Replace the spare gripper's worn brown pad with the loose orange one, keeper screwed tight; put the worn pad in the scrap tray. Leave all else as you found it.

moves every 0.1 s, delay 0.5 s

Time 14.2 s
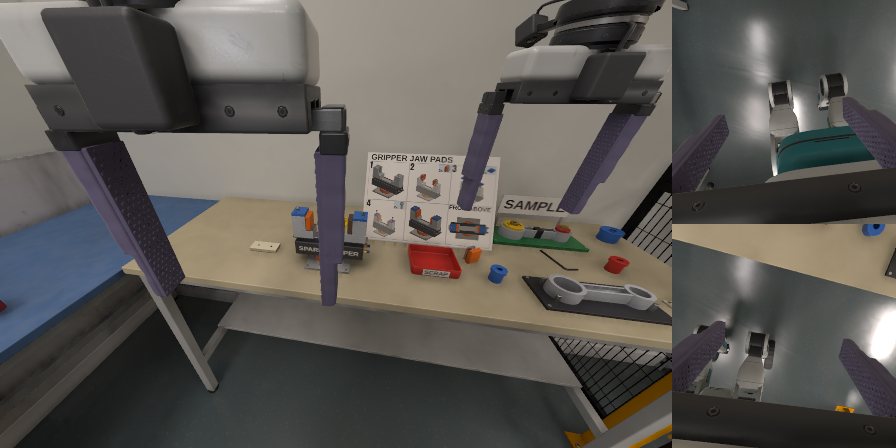C530 R564536319500600500600500493128e598486255 L483538284500600500600500493128e411484267

hold
B503500500
B512500500
B525500500
B537500500
B547500500
B554500500
B560500500
B564500500
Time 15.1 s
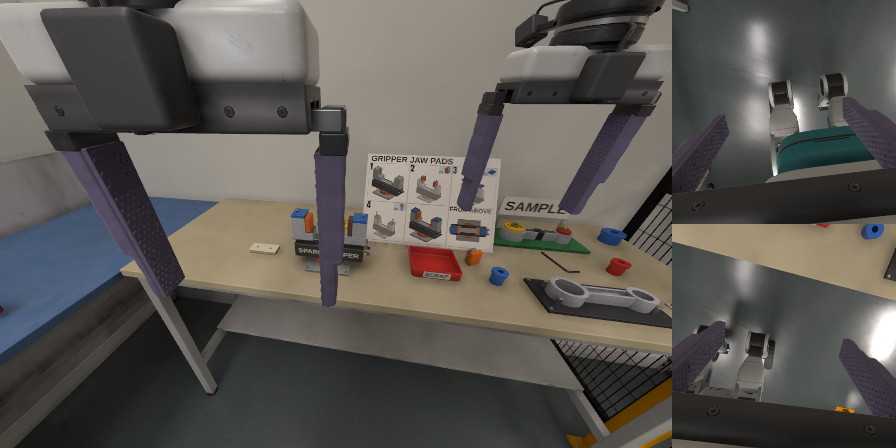C530 R564536320500600500600500493128e598487254 L483538284500600500600500493128e411485266

B565500500
B563500500
B558500500
B552500500
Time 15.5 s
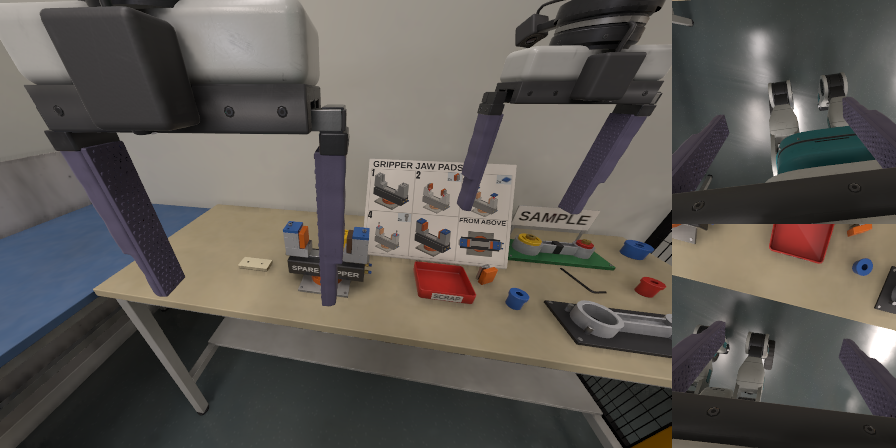C530 R564536319500600500600500493128e599486255 L483538284500600500600500493128e411484267

B545500500
B535500500
B523500500
B511500500
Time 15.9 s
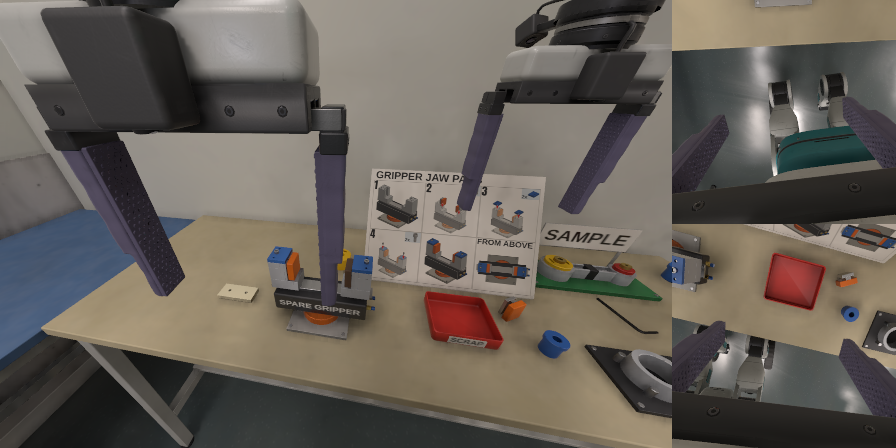C531 R564536319500600500600500493128e598486255 L483538284500600500600500493128e411484267

hold
hold
hold
hold
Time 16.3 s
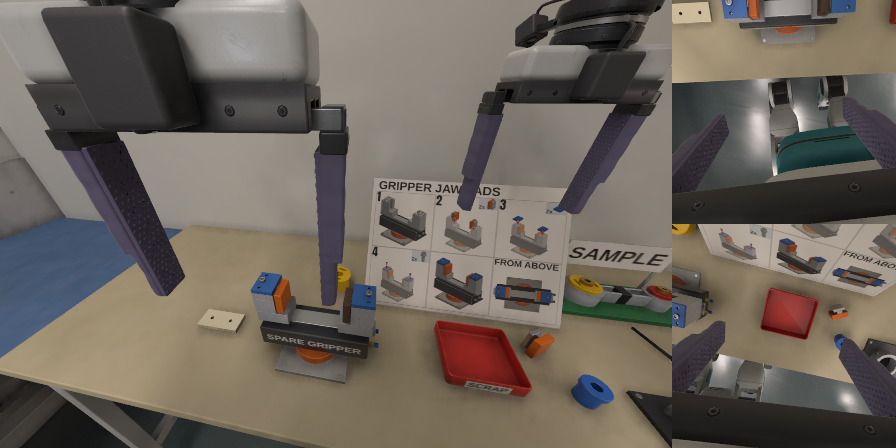C531 R564536319500600500600500493128e598486253 L483538284500600500600500493128e411484265

hold
hold
R507503495500502500460 L506504504500504500460
R515506490500505500460e518507492 L512509510500509500460
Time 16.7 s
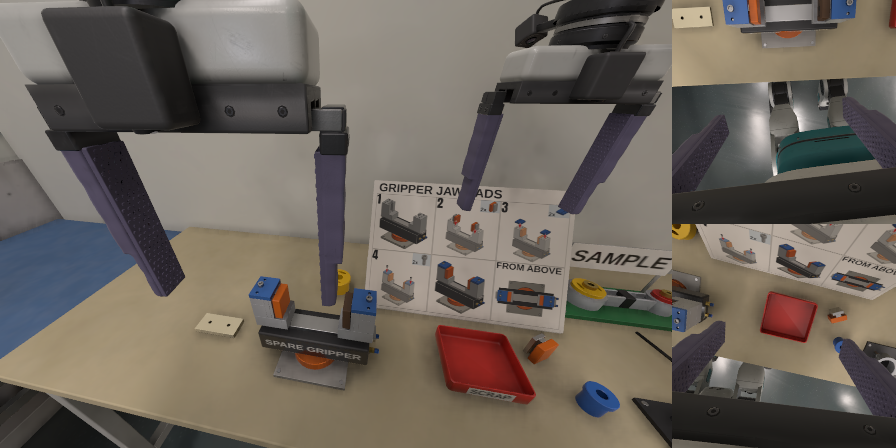C530 R564536319500600500600500493128e598486255 L483538284500600500600500493128e411484267

R526510484500509500460e528512486 L521516517500516500460
R533513478500512500500 L528521522500521500500
R539515474500513500460e536520474 L534526527500526500460
R542516472499514500460e538526474 L538529531501529500471
R539515474499513500470e533527476 L541531533501530500500
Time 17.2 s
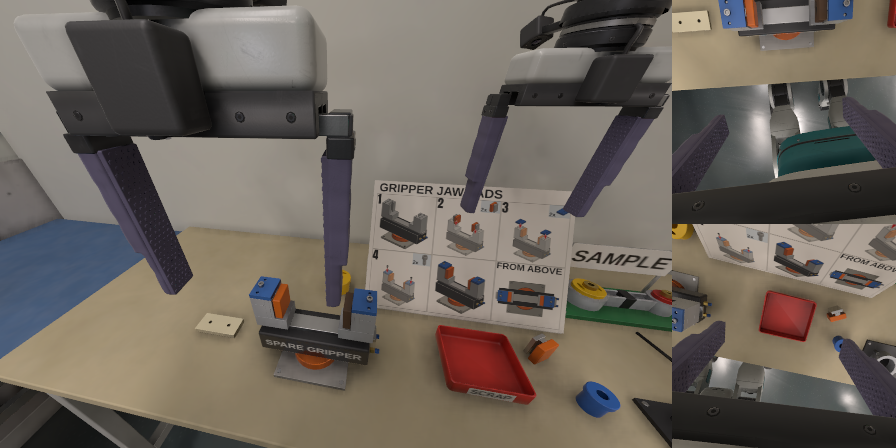C530 R565536319500600500600500492128e600487254 L484538284500600500600500491128e412485268

R532513477499511500500e527527481 L540530532501530499500
R523509483499508500500 L534527528501527499500
R515506490499506500500 L528521523501522499500
R508502495 L520515516501515499500
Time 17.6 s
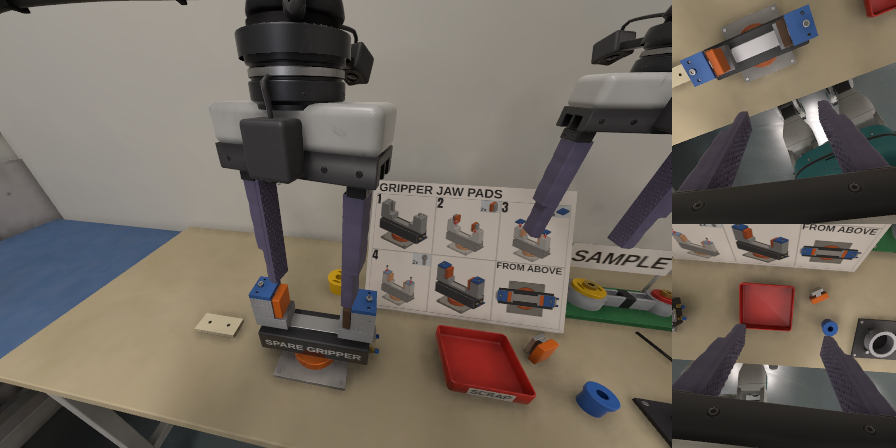C530 R581543308500600501596500473074e614493246 L497548295499600499590500456066e422489279

L513509511501509499500
L506504506501505500500
hold
L500500500
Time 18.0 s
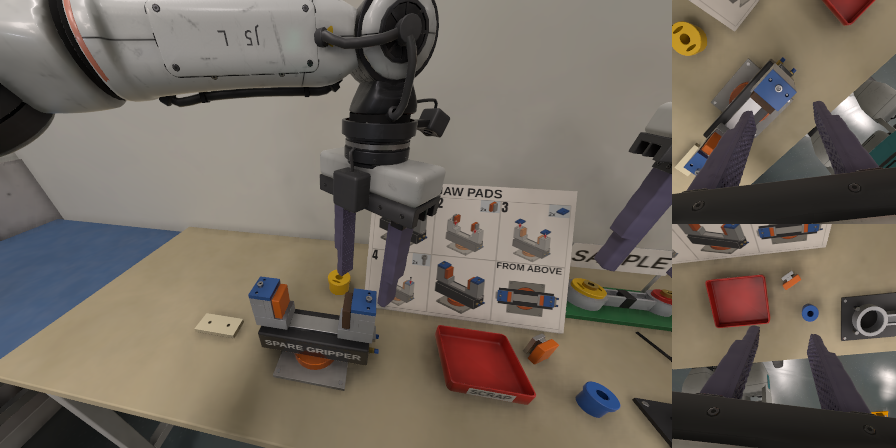C530 R593548299499600500591501459054e626504237 L513561308499600499564500423065e439498290

hold
L499501500500500499460
L495507498500500499460e492499500
L490515497500500499460
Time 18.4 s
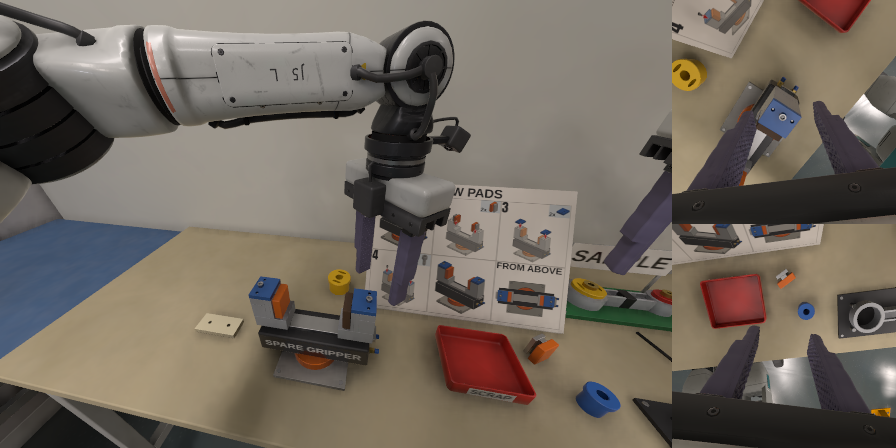C530 R595548299500600500590500457054e627506235 L518564312499600500553500415065e446503292

L492518498
L496517499499499500474
R500501500 L500510499
L500503499500500500500
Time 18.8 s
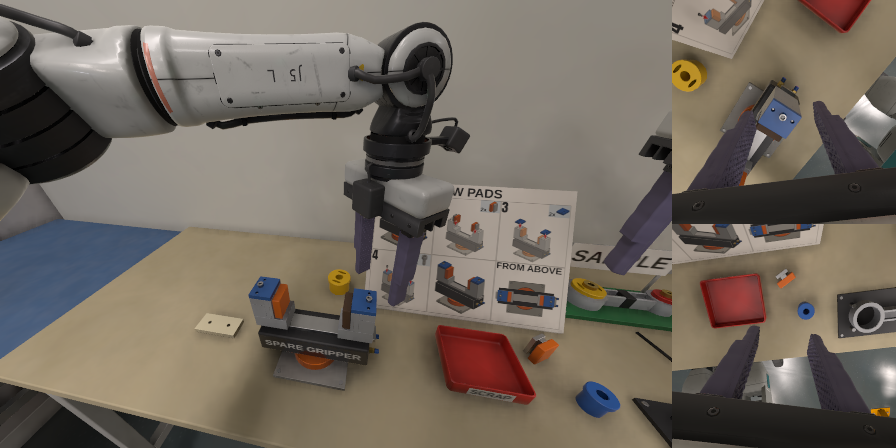C530 R595548299500600500590500457054e627506236 L518565312500600500553500415065e445503293

R500500500
hold
L500500500500500500476
hold
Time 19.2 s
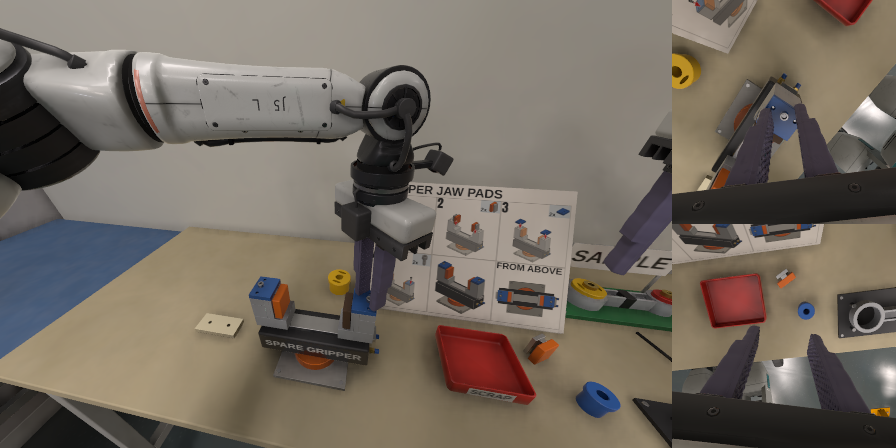C530 R595548299500600500590500457054e627506236 L515572311501600500554499416025e441504294

hold
hold
L500500500500496500500
L500500500500477500500
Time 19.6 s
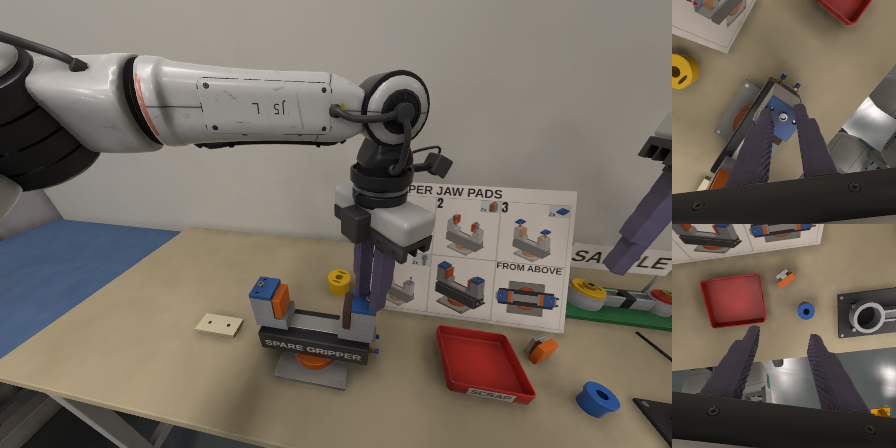C530 R595548299500600500590500457054e627506236 L515572311501600500554500416014e441505294

L500500500499456500500e503488493
L500500500499446500500
L500500500500445500500
L500500500500445500500e505485489
L500500500499444500500
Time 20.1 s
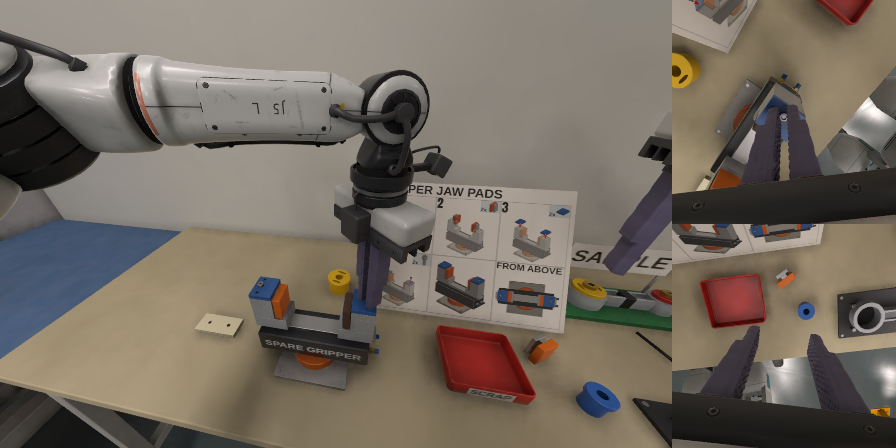C530 R595548299500600500590500457054e627506236 L515572311501600500556500417008e441505294

L500500500499444500500
L500500500499444500500e508485488
L500500500500445500500
L500500500500445501500
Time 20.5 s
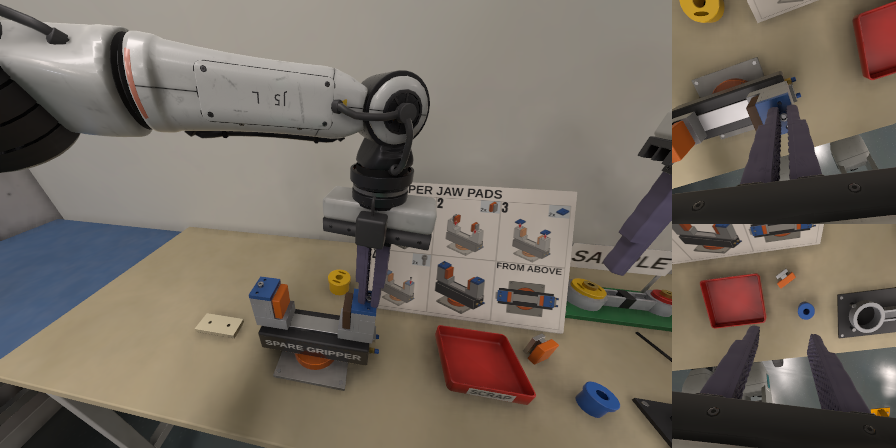C530 R595548299500600500590500457054e627506236 L515572311501600500594499466008e442500291

L500500500500444501500e511486485
L500500500500444500500
L500500500500445500500e512486483
L500500500500445500500
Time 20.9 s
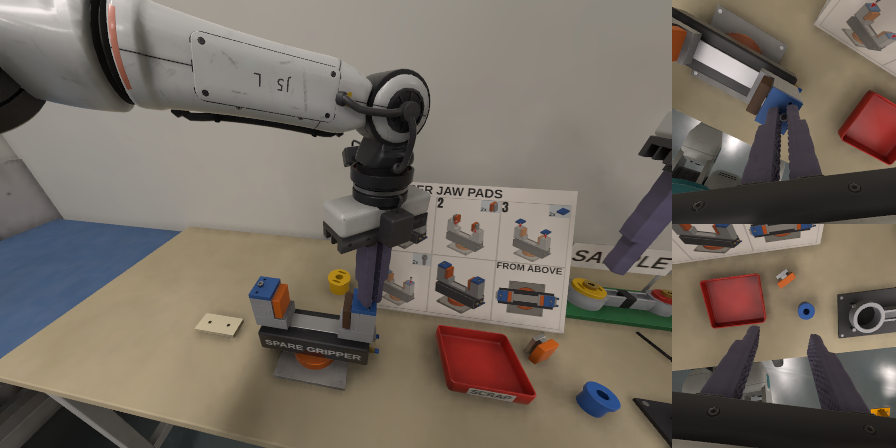C530 R595548299500600500590500457054e627506236 L515572311501600500588499547008e444493286

L500500500500445500500
L500500500500445500500e507494492
L500500500499444500500e502499499
L500500500499444500500e501500500
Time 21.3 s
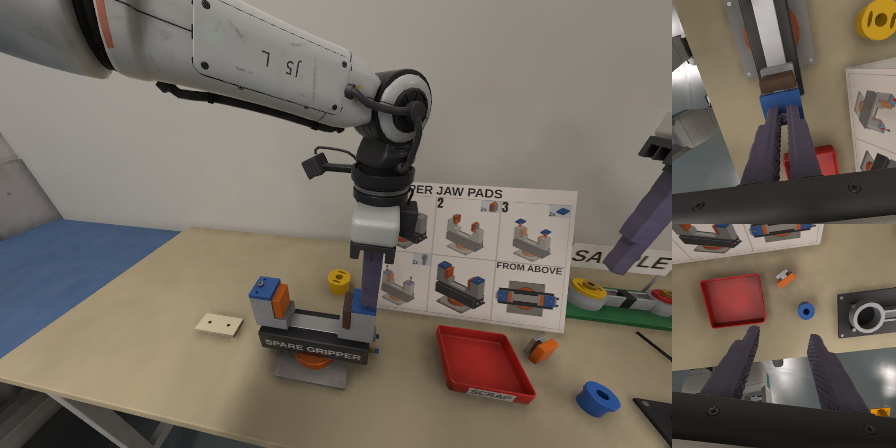C530 R595548299500600500590500457054e627506236 L515572311501600500514500599008e448487280

L500500500500444500500e500500500
L500500500500445500500e499501501
L500501500499445500500e500500500
L500501500499444500500e500500501
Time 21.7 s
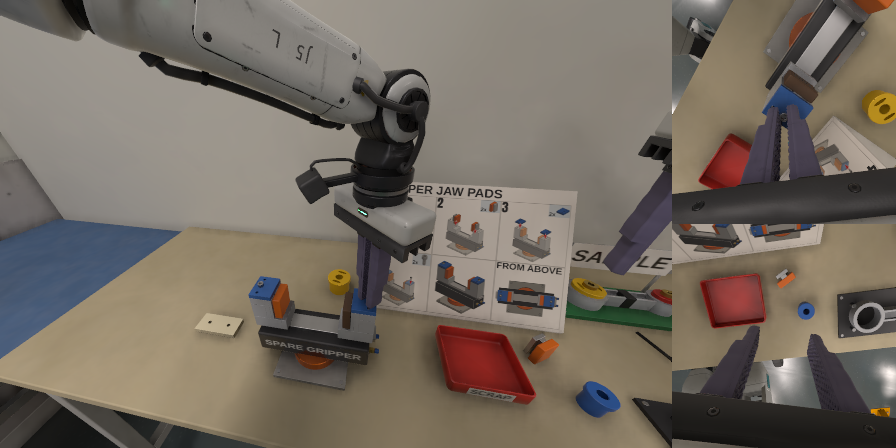C530 R595548299500600500590500457054e627506236 L515572311501600500436500577008e453483274

L501501500500444500500e501500499
L501501500500444500500e501500499
L501501500499444500500e500501501
L501501500499447500500e500501502
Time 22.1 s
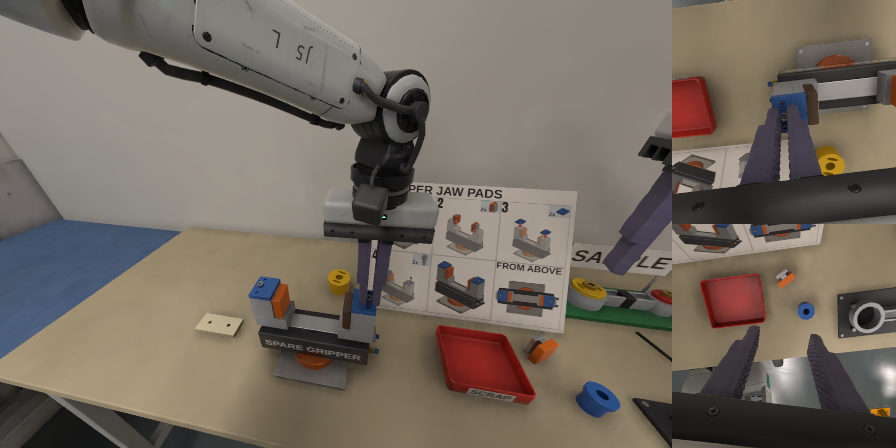C530 R595548299500600500590500457054e627506236 L515572311501600500400501504008e453483274

L501501500499458500500
L501501500500471500500
L501501500500485500500
hold
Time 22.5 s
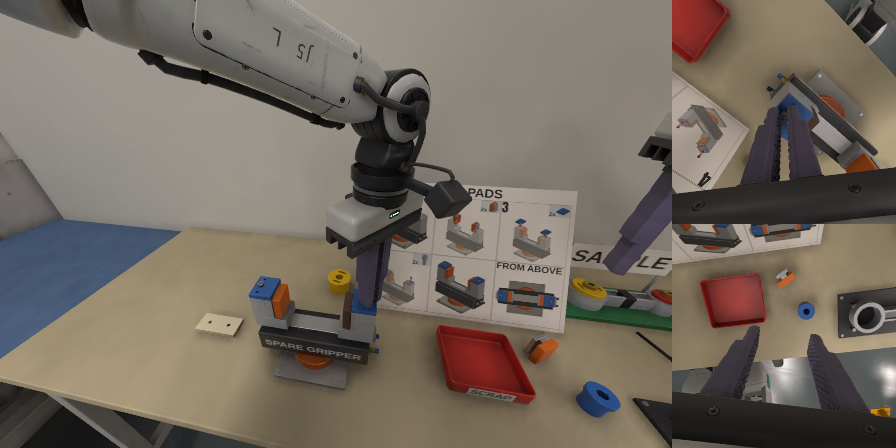C530 R595548299500600500590500457054e627506236 L515572311501600501431501428008e453482273

hold
L500500500500500500500
hold
hold
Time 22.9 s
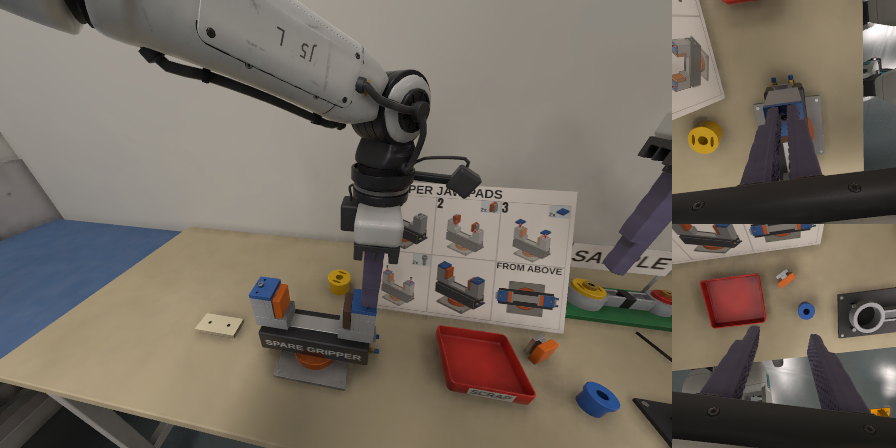C530 R595548299500600500590500457054e627506236 L515572311500600500487500401008e454482272

hold
L500500500500500500510
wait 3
L500500500500502500500
L500500500500520500500
L500501499500542500500
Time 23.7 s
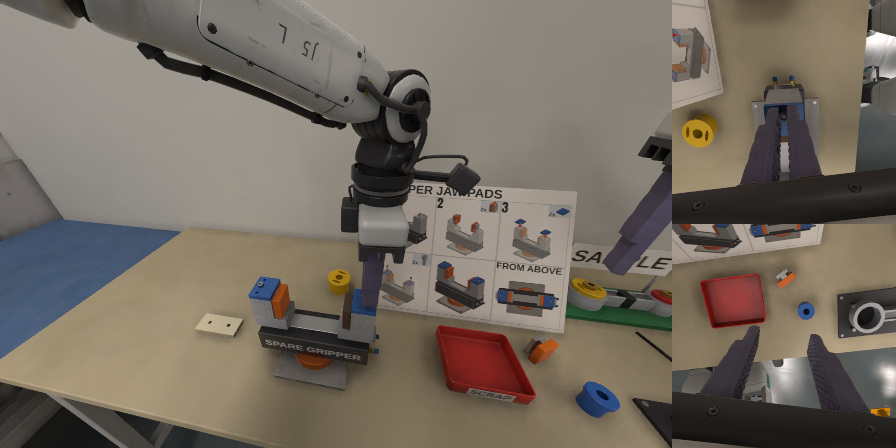C530 R595548299500600500590500457054e627506236 L515572311500600500492500400008e455482272

L501501500500553499500
L500500500500555500500
L500500500501555500500
L500500500501555500500
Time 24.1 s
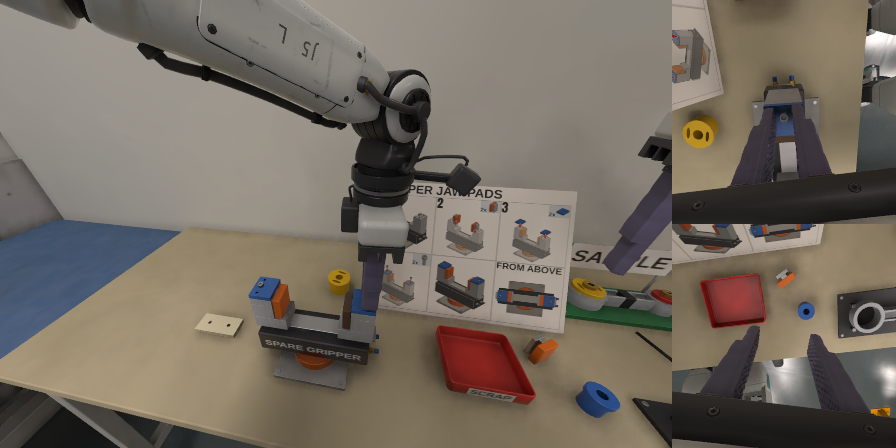C530 R595548299500600500590500457054e627506236 L515572311500600500487500401018e455482272

L500500500500555500500
L500500500500556500500e493513513
L500500500500556500500
L500500500500555500500
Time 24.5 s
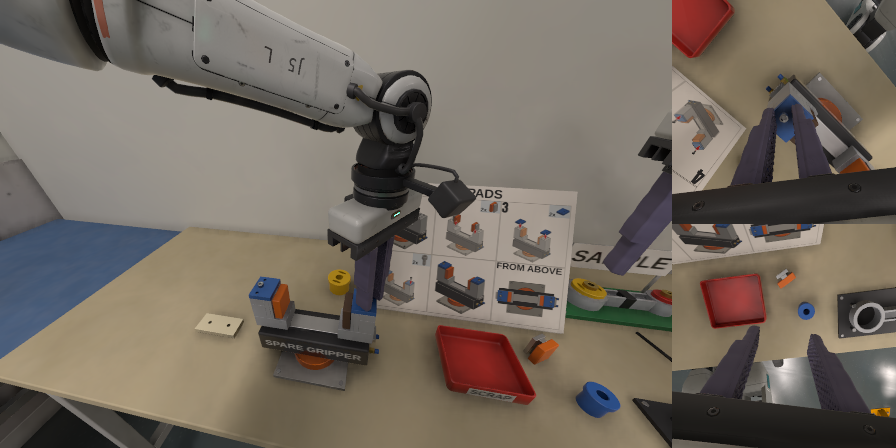C530 R595548299500600500590500457054e627506236 L515572311500600500421500439018e449486279

L500501500500555500500
L500501500501556500500e495513509
L500500500501556500500
L500500500500555500500
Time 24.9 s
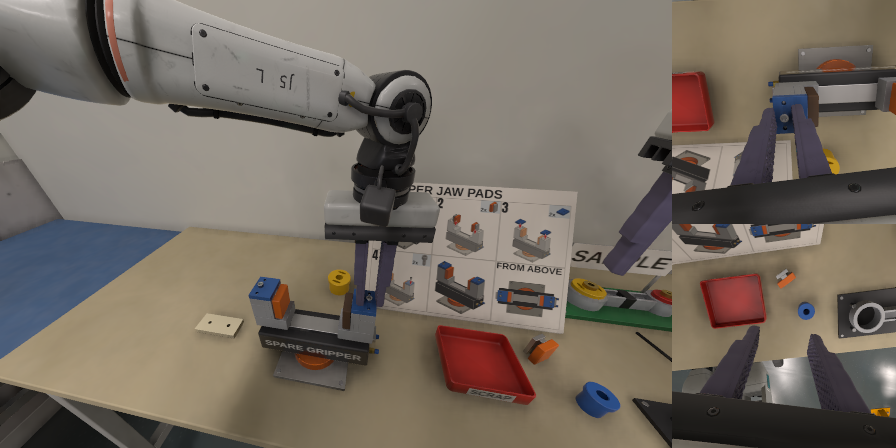C530 R595548299500600500590500457054e627506236 L515572311500600500402500518018e445493285

L500500501500555500500
L500500500500556500500e498512507
L500500500500556500500
L500500500500555500500
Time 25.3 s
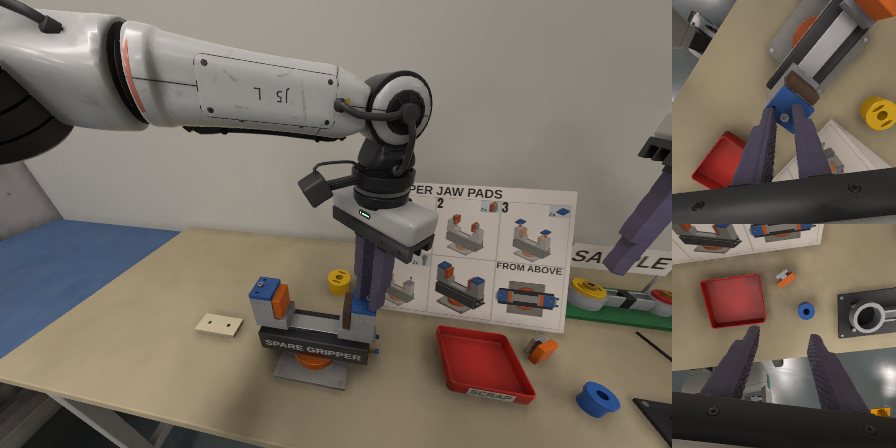C530 R595548299500600500590500457054e627506236 L515572311500600501448500585018e443499290

L500500500500555500500
L500500500500556500500e500510505
L500501500501556500500
L500500500501555500500
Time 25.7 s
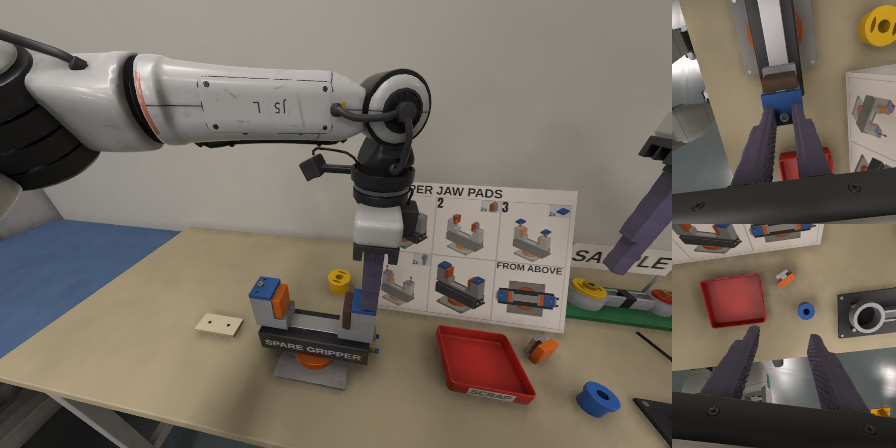C530 R595548299500600500590500457054e627506236 L515572311501600500529500596018e441505294

L500500500500555500500
L500500500500555501500
L500501500501544500500
L500500500501529500500e500502501
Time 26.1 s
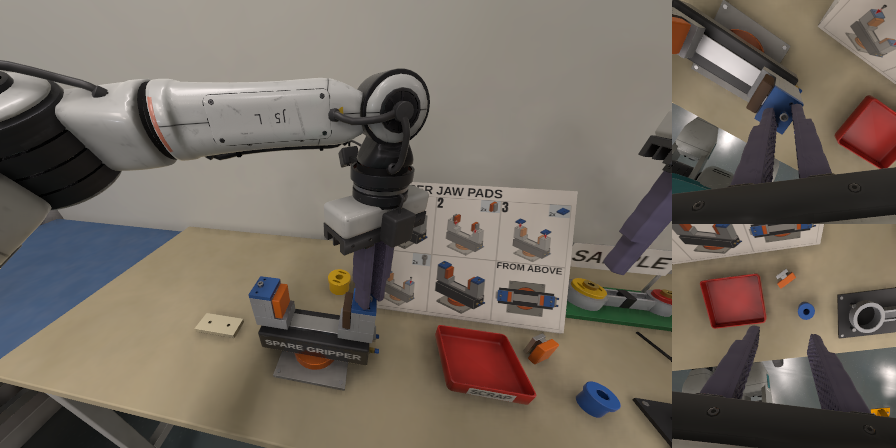C530 R595548299500600500590500457054e627506236 L515572311501600500585499552018e441510297

L500500500500515500500
hold
hold
L500500500500500501481
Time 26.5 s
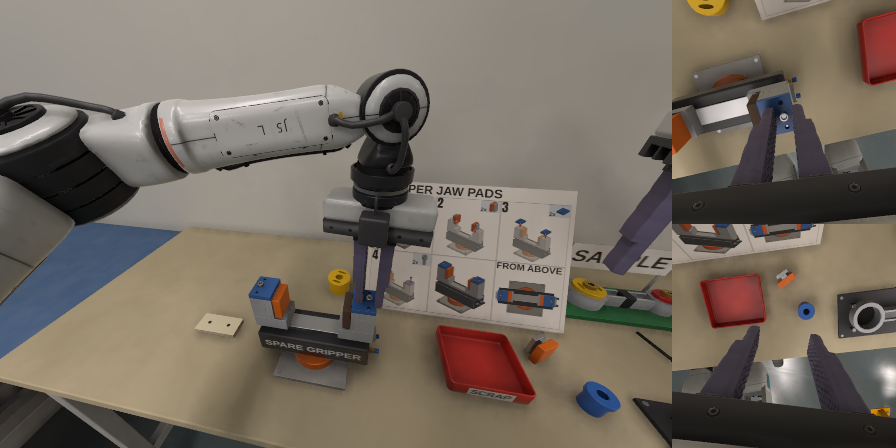C530 R595548299500600500590500457054e627506236 L515572311501600500593499464018e441515299

hold
L500500499500500500500
hold
hold
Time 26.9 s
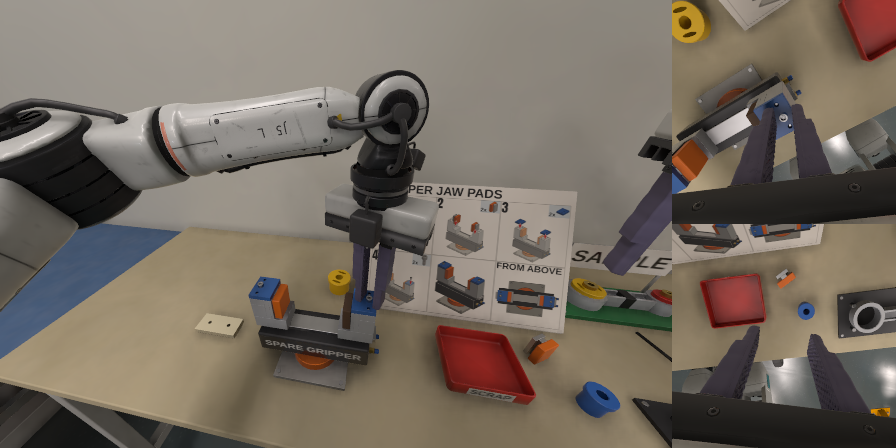C530 R595548299500600500590500457054e627506236 L515572311501600500585499447018e441516299

hold
L500500500500498500500
L500500500500481500500
L500500500500459500500
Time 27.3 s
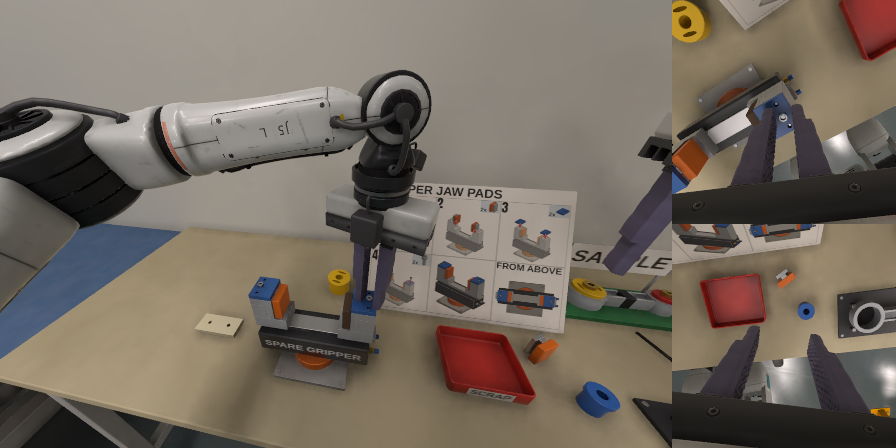C530 R595548299500600500590500457054e627506236 L515572311500600500585500447010e441516299

L500500500499448500500
L500500500499445499500e499488495
L500500500500444500500
L500500500500444500500
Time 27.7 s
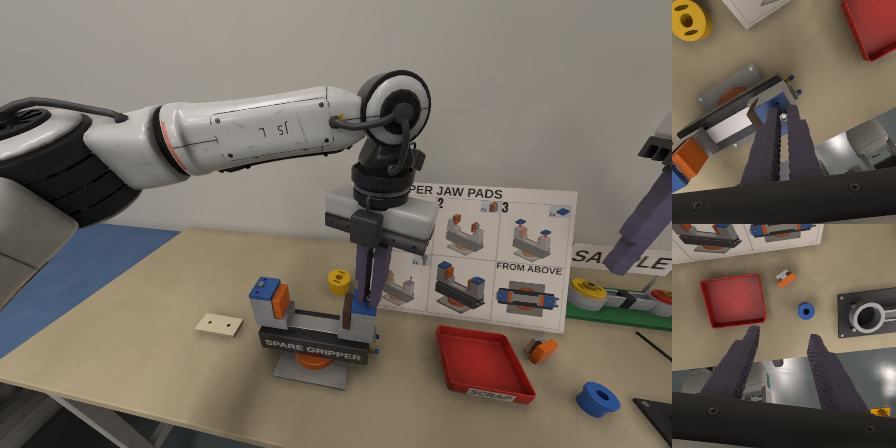C530 R595548299500600500590500457054e627506236 L515572311500600500587500451008e441516299

L500500500500445500500
L500500500500445500500
L500500500500444500500e501486493
L500500500499444500500
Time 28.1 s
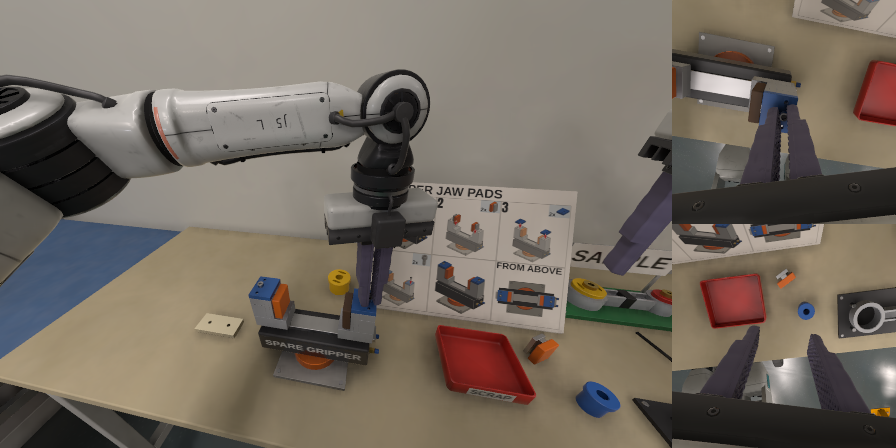C530 R595548299500600500590500457054e627506236 L515572311501600500599500515008e441512298

L500500499499445500500
L500500499500445500500e503485491
L500500499500444500500
L500500499499444500500
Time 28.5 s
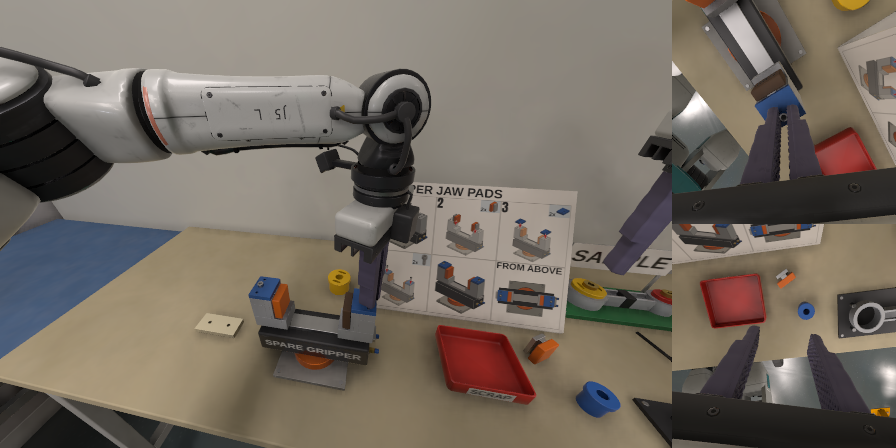C530 R595548299500600500590500457054e627506236 L515572311501600500555499584008e441508295

L500500499499445500500
L500501499499445500500e506484488
L500501499499444500500
L500501499499444500500
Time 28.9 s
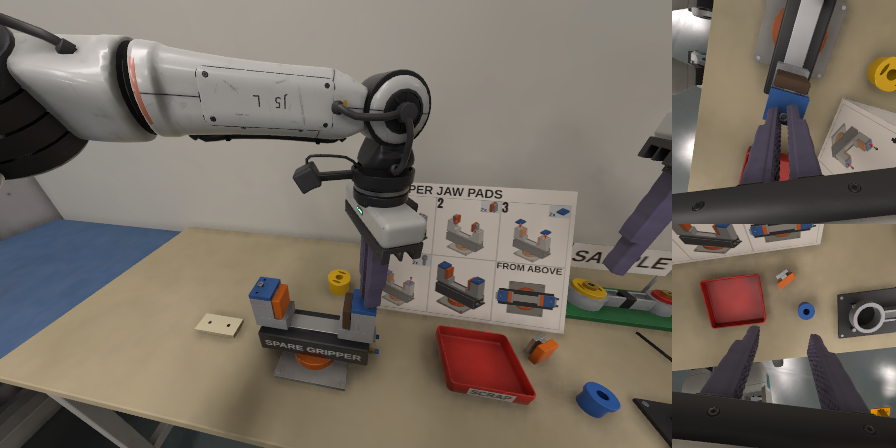C531 R595548299500600500590500457054e627506236 L515572311501600500465500593008e442502292

L500501499499445500500
L500501499499445501500
L500501499499444501500
L501501499500444500500e513485482
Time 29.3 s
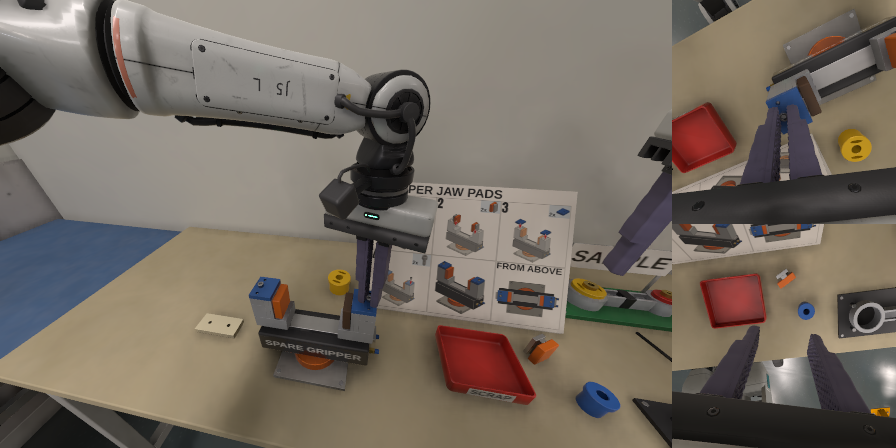C530 R595548299500600500590500457054e627506236 L515572311501600500411501546008e443496288

L501501499500445500500
L501501499499446500500
L501501499499456500500
L501501499500471500500
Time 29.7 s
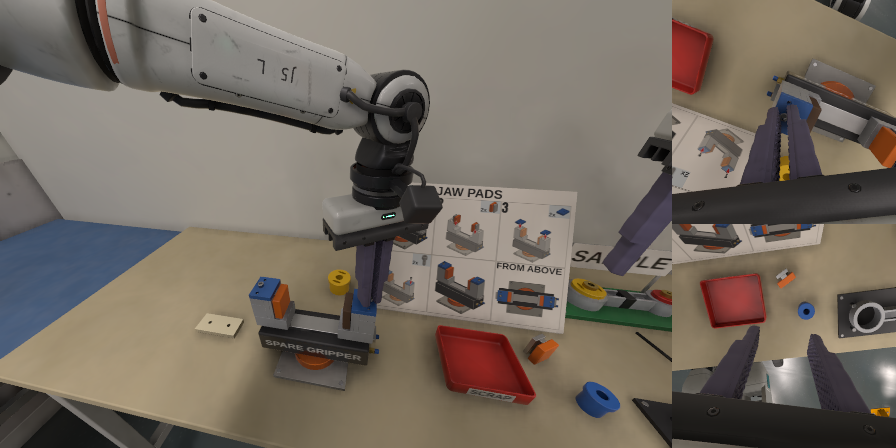C530 R595548299500600500590500457054e627506236 L515572311501600500411501455008e446490282

L501501499500485500500
hold
hold
L500500500500500500500
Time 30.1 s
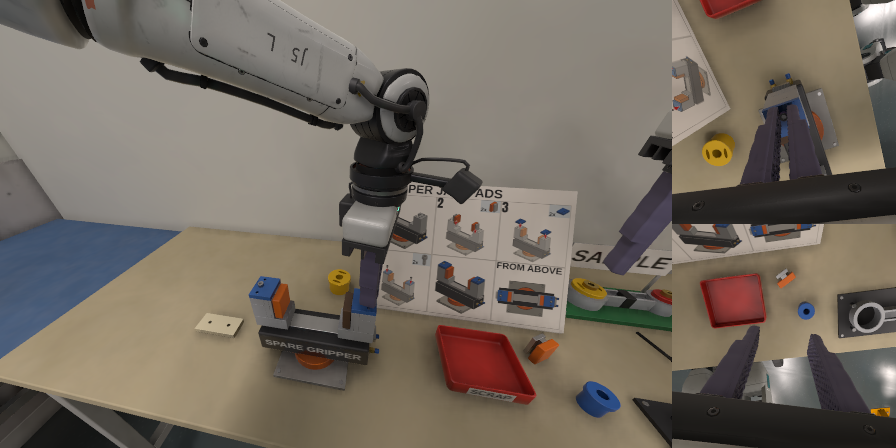C530 R595548299500600500590500457054e627506236 L515572311501600500471500404008e451484275

hold
hold
hold
L500500500500501500510
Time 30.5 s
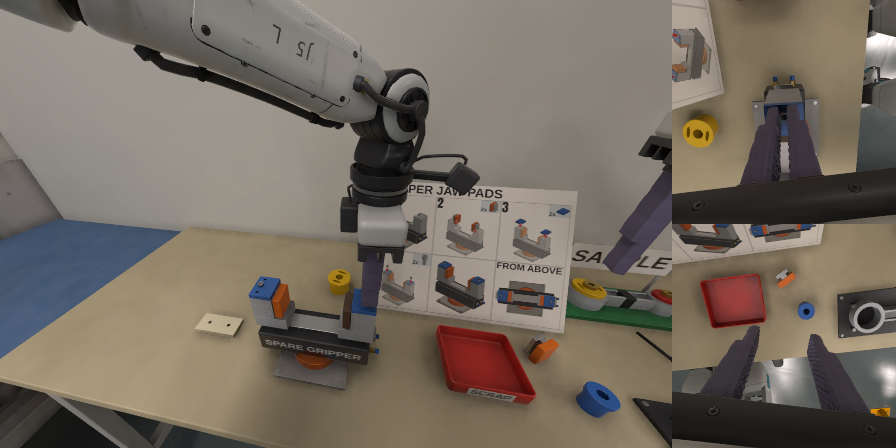C530 R595548299500600500590500457054e627506236 L515572311501600501492501400008e453482272

hold
L500500500500500500500
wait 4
L500500500500514500500
L501501499500535500500
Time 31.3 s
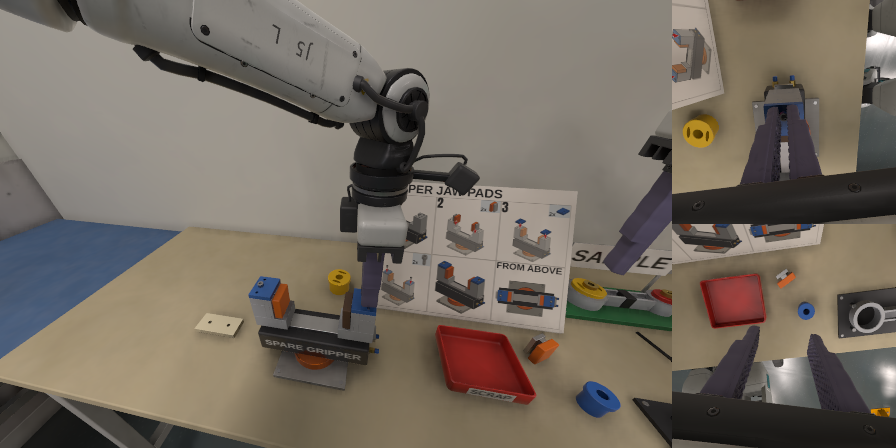C530 R595548299500600500590500457054e627506236 L515572311501600501491501400008e453482272

L501501499500548500500
L500500500500551500500
L500500501500551500500
L500500500501551500500
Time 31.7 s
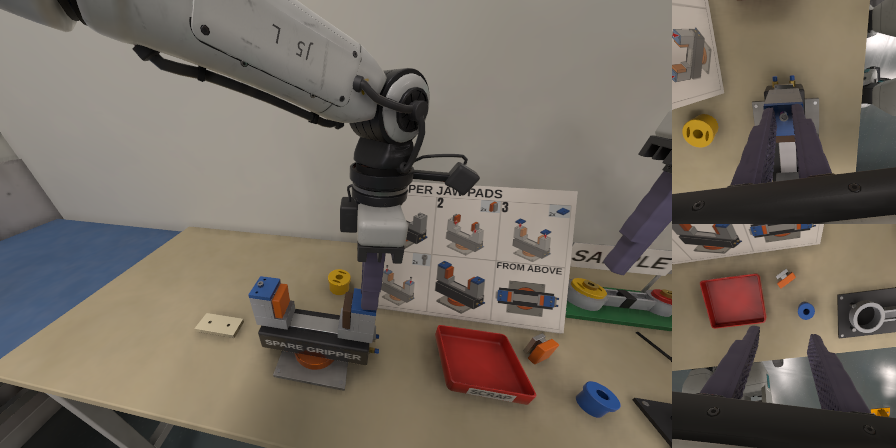C530 R595548299500600500590500457054e627506236 L515572311501600501491501400018e453482272

L500500500501551500500
L500500500500551500500e494512511
L500500500500551500500
L500500500501551500500
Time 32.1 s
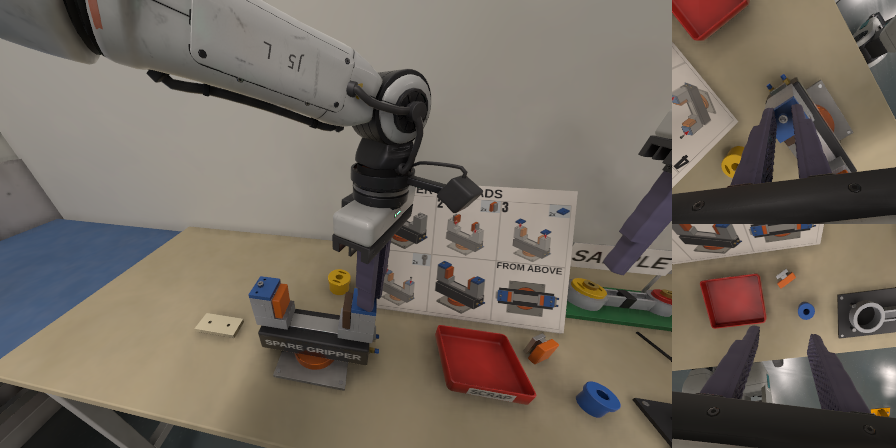C530 R595548299500600500590500457054e627506236 L515572311501600500434501425018e449486279

L500500500501552500500
L500500500500552500500
L500501500500551500500
L500501500500551500500e497511508
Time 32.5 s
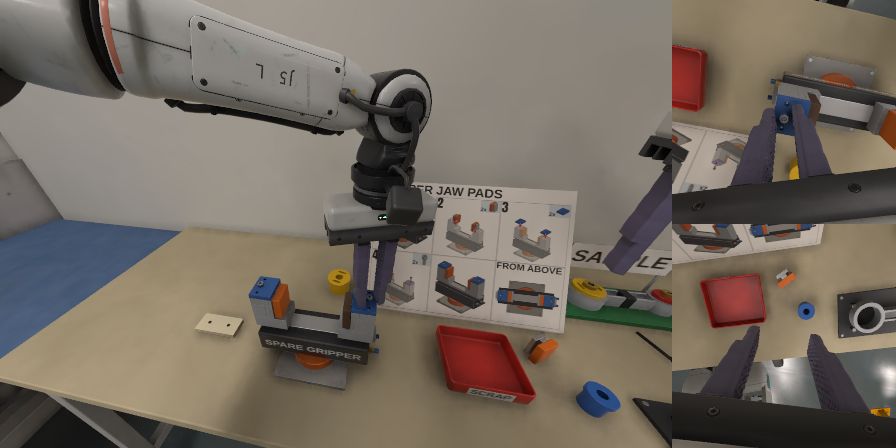C530 R595548299500600500590500457054e627506236 L515572311501600500400501492018e445492284

L500500500500551500500
L500500500500551500500
L500500500500551500500
L500500500501551500500
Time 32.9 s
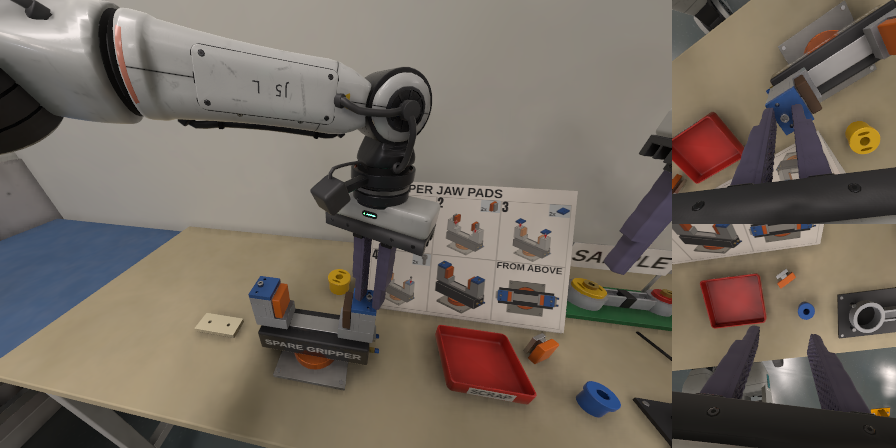C530 R595548299500600500590500457054e627506236 L515572311501600500423500564018e443498289

L500500500501551500500e499509505
L500501500500552500500
L500500500500552500500
L500500500500551500500
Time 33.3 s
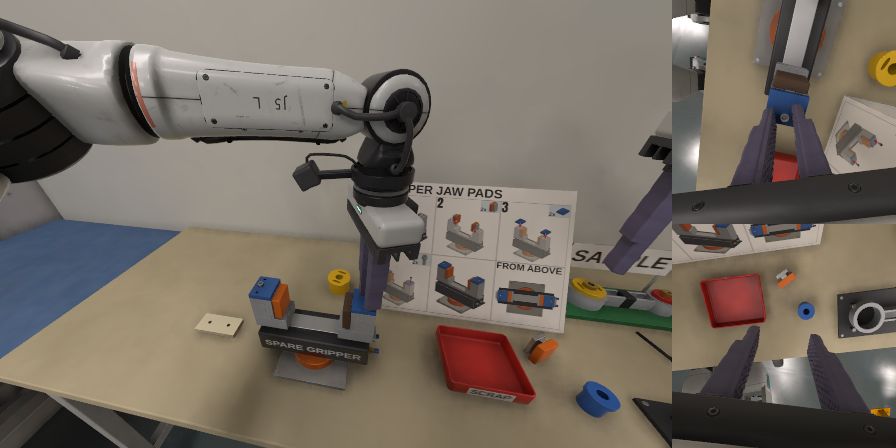C530 R595548299500600500590500457054e627506236 L515572311501600500490500599018e441504293

L500500500500551500500
L500500500501551500500e501509504
L500500500501551500500
L500500500500551500500
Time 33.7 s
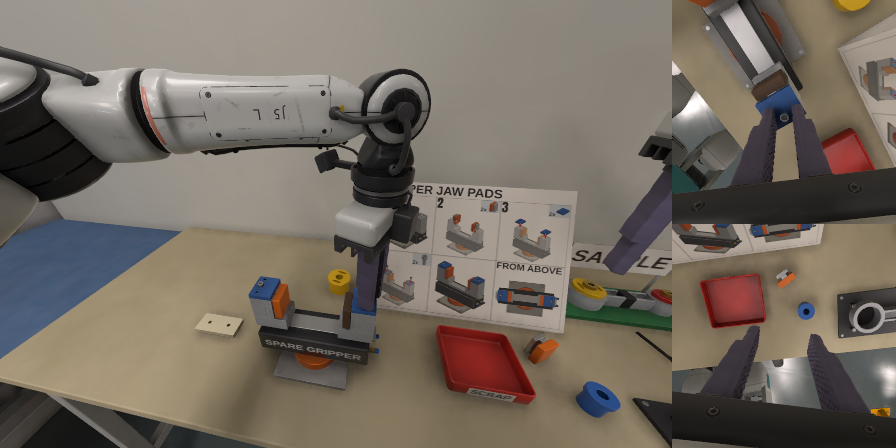C530 R595548299500600500590500457054e627506236 L515572311501600500562499578018e441508296

L500501500500543501500
L500500500501530501500e502502501
L500499500500517500500
L500499500500507500500
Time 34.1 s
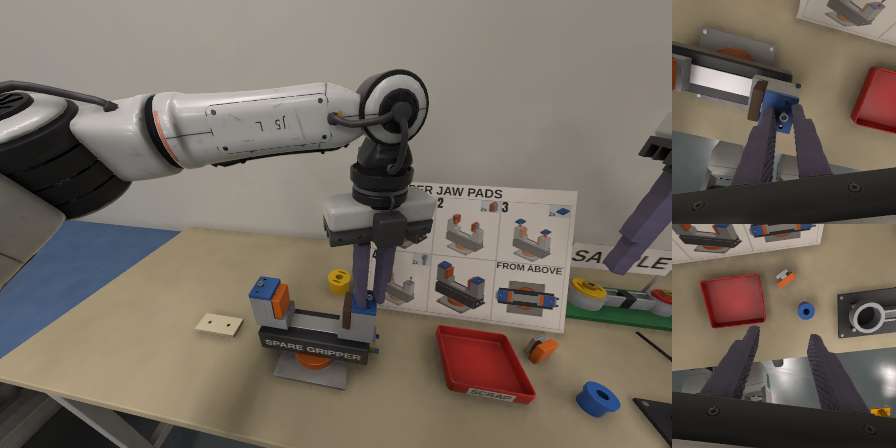C530 R595548299500600500590500457054e627506236 L515572311501600500599499513018e440514298

hold
L501500500500500500481
hold
hold
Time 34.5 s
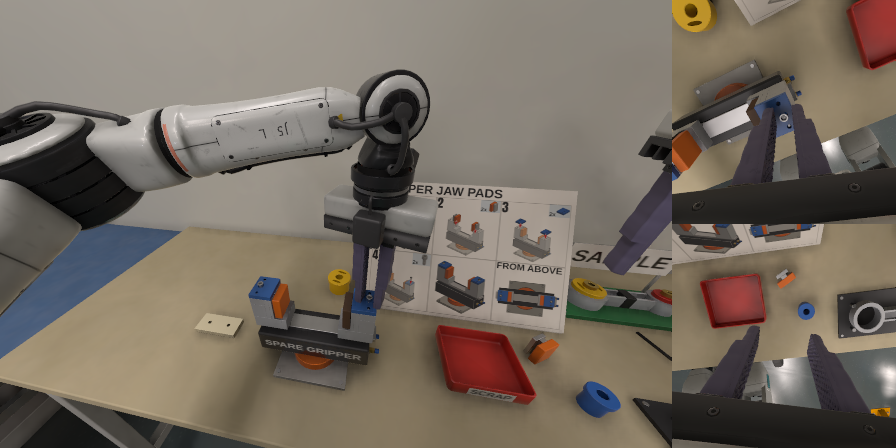C530 R595548299500600500590500457054e627506236 L515572311500600500588500452018e441517299

hold
hold
hold
hold
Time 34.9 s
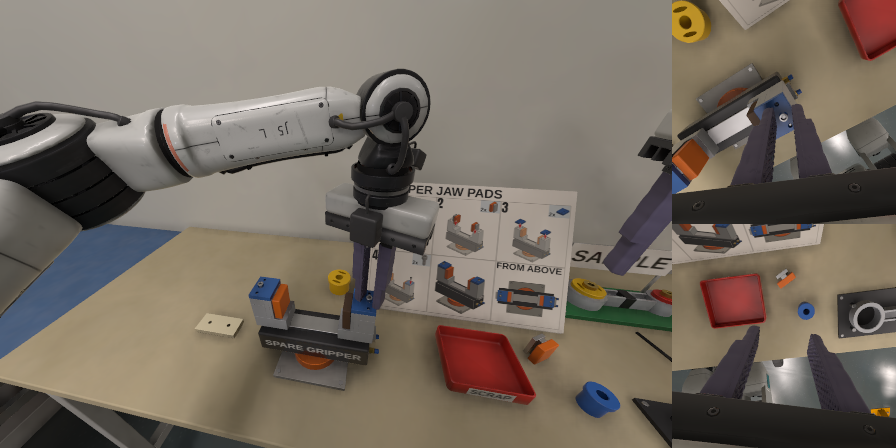C530 R595548299500600500590500457054e627506236 L515572311501600500585499447018e441517299

L500500499500485500500
L500500499500463500500
L500500499500449500500
L500500499499445500500e499488495
L500500499499444500500
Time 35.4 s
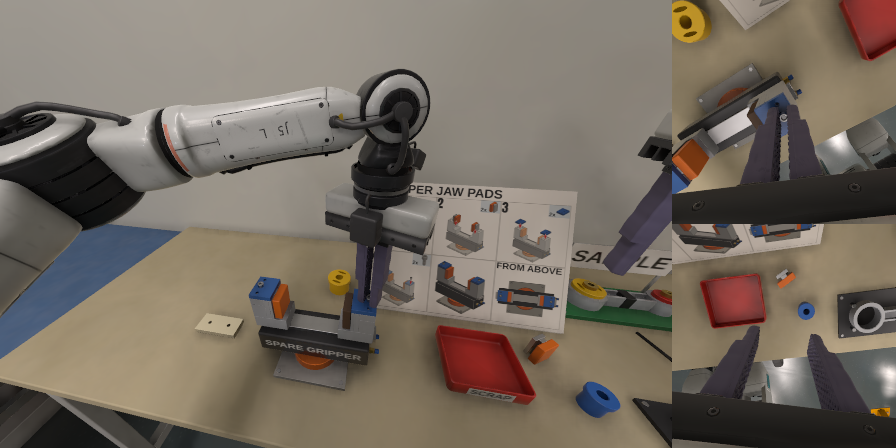C530 R595548299500600500590500457054e627506236 L515572311500600500585499447009e441517299

L500500499499444500500
L500500499500445500500
L500500499500445500500e500487493
L500500499499444500500
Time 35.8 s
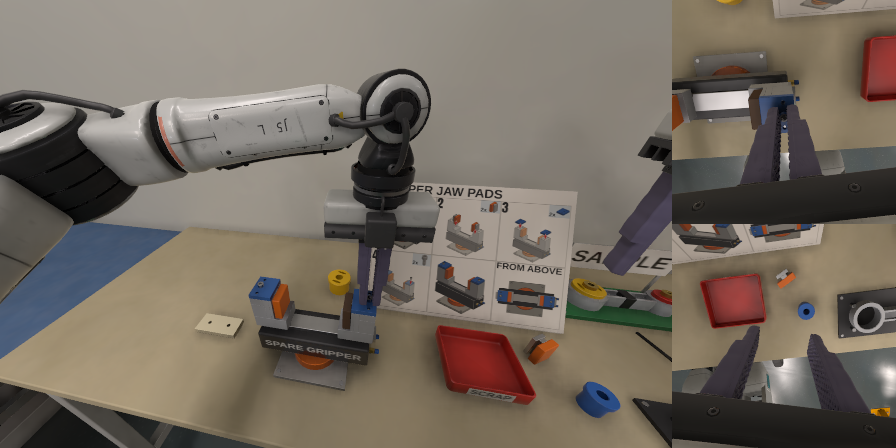C530 R595548299500600500590500457054e627506236 L515572311500600500600500501009e441515299

L500500499499444500500
L500500499499444500500
L500500499500445500500e502485492
L500500499500445500500
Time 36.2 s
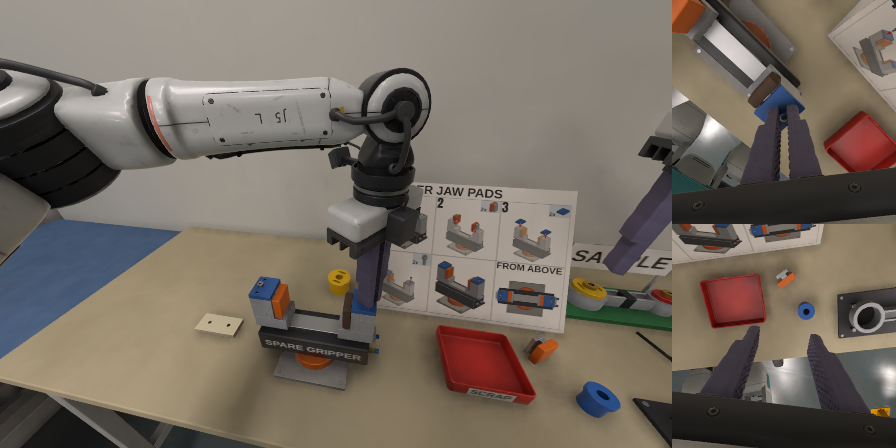C530 R595548299500600500590500457054e627506236 L515572311500600500566499575009e441510296

L500501499499444500500
L500501499499444500500e505485489
L500501499499445500500
L500501499500445500500
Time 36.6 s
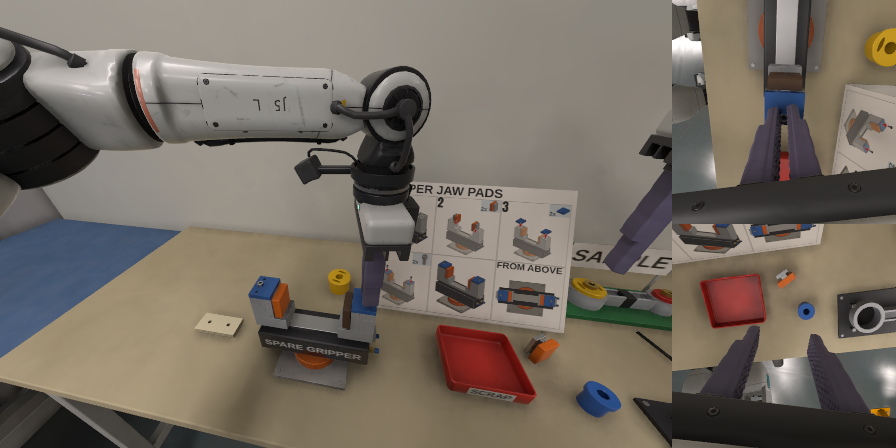C530 R595548299500600500590500457054e627505236 L515572311501600500488500599009e441504294

L500501499499444500500
L500501499499444500500
L500501499499445500500e510485486
L500501499499445501500
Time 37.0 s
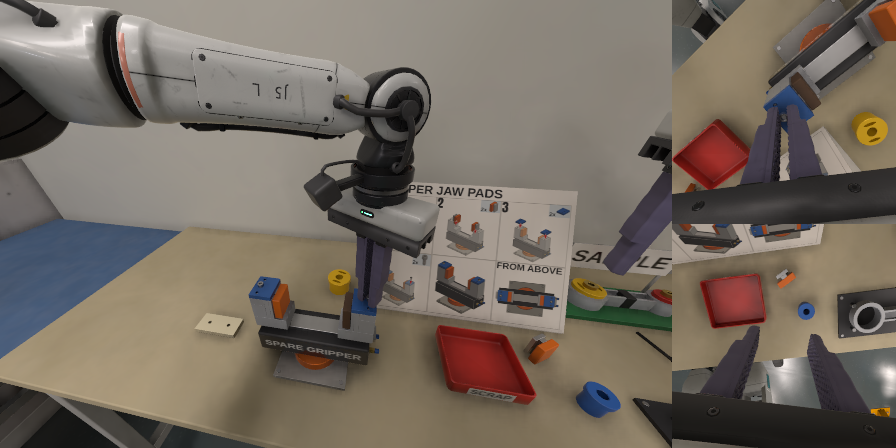C530 R595548299500600500590500457054e627506236 L515572311501600500419501558009e443498289

L500501499499444501500
L500501499500444500500
L500501499500445500500
L500501499499454500500
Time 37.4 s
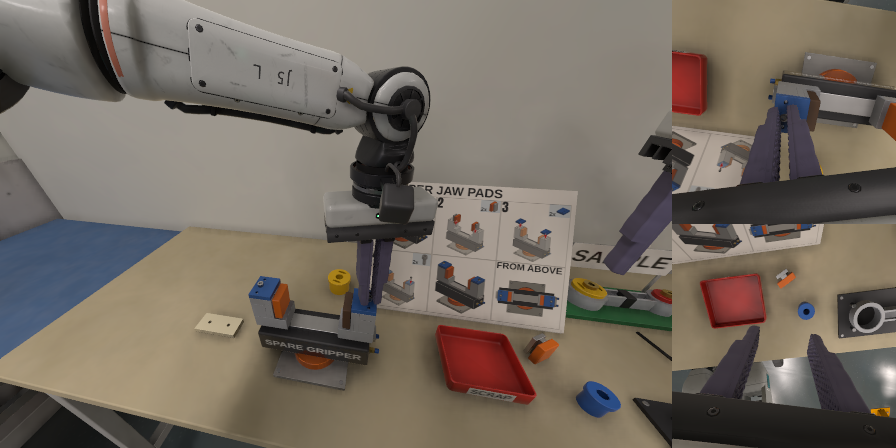C530 R595548299500600500590500457054e627506236 L515572311501600500402501478009e445492285

L500501499499468500500
L500501499499482501500
hold
hold
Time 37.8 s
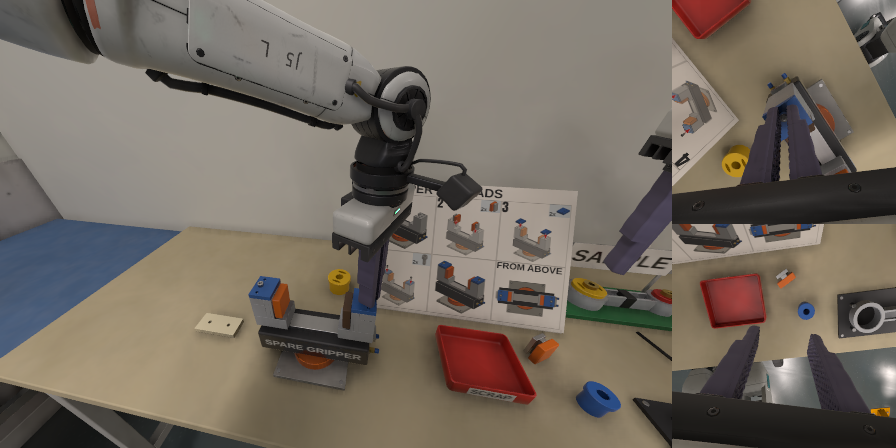C530 R595548299500600500590500457054e627506236 L515572311501600501451501413009e449486278

L500501499500500500510
hold
hold
hold
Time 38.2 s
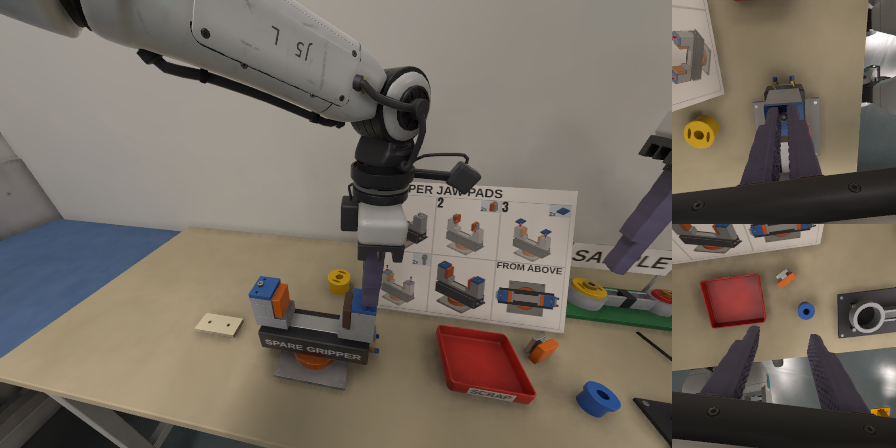C530 R595548299500600500590500457054e627506236 L515572311500600500491500400008e453483273

hold
L501500500500501500500
hold
L500500501500514500500
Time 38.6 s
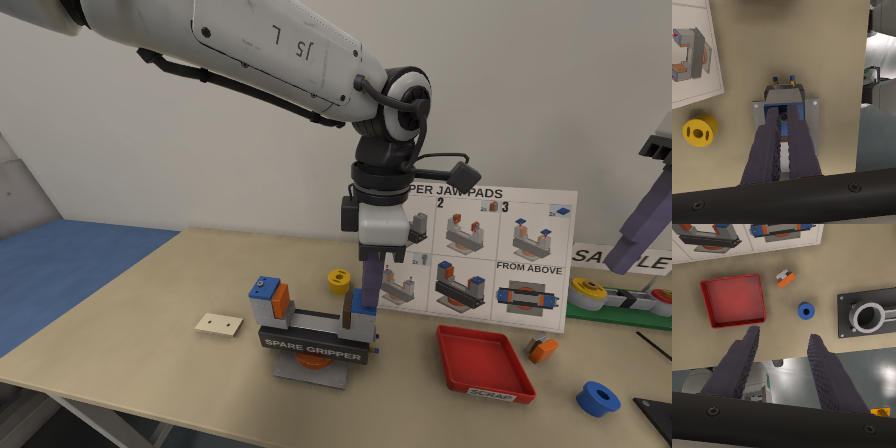C530 R595548299500600500590500457054e627506236 L515572311501600501492501400008e453482273

L500500501500534500500
L499499501500547500500
L500499500500551500500e489510513
L500500500500552500500
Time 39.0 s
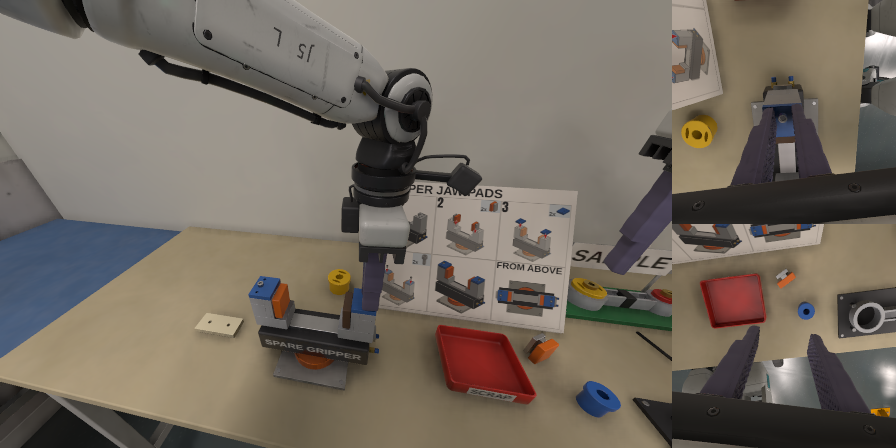C530 R595548299500600500590500457054e627506236 L515572311500600500491500400018e453483273

L500501500501552500500
L499501500501551499500
L500500500500551500500
L500500500500551500500
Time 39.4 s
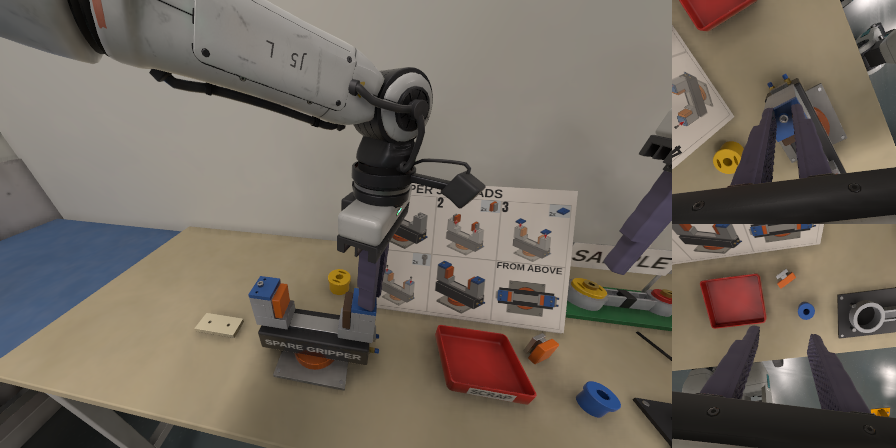C530 R595548299500600500590500457054e627506236 L515572311500600500442500418018e450485277

L500500500500551500500e495511510
L500500500500551500500
L500500500501551500500
L500500500501551500500
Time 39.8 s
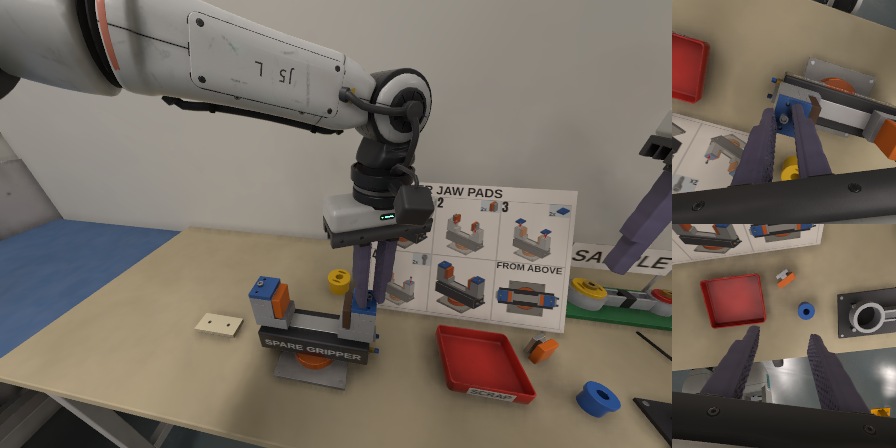C530 R595548299500600500590500457054e627506236 L515572311501600500402501483018e445491283

L500500500500551500500
L500500500500551500500
L500501500500551500500e498511506
L500501500500552500500
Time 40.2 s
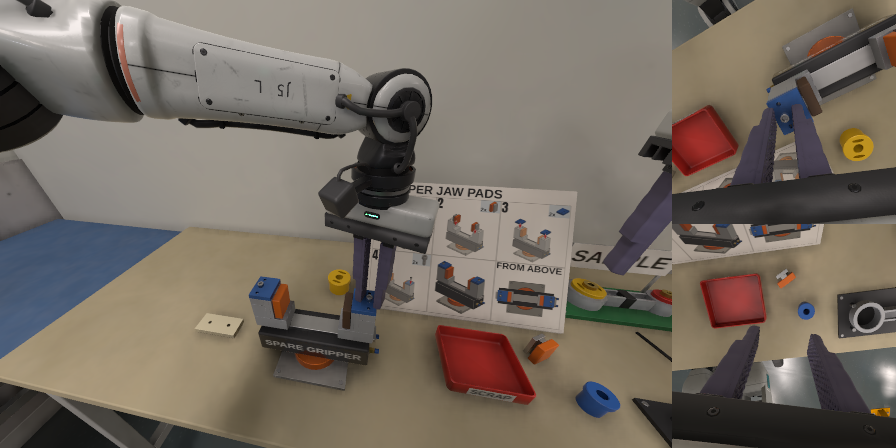C530 R595548299500600500590500457054e627506236 L515572311500600500417500556018e443497288

L500500500500552500500
L500500500500551500500
L500500500500551500500
L500500500501551500500e500509505
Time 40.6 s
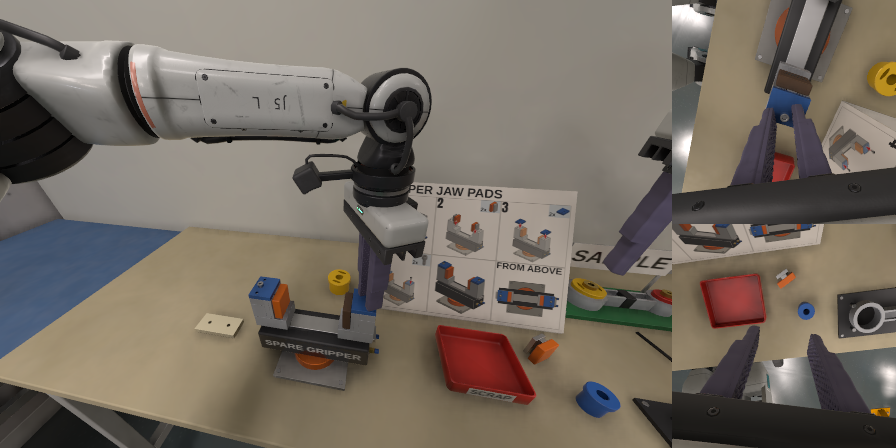C530 R595548299500600500590500457054e627506236 L515572311501600500470500596018e441503293

L500500500501551500500
L500500500500552500500
L500500500500552500500
L500501500500551500500e501507503
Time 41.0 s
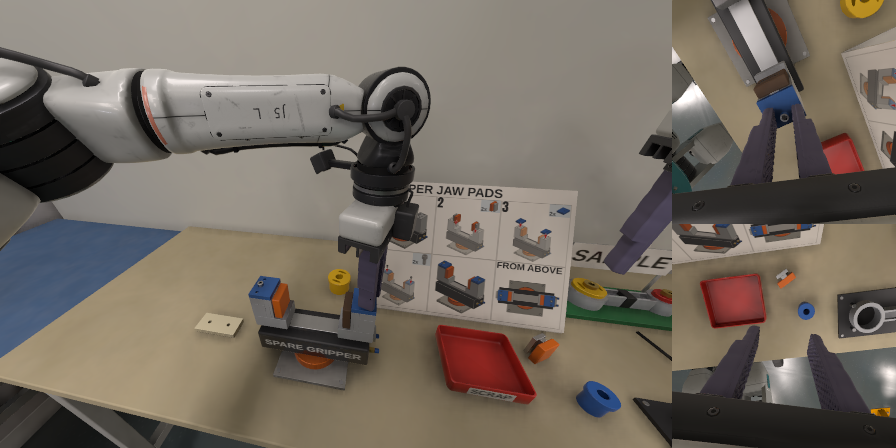C530 R595548299500600500590500457054e627505236 L515572311501600500554500584018e441508296

L500500500501551501500
L500500500501543500500
L500500500500530500500
L500500500500517500500
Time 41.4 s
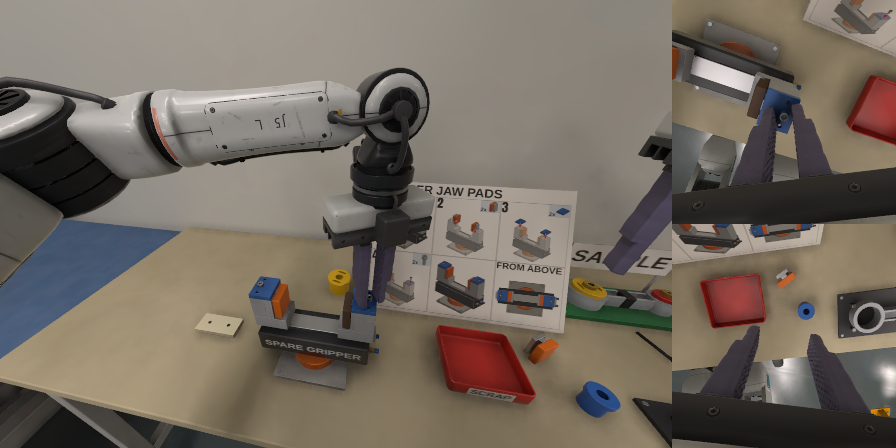C530 R595548299500600500590500457054e627506236 L515572311501600500598499522018e441513298

hold
hold
L500500500500500500481
hold
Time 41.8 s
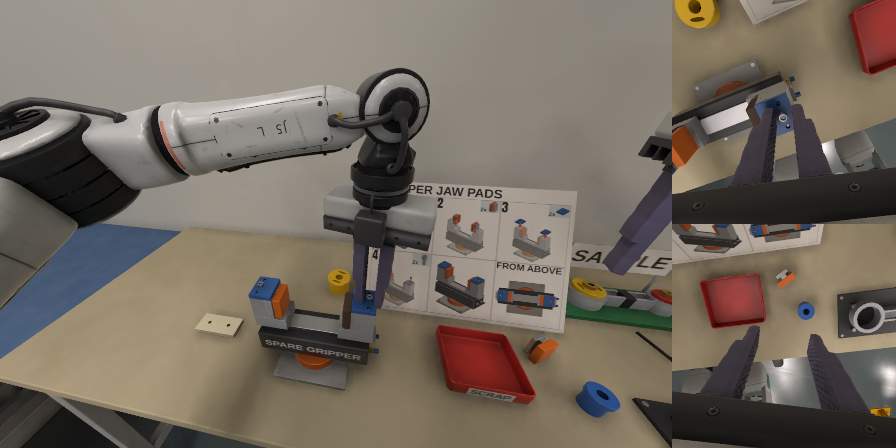C530 R595548299500600500590500457054e627506236 L515572311501600500590499456018e441516299

hold
hold
hold
hold
hold
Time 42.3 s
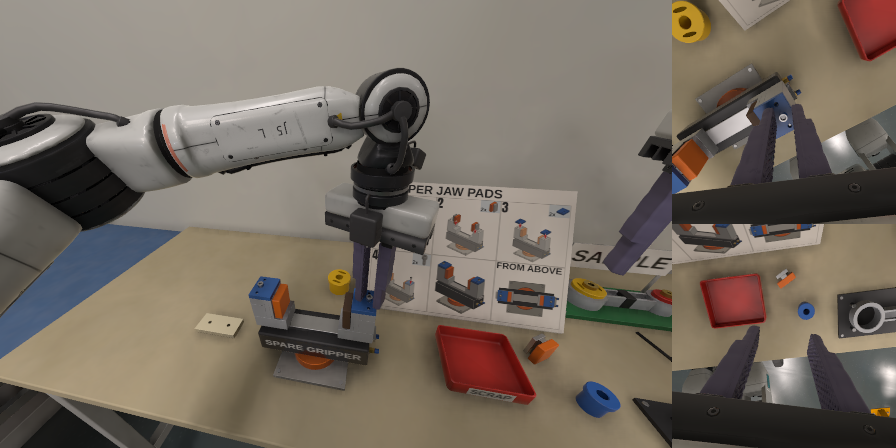C530 R595548299500600500590500457054e627506236 L515572311501600500585499447018e441517300

L500500500500485500500
L500500500500463500500
L500500500500449501500
L500500500499445500500e500488495
L500500500499444500500
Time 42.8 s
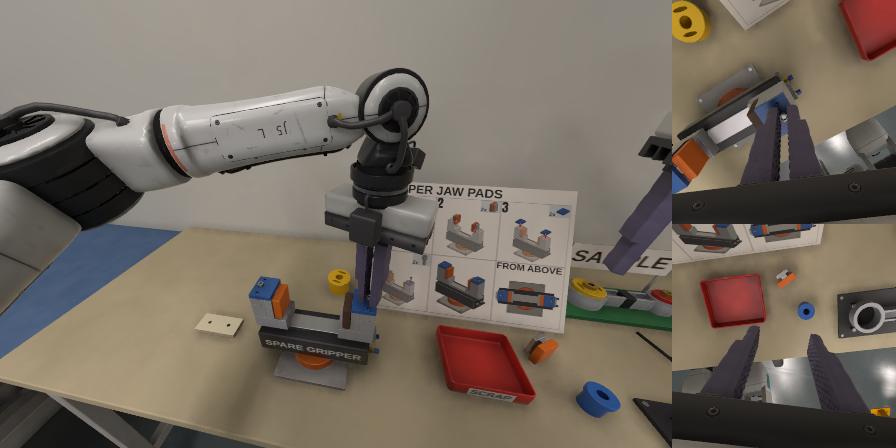C530 R595548299500600500590500457054e627506236 L515572311501600500585499447009e441517300

L500500500499444500500
L500500500500444500500
L500500500500445500500
L500500499500445500500e501486493
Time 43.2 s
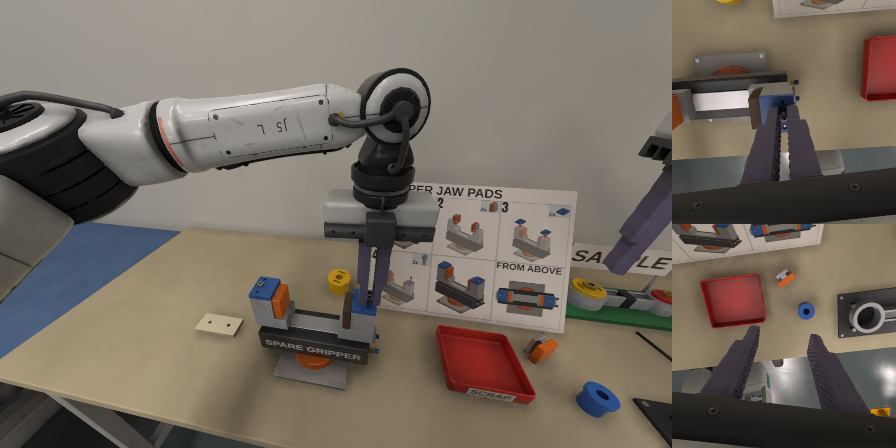C530 R595548299500600500590500457054e627506236 L515572311500600500600500501009e441515299

L500500499500444500500
L500500499499444500500
L500500499499445500500e502486492
L500500499499445500500
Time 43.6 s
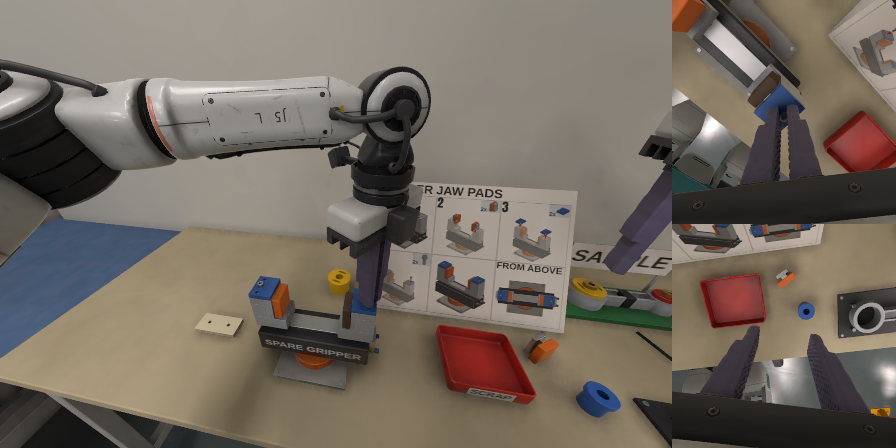C530 R595548299500600500590500457054e627506236 L515572311501600500566499575009e441510297

L500500499499444500500
L500500499499444500500
L500500499499445500500e505485489
L500500499500445500500
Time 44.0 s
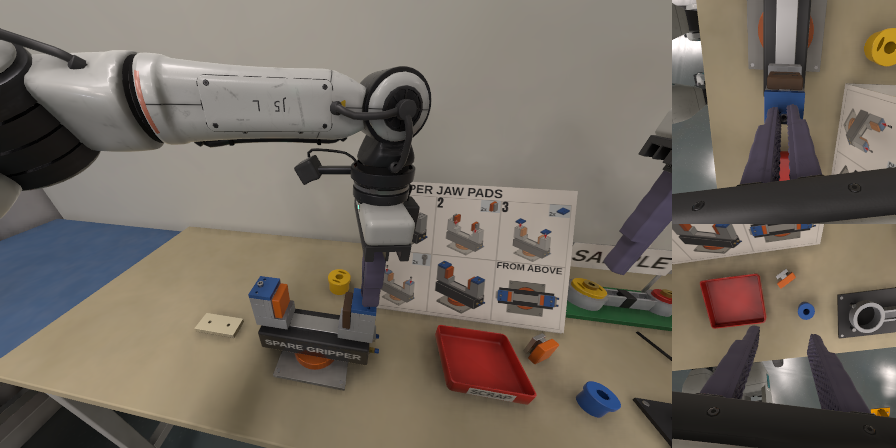C530 R595548299500600500590500457054e627506236 L515572311501600500489500599009e441505294

L500500499500444500500
L500500499499444500500
L500500499499445500500
L500500499499445500500e511485485
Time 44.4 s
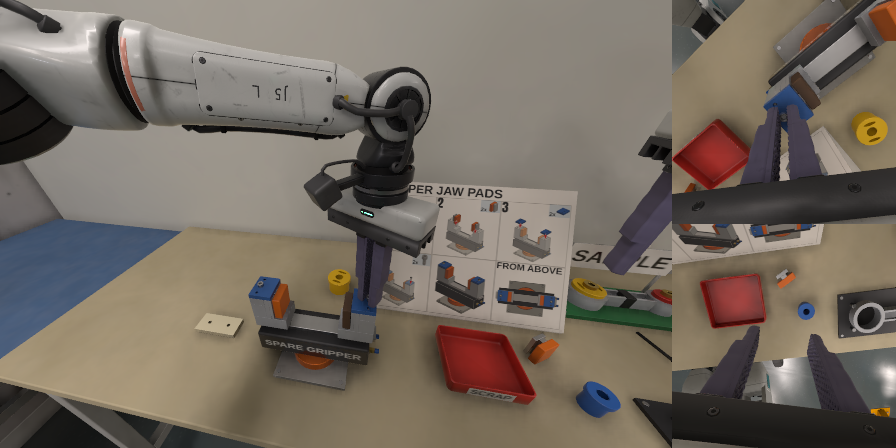C530 R595548299500600500590500457054e627506236 L515572311501600500418501558009e442499290

L500500499499444500500
L501500499499444501500
L501500499499445501500
L501500499500454500500
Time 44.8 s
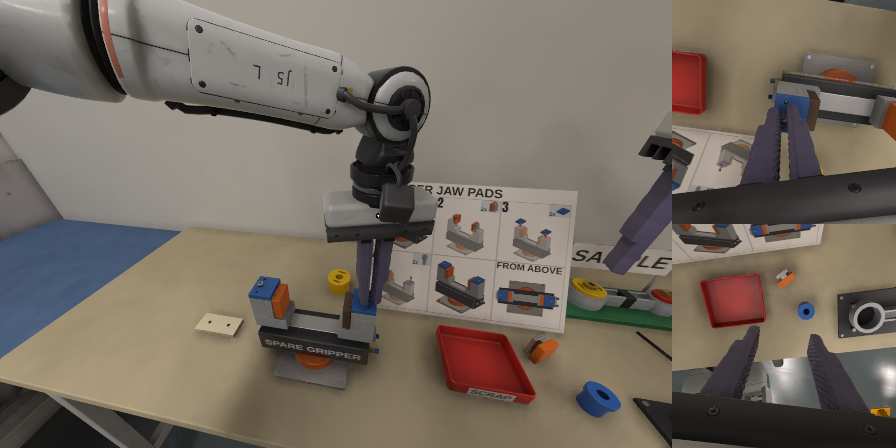C530 R595548299500600500590500457054e627506236 L515572311501600500401501488009e445492285

L501500499500468500500
L501500499500483500500
L501500499500493500500
hold
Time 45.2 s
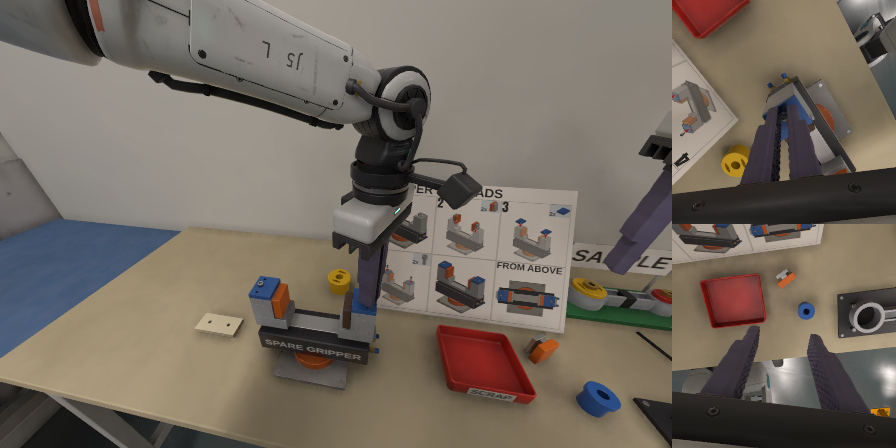C530 R595548299500600500590500457054e627506236 L515571311501600500451500413008e449486278

hold
L501500499500501500510
hold
hold
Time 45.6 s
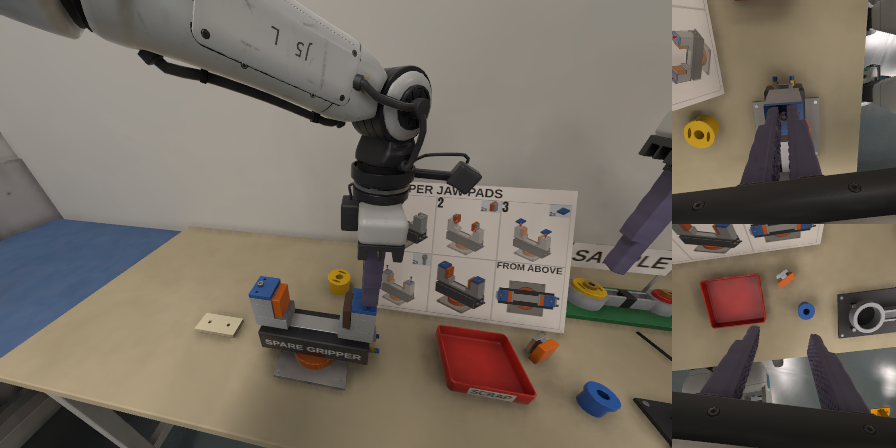C530 R595548299500600500590500457054e627505236 L515571311500600501491501400008e453483274

hold
L500500500500506500500
L499501501500525500500
L499500501500543500500
L500500500500550500500
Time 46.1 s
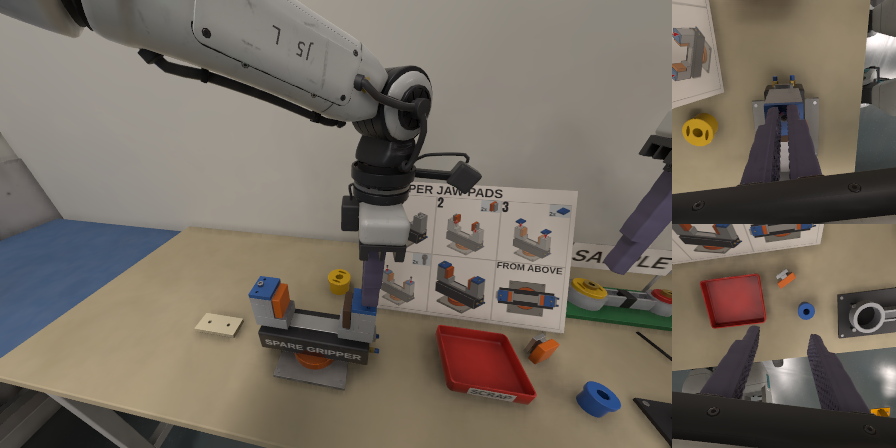C530 R595548299500600500590500457054e627506236 L515571311500600500492500400014e453483273

L500500500500551500500
L500500500500551500500
L500500500500551500500e492511512
L500500500501551500500
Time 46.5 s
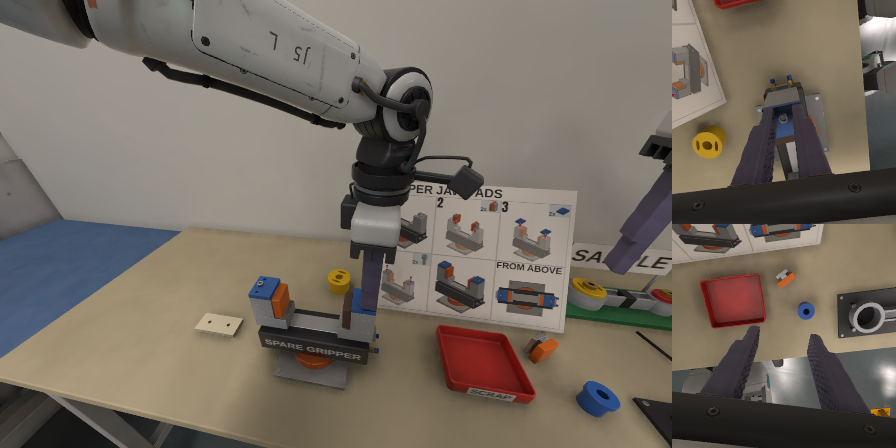C530 R595548299500600500590500457054e627506236 L515572311500600500467500405018e451484275

L500500500501551499500
L500500500500551500500
L500500500500552500500
L501500500500552500500e496512509
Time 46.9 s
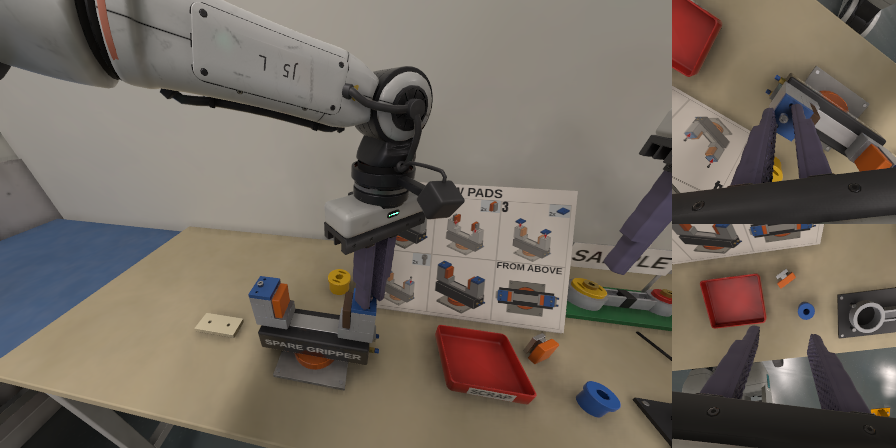C530 R595548299500600500590500457054e627506236 L515572311500600500411500455018e447489282

L500500500500551500500
L500500500500551500500
L500501500500551500500
L500501500501551500500
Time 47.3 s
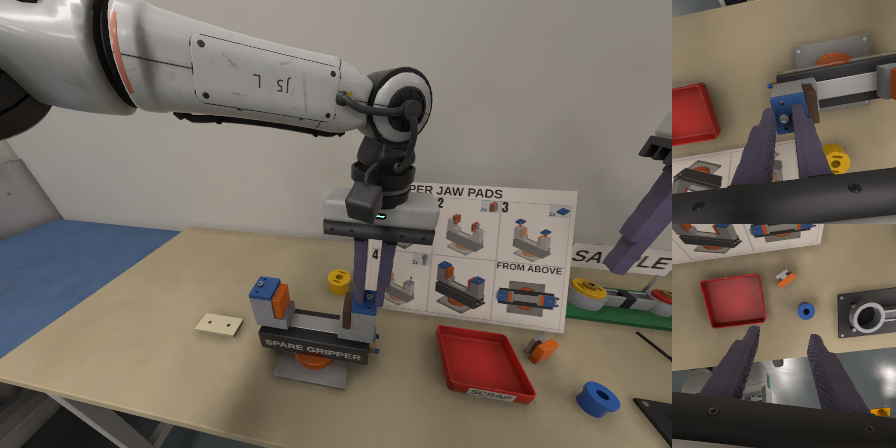C530 R595548299500600500590500457054e627506236 L515572311500600500405500530018e444495287

L500500500501551500500e498510506
L500500500500551500500
L500500500500551500500
L500500500500552500500
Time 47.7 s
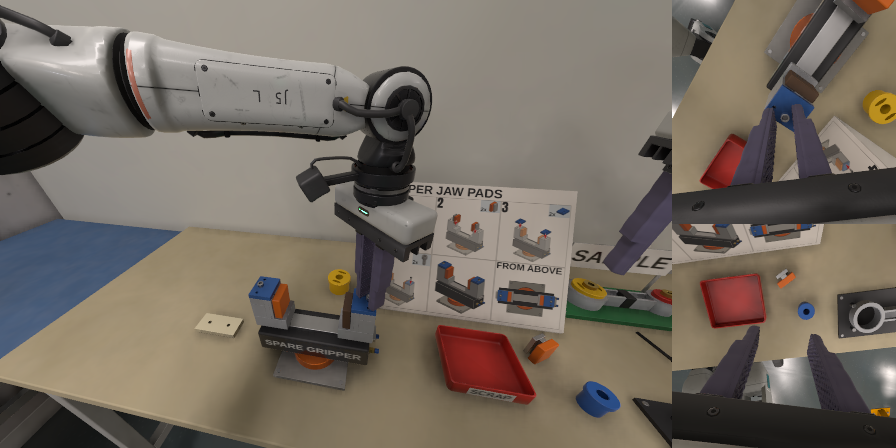C530 R595548299500600500590500457054e627506236 L515572311500600500453500588018e442501291

L500500500500552500500
L500500500500551500500e500508504
L500500500500551500500
L500500500501551500500
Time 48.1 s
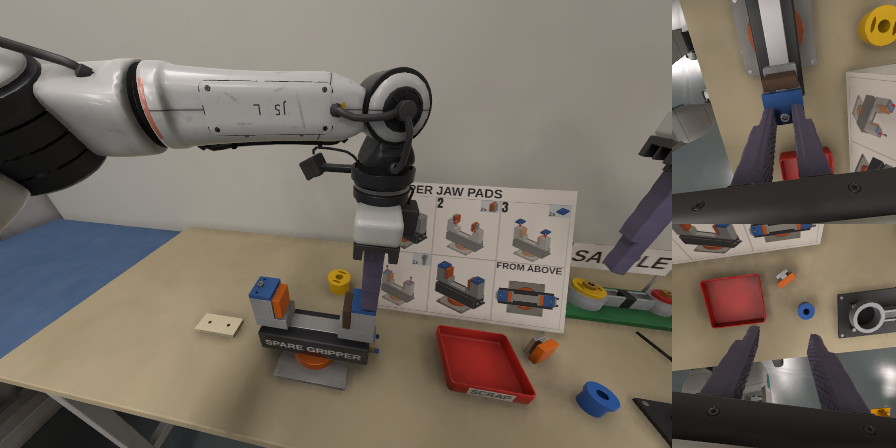C530 R595548299500600500590500457054e627506236 L515572311500600500518500598018e441506295

L500501500501551500500
L500500500501552500500
L500500500500549501500
L500500500500537501500
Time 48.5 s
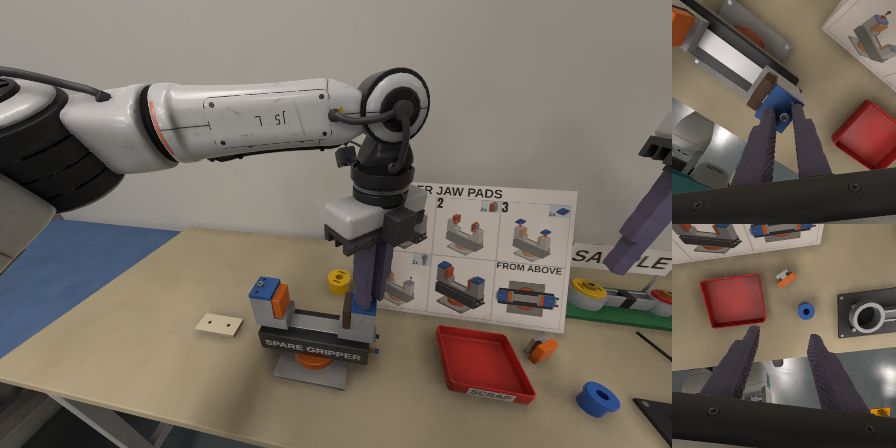C530 R595548299500600500590500457054e627506236 L515572311501600500582499557018e441511297

L500500500500523500500
L500500500500511500500
hold
hold
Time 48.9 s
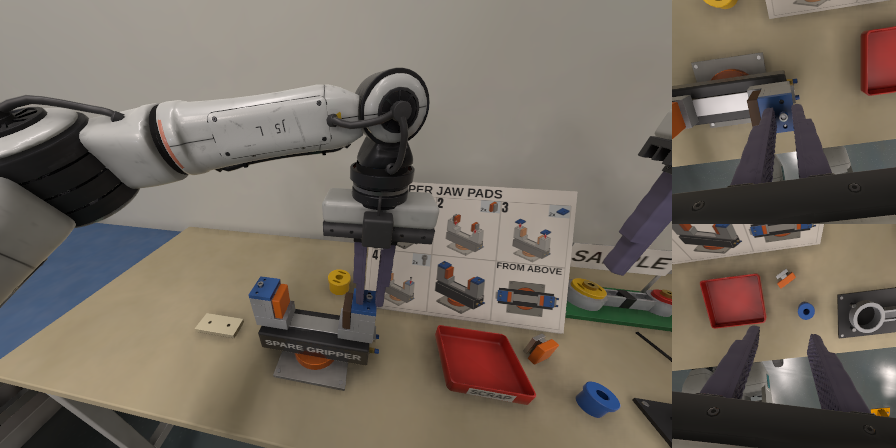C530 R595548299500600500590500457054e627506236 L515572311501600500597499474018e441516299

L500500500500500500481
hold
hold
hold
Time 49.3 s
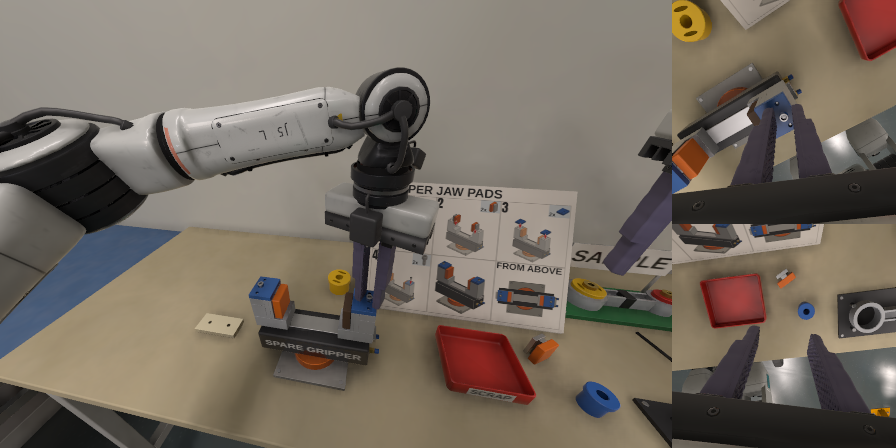C530 R595548299500600500590500457054e627506236 L515572311501600500585499447018e441518300

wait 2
L500500500500494500500e499495498
L500500500500474500500
L500500500500455500500
L500500500500447500500
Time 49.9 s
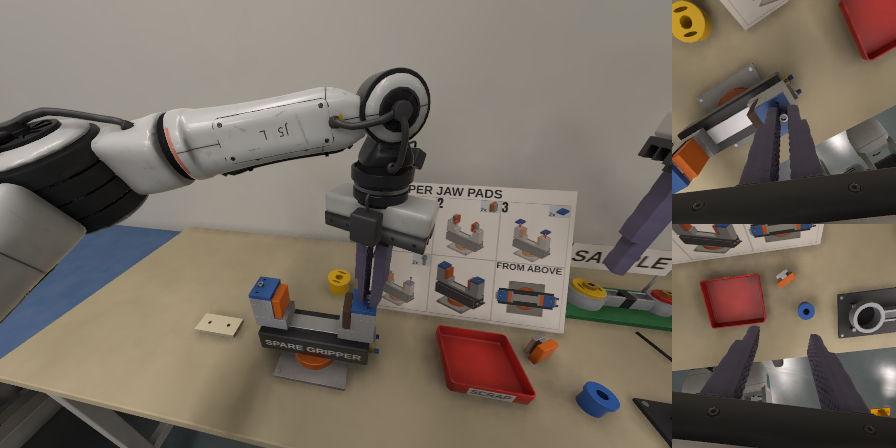C530 R595548299500600500590500457054e627506236 L515572311501600500585500447009e441518300

L500500500499446500500
L500500500499445500500e499488495
L500500500500445500500
L500500500500445500500
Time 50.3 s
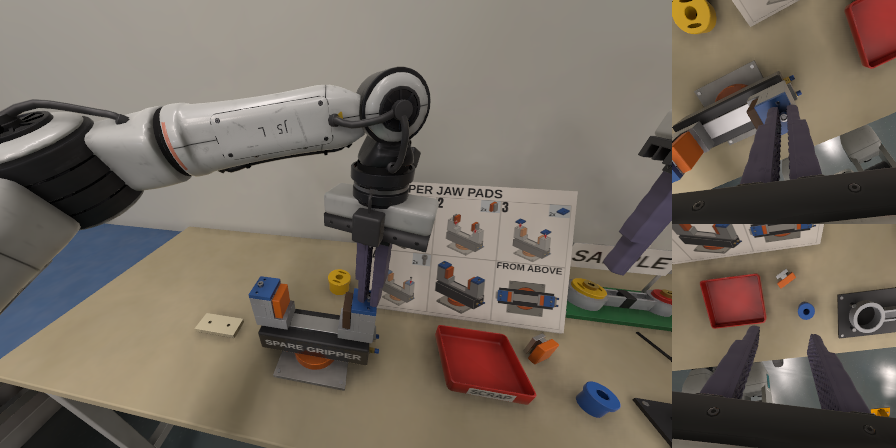C530 R595548299500600500590500457054e627506236 L515572311501600500592500462009e441516299

L500500500500445500500
L500500499500445500500
L500500499499445500500e501486492
L500500499499445500500
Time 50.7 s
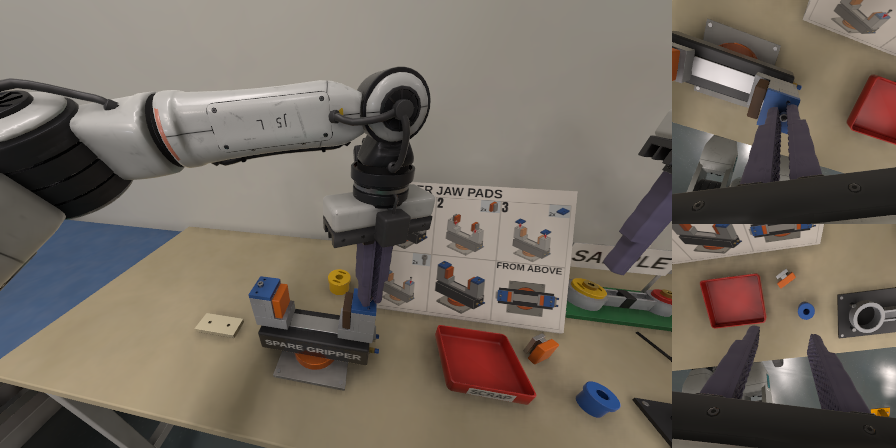C530 R595548299500600500590500457054e627506236 L515572311501600500591500540009e441512298

L500500499500446500500
L500500499500446500500
L500500499499445500500
L500500499499445500500e504484490
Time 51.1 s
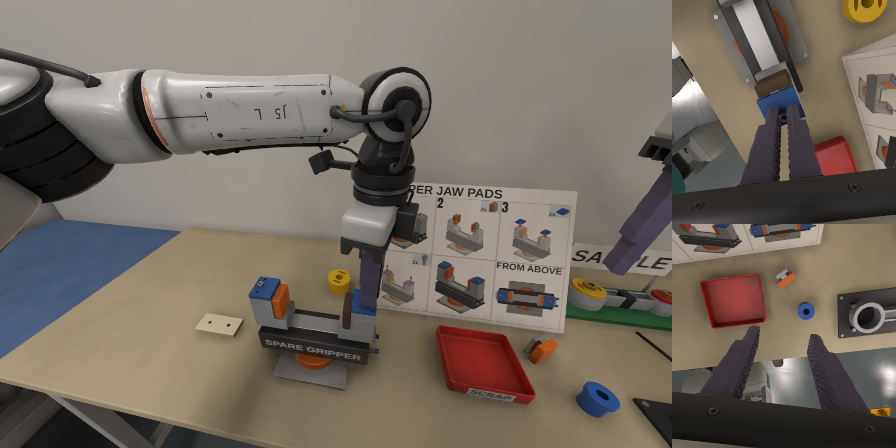C530 R595548299500600500590500457054e627506236 L515572311501600500542499591009e441507295

L500500499499445500500
L500500499499445500500
L500500499499446500500
L500500499499446500500
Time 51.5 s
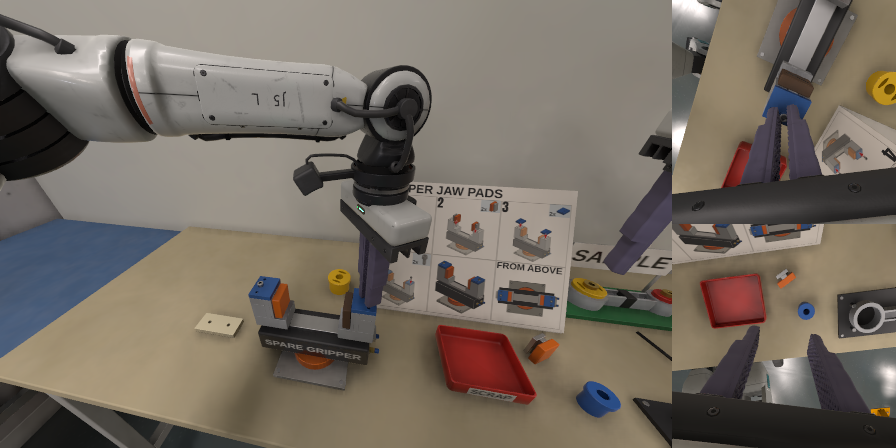C530 R595548299500600500590500457054e627506236 L515571311501600500452500588008e442501292

L500500499500445501500e509485485
L500500499500445501500
L501500499499445500500
L500500499499445500500
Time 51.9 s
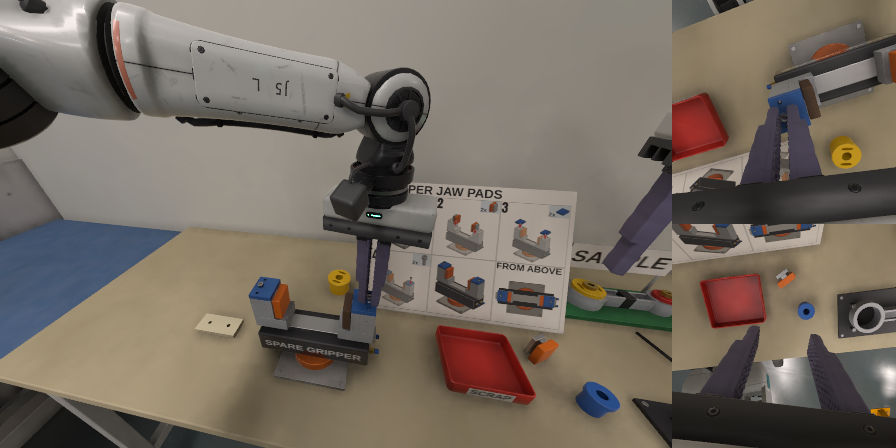C530 R595548299500600500590500457054e627506236 L515572311501600500403501524008e443495288

L500500499500449500500e512486483
L501498499500462500500
L501497499500476500500
L501497499500489500500
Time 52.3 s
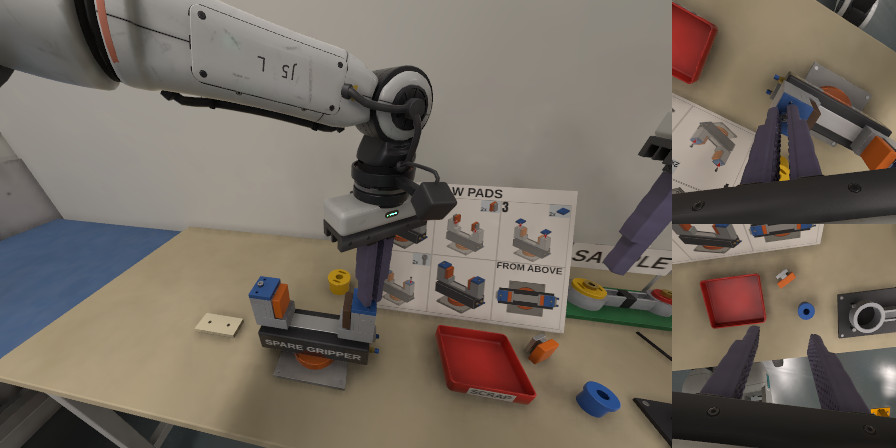C530 R595548299500600500590500457054e627506236 L515571311500600500416500445008e447489282

L500499500500497500500
hold
hold
L500500500500500500540
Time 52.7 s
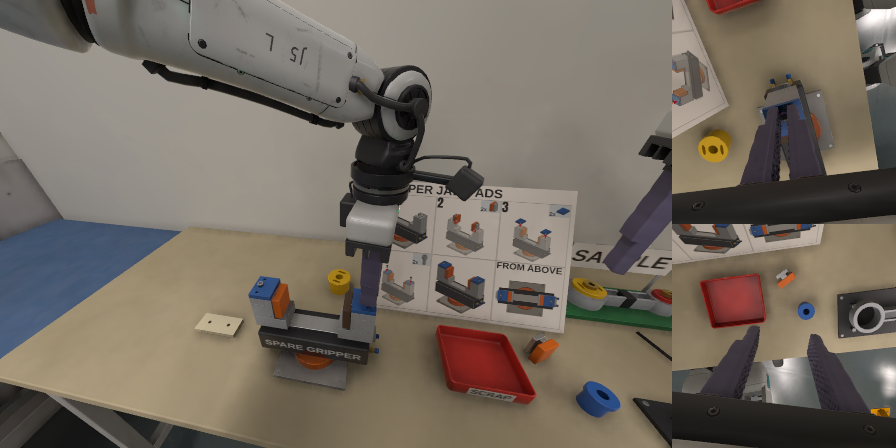C530 R595548299500600500590500457054e627506236 L515571311501600500469501405008e451484275

L500500500500500500540
L500500500500501500540
L500500500500501500540
L500500500500500500530
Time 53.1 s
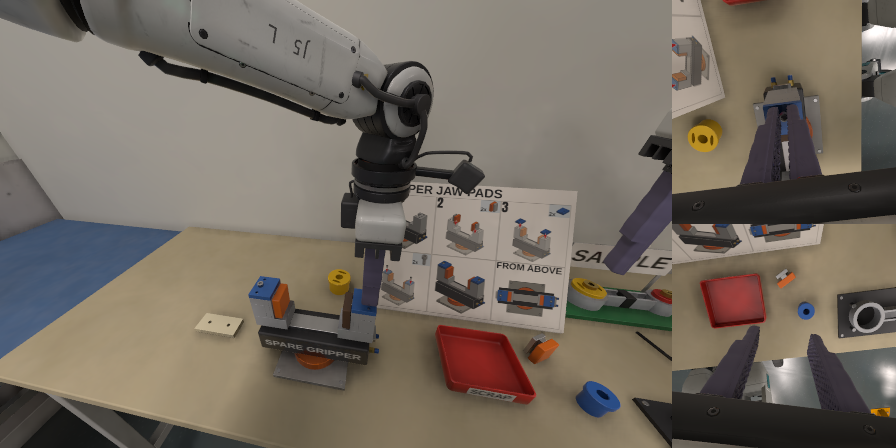C530 R595548299500600500590500457054e627506236 L515571311500600500484500401008e452483274

hold
hold
hold
hold
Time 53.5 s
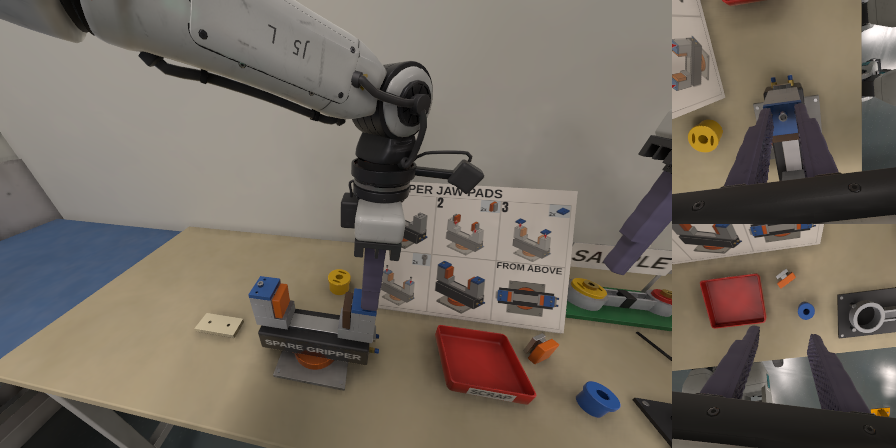C530 R595548299500600500590500457054e627506236 L515571311501600500483500401036e452483275

hold
hold
L500503501
L500506501
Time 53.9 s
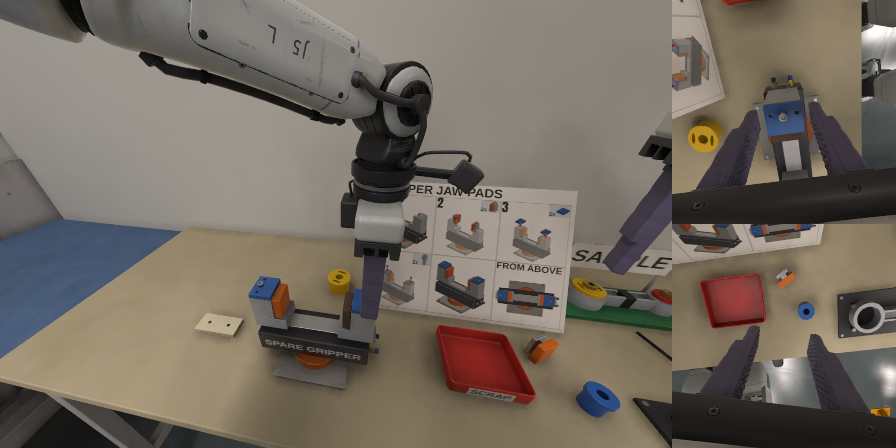C530 R595548299500600500590500457054e627506236 L515571311501600500483500401055e451483275

L500508500500501500500
L500507500
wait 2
L500500500500500500460
L500500500500500500460
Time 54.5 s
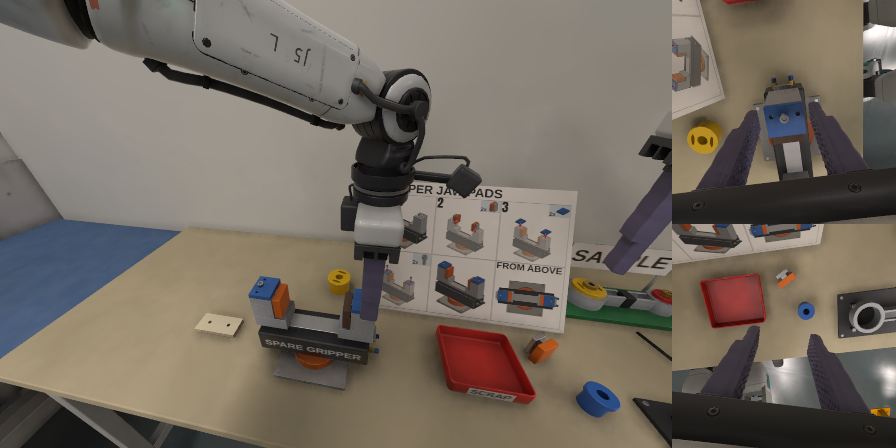C530 R595548299500600500590500457054e627506236 L515572311501600500483500401055e452484275

L500500500500500500460
L500500500500500500460
L500500500500500500490
L500497500500500500490
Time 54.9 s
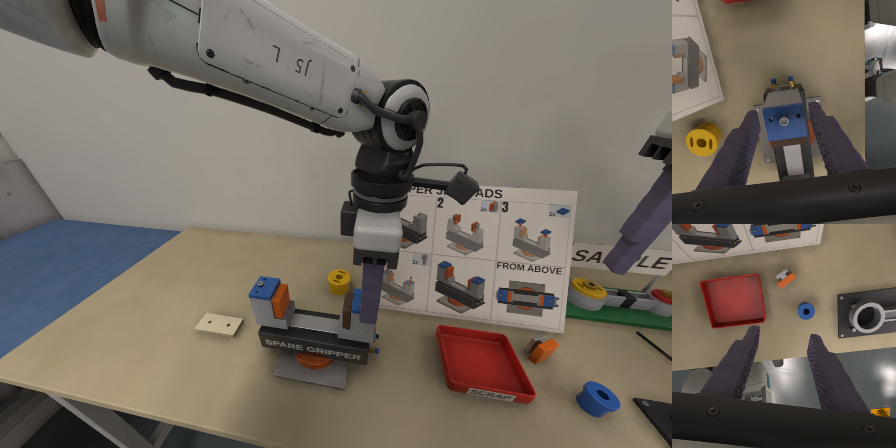C530 R595548299500600500590500457054e627506236 L515574311500600500483500402055e452484276

L500492500500500500490
L500491500
hold
hold
hold
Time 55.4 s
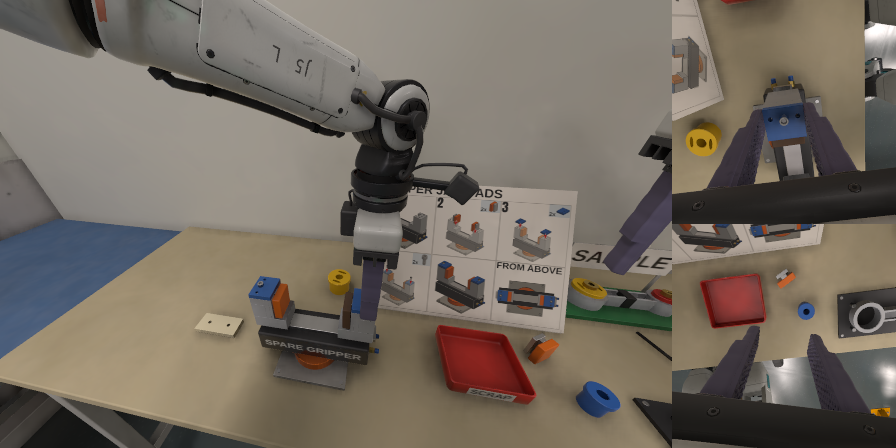C530 R595548299500600500590500457054e627506236 L515574311500600500482500402043e452484276

hold
R491502501500504500500 L499490500
R481504502500508500500 L495481500
R469506504500512499500 L483480500
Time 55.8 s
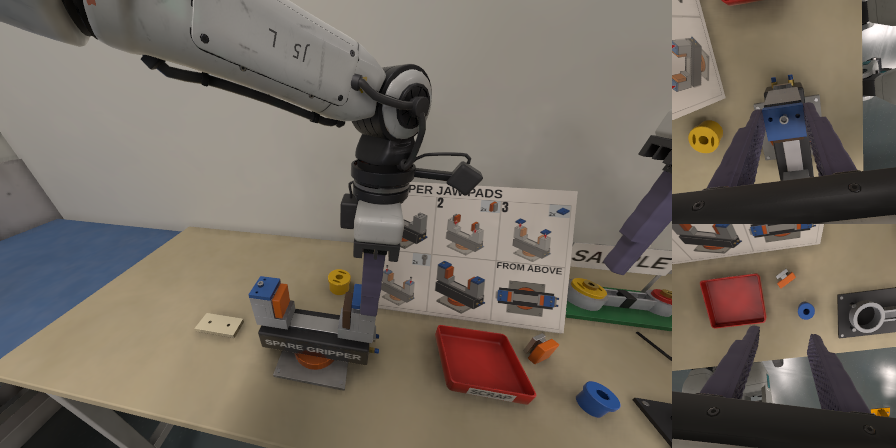C530 R595548299500600500590500457054e627506236 L515571311500600500482500402043e451484275

R460508507500517499500e484483513 L470484500
R450511508500521500500e480482519 L455489500499500501500
R444512509501523501500e478485525 L445493499e450498495
R441513509501524501500 L441496499e442505498
R440512509500524501500 L440496499e439513498
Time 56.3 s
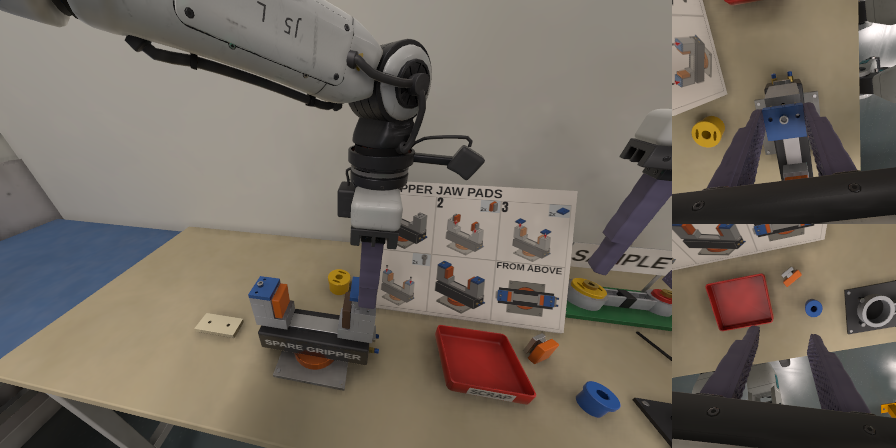C530 R591549299500600500588500452054e625504237 L514567311500600500482500402043e450483274

R441512509500524501500 L440496499e440519497
R441512509501525501500 L440496499e445521492
R441513510501525501500 L440496499e448524489
R441512510501524501500 L441496499e451528488
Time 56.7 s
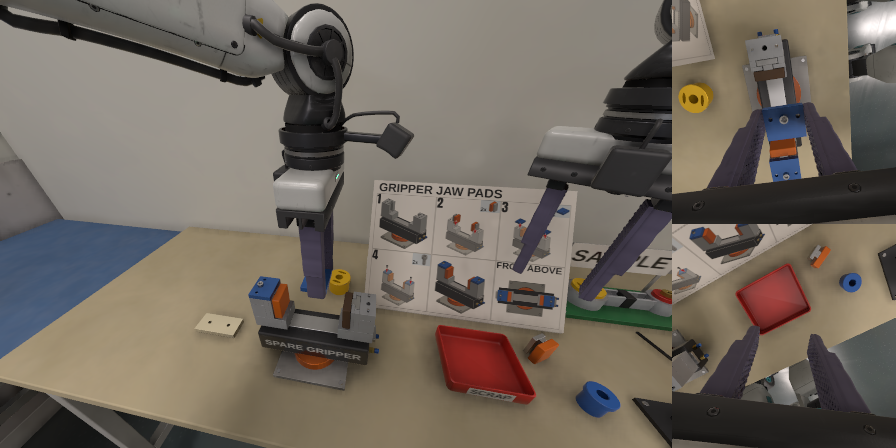C530 R567554303501600500567500425054e617497245 L493562311500600500483500402043e434480271

R441512510501524501500 L445496500e458529488
R443512509501524501500 L451496500
R449510508501521501500 L463498499
R458509507501517501500 L477498499
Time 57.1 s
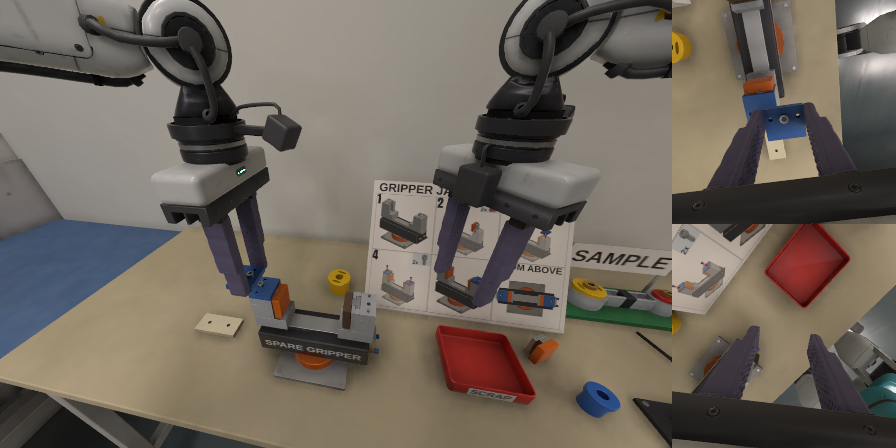C530 R542559307501600500535499406054e600488256 L467560310501600500482500402043e407487269

R470506506501513501500 L489499500
R481504504501508501500
R491502502500504501500
R497500501500501501500
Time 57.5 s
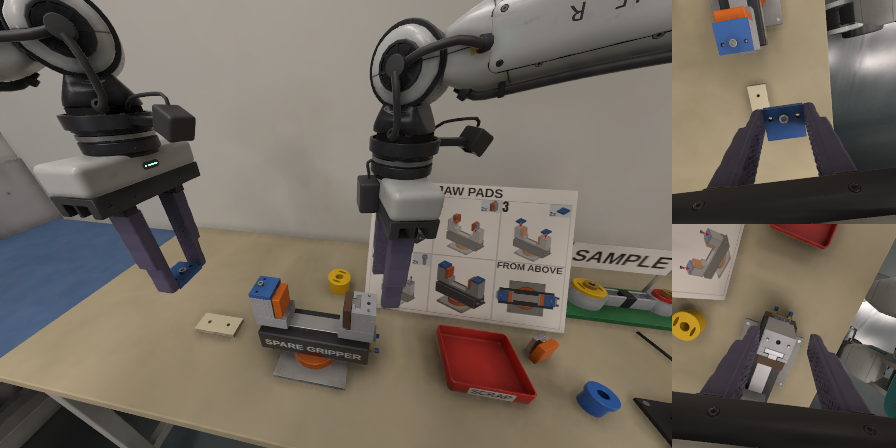C530 R517565310501600500500500400054e578484265 L445558310501600500482500402043e389499263

hold
hold
R503506502
R506512503
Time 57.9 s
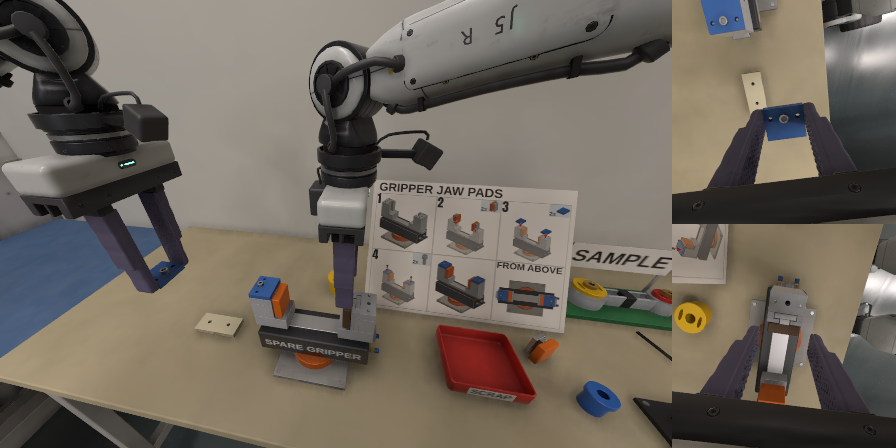C530 R506567312501600500484500401054e565485269 L440558310500600500482499402043e385501260

R506517503
R504519502e501502503
R502517501
R500513500
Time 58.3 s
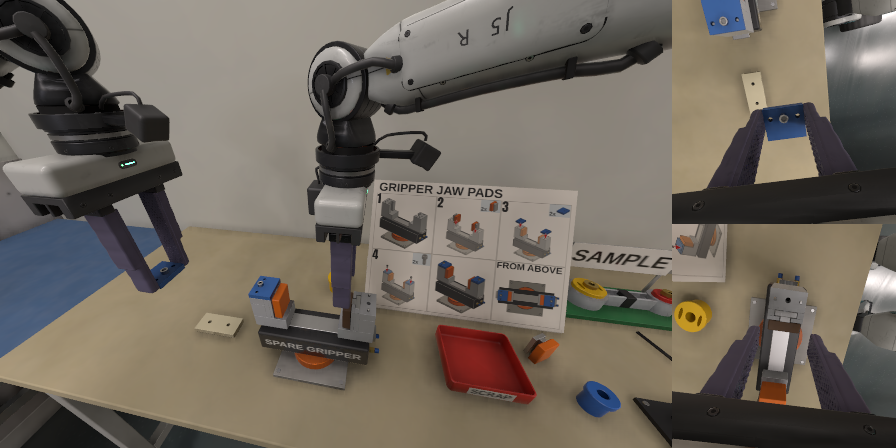C530 R505567313500600500483500401054e565486269 L440558310500600500482499402043e385501260

R500513500500500500500
R500513500500500500460
R500513500501500500460
R500513500501500500460
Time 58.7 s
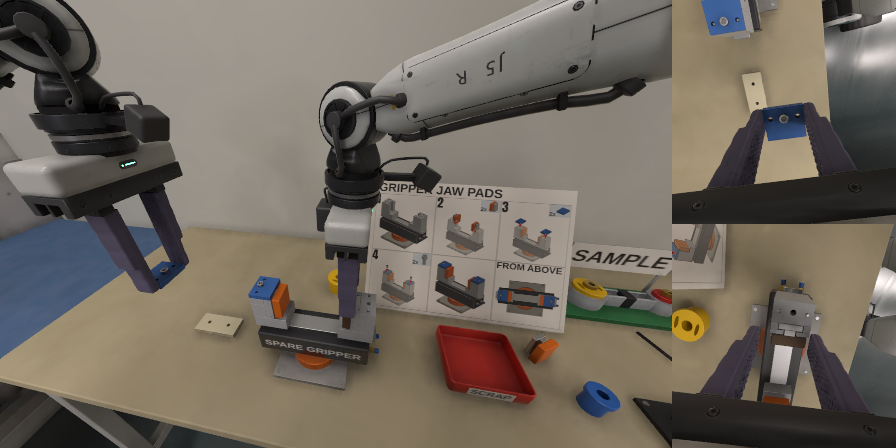C530 R507574314500600500483500401054e566487271 L440558310500600500482499402043e385502260

hold
R501512505503500500460
R501512504503500500460 L500500502
R501512504503500500460
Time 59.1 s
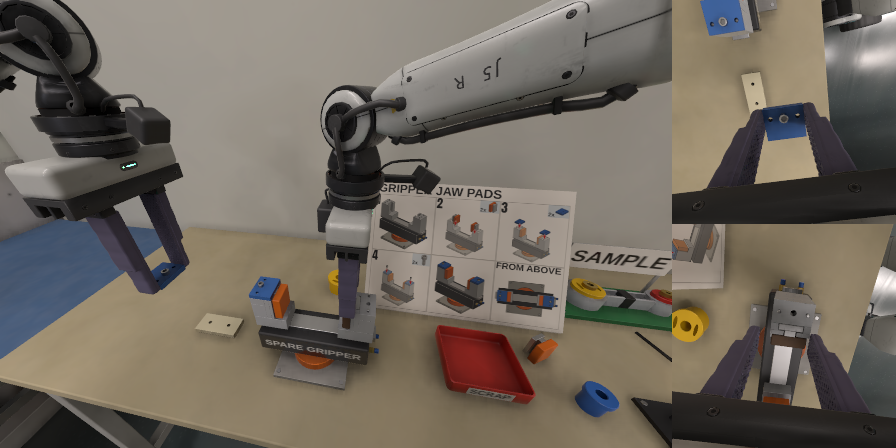C530 R507575314500600499483499401054e566488272 L440559310500600500482500402043e385502261

hold
hold
hold
hold
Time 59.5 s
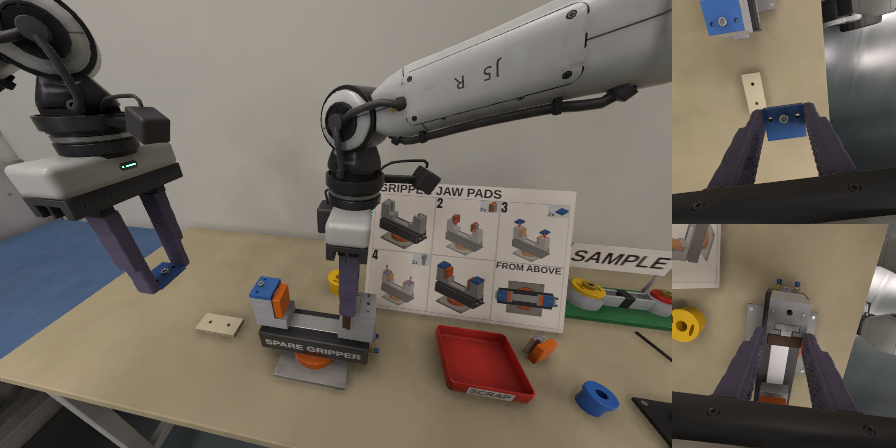C530 R507575313500600498483498401041e566488272 L440558310500600500482500402043e385502261

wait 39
R501511502
R501502502
R500492502
R500479501
R499466492
R500467497
R500480502
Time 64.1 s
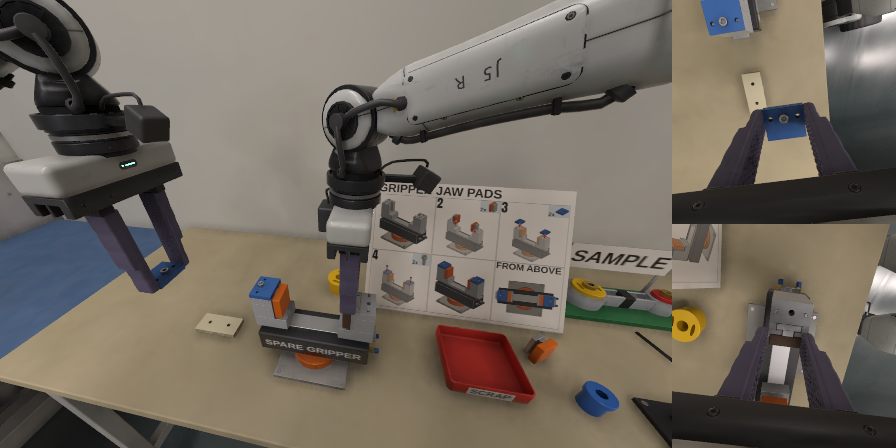C530 R507574314499600498483498401037e566488272 L440558310500600500482500402043e385501261

R500491501
R500497499
hold
hold
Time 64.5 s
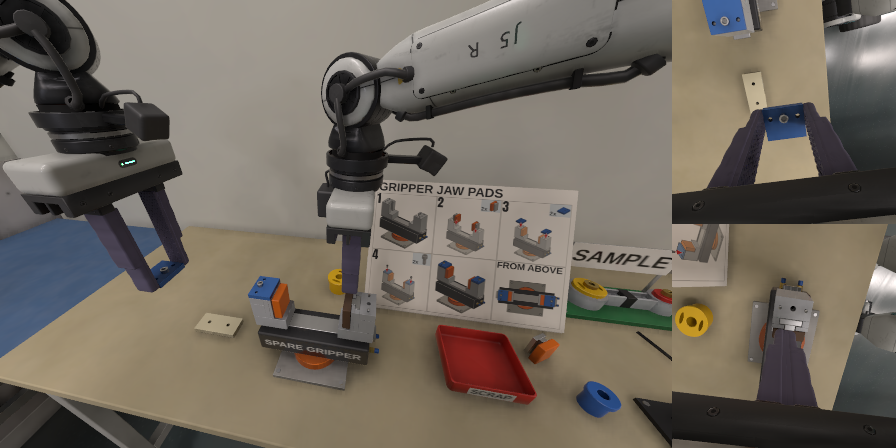C530 R507567314499600500483500401000e567486270 L440558310500600499482499402043e385501261

hold
hold
R497506499499500500540e495500500
R495512499499500499540
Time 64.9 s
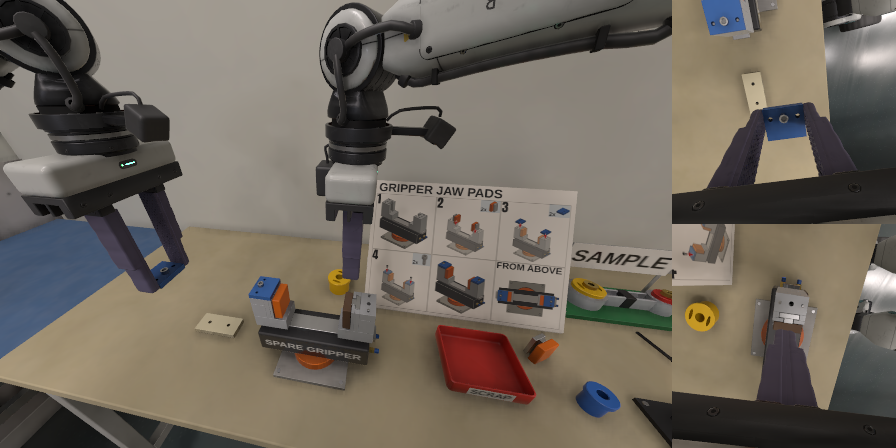C530 R507561314500600501483501401000e567485268 L440558310500600499482499402043e385501261

R495514499500500499540
R495512498500500500540
R498507499500500500526
hold
hold
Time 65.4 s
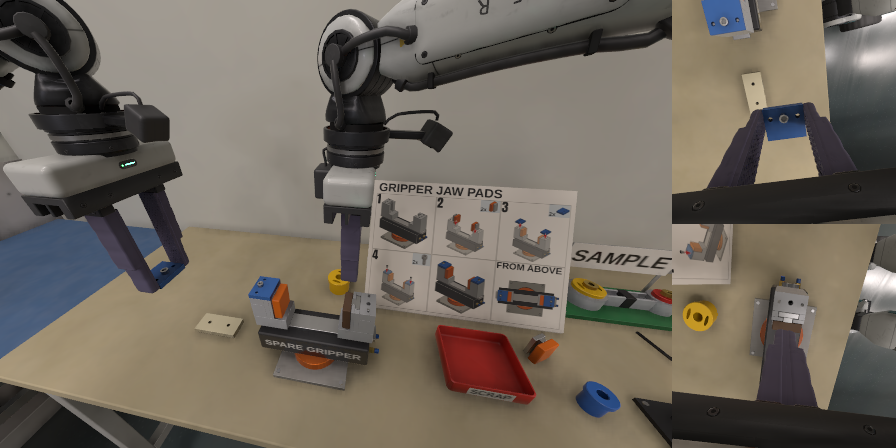C530 R506563313500600500483500401000e566484268 L440558310500600499482499402043e385501260

hold
R499508499
R499517499500500501500
R500522500
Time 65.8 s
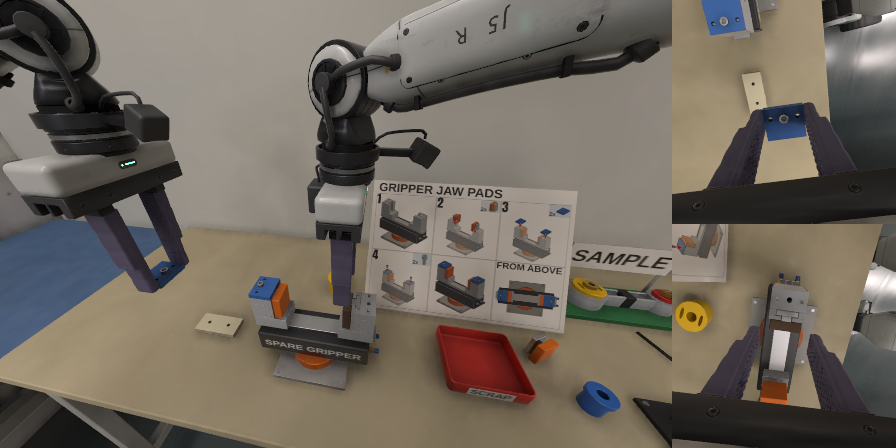C530 R505567313501600500483500401053e564485269 L440558310500600500482499402043e385501260

R500522500
R500520500
R500515500
R500508500
hold
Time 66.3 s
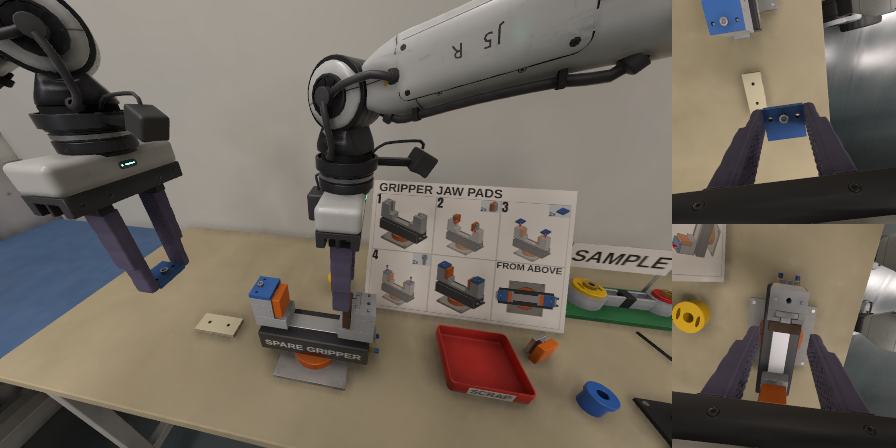C530 R505570313500600500483500401053e564486270 L440558310500600500482499402043e385501260

hold
R500500500500501500460
R500500500500501500460
R500500500500500500460
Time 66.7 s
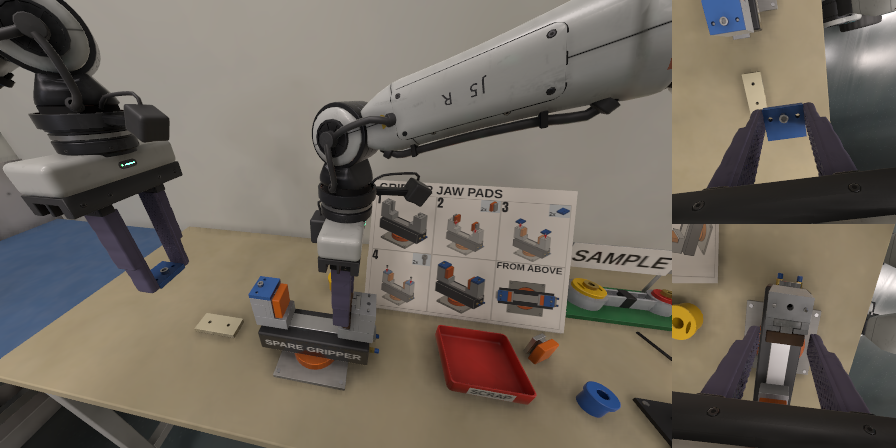C530 R505579313500600500483500401053e564489273 L440558310500600500482499402043e385501260

R500500500500499500460
R500500500500500500490
R500500500500500500490
R500498500500500500490
R500490500
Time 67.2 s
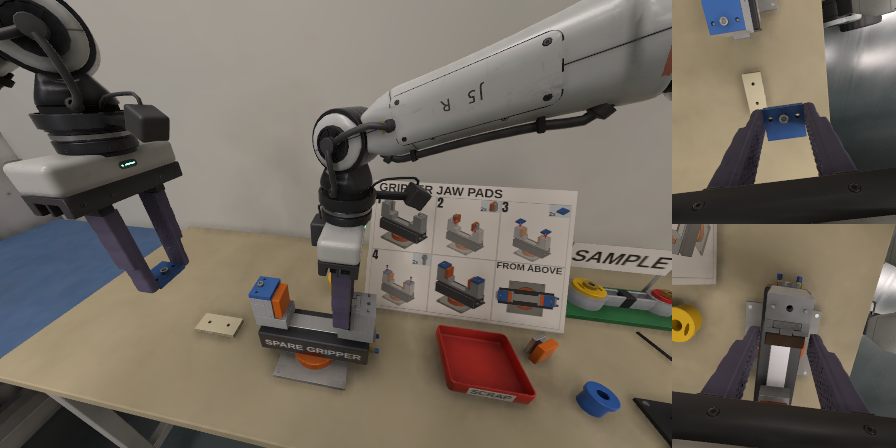C530 R505579313500600500482500402045e564489273 L440558310500600499482499402043e385501260

R500480500e500492492
R500472500
R500470500
R500474500
R500480500
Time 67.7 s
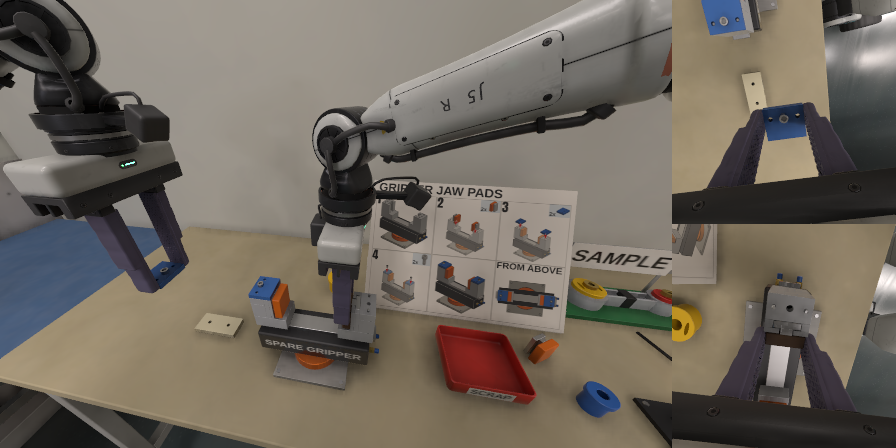C530 R505579313500600500483500402039e564489273 L440558310500600499482499402043e385501260

R500488500
R500496500
hold
hold
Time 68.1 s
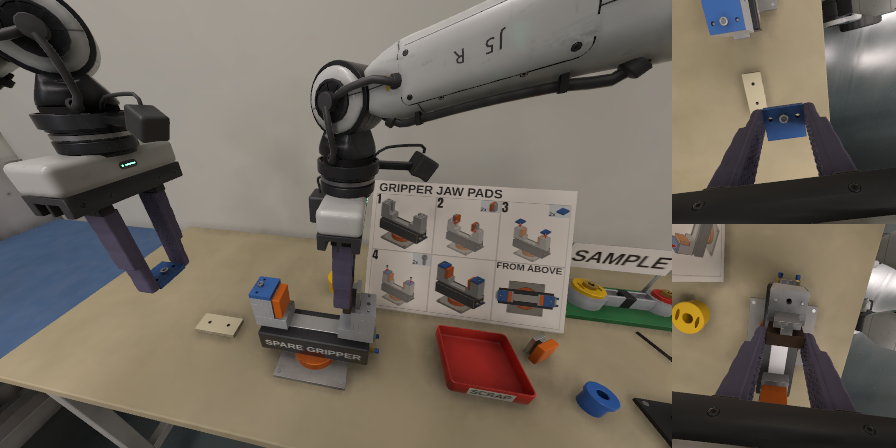C530 R505570313500600500482500402039e565486270 L440558310500600500482499402043e385501260

hold
R503492500500501500500
R507484499500502500500
R518484498501505500500
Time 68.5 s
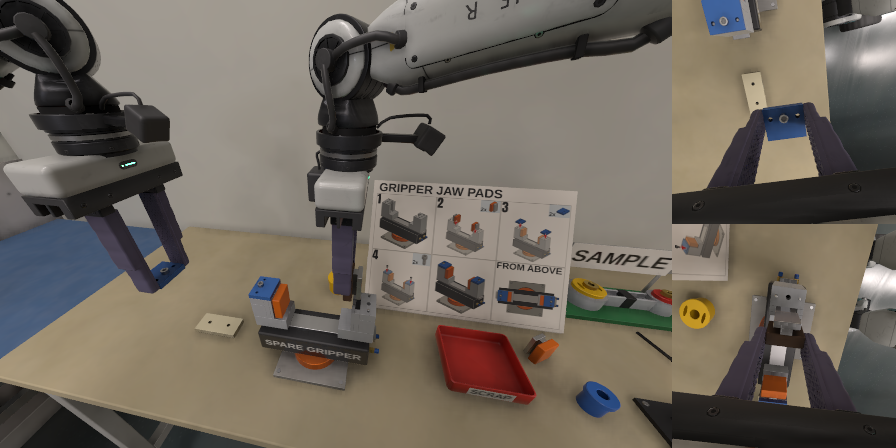C530 R505563313500600500482500402039e565485269 L440558310500600499482499402043e385501260

R529490497500509500500e521491486
R539494496500511500500e527492484
R542497496500512500500e534498488
R538503497500511499500e534505494
R533510497499509499500e528508497
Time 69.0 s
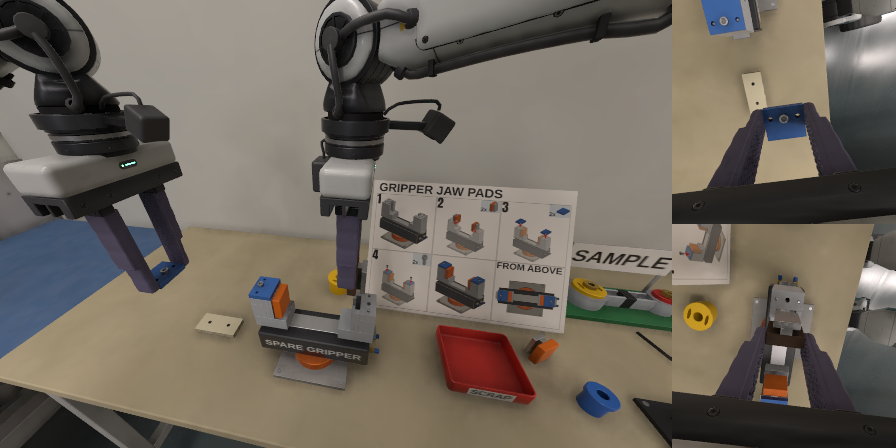C530 R507559312500600500480500402039e566484267 L440558310500600499482499402043e385501260

R533520497499510499500e531513499
R537527497500511499500e535516498
R542532497500512500500e540521498
R544535496500513500500e542526497
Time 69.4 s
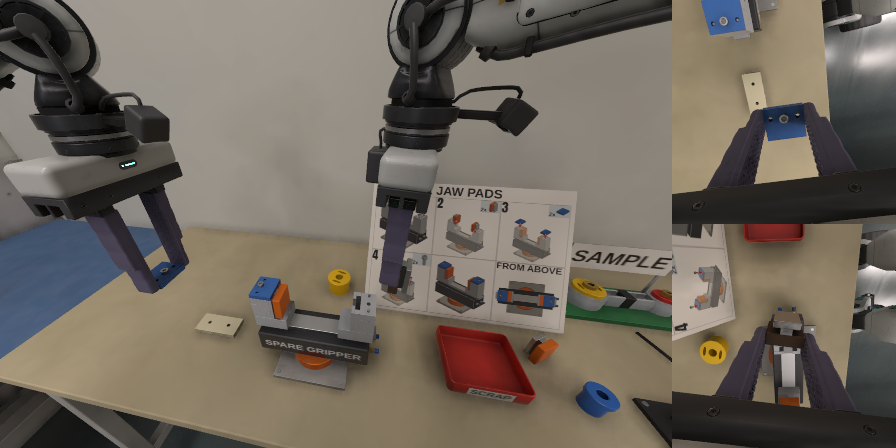C530 R524557311499600501464500407039e578481261 L440558310500600500482499402043e385502260

R544536496500513500500e542531496
R543535496500512499500e540534494
R540531496500511499500e536534493
R534526496500510499500e528529491
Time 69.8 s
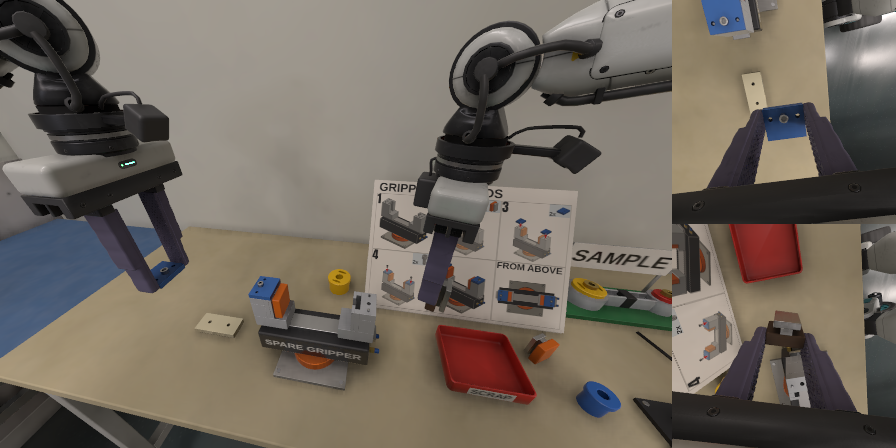C530 R539566310500600500450500413039e593486260 L440558310500600500482500402043e385501260

R524519498500508500500e519522493
R516512499499505500500e513518496
R508505499e507510499
R502502500500500499500
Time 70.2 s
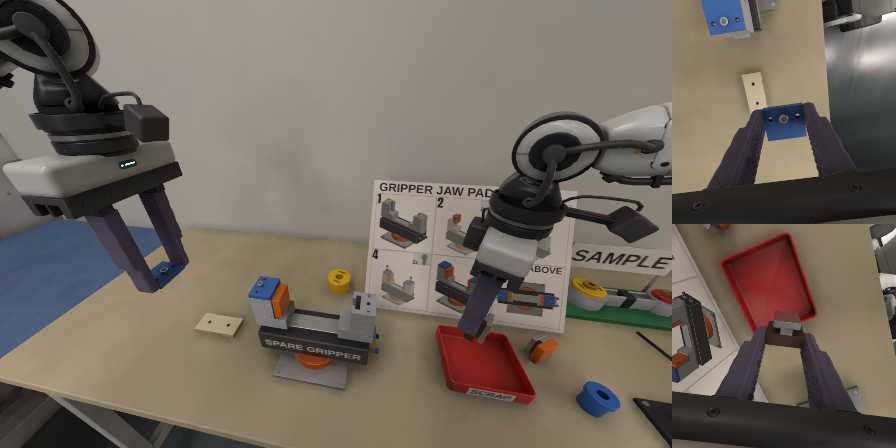C530 R558582308500600500434500425039e611500258 L440558310500600500482499402043e385501260

hold
hold
hold
hold
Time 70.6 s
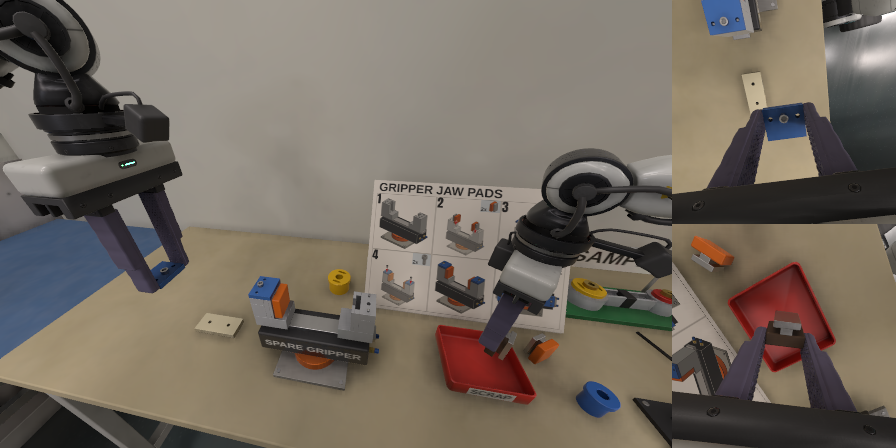C530 R567589307500600500427500431039e621511255 L440558310500600499482499402043e385501260

R497510502
R494520505
R494525506500500501500
R495524504
R498521502
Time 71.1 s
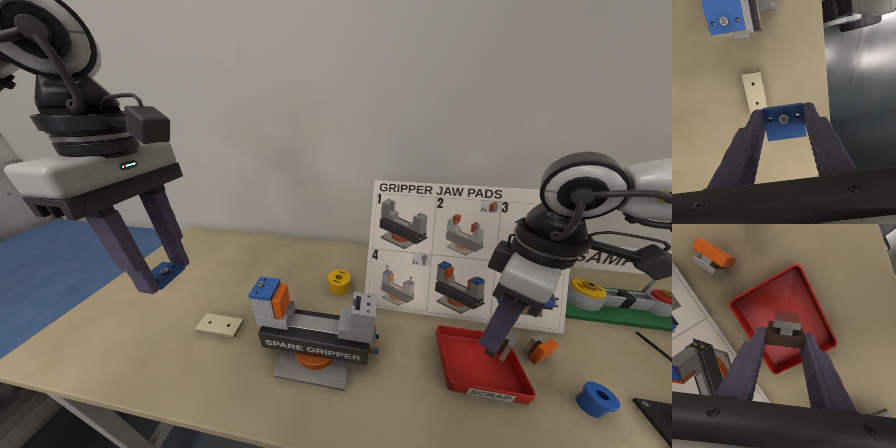C530 R568590307500600500427500431039e621512256 L440558310500600499482499402043e385501260

R499517501
R500510500
R500504499500500500515
hold
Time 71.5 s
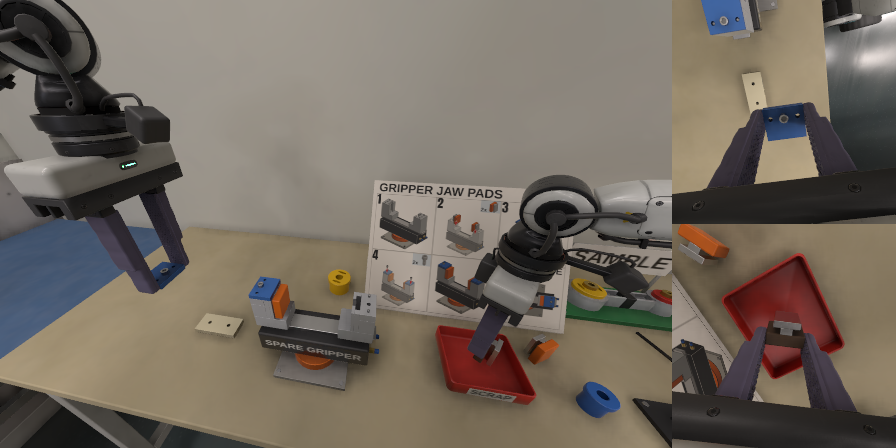C531 R566599309500600500427500431039e620514259 L440558310500600499482499402043e385501260

hold
hold
hold
hold
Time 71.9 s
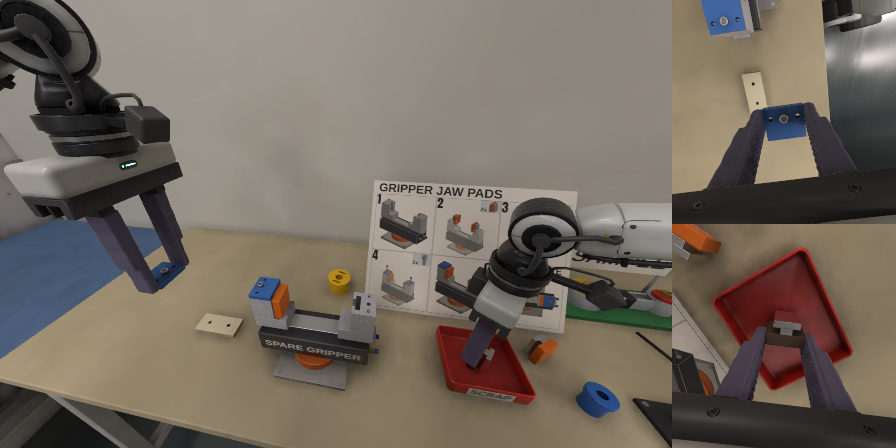C530 R565605309500600500427500431039e620517261 L440558310500600499482499402043e385501260

hold
hold
R500490500
R501480500500501500500e499490494
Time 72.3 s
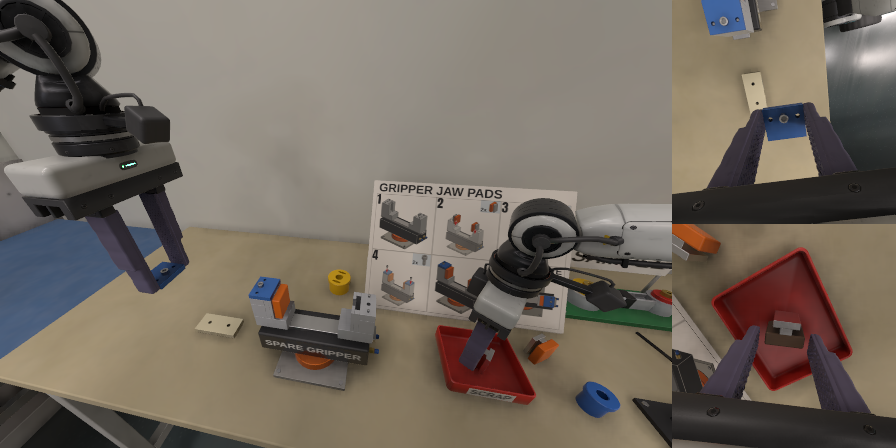C530 R565605309500600500427500431054e620517261 L440558310500600499482499402043e385501260

R505475500500502500500
R510475500500504500500
R522482499500508500500
R535491499500512500500
R546497499499516500500e521519477
R551499498499518499500
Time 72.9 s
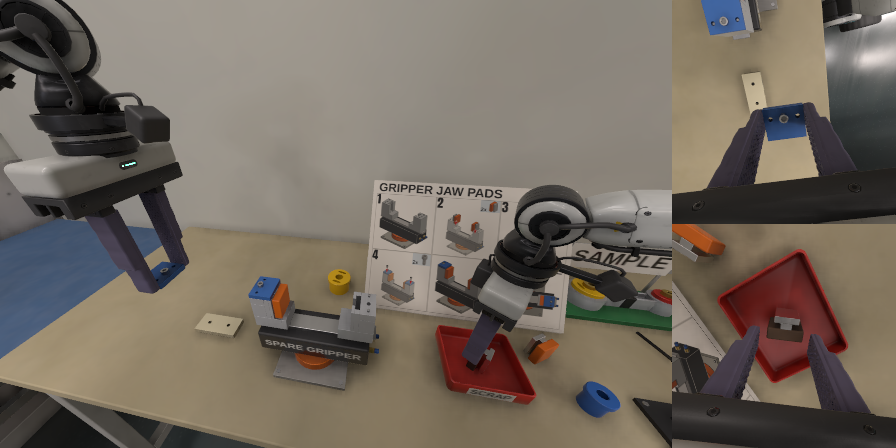C530 R566599309500600500427500432054e620514260 L440558310500600499482499402043e385501260

R548501498500517499500
R540502498500514499500e513518481
R530503499500510499500
R519502500500507499500
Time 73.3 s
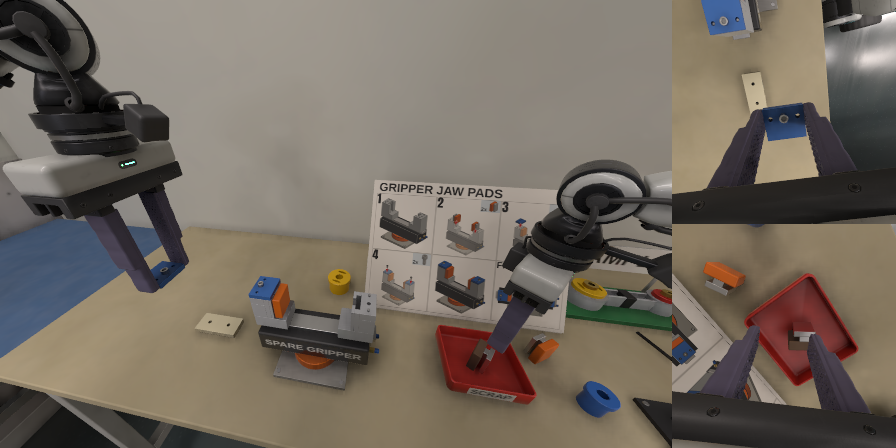C530 R577592309499600501418500443054e624514253 L440558310500600500482499402043e385501260

R509500500
hold
hold
hold
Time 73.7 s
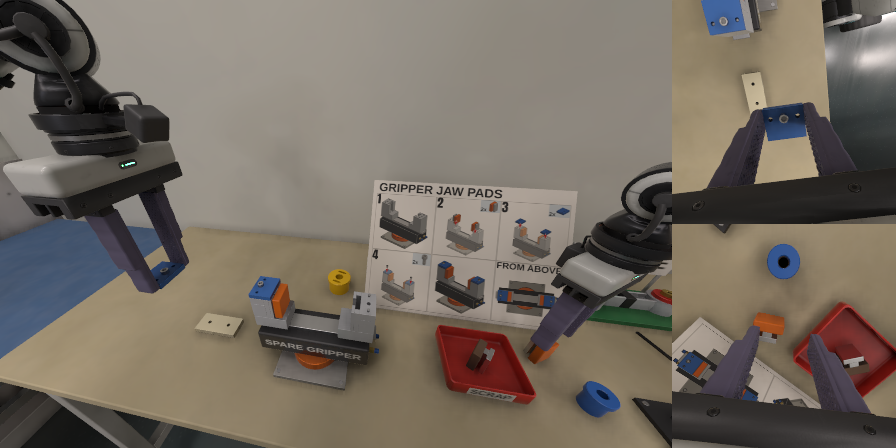C530 R596593308499600500407499464054e632523243 L440558310500600500482499402043e385501260

R500508501
R500517502
R500522501499500500500
R499523500
R500520500
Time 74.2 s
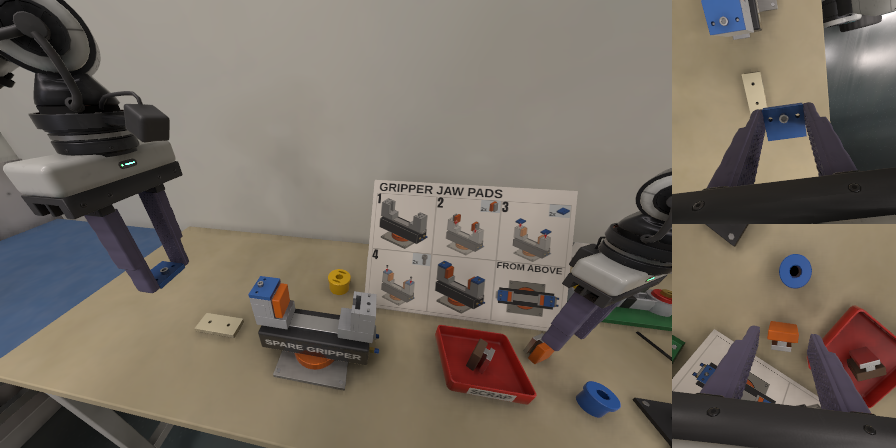C530 R600593308500600500405500468054e633525240 L440558310500600499482499402043e385501260

R500515500
R500508500
hold
hold
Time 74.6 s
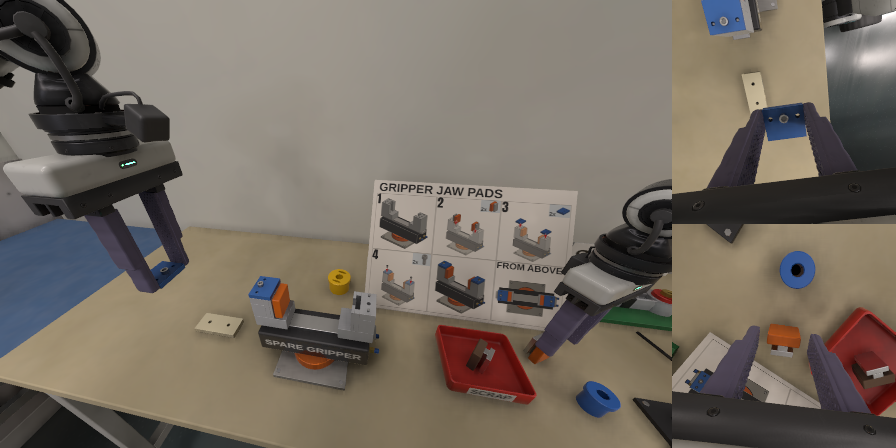C530 R600598309500600500405500468054e633527242 L440558310500600500482499402043e385501260

R500500500500500500460
R500500500500500500460
R500500500500500500460
R500500500500500500460
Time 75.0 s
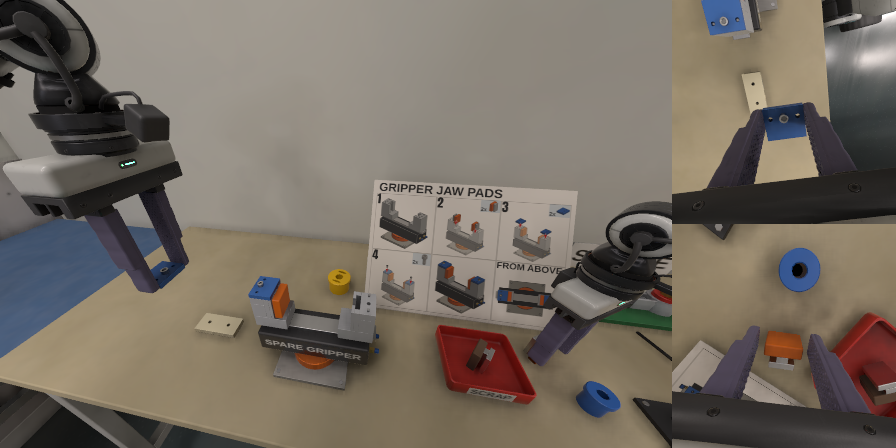C530 R600606309500600500405500468054e633528242 L440558310500600500482499402043e385501260

R500499500
R500491500
R500482500
R500474500
R500470500
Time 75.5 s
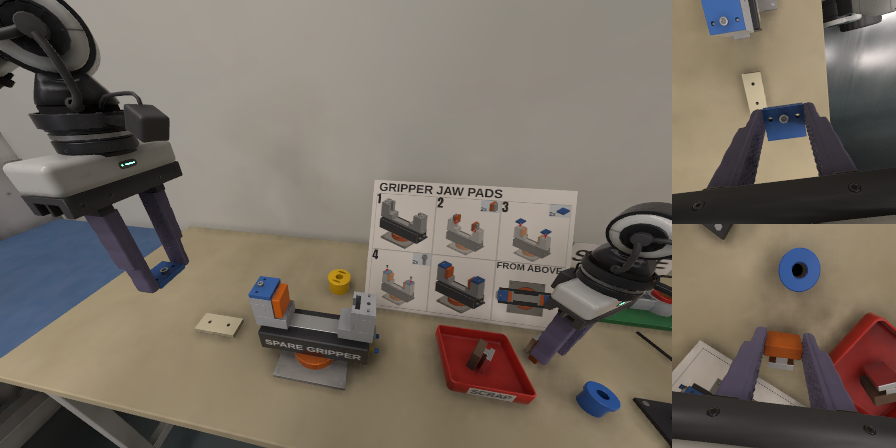C530 R600606309500600500405500468039e633529242 L440558310500600499482499402043e385501260

R500474500
R500482500e498491500
R500491501
hold
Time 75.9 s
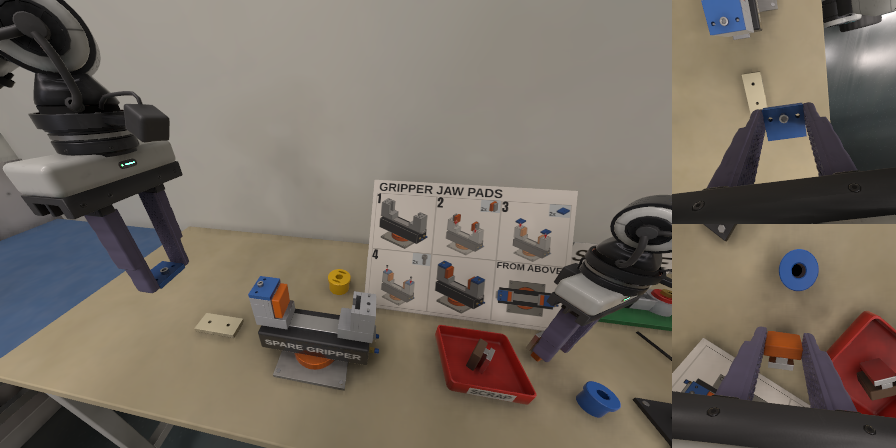C530 R600602309500600500405500468039e633528242 L440558310500600499482499402043e385501260

hold
hold
R493496500500505500500
R484492500500510500500
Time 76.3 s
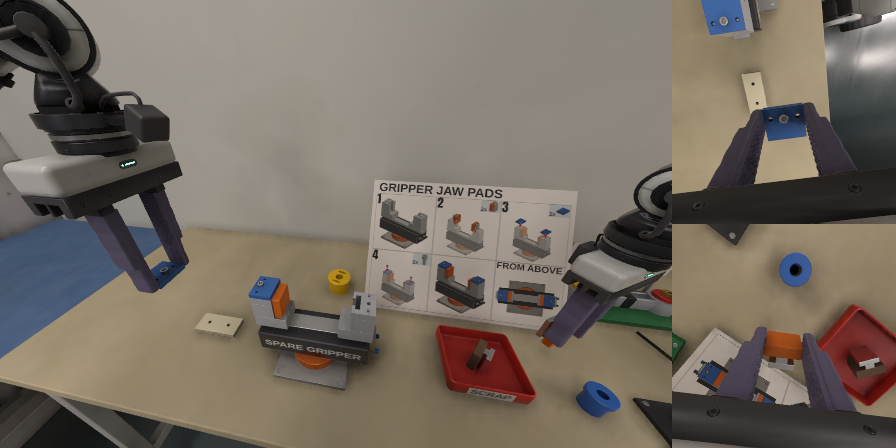C530 R600592308500600500405500468039e633525241 L440558310500600500482499402043e385501260

R474488501500515500500
R466484502500521500500
R456480502501527500500
R449477502501532500500e478473522
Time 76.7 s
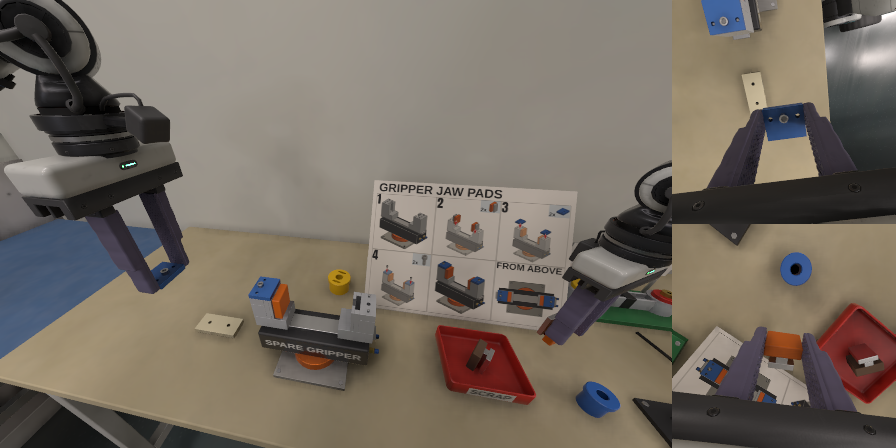C530 R600591309500600500405500468039e633524241 L440558310500600499482499402043e385501260

R446475502500534500500e473469523
R445475502500535501500e469470523
R444475503500536501500e467471521
R444475502500536501500e463471520
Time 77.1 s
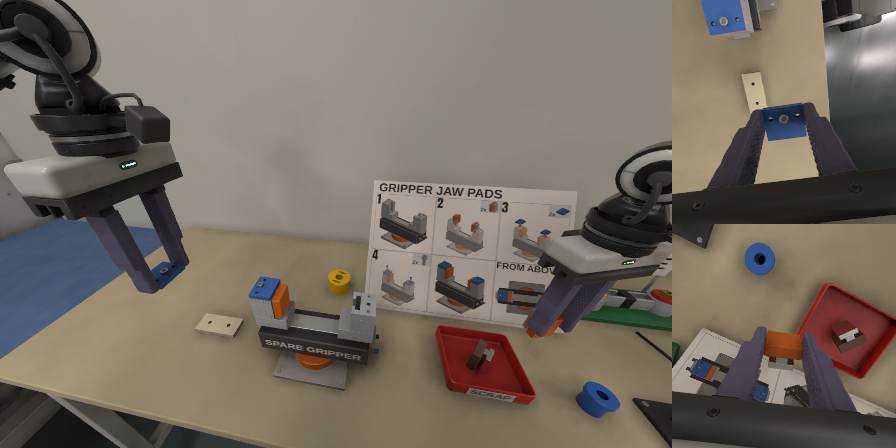C530 R589586309500600499401500490039e629520246 L440558310500600499482499402043e385501260

R445475502500535501500e460471517
R445475502501535501500
R446475503501534500500
R448477502500533500500
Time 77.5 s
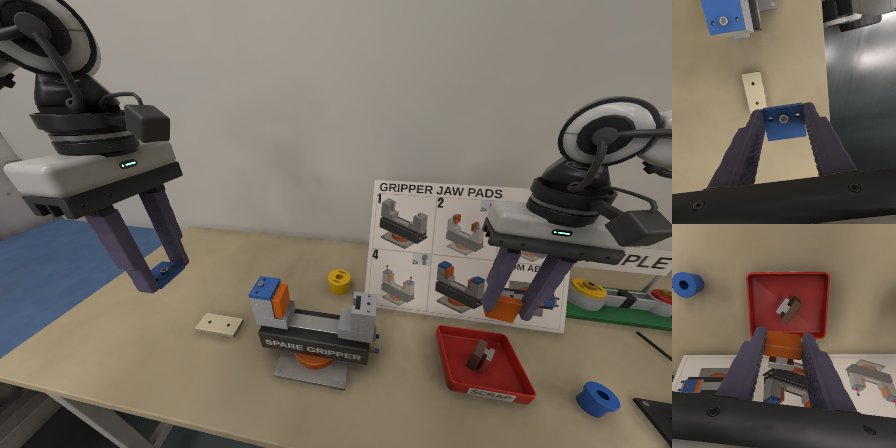C530 R566576310501600500408501539039e618507256 L440558310500600499482499402043e385501260

R453483502500530501500
R457490502501527501500
R458497502500527501500
R458503502500527500500
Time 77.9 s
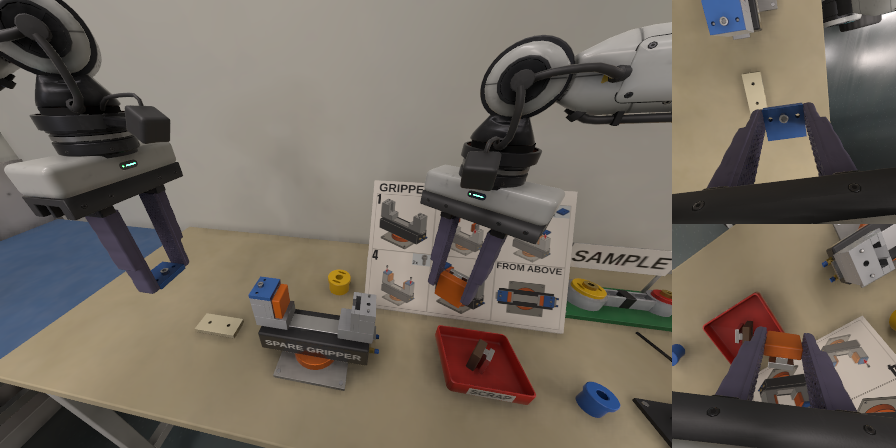C530 R542565311500600500440500580039e601495264 L440558310500600499482499402043e385501260

R466510502500522500500
R476514501501515501500
R487516501501508501500
R495516500500503500500
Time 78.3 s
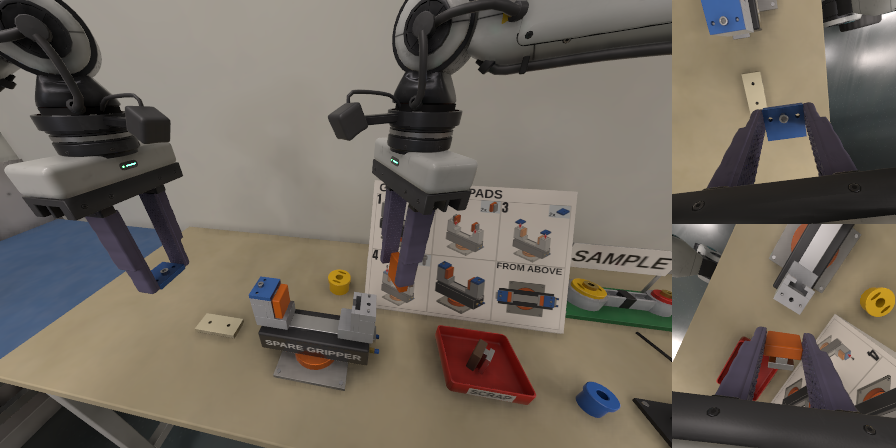C530 R521558312500600500482500598039e582487267 L440558310500600499482499402043e385501260

R499510500
hold
hold
hold
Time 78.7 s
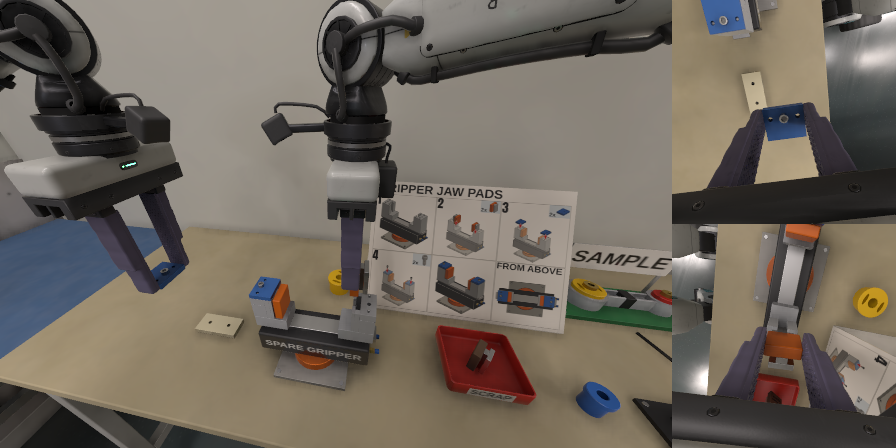C530 R506561313500600500514500599039e568486270 L440558310500600499482499402043e385501260

hold
R500501500
R501503500
R501505500500501500500
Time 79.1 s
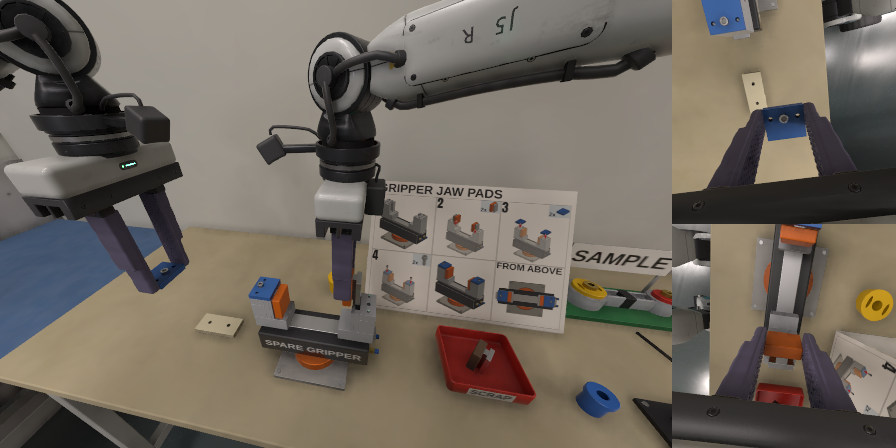C530 R505566313500600500517500599039e566487271 L440558310500600499482499402043e385501260

R500506500
R500505500
R500503500
R500502500
hold
R501501500
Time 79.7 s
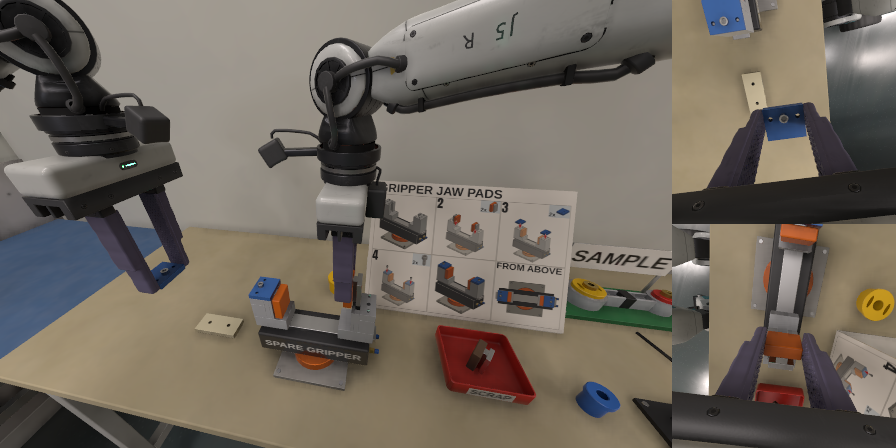C530 R505567313500600500518500598039e567487271 L440558310500600499482499402043e385501260

hold
hold
R500500501
R500502500
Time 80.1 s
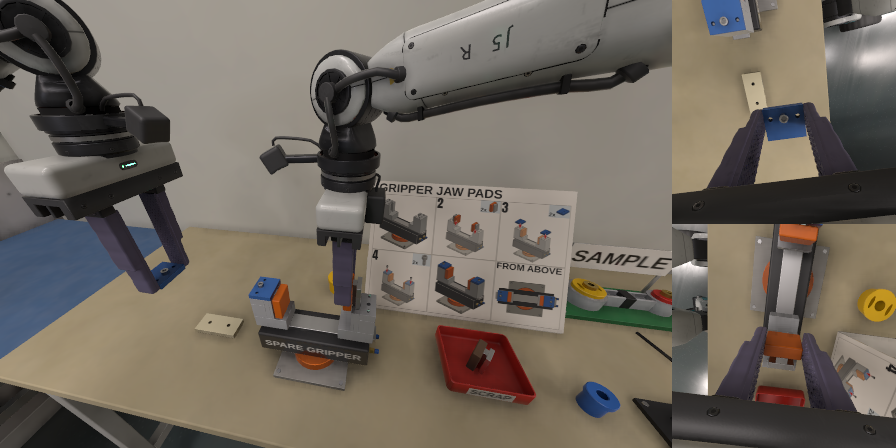C530 R505568313500600500518500598039e567488272 L440558310500600499482499402043e385501260

R500504500
R500505500
R500505500
R500506500
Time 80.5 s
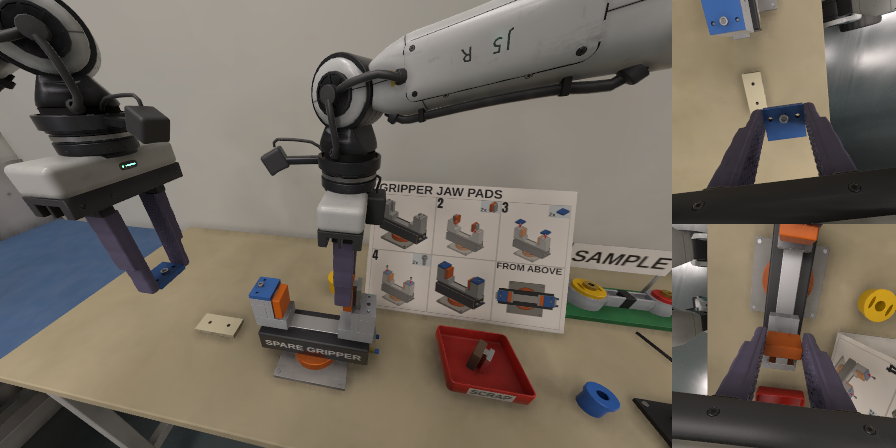C530 R505569313500600500518500598039e567488272 L440558310500600500482499402043e385501260

R500506500e498499499
R500505500
R500505499
R500506500
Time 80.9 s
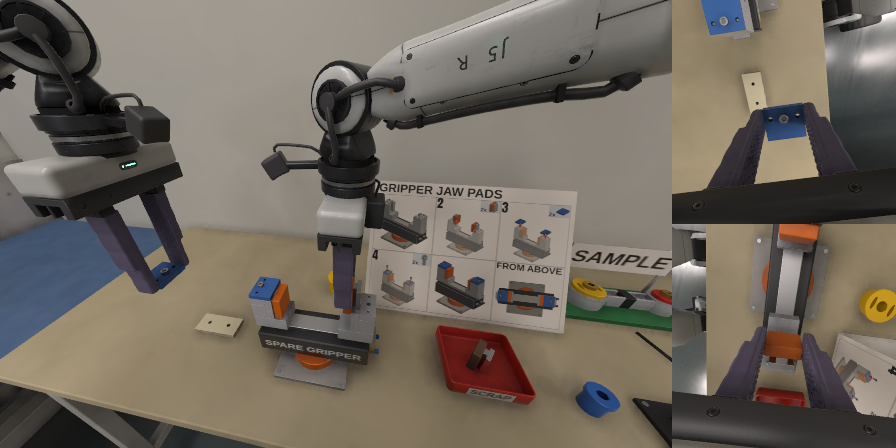C530 R505571313500600500518500598039e567488272 L440558310500600499482499402043e385501260

R500505500
R500505500
R500505500
R500506500
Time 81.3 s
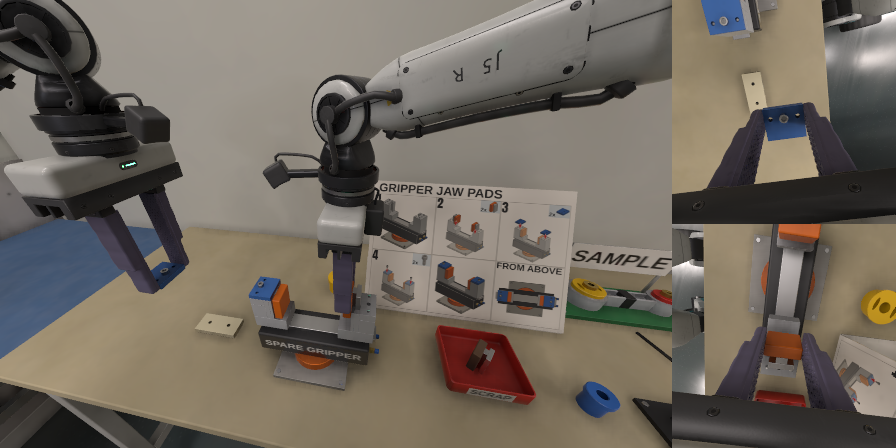C530 R505573313500600500518500598039e566488272 L440558310500600499482499402043e385501260

R500505500
R500505500
R500505500
R500506500
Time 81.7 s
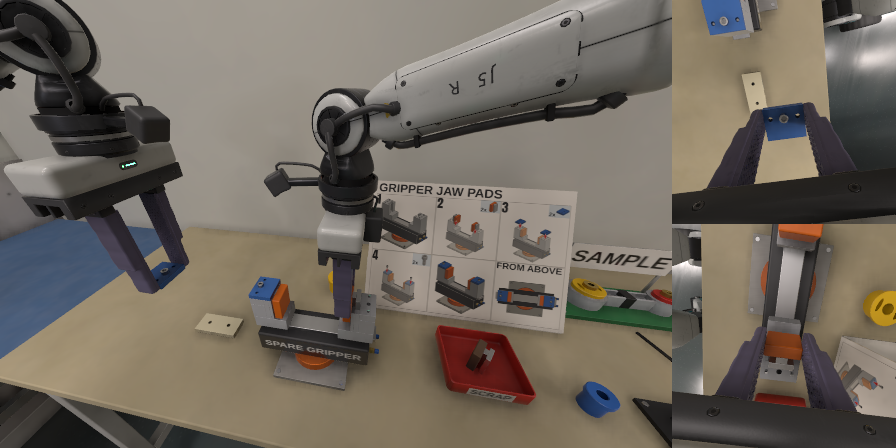C530 R505576313500600500518500598039e566489273 L440558310500600500482499402043e385501260

R500505500
R500505500
R500506499
R500508500
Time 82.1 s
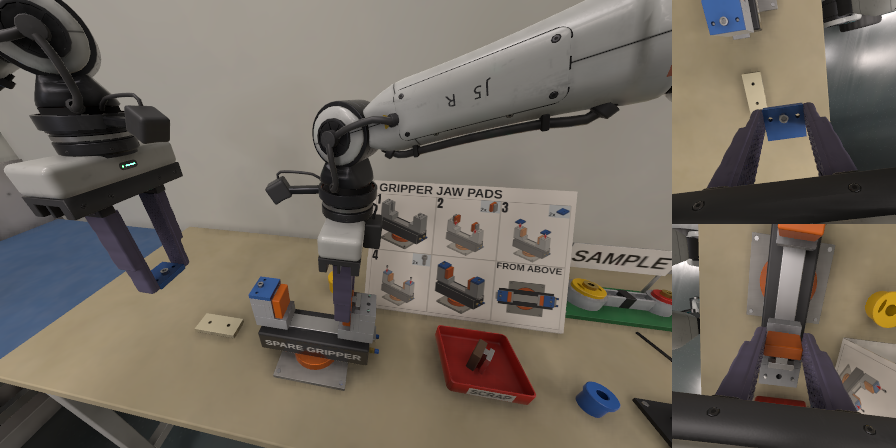C530 R505578313500600500518500598039e566490273 L440558310500600500482499402043e385501260

R500500501
R500500500
hold
hold
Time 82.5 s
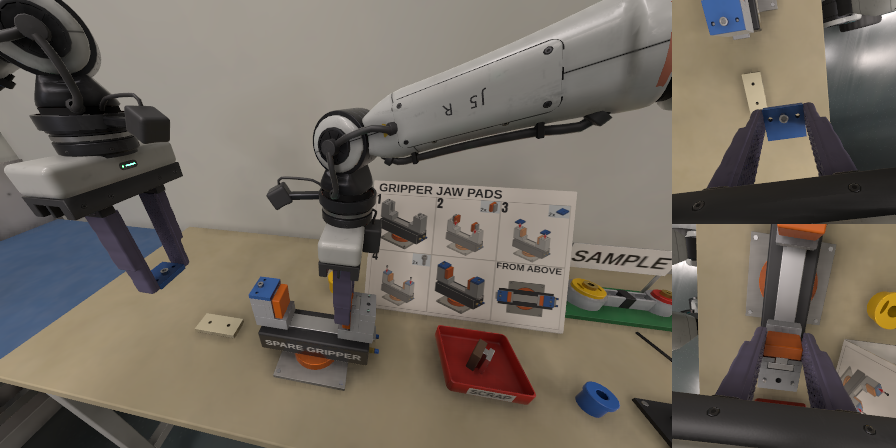C530 R505580313500600500518500598039e566490274 L440558310500600500482500402043e385502261

hold
hold
R500500500500500500515
hold
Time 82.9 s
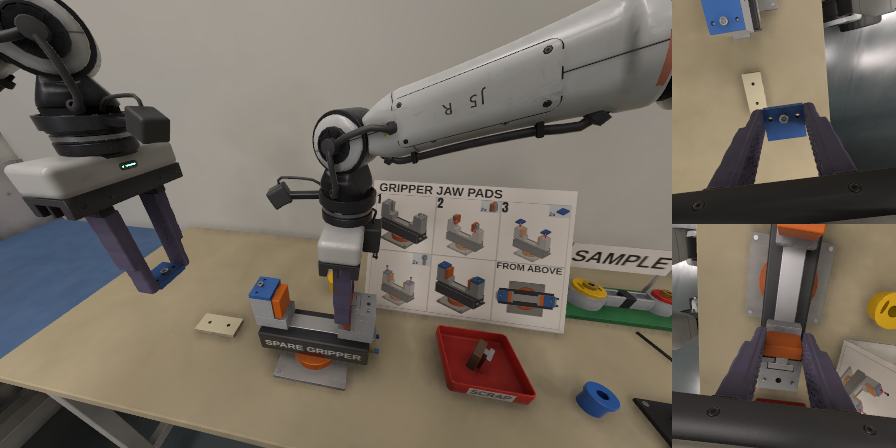C531 R505580313500600500518500598039e565490274 L440559310500600499482499402043e385501260

hold
hold
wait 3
R500494499 L506500500
R500485499 L516501500
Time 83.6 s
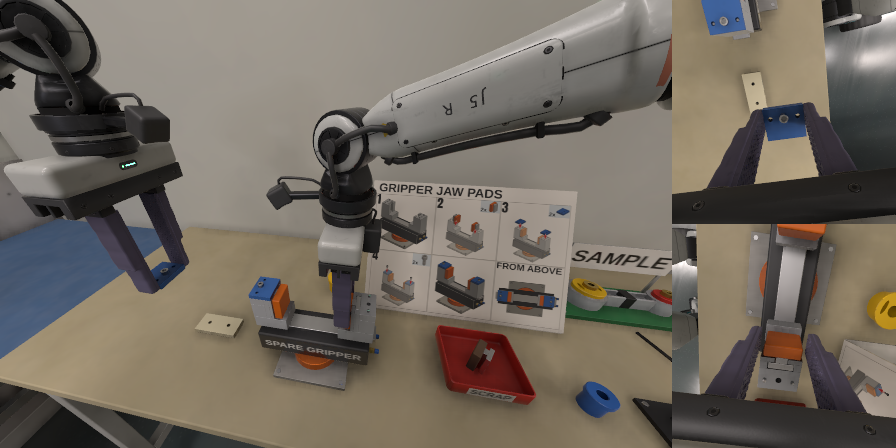C530 R505580313500600500518500598054e566490274 L440558310500600500482499402043e385501260

R502475500 L530501500
R506469500 L543501501
R516472497 L552502501
R530482495 L557503501e540482520
R543490493 L559502501e543483519
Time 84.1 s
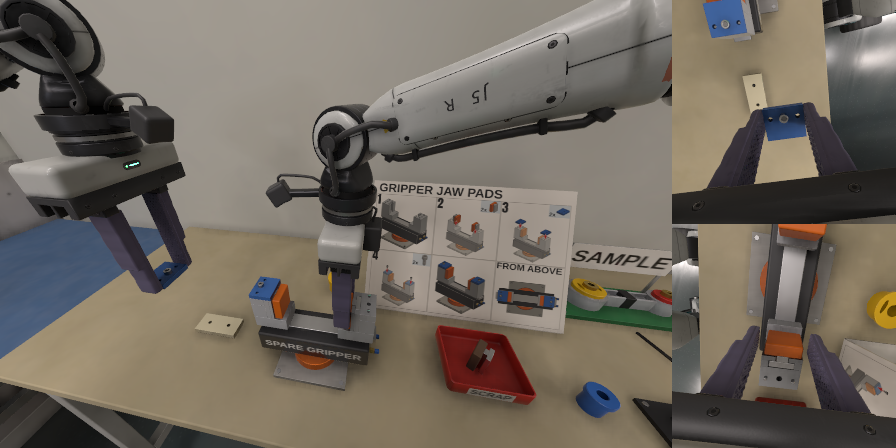C530 R505578313500600500518500598054e566490274 L442559310500600500483500402043e386501261

R553494491 L559502501
R556495490 L559502501
R557496490 L559503501
R557496490 L559502501
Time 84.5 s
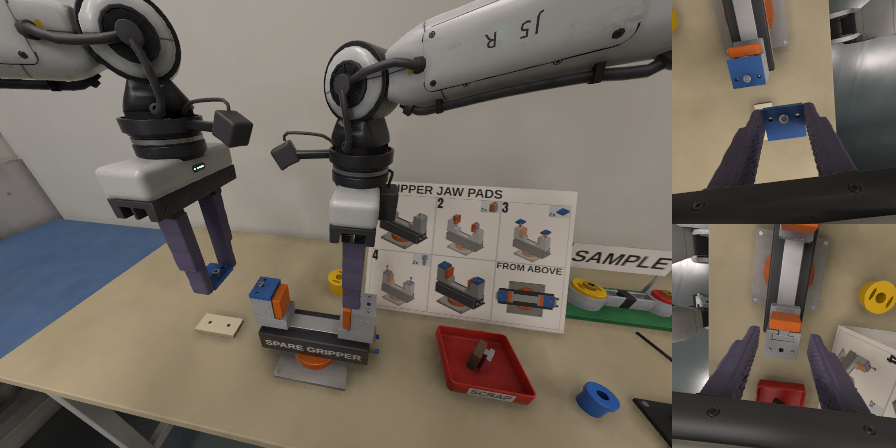C530 R508567312500600500518500598054e569486270 L458559310499600499482499402043e397495268

R557496490 L558502501501500499500
R557495490e544520478 L550505501
R557495490e546529480 L540510501
R558496491e542532479 L526514501
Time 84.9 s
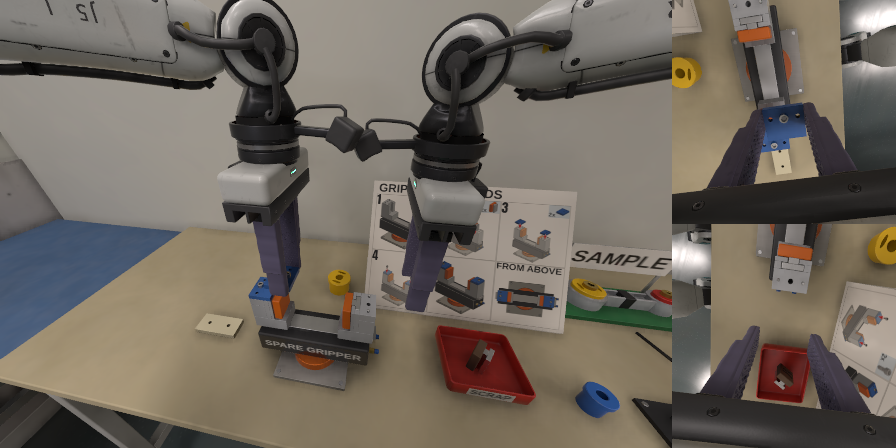C530 R533564308499600501518500598054e588485262 L487561311499600499482499402043e417489277

R558496491 L511516500
R554495491 L502511500
R549495492e523526482 L500505500
R539496494e517523487
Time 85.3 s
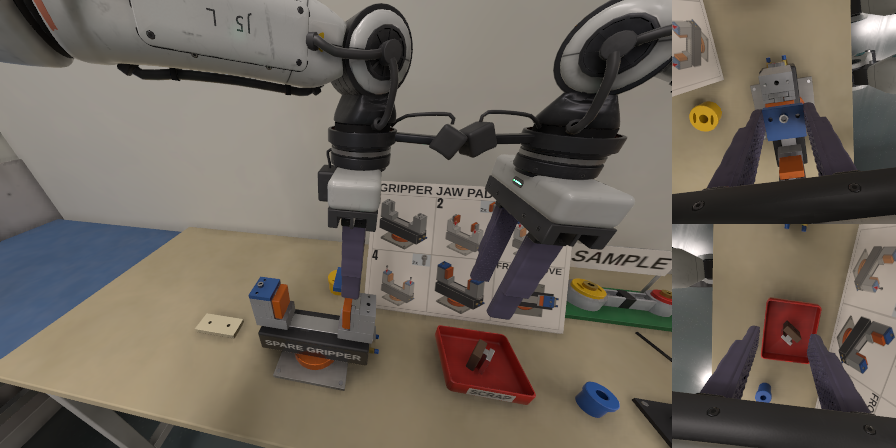C530 R557562304499600501518500598054e608491251 L510563311499600500483500402043e439489282

R528498496e510514491
R515499498
R506499499
hold
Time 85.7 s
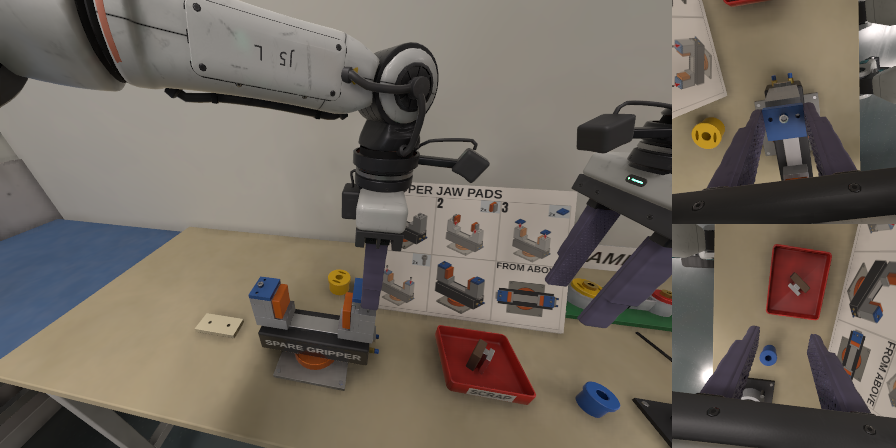C530 R581560299499600500518500598054e624504240 L515568311500600500483500402043e445491284

hold
hold
L500501500
L500503501
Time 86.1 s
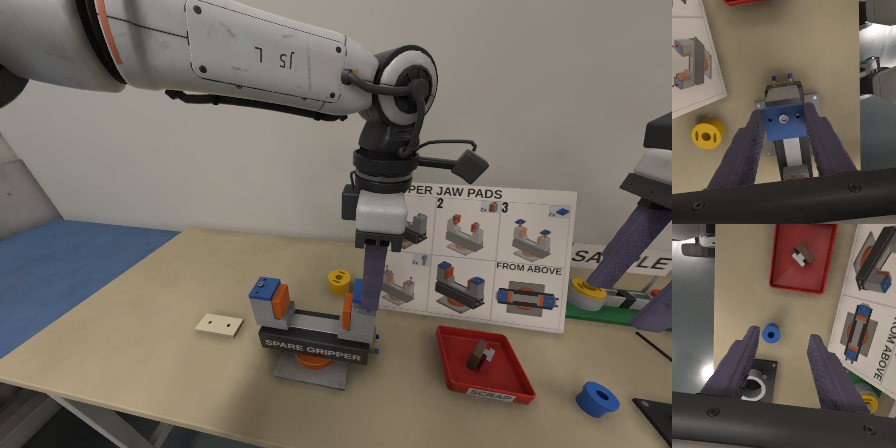C530 R591559298500600500518500598054e629511236 L515568311500600500483500402043e445492284

L500505501
L499506500
L499506500
L500505500
L500505500
L500506500
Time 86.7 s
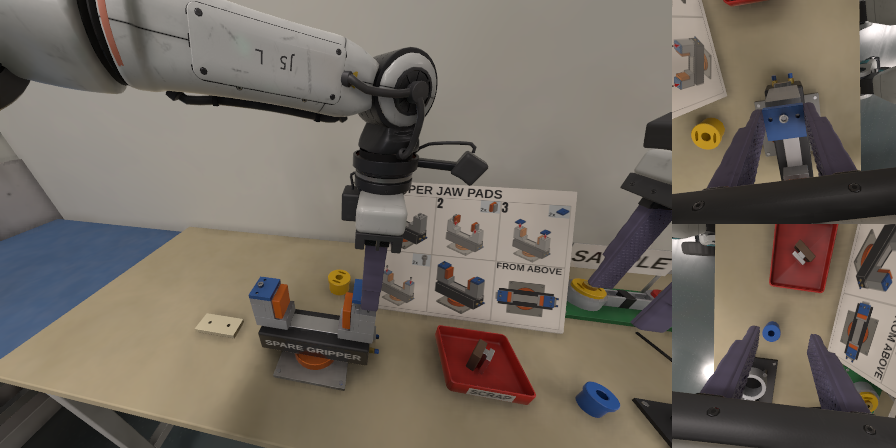C530 R592559298500600500518500598054e629511236 L515569311500600500483500402043e445492284

L500506500
L500505500
L500505500
L500506500
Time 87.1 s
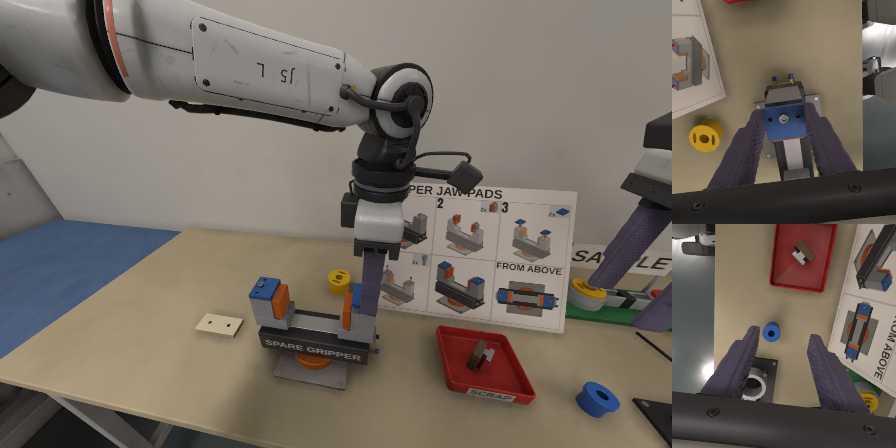C530 R592559298500600500518500598054e629511236 L515571311500600500483500402043e445492285

L500500500
hold
hold
hold
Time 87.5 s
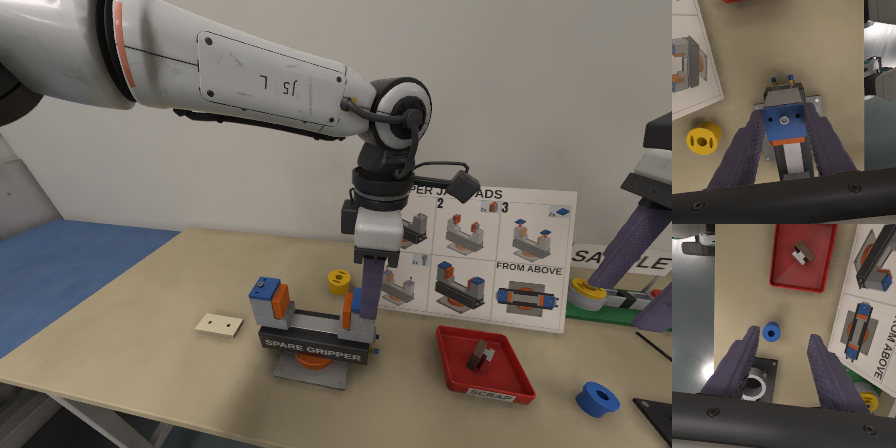C530 R592559298500600500518500598054e629511236 L515573311500600500482500402043e445493285

hold
hold
L500500500500500500512
hold
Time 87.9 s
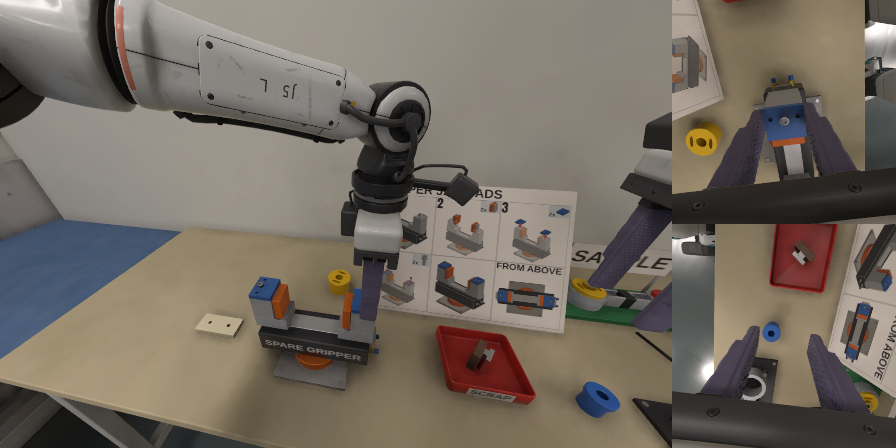C530 R592559298500600500518500598054e629511236 L515574311500600500483500402043e445493286

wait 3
L500496500
L500491500
L500491500
hold
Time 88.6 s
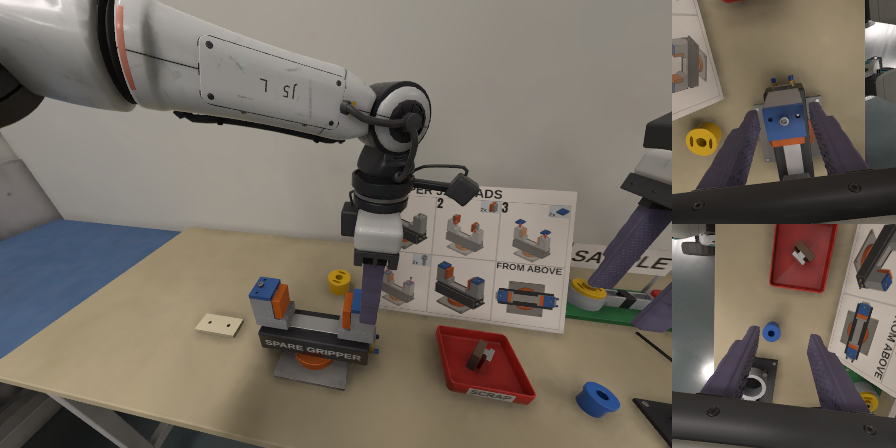C530 R592559298500600500518500598054e629511236 L515574311500600500483500402055e445493286

hold
L500500499499500499460
L500500499500499499460
L499500500500500500460
hold
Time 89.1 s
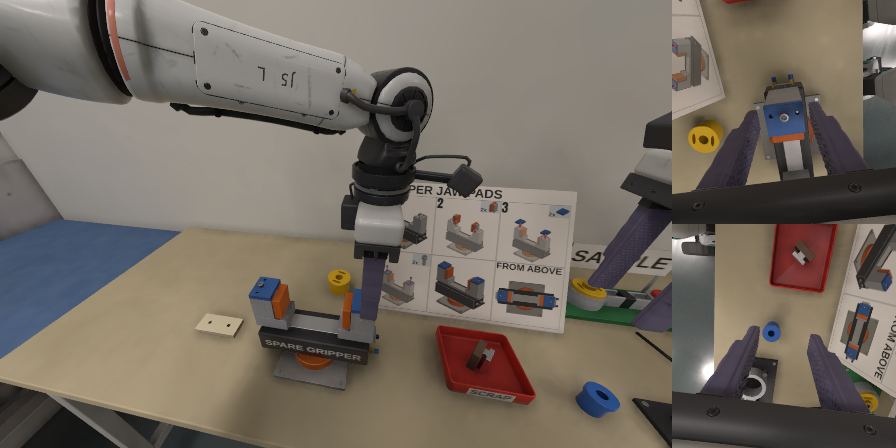C530 R592559298500600500518500598054e629511236 L515571311500600500483500402055e445492285

L500500500500500500463
hold
hold
hold
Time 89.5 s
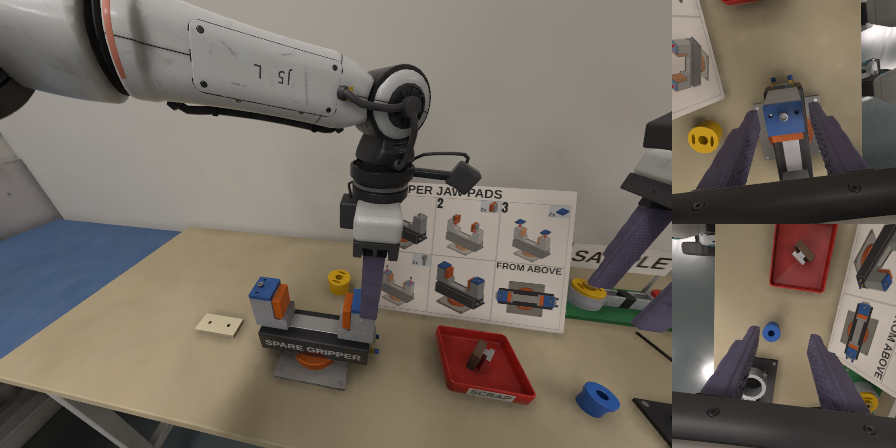C530 R592559298500600500518500598054e629511236 L515571311501600500483500401055e445492285

hold
hold
hold
L500500500500516500500
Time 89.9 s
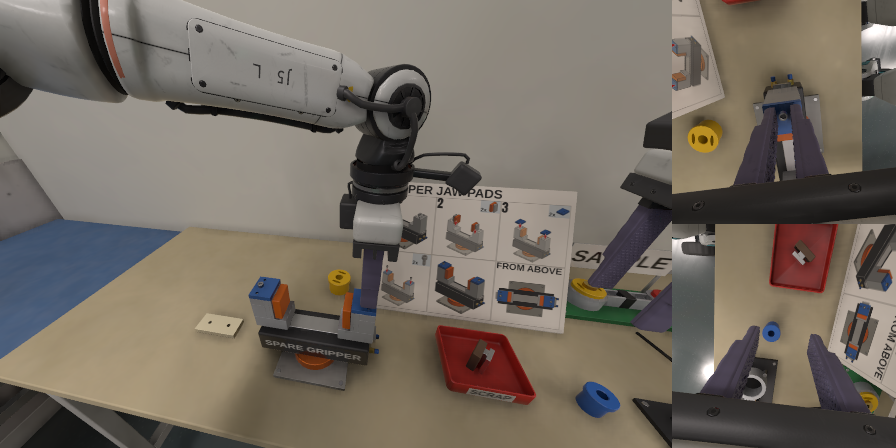C530 R592559298500600500518500598054e629511236 L514571311500600500483500401015e444492285

L500500500500538500500
L500500500500551500500
L500500500500554500500
L500500499500554500500
L500500499500554500500
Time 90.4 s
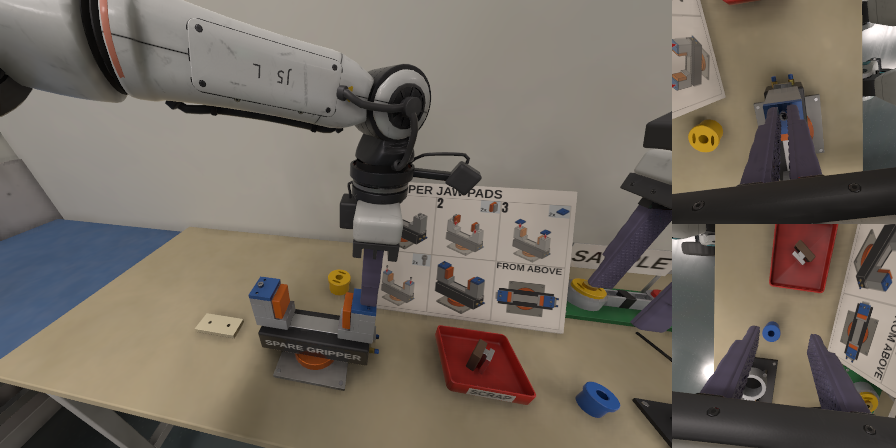C530 R592559298500600500518500598054e629511236 L514571311501600500483500401009e444492285

L500500499500554500500
L500500499500554500500
L499500499500554500500
L499500499500554500500e498511506
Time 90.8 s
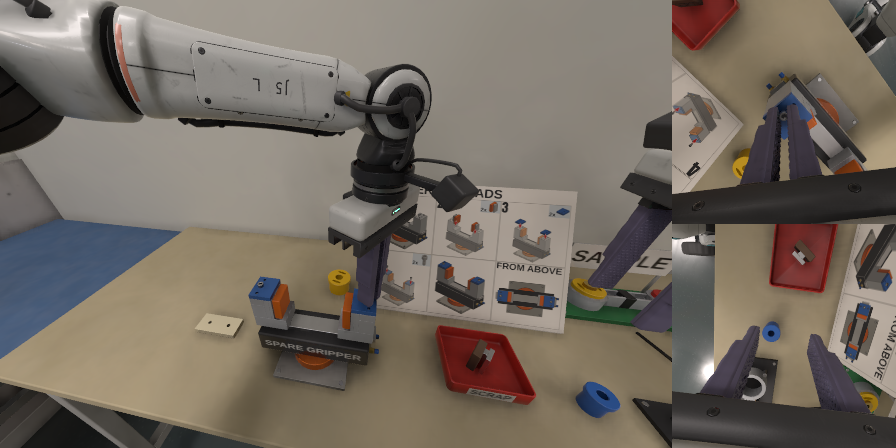C530 R592559298500600500518500598054e629511236 L515571311500600500425500434009e443498289

L499500499499554500500
L499500499499555500500
L499500499500555500500
L499500499500554500500
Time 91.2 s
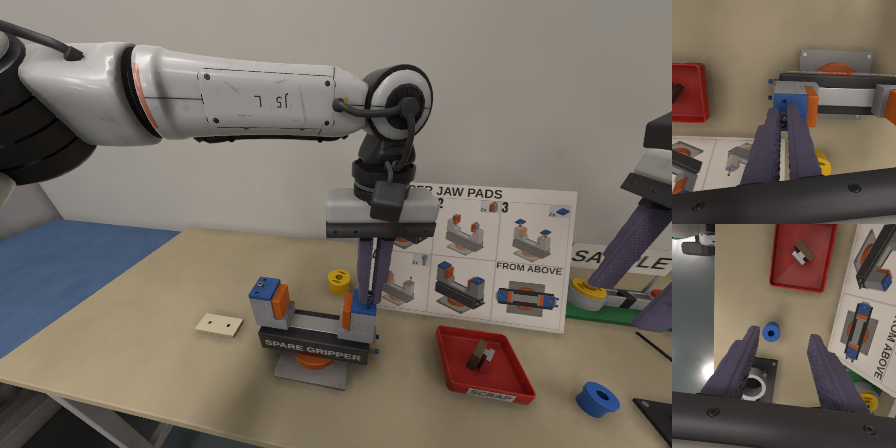C530 R592559298500600500518500598054e629511236 L515571311500600500400500509009e442504293

L498500500500554500500e500508504
L498500500500554500500
L498500500500554500500
L498500500500554501500
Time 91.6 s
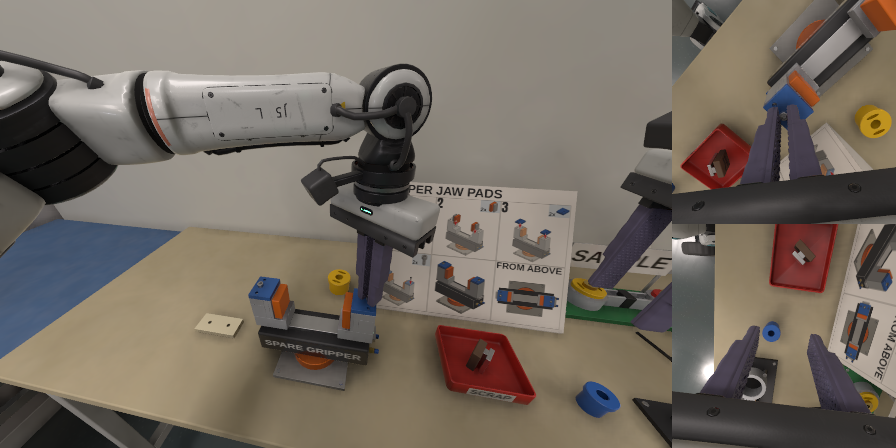C530 R592559298500600500518500598054e629511236 L515571311500600500439500579009e441509296

L498500500501554501500
L498500500501554500500
L499500501500554500500
L499500501500554501500
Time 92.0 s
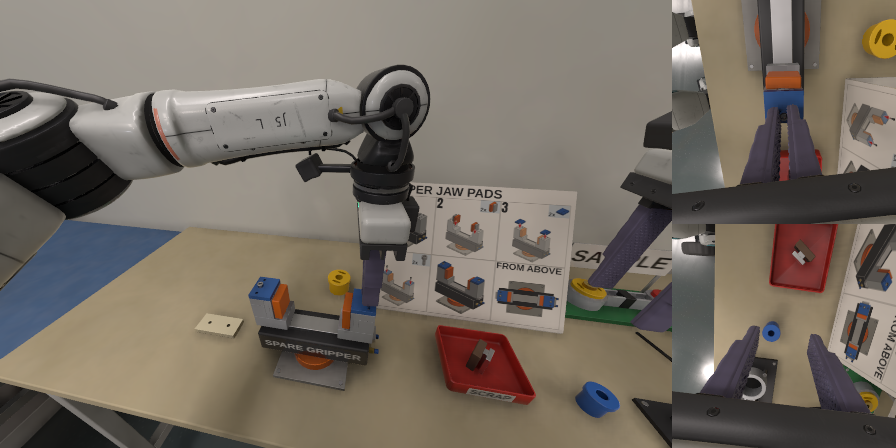C530 R592559298500600500518500598054e629511236 L515571311501600500516500599009e441514298

L499500501501554501500e500501500
L499500501501554500500e499494498
L499500501501554500500
L499500501500554500500
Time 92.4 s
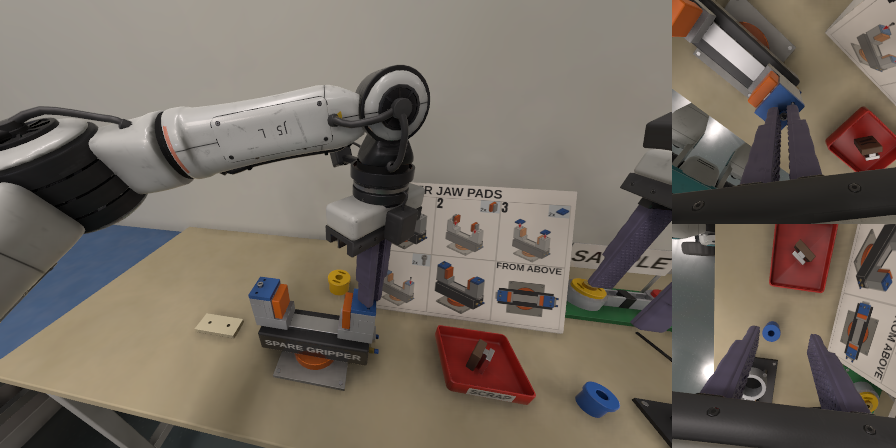C530 R592559298500600500518500598054e629511236 L515571311501600500583499556009e441518300

L499500501500544500500
L500500501501529500500
L500500501501515500500
hold
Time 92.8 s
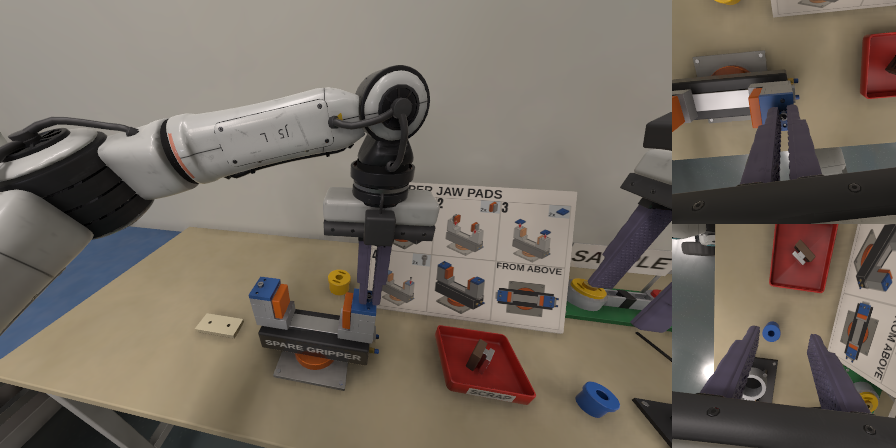C530 R592559298500600500518500598054e629511236 L515571311501600500599499489009e441520300

L500500501500501500500
hold
L500500501500500500510
hold
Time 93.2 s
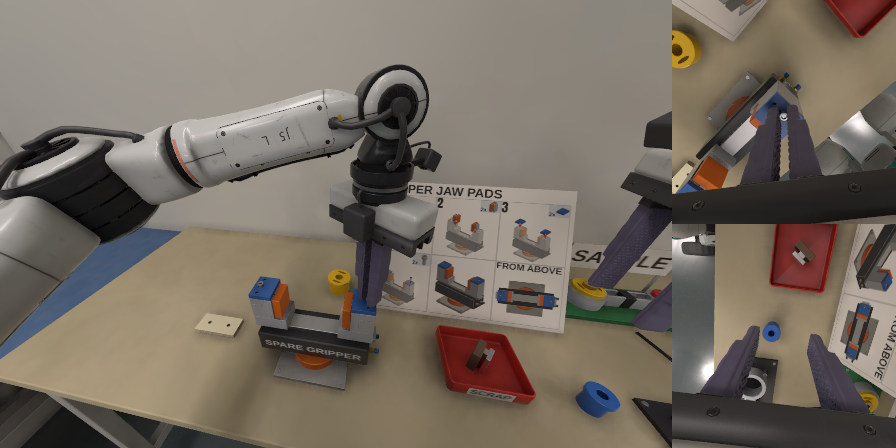C530 R592559298500600500518500598054e629511236 L515571311500600499565499424008e442522301

hold
hold
L500500499500498500500
L500500499500483500500e499493498
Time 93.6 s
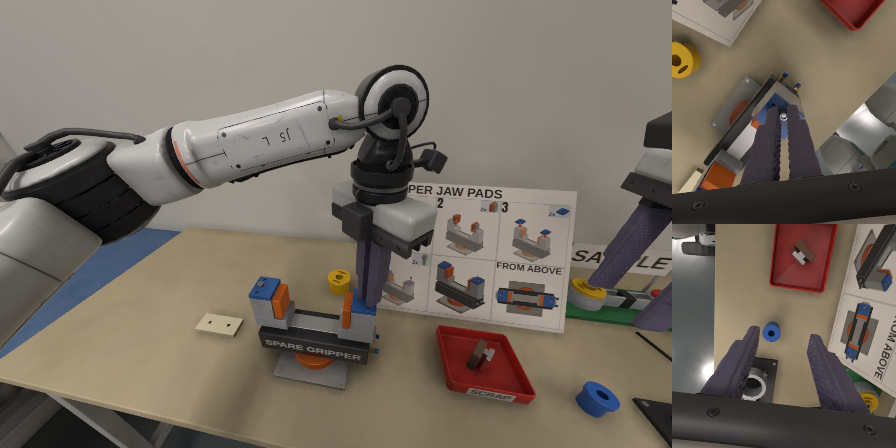C530 R592559298500600500518500598054e629511236 L515571311500600499561499421008e442522301

L500500500500463500500
L500499500500451500500
L500500499500447500500
L500500500500446501500
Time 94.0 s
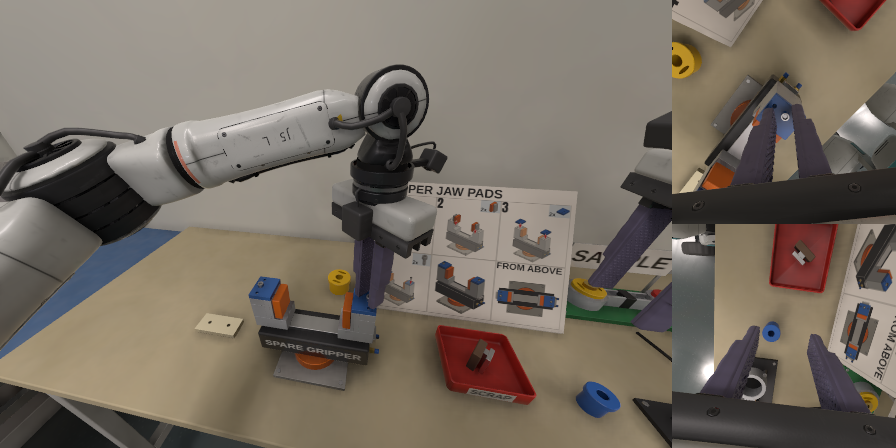C530 R592559298500600500518500598054e629511236 L515571311500600499561499421018e442522301

L500500500500446500500
L501500500500447500500
L500500500499447500500e499489496
L500500500499447500500
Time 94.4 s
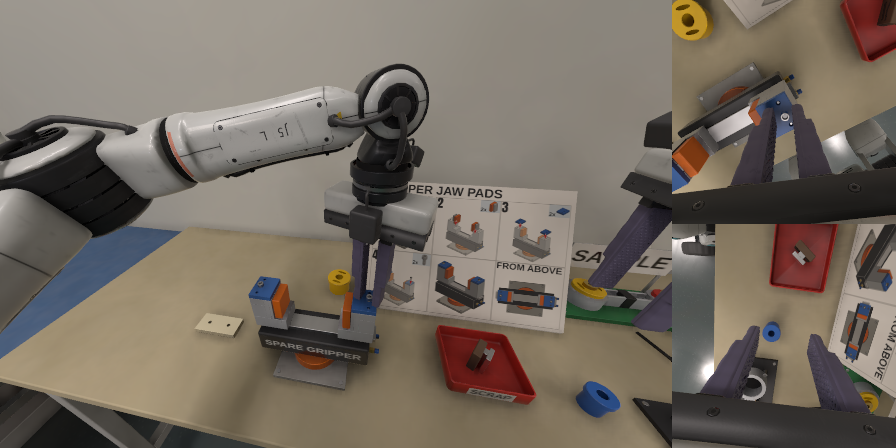C530 R592559298500600500518500598054e629511236 L515571311501600500590499457018e441519300

L500499500500447500500
L500500500500447500500
L500500500500447500500
L500500500500446500500
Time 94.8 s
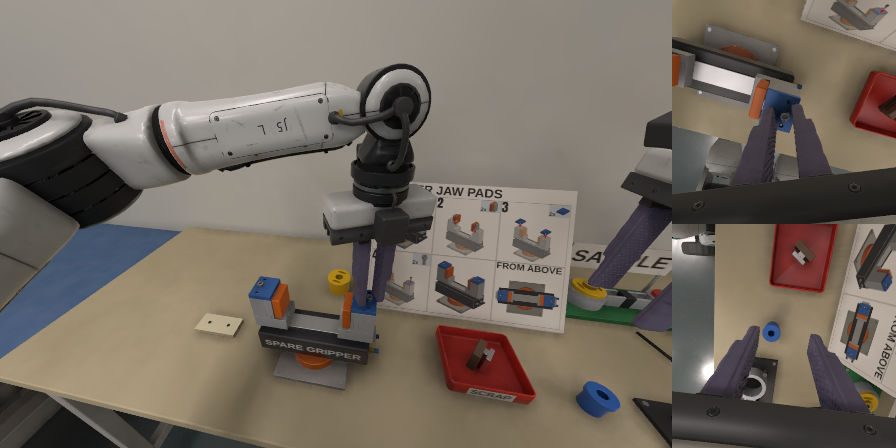C530 R592559298500600500518500598054e629511236 L515571311500600500594500535018e441516299

L500500500500446500500e500486493
L500500500500447500500
L500500500500447500500
L500500500500447500500
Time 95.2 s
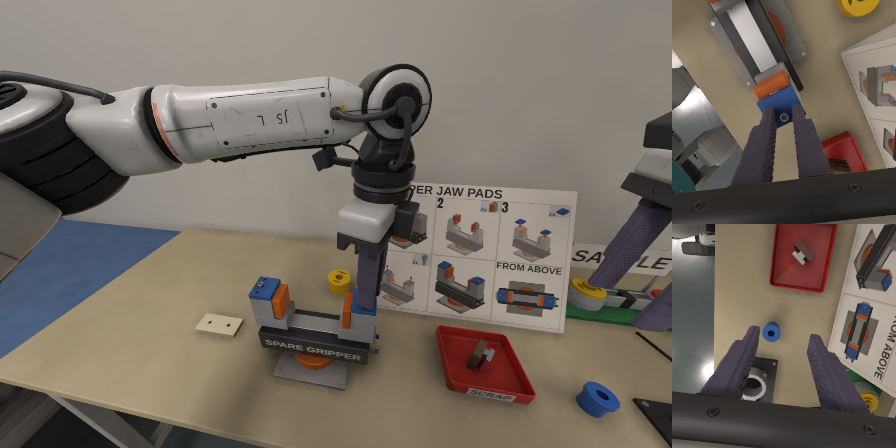C530 R592559298500600500518500598054e629511236 L515571311500600500549500587018e441511297

L500500500500447500500
L500499500500447500500
L500499500500447500500e503484490
L500500500500446500500
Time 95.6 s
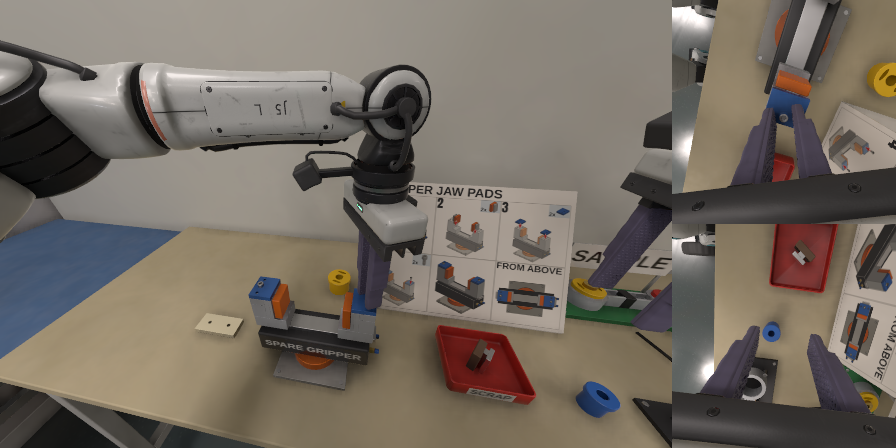C530 R592559298500600500518500598054e629511236 L515571311500600500471500596018e441506295

L500500500500446500500
L500500500499447500500
L500500500500447500500
L500500500500447500500
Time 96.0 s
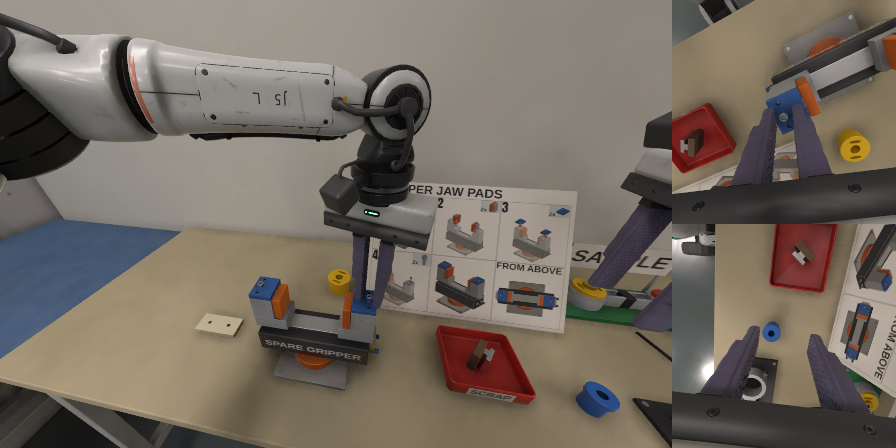C530 R592559298500600500518500598054e629511236 L515571311500600500411500546018e442501292

L500500500500448500500e509485486
L500500500499457500500
L500501500500470500500
L500502500500484500500
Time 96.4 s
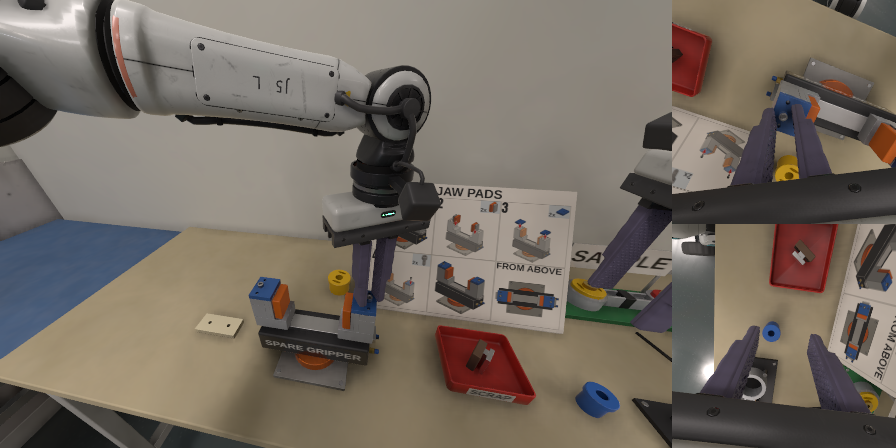C530 R592559298500600500518500598054e629511236 L515571311500600500409500458018e443495287

hold
hold
L500500500500500500481
hold
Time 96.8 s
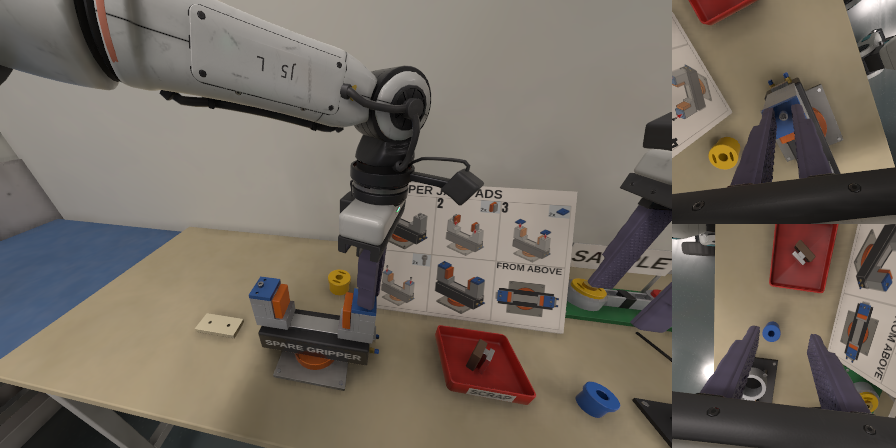C530 R592559298500600500518500598054e629511236 L515571311501600500461500408018e446489282

hold
hold
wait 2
L500499500500501500500
L500500500500517500500
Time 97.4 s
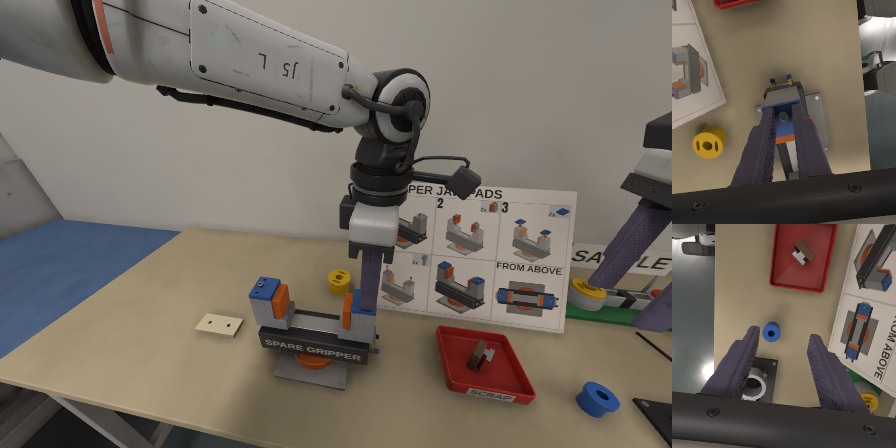C530 R592559298500600500518500598054e629511236 L515572311501600500475500403018e447488281

L500500500500539500500
L500500500500552500500
L500499500500555500500
L500499500500556500500
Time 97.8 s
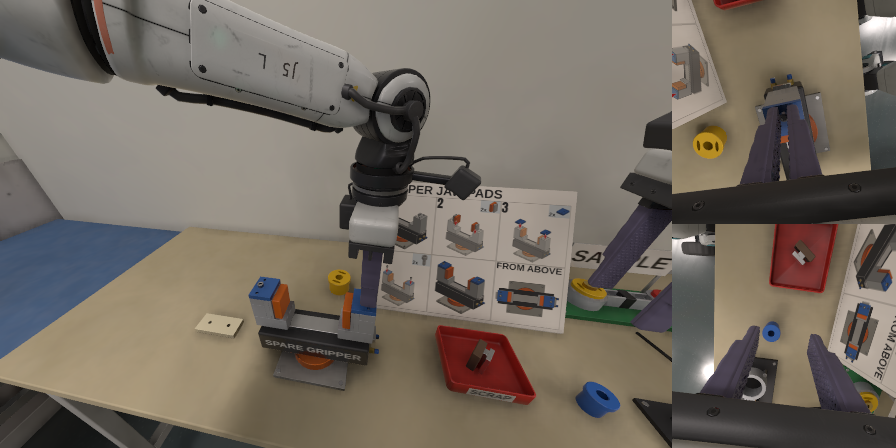C530 R592559298500600500518500598054e629511236 L515572311501600500475500403009e447488281

L500499500500556500500
L500499499500555499500
L499499499500555499500e495511508
L499499499500556500500
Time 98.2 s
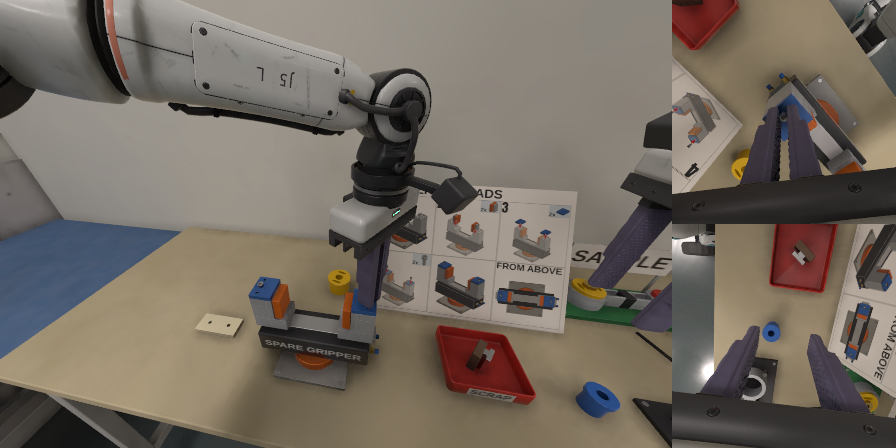C530 R592559298500600500518500598054e629511236 L515572311500600500425500434009e445492285

L499499500500556500500
L499499500500555500500
L499499500500555500500
L499499500500556500500
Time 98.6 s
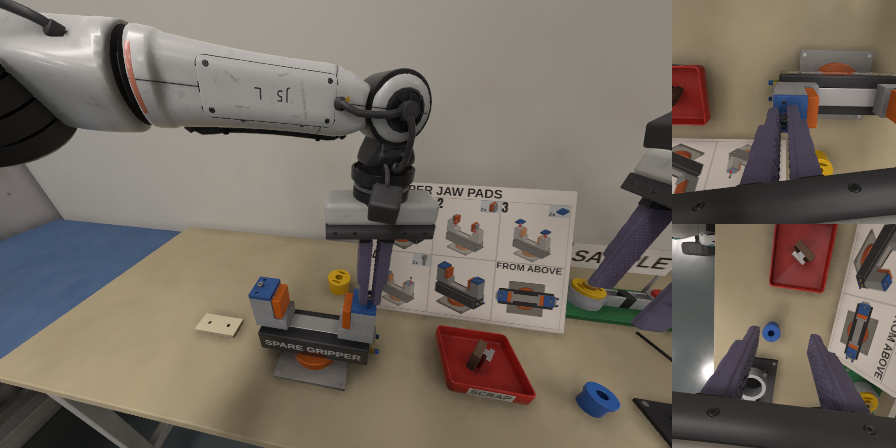C531 R592559298500600500518500598054e629511236 L515572311500600500401500511009e442499290

L499499500500556500500
L499499500500555500500e499509504
L499499500500555500500
L499499500500556500500
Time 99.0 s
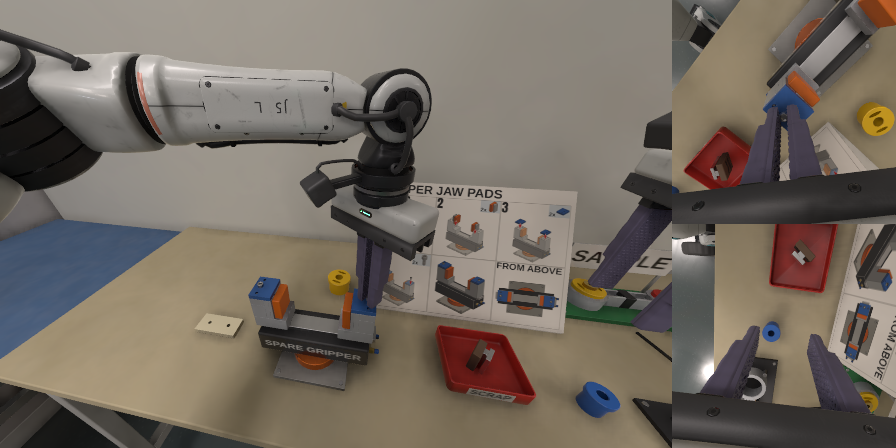C530 R592559298500600500518500598054e629511236 L515572311500600500434500575009e441505294

L499499500500556500500
L499499500500555500500
L499499500501555500500
L499499500501556500500e501507503
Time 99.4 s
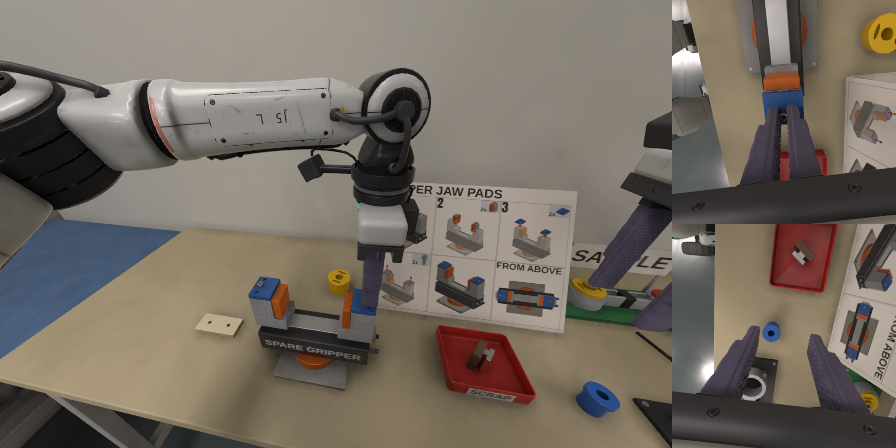C530 R592559298500600500518500598054e629511236 L515572311500600500521500598009e441510297

L499499500500556500500
L499499500500556500500
L499499500500555500500
L499499500501553500500
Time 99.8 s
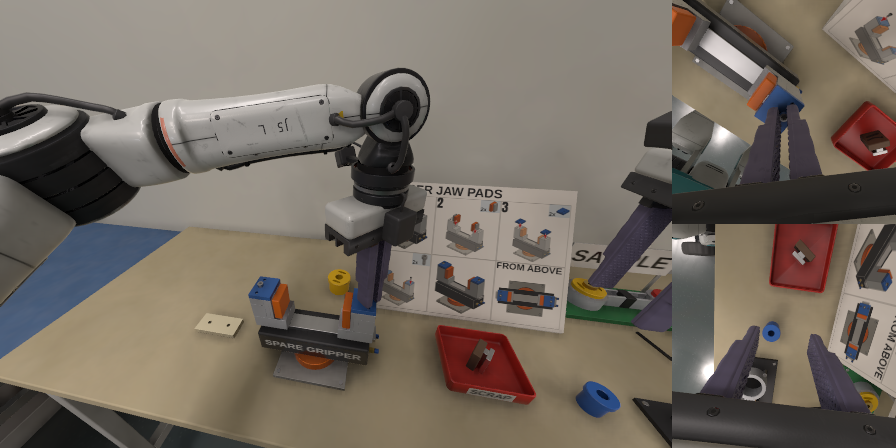C530 R592559298500600500518500598054e629511236 L515572311500600499587500550009e441515299

L499499500501548500500
L499499500500533500500e501500500
L500499500500514500500
hold
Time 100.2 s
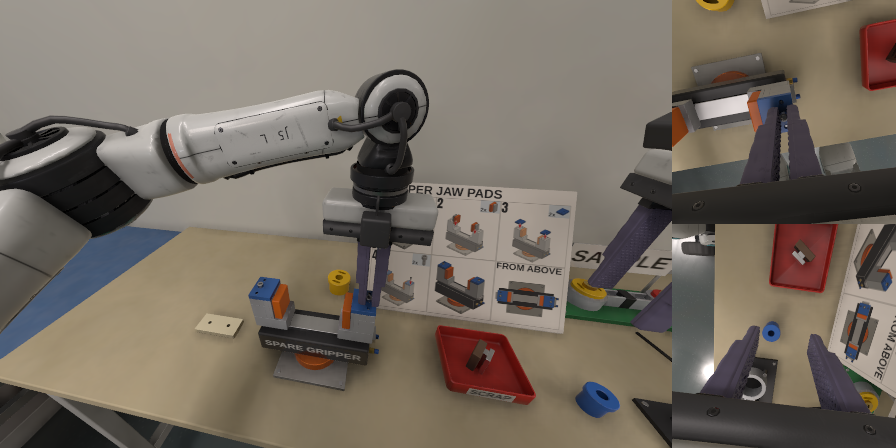C530 R592559298500600500518500598054e629511236 L515572311501600500598499478009e441520300

hold
L499499500500500500510
hold
hold
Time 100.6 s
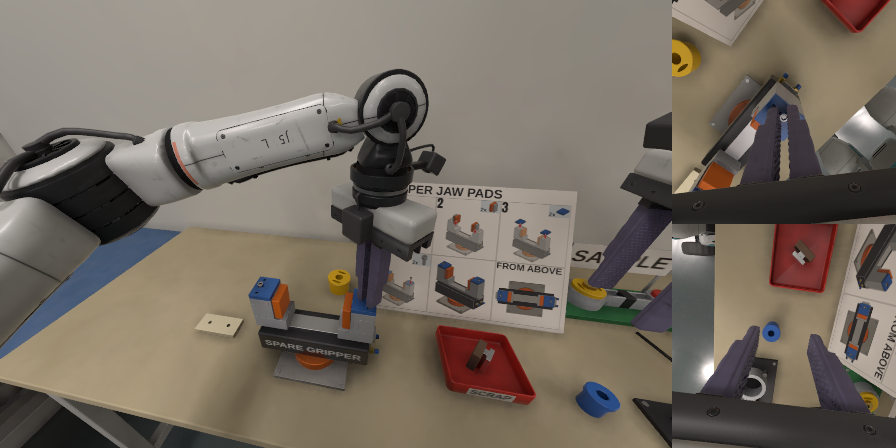C530 R592559298500600500518500598054e629511236 L515572311501600500561499421009e442522301

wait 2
L501500500
L501500500500493500500
L500500500500473501500
L500500500500455501500
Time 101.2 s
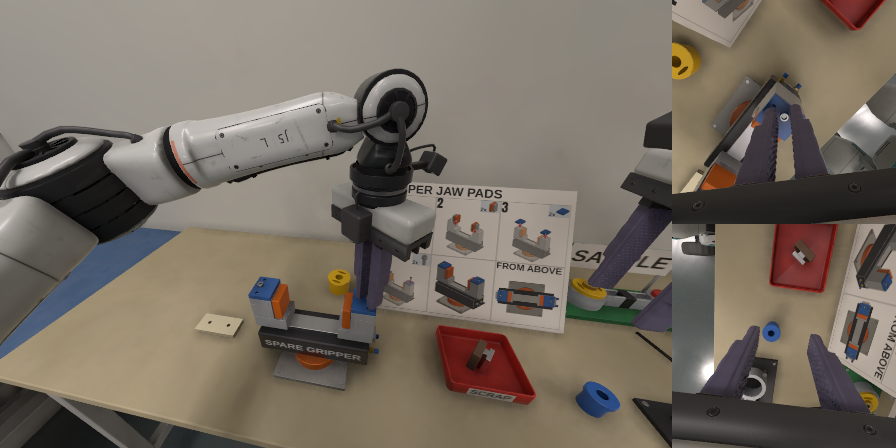C530 R592559298500600500518500598054e629511236 L514572311501600500561499421019e441522301

L500500500500448500500
L500500500500447500500
L500500500499446500500
L501500500500446500500
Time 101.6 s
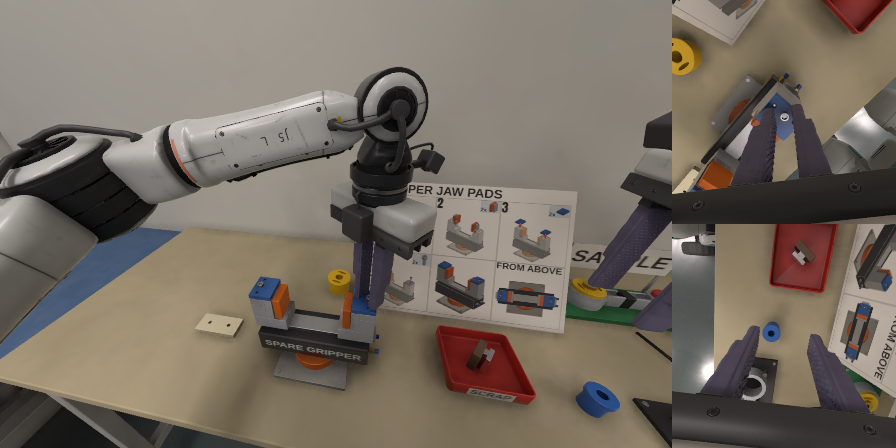C530 R592559298500600500518500598054e629511236 L515572311501600500568500427019e442522301

L500500500500446500500e497489496
L500500499500447500500
L500500500500447499500
L500500500500446500500
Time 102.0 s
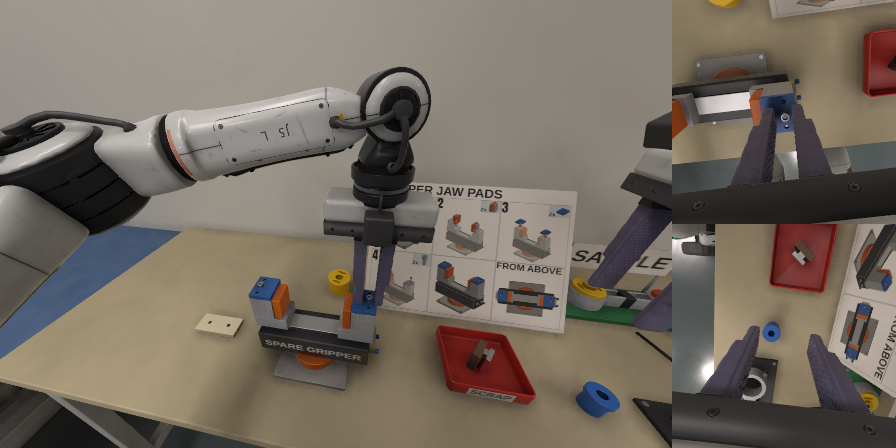C530 R592559298500600500518500598054e629511236 L514572311500600500599500485019e442519300

L500500500499446500500
L500500500500447500500e499487494
L500500500500447500500
L500499500500446500500
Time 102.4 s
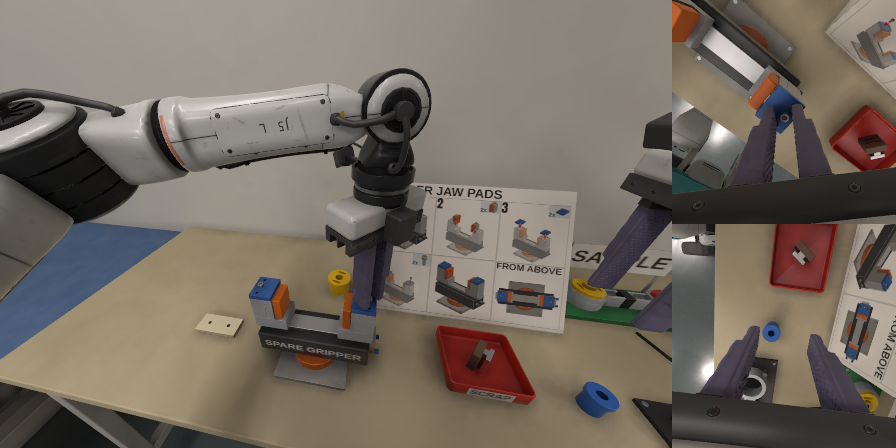C530 R592559298500600500518500598054e629511236 L515572311500600500573500569019e441515299

L500500500500446500500
L500500500500447500500
L500500500500447500500e501486492
L500500500500446500500
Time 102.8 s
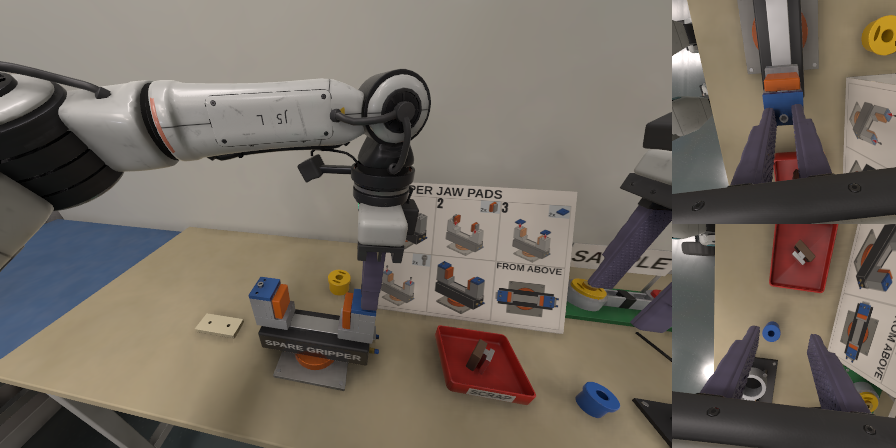C530 R592559298500600500518500598054e629511236 L514572311500600500500500600019e441510297

L500500500500446500500
L500500500500447500500
L500499500500447500500
L500499500500447500500e505485489
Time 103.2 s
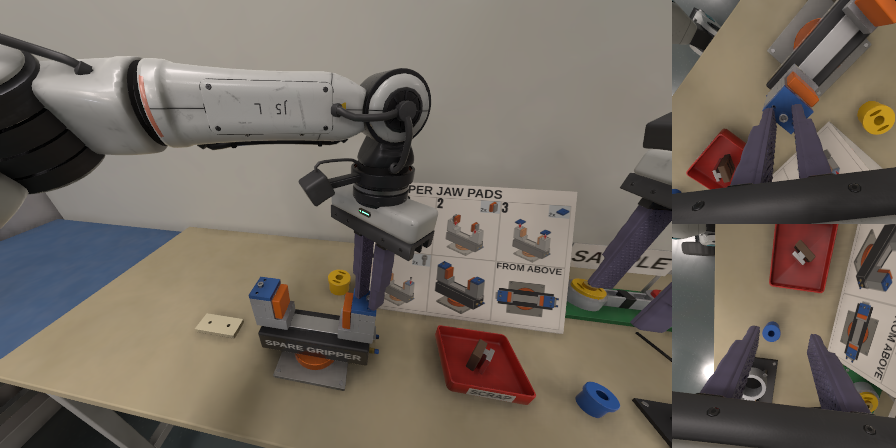C530 R592559298500600500518500598054e629511236 L515572311500600500428500570019e441505294

L500500500500446500500
L500500500500446500500
L500500500499447500500
L500500500499451500500
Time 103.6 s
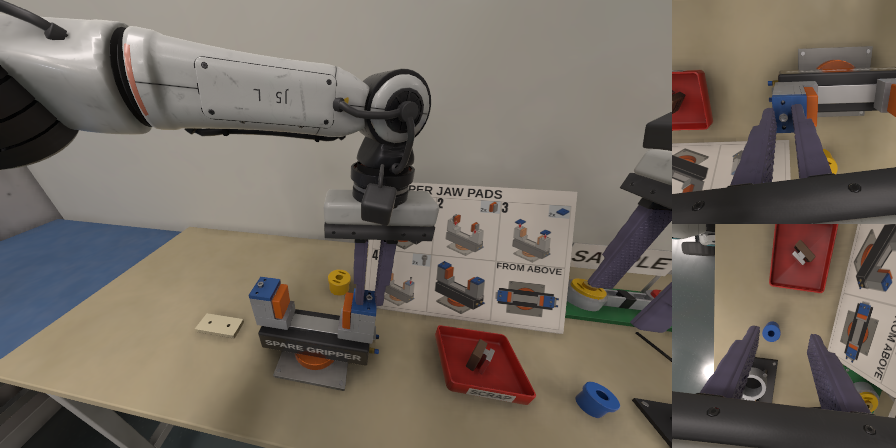C530 R592559298500600500518500598054e629511236 L515572311500600500400500496019e442500291

L500500500500463500500
L500500500500478500500
L500500500500490500500
hold
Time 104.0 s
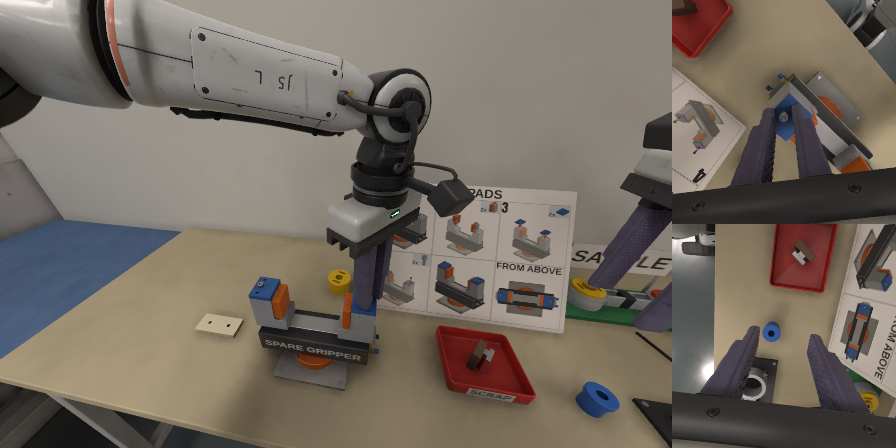C530 R592559298500600500518500598054e629511236 L514572311500600500434500425019e444493286

hold
L500500500500501500481
hold
hold
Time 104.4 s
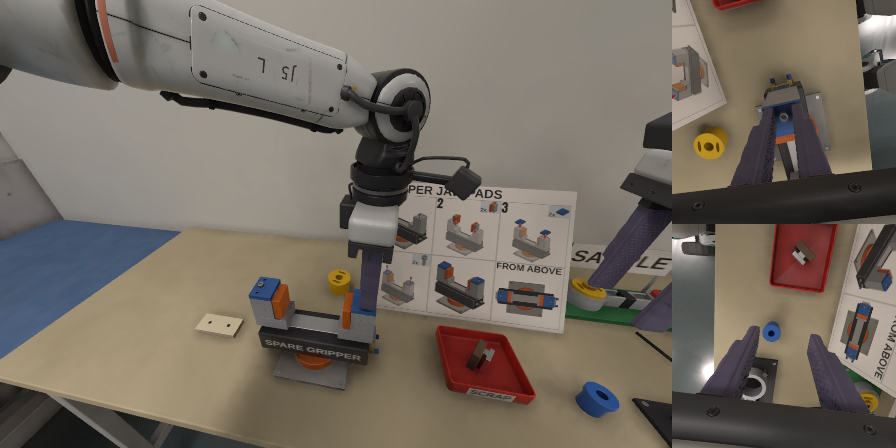C530 R592559298500600500518500598054e629511236 L515572311501600500476500403019e446490282

hold
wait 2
L500500500500507500500
L500500500500528500500
L500500500500546500500e495510509
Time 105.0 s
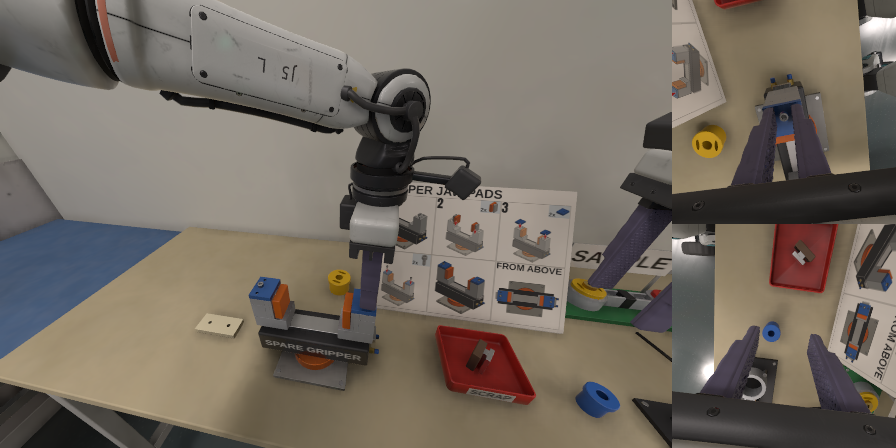C530 R592559298500600500518500598054e629511236 L515572311501600500476500403009e446490282

L500500500500554500500
L500500500500556500500
L500500500500556500500
L500500499500555499500
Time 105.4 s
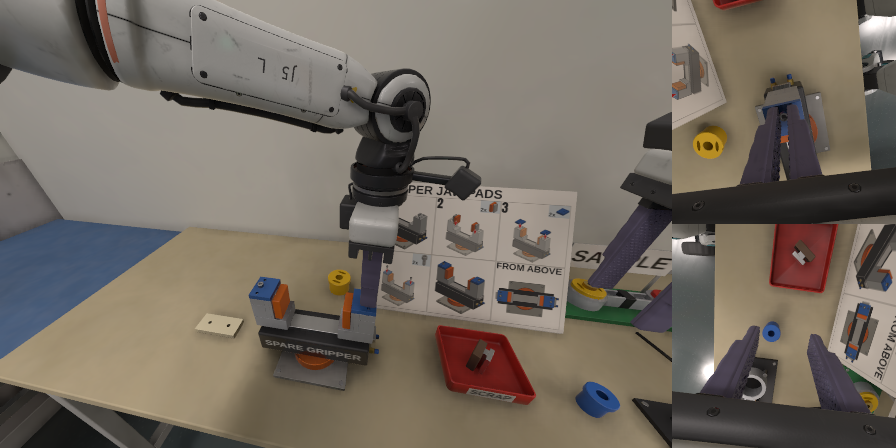C530 R592559298500600500518500598054e629511236 L515572311500600500472500404009e446490283

L500500499500555499500
L499500499500556500500
L499500499500556500500e497512508
L499500499500555500500
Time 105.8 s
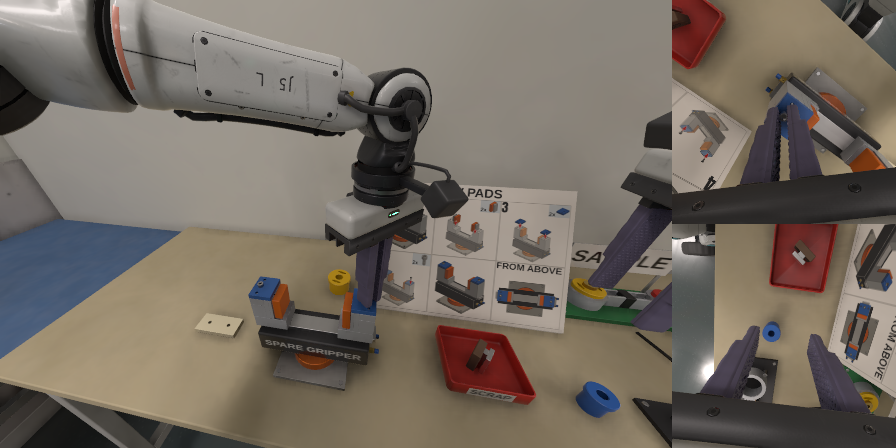C530 R592559298500600500518500598054e629511236 L515572311500600500414500450009e444495287

L499500500500555500500
L499500500500556500500
L499500500500556500500
L499500500500555500500e499510505
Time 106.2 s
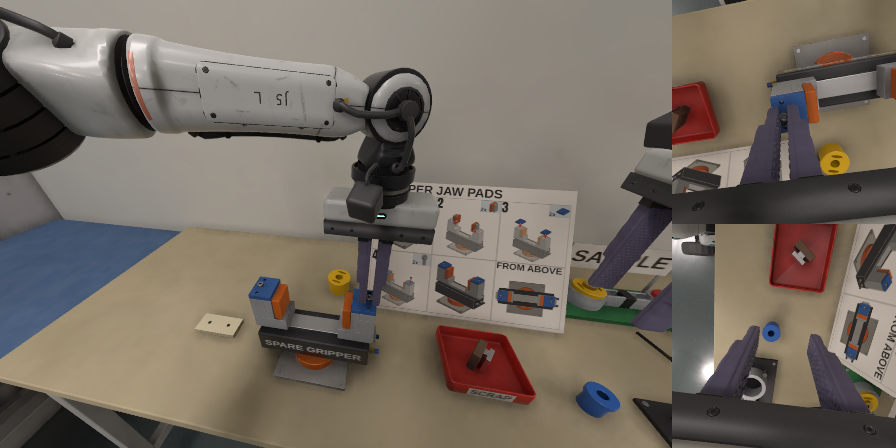C531 R592559298500600500518500598054e629511236 L515572311500600500402500520009e442502292

L499500500500555500500
L499500500500556500500
L499500500500556500500
L499500500500555500500
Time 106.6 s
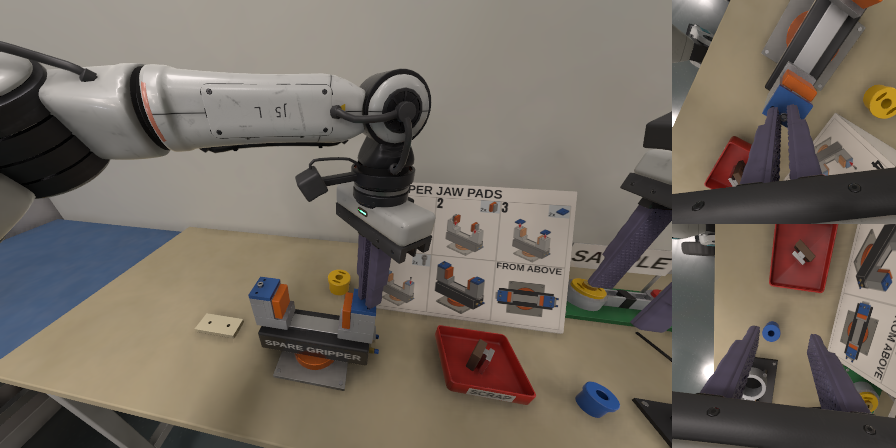C530 R592559298500600500518500598054e629511236 L515572311500600500459500591009e441508295

L499500500500555500500
L499500500501556500500e501508503
L499500500501556500500
L499500500500556500500
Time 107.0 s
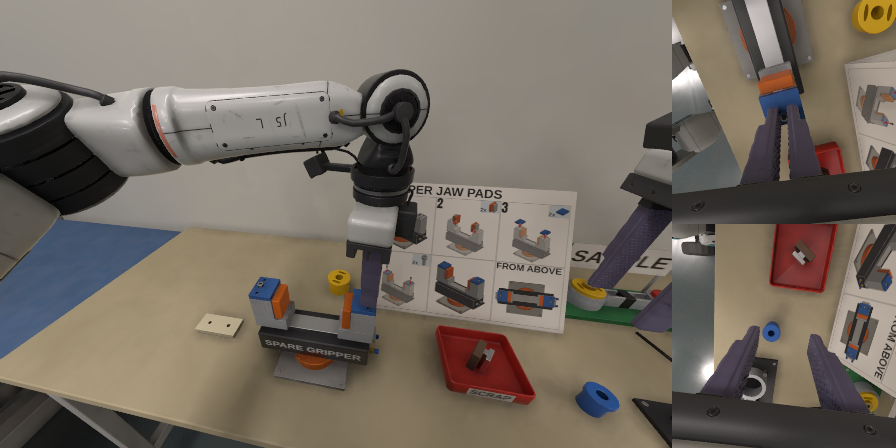C530 R592559298500600500518500598054e629511236 L515572311501600500540500592009e441513298

L499500500500555500500
L499500500500554500500
L499500500501553500500e501504501
L499500500501545500500
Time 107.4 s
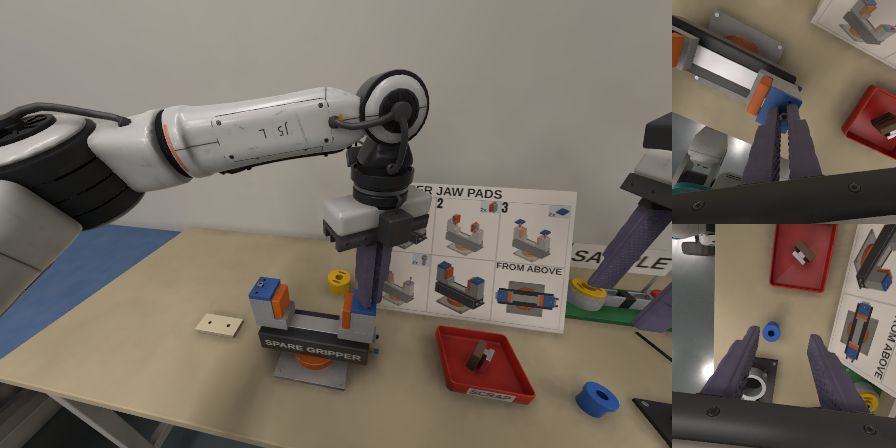C530 R592559298500600500518500598054e629511236 L515572311501600500595500532009e441517300

L499500500500525500500
hold
hold
L500500500500500501510
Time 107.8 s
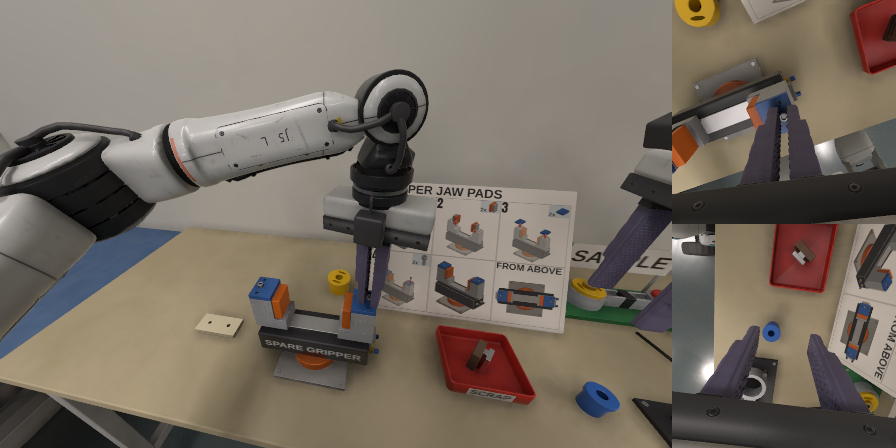C530 R592559298500600500518500598054e629511236 L515572311501600499587499452009e442522301

L500500500500500501509
hold
hold
L500500500500499500500
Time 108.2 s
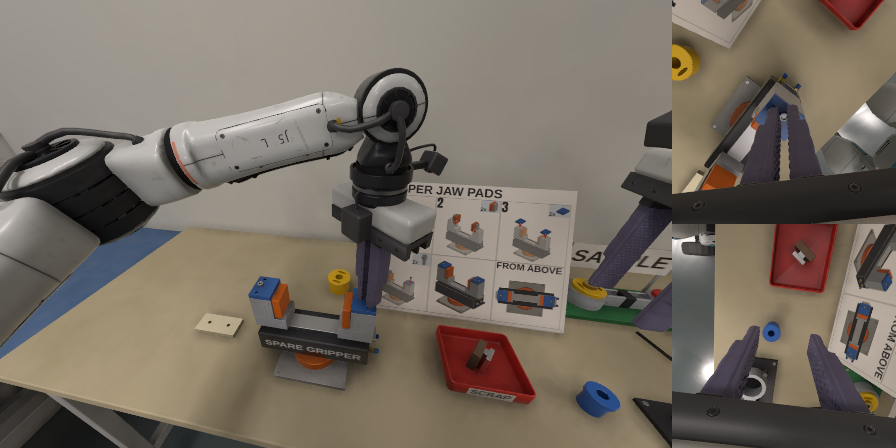C530 R592559298500600500518500598054e629511236 L515572311501600500560499420009e442522301

L500500500500484500500
L500500500500462500500
L500499500500449500500
L500499500500447500500
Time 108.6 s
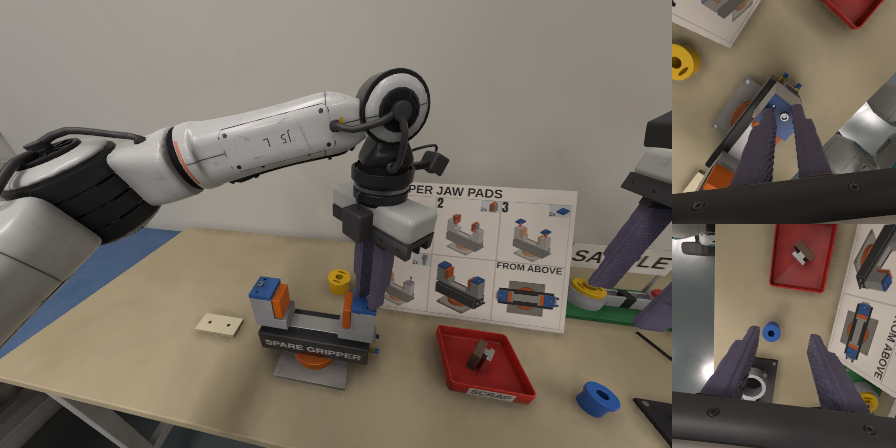C530 R592559298500600500518500598054e629511236 L515572311500600500560500420019e442522301

L500500500500447500500
L500500500500446500500e498490497
L500500500500446500500
L500500499499446500500
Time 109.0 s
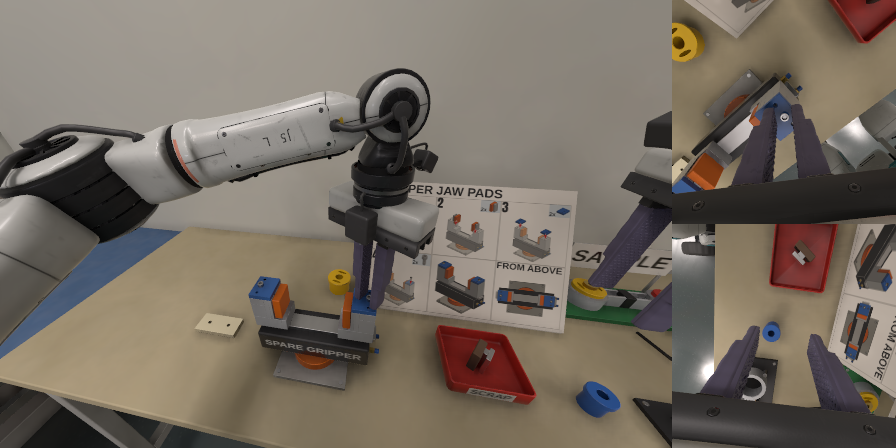C530 R592559298500600500518500598054e629511236 L515572311500600500573500432018e442521301

L500500500500446499500
L500500500500446500500e498488495
L500500500500447500500
L501500500500447500500
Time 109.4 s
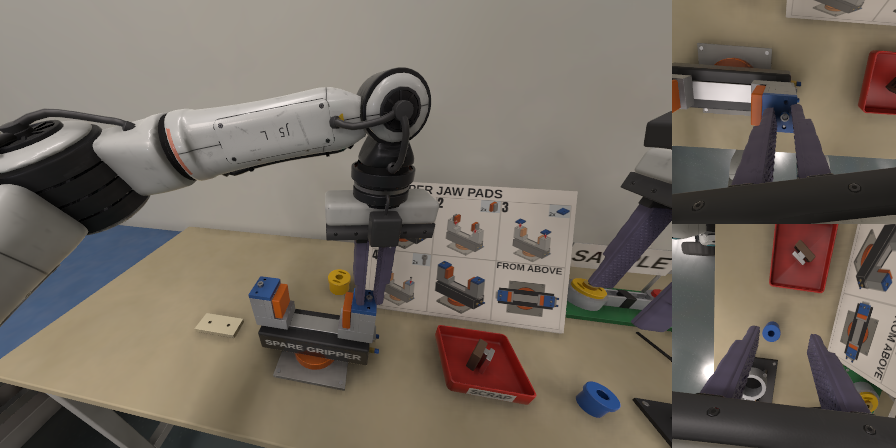C530 R592559298500600500518500598054e629511236 L515572311500600500599500515018e441518300

L500500500500446500500
L500500500500446500500
L500500500500447500500
L500500500500447500500e500486493
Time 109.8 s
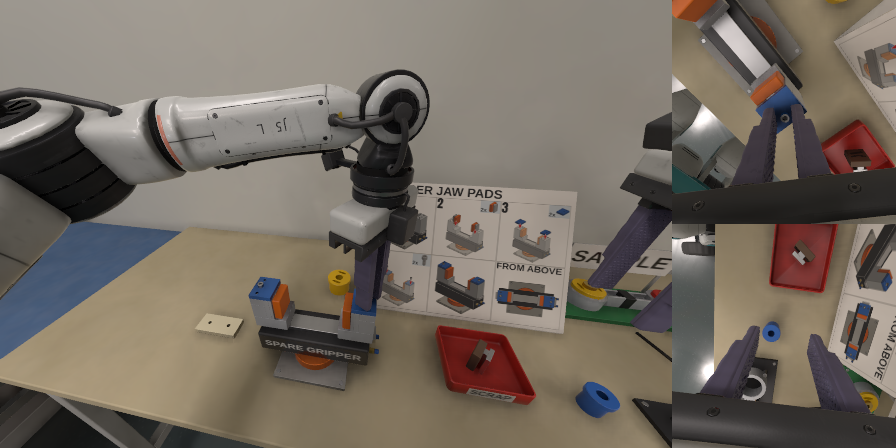C530 R592559298500600500518500598054e629511236 L514572311500600500565500576018e441514298

L500499500500446499500
L500499500500446500500
L500500500499446500500
L501500500500447500500
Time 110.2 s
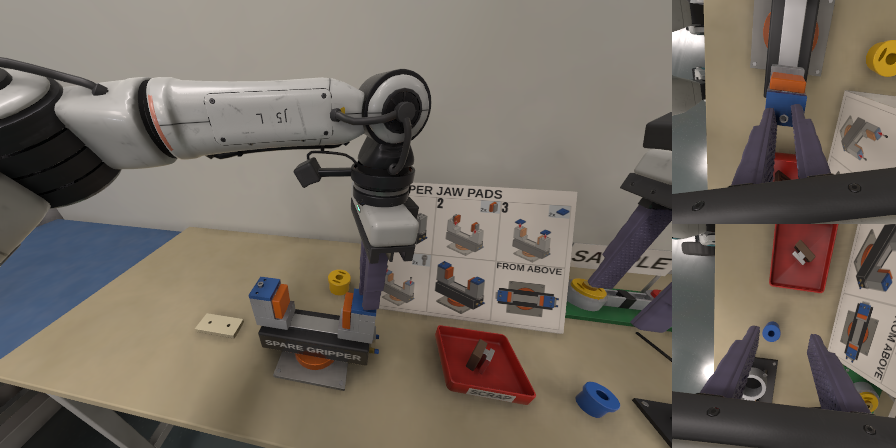C530 R592559298500600500518500598054e629511236 L515572311500600500480500598018e441509296

L500500500500447500500e504485489
L500500500500446500500
L500500500500446500500
L500500500500447500500
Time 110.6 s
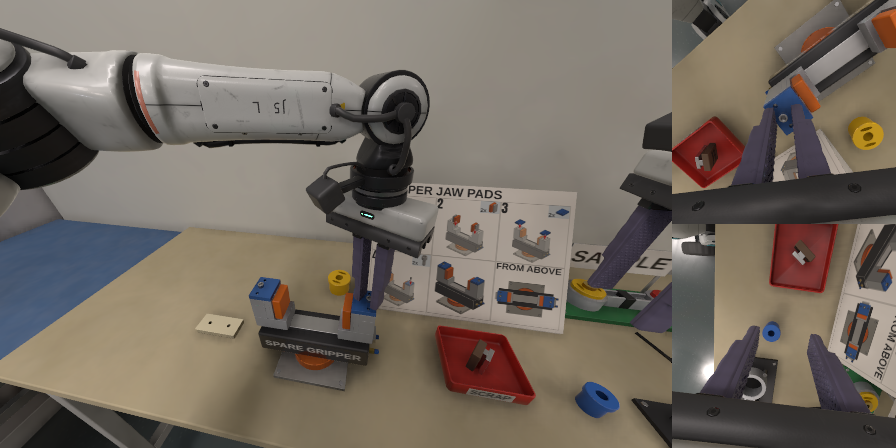C530 R592559298500600500518500598054e629511236 L514572311500600500421500562018e441504293

L500500500499447500500
L500499500499447500500
L500500500500456500500
L500501500500470500500
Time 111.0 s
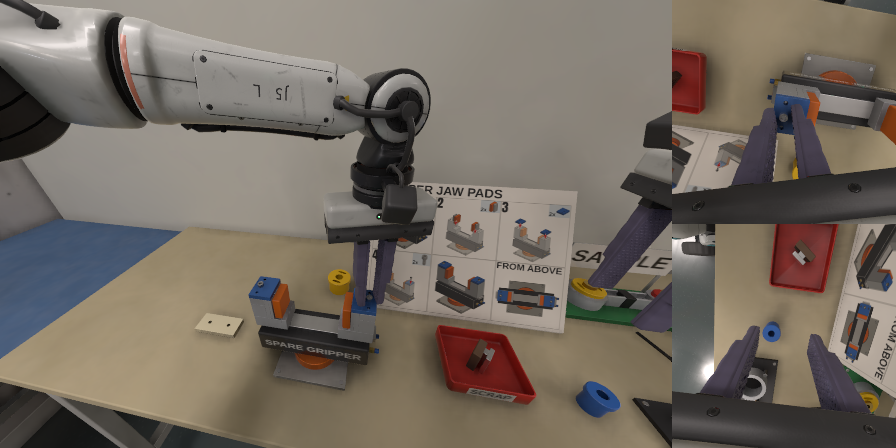C530 R592559298500600500518500598054e629511236 L515572311500600500403500476018e443497289

L500501500500484500500
hold
hold
L499500499499501500482
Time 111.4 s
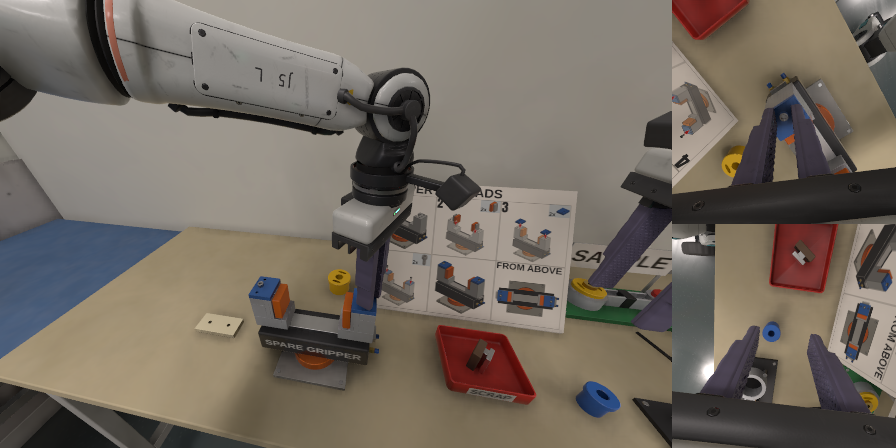C530 R592559298500600500518500598054e629511236 L515572311501600500441500419018e445492285

hold
L500500500500500500500
hold
hold
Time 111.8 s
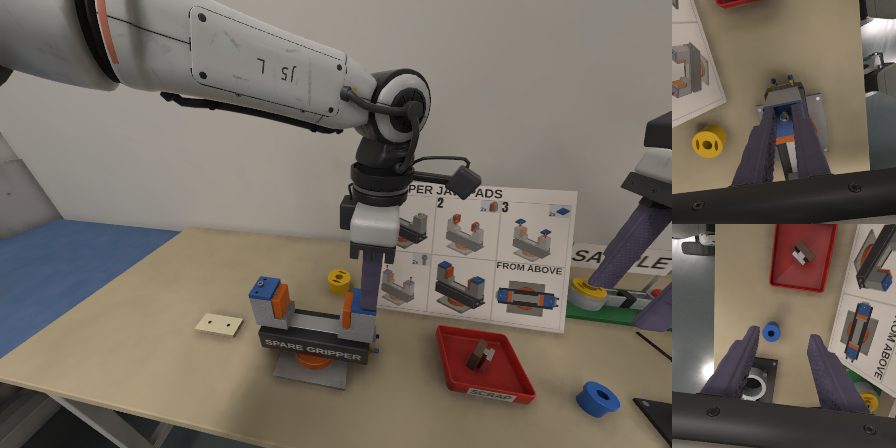C530 R592559298500600500518500598054e629511236 L515572311501600500477500403018e446490282

hold
L500500500500501500500
L500500500500517500500
L500500500500539500500
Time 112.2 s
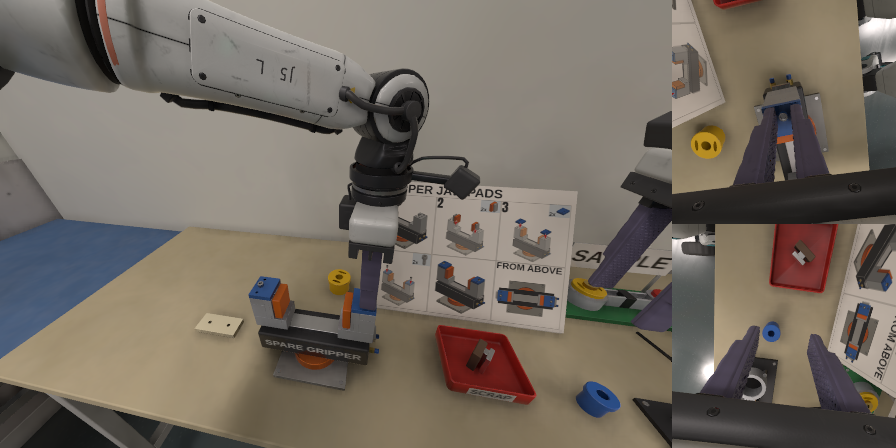C530 R592559298500600500518500598054e629511236 L515572311501600500476500403009e446490283

L500500500500552500500e495511510
L500500500500555500500
L500500499500555500500
L500500499500555499500
L500500499500556499500
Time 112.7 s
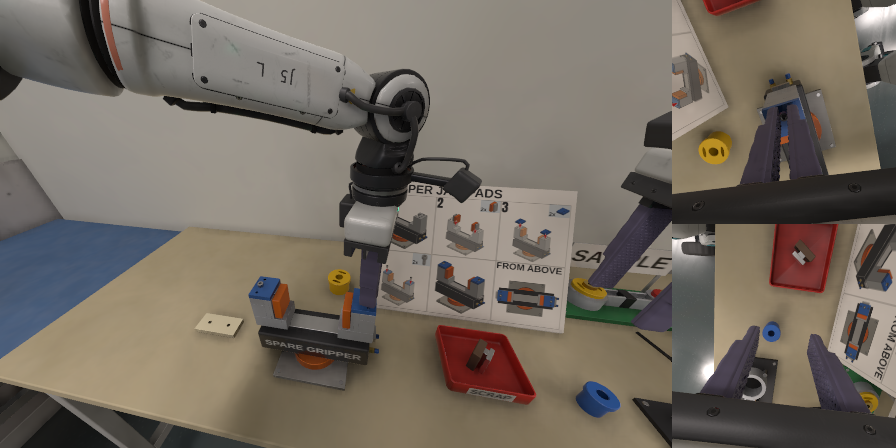C530 R592559298500600500518500598054e629511236 L515572311500600500459500409009e446491283

L500500499500556500500
L499500499500556500500
L499500499500555500500
L499500499500555500500e497511507
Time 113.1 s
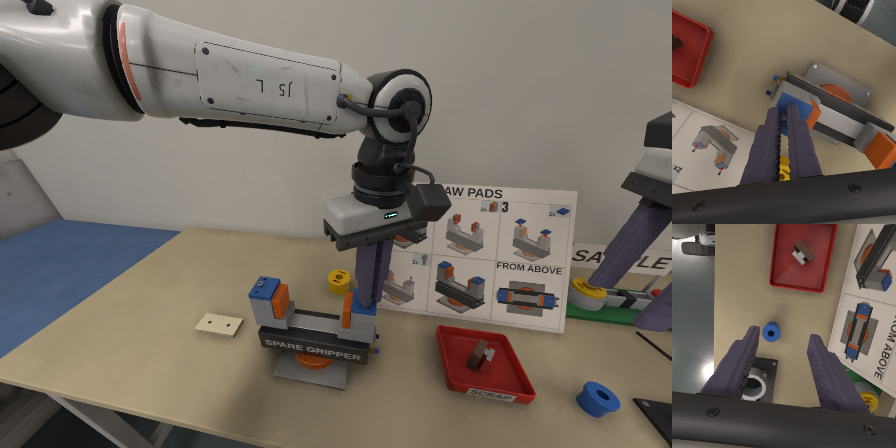C530 R592559298500600500518500598054e629511236 L515572311500600500409500458009e444496288

L499500499500556500500
L499500499500556500500
L499500500500556500500
L499499500500555500500
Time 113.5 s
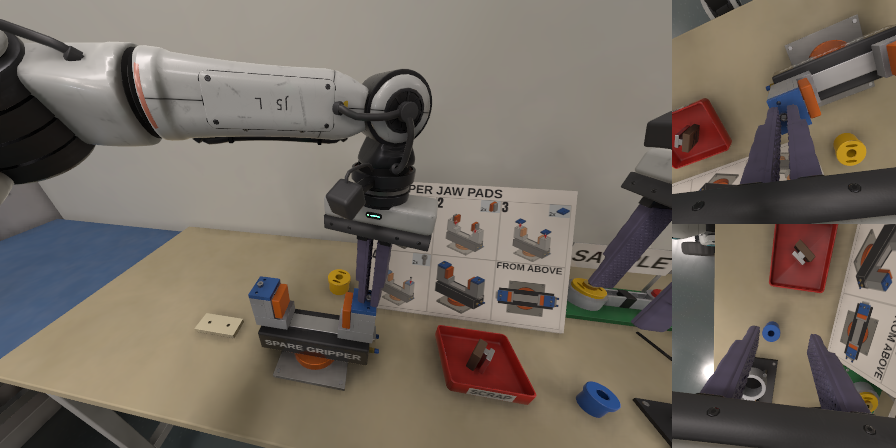C531 R592559298500600500518500598054e629511236 L515572311500600500413500549009e442503293

L499499500500555500500e500509504
L499499500500556500500
L499499500500556500500
L499499500500555500500
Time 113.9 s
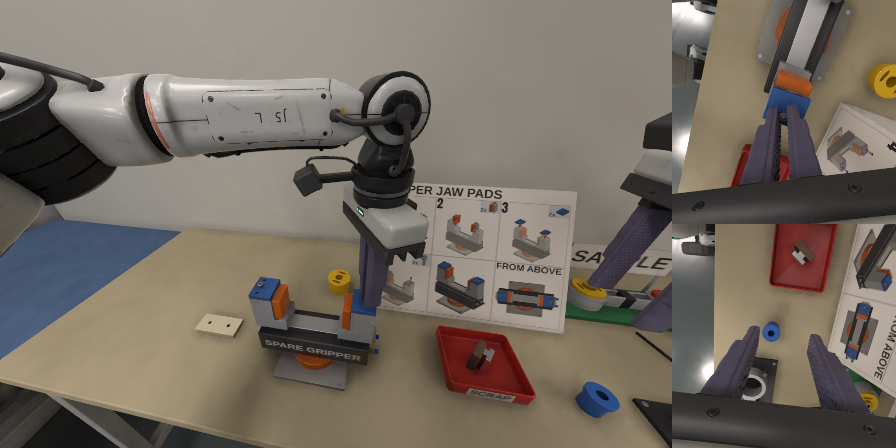C530 R592559298500600500518500598054e629511236 L515572311501600500478500598009e441509296

L499499500501555500500
L499499501501556500500
L499499501501556500500e501506502
L499499501500555500500
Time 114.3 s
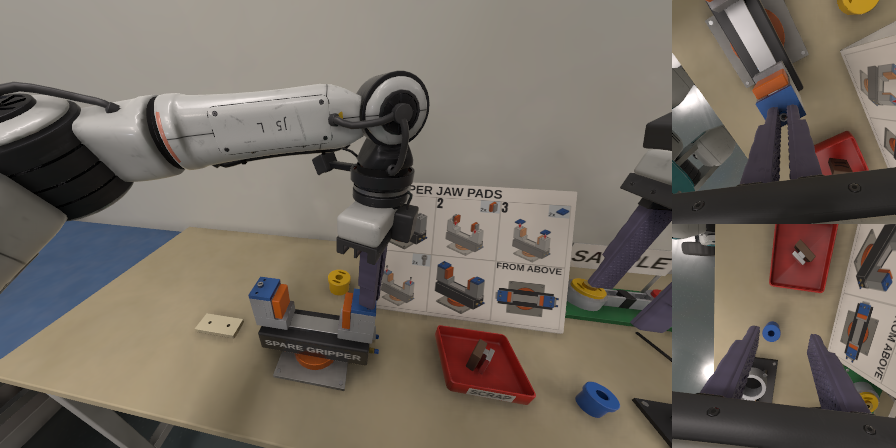C530 R592559298500600500518500598054e629511236 L515572311501600500558500581009e441514298

L499499501500555500500
L499499501501554500500
L499499501501552500500
L500499501501536500500
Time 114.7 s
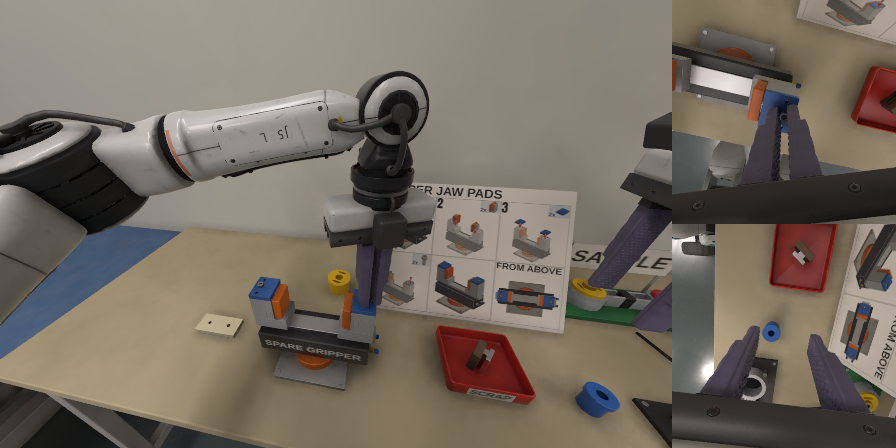C530 R592559298500600500518500598054e629511236 L515572311501600500598499521009e441519300

L500499501500515500500
hold
hold
L500499500501499500510
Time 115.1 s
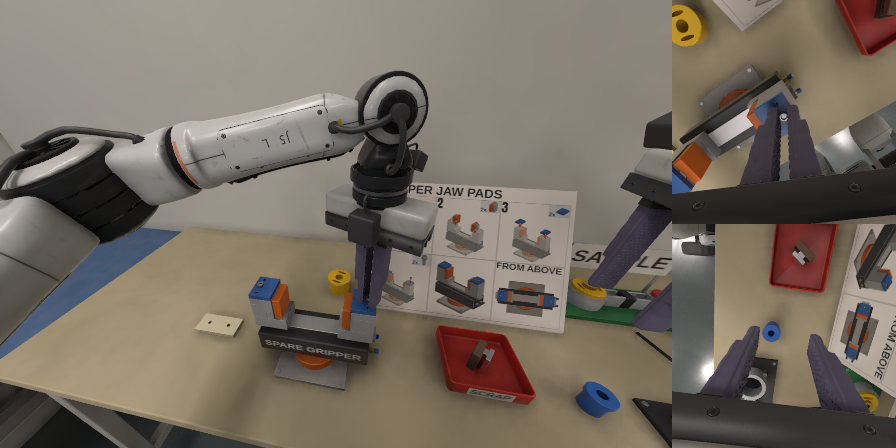C530 R592559298500600500518500598054e629511236 L515572311500600499582499443009e442522301

hold
hold
hold
hold
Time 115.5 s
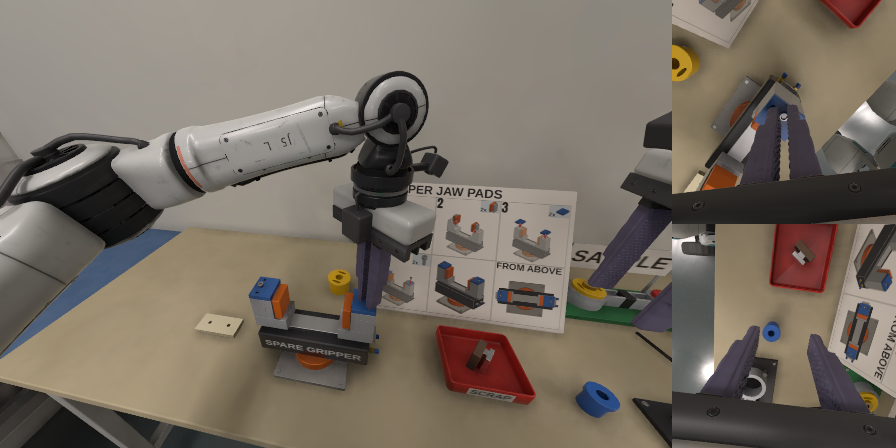C530 R592559298500600500518500598054e629511236 L515572311500600499559499419009e442523302

L500500500500484500500e498492498
L500500500500461500500e497480494
L500500500499447500500
L500500500499444500500
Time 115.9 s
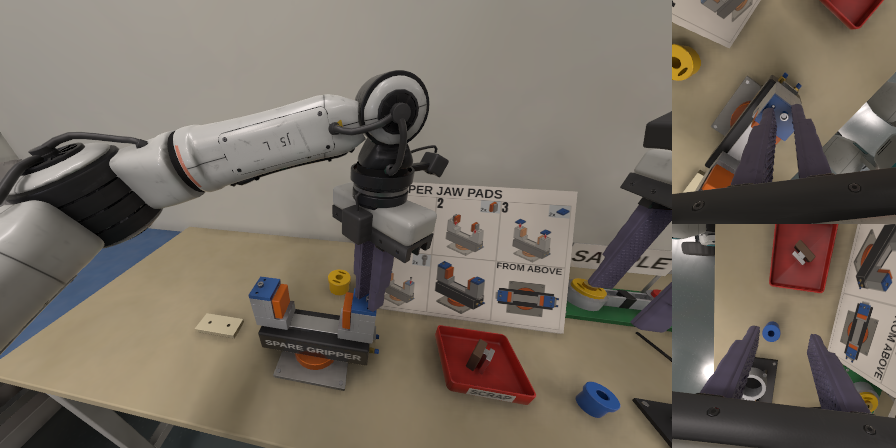C530 R592559298500600500518500598054e629511236 L515572311500600500560500420018e442523301

L500500500499445500500e499489496
L500500500500445500500
L500500500500444500500
L500500500500444500500
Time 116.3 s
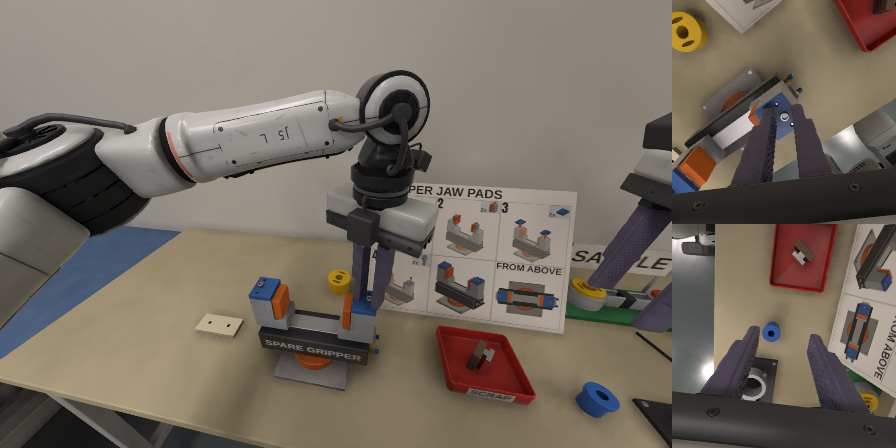C530 R592559298500600500518500598054e629511236 L515572311500600500585500448019e441519300

L500500500500444500500
L500500499500445500500e500487494
L500500500500445500500
L500500500499444500500
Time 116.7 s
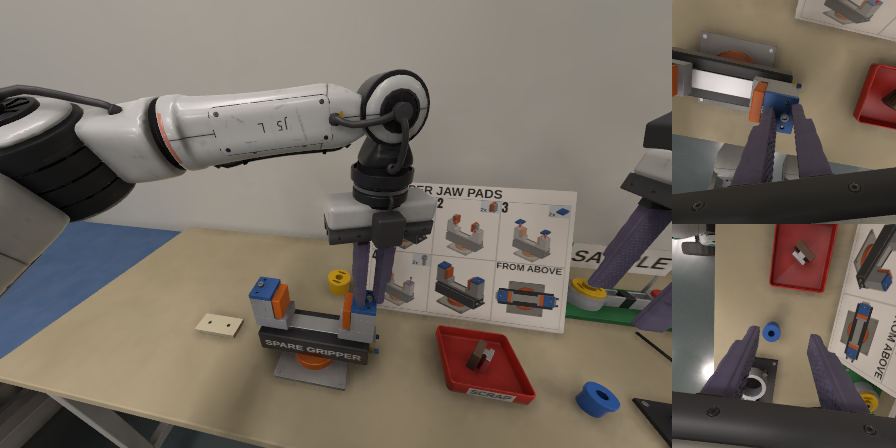C530 R592559298500600500518500598054e629511236 L515572311500600500598500518019e441514298

L500500500499444500500
L500500500500445500500
L500500500500445500500
L500499500500444500500
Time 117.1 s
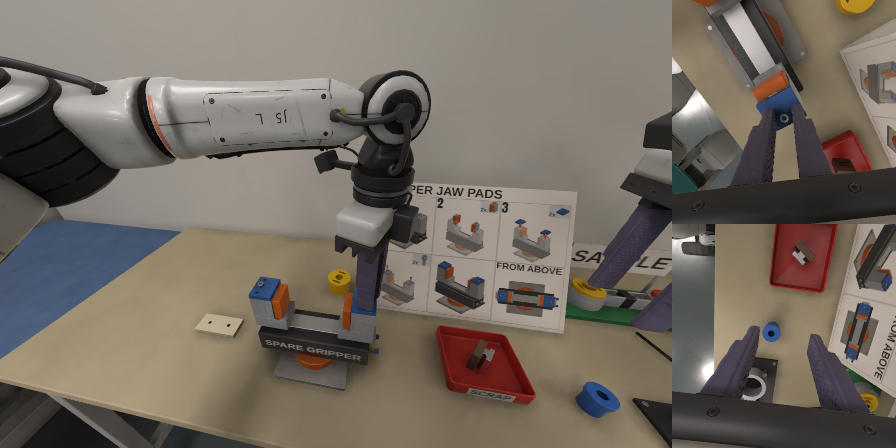C530 R592559298500600500518500598054e629511236 L515572311500600500543500590019e441509296

L501499500500444500500
L500500500500444500500
L500500500500444500500
L500500500500445500500
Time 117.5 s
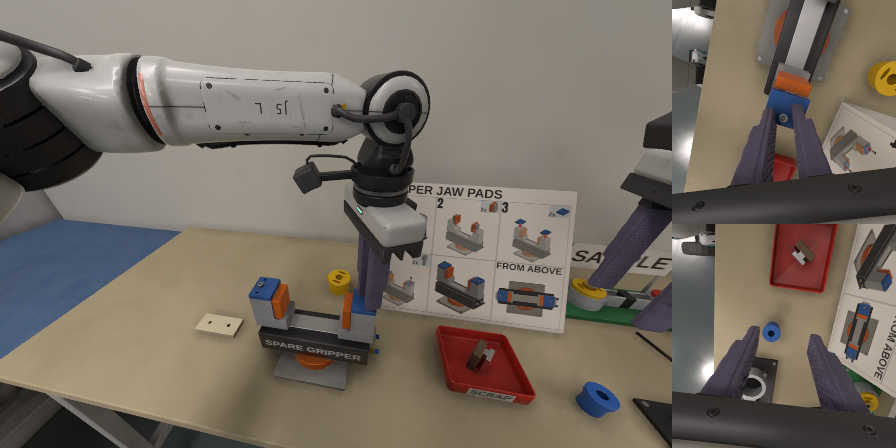C530 R592559298500600500518500598054e629511236 L515572311500600500462500593019e441505294

L500500500500445501500e506484488
L500500500500445500500
L500499500500444500500
L500500500499444500500
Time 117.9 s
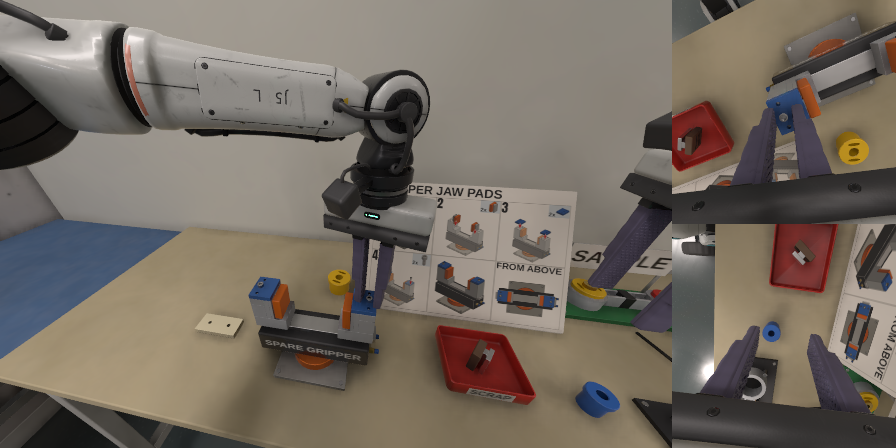C530 R592559298500600500518500598054e629511236 L515572311500600500406501533019e442500291

L500500500499447500500
L500500500500452500500e510487485
L500500500500467501500
L500500500500486500500
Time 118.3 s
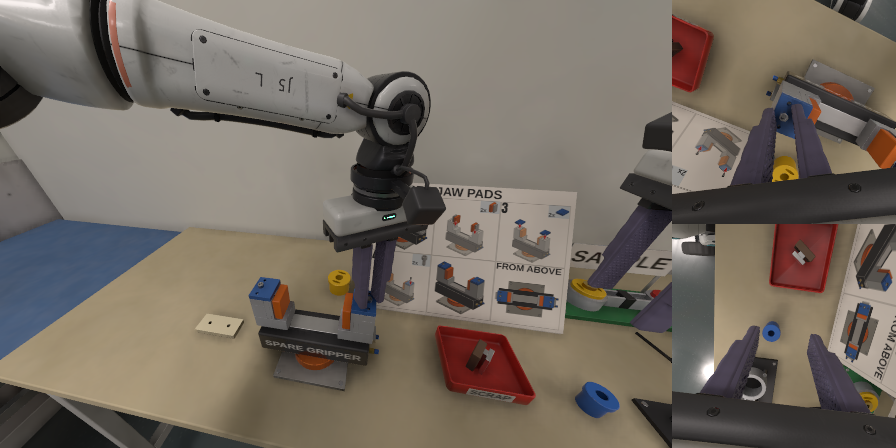C530 R592559298500600500518500598054e629511236 L515572311501600500412500453019e444493286

L500500500
L499500500500501500481
hold
hold
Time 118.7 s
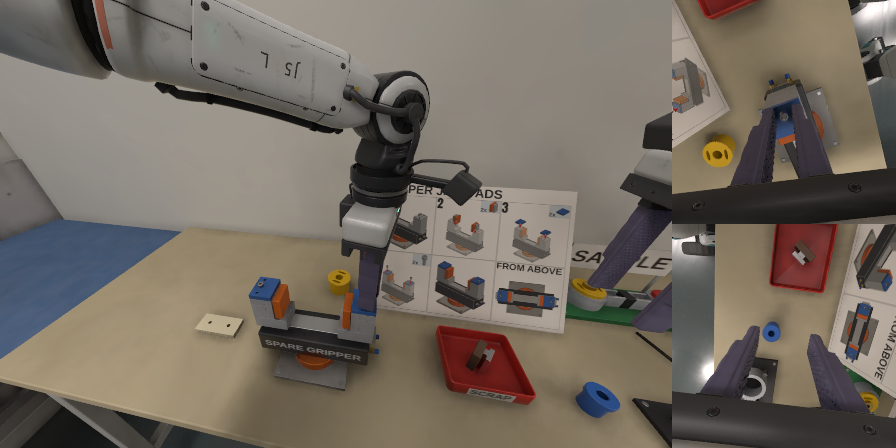C530 R592559298500600500518500598054e629511236 L515572311500600500468500405019e448488280

hold
hold
hold
hold
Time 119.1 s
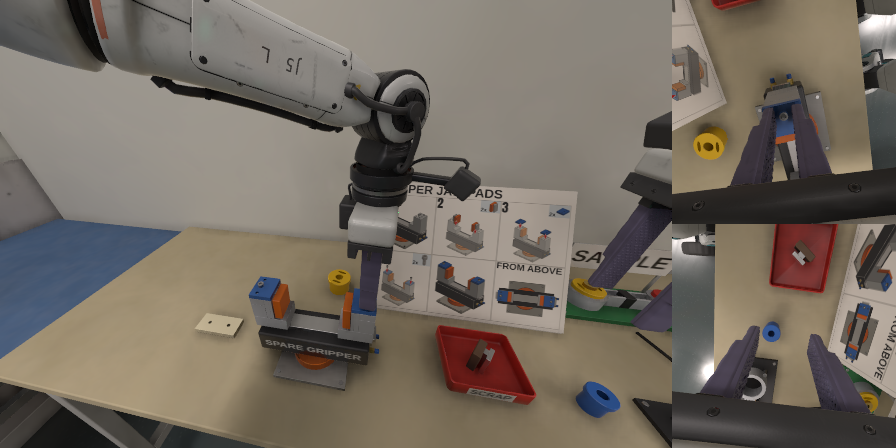C530 R592559298500600500518500598054e629511236 L514572311500600500474500404019e449487279

L500500500500516500500
L500500500500539500500
L500500499500552500500
L500500499500555500500
L500500499500556500500
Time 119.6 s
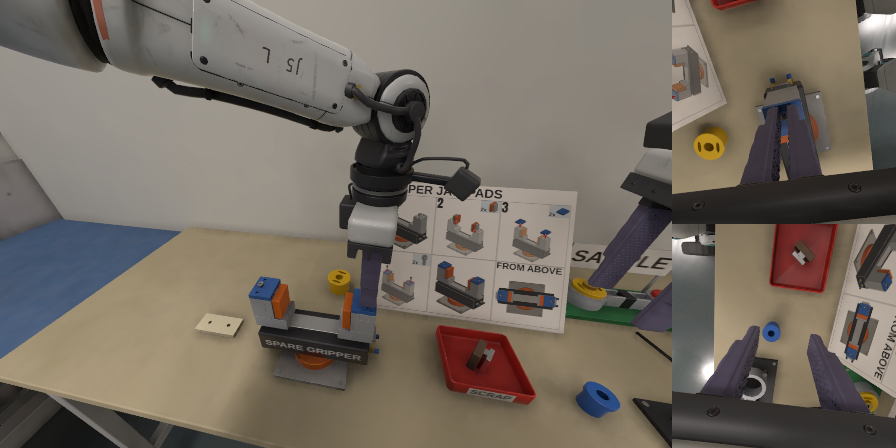C530 R592559298500600500518500598054e629511236 L514572311500600500473500404009e449487279

L500500499500556499500
L500500499499555499500
L500500499499555500500e495513510
L499500499500556500500
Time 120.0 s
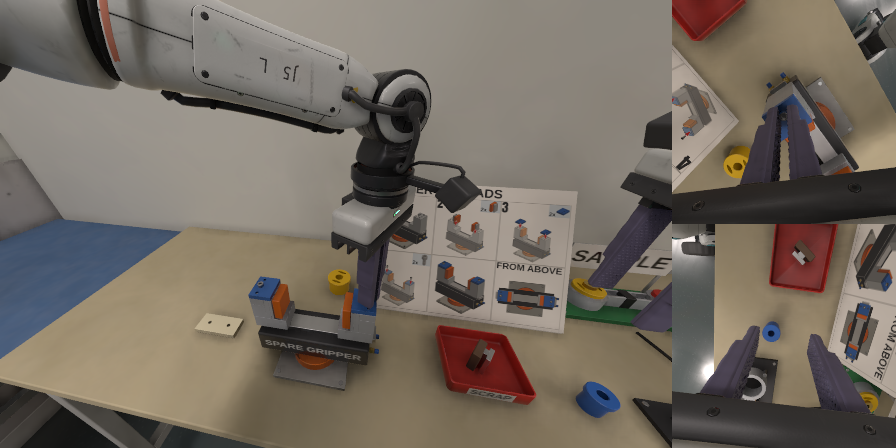C531 R592559298500600500518500598054e629511236 L515572311500600500432500427009e446490283

L499500499500556500500
L499500499500556500500
L499500499500555500500
L499500499500555500500e498511506
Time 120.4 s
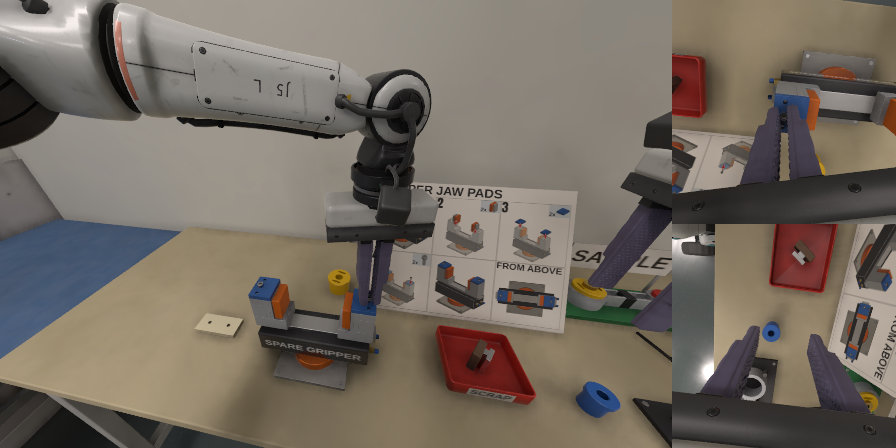C530 R592559298500600500518500598054e629511236 L515572311500600500400500502009e443497289

L498500499500556500500
L498500500500556500500
L498500500500555501500
L498500500500555501500
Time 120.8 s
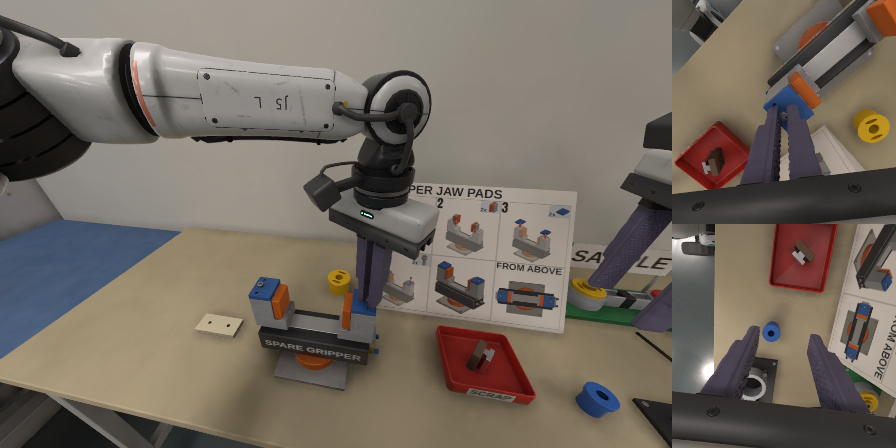C530 R592559298500600500518500598054e629511236 L515572311500600500427500568009e441503293

L498500500500556501500
L498500500500556500500e500508504
L499500501500555500500
L499500501501556500500
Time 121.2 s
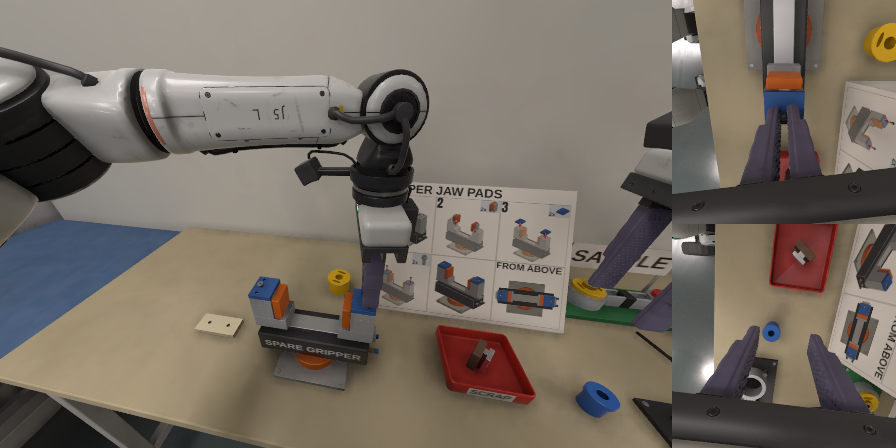C530 R592559298500600500518500598054e629511236 L515572311501600500513500599009e440508296

L499500501501556500500
L499500500500556500500
L499500499500556501500
L499500499501556501500
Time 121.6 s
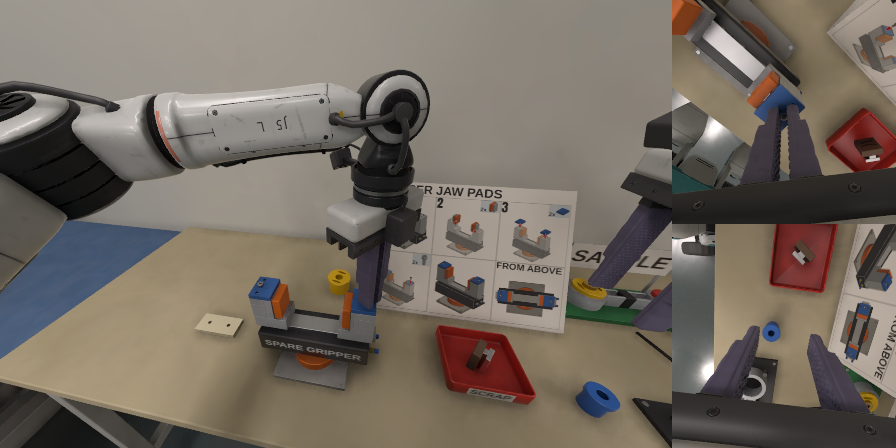C530 R592559298500600500518500598054e629511236 L515572311501600499582500557009e441514298

L499500500501556500500e500504501
L499500500500547500500
L499500500500535500500
L500500500500520500500
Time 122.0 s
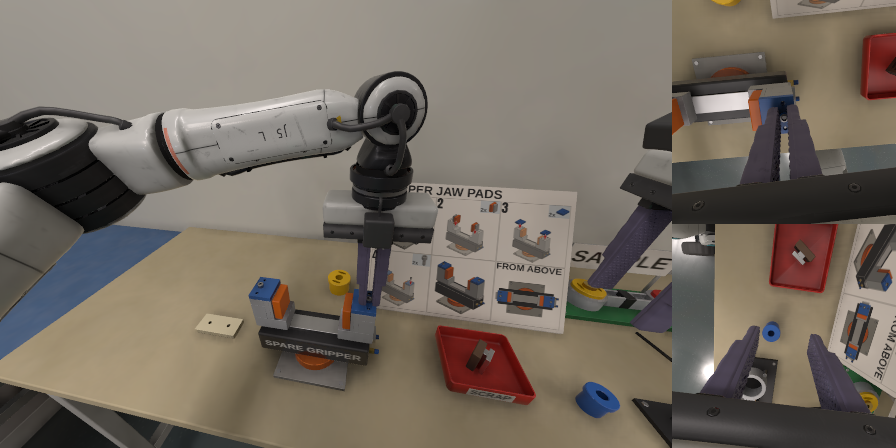C530 R592559298500600500518500598054e629511236 L515572311501600500597499478009e441519300

L500500501500508500500
hold
hold
L500500500501500500521
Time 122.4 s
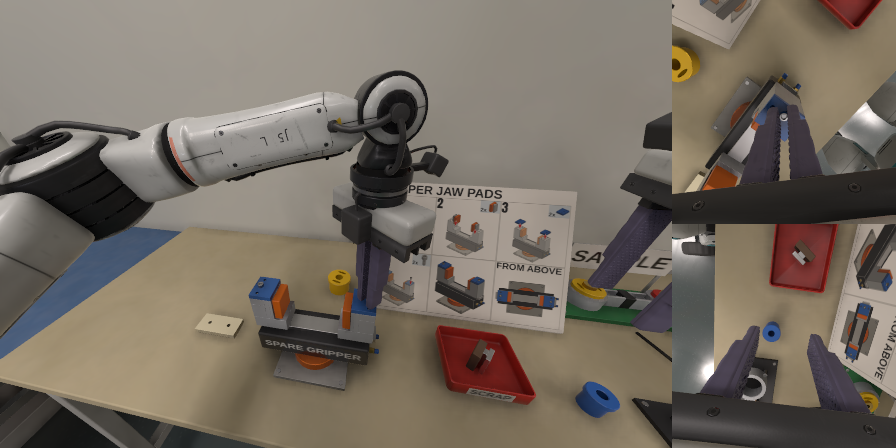C530 R592559298500600500518500598054e629511236 L515572311501600500553499415009e441521301

hold
hold
hold
hold
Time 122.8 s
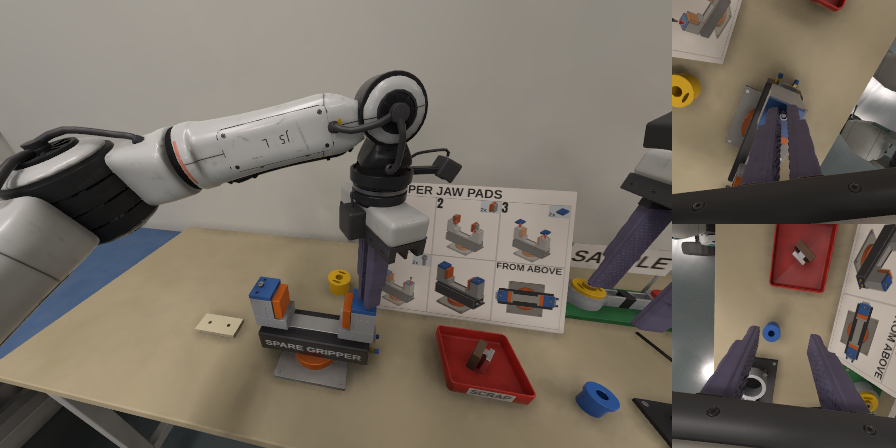C530 R592559298500600500518500598054e629511236 L515572311500600499537499407008e442522301

hold
L500497500
L500489500
L499481499500499500540
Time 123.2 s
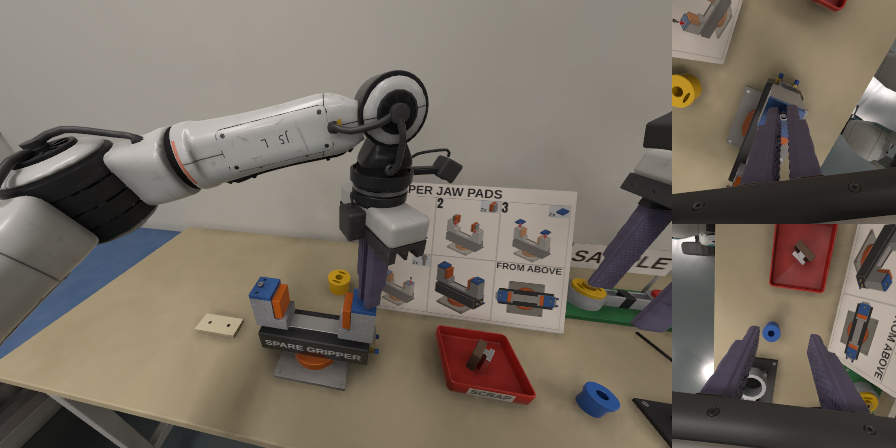C530 R592559298500600500518500598054e629511236 L515572311501600500537500407012e442522301

L493474497500497500540
L484471495500494500540e489482494
L472473491500489500540e475476490
L463477487500486500540e465479488
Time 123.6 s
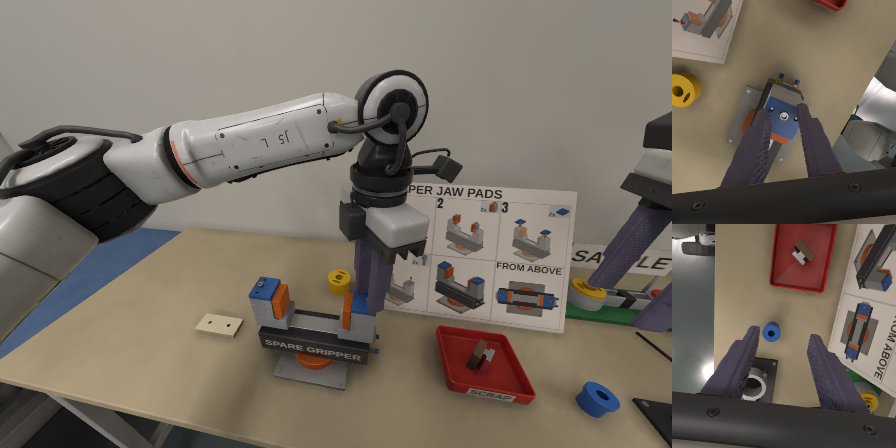C530 R592559298500600500518500598054e629511236 L514572311500600500537500407029e442522301

L458478486500484500540e461482486
L457478486499484501529e461479481
L462481487499485501500e466482481
L470485489499488501500e474490485
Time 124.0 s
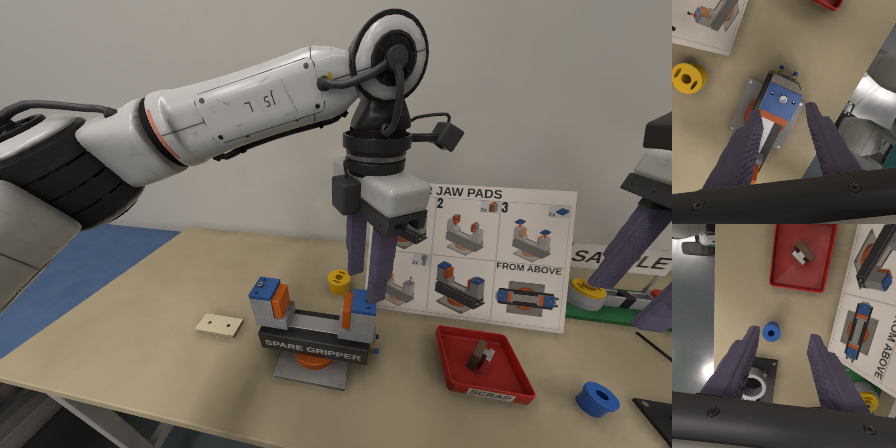C530 R592559298500600500518500598054e629511236 L511561310501600500541500409059e440516299

L479490493499492501500e482493489
L487493496500495501500e489494492
L494497498e495496496
hold
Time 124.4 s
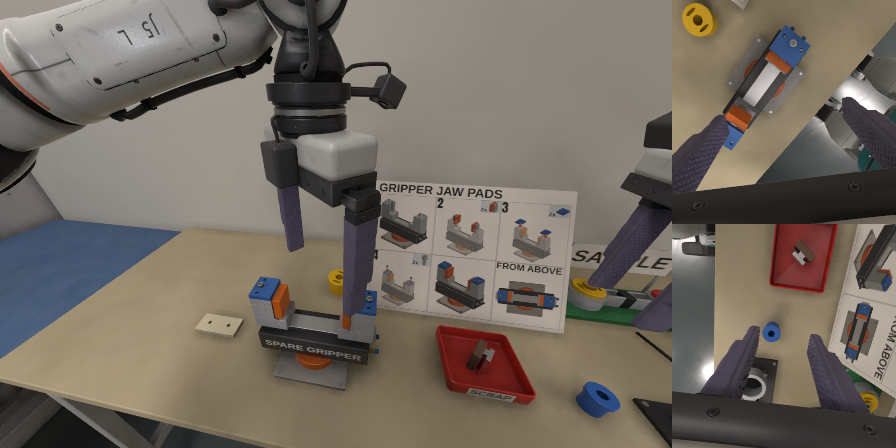C530 R592559298500600500518500598054e629511236 L496553305501600501558500419127e423507292

L500500500499500500500
hold
hold
hold
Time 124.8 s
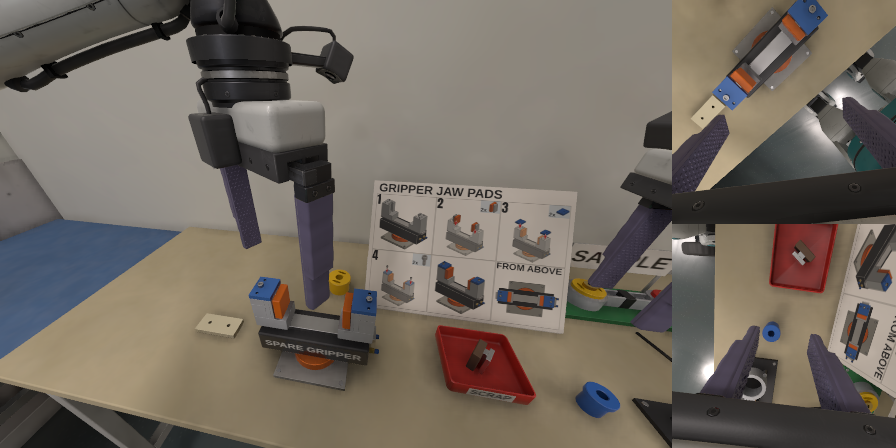C530 R592559298500600500518500598054e629511236 L484546301500600501571501430128e414503287

hold
hold
hold
hold
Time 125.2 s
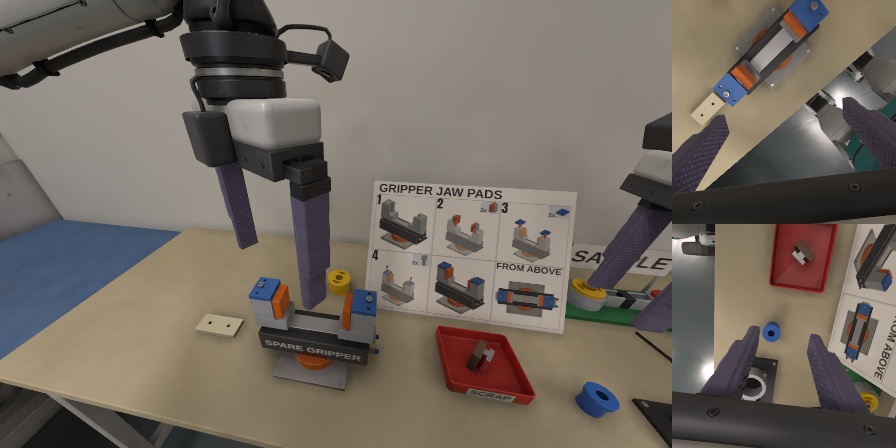C530 R592559298500600500518500598054e629511236 L484546300500600500571500430128e414503287

hold
hold
hold
hold
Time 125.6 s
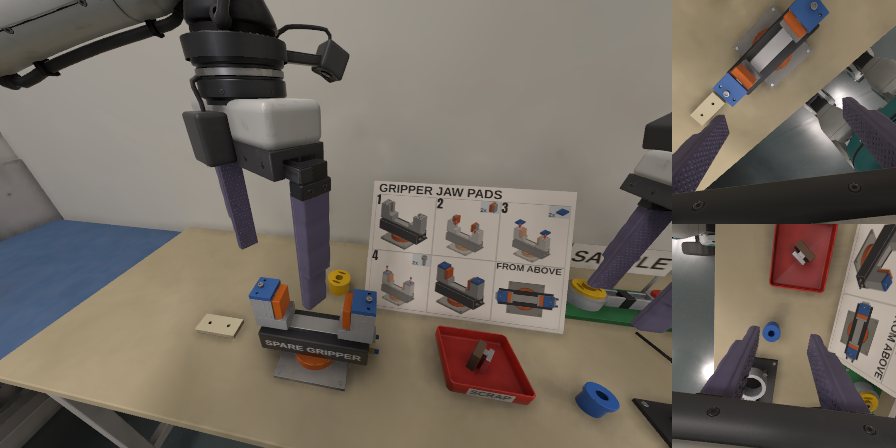C530 R592559298500600500518500598054e629511236 L484546300500600500571500430128e414503287

hold
hold
hold
hold
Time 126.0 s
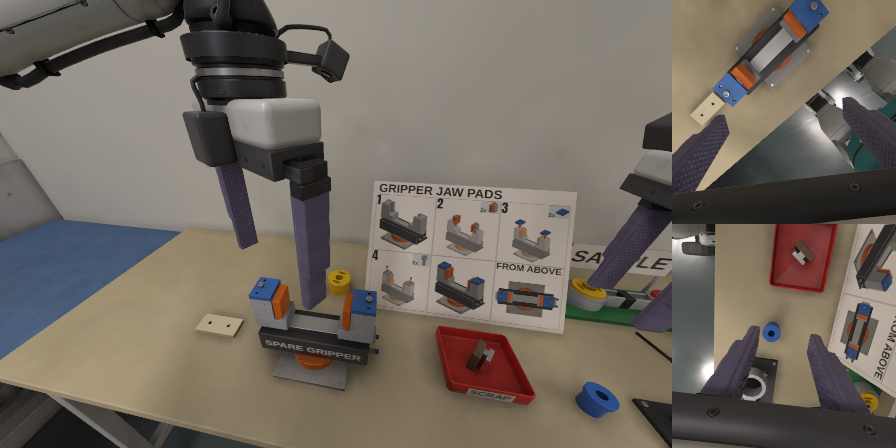C530 R592559298500600500518500598054e629511236 L484546300500600500571500430128e414503287

done
